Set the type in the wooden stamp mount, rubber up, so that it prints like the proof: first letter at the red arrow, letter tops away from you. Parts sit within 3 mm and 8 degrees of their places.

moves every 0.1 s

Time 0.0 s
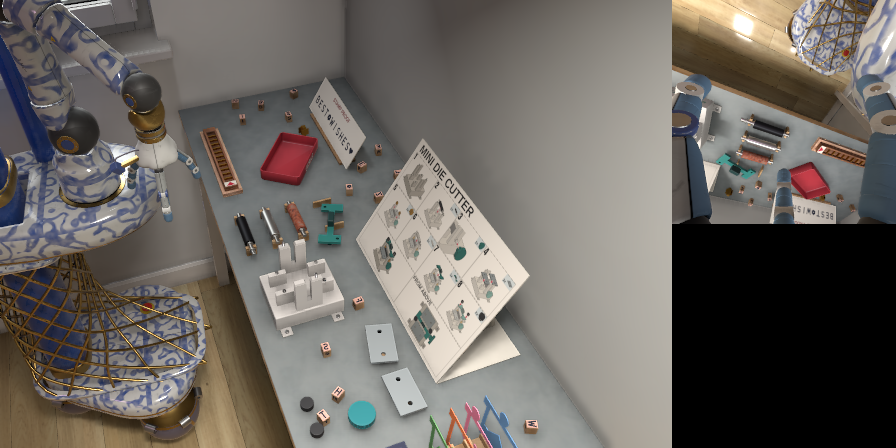C544 R407736521500600500476500597142t500418647i571541647m429541647e340641556

hold
R500497500
R500490500e500491500
R500482500e501482500
R500477500e500478500
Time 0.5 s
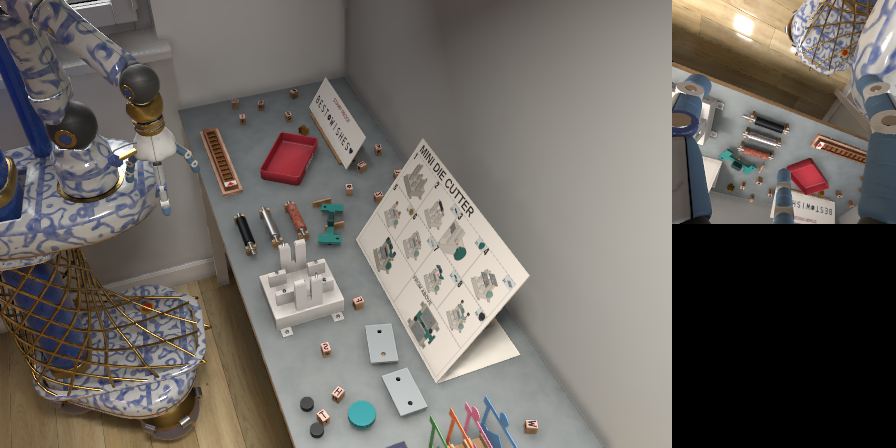C544 R407731521500600500475500597142t500418647i571541647m429541647e340638556

R500475500e498479500
R500477500e499479500
R500480500e501480500
R500482500e501480500
R500487500e503480500
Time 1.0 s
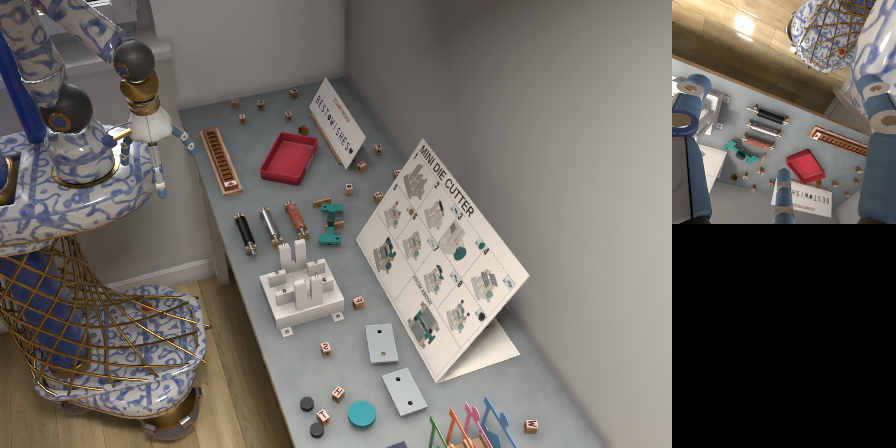C544 R407718521500600500475500597142t500418647i571541647m429541647e339626556

hold
hold
hold
hold
hold
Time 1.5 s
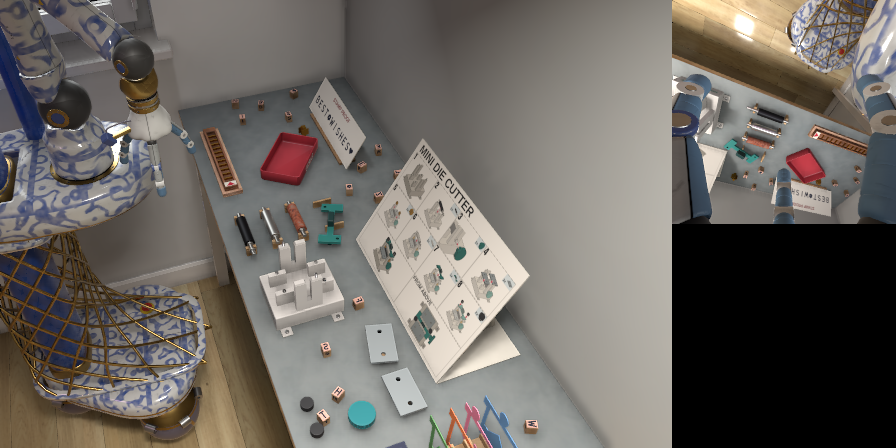C544 R407718521500600500476500597142t500418647i571541647m429541647e340623556

B501499500
B505492500
B513481500
B521469500
B527460501
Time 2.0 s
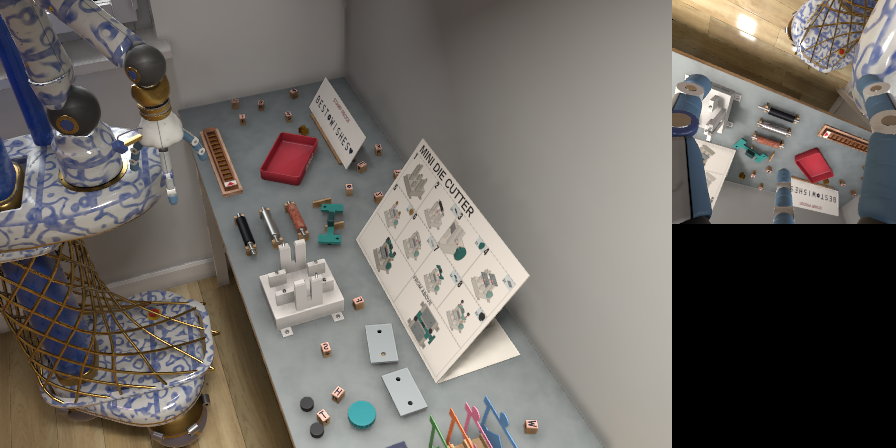C544 R413718515501600500475500597142t500418647i571541647m429541647e347623550

B530455501
B532452500
B532452500
B530455501
B526462501
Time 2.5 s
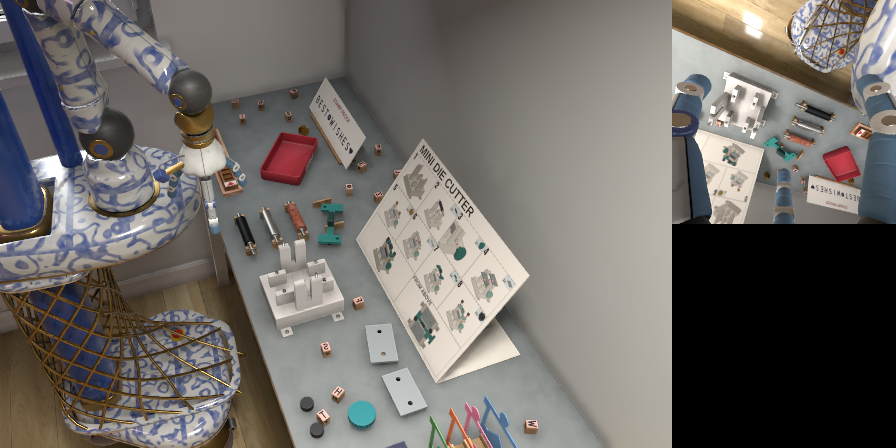C544 R437718495500600500475500597142t500418647i571541647m429541647e370623530

B519472500
B511483500
hold
hold
hold
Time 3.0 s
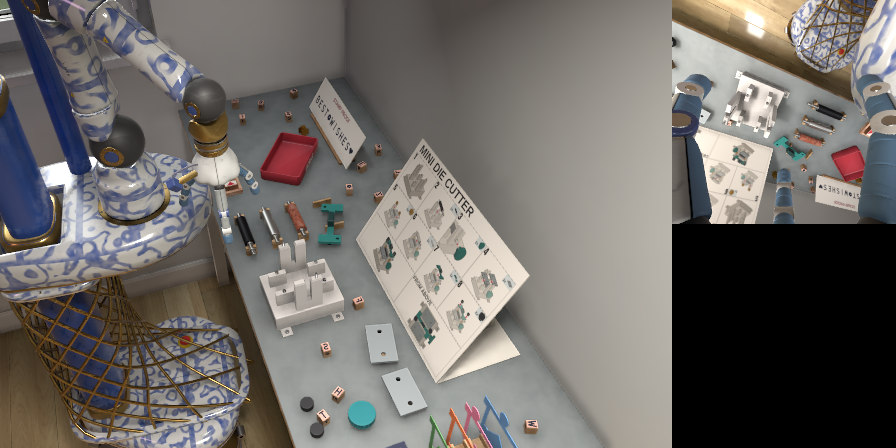C544 R444718489500600500475500597142t500418647i571541647m429541647e378623523

hold
hold
hold
R501501504500502500500t500501500i499500500m501500500
R504503509500504500500t500507500i494497500m506497500
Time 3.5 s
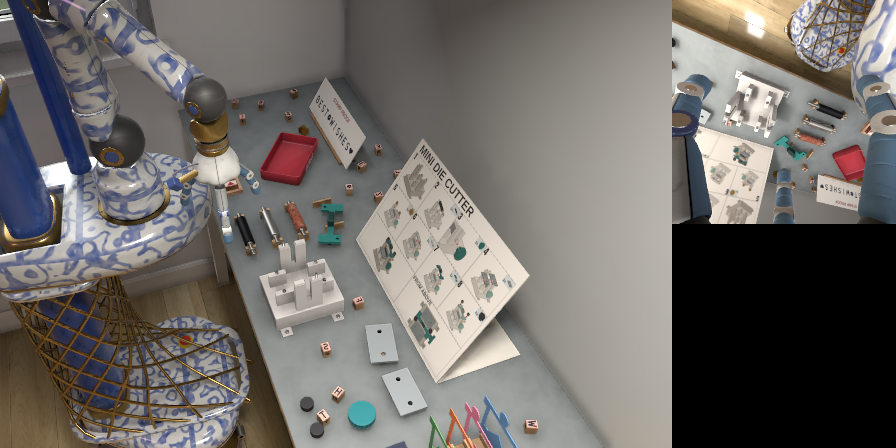C544 R445718490500600500477500597142t500419647i570541647m430541647e377623523

R509507522500510500500t500512500i490494500m510494500
R514512535500516499500t500511500i491494500m509494500
R517515546500520499500t500508499i491495499m509495499
R518517553501523499500t500506500i491495500m509495500
R517518557501525499500t500505500i490495500m510495500
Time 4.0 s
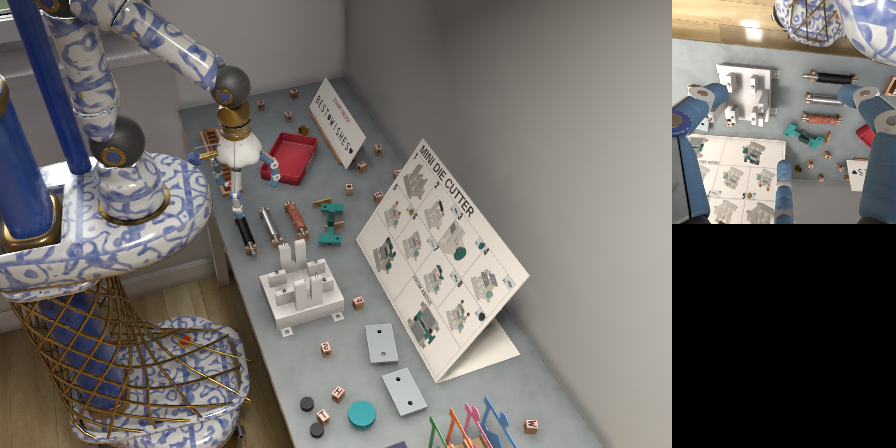C544 R453726512501600499512501599111t500435647i554531647m446531647e382623525

R514518559501526499500t500506500i490494500m510494500
R511519560501526499500t500507500i490494500m510494500
R508519559502525498500t500508500i490494500m510494500
R505518559502525498500t500508500i490494500m510494500
R502518560502525499500t500508500i490494500m510494500
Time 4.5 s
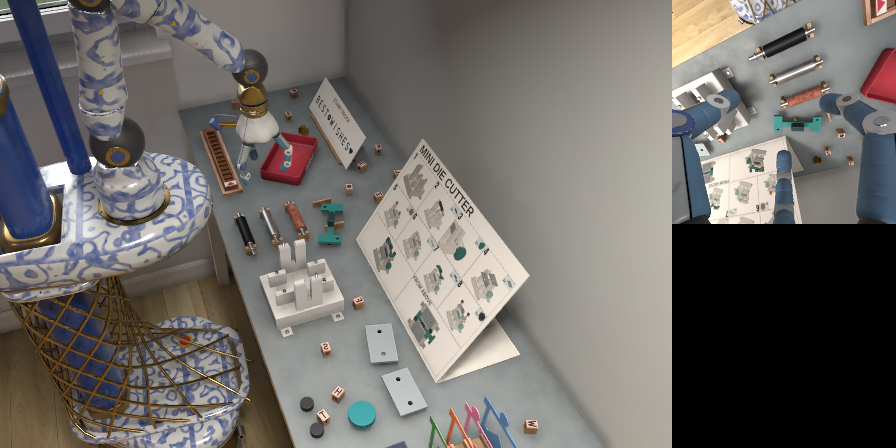C544 R459736545503600499557500582080t500446647i539523647m461523647e393623530

R499518560502525499500t500508500i490494500m510494500
R497518561502526499500t500508500i489494500m511494500
R494518561502525499500t500511500i489494500m511494500
R493518560503525499500t500512500i495497500m505497500
R491519560503525499500t500512500i495497500m505497500
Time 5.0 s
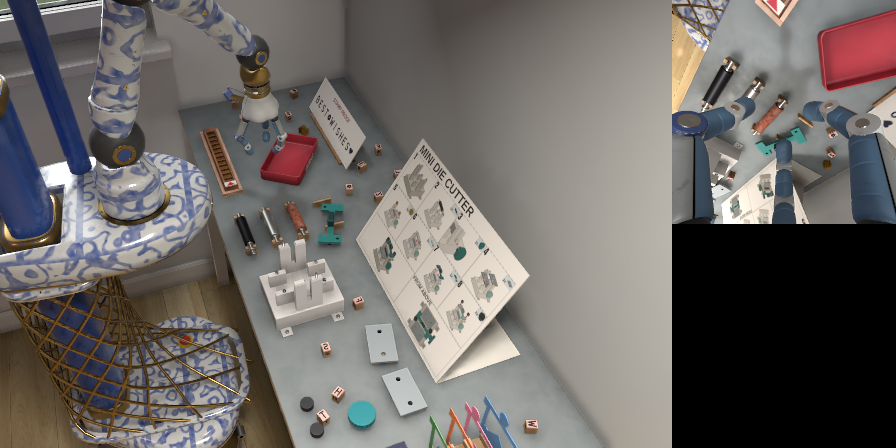C544 R457745575504600499587497550051t500460647i526515647m474515647e407627541

R490519559502525499500t500512500
R489519560502526499500t500503499i493496498m507496498
R489518560502525499500t500511496i484491493m516491493
R489518559502525498500t500502500i500499500m500500499
R490519559503525498500t500507499i496497498m504497498
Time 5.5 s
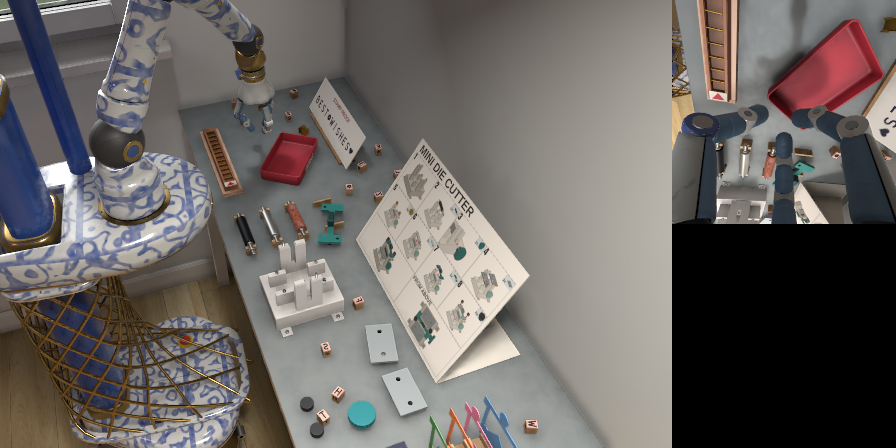C544 R451757611506600499600494499027t500474645i517509644m483510644e414635562

R490519560503525499500t500499502i508505503m491505503
R490519559502525499500i506504502
R491519559502525499500
R492518560503525499500
R493518560503526498500
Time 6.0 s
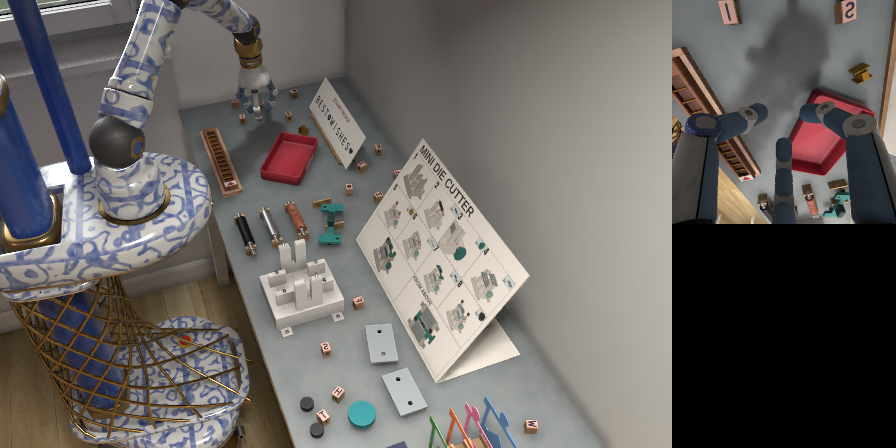C544 R446767644506600499588494453037t500473647i523513646m477513646e412652586

R494519560503526498500
R495519561503525499500
R497519559503524499500
R498517553503522498500
R499514545503519498500
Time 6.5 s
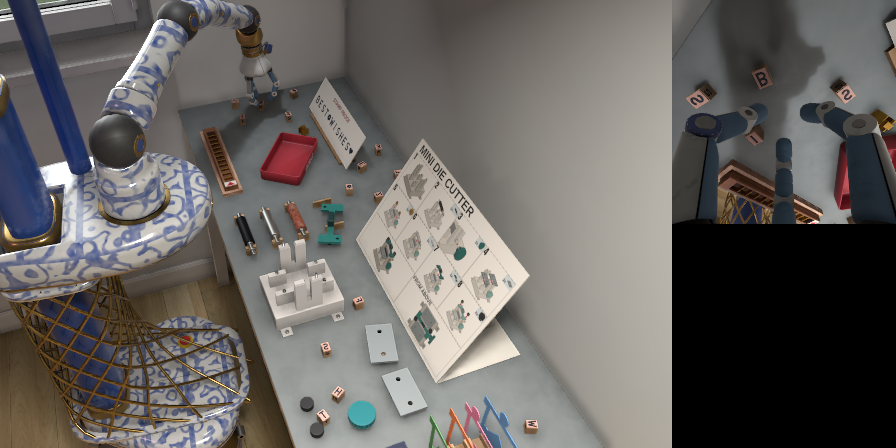C544 R444777675508600499558494419038t500473647i523513646m476514646e408681605

R500509530502512499500
R501505516502506500500
hold
hold
hold
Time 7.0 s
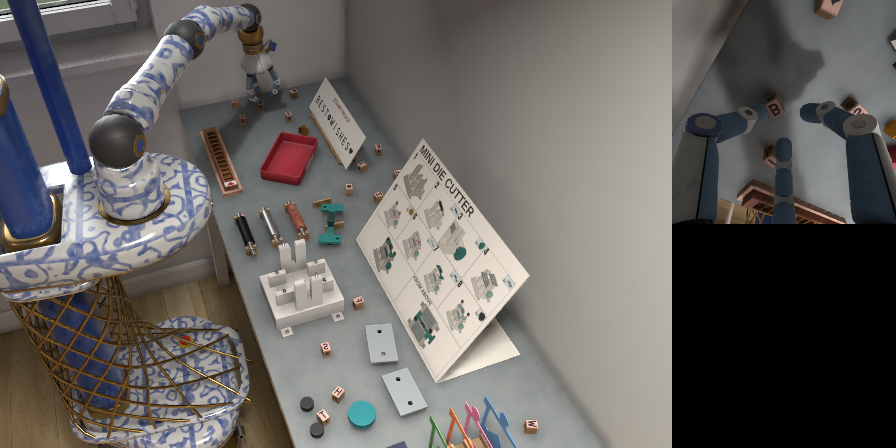C544 R444779681508600500551496414038t500473647i523513646m476514646e409694608

hold
R500502502500501499500
R500504503
R501507503500502500500
R501509503500502500500
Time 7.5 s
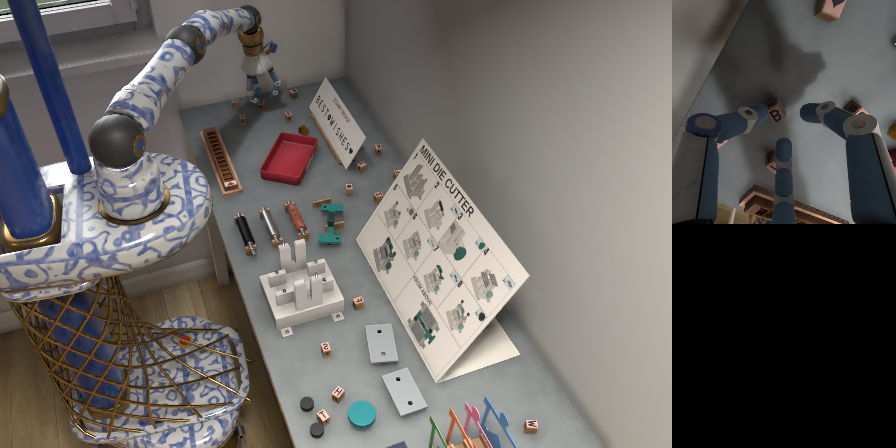C544 R444781682509600500549495413038t500473647i523513646m476514646e409698609

R501512503
R501513501
R501511500
R501507500
R500504500
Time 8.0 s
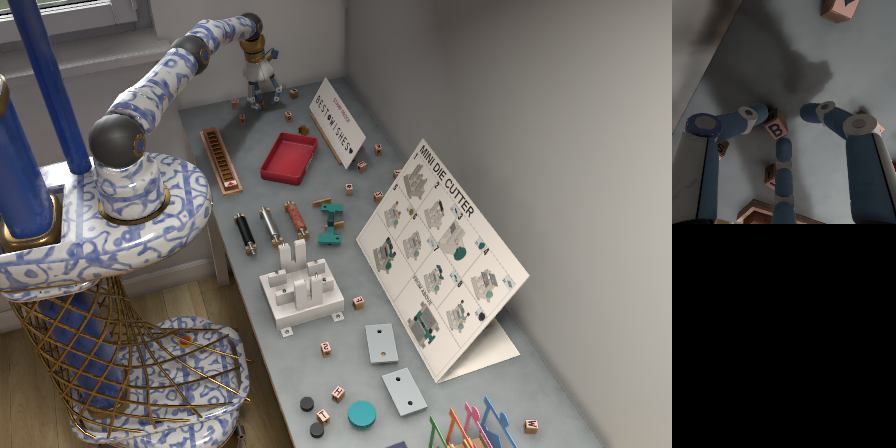C544 R444787683509600500549495413038t500473647i523513646m476514646e410705609

hold
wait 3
Rt500503500i498499500m501499500
Rt500505500i496498500m506496500
Rt500505500m509495500
Rt500505500i496498500m504498500
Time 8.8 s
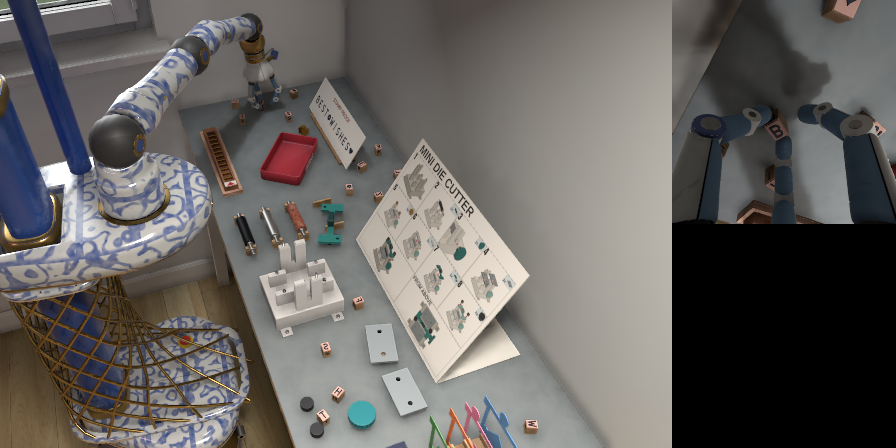C544 R444787683509600500549495413029t500478647i520512646m481511646e410705609

Rt500505500i496498500m504498500
Rt500500499i496497500m499500500
Rt500502499i498499499m503498499
Rt500505497i495497497m507495496
R500499499t500508497i494496496m509494495
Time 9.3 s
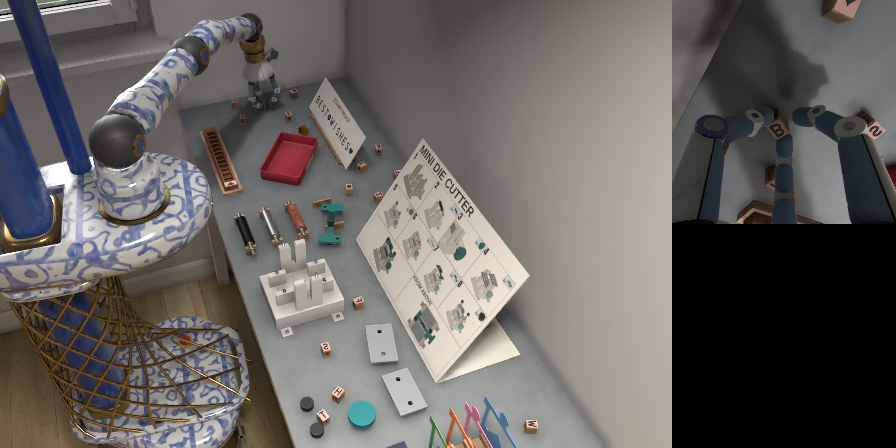C544 R444787683509600500549495413022t500480646i515509645m484510646e410705609

R500495496500498500500m508494496
R498490491500494500500
R496481479499487500500m505492497
R493474466499480501500
R491477454499473502500
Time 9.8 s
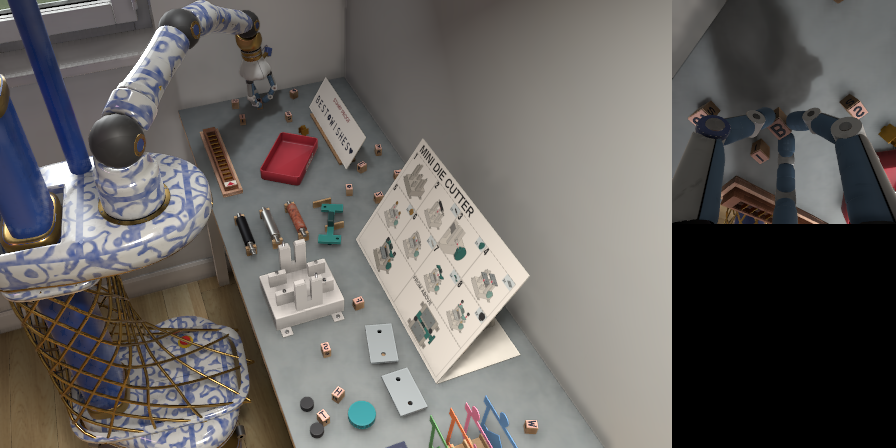C544 R443779674509600501564495424017t500481646i510506642m486511645e408682606

R489486445498466502500
R488493440498463502500
R489497439498462502500
R489499439498462502500
R489499439499462502500m505491497
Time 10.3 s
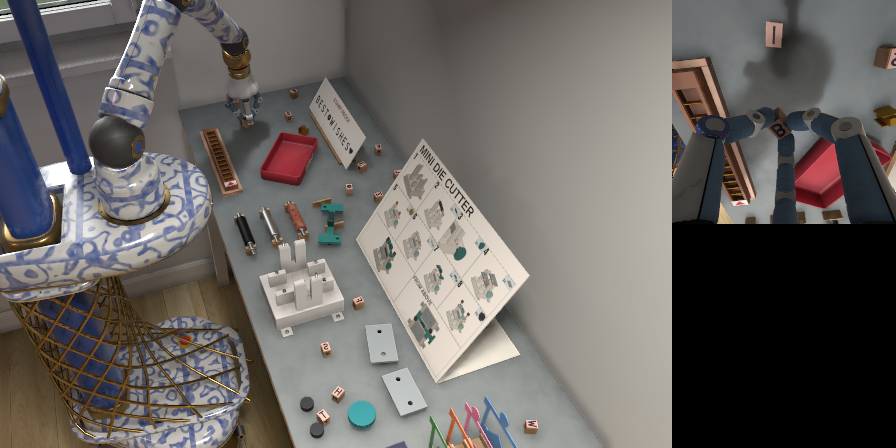C544 R437776646505600504597496475017t500481646i510506642m486511645e411654589

R489499440499462502500
R490499439499462501500
R490500440500463501500
R489500440500463502500
R491500444500465501500
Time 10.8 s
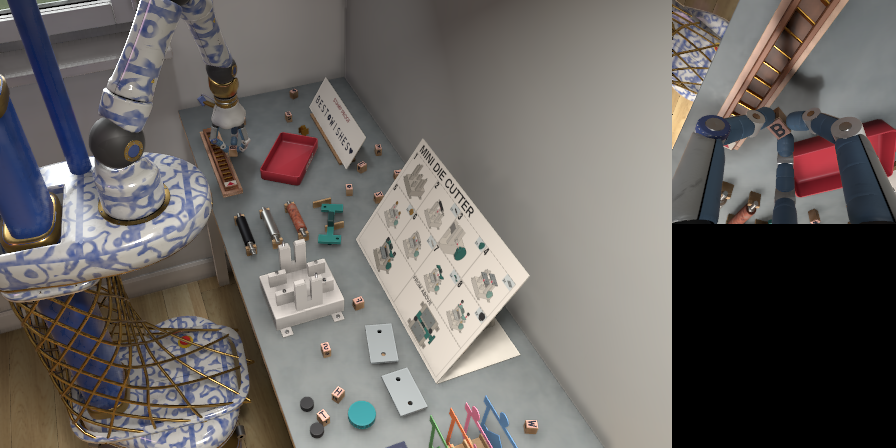C544 R430775609500600506586497551017t500481646i510506642m485511646e418641570

R492501452501470501500
R494503466501479501500
R497506482500489501500
R499505493499495500500
Rm505491496
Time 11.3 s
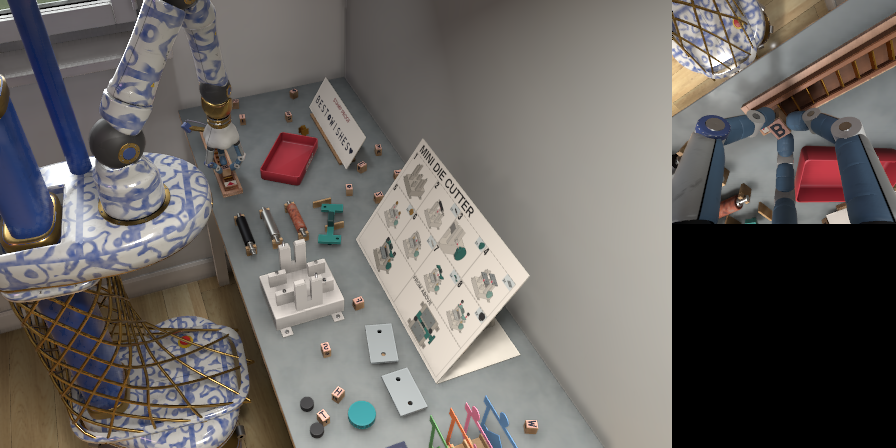C544 R427777594497600507564497577017t500481646i510506642m485511646e421638562

hold
R500500500
hold
R501501500500501501500
R502502499500503500500
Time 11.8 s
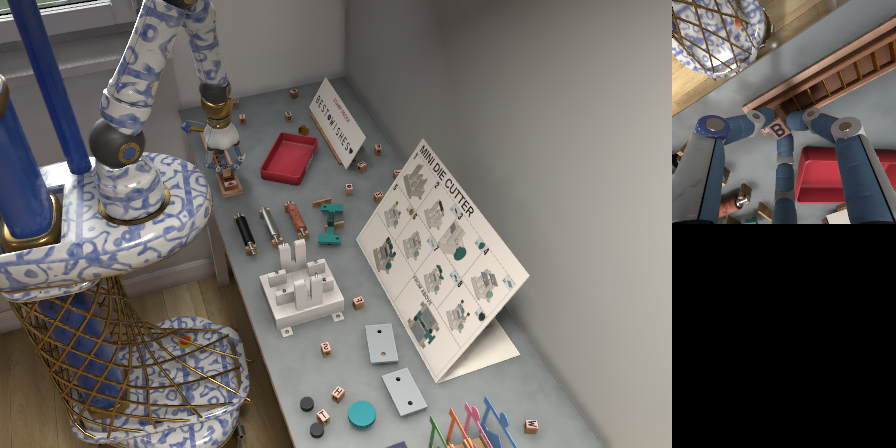C544 R427778594497600506564497577017t500481646i510506642m485510646e422639562

R502503499500504500500
R502504499500504500500m504490497
R502505499500503500500
R501505500500502500500
R501506500
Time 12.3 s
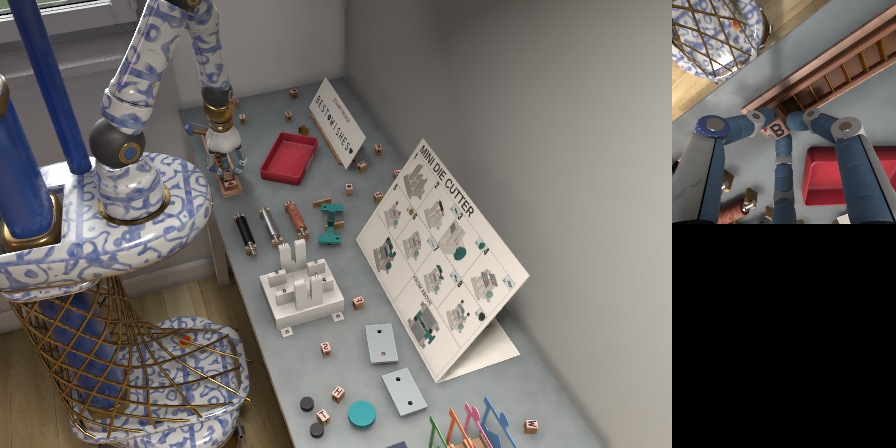C544 R428780593497600506569497572017t500481646i510506642m483509646e422640564

R500507499
R500508499i499500500m507492495
R500508500
R500506500
R500502500
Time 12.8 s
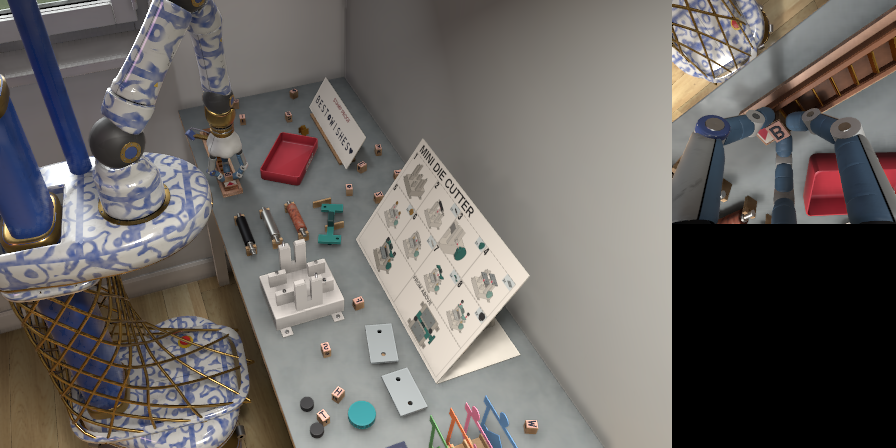C544 R428784593497600506569497573017t500481646i510506642m484509646e424643568

hold
hold
R500500500t500504499m504494498
R500498500t500501500m501499500
R500494500t500499500i501500500m499500500
R501488500500501500500t500499499i502501500m499501499
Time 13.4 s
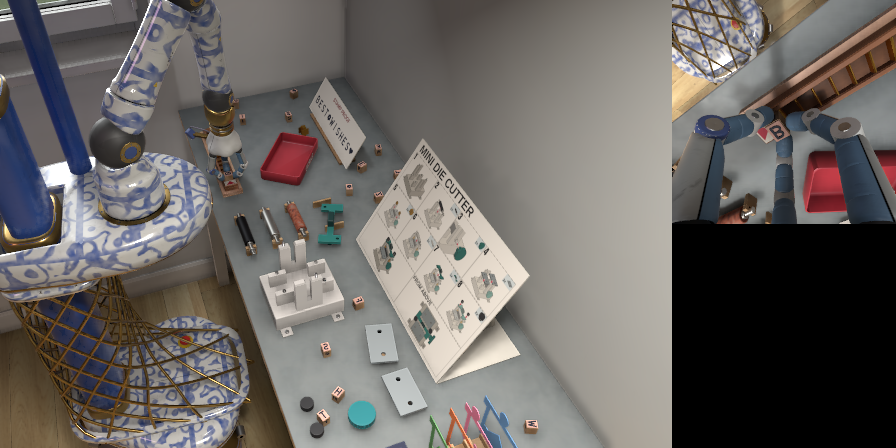C544 R428782593497600506569497572019t500479647i510506642m483511646e423642567

R507475500500505500500t500498499m498501499
R516463499500510501500t500498500i503502501m498501500
R531459495499519502500t500495500i508505502m495502500
R546461490498528502500t500495501i510506503m496502501
R552472483498534503500i509505503m496502501
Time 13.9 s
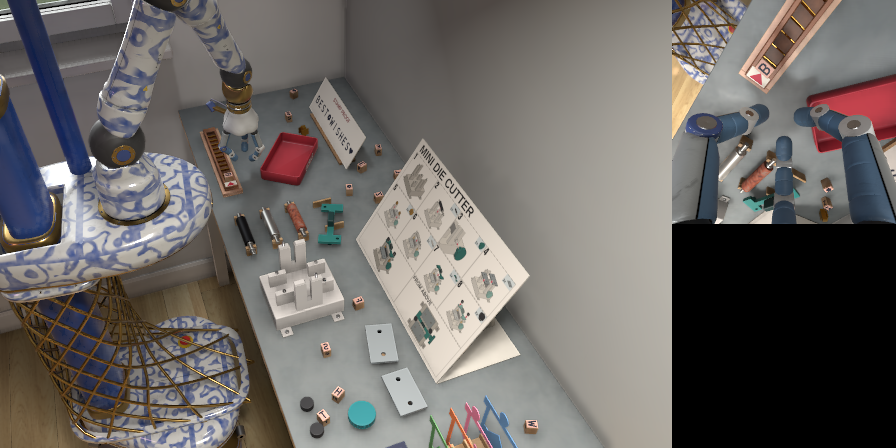C544 R444763590497600506590500544032t500474646i519511645m478513646e420633549

R555484476499537503500
R554494470498538503500i503502501
R552499467498538503500e520508489
R551500466498538503500
R551500466497538503500
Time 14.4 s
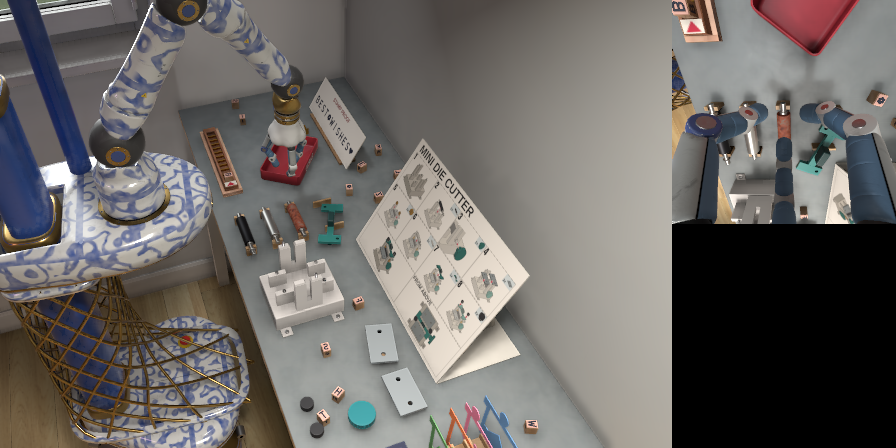C544 R470760574494600506598507480037t500473647i523513646m477514647e428636542

R551500469497537502500
R553500474497537502500
R556500486497537502500
R557501502497538502500
R551501522497538502500
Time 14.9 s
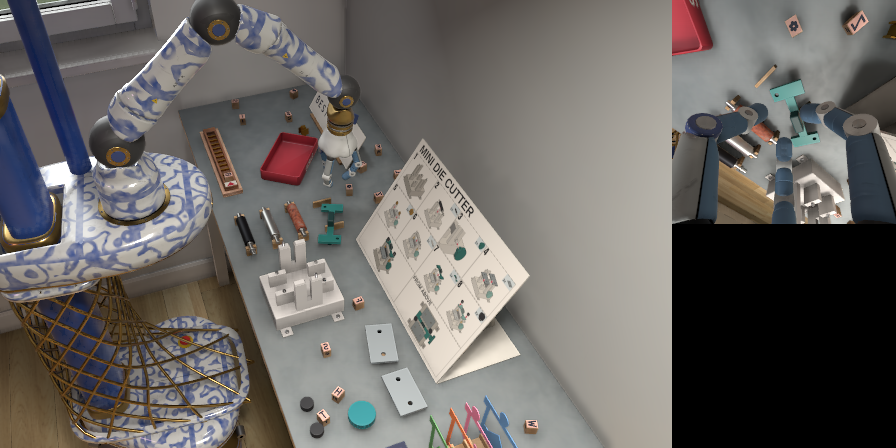C544 R500760563493600506559509420037t500473647i523513646m477514647e443647544

R543502539497537502500
R535507550496537502500
R529514555496537502500
R524524556497536501500
R520533552497533501500
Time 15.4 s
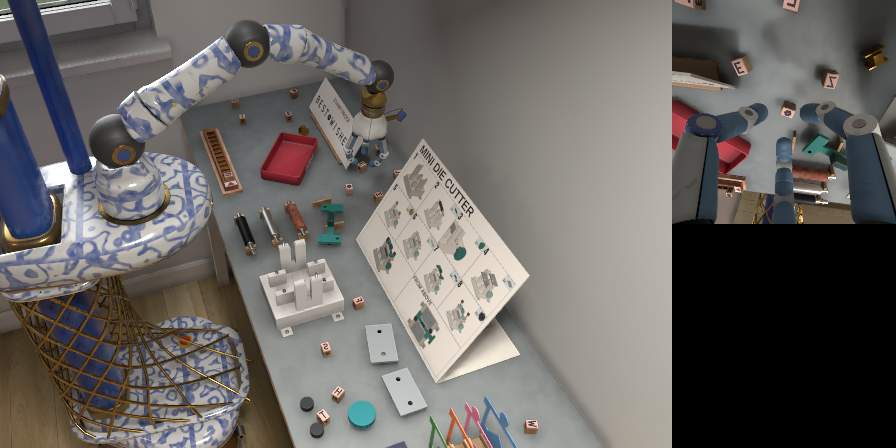C544 R520768591491599505486503401037t500473647i523513646m477514647e454670562

R514536541498526501500
R508533527499517500500
R503521514500508499500
R500511506
R500504502
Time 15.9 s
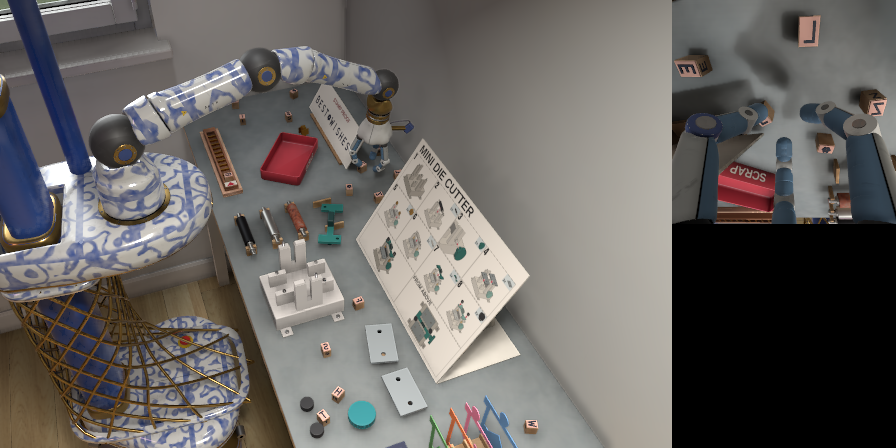C544 R523780601491599505465501406037t500473647i523513646m477514647e458690569

hold
hold
hold
R499501503
R497503506500499501500
R496505508500498501500
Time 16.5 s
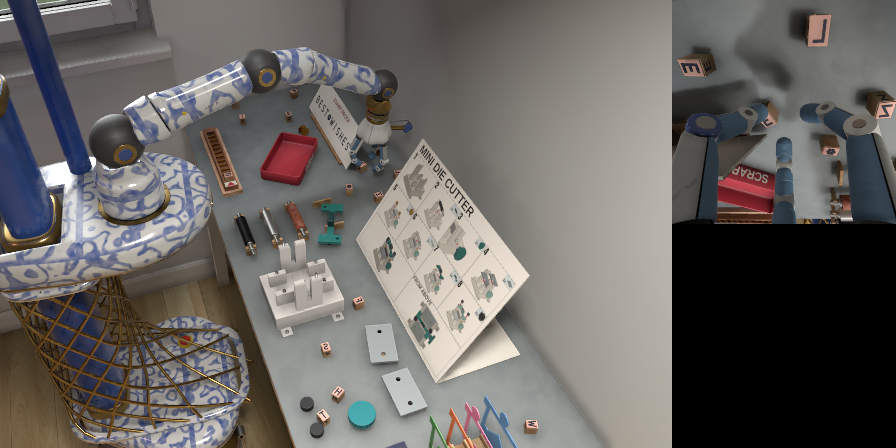C544 R522781603490599505466501406037t500473647i523513646m477514647e458691570

R495508509499497501500
R495510508499497501500
R496512506499498501500
R497510503
R497508502499499500500
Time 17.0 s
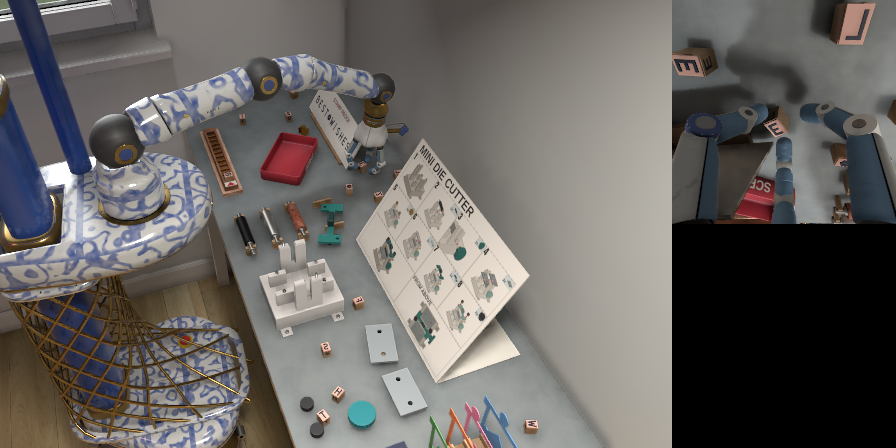C544 R520787606489599502469499405037t500473647i523513646m477514647e458697572

R498504501
hold
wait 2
R500500500
Rt500505500i496498500m504497500
Ri492495500
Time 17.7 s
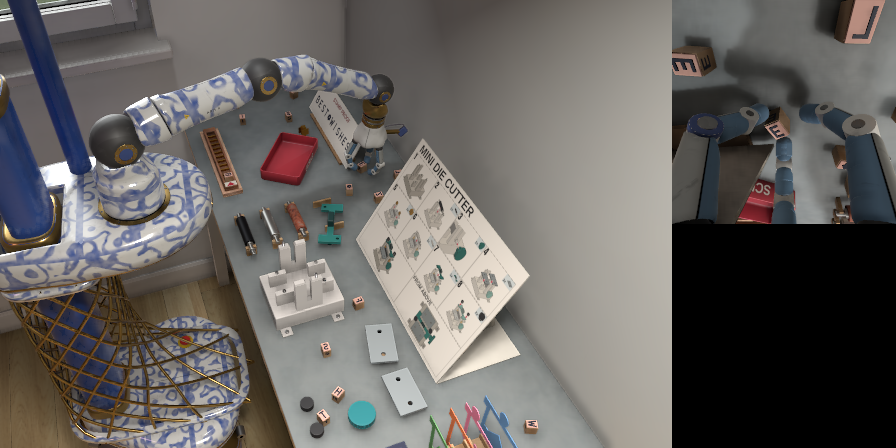C544 R520787606489599502470498405033t500476647i521512646m478512647e457698572

Rt500506500i497498500m505497500
Rt500505500i496498500m505498500
Rt500502500i499500500m502499500
Rt500503498i495497498m504497497
Rt500506496i492495496m508494495
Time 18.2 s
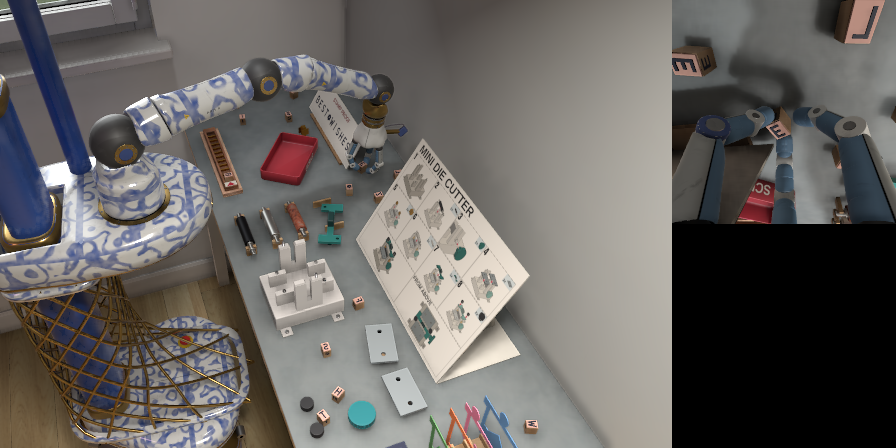C544 R520787606489599502470498405023t500480647i516510646m483511647e457698572

Rt500507497i492495496
R501498499500501500500m506494497
R503496497500502499500i498499499
R506494493500502499500
R507493490500503498500m505493497
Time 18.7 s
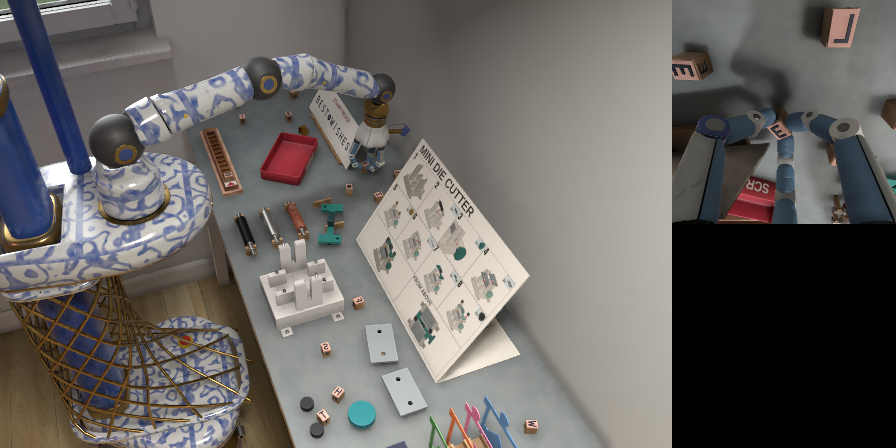C544 R522785604490599502467499405016t500482646i509505642m484511645e458697571

R506493490500503498500
R504494493500503499500
R502494495499502500500
R501492497
R498484496500498500500
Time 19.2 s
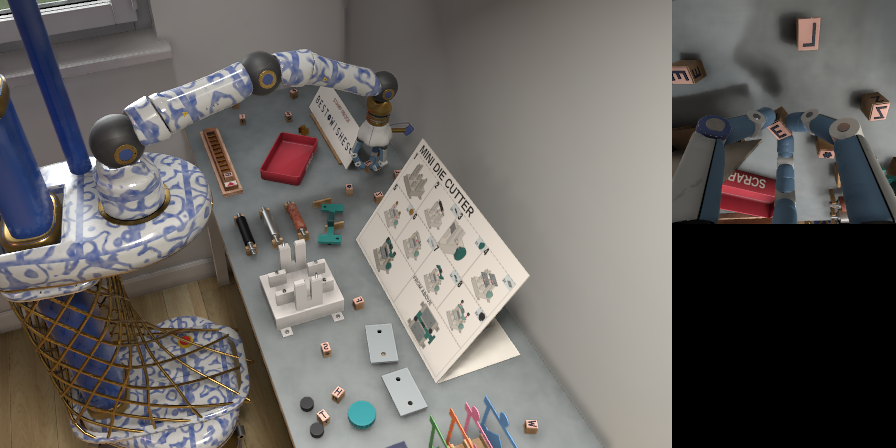C544 R523781601492600502464499407016t500482646i509505642m484511645e458693570

R495472491500494500500m504492497
R491468480501486499500
R485473466501476498500
R478483455501469498500
R473492450500465498500e488453470
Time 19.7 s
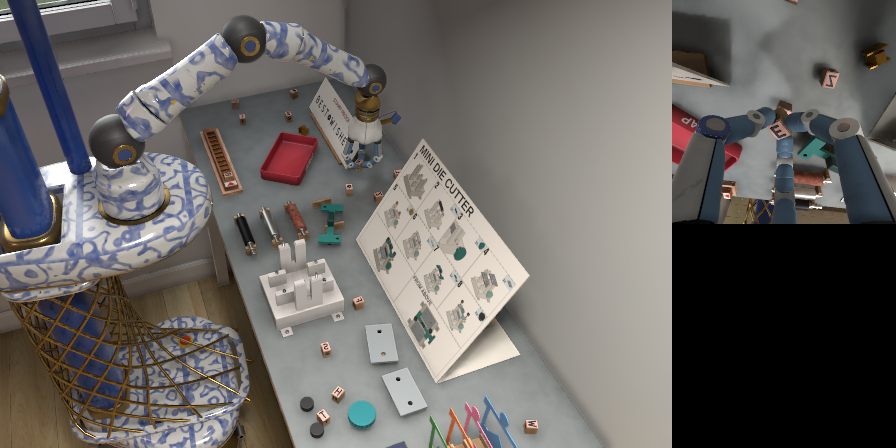C544 R515769584495600501504501400016t500481646i509505642m484510645e452669564

R469497449500462498500e487458468
R464499451500461498500
R457500461500462499500
R450500475499462499500
R446500493498462499500
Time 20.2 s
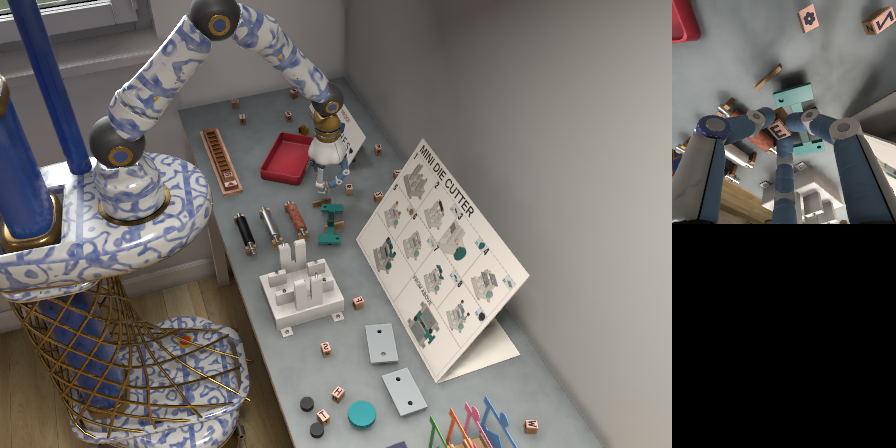C544 R492769564500600498570499428016t500481646i509505642m484510645e441647549

R444499511498462499500
R446500524498462500500
R449500532498463500500
R451500535498463500500
R452500536497462500500m504492497
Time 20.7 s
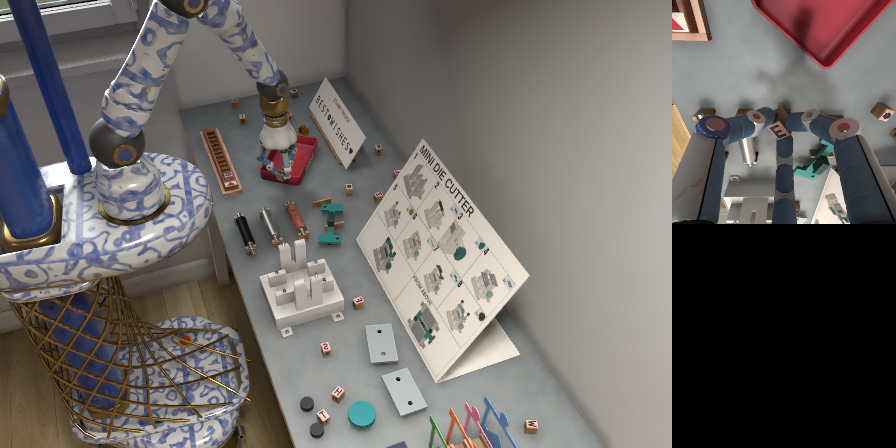C544 R464769580504600495600495493016t500481646i509505642m484510645e427638553

R452500536497463500500
R451500534497463501500
R449500529497463501500
R447500524497464501500
R451503518497467501500
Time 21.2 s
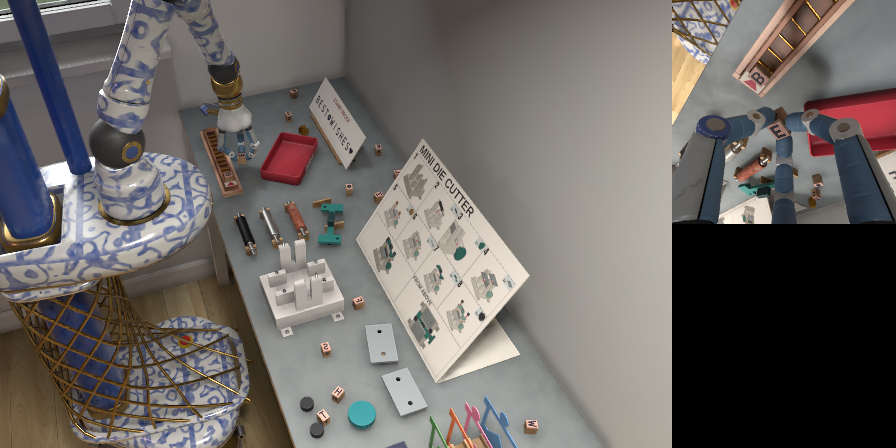C544 R438769595508599493584497555016t500481646i509505642m483510645e415636562

R460510510497474501500
R472517504498483501500
R486523501499492501500
R495522499500497500500e505513518
R500514500t500507497m504492498e505508510
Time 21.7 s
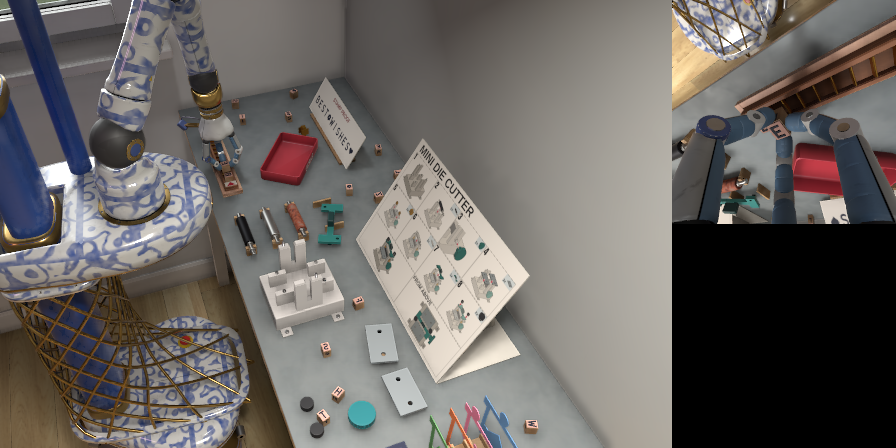C544 R425779598510599492564500577016t500481646i509505642m483510646e412641573

R500506499e502504505
Re500501502
R500500500
hold
Rt500506497m507493496
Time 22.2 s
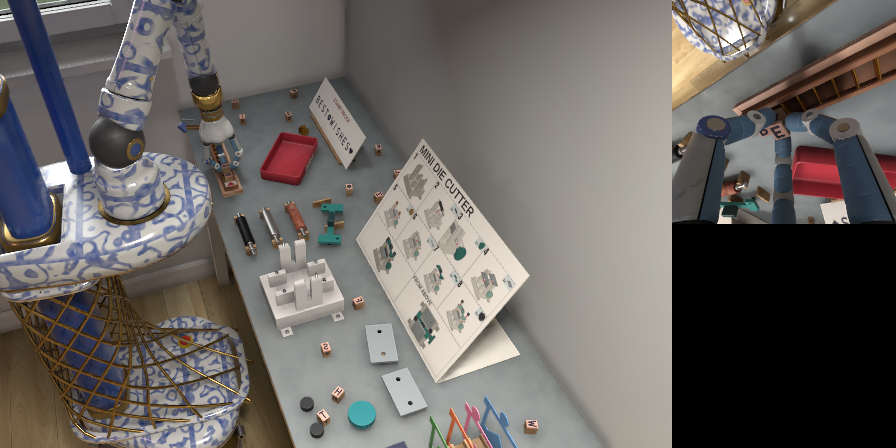C544 R426780598510599492564499577017t500482646i509505642m482510647e413642574

R500500499500499500500
R500501499500497500500
R500501499500496500500
R500501499501496500500
R500501499501496500500
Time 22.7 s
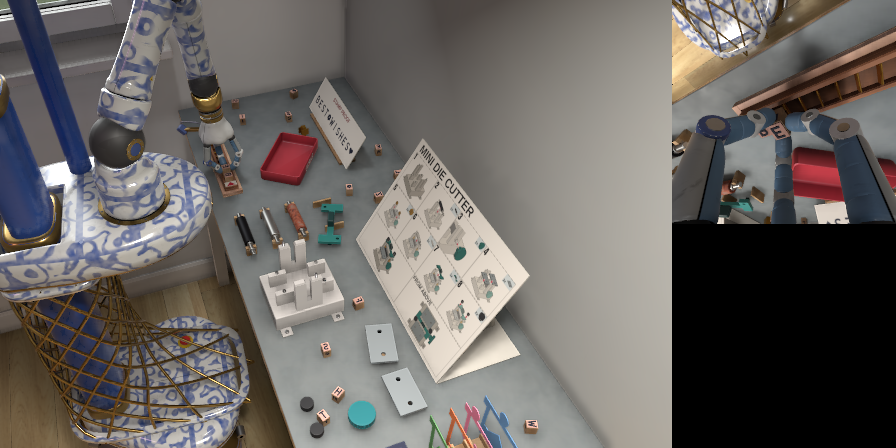C544 R425780598510599494560499580016t500482646i509505642m482510646e413642574

R500502499
R501504499500499500500
R501506500
R500507500
R499508500
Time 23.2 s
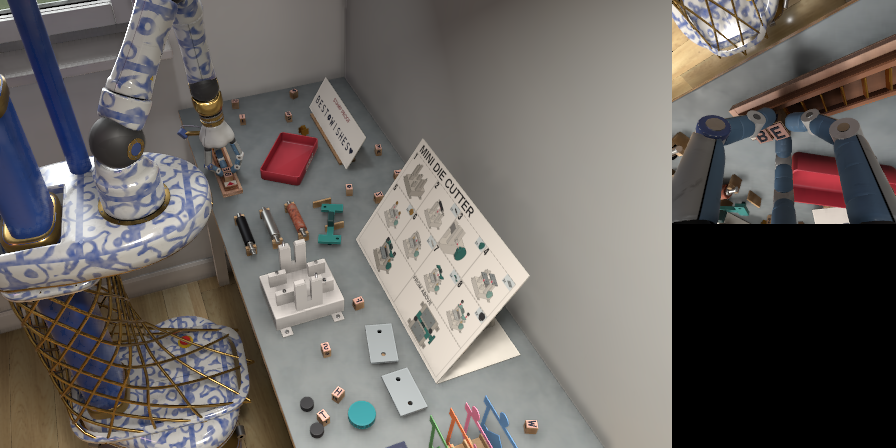C544 R426783598511599494558499581016t500482645i509505642m482510646e413643577

R500507500
Rt500505498
hold
hold
R500500500t500502499m504496498
R500497500t500500499m501500500
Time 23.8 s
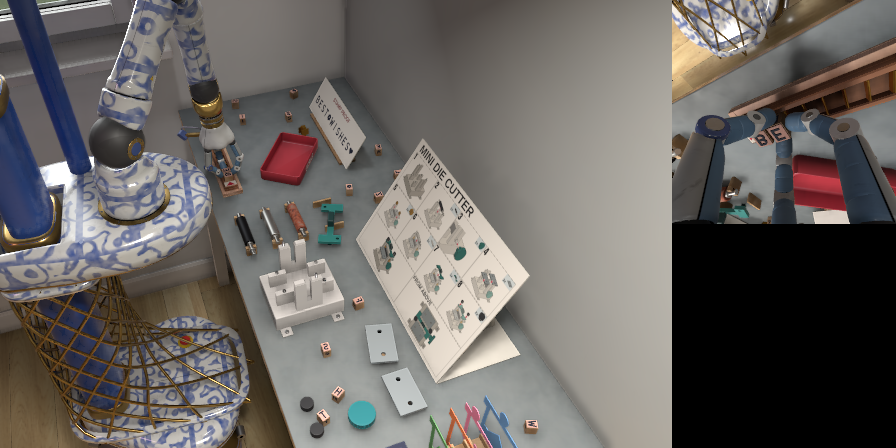C544 R426784598511599494558499581017t500482645i509505642m482511646e413644578

R500493500t500499500i501501500m499500500
R501488501t500499500i502501500m499501500
R504480506501504500500t500498500i503502500m498501499
R508474515502509500500t500497500m497501500
R516480528503518499500t500495501i509505503m496502500
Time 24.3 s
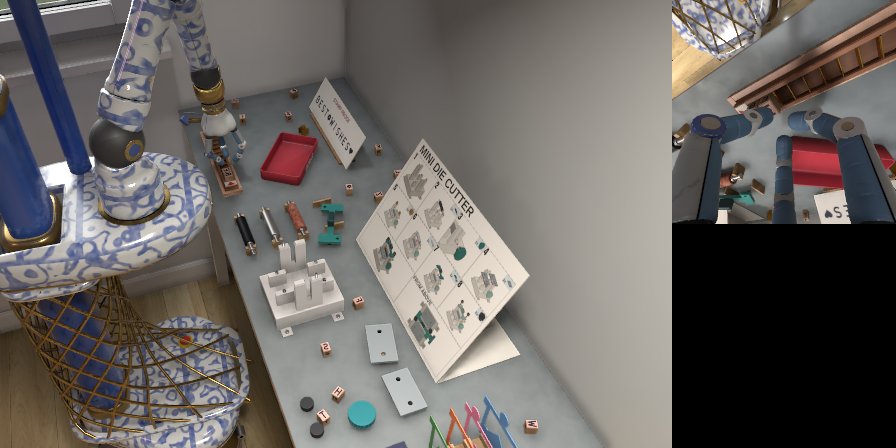C544 R428774602510599495566497575023t500479645i512507642m479512646e413639570

R523491541504527499500t500495501i510506503
R527498549504532499500t500496501i509505503
R529499552505535499500t500497501i506503502
R530500553506535499500
R530501553506535499500i502501501
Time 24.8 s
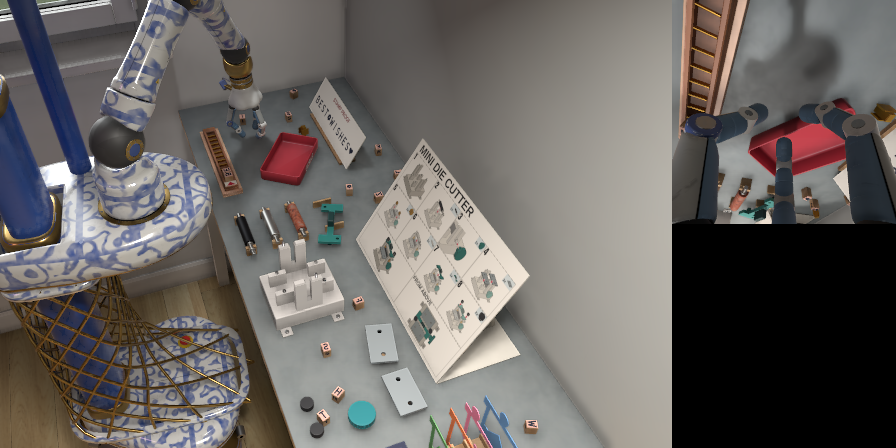C544 R444773630509600497598492521037t500473647i522513646m477514646e418648579

R530501554506536499500
R530501554506535500500
R531502554506535500500
R531505553505535500500
R527512547505532500500
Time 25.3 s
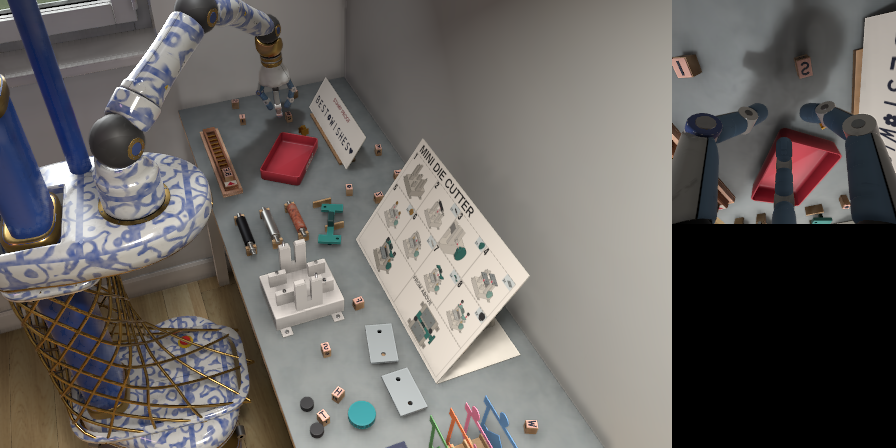C544 R460774659507600500589494455037t500473647i523513647m477514646e422669594

R523518540505527499500
R515517526503518499500
R508512513502509499500
R504505505
hold
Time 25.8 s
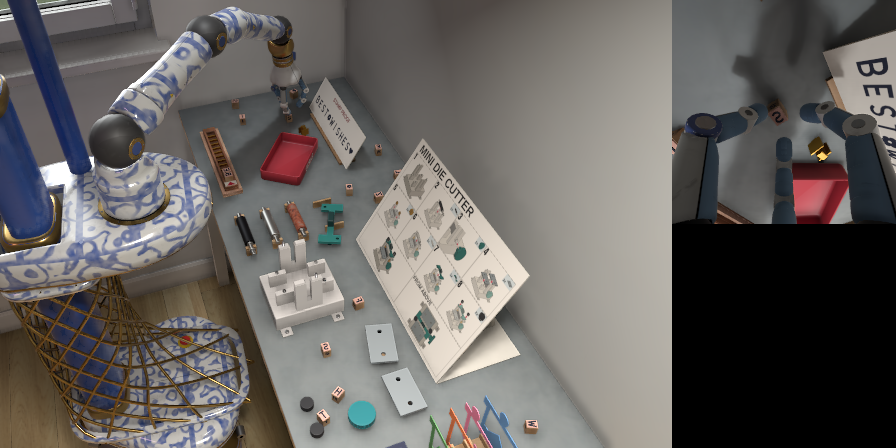C544 R466780669508600502576495436037t500473647i523513647m477514646e424688601

hold
hold
R500504499
R500508499500498499500
R501511500
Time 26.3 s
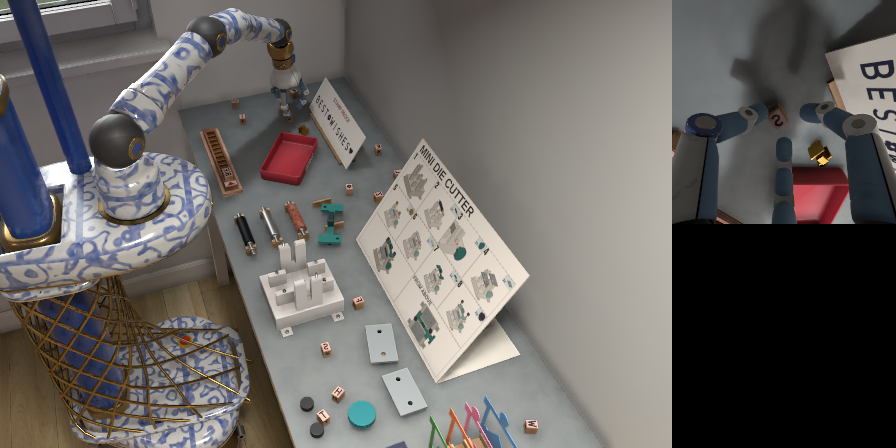C544 R466783668509600503578495437037t500473647i523513647m477514646e424688601

R501512500501499500500
R501511500
R500507500
R500503500
hold
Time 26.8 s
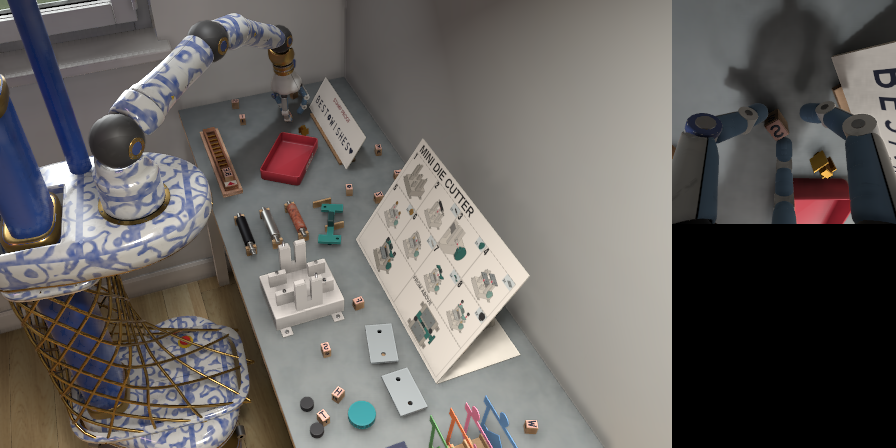C544 R466787669509600504578495437037t500473647i523513647m477514646e425691601

hold
Rt500505500i496497500m504498500
hold
Rt500505500i495497500m504498500
Rt500505500i495498500m504497500
Rt500505500i496498500m504497500
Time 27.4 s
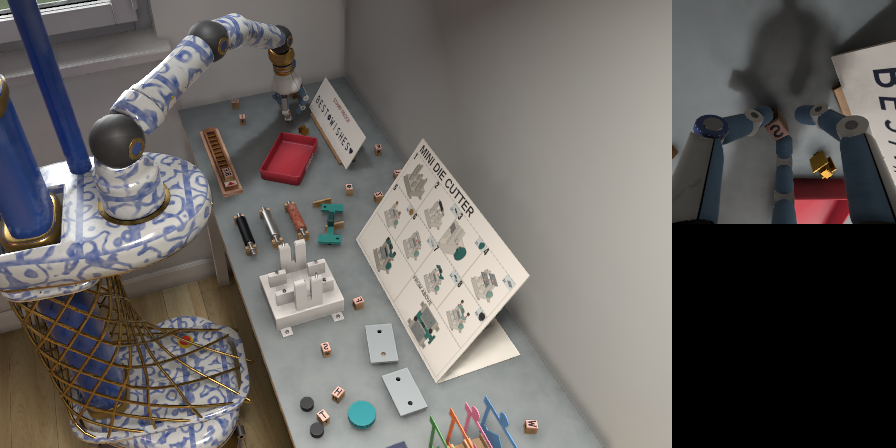C544 R466787669509600504578495437027t500479647i519510647m481511646e425691601

Rt500501500i499499500m500499500
Rt500503498i496498498m504497498
Rt500506496i492496495m509495495
R499497498500498500500
R497493495500496500500t500506498i495497498m508493497
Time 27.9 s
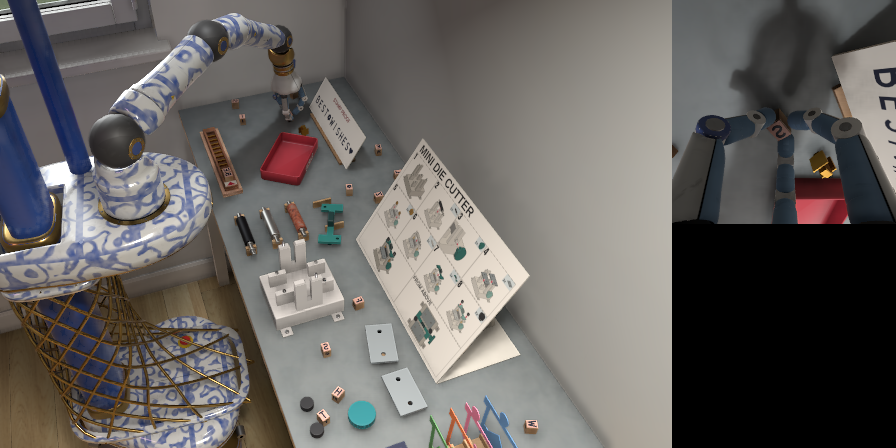C544 R466787668509600504579495438017t500482645i510506643m485512645e425690601

R491484486499491500500m505492497
R483473472498482500500t500506498
R475472461498474501500
R469480452498468502500e500444468
R467489448498465502500e502453466
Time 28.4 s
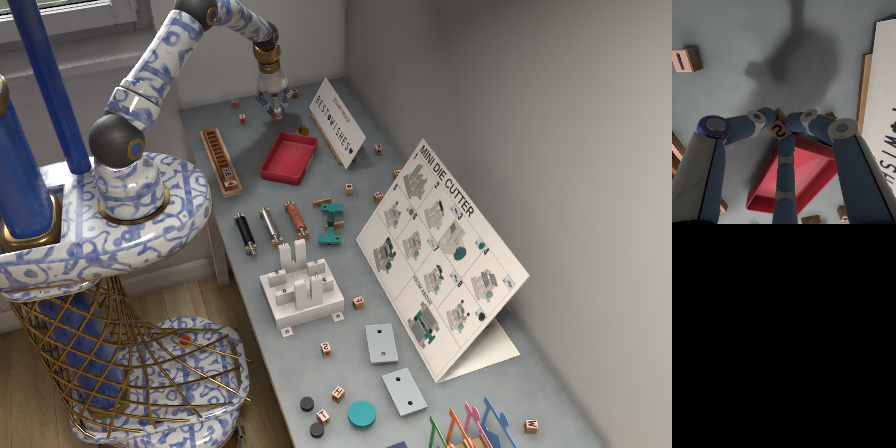C544 R456776652507600505596495472015t500482646i508505643m485511646e423664591

R467495447498465502500e502462467
R467498447498465502500m504491497
R467499448499464502500
R467500447499464502500
R467500447500465501500
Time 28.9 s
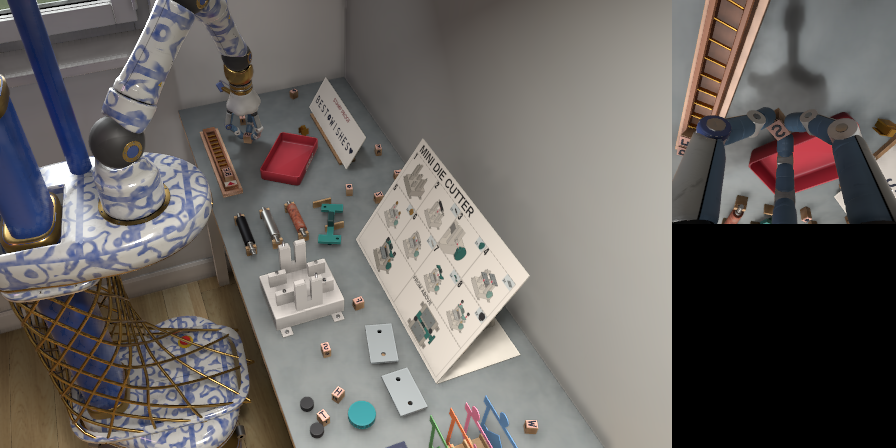C544 R437775623502600506593496538015t500482646i508505643m484511646e423646574

R469502450500467501500
R473507457500470501500
R480510468500478502500
R488509481499487501500
R494506491499494501500
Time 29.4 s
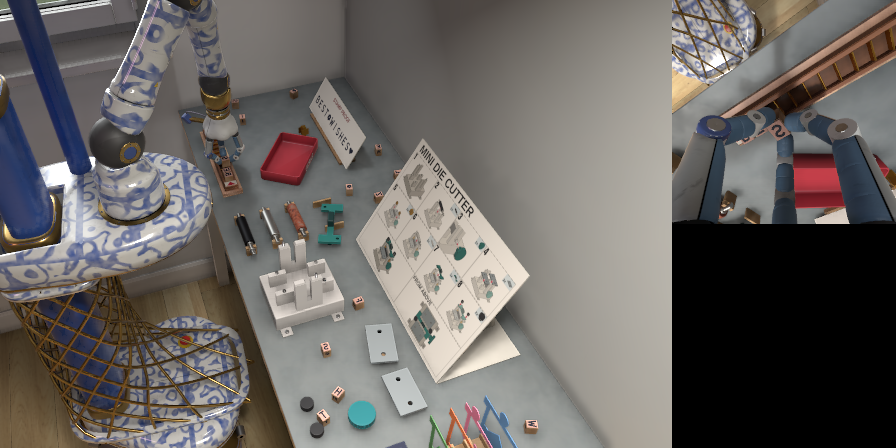C544 R425778604498600507565496576015t500482646i508505643m484511646e422641567

R497503497
R500501499
hold
hold
R501501500500502499500
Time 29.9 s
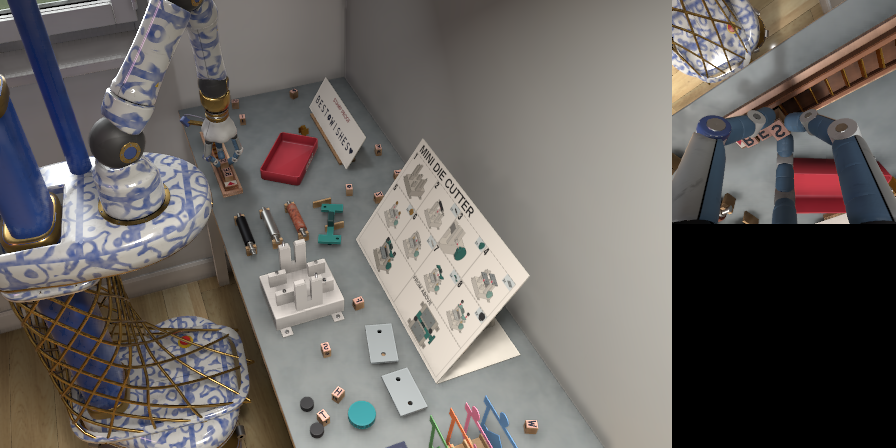C544 R424779603497600506564497577015t500482646i508505643m484511646e423642567

R502502500500504499500
R501503500500503499500m504491496
R500504499500502500500
R500506500500501500500
R500507500
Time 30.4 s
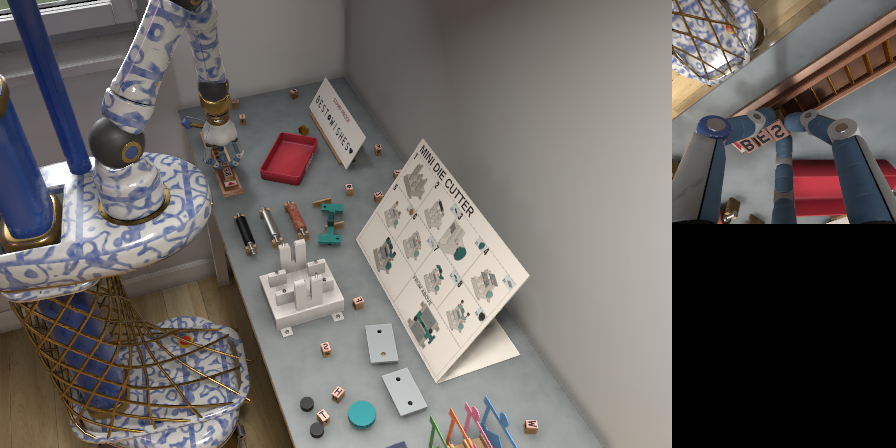C544 R424782603498600506568497574015t500482646i508505643m483510646e422643569

R500507500
R500508500
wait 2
Rm508495497
R500502500
Rt500505499m506496498
R500500500t500501500m502498500
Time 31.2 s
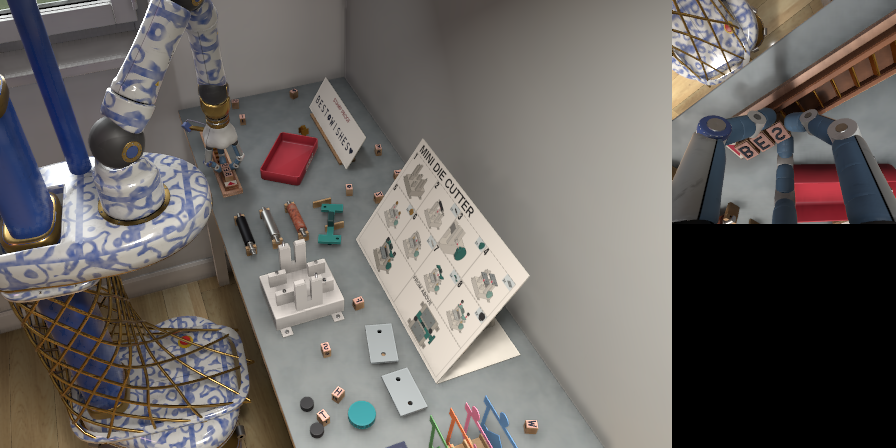C544 R424784602498600506568497574015t500483646i508505643m484511646e422645572

R500498500t500499500m499499500
R501494500t500498500i501501500m498499500
R502487499500501500500t500498499i502501500m498500499
R505473494500503500500t500498499i503502500m498501499
R511460488499505501500t500495500i508505501m495503500
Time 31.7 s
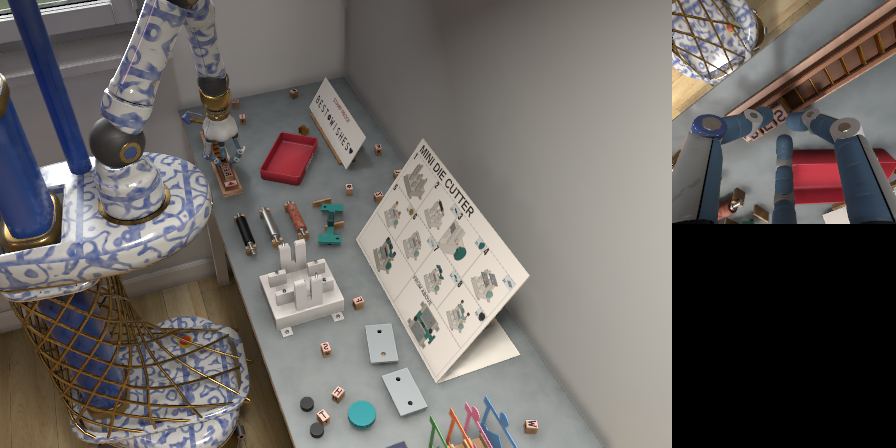C544 R425777602498600506569497572020t500479645i509506643m481511645e421640565

R522454477498511502500t500495501i511506503m496502501
R531453468497516502500t500496501i510506503
R535454462497518503500i507504503
R536457458497519503500t500498500i504502501m499500500
R536468454496521503500i503501501
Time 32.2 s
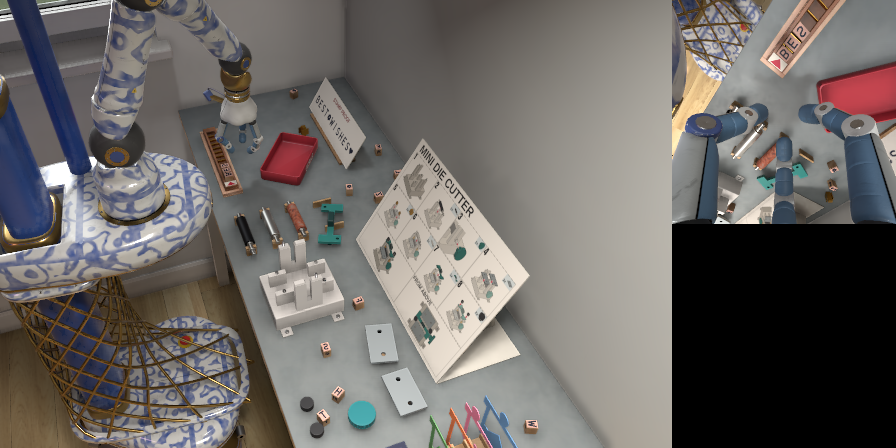C544 R443750581495600503589503546036t500473646i522513646m477513646e412628539

R536479451496522503500
R534490449496522502500
R531497446495522502500
R527499444494522502500
R525500443494522502500
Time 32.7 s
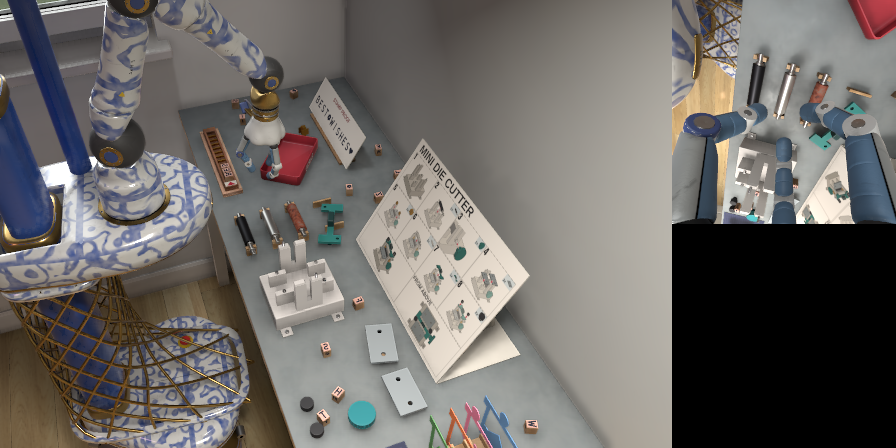C544 R459746551491600499599510506038t500473646i523513647m477513646e411627531

R522501442495521501500
R520501441495521501500
R518500440494522501500
R516500440494522501500
R515500440493522500500
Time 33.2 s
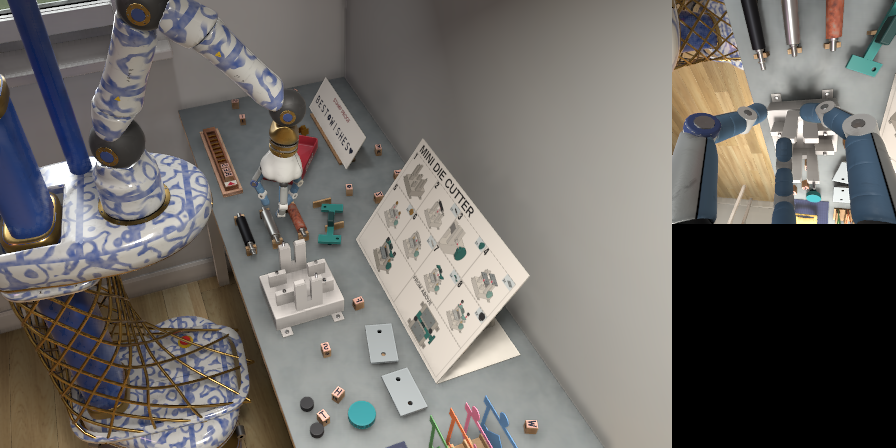C544 R469746519487599495593511465038t500473646i523513647m477513646e416629524

R514501439493522500500e514507483
R514501439493522500500
R514501438494522500500
R513500439493521500500
R513500439493521499500
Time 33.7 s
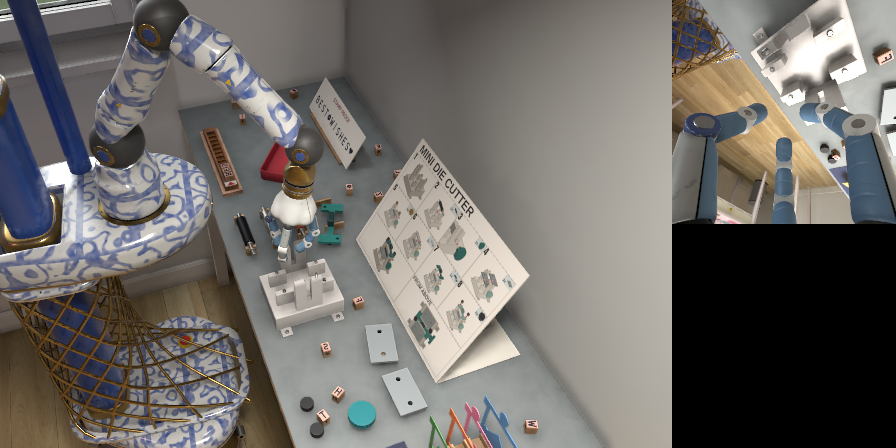C544 R475746489483598490574506433038t500473646i523513647m477513646e425634515

R513502439493521499500
R514504439492521499500
R515512439492521499500
R515523439492521499500
R516533441492521498500
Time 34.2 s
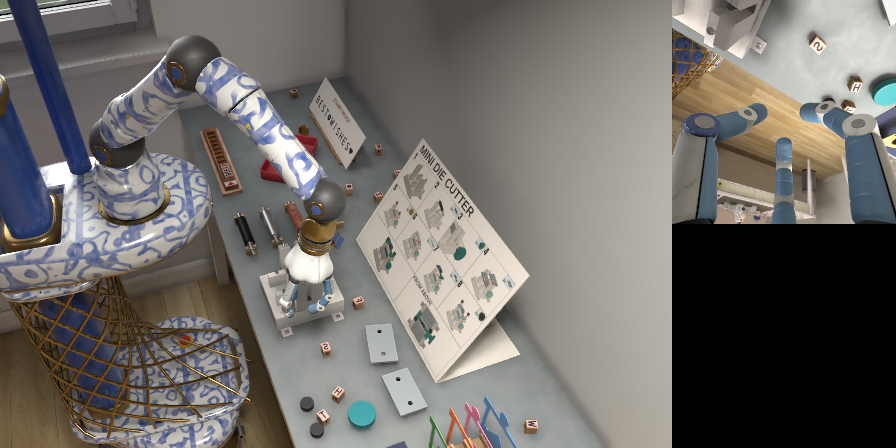C544 R483753452479597486538495407038t500473646i523513647m477513646e439647503

R516540443492520498500
R516543444492519498500e526552468
R517543445492519498500
R516540450493517497500
R515536457493515497500
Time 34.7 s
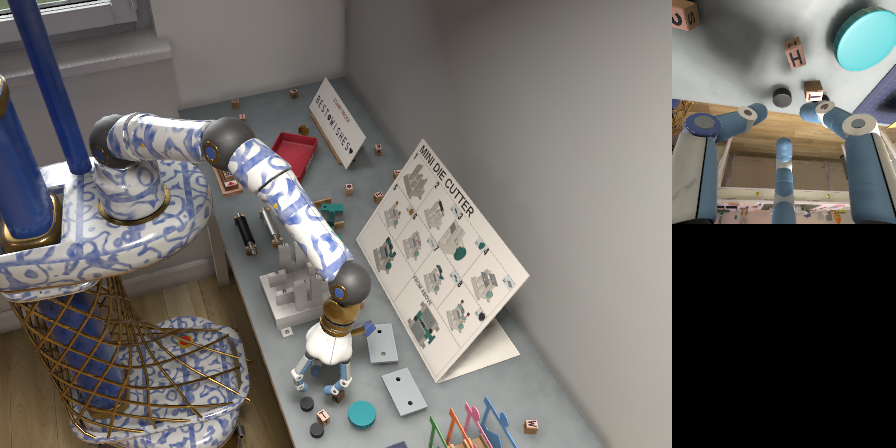C544 R491775423475595482503482402038t500473646i523513647m477513646e452677486

R510525471495510498500
R505513485497505499500
R502505494
hold
hold
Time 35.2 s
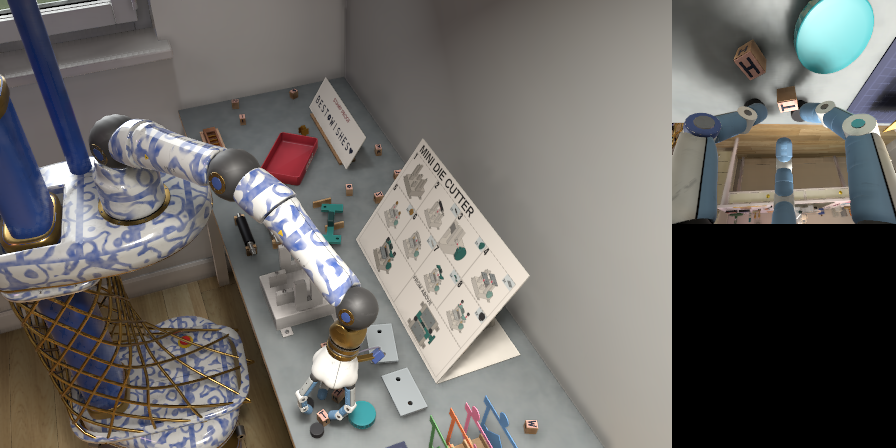C544 R493780417475595481496479402038t500473646i523513647m477513646e454690481

hold
R500503498499500499500
R499507496
R498510496499499500500
R498512497
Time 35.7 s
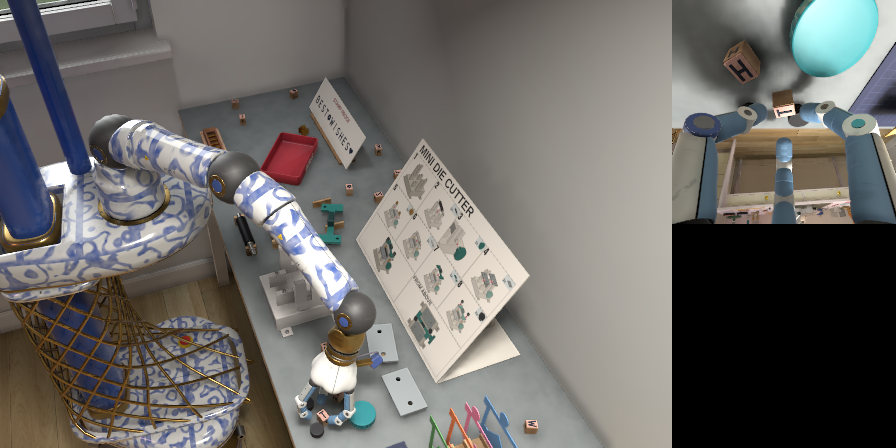C544 R493784416476595479496478403038t500473646i523513647m477513646e454692481

R498510498
R499506498
R499503499
hold
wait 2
Rt500505500i495498500m504498500
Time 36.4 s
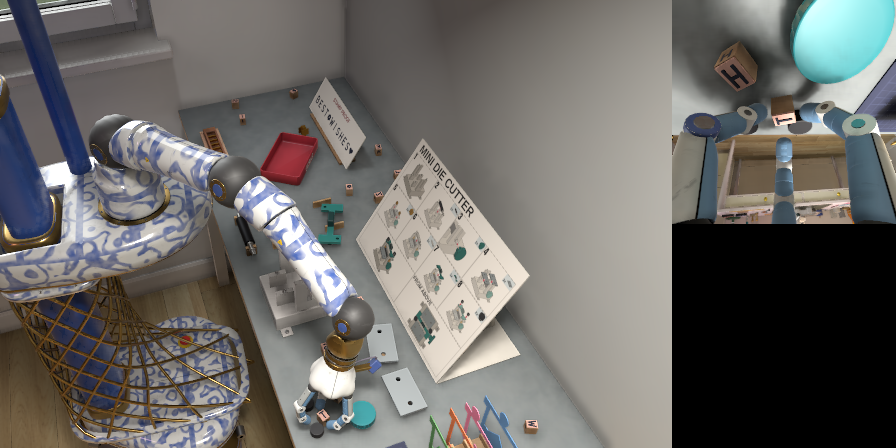C544 R492786415476595479497477403038t500473646i523513647m477513646e454694480

Rt500510500m508495500
Rt500504500i495497500m504498500
Rt500505500i495497500m504498500
Rt500501499i497498498m502499499
Rt500505498i494496497m506497498
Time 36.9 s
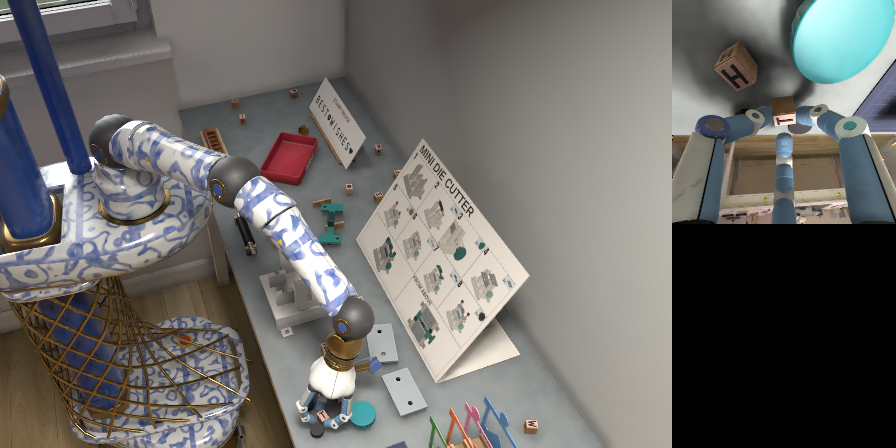C544 R492786415476595479497477403025t500480647i518511647m483510646e454694480

Rt500507497i492494495m508495496
Ri494494497m506496497
R502499501t500507498i494493497m504497498
R504496502
R505493502499500500500
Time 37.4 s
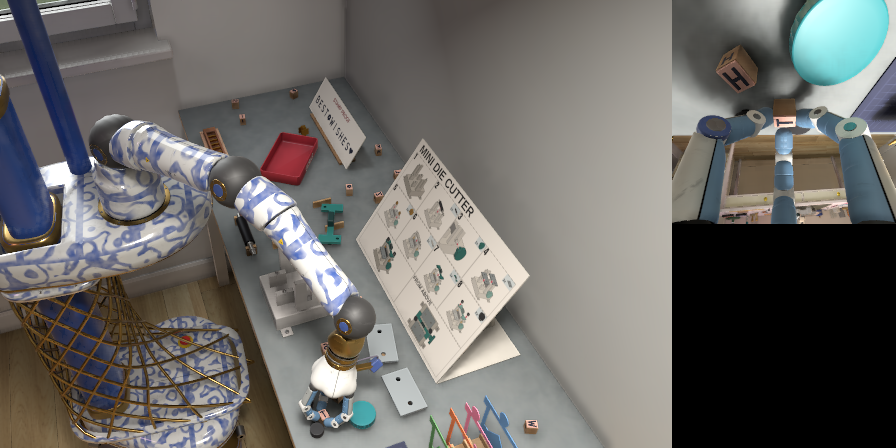C544 R493785415476595479497477403016t500482646i515511646m491505643e454694481

R506490502499499499500t500506497i495492497
R507490502500500499500
R506491502501501499500
R503492503501500499500
R499490506502497500500
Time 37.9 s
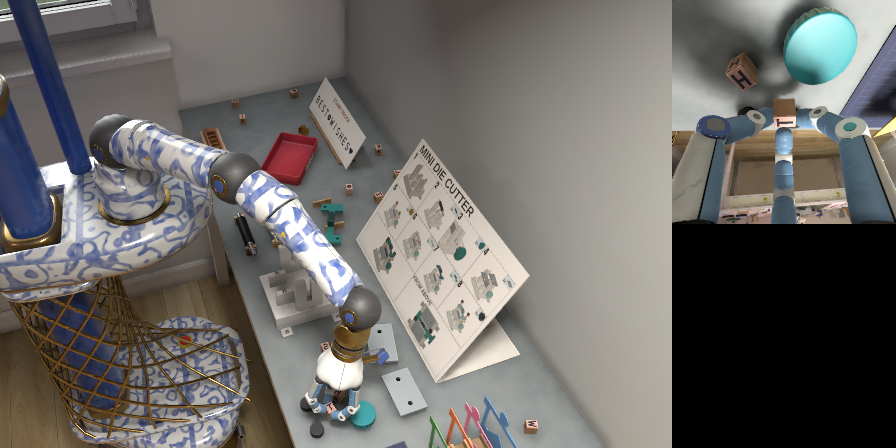C544 R496781417477595479496478403016t500482646i515511646m491505642e454691481

R495481516504490502500
R490467529506481503500
R485457541509475504500i496491496
R483453549511470505500
R483454552511468505500
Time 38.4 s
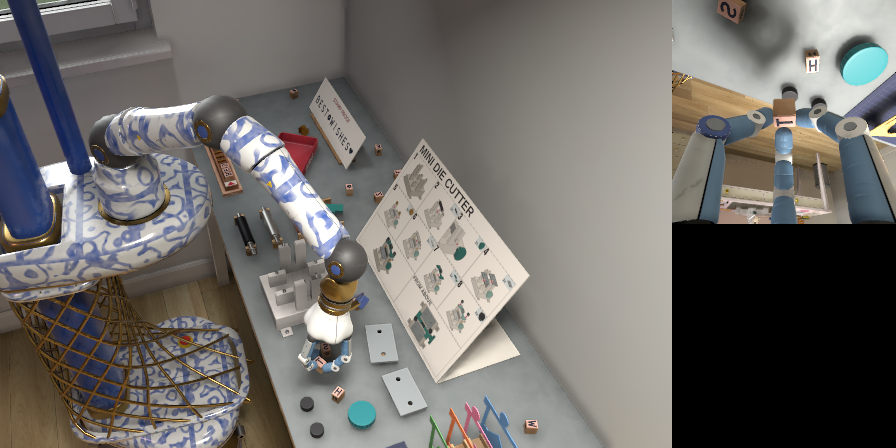C544 R490763434479596483534491406016t500481646i516511646m491505642e448664491

R483455553511467505500
R484461556512466505500
R484472558513464505500
R484484559513463505500
R484493559513463504500
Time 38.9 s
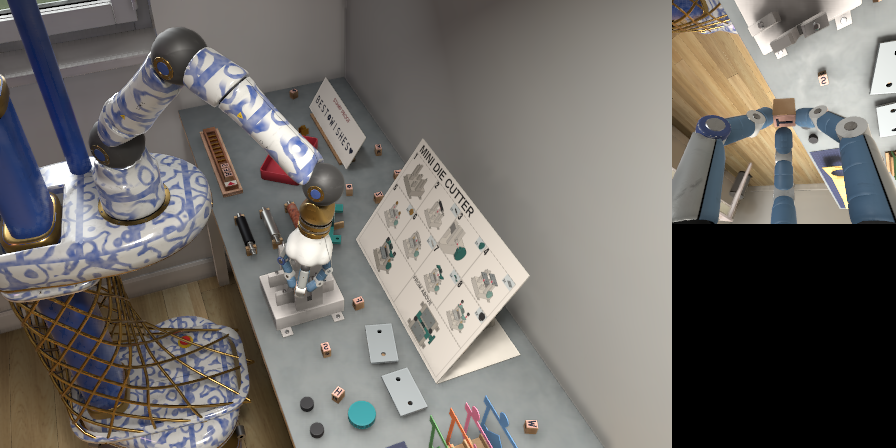C544 R482745465481598490584511448016t500481646i516511646m491505642e432641504

R485498560513462503500
R486499560512463502500t500507497i496491497
R486500560512463501500e482487509
R486500560512462501500
R486500560512462500500
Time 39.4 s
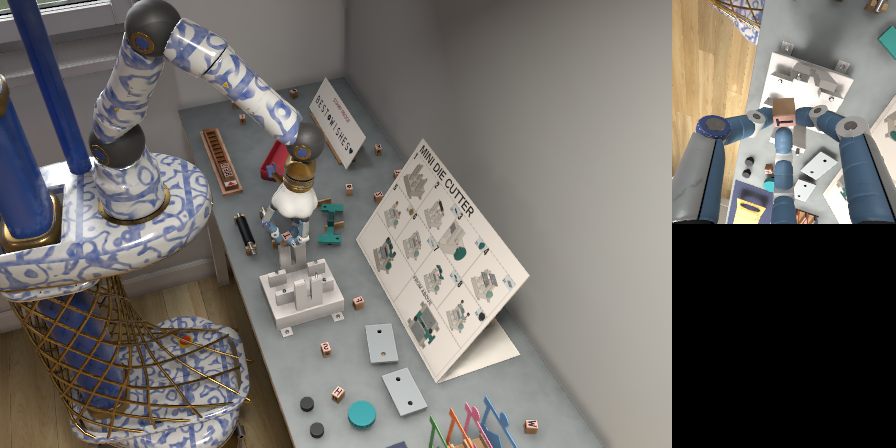C544 R474745498483598498597517519016t500481646i516510646m491505642e422633511

R486500561512462499500
R485499560512462499500
R485499559512462498500
R484500559512462497500
R483500559511463497500
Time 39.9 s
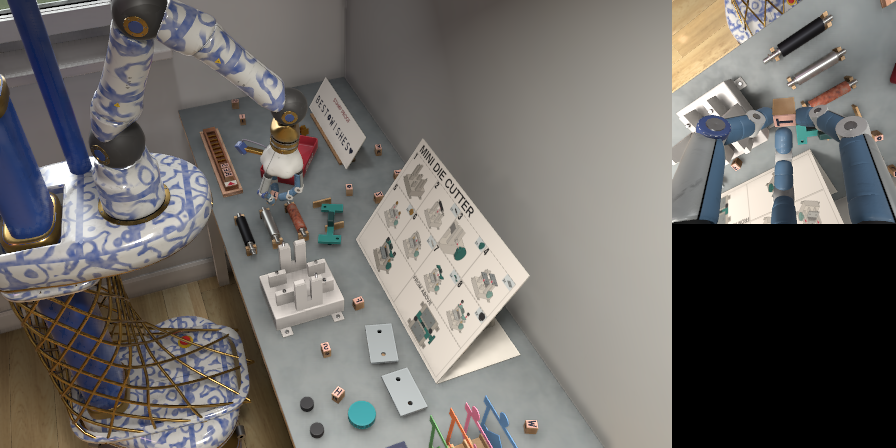C544 R467745531485599506559504581016t500481646i516510646m491505642e416629518

R481500558511463496500
R480500558511462495500
R477499557511462495500
R474499556511462494500
R472500555511462494500e499500504
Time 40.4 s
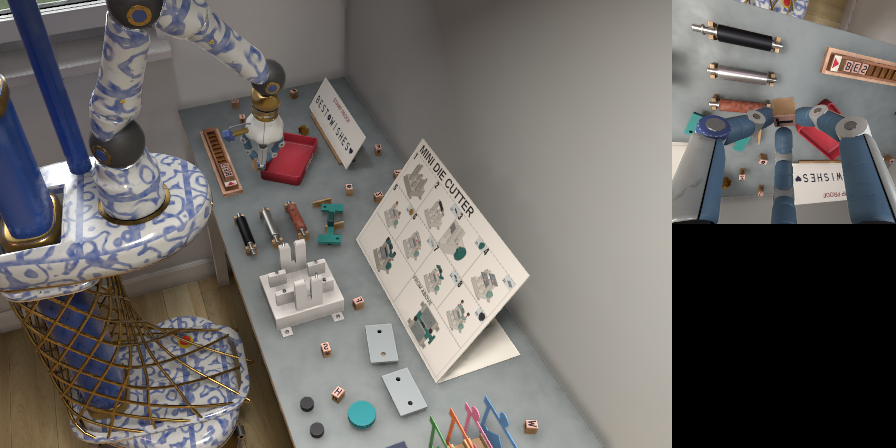C544 R455745563487598514491485598016t500481646i516510646m491505642e413627524

R469501553511463493500e502501503
R467506551511463492500
R464514551510463492500
R463524549510463492500
R462534546510464491500
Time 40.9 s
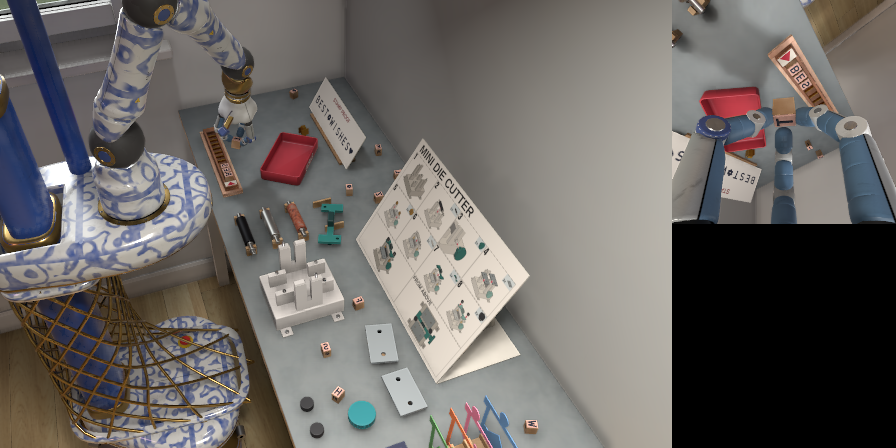C544 R437752591489597522427477564016t500481646i516510646m491505642e420630529

R465540540509469491500
R469543533507474493500
R477543523505481495500
R487538512503490497500
R495528504
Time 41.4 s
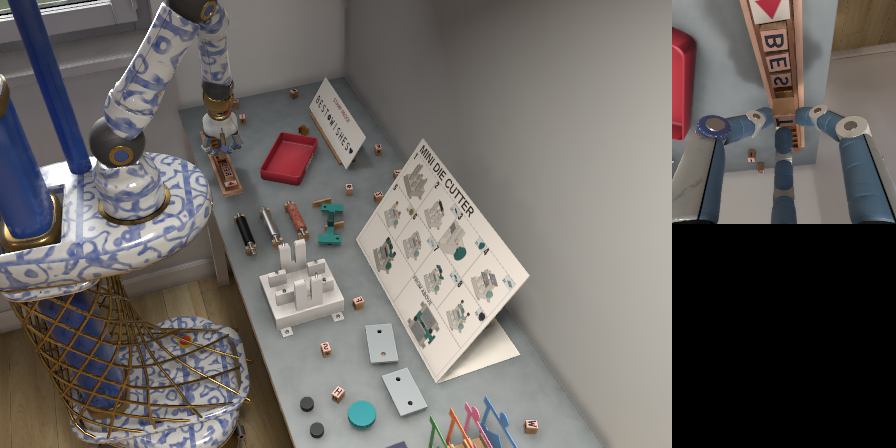C544 R423774607489596528405482526016t500481646i517510646m491505642e431641554

R499516501501500499500
R500507500
hold
hold
hold
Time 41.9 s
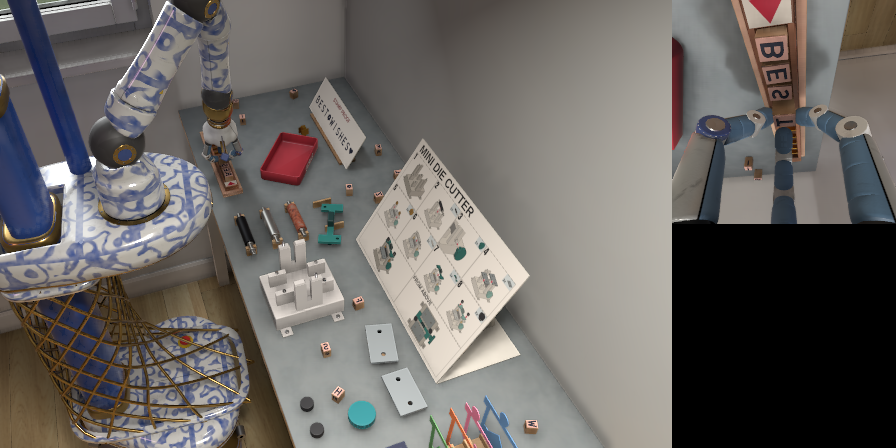C544 R423779607490595528405483526016t500481646i517510646m491505642e431643559

R500502500499498500500
R501503500499497499500
R501504500499498499500
R500504500500498500500i496492498
R500505500500499500500
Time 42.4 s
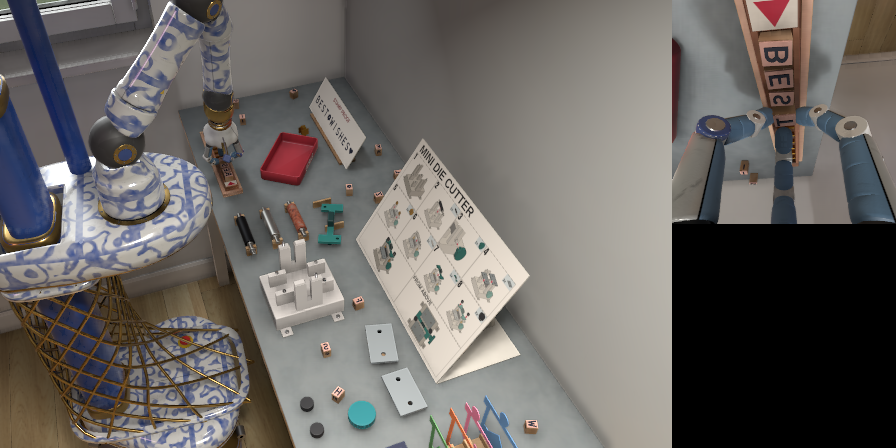C544 R423781607490596527404483522016t500482646i517510646m491505642e432645561

R501507500
R500508500
R500508500
R500505500i494492496
hold
hold
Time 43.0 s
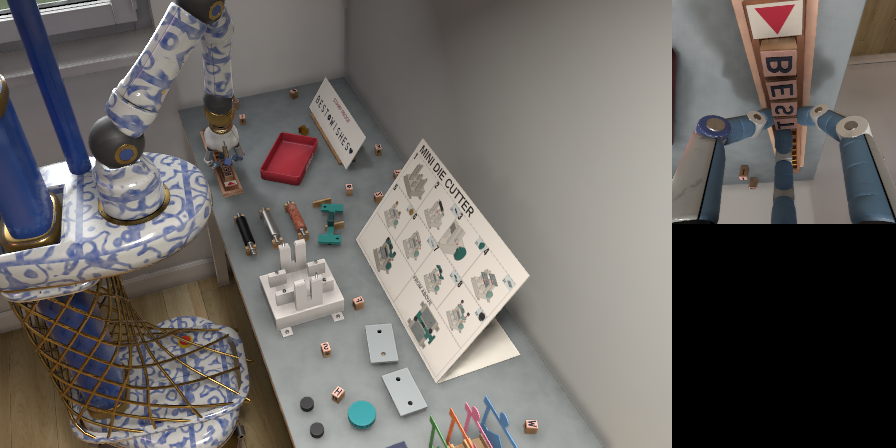C544 R423783607490596527404484522016t500483645i517511646m491505642e432646564

R500501500t500503499i497496499
R500498500t500499500i500499500
R500494500t500499500i501500500m499501500
R501489499t500498500i501500500m498501500
R505481498500501500500t500498500i501501500m497502501
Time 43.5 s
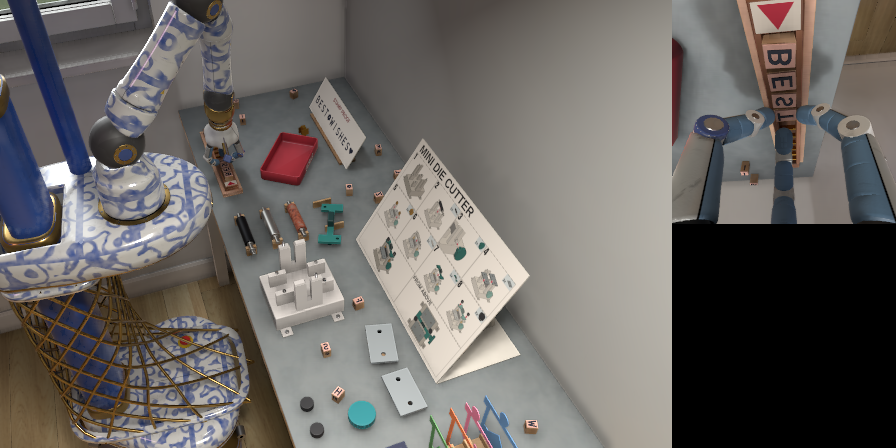C544 R424780607490596526404484522019t500481645i519511647m490505642e432645561

R512476497499503501500t500497500i502501500
R525481494497506502500t500495501i504502500m491505502
R539490491495509502500t500495501m490506503
R549497489494511502500t500496501m491505503
R553499487494513503500t500497500m494503502e517510483
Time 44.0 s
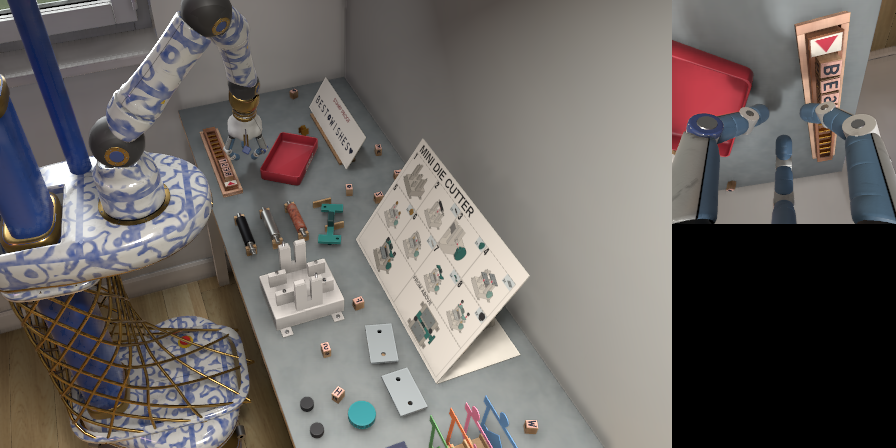C544 R443773602490597520409483539035t500474646i523513647m479512646e438644546

R555500486493514502500m497502501e515510487
R555500486493513502500t500499500e515512491
R555500487493513501500m499501500e515512495
R556500486493514501500e514513498
R555501486494514500500
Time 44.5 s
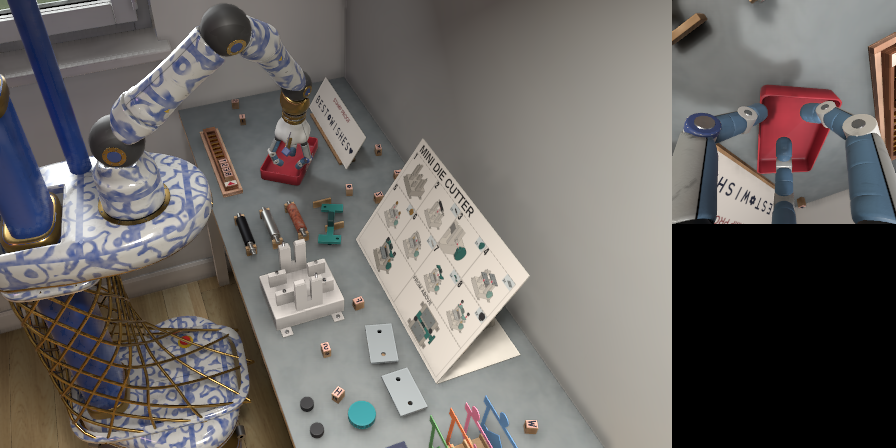C544 R471773594490599511422485561037t500473646i523514647m477513646e447651540

R555501487494513500500
R555503486493513500500
R554506487493513499500
R547512489494512499500
R538518491495510499500
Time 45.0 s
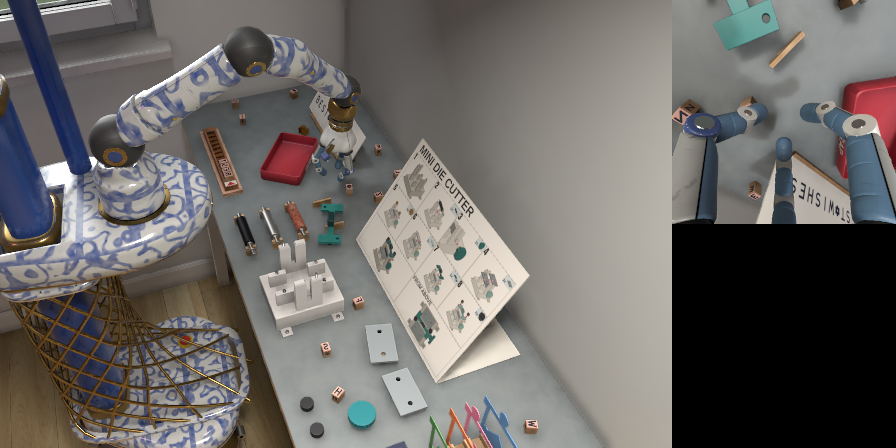C544 R502777585490599501441493580038t500473646i523514647m477513646e457664543

R525516494497506499500
R512509497499503498500
R504504499
hold
hold
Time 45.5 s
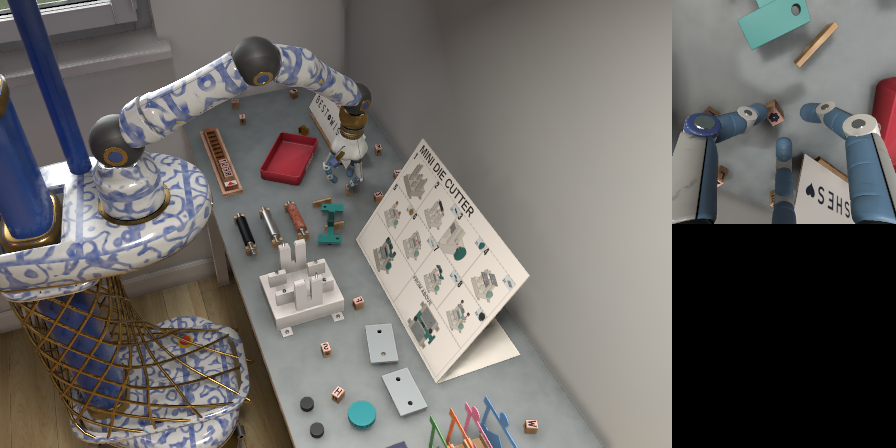C544 R507781584491600500444495583038t500473646i523514647m477513646e460670544

hold
R501503500499499500500
R502507500
R501511500500499500500
R500513499
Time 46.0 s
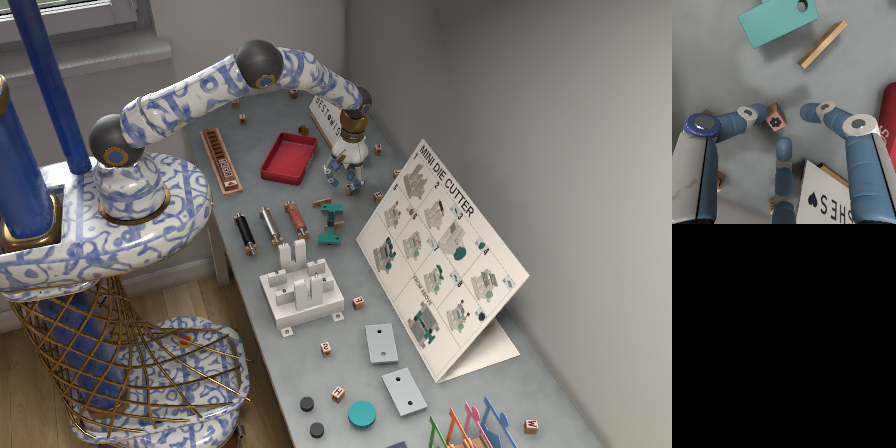C544 R507784584491600499443496582038t500473646i523514647m477513646e461672545

R500511499
R500507500
R500503500
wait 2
Rt500502500i497498500m502499500
Rt500508500i495497500m504498500
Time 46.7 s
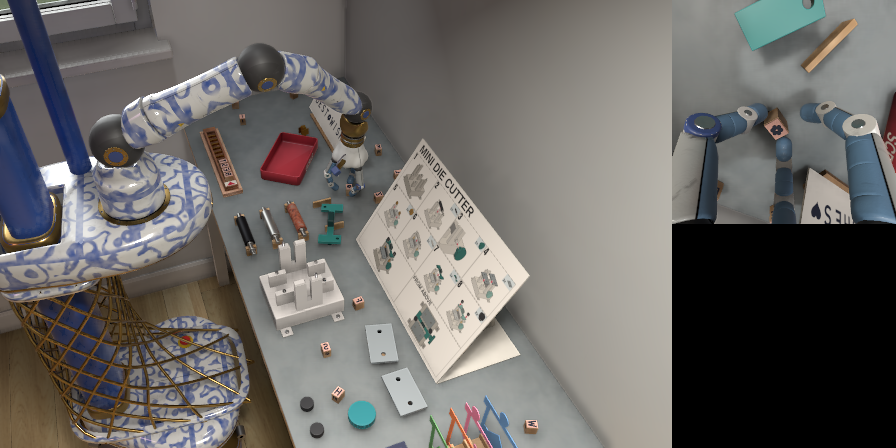C544 R507787583492600499443496582037t500473646i523513647m477513646e462674545

Rt500505500m504498500
Rt500505500i495497500m504498500
Rt500504500i496497500m504498500
Rm504497500
Rt500502499i497498498m503498498
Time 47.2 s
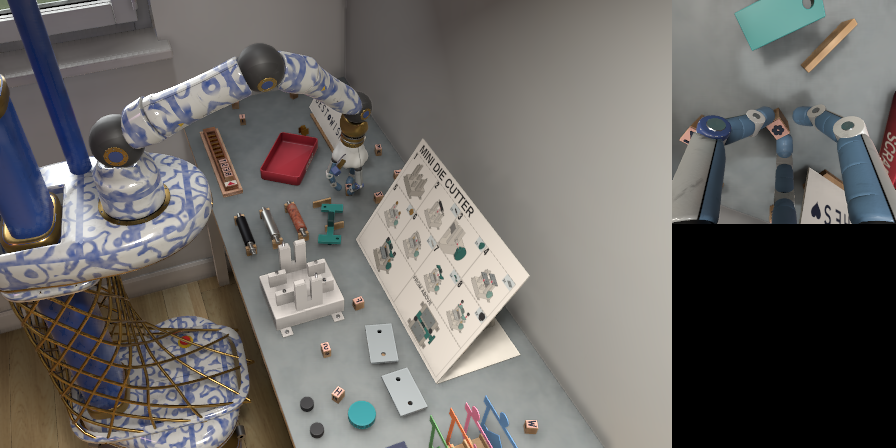C544 R507787583492600499443496582024t500481647i516509647m482511647e461674545

Rt500505497i493496496m507495496
R499500500t500506497i493496496m508494496
R497496502500501500500t500507497i494497497
R493490504500503500500m506493497
R481480510500508500500
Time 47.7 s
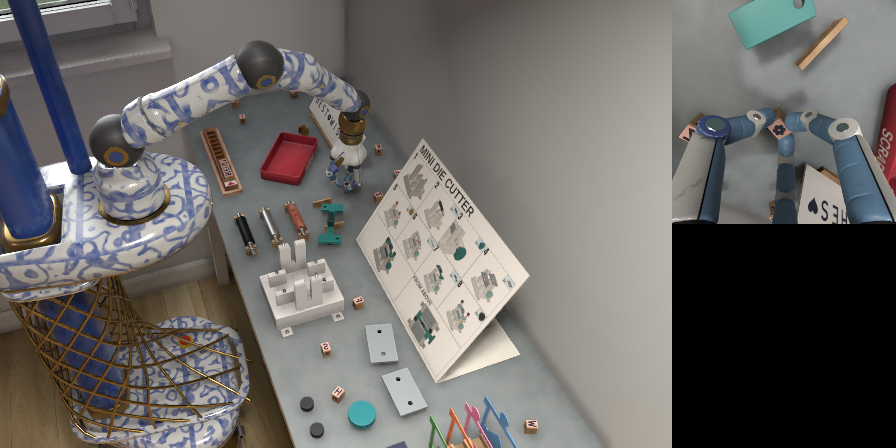C544 R506785584492600499445496583015t500482646i508505643m485511646e460672546

R470471516499514499500m505492497
R459471520499519499500
R452476523499522500500
R449486522499523500500
R447495522500523500500
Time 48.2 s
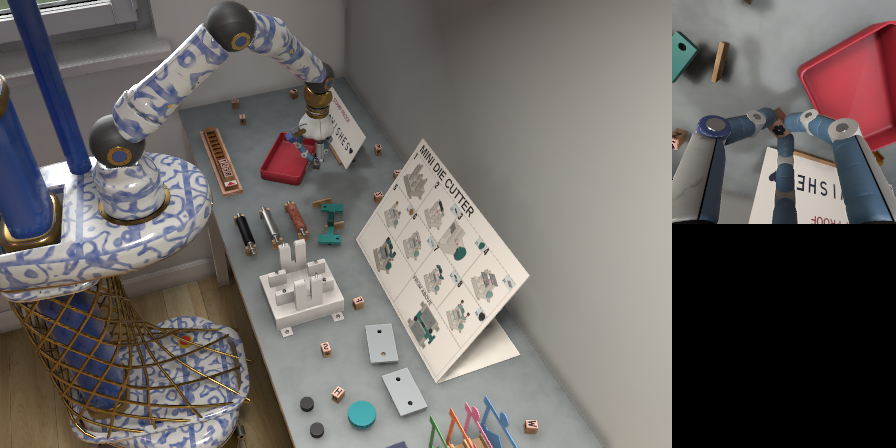C544 R487773594494600501473498596015t500482646i508505642m484511646e446654553

R446499520500523501500
R446499518500523501500
R445499516500524500500
R445499514500523500500m505491496
R445500512500523501500
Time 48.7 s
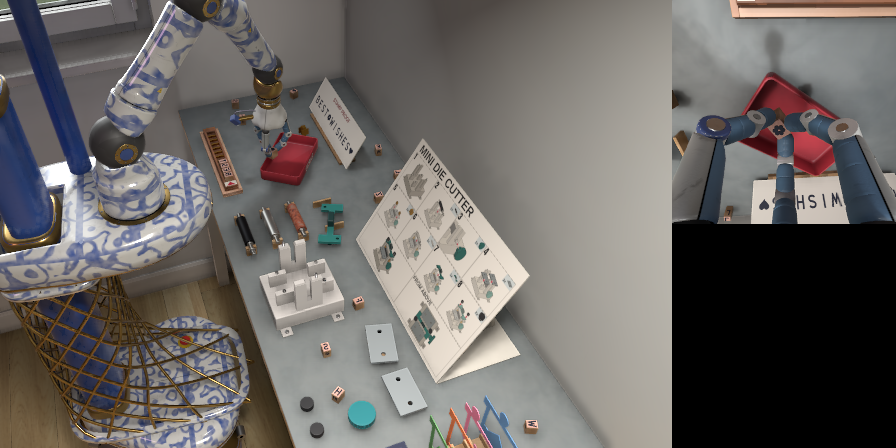C544 R453772606496600504522497598015t500482646i508505642m484511646e430644563

R445500511500523501500
R446499509500523501500
R449500507500522501500
R459503505500517501500
R471506503500512501500
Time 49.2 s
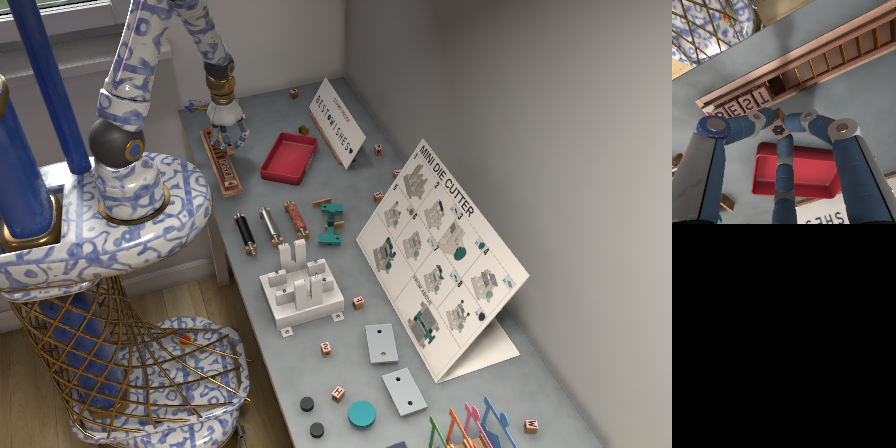C544 R425773611497600506559497581015t500482646i508505642m484511646e412639571

R484512502500507501500
R494516500
R499514500
R500509500501500500500
hold
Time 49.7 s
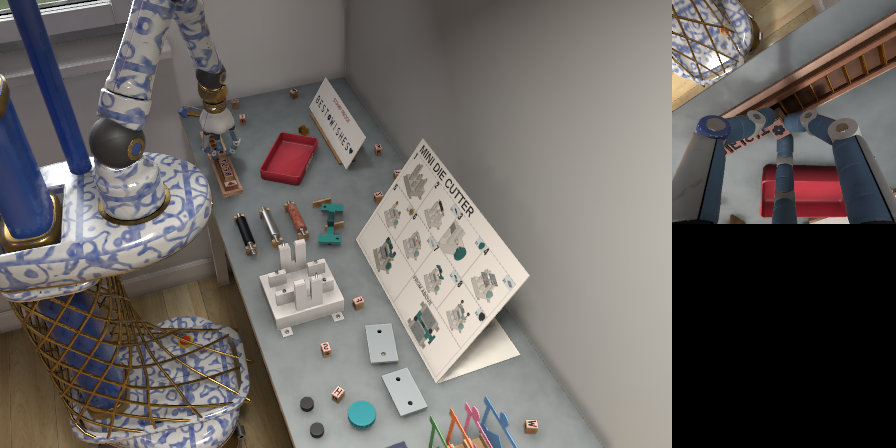C544 R421779612497600506564497577015t500482646i508505642m484511646e412643576

hold
hold
hold
R499500500499501500500m505491497
R499501500499503499500
R499502500
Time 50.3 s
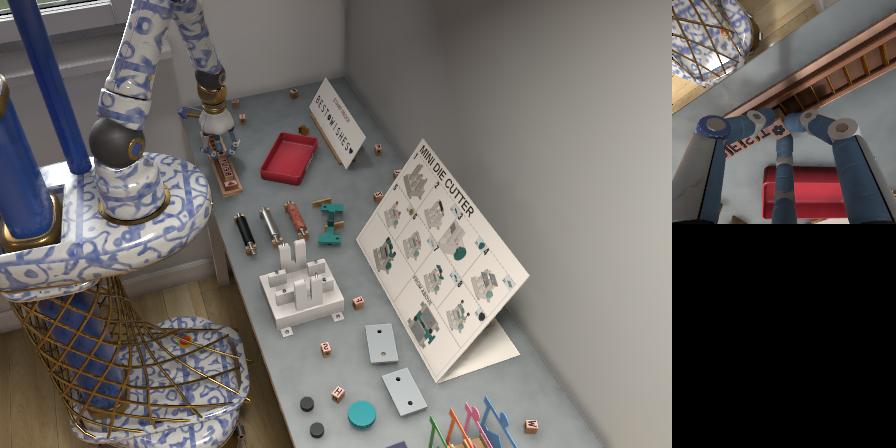C544 R421780612498600506565497576015t500482646i508505642m483510646e411643577

R499502500499501500500
R500504500
R500506500
R499508500
R499508499
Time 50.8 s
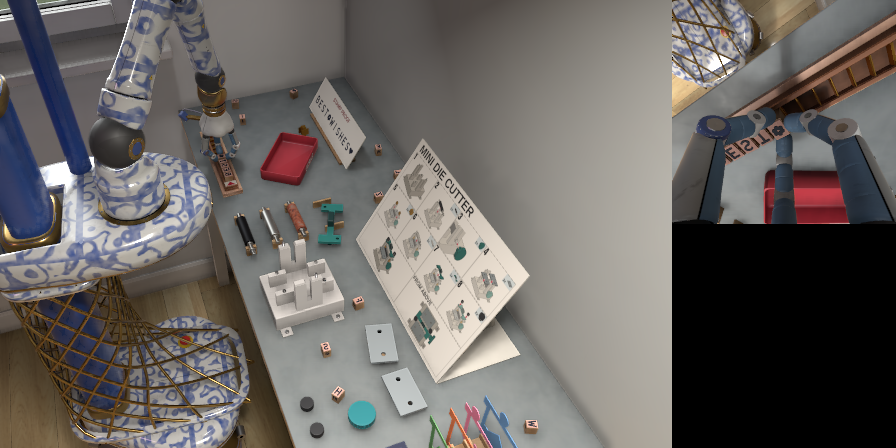C544 R421782612498600505566498575015t500482646i508504642m483510646e411645579

R500505499
R500502500
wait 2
R500500500t500504499m505493497
R500499500t500501499m502498499
R500496500t500499500i501500500m499500500
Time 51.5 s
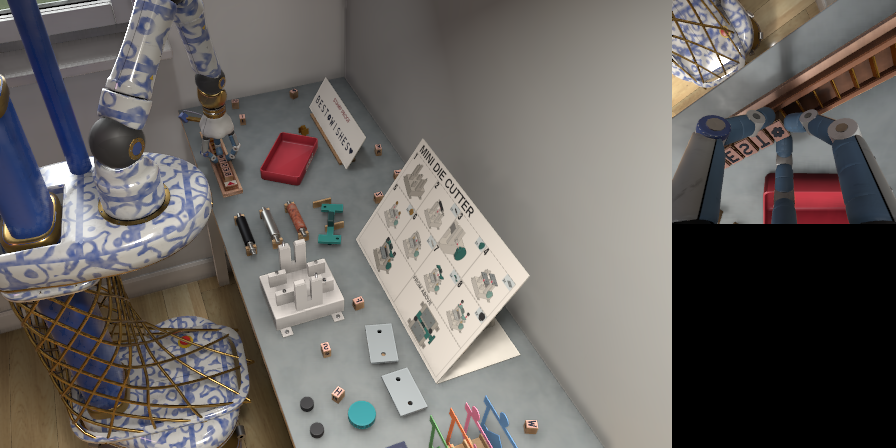C544 R421783612498600505566498575016t500481646i508504642m483511647e411645580

R500491499i501501500m499501500
R500483499t500499500i502501500m498501500
R500477500t500498500i503502501m498501500
R500481500t500494500i509505502m495502500
R500488500t500494500i511506503
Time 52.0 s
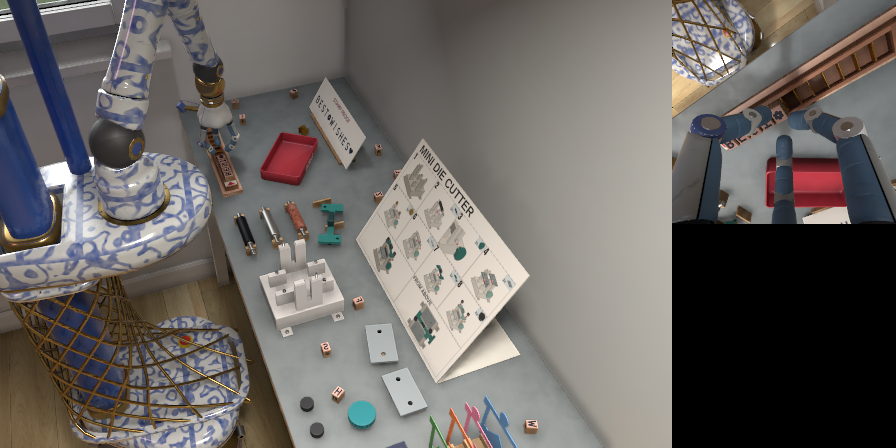C544 R420774612498600505566498575027t500476646i514508644m479513647e409640574

Ri510506503
R500498500i507504502
hold
Ri503501501
Ri502501501
B501495500
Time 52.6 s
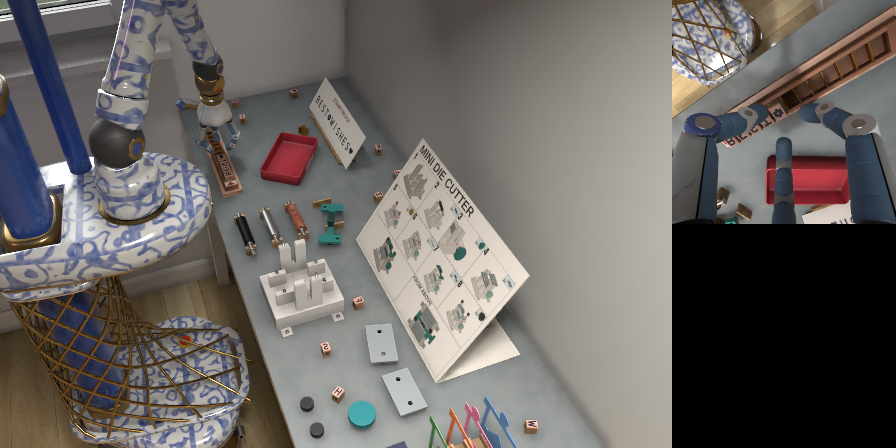C544 R420773612498600505566498575037t500474646i523513646m477513647e408639573

B503487500
B506477500
B509468500
B511461500
B513454500
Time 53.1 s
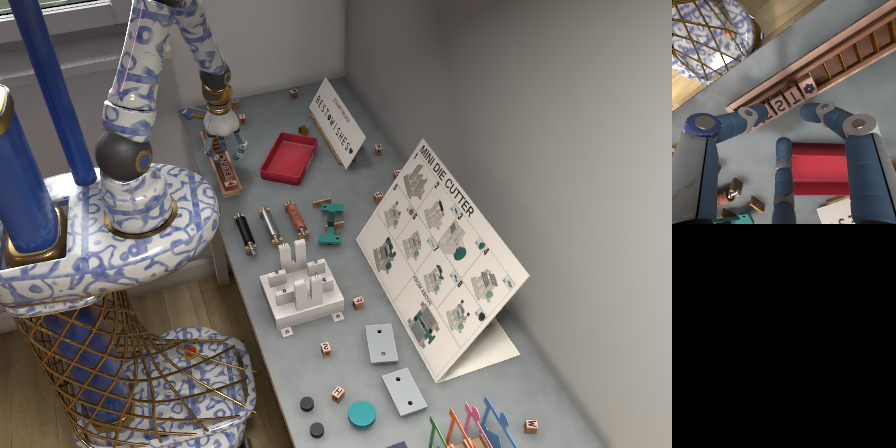C544 R428773600498600505566498575037t500474646i523513647m477513647e415639560

B514447500
B515442500
B516439500
B517437501
B518436501
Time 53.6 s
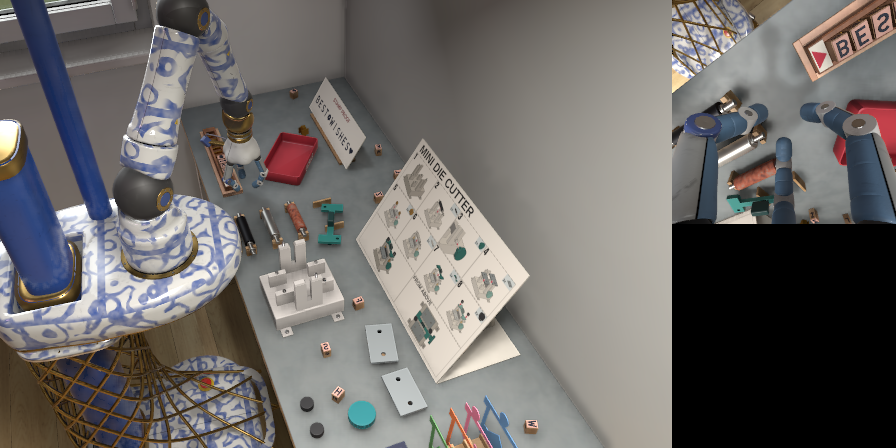C544 R442773574498600505566498575037t500474646i523513647m477513647e432639531

B518435500
B517438500
R500500501 B516441500
B515444500
B513450500
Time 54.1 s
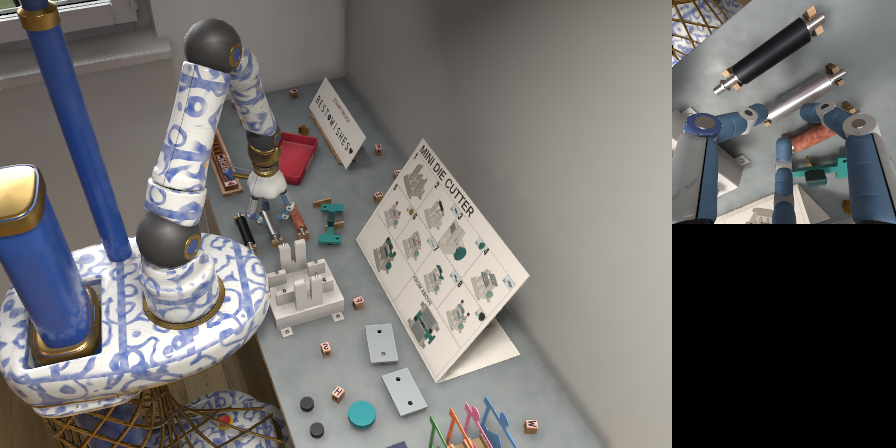C544 R462773540498600505566498575037t500474646i523513647m477513647e449639501

B512457500
B510465500
B507474500
B504482500
B502491500
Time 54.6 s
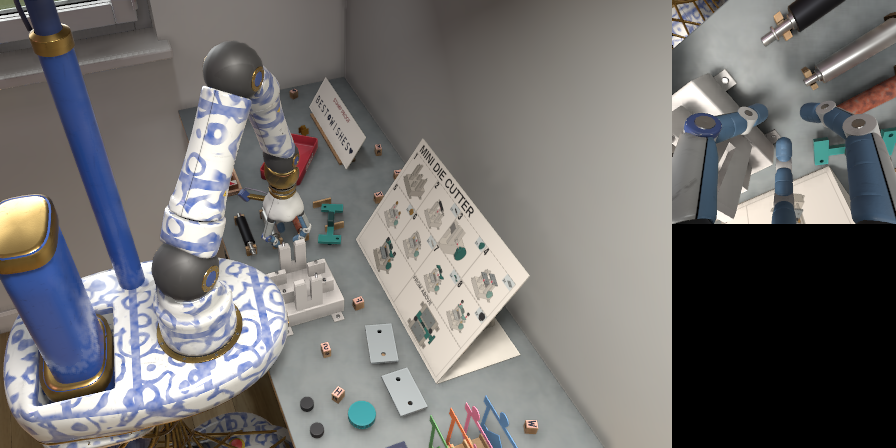C544 R471773524498600505566498575037t500474646i523513647m477513647e459639485

hold
hold
hold
hold
hold
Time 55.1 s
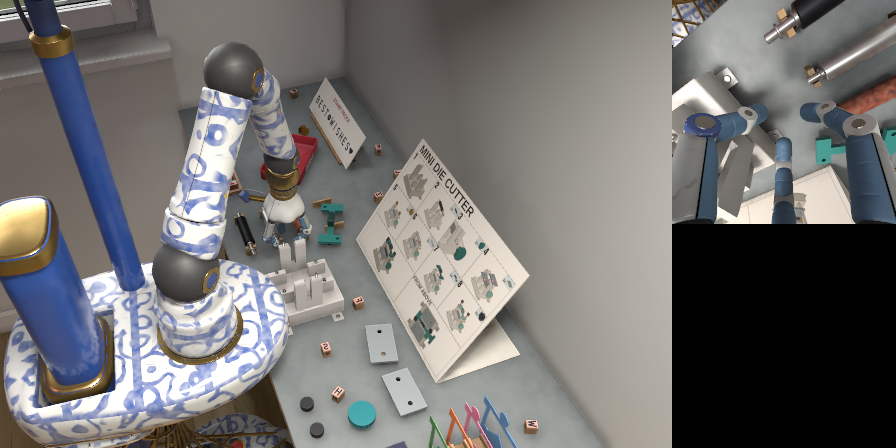C544 R471773524498600505566498575037t500474646i523513647m477513647e459639484

hold
R500495500
R500487500
R500474499
R502462497
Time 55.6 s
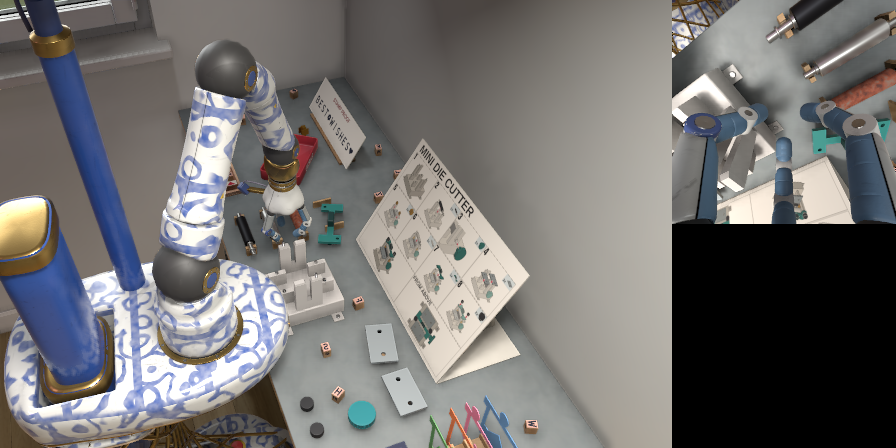C544 R471765523498600505566498575037t500474646i523513647m477513647e457636480

R507456489500501500500
R514457480499502500500
R522467467499503499500
R529480457499503499500
R533491451499504500500
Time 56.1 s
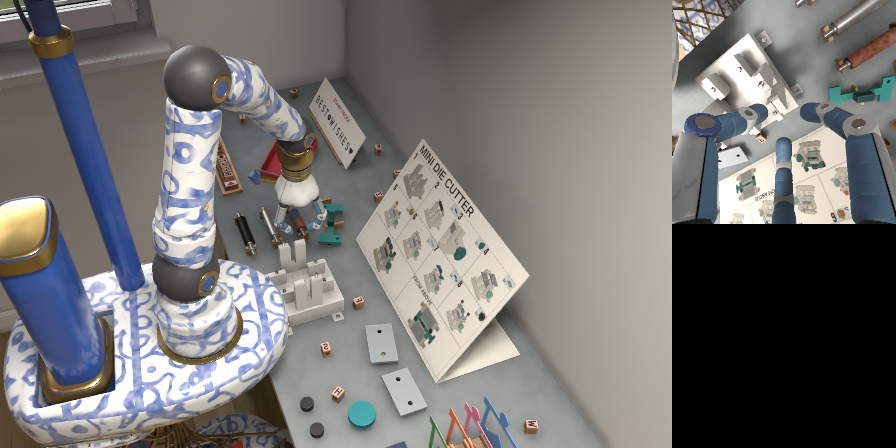C544 R482747507499600505569497572038t500474646i523513647m477513647e450626459

R536497449499505500500
R537500450498504499500
R537501451498504498500
R538500451498504499500
R539500452499504499500
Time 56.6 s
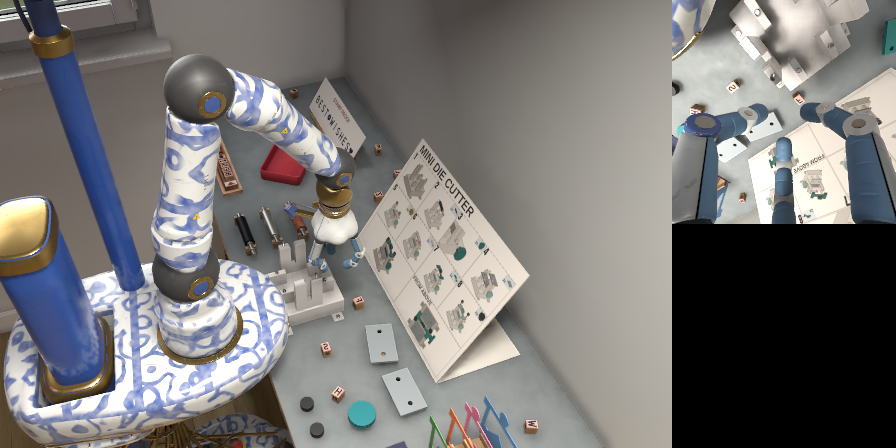C544 R502747479500600504575498567038t500474646i523513647m477513647e452625451

R542501454499505498500
R543501455498505498500
R545501456498504499500
R547501457499504499500
R548501459499505498500
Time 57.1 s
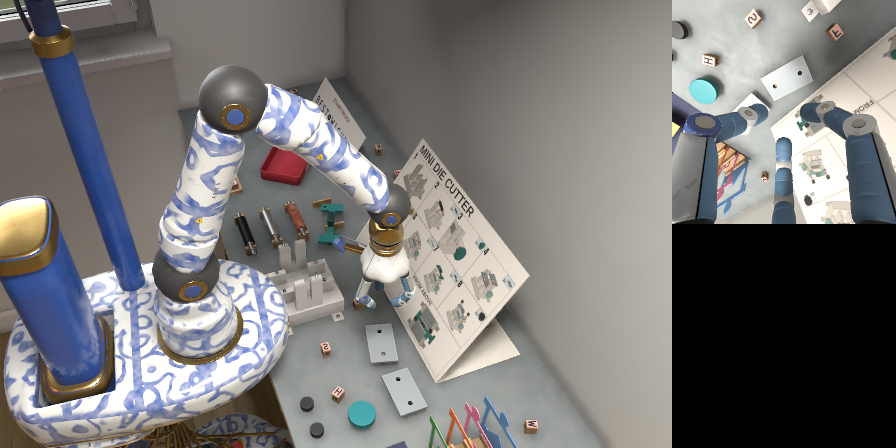C544 R523747457501600503579497561038t500474646i523513647m477513647e464628448

R549501461499505498500
R551501463499504498500
R552501465499504498500
R553501466499504498500
R554501467499504498500e537525496
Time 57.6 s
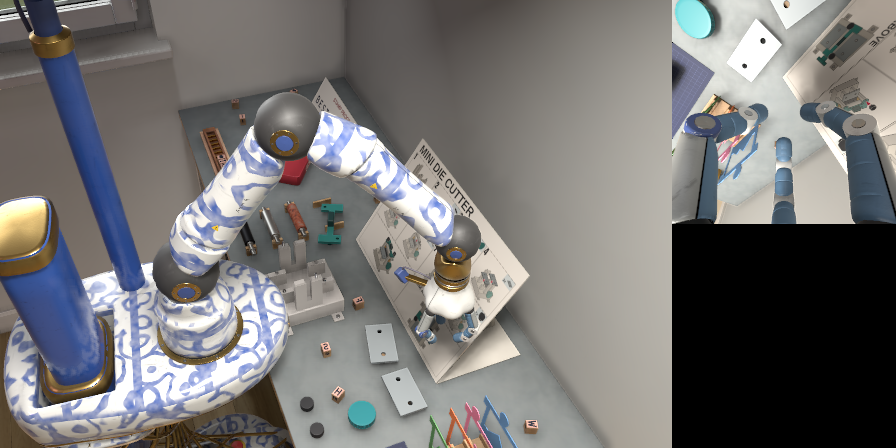C544 R554747435504600502584496554038t500474646i523513647m477513647e483637445

R555501469499505498500
R555501471499505498500
R556502471499504498500
R556504472499504498500
R551512476500504498500
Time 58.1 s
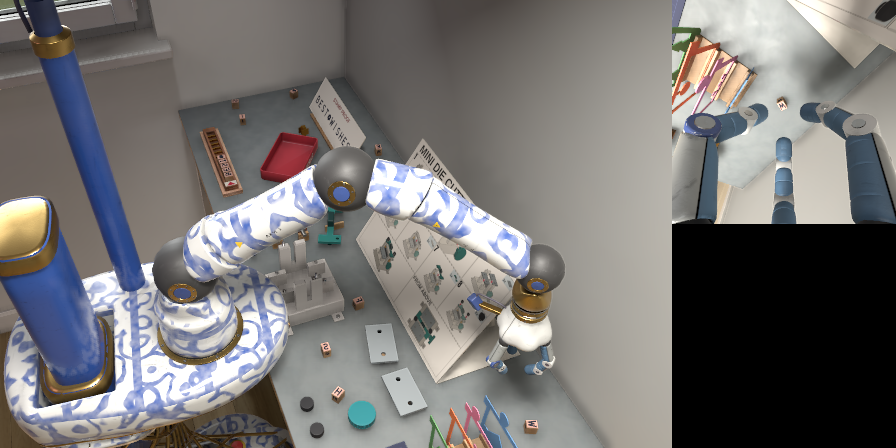C544 R583748419505600500588496547038t500474646i523513647m477513647e504656439

R544522479500503498500
R530533486500502498500
R516542493499502498500
R506545498
R502545500
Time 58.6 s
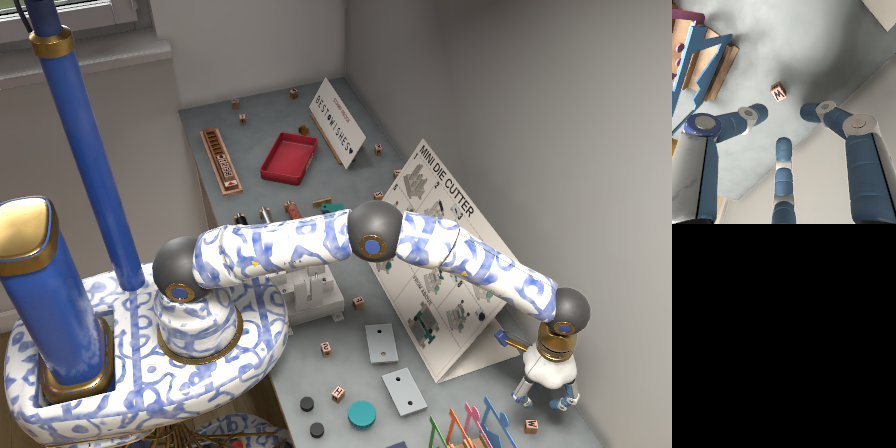C544 R594765414506600499590495544038t500474646i523513647m477513647e515678433

R500540500
R499533500
R499522500
R500511500
R500504500
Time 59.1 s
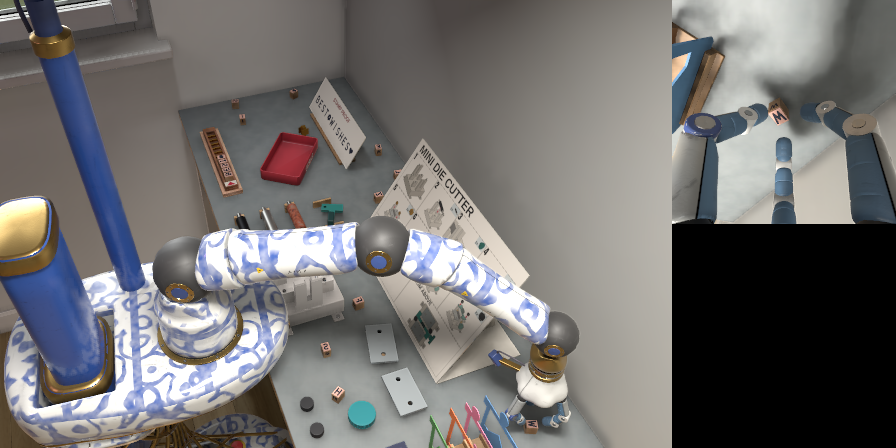C544 R594781413507600499590494544038t500474646i523513647m477513647e518686433

hold
hold
hold
R501503501500499499500
R501507501
R501511501
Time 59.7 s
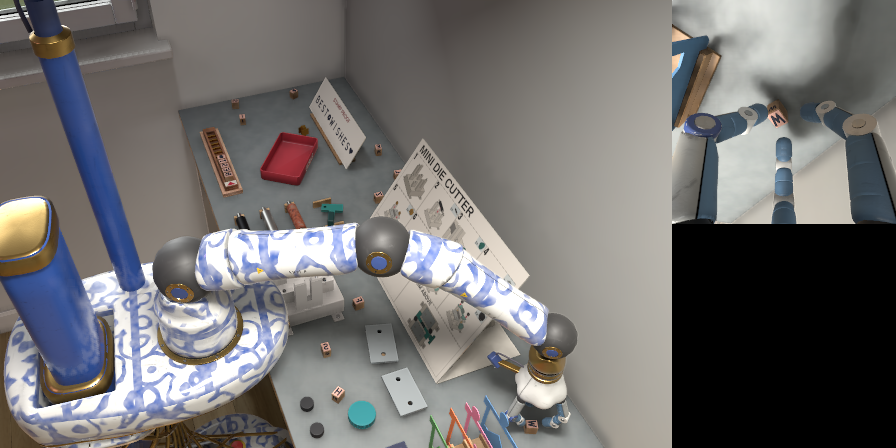C544 R595782414508600499589494545038t500474646i523513647m477513647e518686433

R501512500
R500510500
R500507500
hold
hold
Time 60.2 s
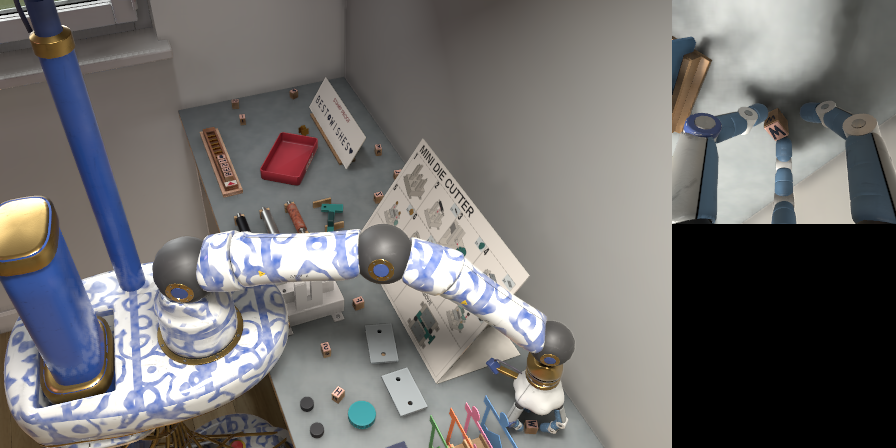C544 R595787414507600499589494545038t500474646i523513647m477513647e519690432

hold
hold
Rt500502501i497499500m503499500
Rt500507501i495497500m505497500
Rt500505500
Rt500506500i495497500m505497500
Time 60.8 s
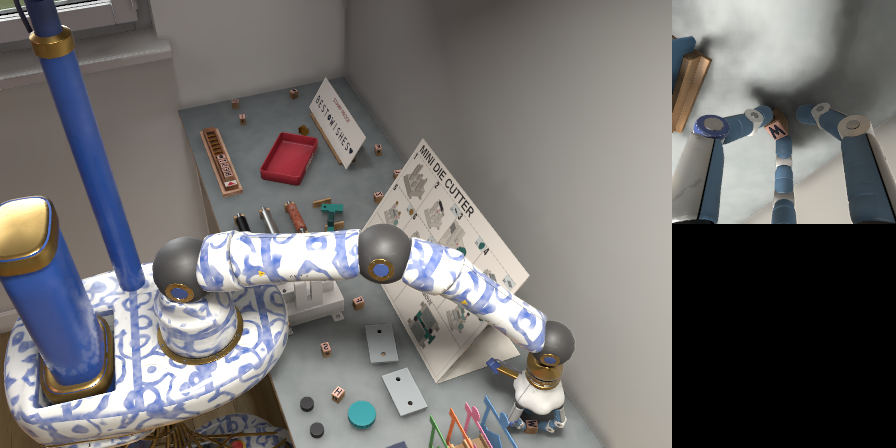C544 R595787414508600499589494545027t500479647i519511647m481511647e519690433

Rt500502500i497499500m502499500
Rt500504498i496498498m505497498
R500500500t500507497i492496496m508495496
Rt500507497i493496496m509494495
R500499500t500507497i494496497m508493496
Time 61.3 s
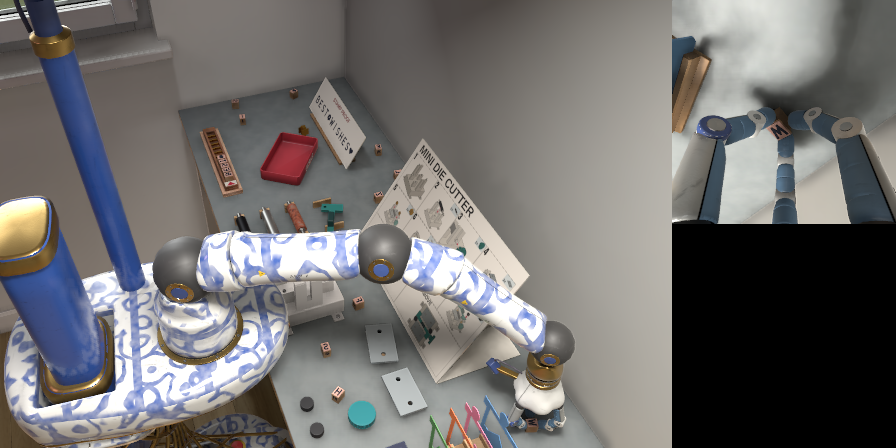C544 R595787414508600499589494545018t500482646i511507644m485512646e519690432

R500495500i497498499m506492497
R500488500
R500474500
R499462500
R498455501
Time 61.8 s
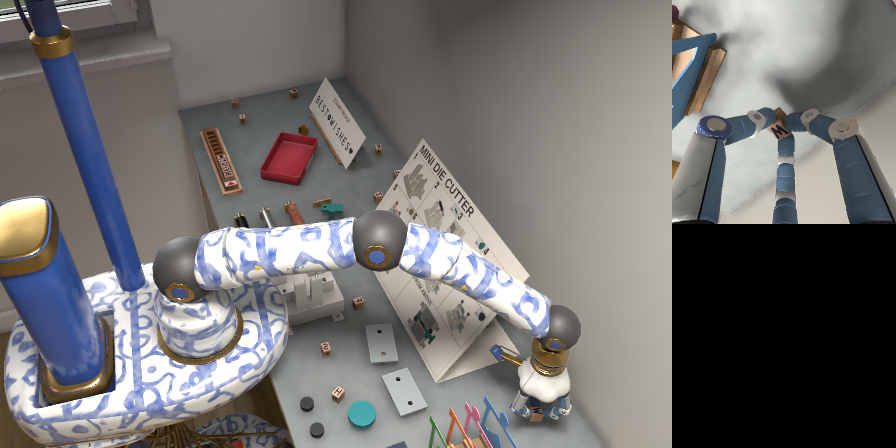C544 R595776414508600499589493545015t500482646i509505643m485512646e517683433

R495452503m505491496
R483452510500499500500
R470452517
R457456520500498501500e465443519
R448463520500498501500e458445518
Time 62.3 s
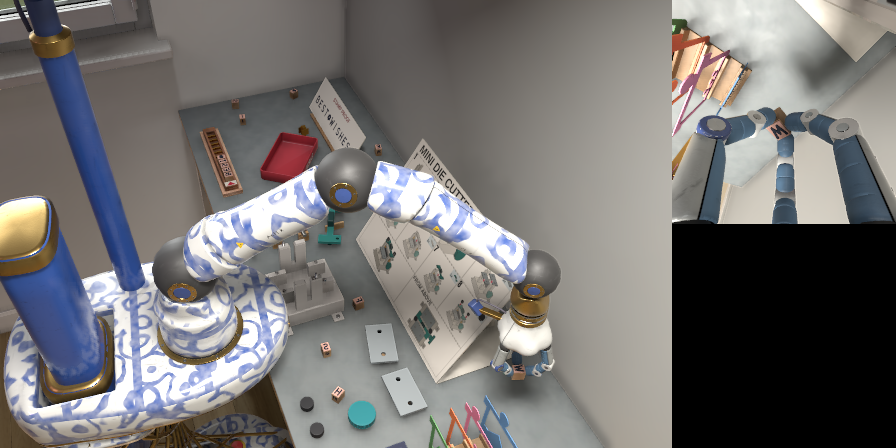C544 R580749421509600499588492547015t500482646i508505643m485511646e504657439

R442476520500498501500e455451514
R439488518500498502500e456460510
R439496517500498502500
R440501518500498502500m505490497
R443506525500498502500
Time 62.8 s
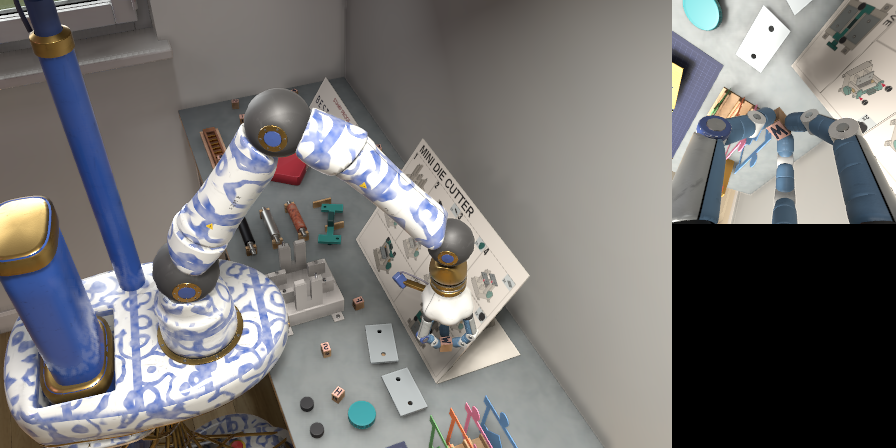C544 R547744432509600500586493550016t500482646i508505643m484511646e479635444

R448513533500498501500
R458524542500498501500
R468532549500498501500
R480534549500498501500
R488531544500498501500
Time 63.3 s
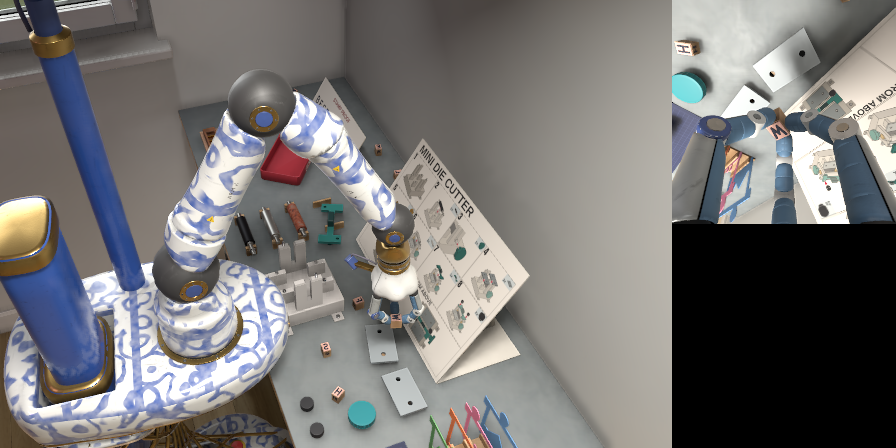C544 R530758455508600499585493553016t500482646i508505643m483510647e473632453

R493521529
R497511515
R499504505
hold
hold
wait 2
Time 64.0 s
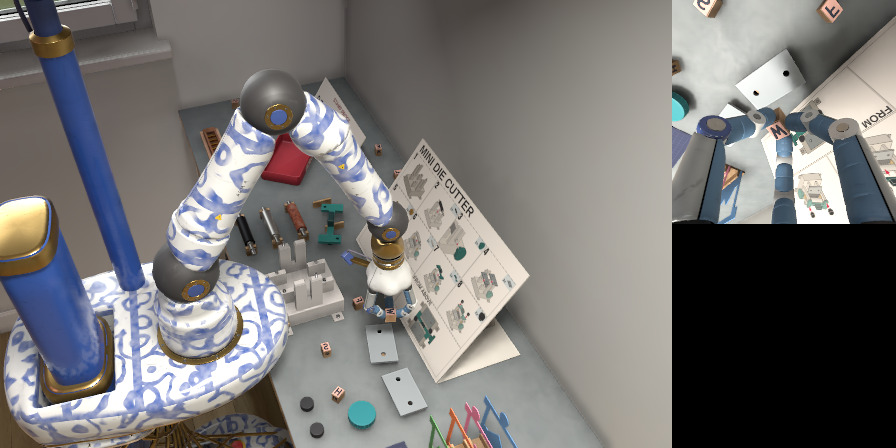C544 R528764463508600500584494554016t500482646i508505643m483510647e477635458

B499502500
B497509500
B495519500
B492527500
B490533500
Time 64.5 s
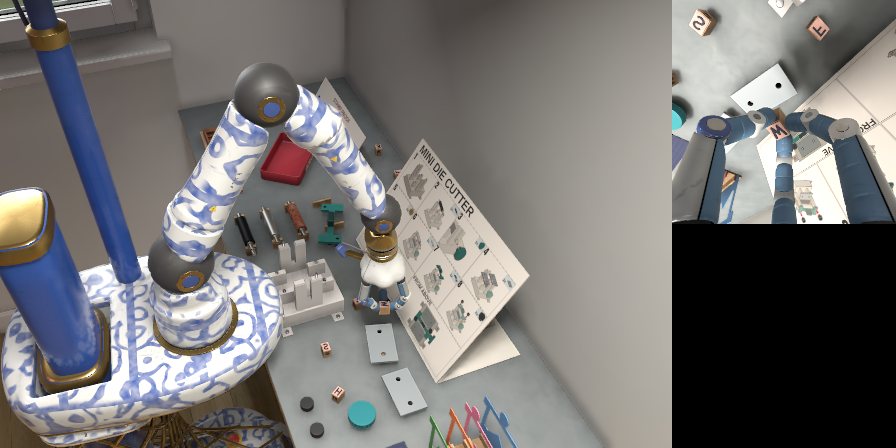C544 R525764470508600500584494554016t500482646i508505643m483510647e473635464

B489536500
B489537500
B489535501
B491529501
B493522500
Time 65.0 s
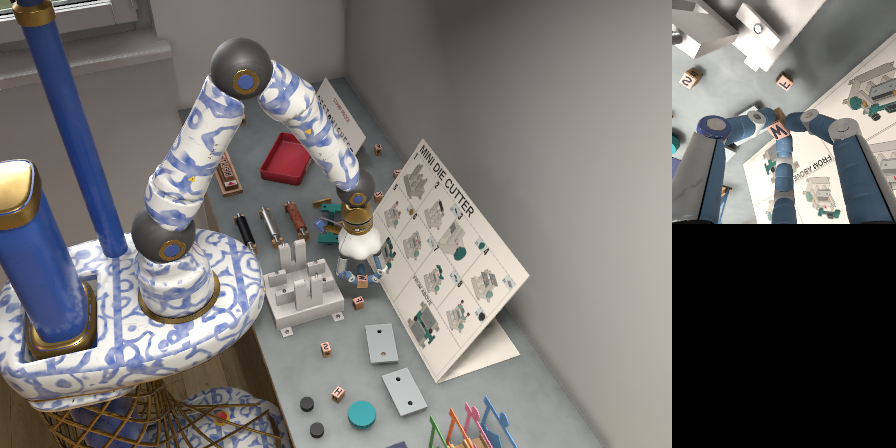C544 R515764486508600500584494554016t500482646i508505643m483510647e462635481

B496514500
B498507500
B499507500
B498514500
B498525500
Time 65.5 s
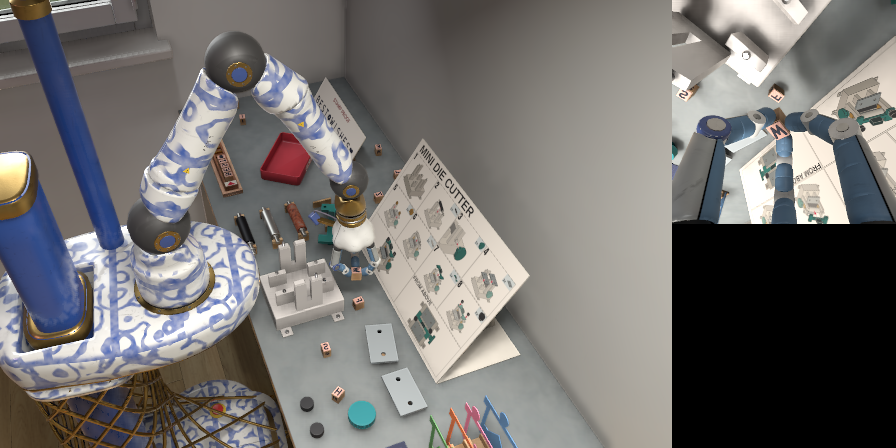C544 R511764492508600500584494554016t500482646i508505643m483510647e459635487

B497533500
Rt500506498m507490495 B496539500
B495542500
B496543500
B496541500
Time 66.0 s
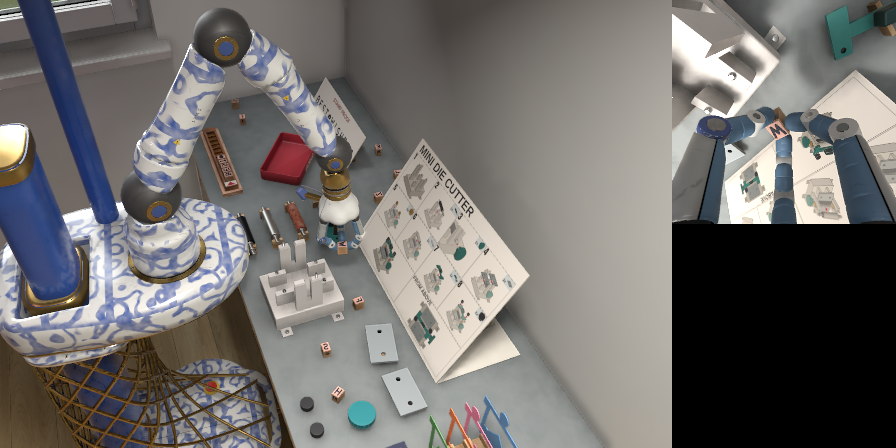C544 R503764513508600500584494554016t500481647i508505643m484509646e451635507

B496537500
B497532500
B498525500
B498515500
B500507500
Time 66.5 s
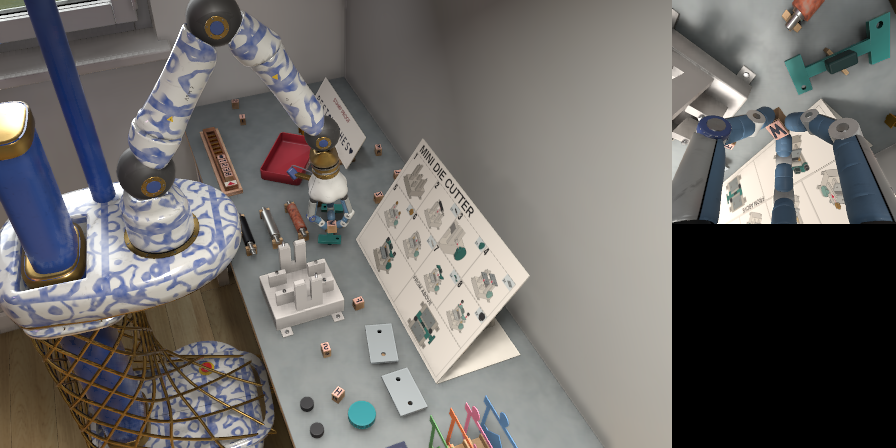C544 R498764527508600500584494554016t500481647i508505643m484509646e446635522

B504509500
B511521500
B517536500
R500500503 B521545500
Rm506491496 B522548500
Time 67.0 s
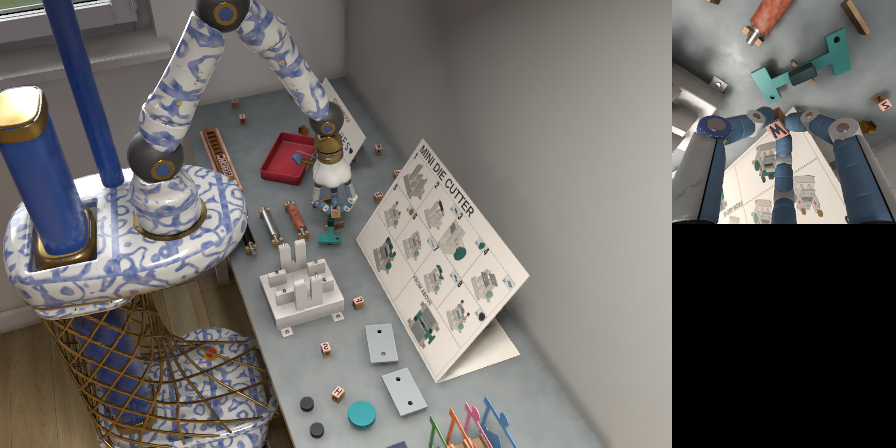C544 R501764543508600500584494554016t500481647i508505643m484509646e449635538

B521546500
B517539500
B512527500
B506512500
hold
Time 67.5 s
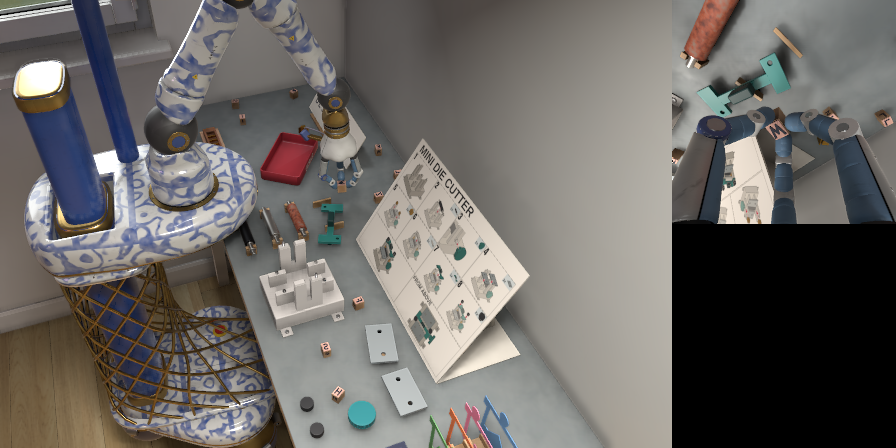C544 R504764563508600499584494554016t500481647i508505643m483509646e452635557

hold
hold
hold
hold
hold
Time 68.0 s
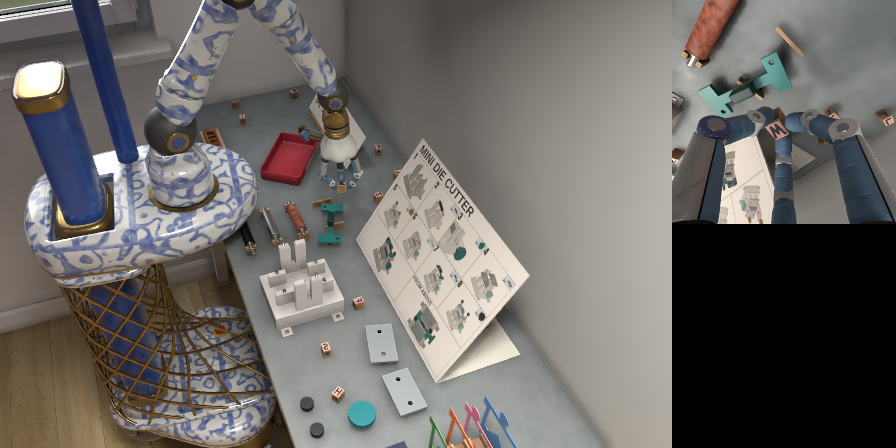C544 R504764562508600500584494554016t500481647i508505643m483509646e452635557

R496500502
R491500506500499500500
R480499514500498500500
R467499522500497500500
R457500530500495501500
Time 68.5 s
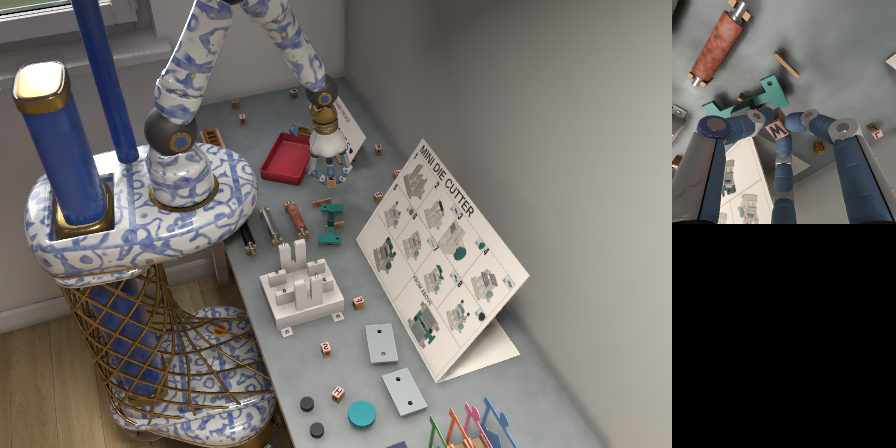C544 R495764568508600500582493556016t500481647i508505643m483509646e447633559

R454500535499495501500
R453500538499495501500
R453500540500494501500
R454499539500494501500
R453500539500495501500
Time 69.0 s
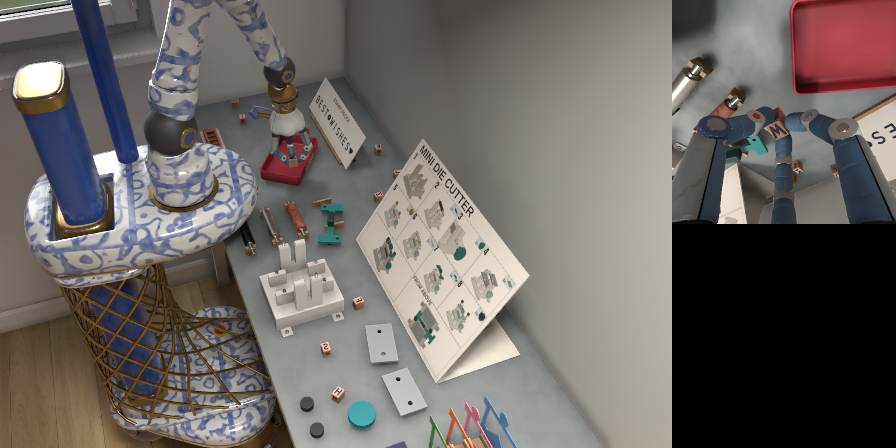C544 R472764588507600500577495564016t500481647i508505643m483509646e432630567

R453500539500495501500
R452500537500495501500
R450499534501494501500
R447500530501494501500t501508497m505492496
R445502524500495501500
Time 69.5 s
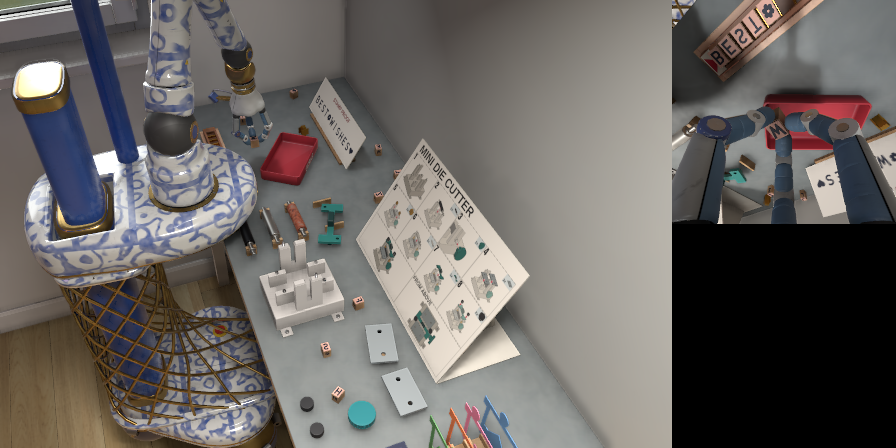C544 R442764610507600500569495572016t500481647i508505643m483509646e419631574

R445507519500495501500
R452516514500496501500
R463524509500497501500
R478527504500498501500
R490526501
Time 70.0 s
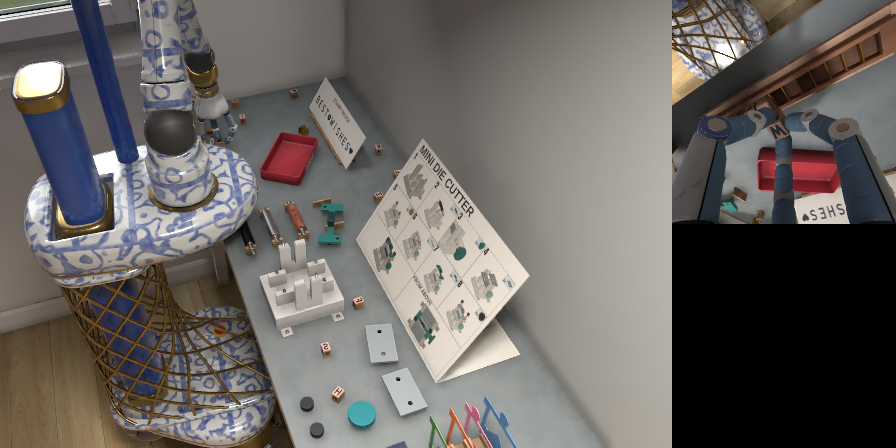C544 R419774617507600499564496577016t500482647i508505643m483510646e408637585

R497518500501499501500
R500509500
R501504500
hold
hold
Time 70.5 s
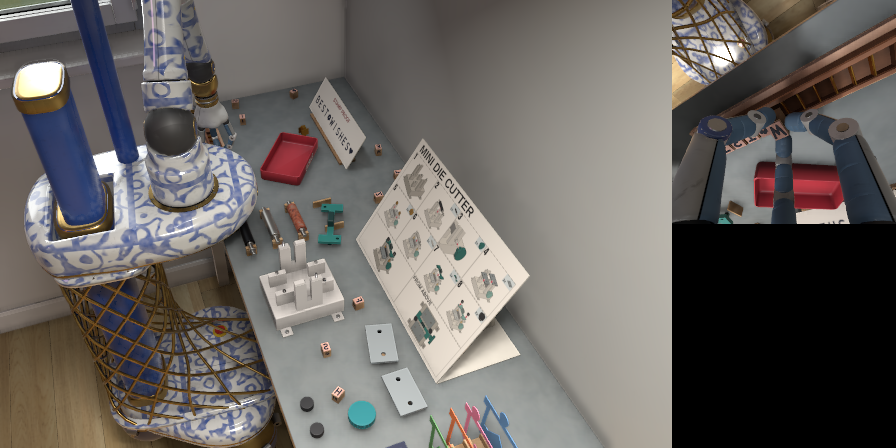C544 R418780617506600500563496577016t500482647i508505643m483510646e408640590

hold
R499500500500499501500
R499501500500499502500
R500502500500499502500
R500503500
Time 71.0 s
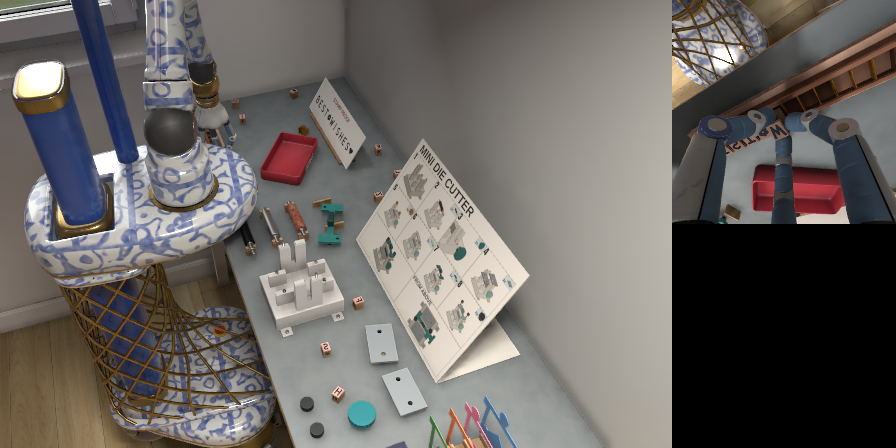C544 R418780617504600500562497578016t500482647i508505643m483510646e410641590

R500505500500499501500
R499507500
R500508500
R500508500
R500505500
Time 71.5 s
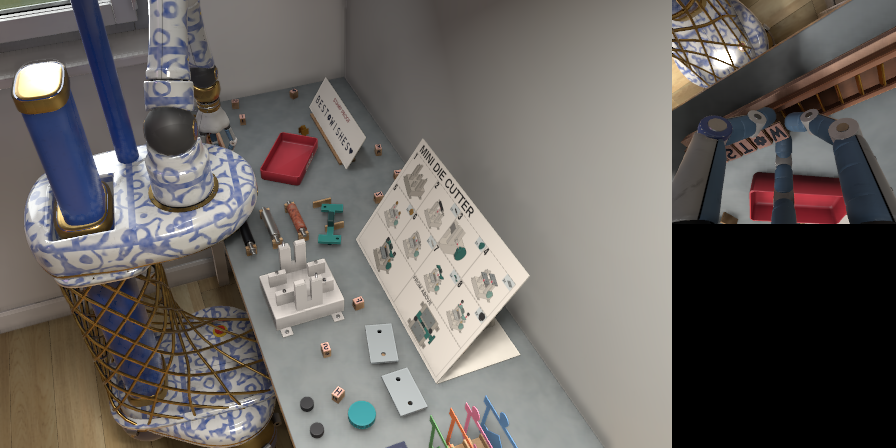C544 R418784617503600500562498579016t500482646i508505643m482510646e412643594

hold
hold
R500500500t500503499m504496499
R500498500t500499500m501500500
R500494500i501501500m499500500
R500489501t500499499i502501500m499500499
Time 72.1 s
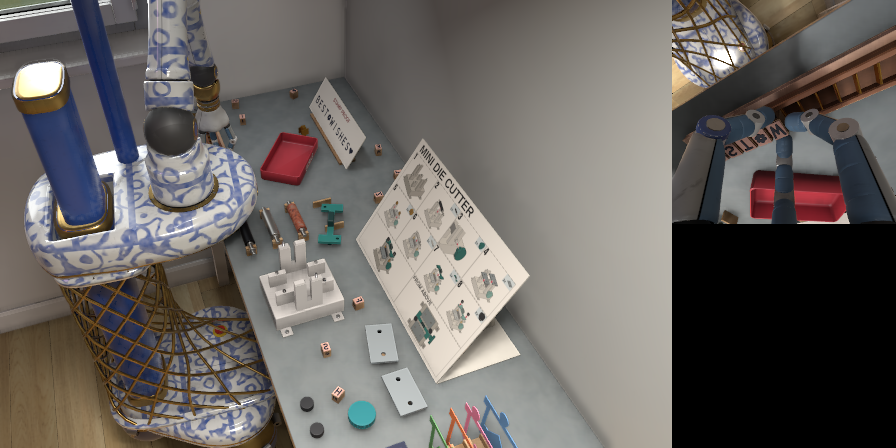C544 R418782617503600500562498579018t500481647i509505643m481511647e411642593

R498484504500497500500t500498499i503502500m498500499
R496482509500492500500t500497500m497501500
R491488520499483501500t500493500i509505502m495503500
R489496531499474503500t500494501i510506503m497502501
R494500539499467503500i509505503
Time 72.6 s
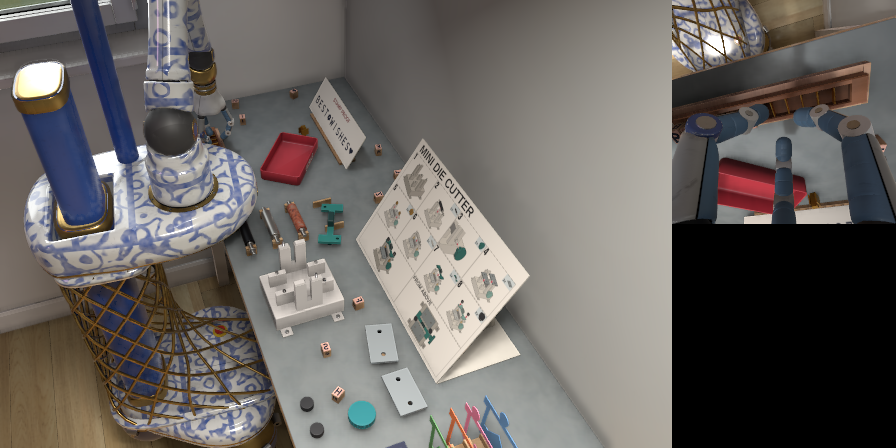C544 R414776628501600500534500594033t500474646i518511645m477513646e413640590

R503500543500464503500i506503502e519515517
R512500544500464504500e526517517
R519500542501464504500i502501501
R522500542502463504500
R522501541502464504500
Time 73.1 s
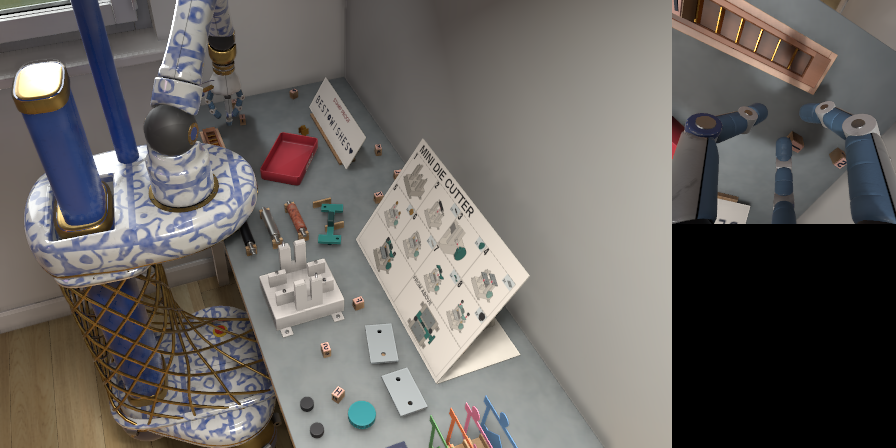C544 R423776652495600498465500594037t500473647i523513647m477513647e427650599

R517505536502468504500
R512509530502474503500
R507510520502483502500
R503508510502492501500
R500504503502497500500
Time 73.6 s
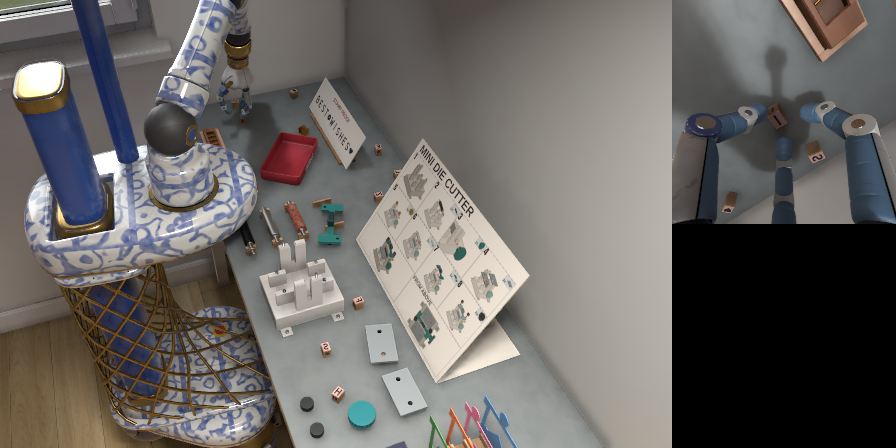C544 R428780663491600498435496576037t500473647i523513647m477513647e437662605

hold
R500500500
hold
hold
R500503501500501500500
R500507502
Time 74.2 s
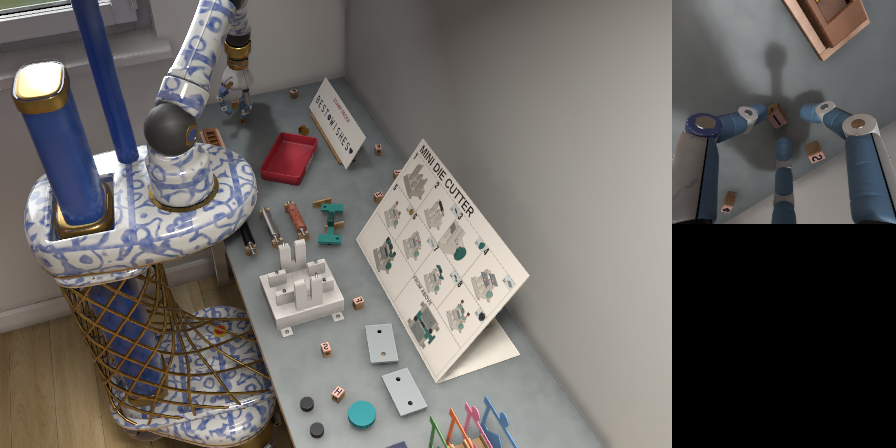C544 R428781663491600499436496576037t500473647i523513647m477513647e437663606

R500511502501501499500
R500513502
R500511500
R501507500
R500503500
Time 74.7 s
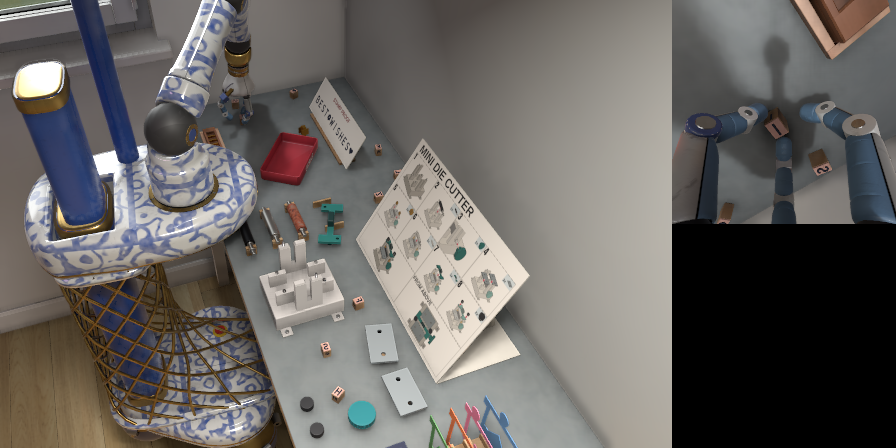C544 R428787664492600499436496577037t500473647i523513647m477513647e437666608

hold
hold
hold
Rt500505500i495497500m505497500
hold
Rt500506500i495497500m505497500
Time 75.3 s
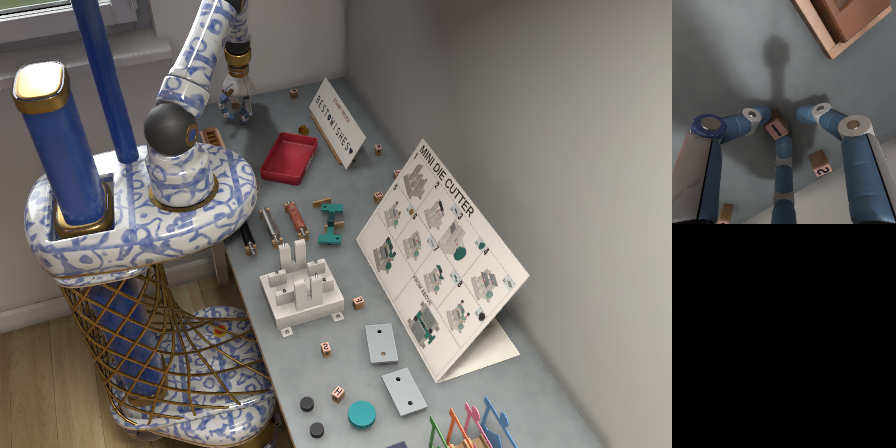C544 R428787664492600500436495577028t500477647i519511647m481511647e437666608

Rt500505500i495497500m505497500
Rt500502499i497498499m504498499
Rt500505498i494496497m507496497
Rt500507497i492496496m509494495
Rt500507497
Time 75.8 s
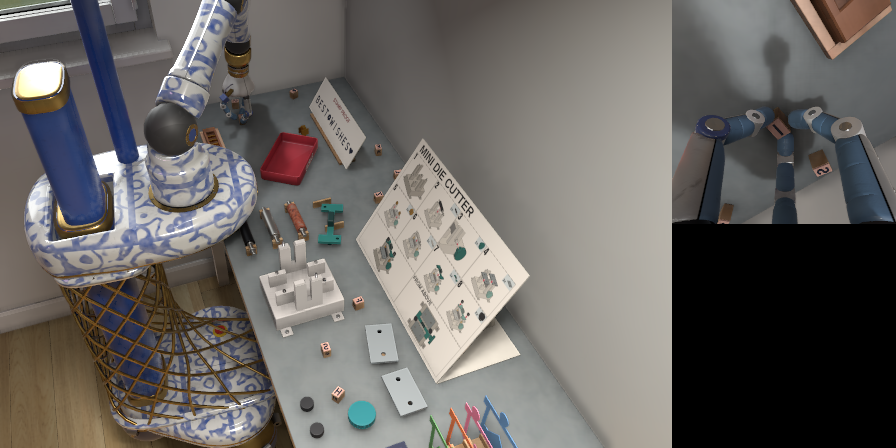C544 R428787664492600500436495577017t500481646i511506644m486511646e437666608

R500497498500502500500t500507497i495498498m507492496
R499493496500504500500t500507497
R497486489499510500500
R495477479499519499500m505491497
R492477469499528499500
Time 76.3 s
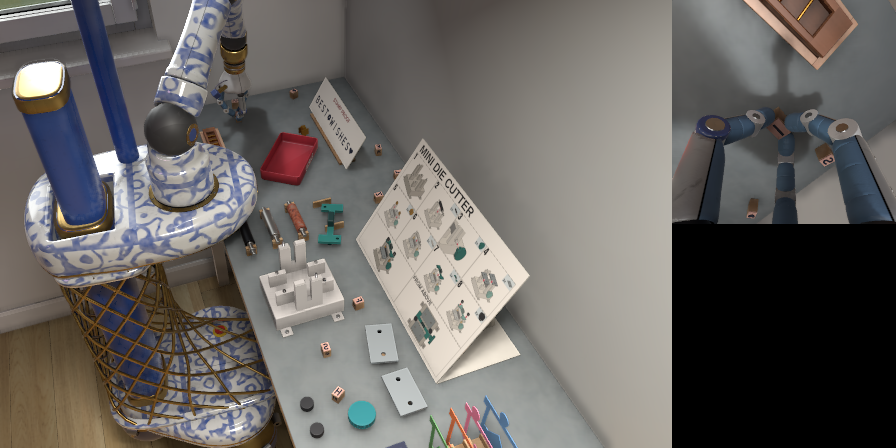C544 R426780658493600501455496589015t500481646i508505643m485511646e434659604

R490486463499534499500
R490494461499537500500m506490496
R490498459499538500500
R490499458499538500500
R489500459499538500500
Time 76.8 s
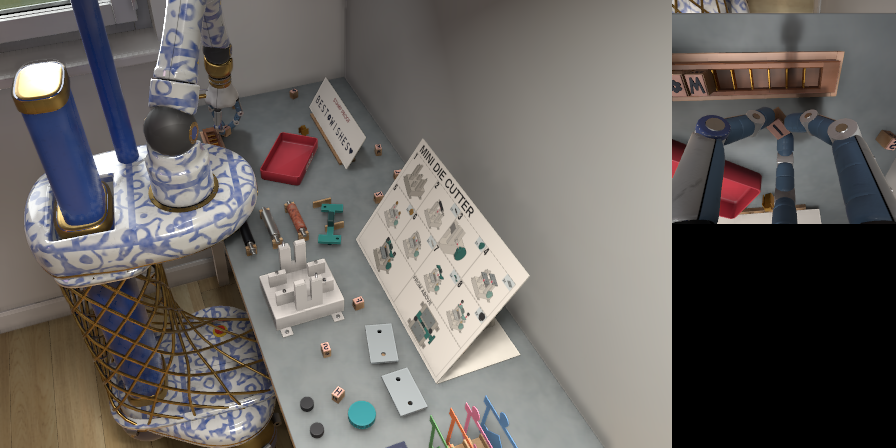C544 R420777636495600505524496597015t500481646i508505643m485510646e423644594

R490500462499535500500
R491500467499531500500
R494502476499523501500
R496506486500513501500
R499505494500505500500
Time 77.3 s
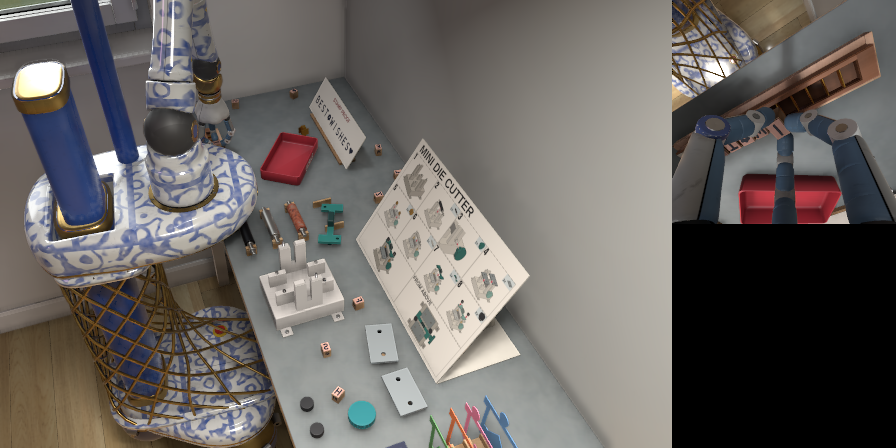C544 R416779623497600507563497577015t500481646i508505643m485510646e417640589

R500502498499501500500m505490496
hold
hold
R500501499500502499500
R500501498500504499500
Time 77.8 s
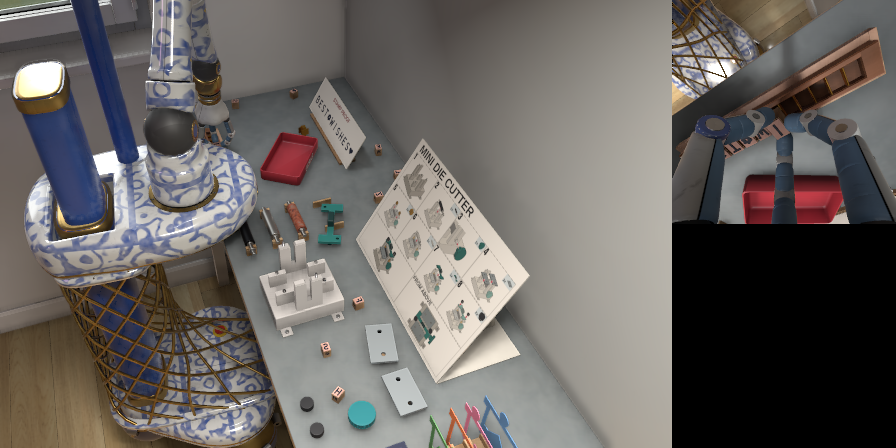C544 R416779622498600506565497576015t500481646i507505643m485510647e416640590

R500501498499504499500
R501502499499504499500
R501502499
R501503499500502499500
R500505500
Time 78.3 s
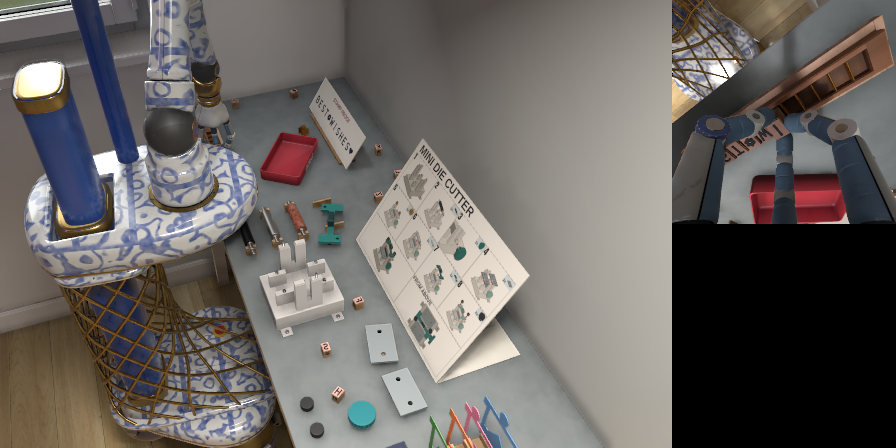C544 R417781621499600505569497572015t500481646i507505643m485510647e414641591

R499506500500500500500
R500507500
R500508499
R500506500
hold
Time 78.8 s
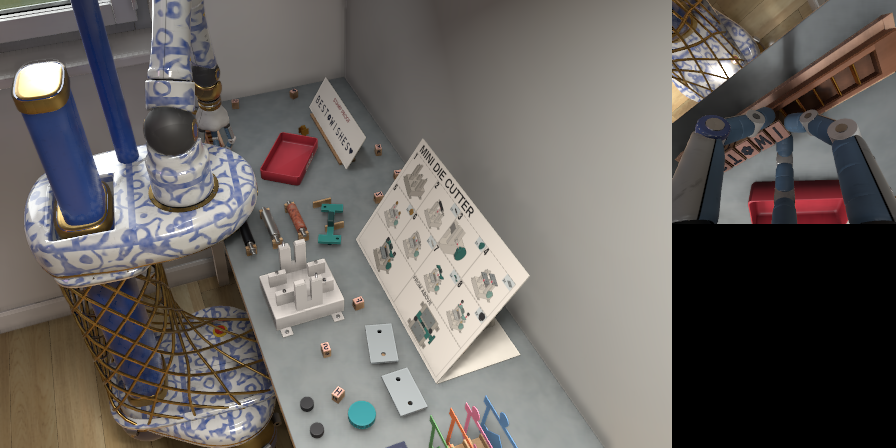C544 R417784621499600505569497572015t500481646i507505643m485510646e414643594

hold
R500500500t500503499m503495498
R500497500t500500501m501500500
R500493500t500499500i501501500m499500500
R500488501t500499499i502501500m499500499
R500484506t500498499i503502500m498500499
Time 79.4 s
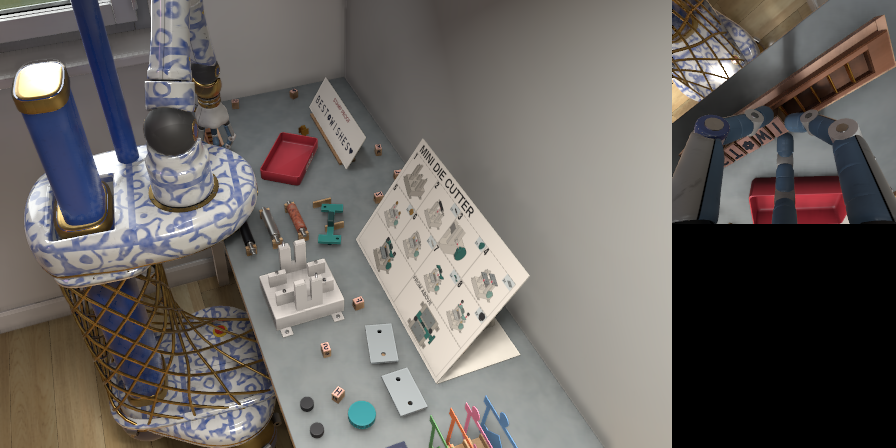C544 R417781622499600505569497572018t500479646i508505643m483511646e414641591

R501483514501501501500t500497500i503502501m497501500
R503489529503502502500t500494500i510506502m494503500
R504496543504503502500i511506503
R504499552504503503500i510505503m496502501
R504500556505503503500t500499501i506503502
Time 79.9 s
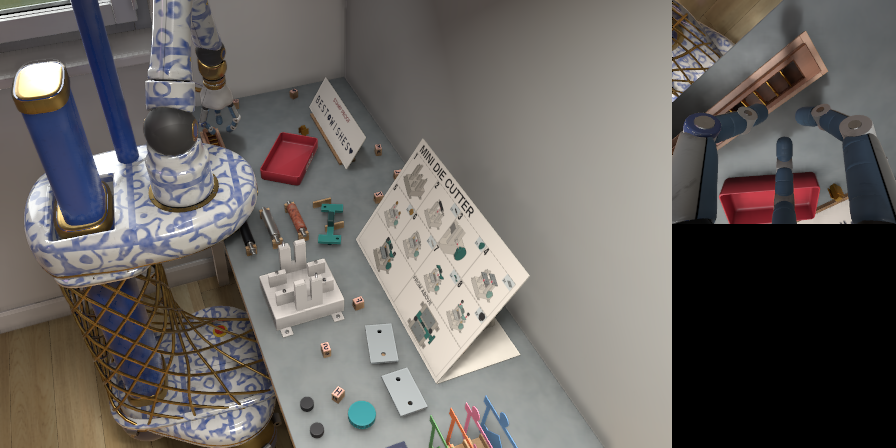C544 R418776640496599510572496569034t500473646i519512645m478513646e416643593

R505500557506503503500i504502501
R505500558506504503500
R505500559506504504500
R505502558506503504500
R505506551505503503500
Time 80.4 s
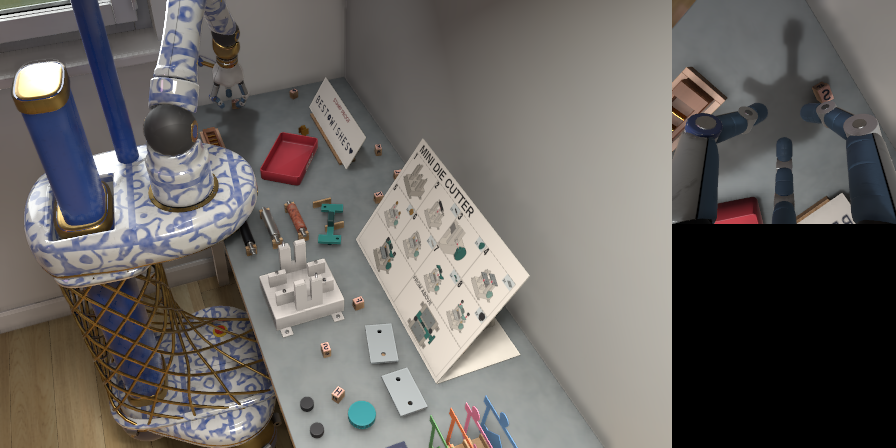C544 R421776672491598519577494564038t500473647i523514646m477514647e420655605

R504510542505502502500
R502510527504502501500
R501508514502501501500
hold
R501502501
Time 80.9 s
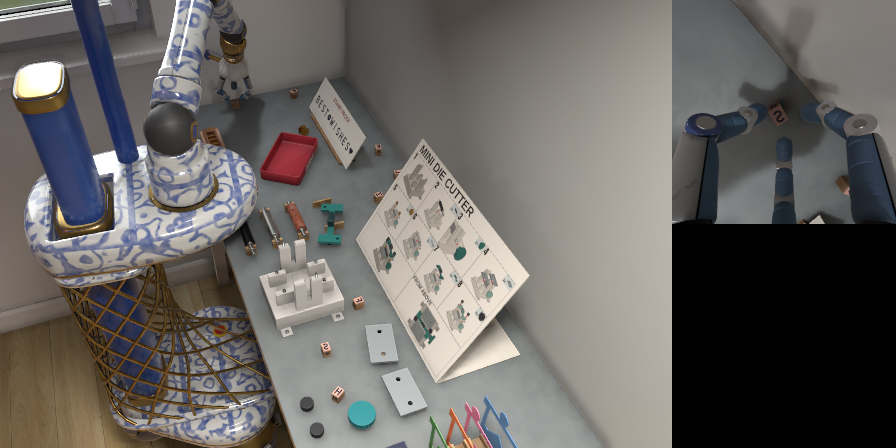C544 R422780685489597524578494562038t500473647i523514646m477514647e422665611

hold
hold
R499503501501502500500
R498507502502503499500
R498510503501502499500
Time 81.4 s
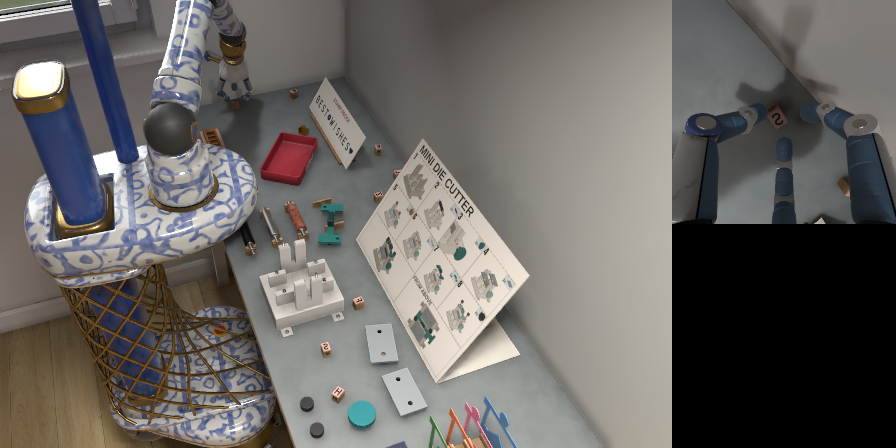C544 R422782686490596526580492560038t500473647i523514646m477514647e421666612

R499511502500502500500
R499510502
R499507501501500500500
hold
hold
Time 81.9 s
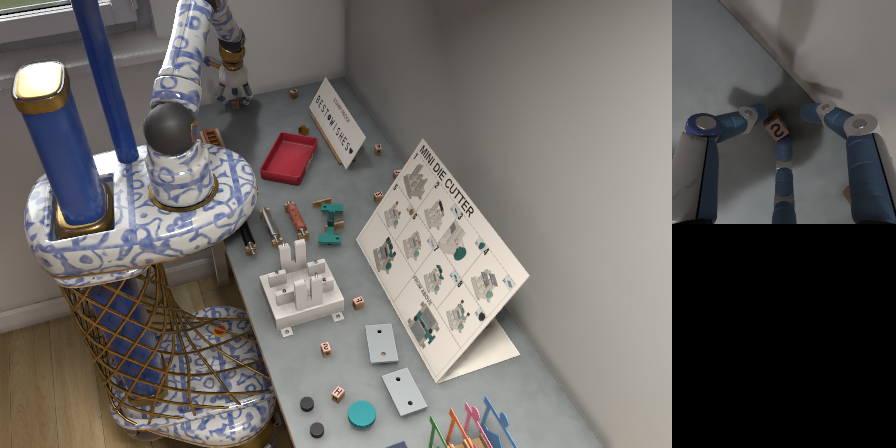C544 R422786687491596526581492559038t500473647i523514646m477514647e421669613

R500500500
hold
Rt500504499i498499500m503498499
Rt500506499i493496500m505497499
Rt500505500i495497500m505497500
Rt500504500i496497500m504497500
Rt500504500i496497500m504497500
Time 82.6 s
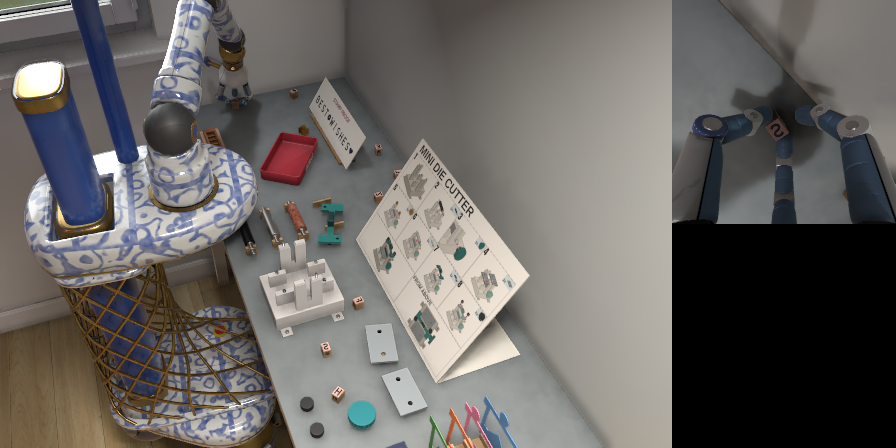C544 R422787687491596526581492559027t500479646i518511646m481511647e421669613

Rt500501499i498499499m502498499
Rt500504498i495497497m506496497
Rt500506497i493496496m509495495
R500499499m507495496
R499495496t500506498
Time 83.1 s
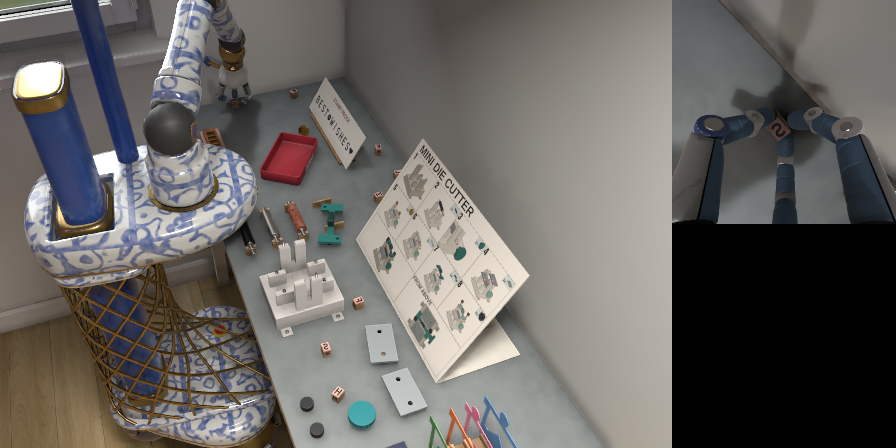C544 R422787687491596526581492559018t500481646i511507643m485511645e421669613

R496489491500499500500m504493498
R489481479499497500500
R484476466499496500500
R481482454499495500500
R481491445499494500500
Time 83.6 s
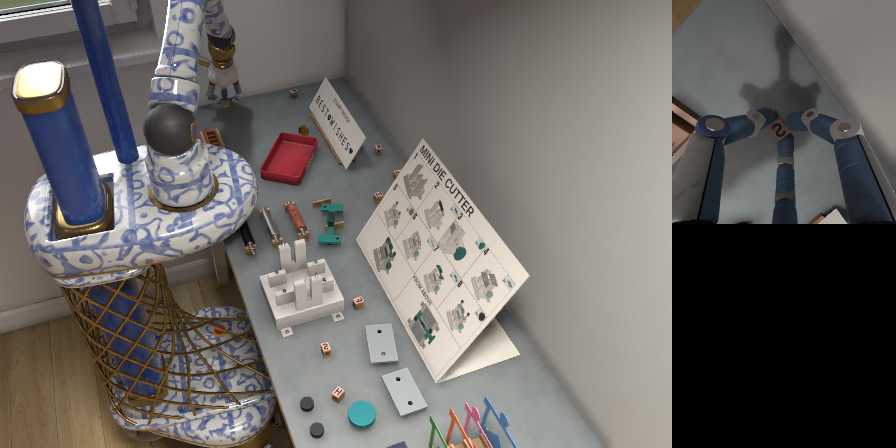C544 R415778673489596525577492563016t500481646i509505643m485511646e419655605

R486496441498493500500m505492497
R492498440498493500500
R500500440498493501500
R506500441498493501500
R509500447498494501500
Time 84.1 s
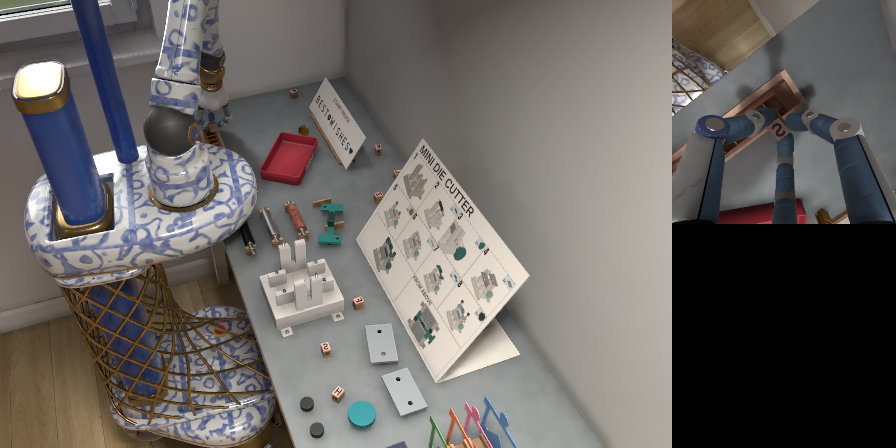C544 R412777640486596522569493572016t500481646i509505643m485511646e427643591

R509502455498495501500
R507504472
R504505486499499500500m504491497
R501504494
hold
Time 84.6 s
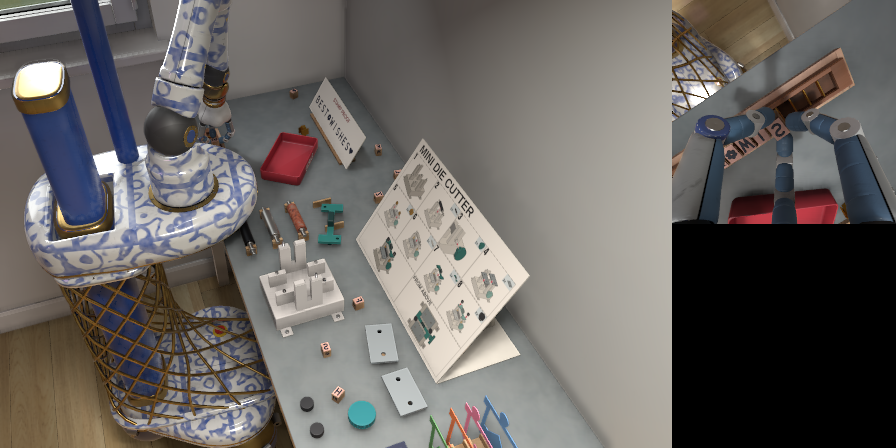C544 R415779626485597520565495575017t500481646i509505643m484510646e434642587

hold
hold
R500501500501500499500
R501502499502501498500
R501503499502502498500
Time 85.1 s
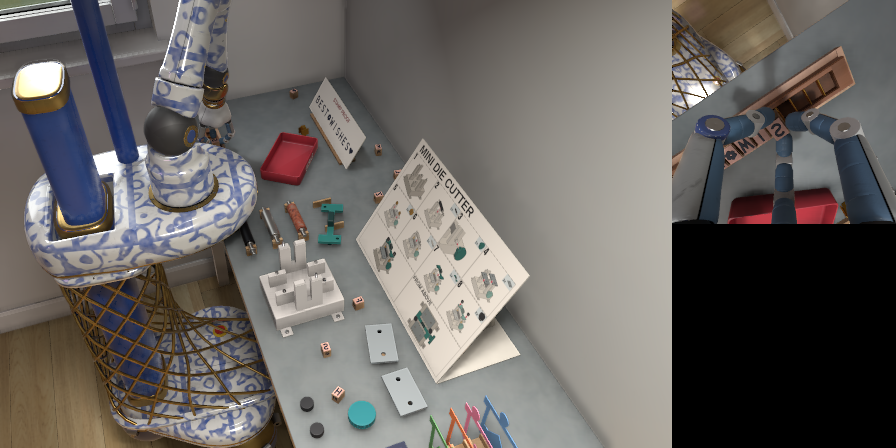C544 R415779626486597522566493575017t500481646i509505643m484510646e433642588

R501504499
R501506499501500500500
R500507500
R500507500
R500508500
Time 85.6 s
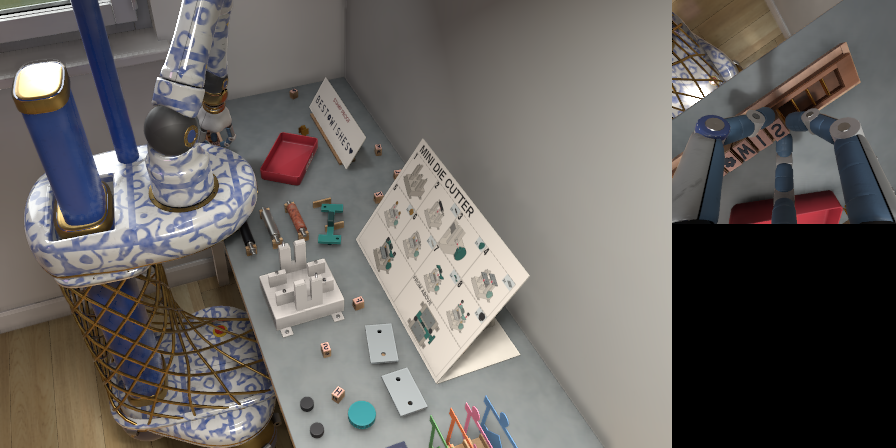C544 R415782626487596523566491574016t500481646i509505643m484510646e434644590

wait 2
R499502500
hold
Rt500504498m503494498
R500500500t500501499m501498499
R500498500t500499500m499500500
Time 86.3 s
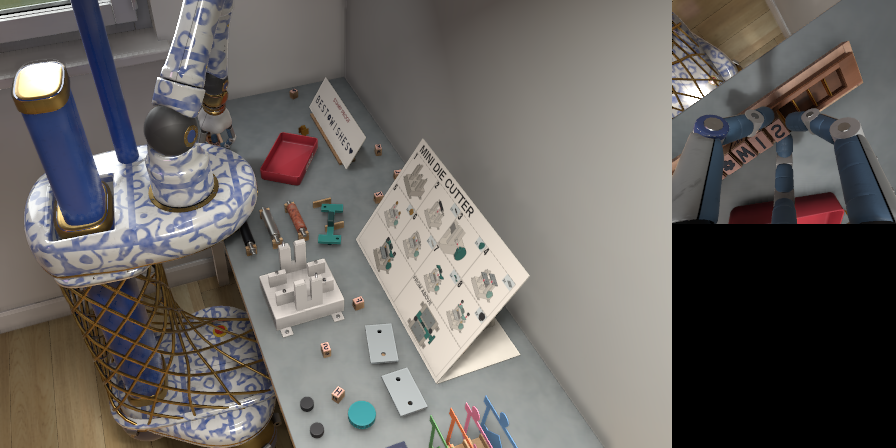C544 R415783626487596523566491574017t500480646i509505643m484510646e435645591

R499494500t500499500i501501500m499501500
R501488499t500499500i502501500m499501500
R506475498t500498500i503502500m498501500
R513463495500499499500t500495500i507504501m496502500
R526457490499498499500i509505502m495502500
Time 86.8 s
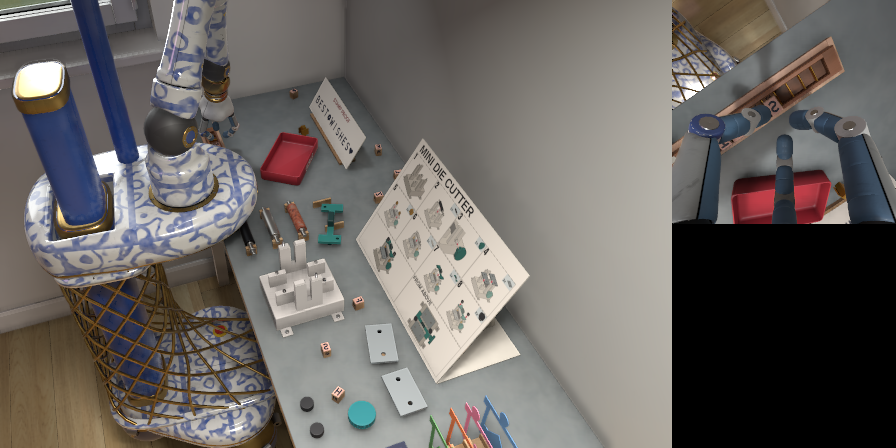C544 R418773625488596523566490575024t500477646i513507643m481512646e432637580

R538455485499497499500t500497500i509505503
R545456481499496499500i507504503m497501501e495478446
R548459479499496499500t500499501e487483454
R550467476499496499500
R551478473498496499500
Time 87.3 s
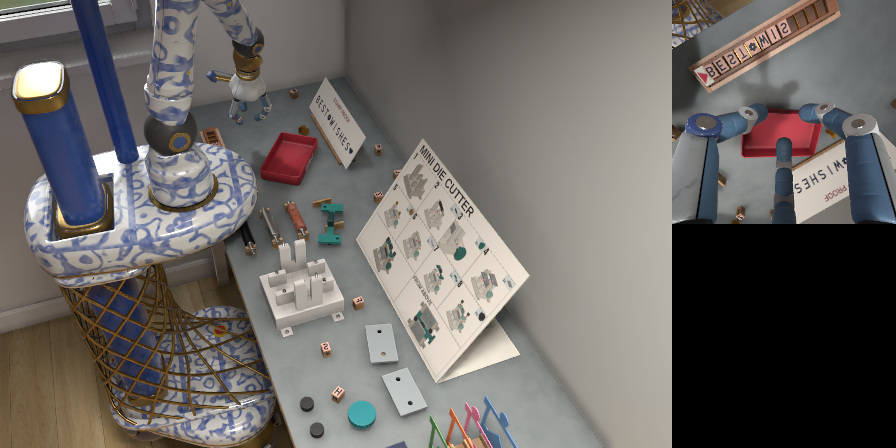C544 R445749612488597521560490579037t500473647i522513646m477514647e428626554

R550488469498496499500
R548496466499495498500
R546500462499495498500
R542500458498496499500
R537500453498496499500
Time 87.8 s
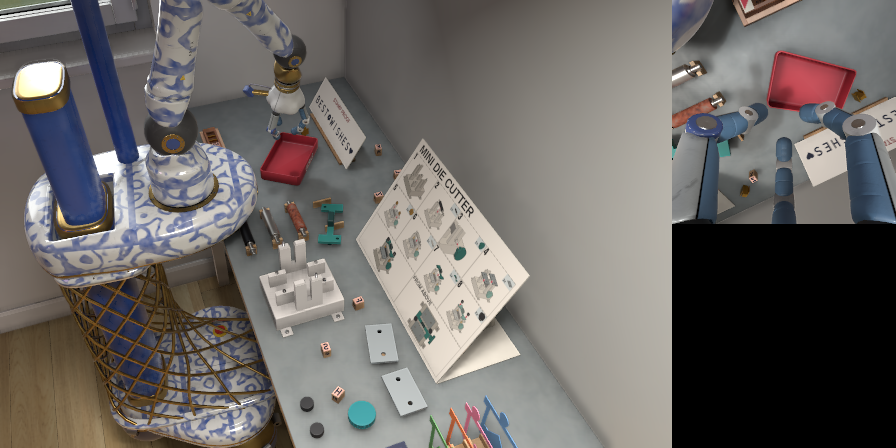C544 R469747591488598519553490584037t500473647i522513646m477514647e432626547

R533501451499496498500
R528501448499495498500
R523500445498495498500
R518500443498496498500
R514500442498496498500
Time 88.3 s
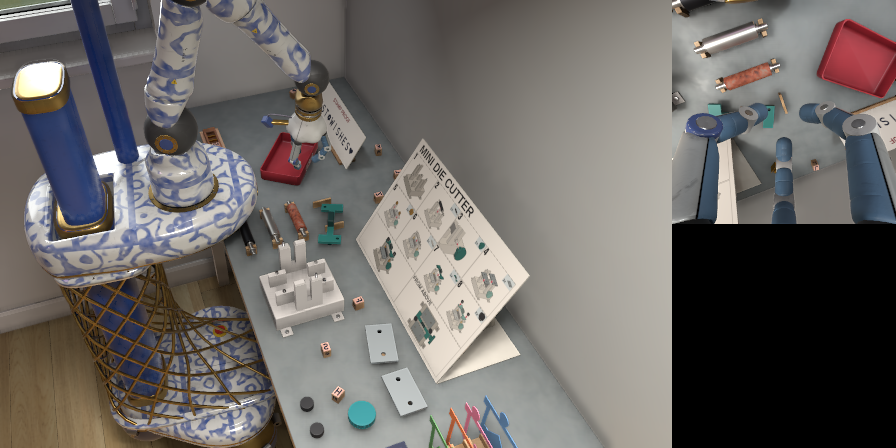C544 R481747565490598517546490588037t500473647i522513646m477514647e434626540

R510501441498495499500
R508501441498495499500
R506501441498495499500
R505500441498496499500
R504500441498496499500
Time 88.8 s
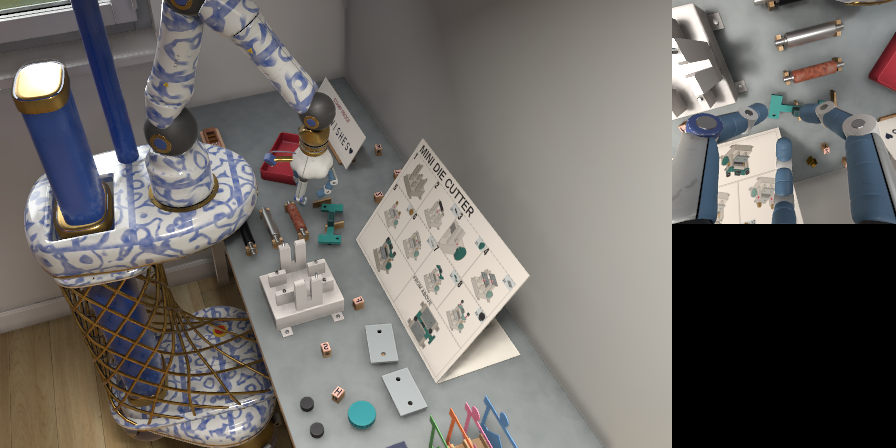C544 R485747529490599514537491592037t500473647i522513646m477514647e435626533

R504501440498495499500
R504501440498495499500
R504501440498496499500
R504501440498496499500
R504501440498495499500
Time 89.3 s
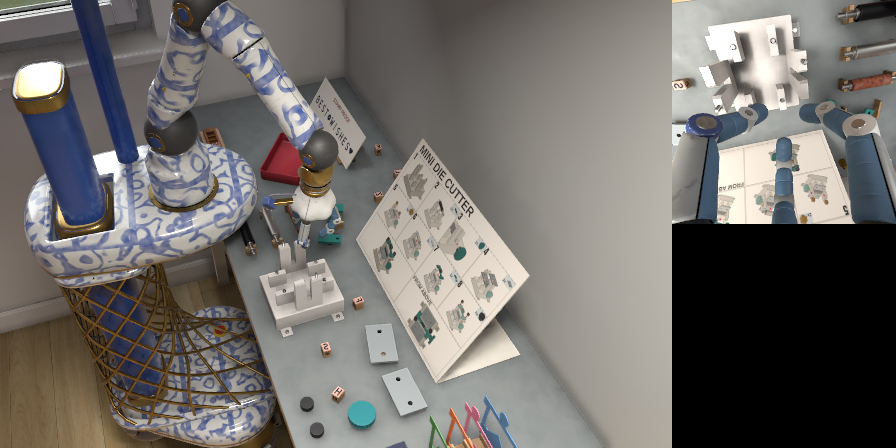C544 R486747496491599511529492595037t500473647i522513646m477514647e441629523

R506503440498495499500
R507506440498495499500
R508515440498496499500
R510526441498496498500
R512535443498495498500
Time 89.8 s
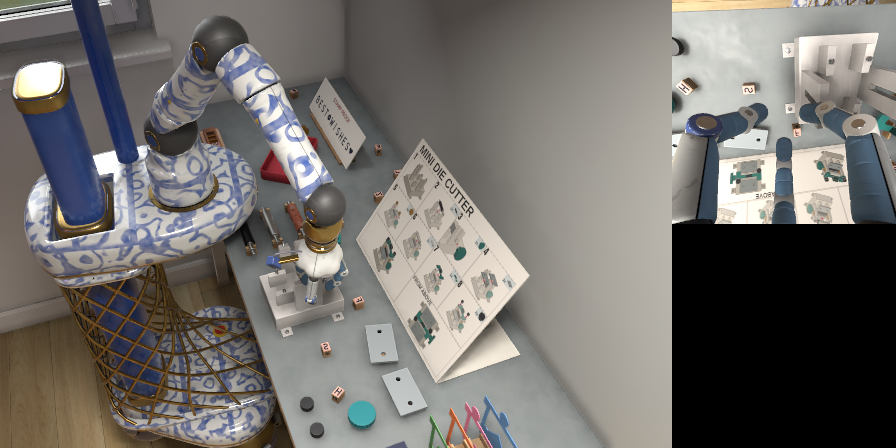C544 R490755464492599509521493598037t500473647i522513646m477514647e451639506

R513540445498496499500
R514542447498496499500
R515542448498496498500
R515538453498496498500
R514533461498497499500
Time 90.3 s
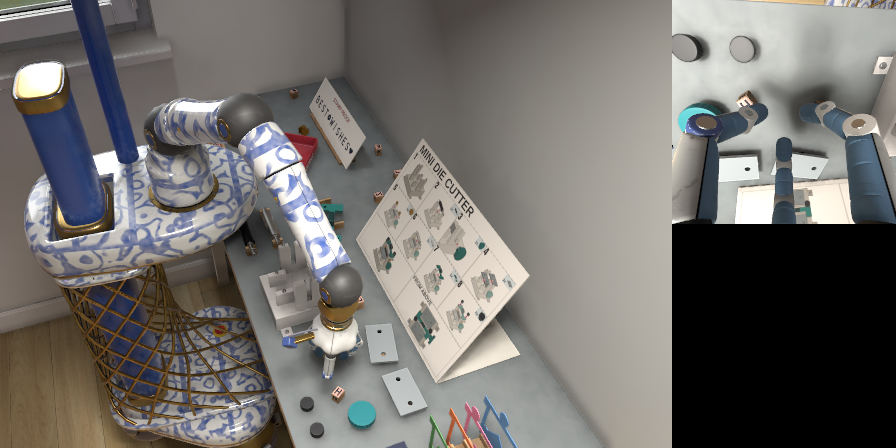C544 R497774439492599507514494599037t500473647i522513646m477514647e461664485

R510523474498498499500
R506513486498499499500
hold
R501502499
hold
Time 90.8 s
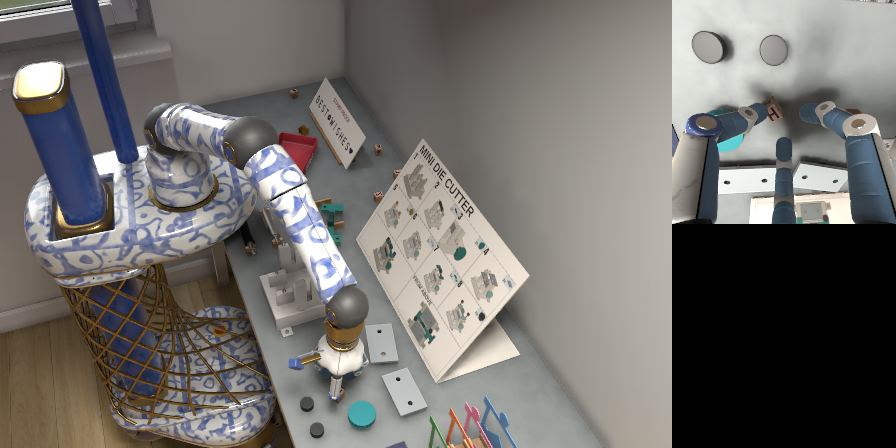C544 R500781431493600505512496599037t500473647i522513646m477514647e463672481

hold
R499501499
R499503497
R499505496
R499507497
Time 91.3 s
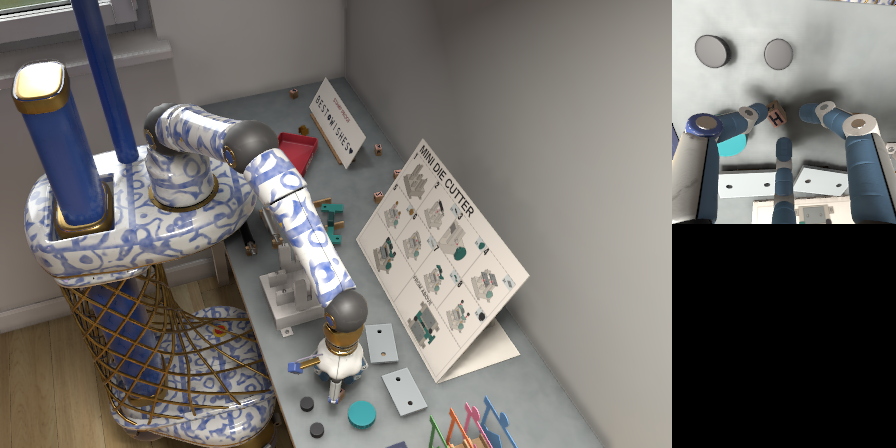C544 R499782430493600505512496599037t500473647i522513646m477514647e463674480

R499509499
R499510500
R499508500
R499506500
R500503500
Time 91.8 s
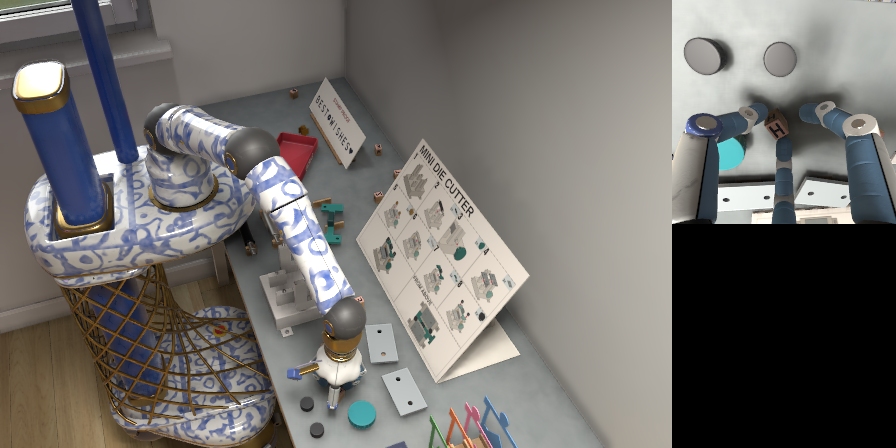C544 R499787429493600505512496599037t500473647i522513646m477514647e463677479

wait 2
R500500500
Rt500504500i498499501m503498500
Rt500506500i496498501m505497500
Rt500506500i496498500
Rt500506500i495497500m505497500
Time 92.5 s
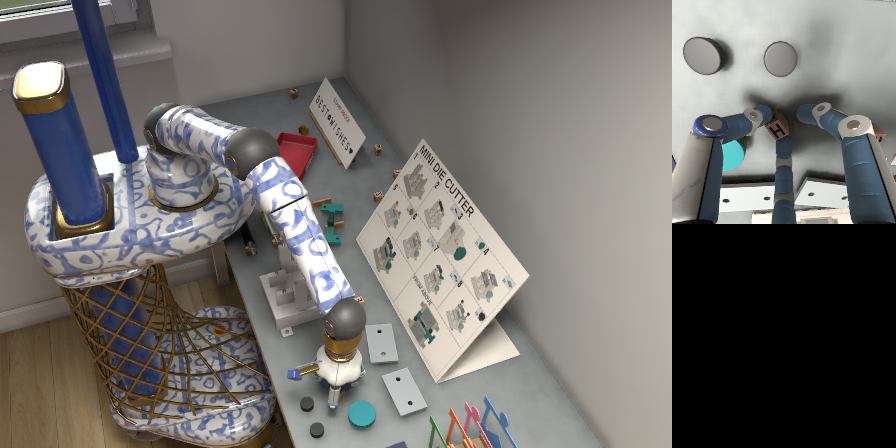C544 R499787429493600505512496599030t500478647i520512647m480512647e463677479

Rt500502499i498499499m501499499
Rt500504498i494497498m506497498
Rt500507496i491495495m509494495
Rt500507497
R500499501m507493496
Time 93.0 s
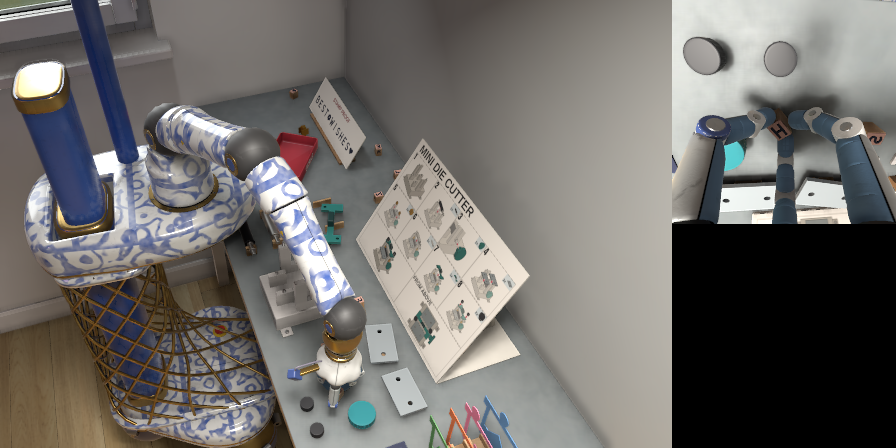C544 R499787429493600505512496599017t500482646i510506643m485511646e463677479

R501495504
R502489509i499499500m505492497
R506477522500501500500
R509464534500502500500
R510458544500503500500
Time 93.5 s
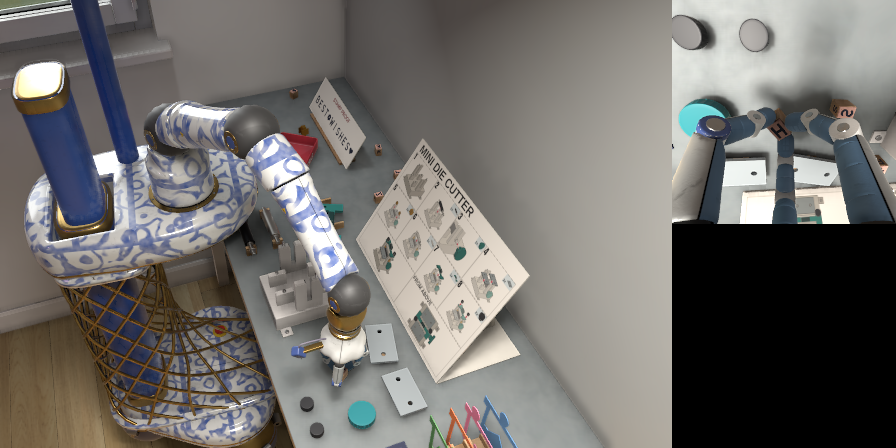C544 R501779436493600505513496599016t500482646i509505642m484511646e463666486

R510457550500504500500
R508458553500504500500
R506460554501504501500
R504468556501504501500
R503479558501504501500e492475537
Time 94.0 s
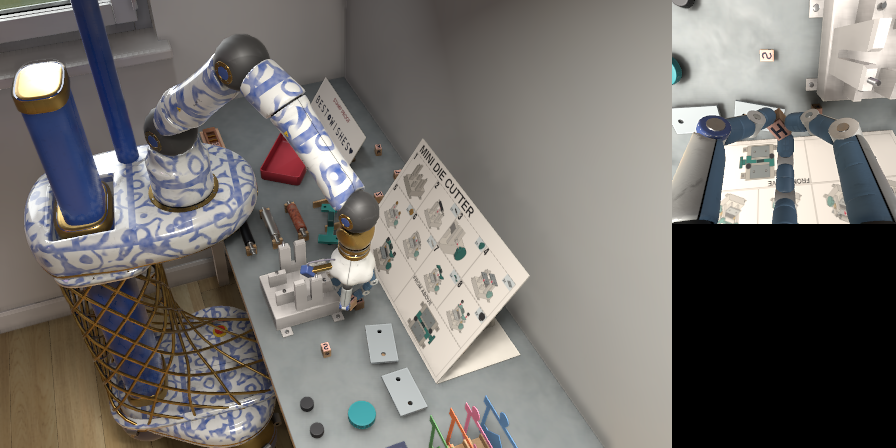C544 R506756467494600504521497598016t500482646i508505642m484511646e459645506

R500489560501504501500m505491497
R498496559500504501500
R495499558500504500500
R493499559501504500500
R490499558501504501500
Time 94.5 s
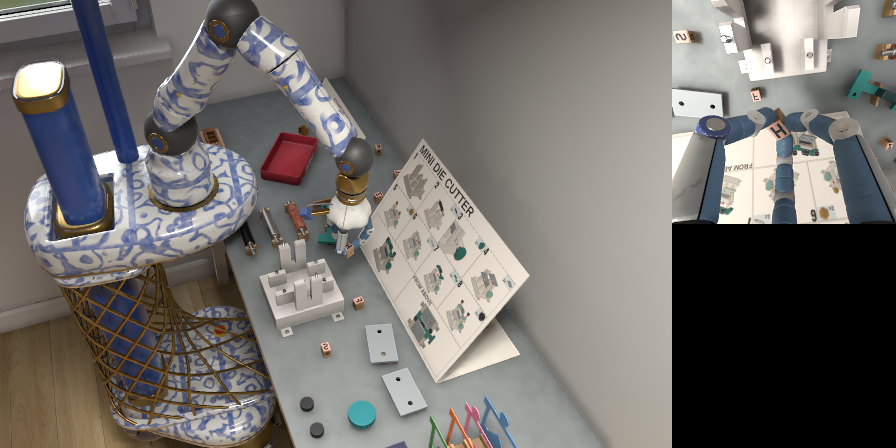C544 R505753500495600505528497596016t500482646i508505642m484510646e454635523

R488500557501504501500
R486500557500504500500
R484500556500504500500
R482500555501504500500
R480499555501504501500
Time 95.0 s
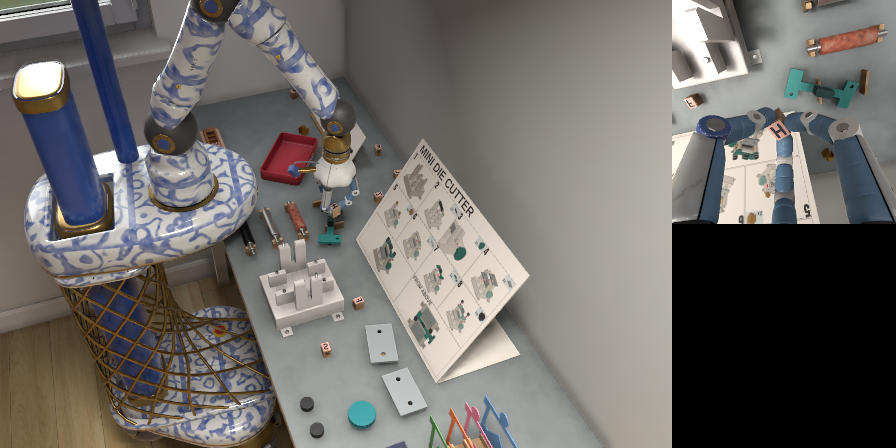C544 R497753532495600505536497593016t500482646i508505642m484510646e446630535

R478499554501504501500
R476500553500504500500
R475500552500504500500
R473499551501504500500
R471499550501504500500
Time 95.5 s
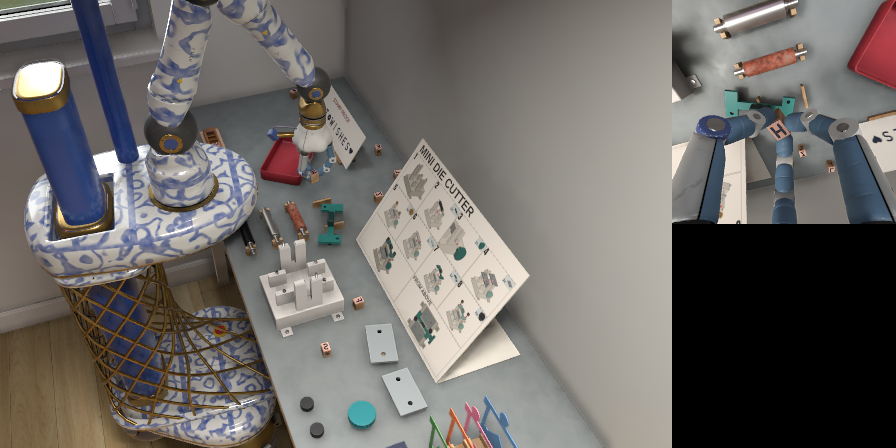C544 R484753562496600505543497590016t500482646i508505642m484510646e438627545

R469500549501504501500
R467500548501504501500
R466499547501504500500
R463499546501504500500
R462500545501504501500
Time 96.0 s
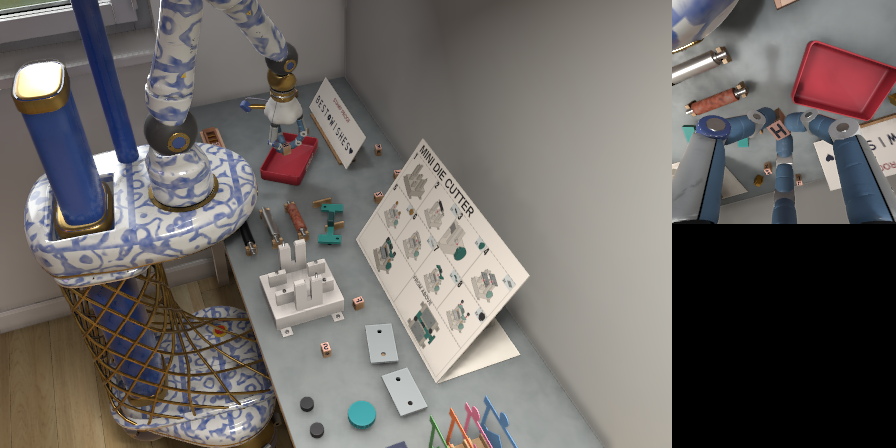C544 R466753588497600505550497586016t500482646i508505642m484510646e431626552

R461500543501504501500m505491496
R459500542501504501500
R457500541501504501500
R456500539501504501500
R454503537501504500500
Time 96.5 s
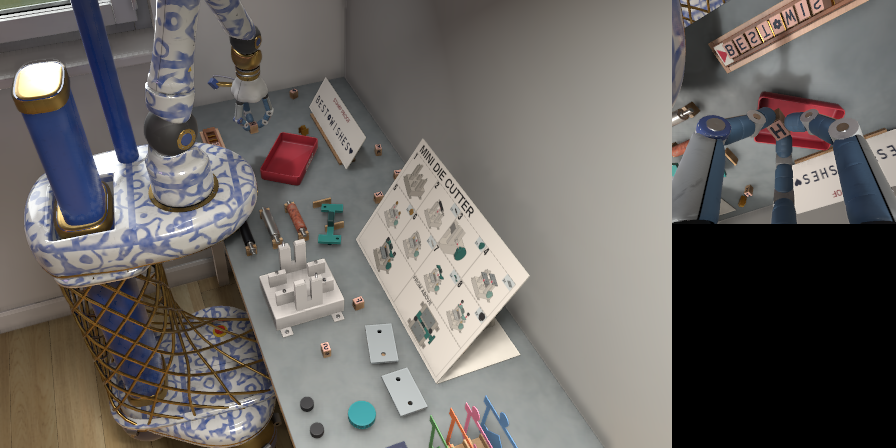C544 R445753609497600506556497583016t500482646i508505642m483510646e427627560

R453508535500504500500
R452517533501504501500
R453528531501504501500
R460536524501504501500
R470540517501503501500
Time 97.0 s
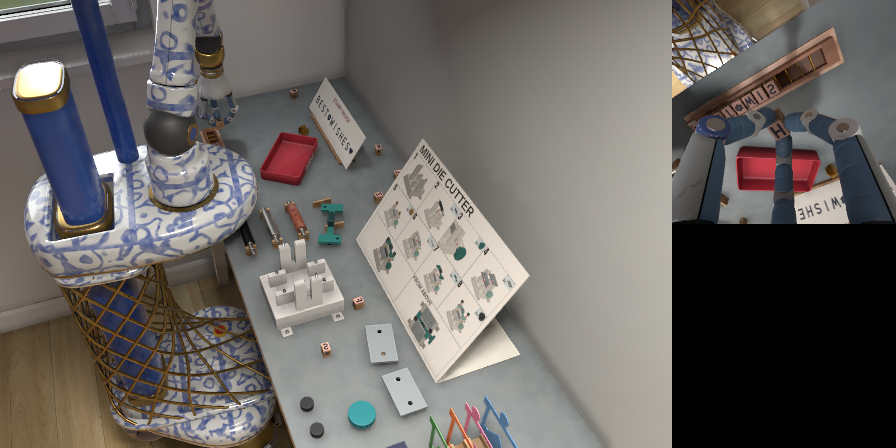C544 R417765628497600506563497578016t500482646i508505642m483510646e422634580

R484536509
R494530503
R499520501
R500510501
R501504500
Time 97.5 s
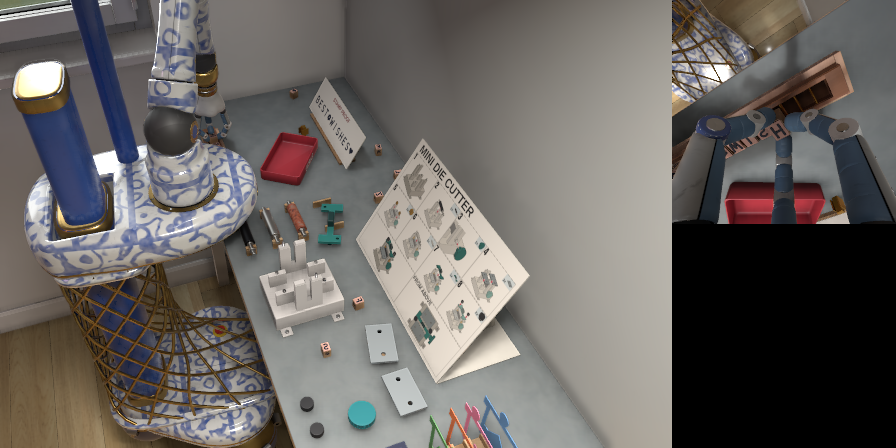C544 R413779631497600506564497577016t500482646i508505642m483510646e419643593

hold
hold
hold
R500501499
R501502499500500499500
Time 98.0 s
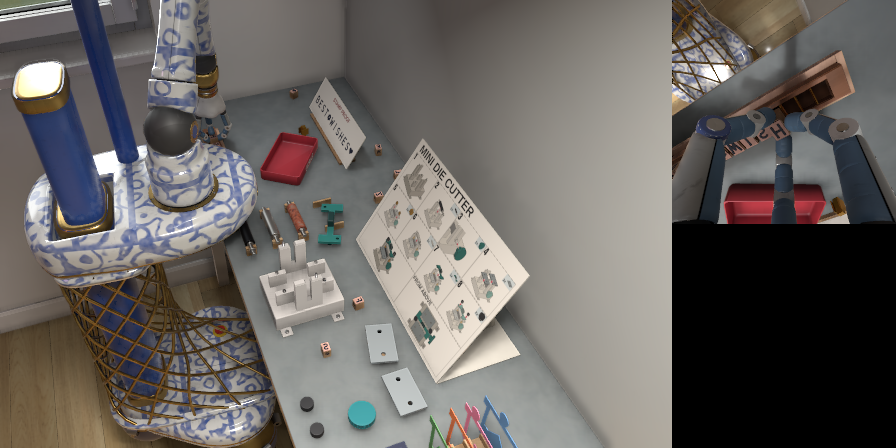C544 R413780631497600507564497577016t500482646i508505642m483510646e420643593

R501502499
R500503499501500499500
R500505499
R500507500
R500508500
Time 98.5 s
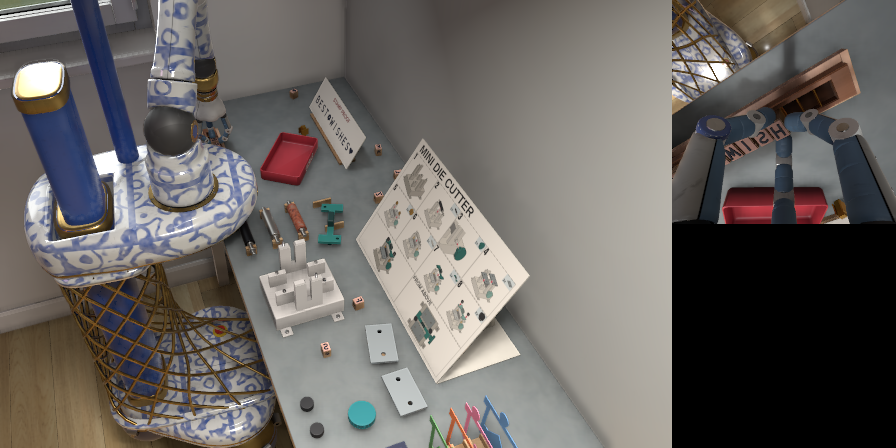C544 R413783631498600507564496577016t500482646i508505642m483510646e418644595

R500508500
hold
R500502500
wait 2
R500500500t500503499m503495498
R500498500t500499500m501500500
R500494500i501501500m499500500
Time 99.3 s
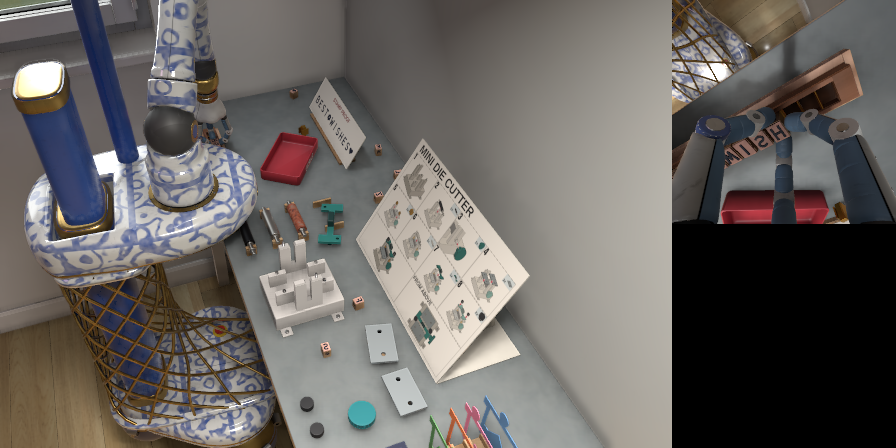C544 R413783631498600507564496577017t500481646i508505642m482510646e418645596

R501488499t500499500i502501500m499501500
R507475499t500498499i503502500m498501499
R516464497501501501500t500497500m497501500
R530459492502501501500t500495500i509505502m495502500
R543461487502501501500t500495501i510506504
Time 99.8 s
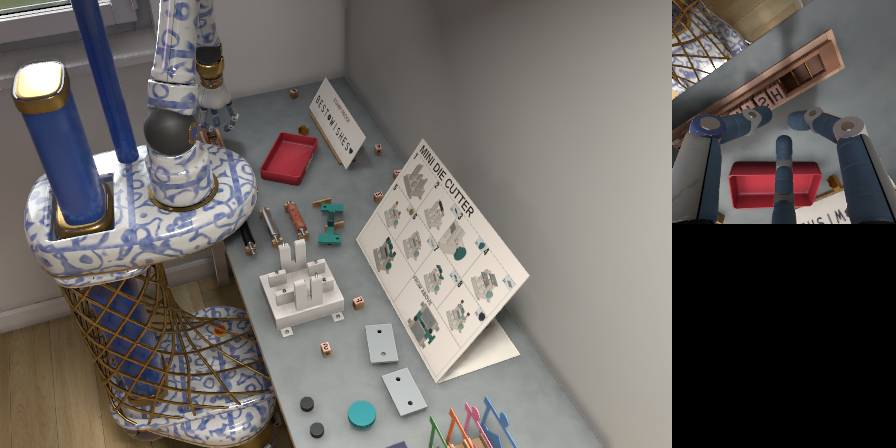C544 R418771630498600509565495576023t500478646i511507642m480512646e424636582

R551473482502502501500i509505504m498501501
R555486477502502502500i506503502
R555494474503502502500t500499500
R553498471503502501500i502501500
R552500469503502501500
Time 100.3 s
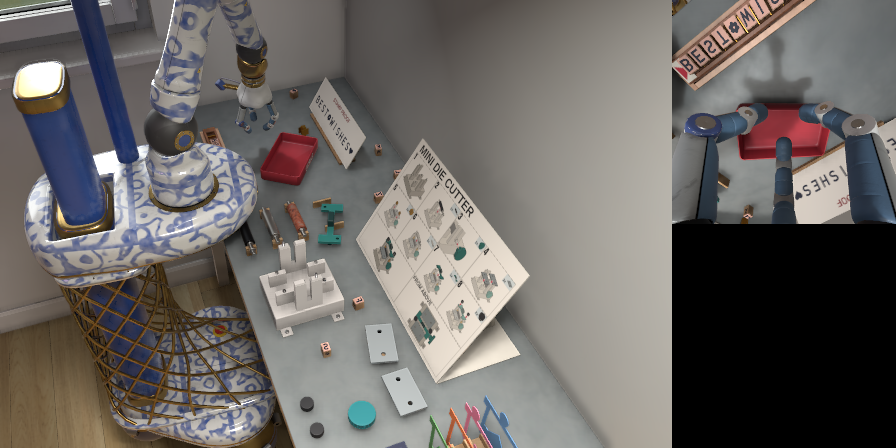C544 R449760616495599515568492573037t500473646i522513646m477513647e437631564

R552500468503502501500
R553500468503502501500
R552500470503502501500
R554501473503502501500
R556500477503502501500
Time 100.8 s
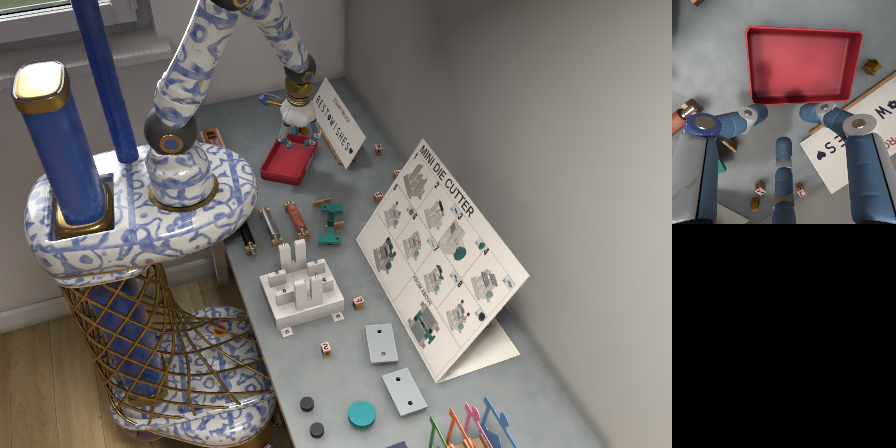C544 R478760599492597522570490570037t500473646i523513646m477513647e452634549

R558500485502502501500
R559500495502502501500
R559500508503502501500
R557500517503502501500
R554501526503502501500
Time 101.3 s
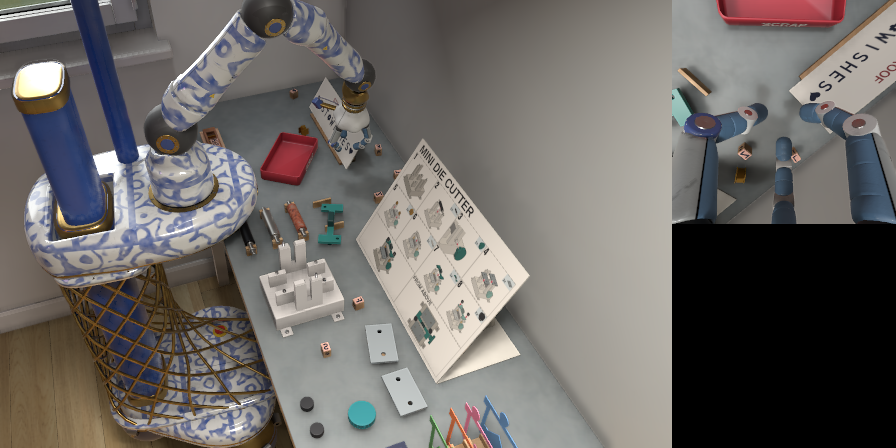C544 R510760598490596527573489568037t500473646i523513646m477513647e469645545

R550502533503502500500
R542507533503502500500
R534513529503502500500
R521524520
R510533512502501500500
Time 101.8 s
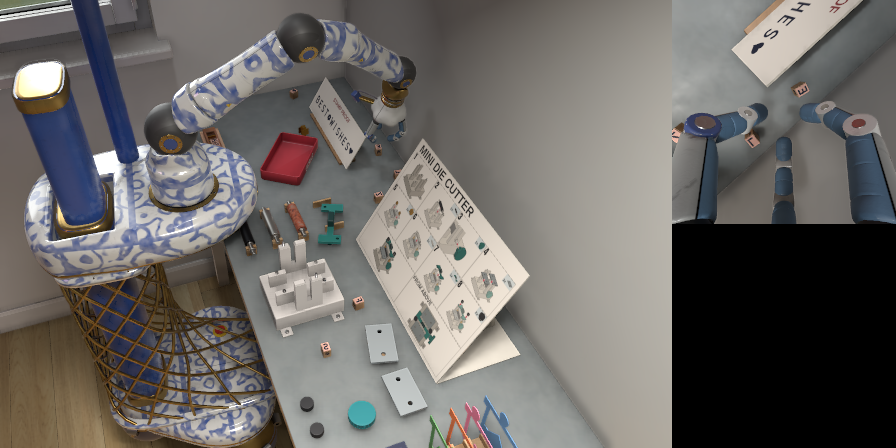C544 R532767612489594531575488565037t500473646i523513646m477513647e483663554

R503534506
R500530502
R499520500
R499510500
R500503500
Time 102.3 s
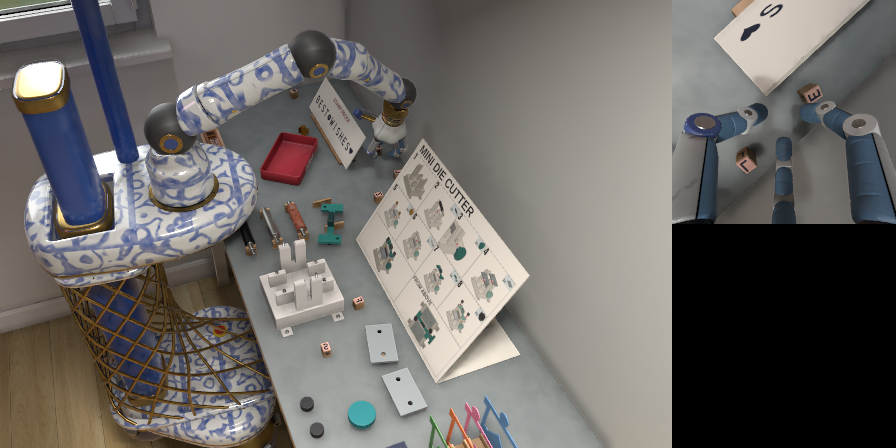C544 R533780613489594532575487565037t500473646i523513646m477513647e487672555

hold
hold
R499501503500499500500
R500503506500497501500
R501505511499497501500
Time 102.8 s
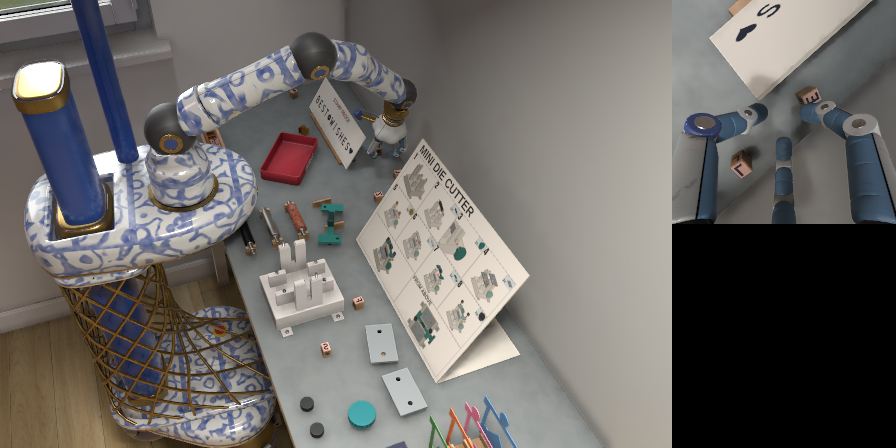C544 R533781615487594532574488567037t500473646i523513646m477513647e488674556

R500506515498498501500
R498506518496499501500
R498507518495501500500
R498507516494503499500
R497506513494504499500
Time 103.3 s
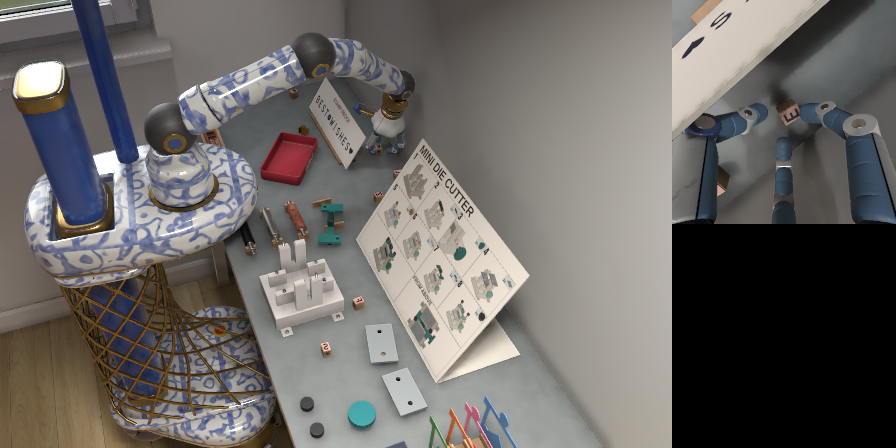C544 R532785624487596524575494566037t500473646i523513646m477513647e487680567

R497504511495503498500
R497504510495503498500
R497504508495503499500
R498503507496503499500
R499501504498502499500
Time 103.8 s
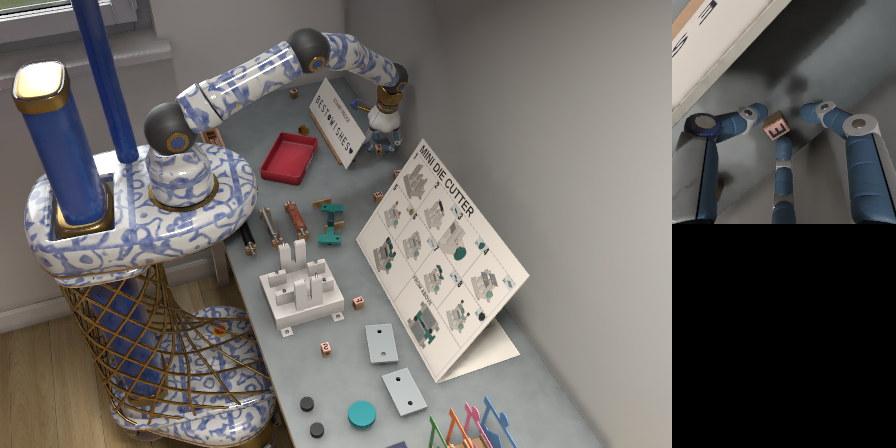C544 R531787629490598516578498562037t500473646i523513646m477513647e484682575

R499500501
hold
hold
Rt500502500i498499500m503498500
Rt500508500i493496500m508496500
Rt500512500i490495500m510494500
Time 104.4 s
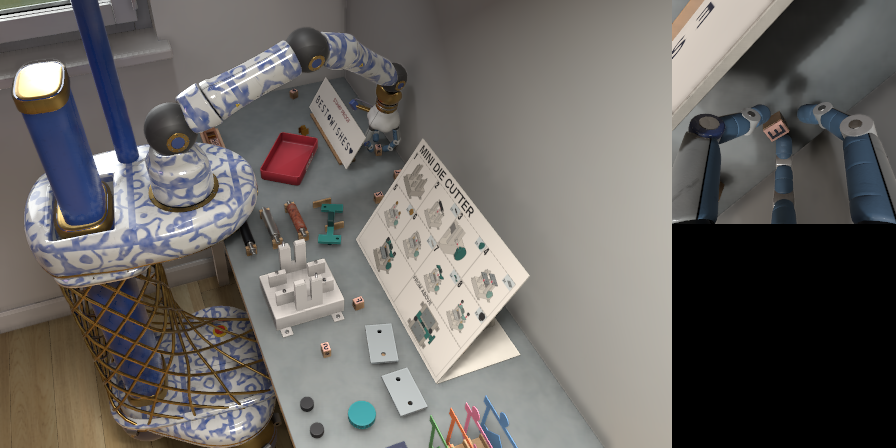C544 R530787629490598516578498562031t500476646i521512646m480511647e483682576

Rt500502499i498499499m503498498
Rt500505498i493496497m508495496
Rt500507497i491495496m510494495
hold
R502499497501500499500i495497498m506494497
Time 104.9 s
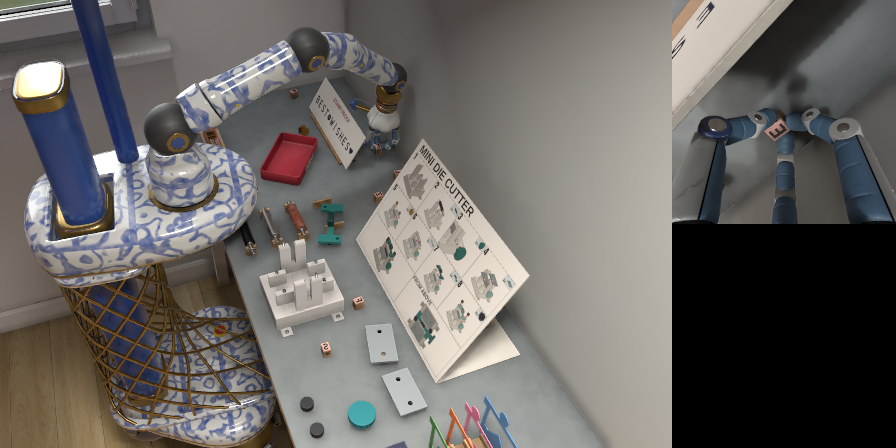C544 R531787629491598516578497562012t500483646i509505643m489509645e483682576

R504498494501499498500i498499499
R506496490502499497500m505493497
R507495487502499497500t500503499i501501501m502494499
R507494482503500497500m502494498
R506493481503501497500
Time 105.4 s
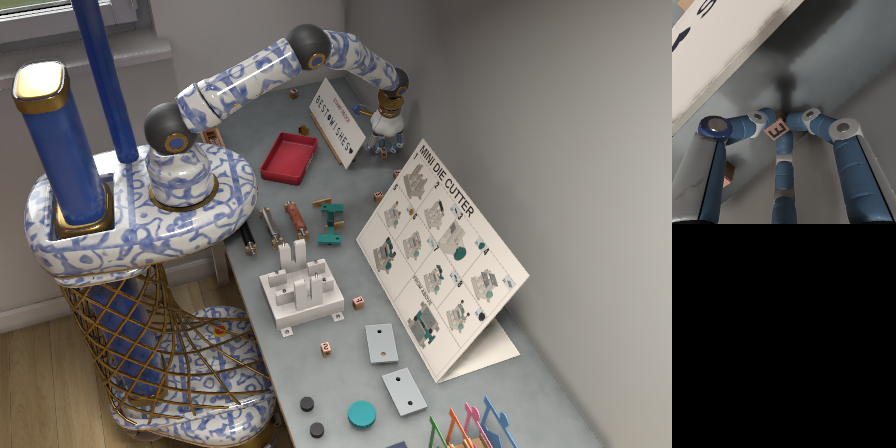C544 R534785622496598520577490562014t500482646i510506644m487508646e484677570

R505492483502501498500t500504498
R502493485i500499499
R500494489
R499494493i499499499m504494497
R499492497t500505498
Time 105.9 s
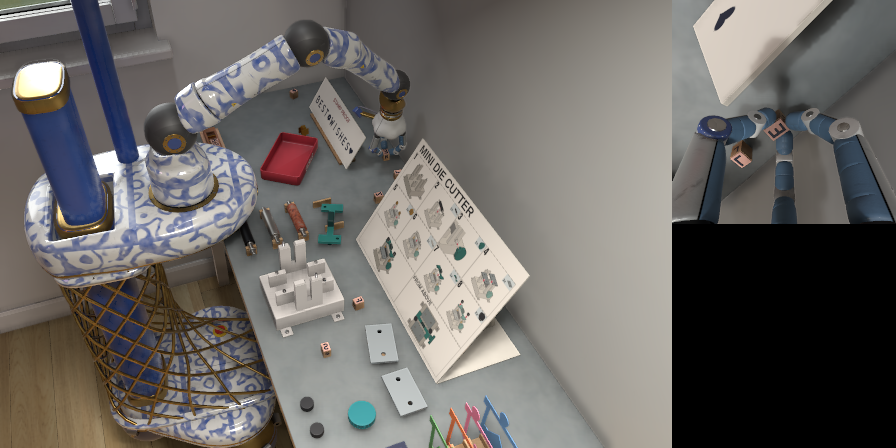C544 R535781616497598522578488562013t500482646i510505643m487508646e484671564

R499488499
R499476500499500500500
R498463501
R490456504499503501500m504493497
R479456508499507502500t500506498i498499500m505493497
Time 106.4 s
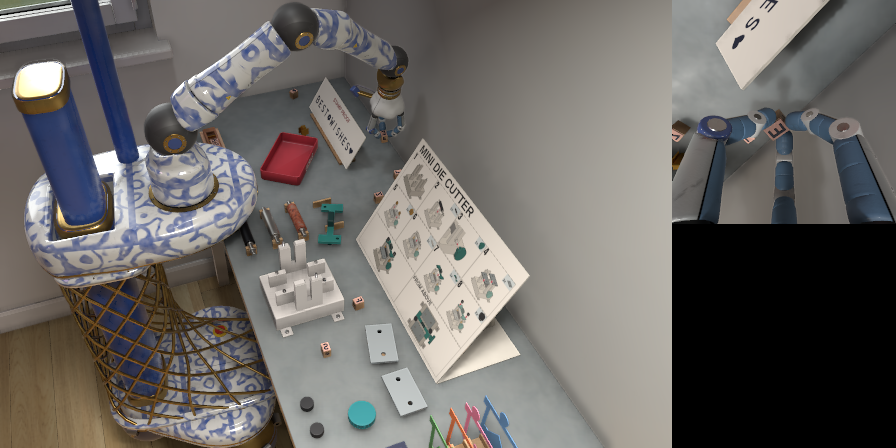C544 R532764617498598521580490559013t500482646i509505643m487508646e478661563

R464466513499511502500i498499499
R452478517499514502500
R446489518499516502500t500506497
R443497517498517502500
R442500515498517502500
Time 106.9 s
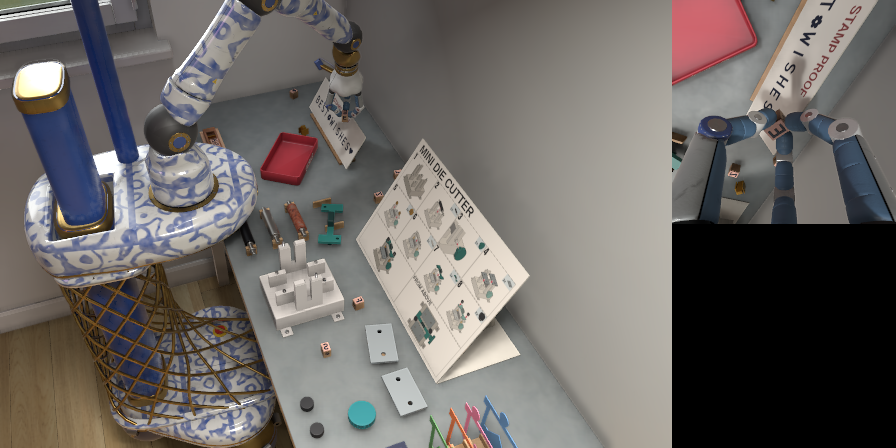C544 R504755626501598519594493534012t500483646i509505643m487508646e460645568

R441502513499517502500m506492496
R441507511499517502500
R441515510499517502500
R442526508500517502500
R443534506500517502500
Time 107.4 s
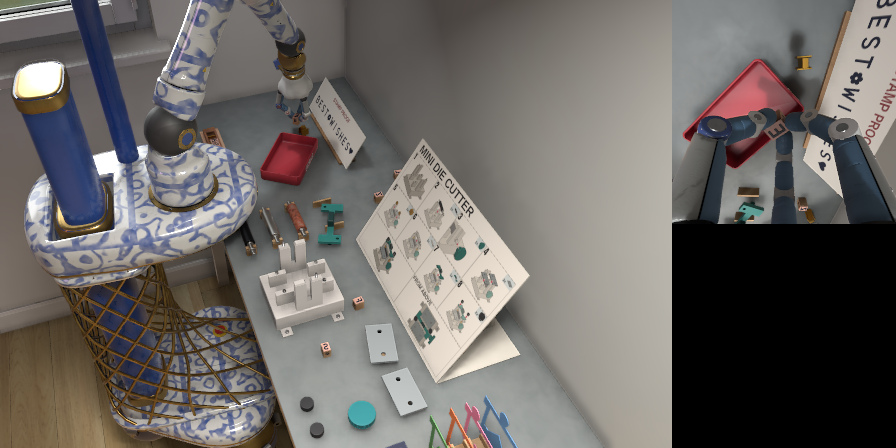C544 R471765632504598518600496501012t500483646i509505643m487508646e443639577

R443538504499517502500
R445538502499516502500
R450536501500514501500
R458531500500512501500
R471520499500509501500
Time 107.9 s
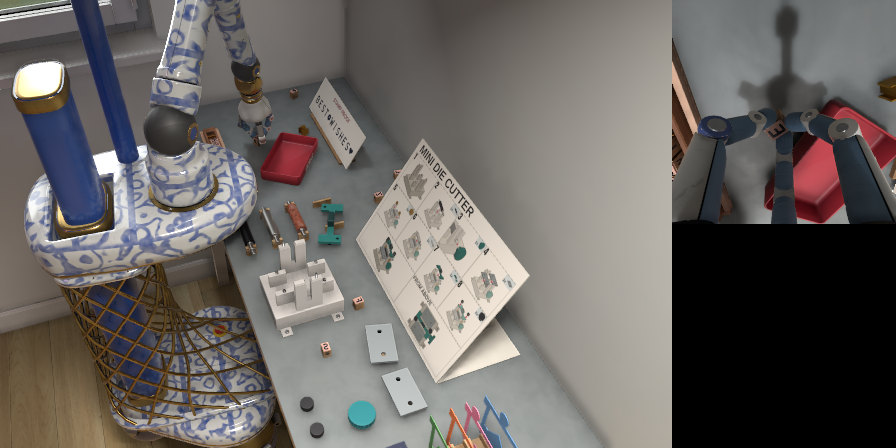C544 R445784634506599515597498475012t500483646i509505643m487508646e429646594

R485510499i499500500
R495503499501501500500
hold
R500500500500500500500
hold
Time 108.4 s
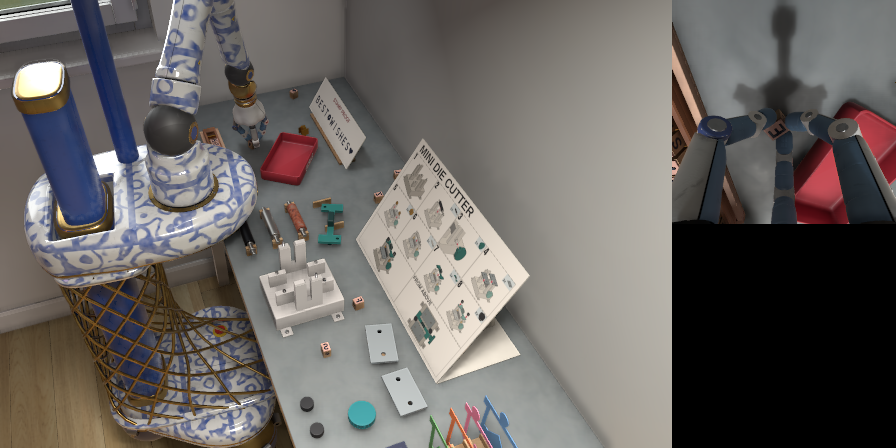C544 R442785634506599516596498472012t500483646i509505643m487508646e427648597

hold
R501502500499502500500
R501504500498505499500
R501505500498505499500
R500505499499503499500
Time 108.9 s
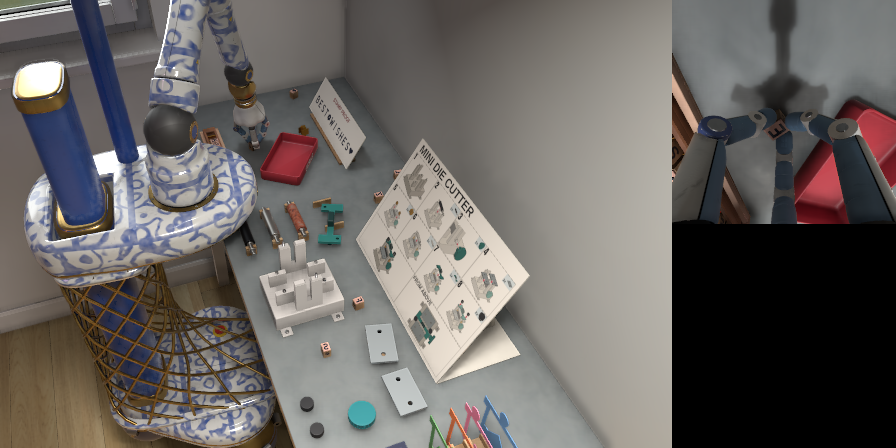C544 R442787634508599513595497468012t500483646i509505643m487508646e424649599

R501503499
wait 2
Rt500504498i500499500m504494497
Rt500501499i500499500m501498499
Rt500499500i500501500m499500500
Rt500499500i501501500m499501500
Rt500499500i502502500m498501500
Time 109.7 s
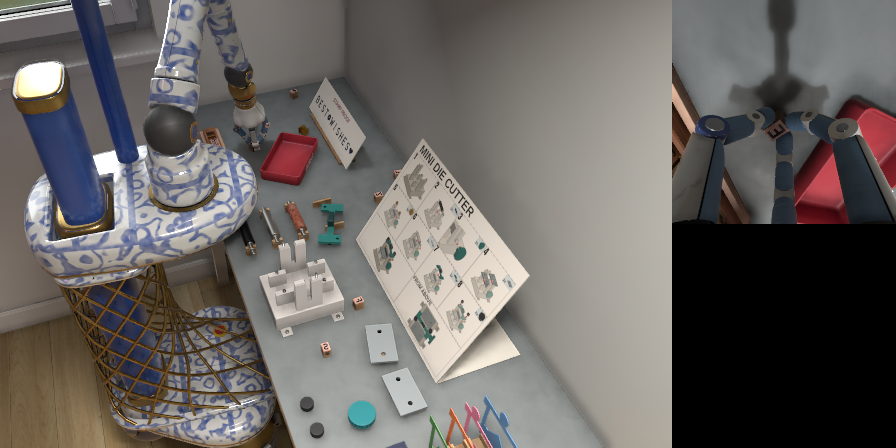C544 R443788634509599513594496467015t500481646i509505643m486509646e424650600

Rt500498500i503502500m498501500
Rt500494500i507504501m494503500
Rt500493500i510506502m492504500
Ri510505503
Rt500498501i507504502m496502501
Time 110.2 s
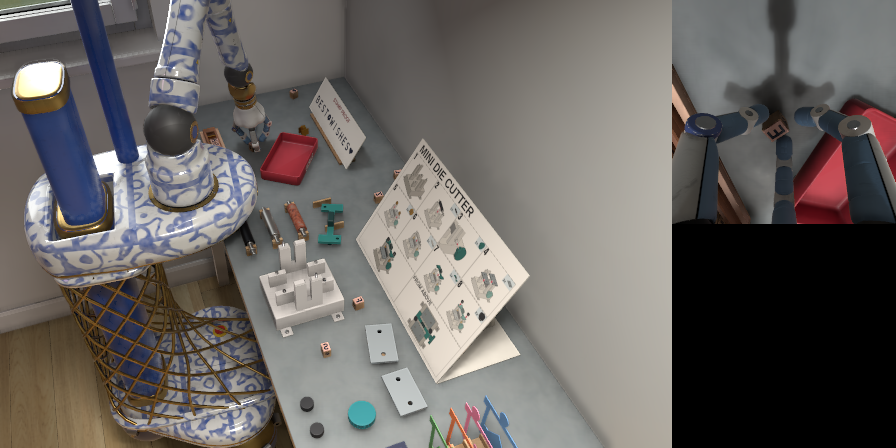C544 R443788634509599513594496467032t500474646i519511645m479512646e424650600

R500499500m498501501
R500495500499498500500
R500490500499494500500i501501500
R499486500499486500500
R499484500498477499500
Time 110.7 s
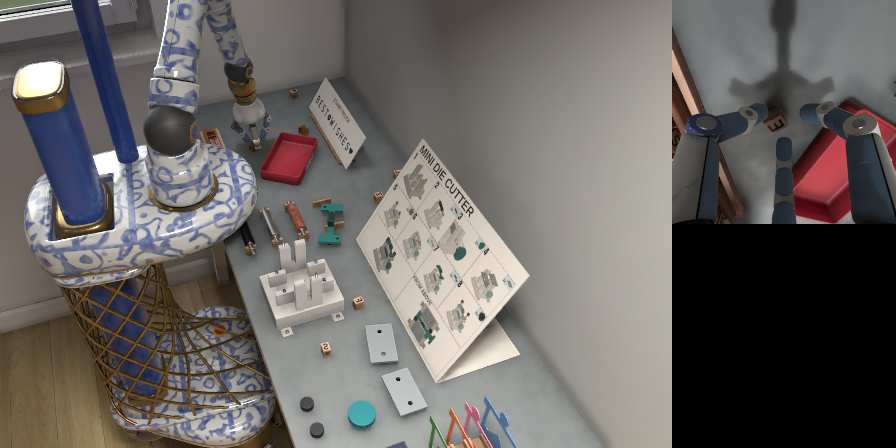C544 R442784634507599513597496477037t500473647i523513646m477513647e424647597

R498489500497469499500
R498496501496465499500
R498499501497463500500
R497499501498463500500
R497499500498463500500
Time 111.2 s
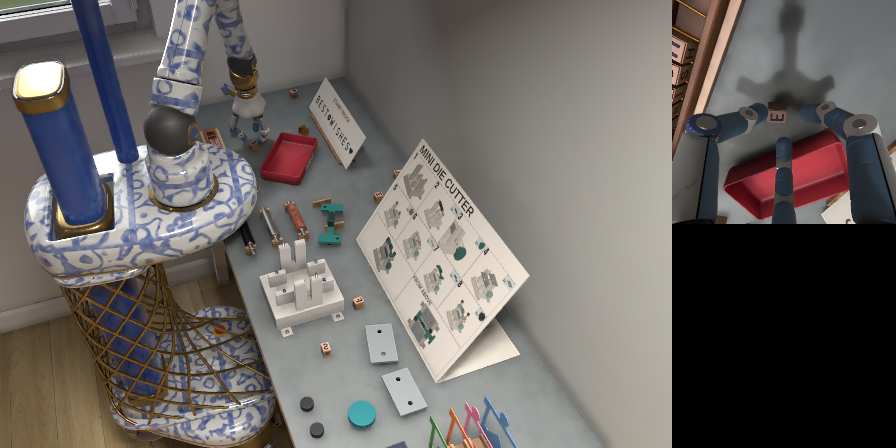C544 R441781634502599510591494542037t500473647i523514646m477513647e430645593

R498500500498462500500
R498500500499463501500
R498500501500464501500
R498500501500467501500
R498500500500473501500
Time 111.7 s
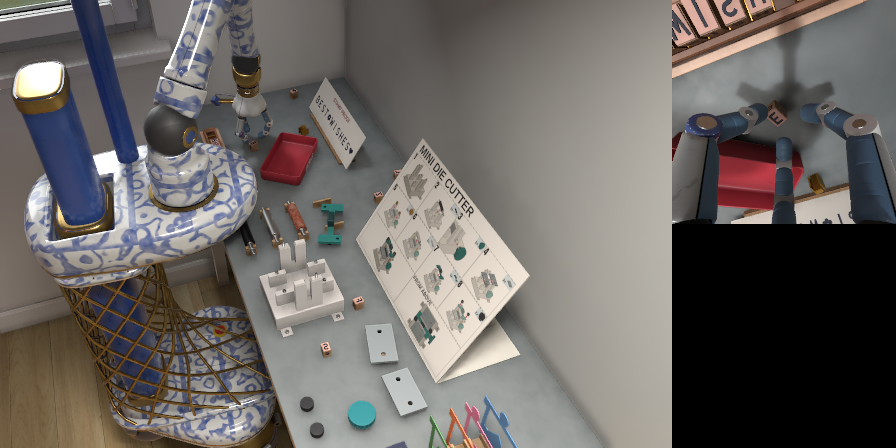C544 R440781634495600507543496590037t500473647i523514646m477513647e441647591

R499500500500483501500
R499499500500492500500
R500499500500497500500
R500500500
hold
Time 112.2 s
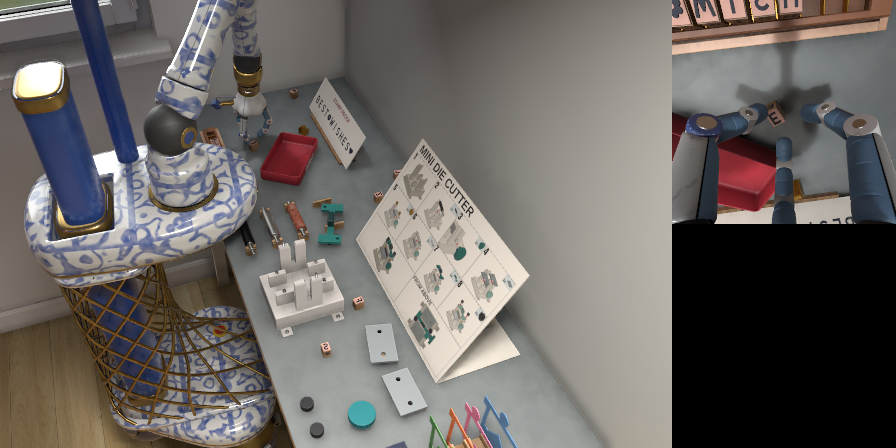C544 R440781634494600506527496596037t500473647i523514646m477513647e443648590

hold
R500503499501501499500
R500507498
R500510499
R500512500501501500500
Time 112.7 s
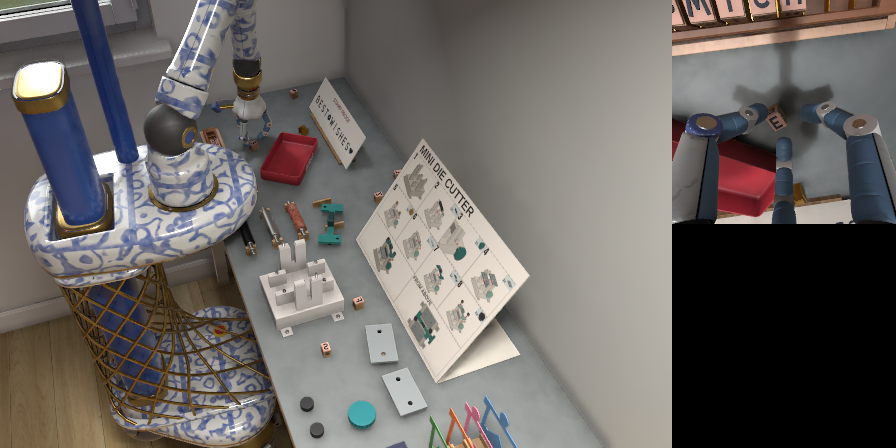C544 R440784634495600507528495596037t500473647i523514646m477513647e443649592

R500510500
R500507500
hold
hold
hold
Rt500506500i496497500m504497500
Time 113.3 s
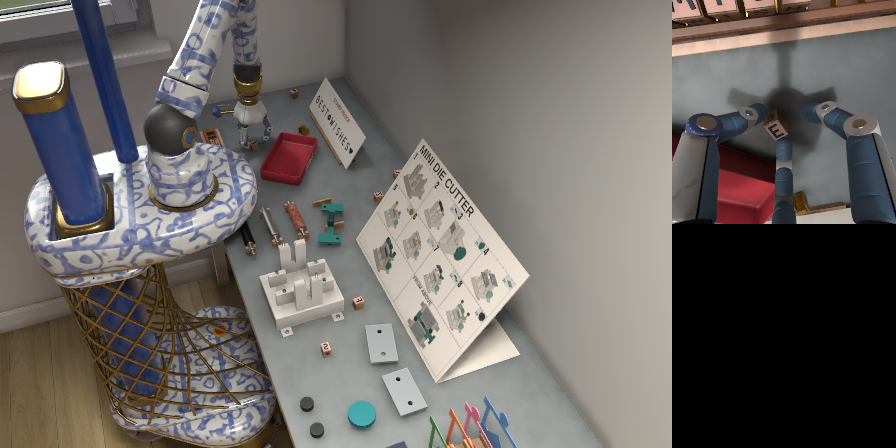C544 R440787634495600507528494596037t500473647i523514646m477513647e443651594

Ri492495500
Rt500506500i496498501m505497500
Rt500505500i496498500m505497500
Rt500502499i498499499m502499499
Rt500505498i494496497m506496497
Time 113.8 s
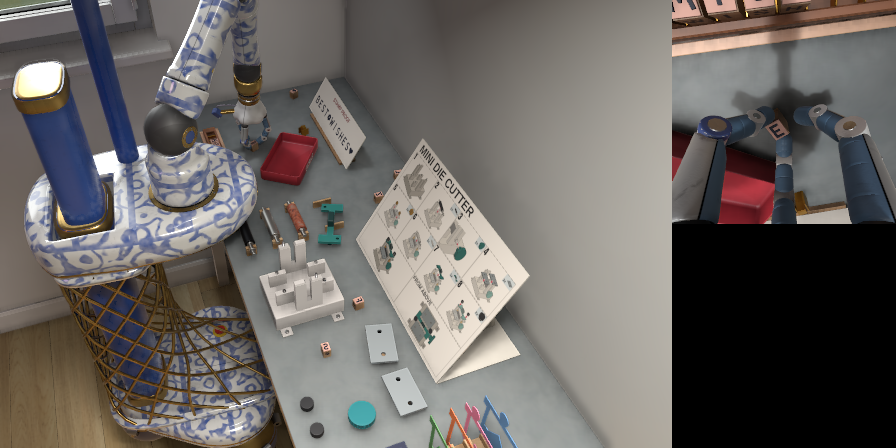C544 R440787634495600507528494596024t500481647i517510647m482511647e443651594

Rt500507496i491495496m509494495
hold
R498498500t500507497m507493496
R495494500500502500500
R486486501499506500500t500506498m506491497
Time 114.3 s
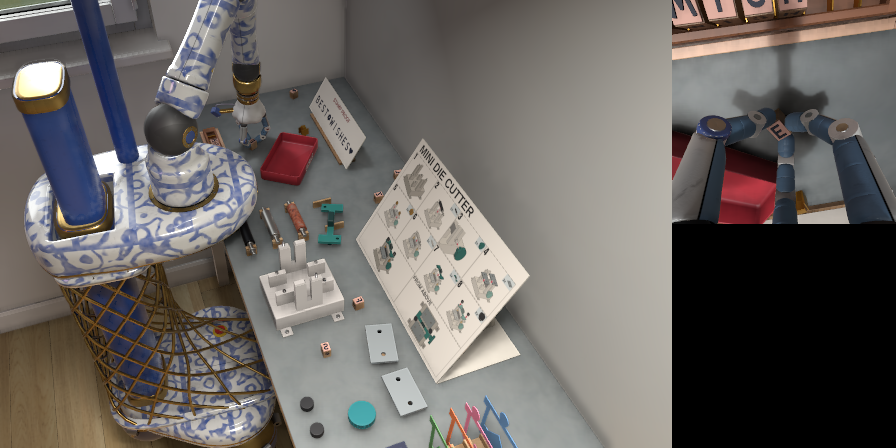C544 R439786634495600508529494595015t500482646i508505643m485512646e442650593

R473474503499511500500
R461469503499516500500
R453472502498520500500
R455482501498519501500
R464494500499515501500
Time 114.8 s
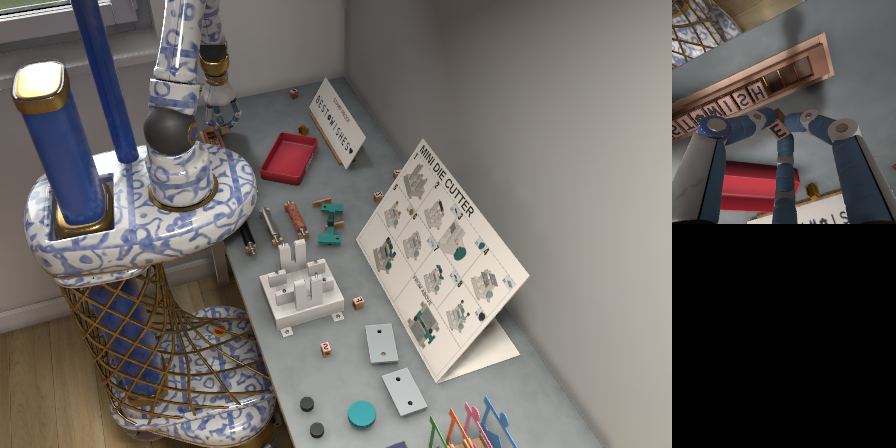C544 R418773635497600507556496582015t500482646i508505643m484511646e423640589

R477506500499510500500
R489515500
R497516500500501501500m505491496
R500512500
R500506500
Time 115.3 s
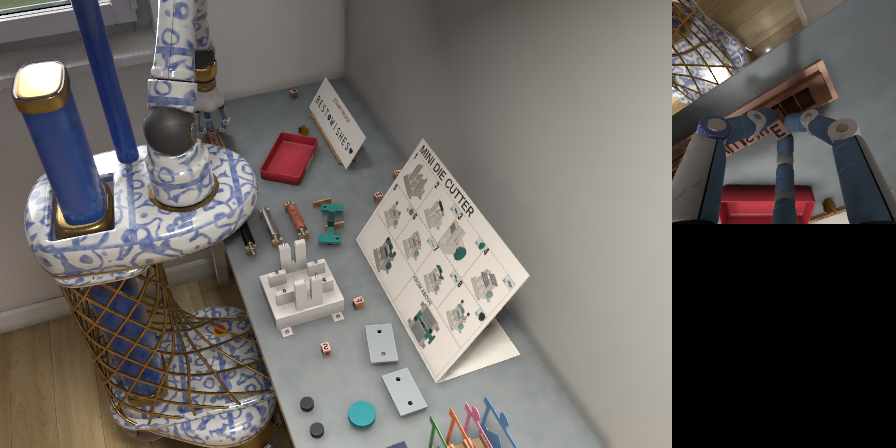C544 R411778636497600506564497577015t500482646i508505643m484511646e418644594

hold
hold
hold
R501501499500502499500
R501502499501504499500
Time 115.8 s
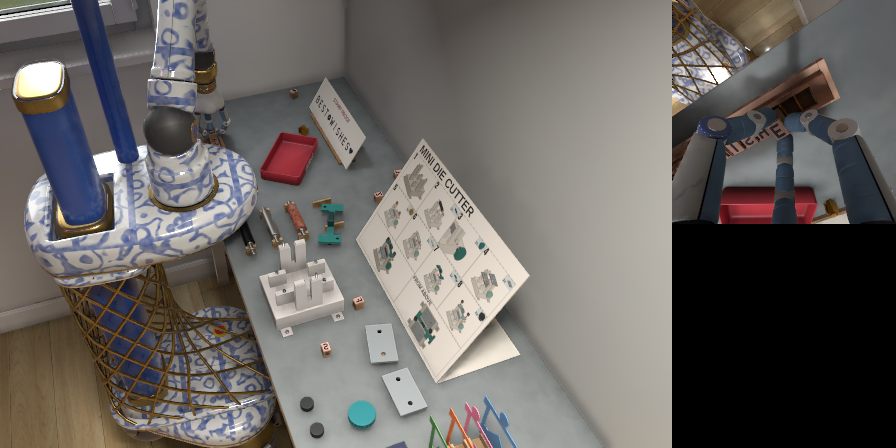C544 R411780636497600507566497575015t500482646i508505643m484511646e417644595

R500502499501503500500
R501503499500502500500
R501505500
R500506500m505490496
R499508500
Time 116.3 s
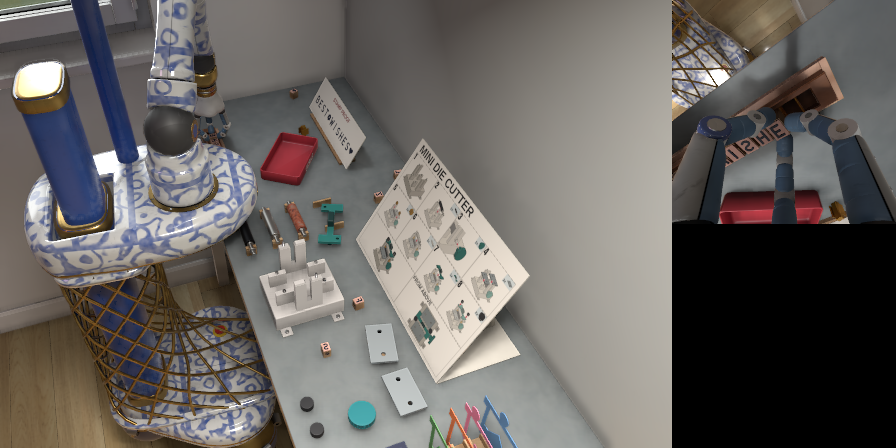C544 R412782635498600507568496574015t500482646i508505643m484510646e417646596

R500508499
R500505499
hold
R500502500
hold
Rt500505498m504494498
R500500500t500502499m501498499
R500498500t500499500i501500500m499500500
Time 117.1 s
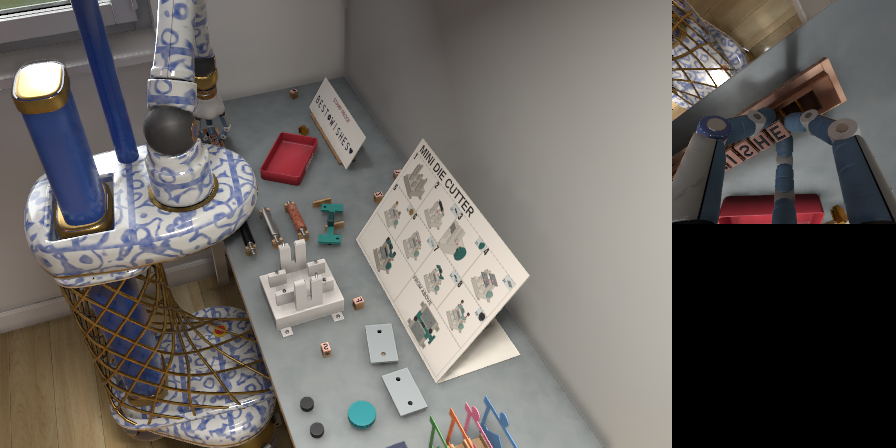C544 R412783635498600507568496574016t500481646i508505643m483511646e416647598

R500494499t500499500i501501500m499500500
R501488499500501500500t500498500i502501500m499500500
R505474497500502500500t500498500i503502501m498501500
R511461493500503500500t500495500i508504501m495503500
R523455484500505500500t500494500i511506502m495502500
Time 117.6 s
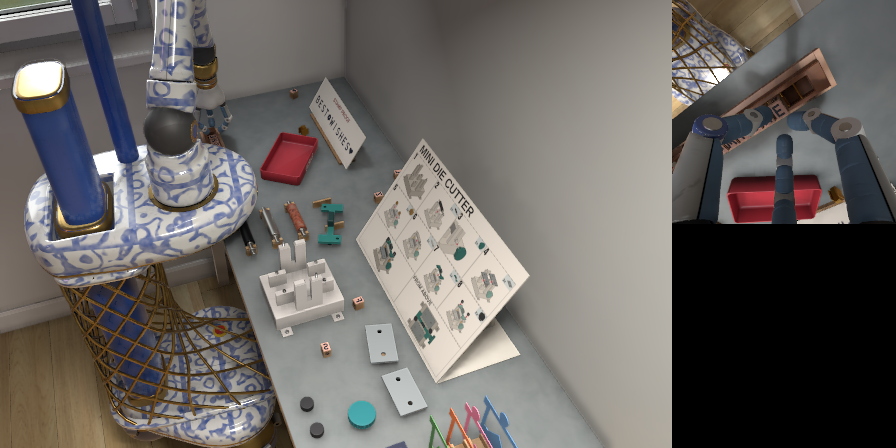C544 R414772634498600507570496572024t500478647i512507643m480512646e418639588

R534454478499508500500i510506503
R540454474499510500500i507504502
R542456472499511499500i504502502
R543458470499511499500
R544461470498511500500
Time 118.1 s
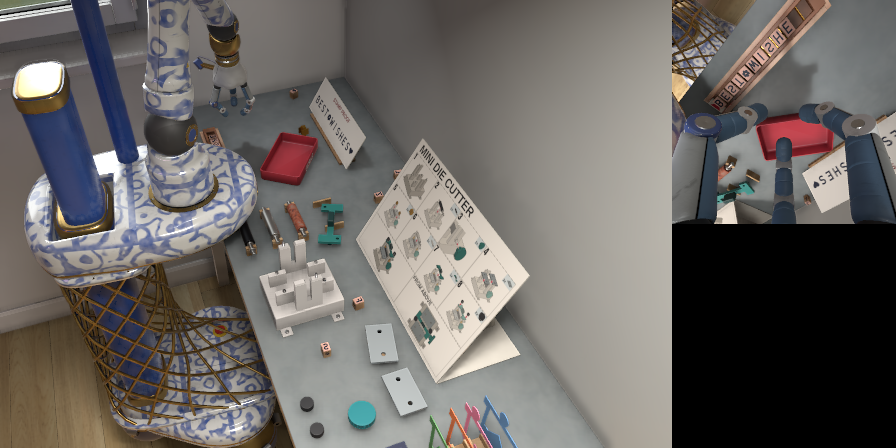C544 R435747619499600508581496558037t500473646i522513646m477513646e420626560

R546471467498512500500
R547482465499513500500i501500500
R547492463499513500500
R545498461498513499500
R544500460498512499500
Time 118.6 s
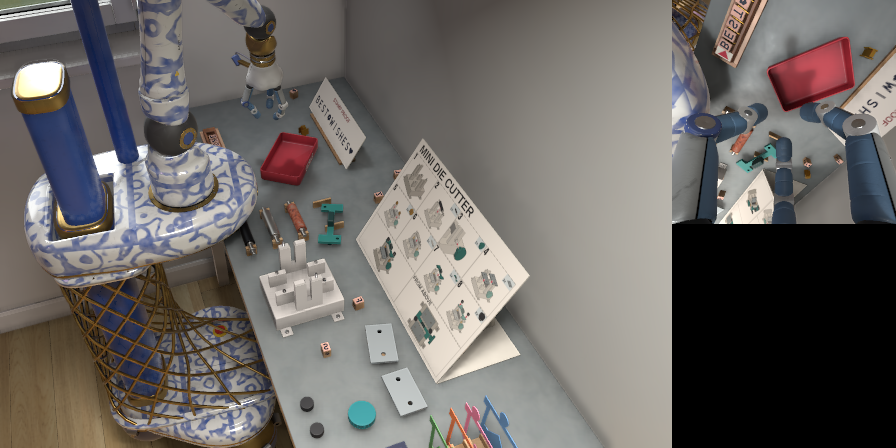C544 R459738599500600507593497538038t500473646i523513647m477513646e419624547

R543500458499512499500
R540501456499513499500
R538501454499513499500
R536500452499513499500
R533500451499512499500
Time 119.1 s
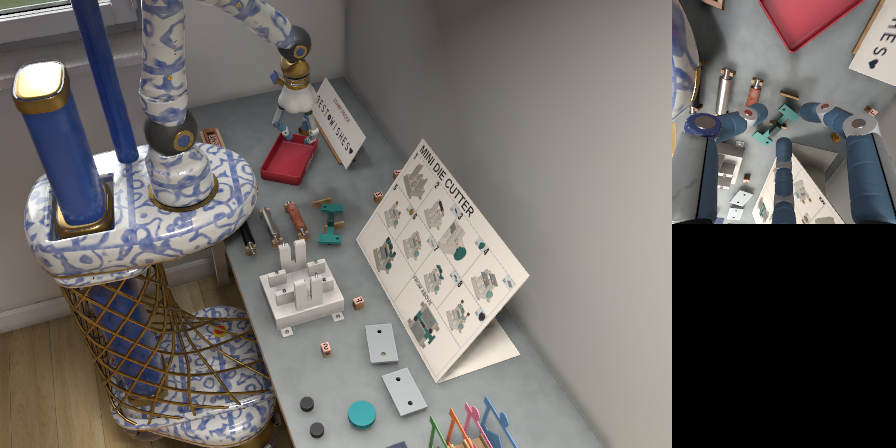C544 R479738577502600506598497517038t500473646i523513647m477513646e422624544

R530501449499512499500
R527501447499513500500
R524500445499513500500
R521500444499513499500
R517501443499513499500
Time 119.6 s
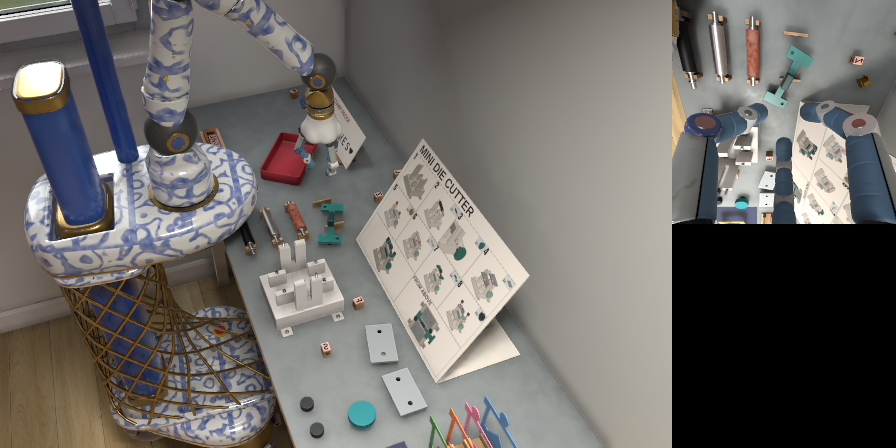C544 R494738545503600506600497491038t500473646i523513647m477513646e429625542

R515501442499512499500
R512501441499512500500
R509500441499513500500
R506500440499513499500
R504501440499513499500
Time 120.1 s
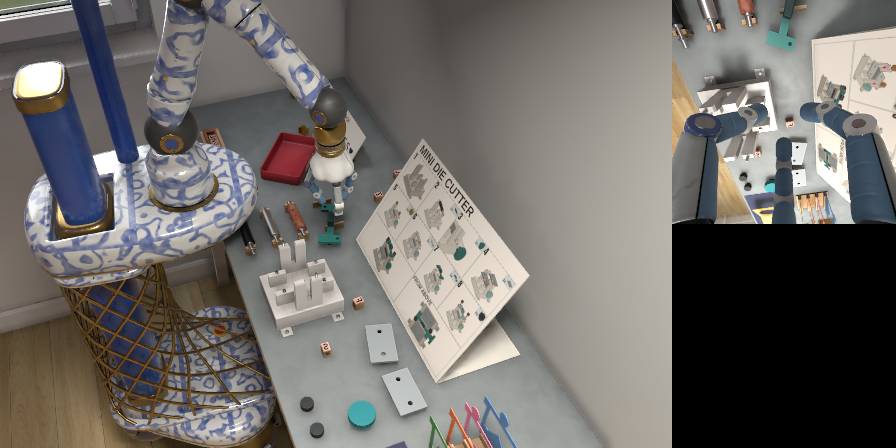C544 R499738513505600505595497468038t500473646i523513647m477513646e438627538

R502501441499513500500
R500503442499512500500
R499509441500512499500
R498517441500512499500e531517480
R497528443499512499500
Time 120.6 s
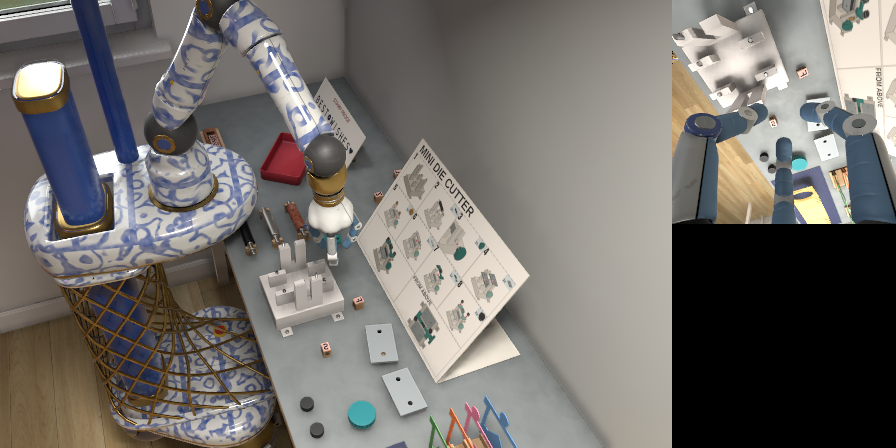C544 R499742480507600504585497447038t500473646i523513647m477513646e452633529

R497537447499512499500
R496542453500510499500
R496545461500508500500
R498546476499506500500
R500545489499503499500
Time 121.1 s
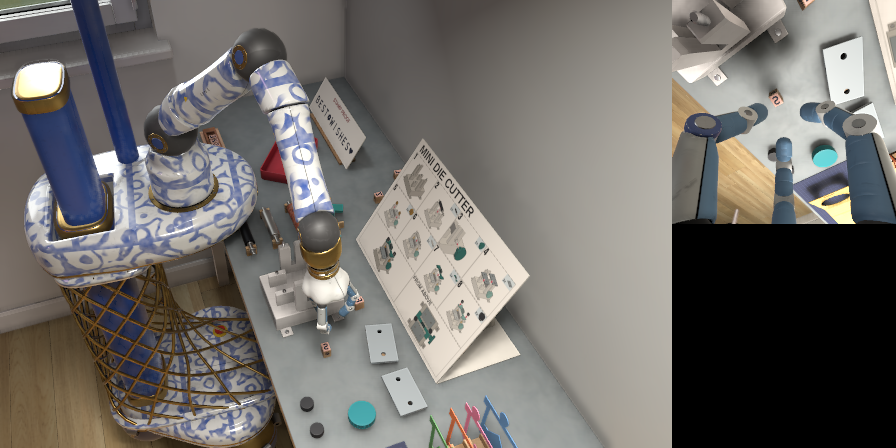C544 R497763458507600504575497433038t500473646i523513647m477513646e467649511

R500540497
R500533500
R500521501
R500510501
R500504501
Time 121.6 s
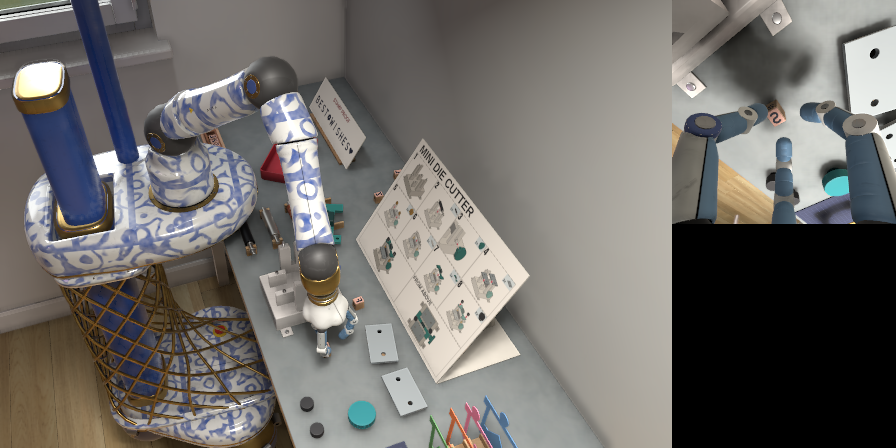C544 R497781456508600503574496433038t500473646i523513647m477513646e471657504

hold
hold
hold
R499503500
R499507500499500500500
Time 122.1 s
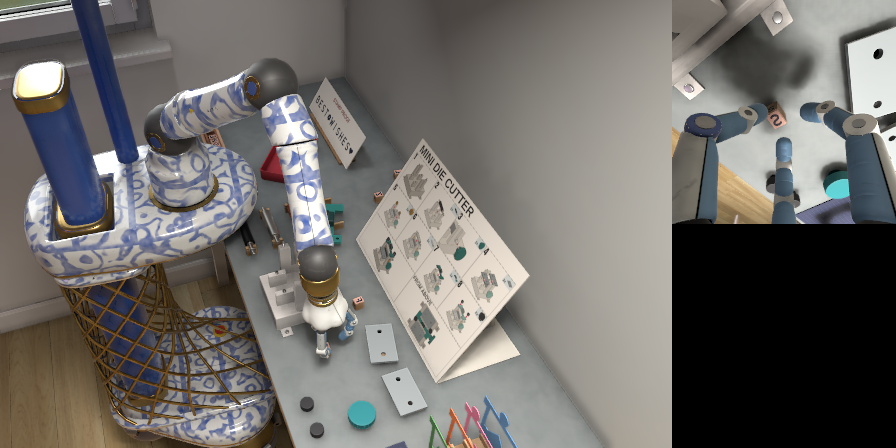C544 R497782456508600503574496432038t500473646i523513647m477513646e471658504

R499510500
R500511500
R500509500
R500506500
R500503500
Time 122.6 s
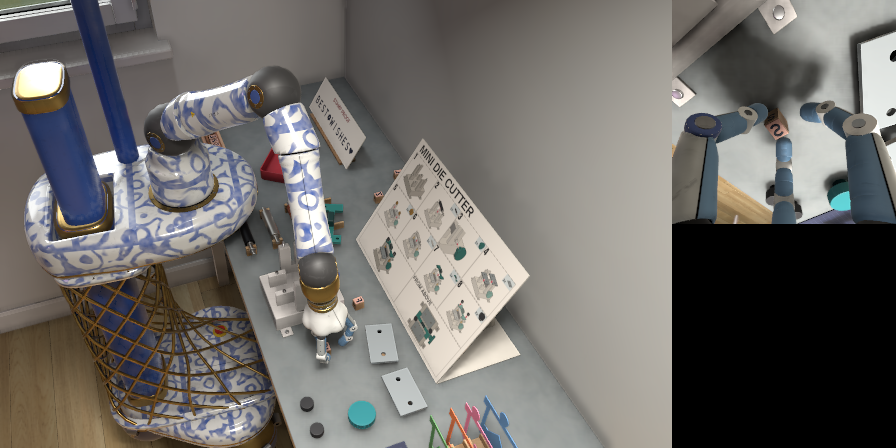C544 R497787456508600502574495433038t500473646i523513647m477513646e472661502

hold
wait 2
Rt500505500i495498500m504497500
Rm508495500
Rt500505500i495498500m504498500
Rt500505500i495497500m504498500
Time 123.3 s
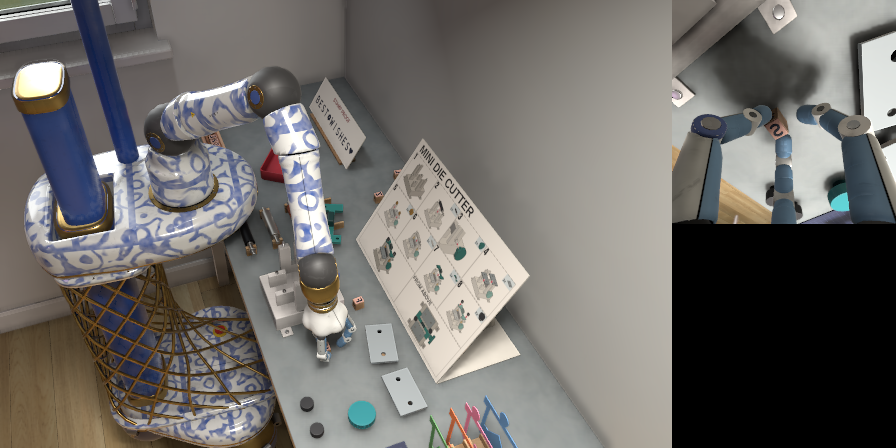C544 R497787456508600502574495433027t500478647i519511647m482510647e472661502

Rt500505500m503498500
Rt500502499i496498498m505497498
Rt500504497i494496496m509494495
Rt500505497i494496496m509494495
R500497500t500508497i494497497m508493496
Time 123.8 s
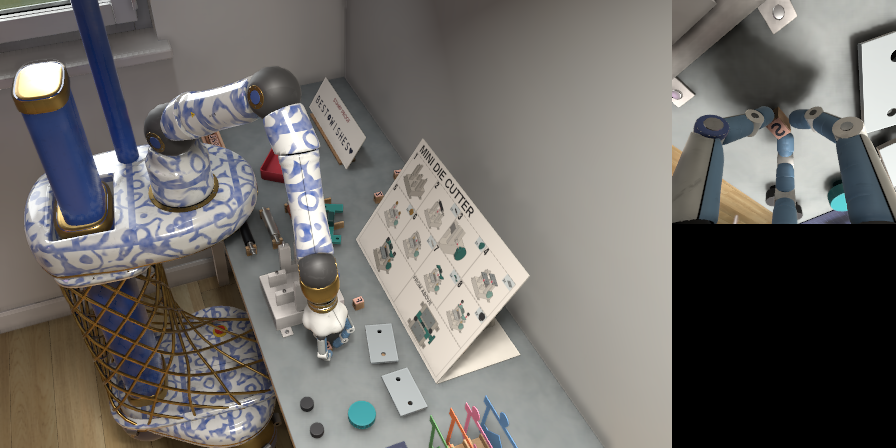C544 R497787456508600502574495433018t500480646i512507644m486511645e472661502

R500493500m505493498
R500482500i498499500
R500468500m505491497
R501458506500497500500
R503453515500494500500
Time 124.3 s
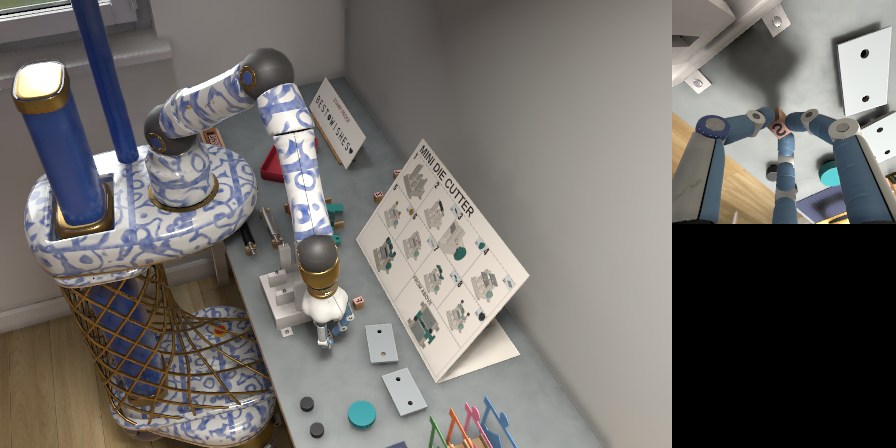C544 R497774457509600502575495434015t500481646i509505643m486511646e468653508

R505452526499489501500e484470533
R506454539499484501500t500506498m505490496e481470538
R507457549500481502500
R505462554500479502500
R503472557500477502500
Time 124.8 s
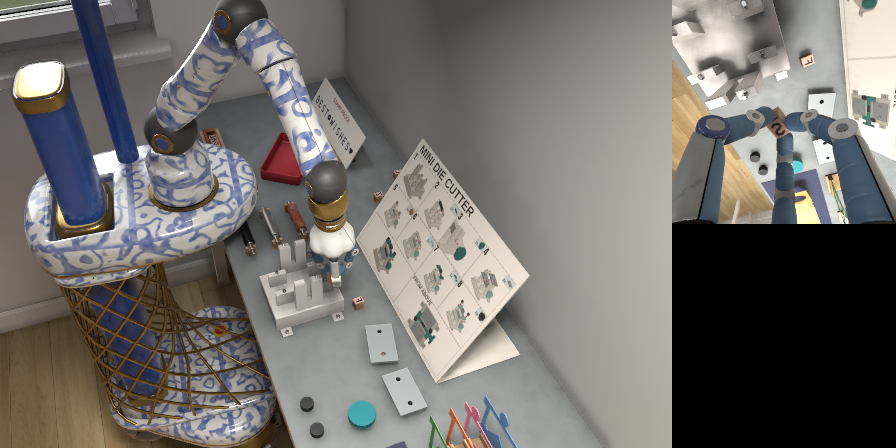C544 R500749479507600502591495459016t500480647i508505643m485510646e456636527

R501485559500477502500
R499495559500477501500
R496499560500476501500
R493499560500476502500
R491499558501477501500
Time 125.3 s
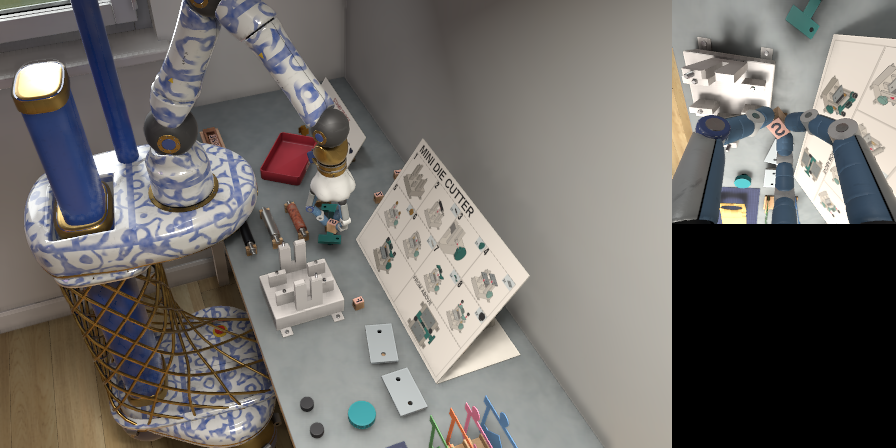C544 R499745509504600503600496498016t500480647i508505643m485510646e443629538

R489500557501477501500
R487500557501477501500
R485500557501477501500
R482500556501477501500
R480500555502477501500
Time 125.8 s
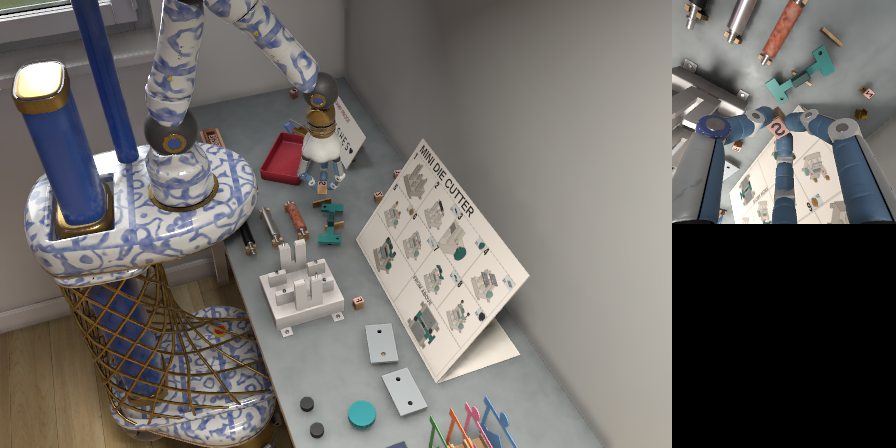C544 R492745544500600504589498545016t500480647i508505643m485510646e433626543

R478499554502477501500t500507497m505490496
R476499553502479501500
R474500553502481501500
R473500551502486501500
R471500550501492501500
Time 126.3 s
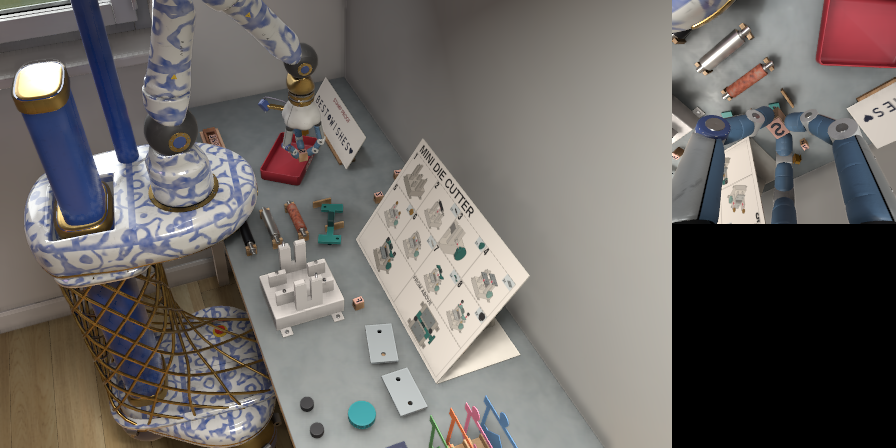C544 R478745574498600505567498574016t500480647i508505643m485509646e428625547

R468500550501496501500
R467500549
R465500547
R463500545
R462499544
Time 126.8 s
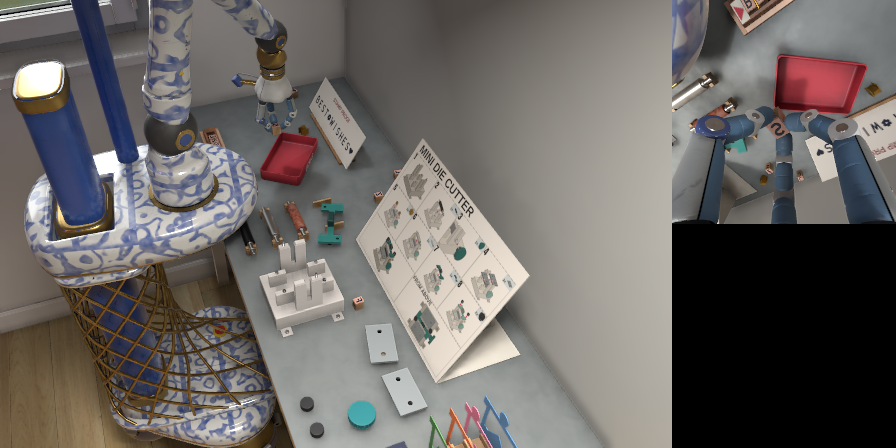C544 R462745598497600505564498577016t500480647i508505643m485509646e425625553

R460499543
R458501542
R456503540
R455508539
R454517536
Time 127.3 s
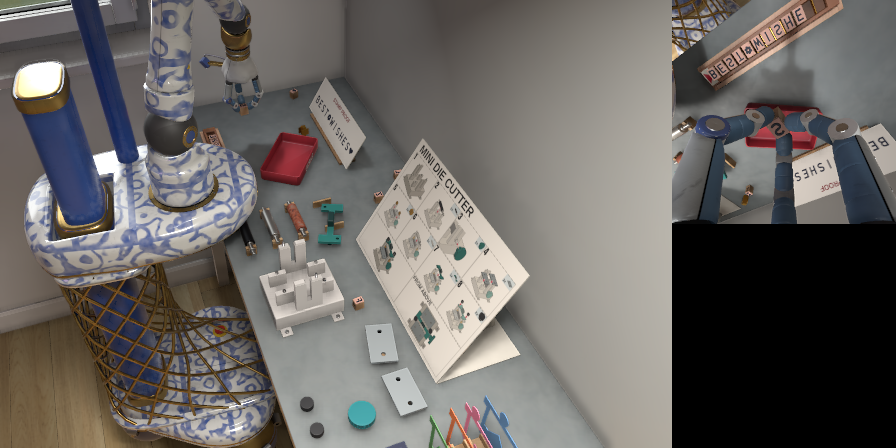C544 R436747623497600505564498577016t500480647i508505643m485509646e423627564

R453527533e492514539
R453535531e488519545
R458540526e489523545
R466544520
R477542513
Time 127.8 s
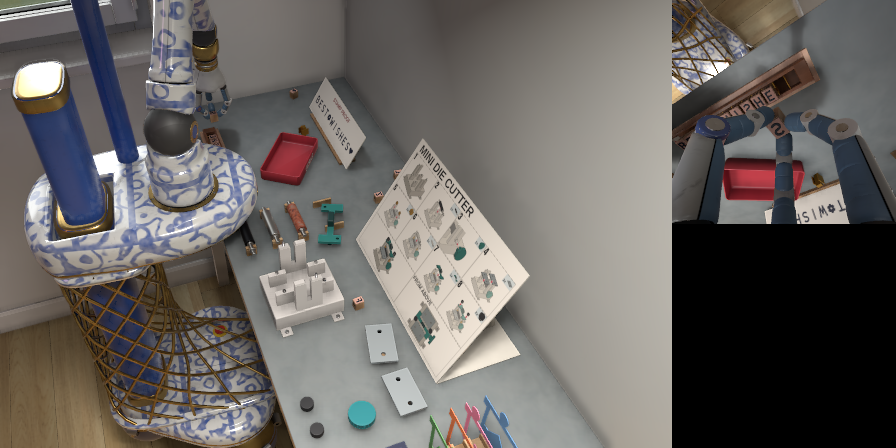C544 R412766639497600505564498577016t500480647i508505643m485509646e417638587

R489537506
R497527502
R500515500
R500506500
hold
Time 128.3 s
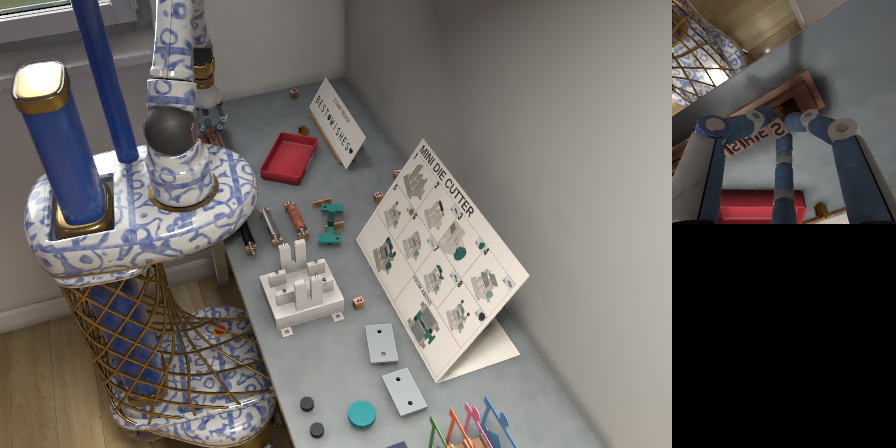C544 R409779640497600506564497577016t500480647i508505643m485509646e416646596

R501501500
hold
hold
R501500499500501500500
R501500499501502500500
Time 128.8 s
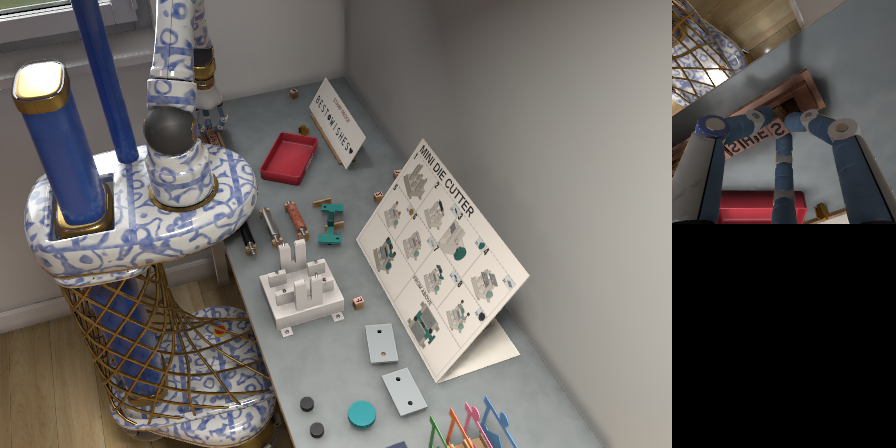C544 R410779640497600506565497576016t500480647i508505643m485509646e416646596

R501501499501502500500
R501501499501502500500
R502502499
R501502500
R500504500
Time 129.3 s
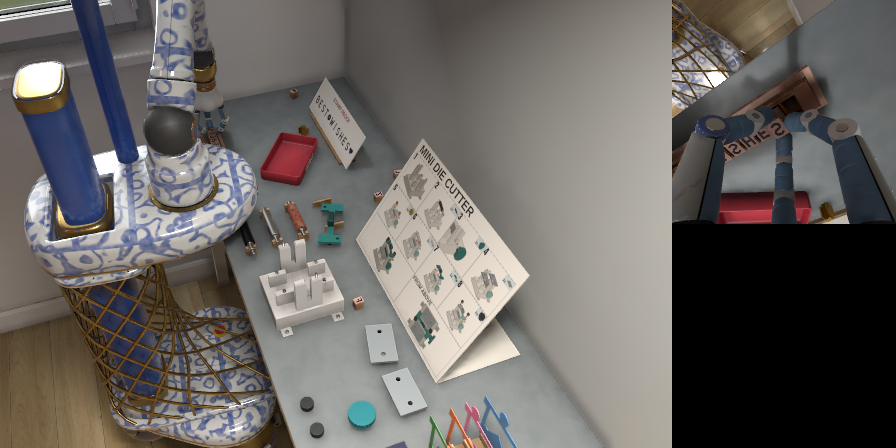C544 R410780640497600508567496574016t500480647i508505643m485509646e416646597

R500506500
R500508500t501507497m504491497
R500508500
R500506500
hold
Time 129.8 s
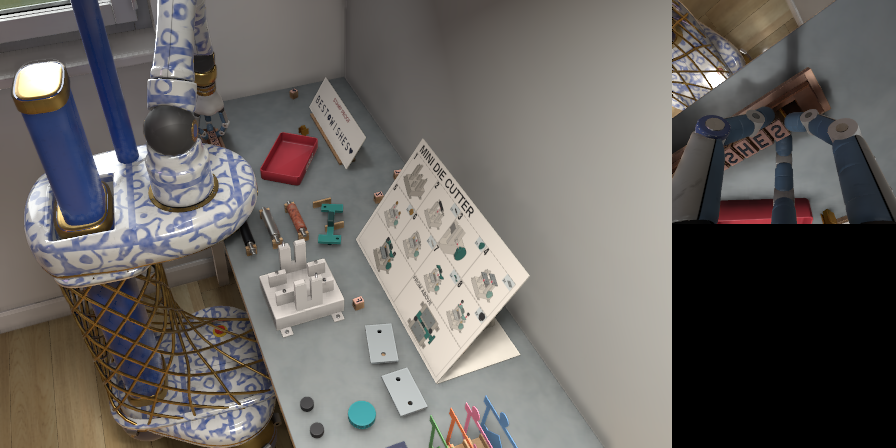C544 R410783640497600508567496575016t500481646i508505643m484509647e416648599

R500502500501501501500
hold
R500502500500500500500
hold
hold
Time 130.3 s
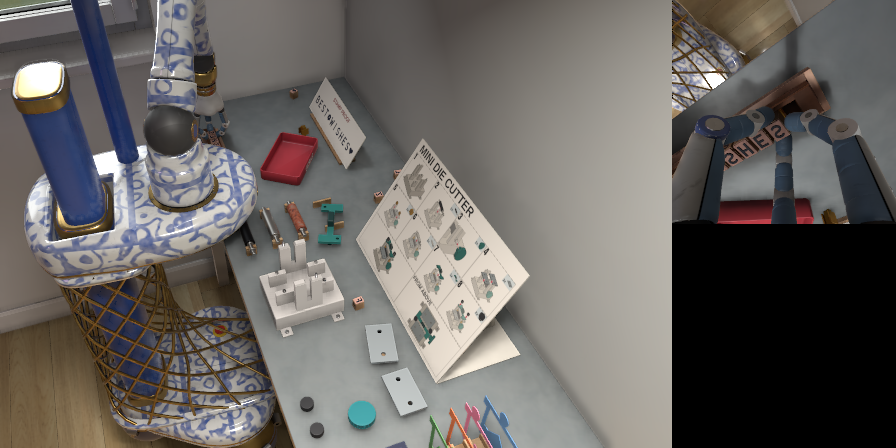C544 R410783640497600508567496574016t500480646i508505643m484509646e416648599

R500500500t501505498m504494498
R500497500t500502499m501498499
R500493500t500499500m499500500
R501488501t500499500i501501500m499500500
R505481505500499500500t500498500i502501500m499500500
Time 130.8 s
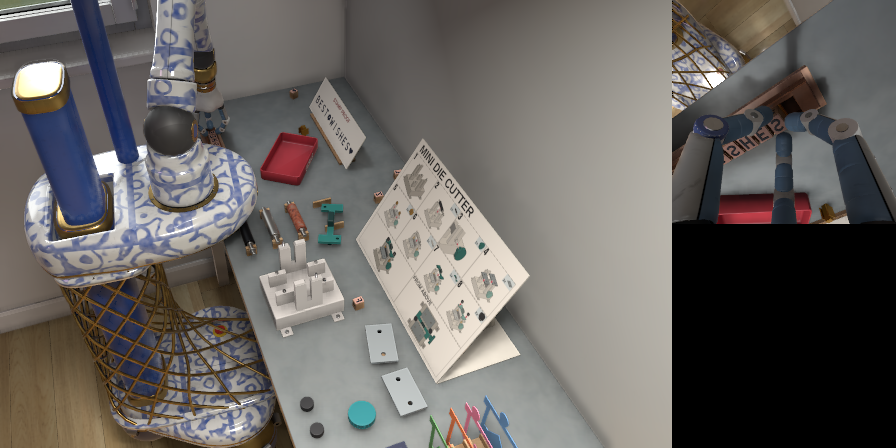C544 R411779640496600508567496574018t500479647i509505643m483510647e416646597

R511476512501497500500t500498500i503502501m498501500
R521482523501495500500t500494500i511506502m494504500
R531492534501493500500i512506503
R537498542502492500500t500497500i510506503
R541499545503491500500
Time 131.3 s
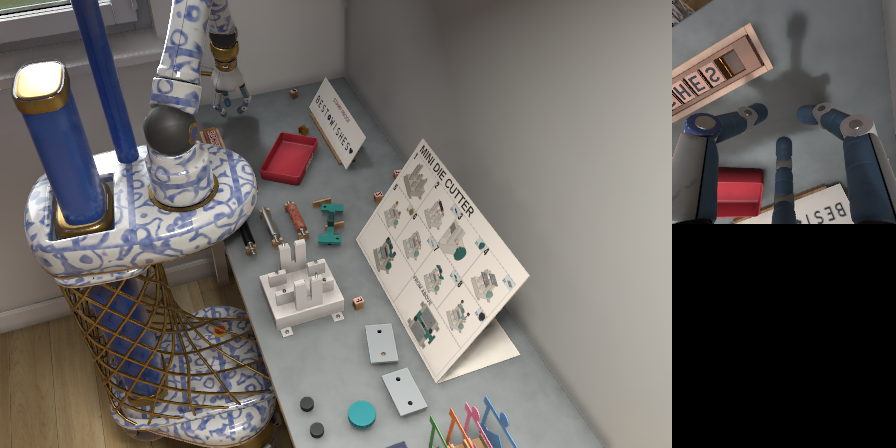C544 R426773657495599510557494582036t500473647i521512646m477513647e426648597

R541500545503491500500i503502501
R541501545503491500500
R541500545504491499500
R541500545504491499500
R541502546504491499500
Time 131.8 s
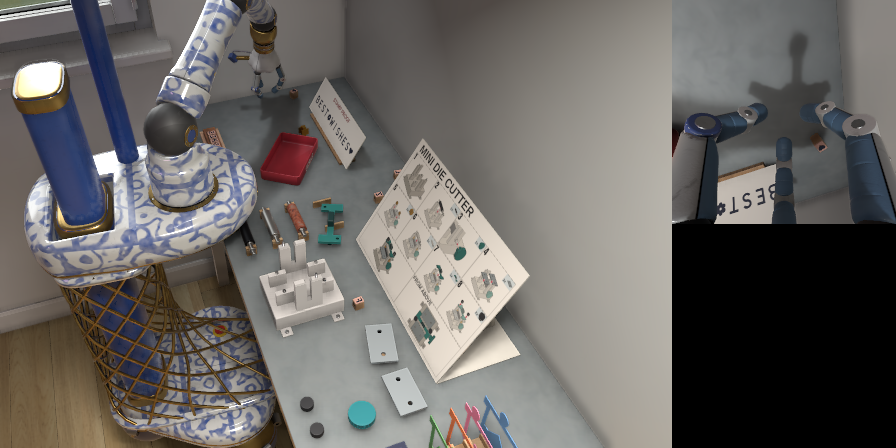C544 R449773682494599514542490590038t500473647i523513647m477514647e441664605

R540505545504491499500
R536512541503492499500
R530518535503493499500
R519517523503496499500
R509511511502498499500
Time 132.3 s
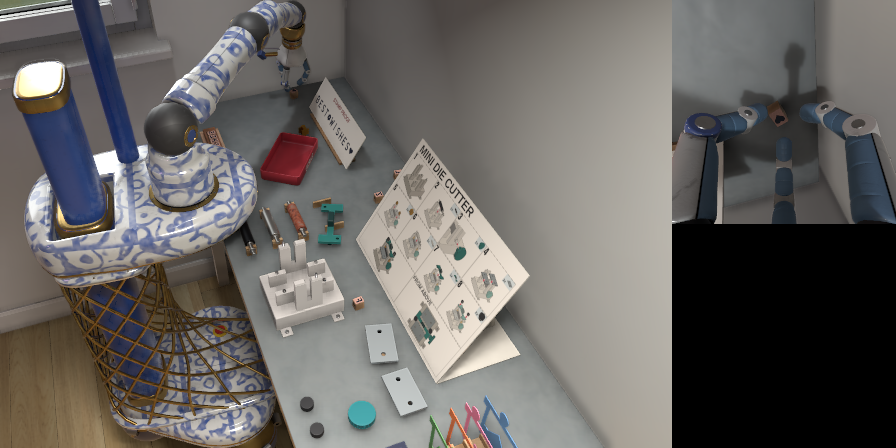C544 R465780699493598517531486594038t500473647i523513647m477514647e447692614

R503505504
R500502502
hold
hold
hold
hold
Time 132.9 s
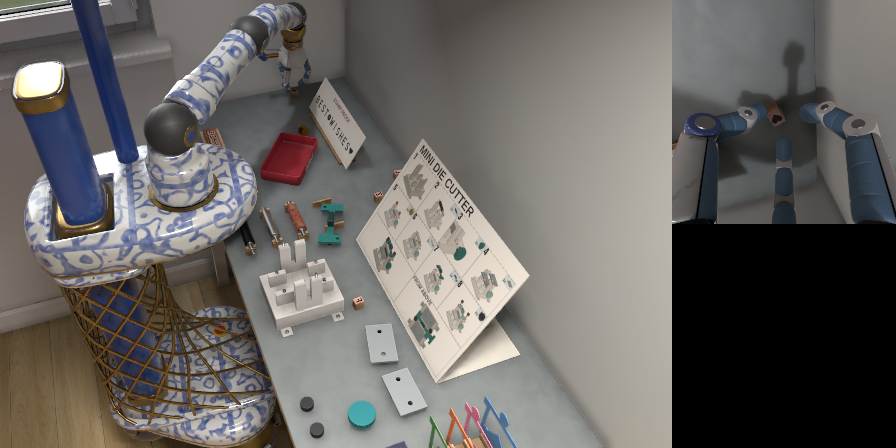C544 R466781700493598517530486594038t500473647i523513647m477514647e447695615

R500503500500501500500
R500507501501502499500
R500511501
R500511501500501499500
R500510501
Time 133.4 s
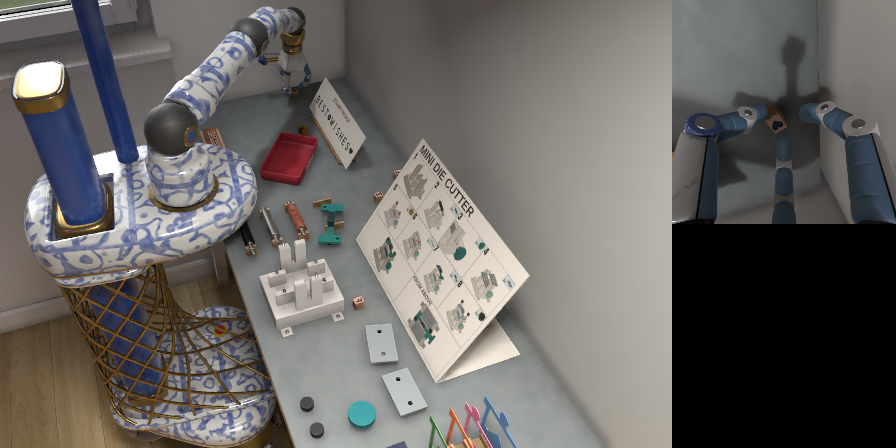C544 R466785700495598518532485594038t500473647i523513647m477514647e446697615

R499507500
R500503500
hold
R500500500
hold
Rt500503500i498498500m503498500
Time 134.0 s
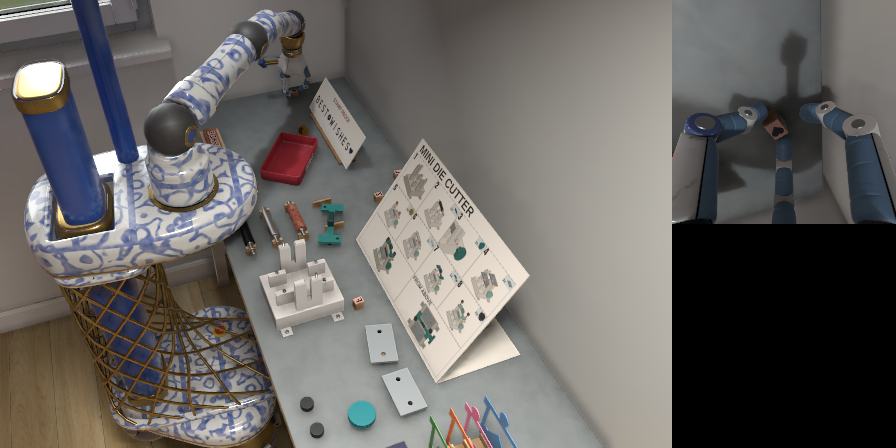C544 R466787700495598518532485593038t500473647i523513647m477514647e446699615

Rt500505500i496497500m505497500
Rt500505500i496497500m505497500
Rt500505500i495498500m505497500
Rt500505500i495498500m504497500
Rt500503499i496498498m504497498
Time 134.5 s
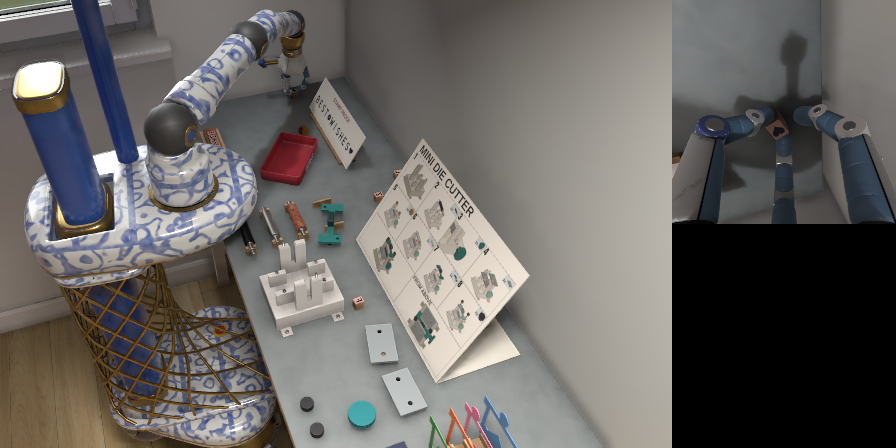C544 R466787700495598518532485593024t500480647i516510647m483510648e446699615

Rt500505498i494496497m508495496
Rt500506497i493496496m509494495
R499499499t500508497i494496497m509493496
R497494497m506493497
R493488493500501500500m505492497
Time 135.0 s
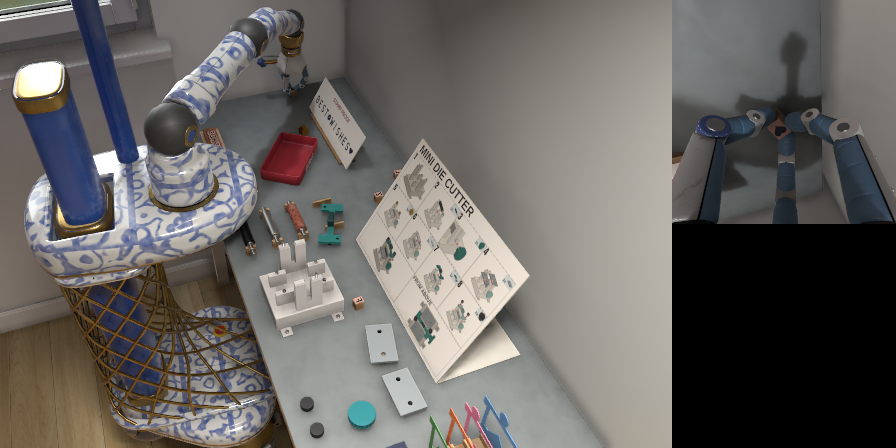C544 R465785699495598518532484593015t500481646i509505642m486511646e446697615

R482480483500504500500m505491496
R470476471500505501500
R462481461499506501500
R457491456498508501500
R456497456498508501500m504490497
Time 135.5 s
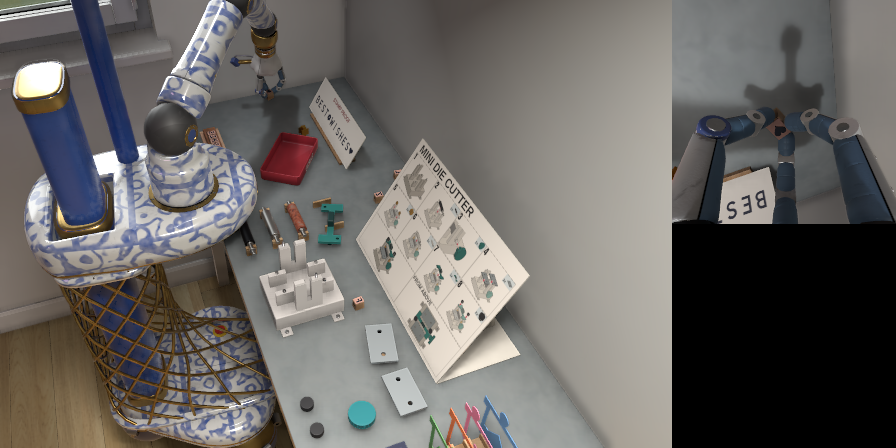C544 R446777681497598518543485589015t500481646i509505642m486511646e441667607

R455499455498508501500
R455500455498508501500
R455500455498508501500
R455500455498508501500
R456500456498508501500
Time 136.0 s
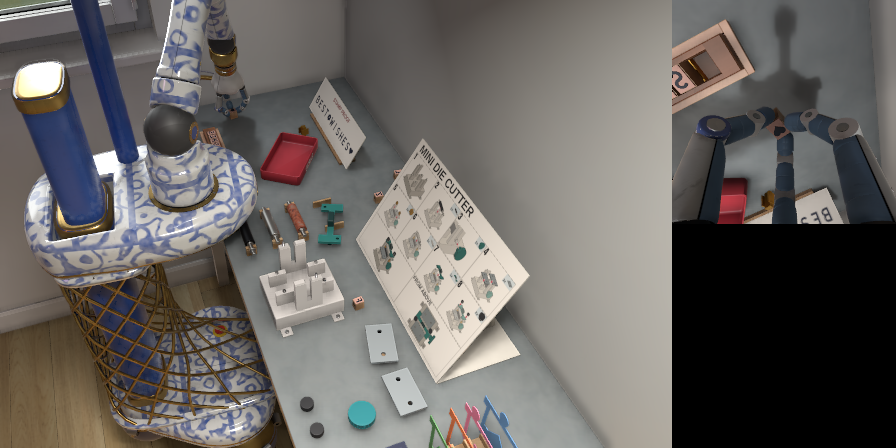C544 R421777657498598517557487581015t500481647i508504642m485510647e425650600

R461500461498507501500
R467501467499506501500
R478504478499504500500
R489506489499502500500
R496504496
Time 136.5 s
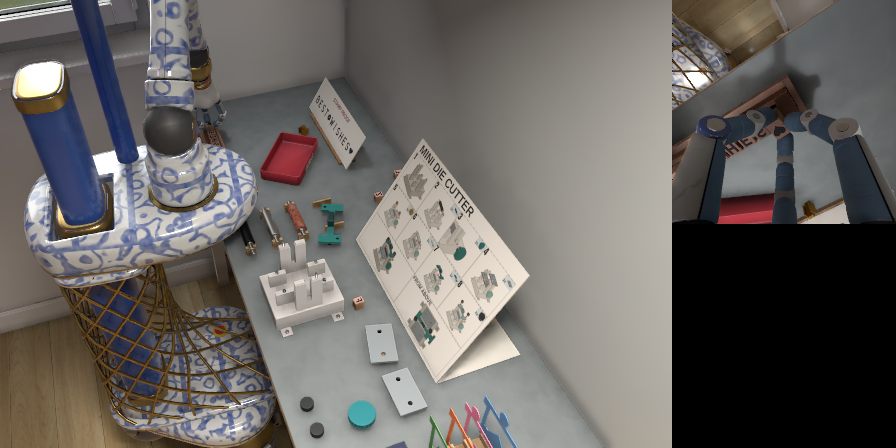C544 R408779645499599517563488576015t500481647i508504642m485510647e412645596

hold
hold
Rm504490496
hold
R500500500499502501500
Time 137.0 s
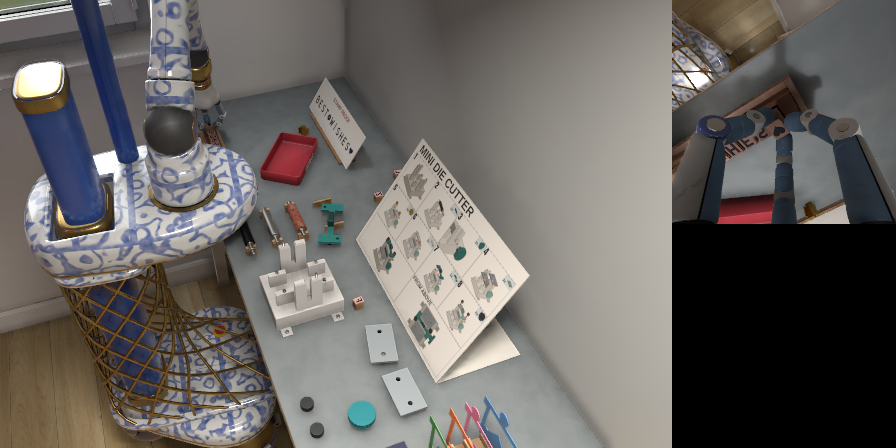C544 R408779645498599516564489576016t500481647i508504642m484510647e412645596

R501501500499504501500
R501501500500504500500
R501501500500504500500
R500502500500503501500
R500503500
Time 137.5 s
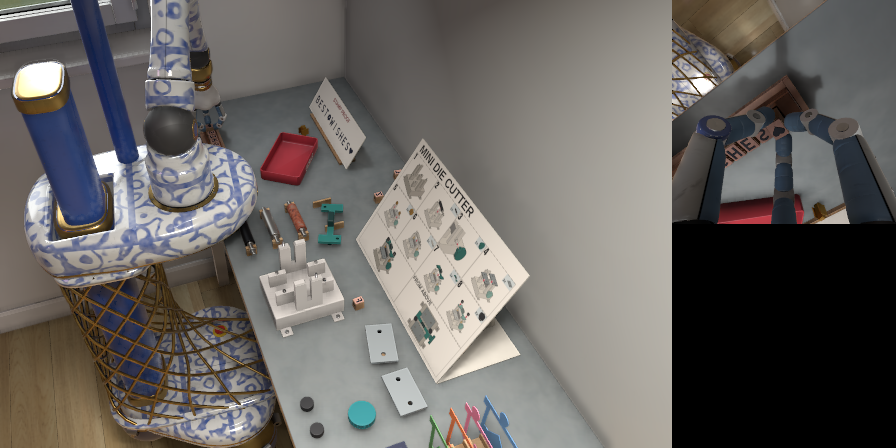C544 R408780645498599516569490572016t500481647i508504642m483509647e412646597

R500504500500501500500
R500506500
R500507500
R500508500
R500506500
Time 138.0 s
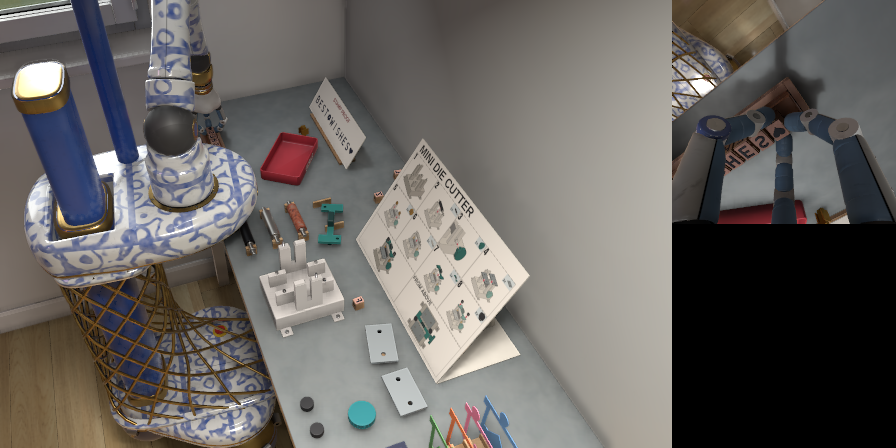C544 R408783645498599516569490571015t500481646i508504642m484510646e412648599

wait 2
R500501500t500504498m503495498
R500499500t500499500m501500500
R500495500i501501500m499500500
R500490500t500499500i502501500m498500500
R500477499t500498500i503502501m498501500
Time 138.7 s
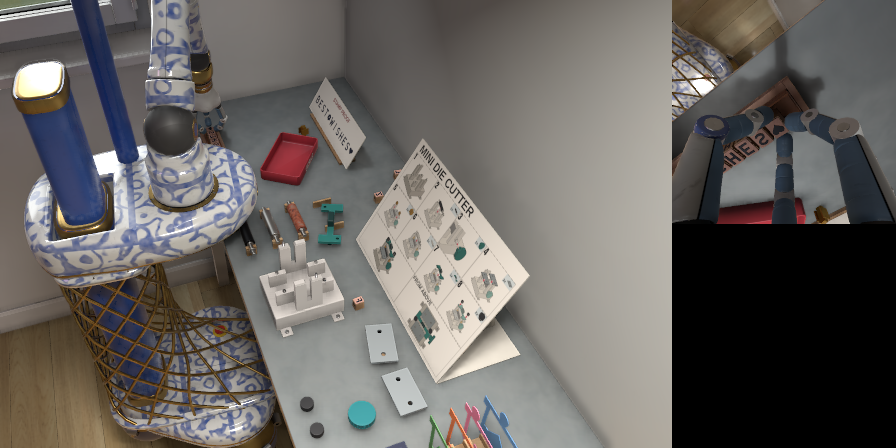C544 R408781645498599516569490571018t500479647i509505642m482511647e412647598

R500466500t500497500i503502501m498501500
R500461500t500495500i509505502m495503500
R500463500t500496500i510506503
R501474500t500497500i509505503
R501486500i506504502
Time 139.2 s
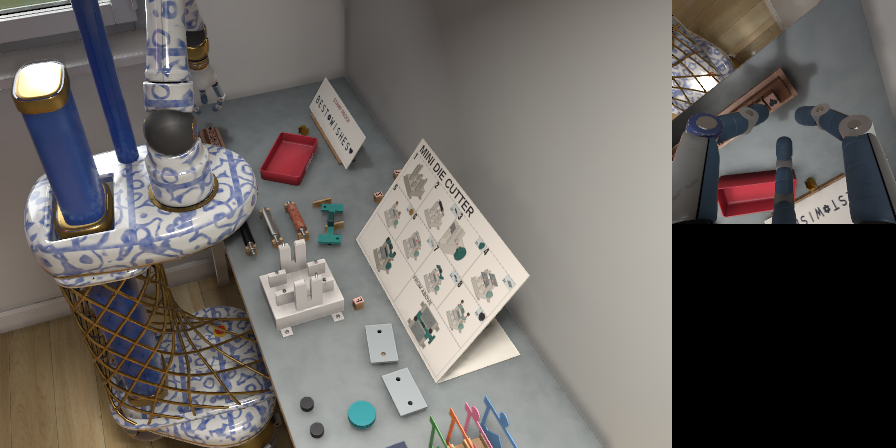C544 R408763645498599516569490571034t500474647i519511645m478513647e412636585

R500494500
hold
hold
hold
R504496499500498500500i501500500
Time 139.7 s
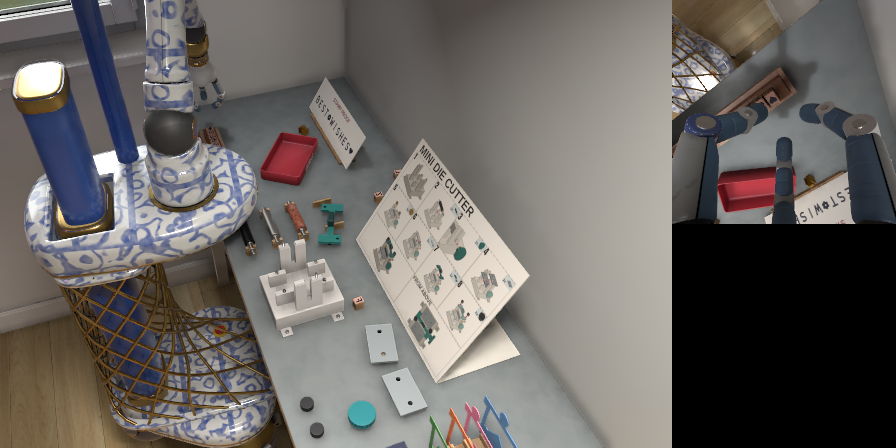C544 R408761645498599516569490572037t500473647i523513646m477514647e412636584

R509491496500495500500
R516483492500490500500
R522477490500487500500
R519481492500489500500
R512489495499493500500
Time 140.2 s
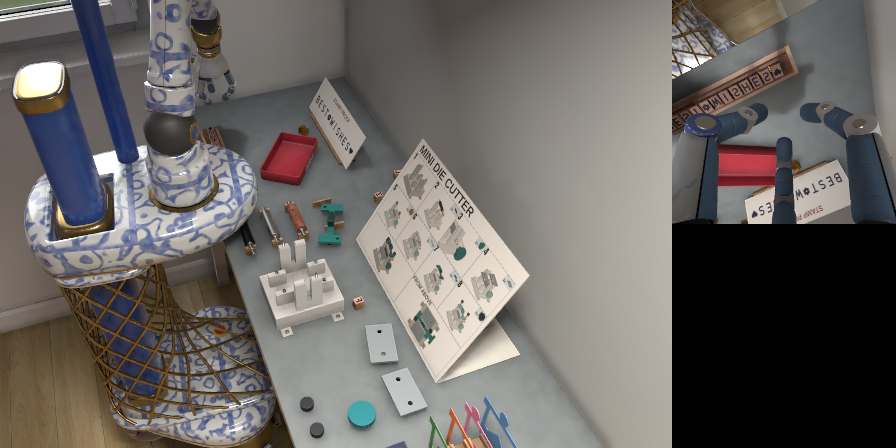C544 R417752640495599515555490583037t500473647i523513646m477514647e419631575

R505495498499497500500
R501498500500499500500
hold
hold
hold
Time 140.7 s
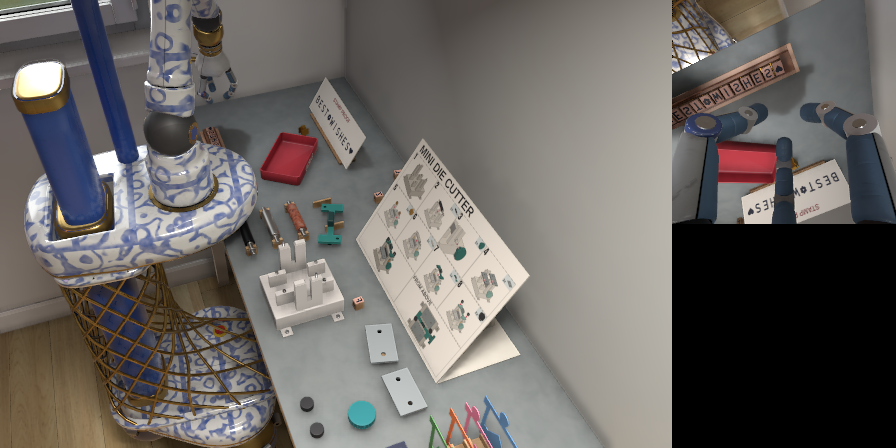C544 R418751640495599515553490584038t500473647i523513646m477514647e419631574

hold
hold
hold
hold
hold
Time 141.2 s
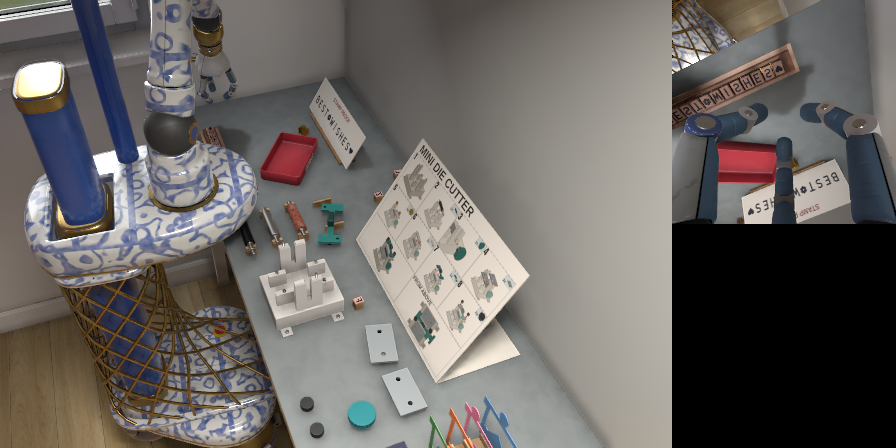C544 R418751640495599515553490584038t500473647i523513646m477514647e419631574

done
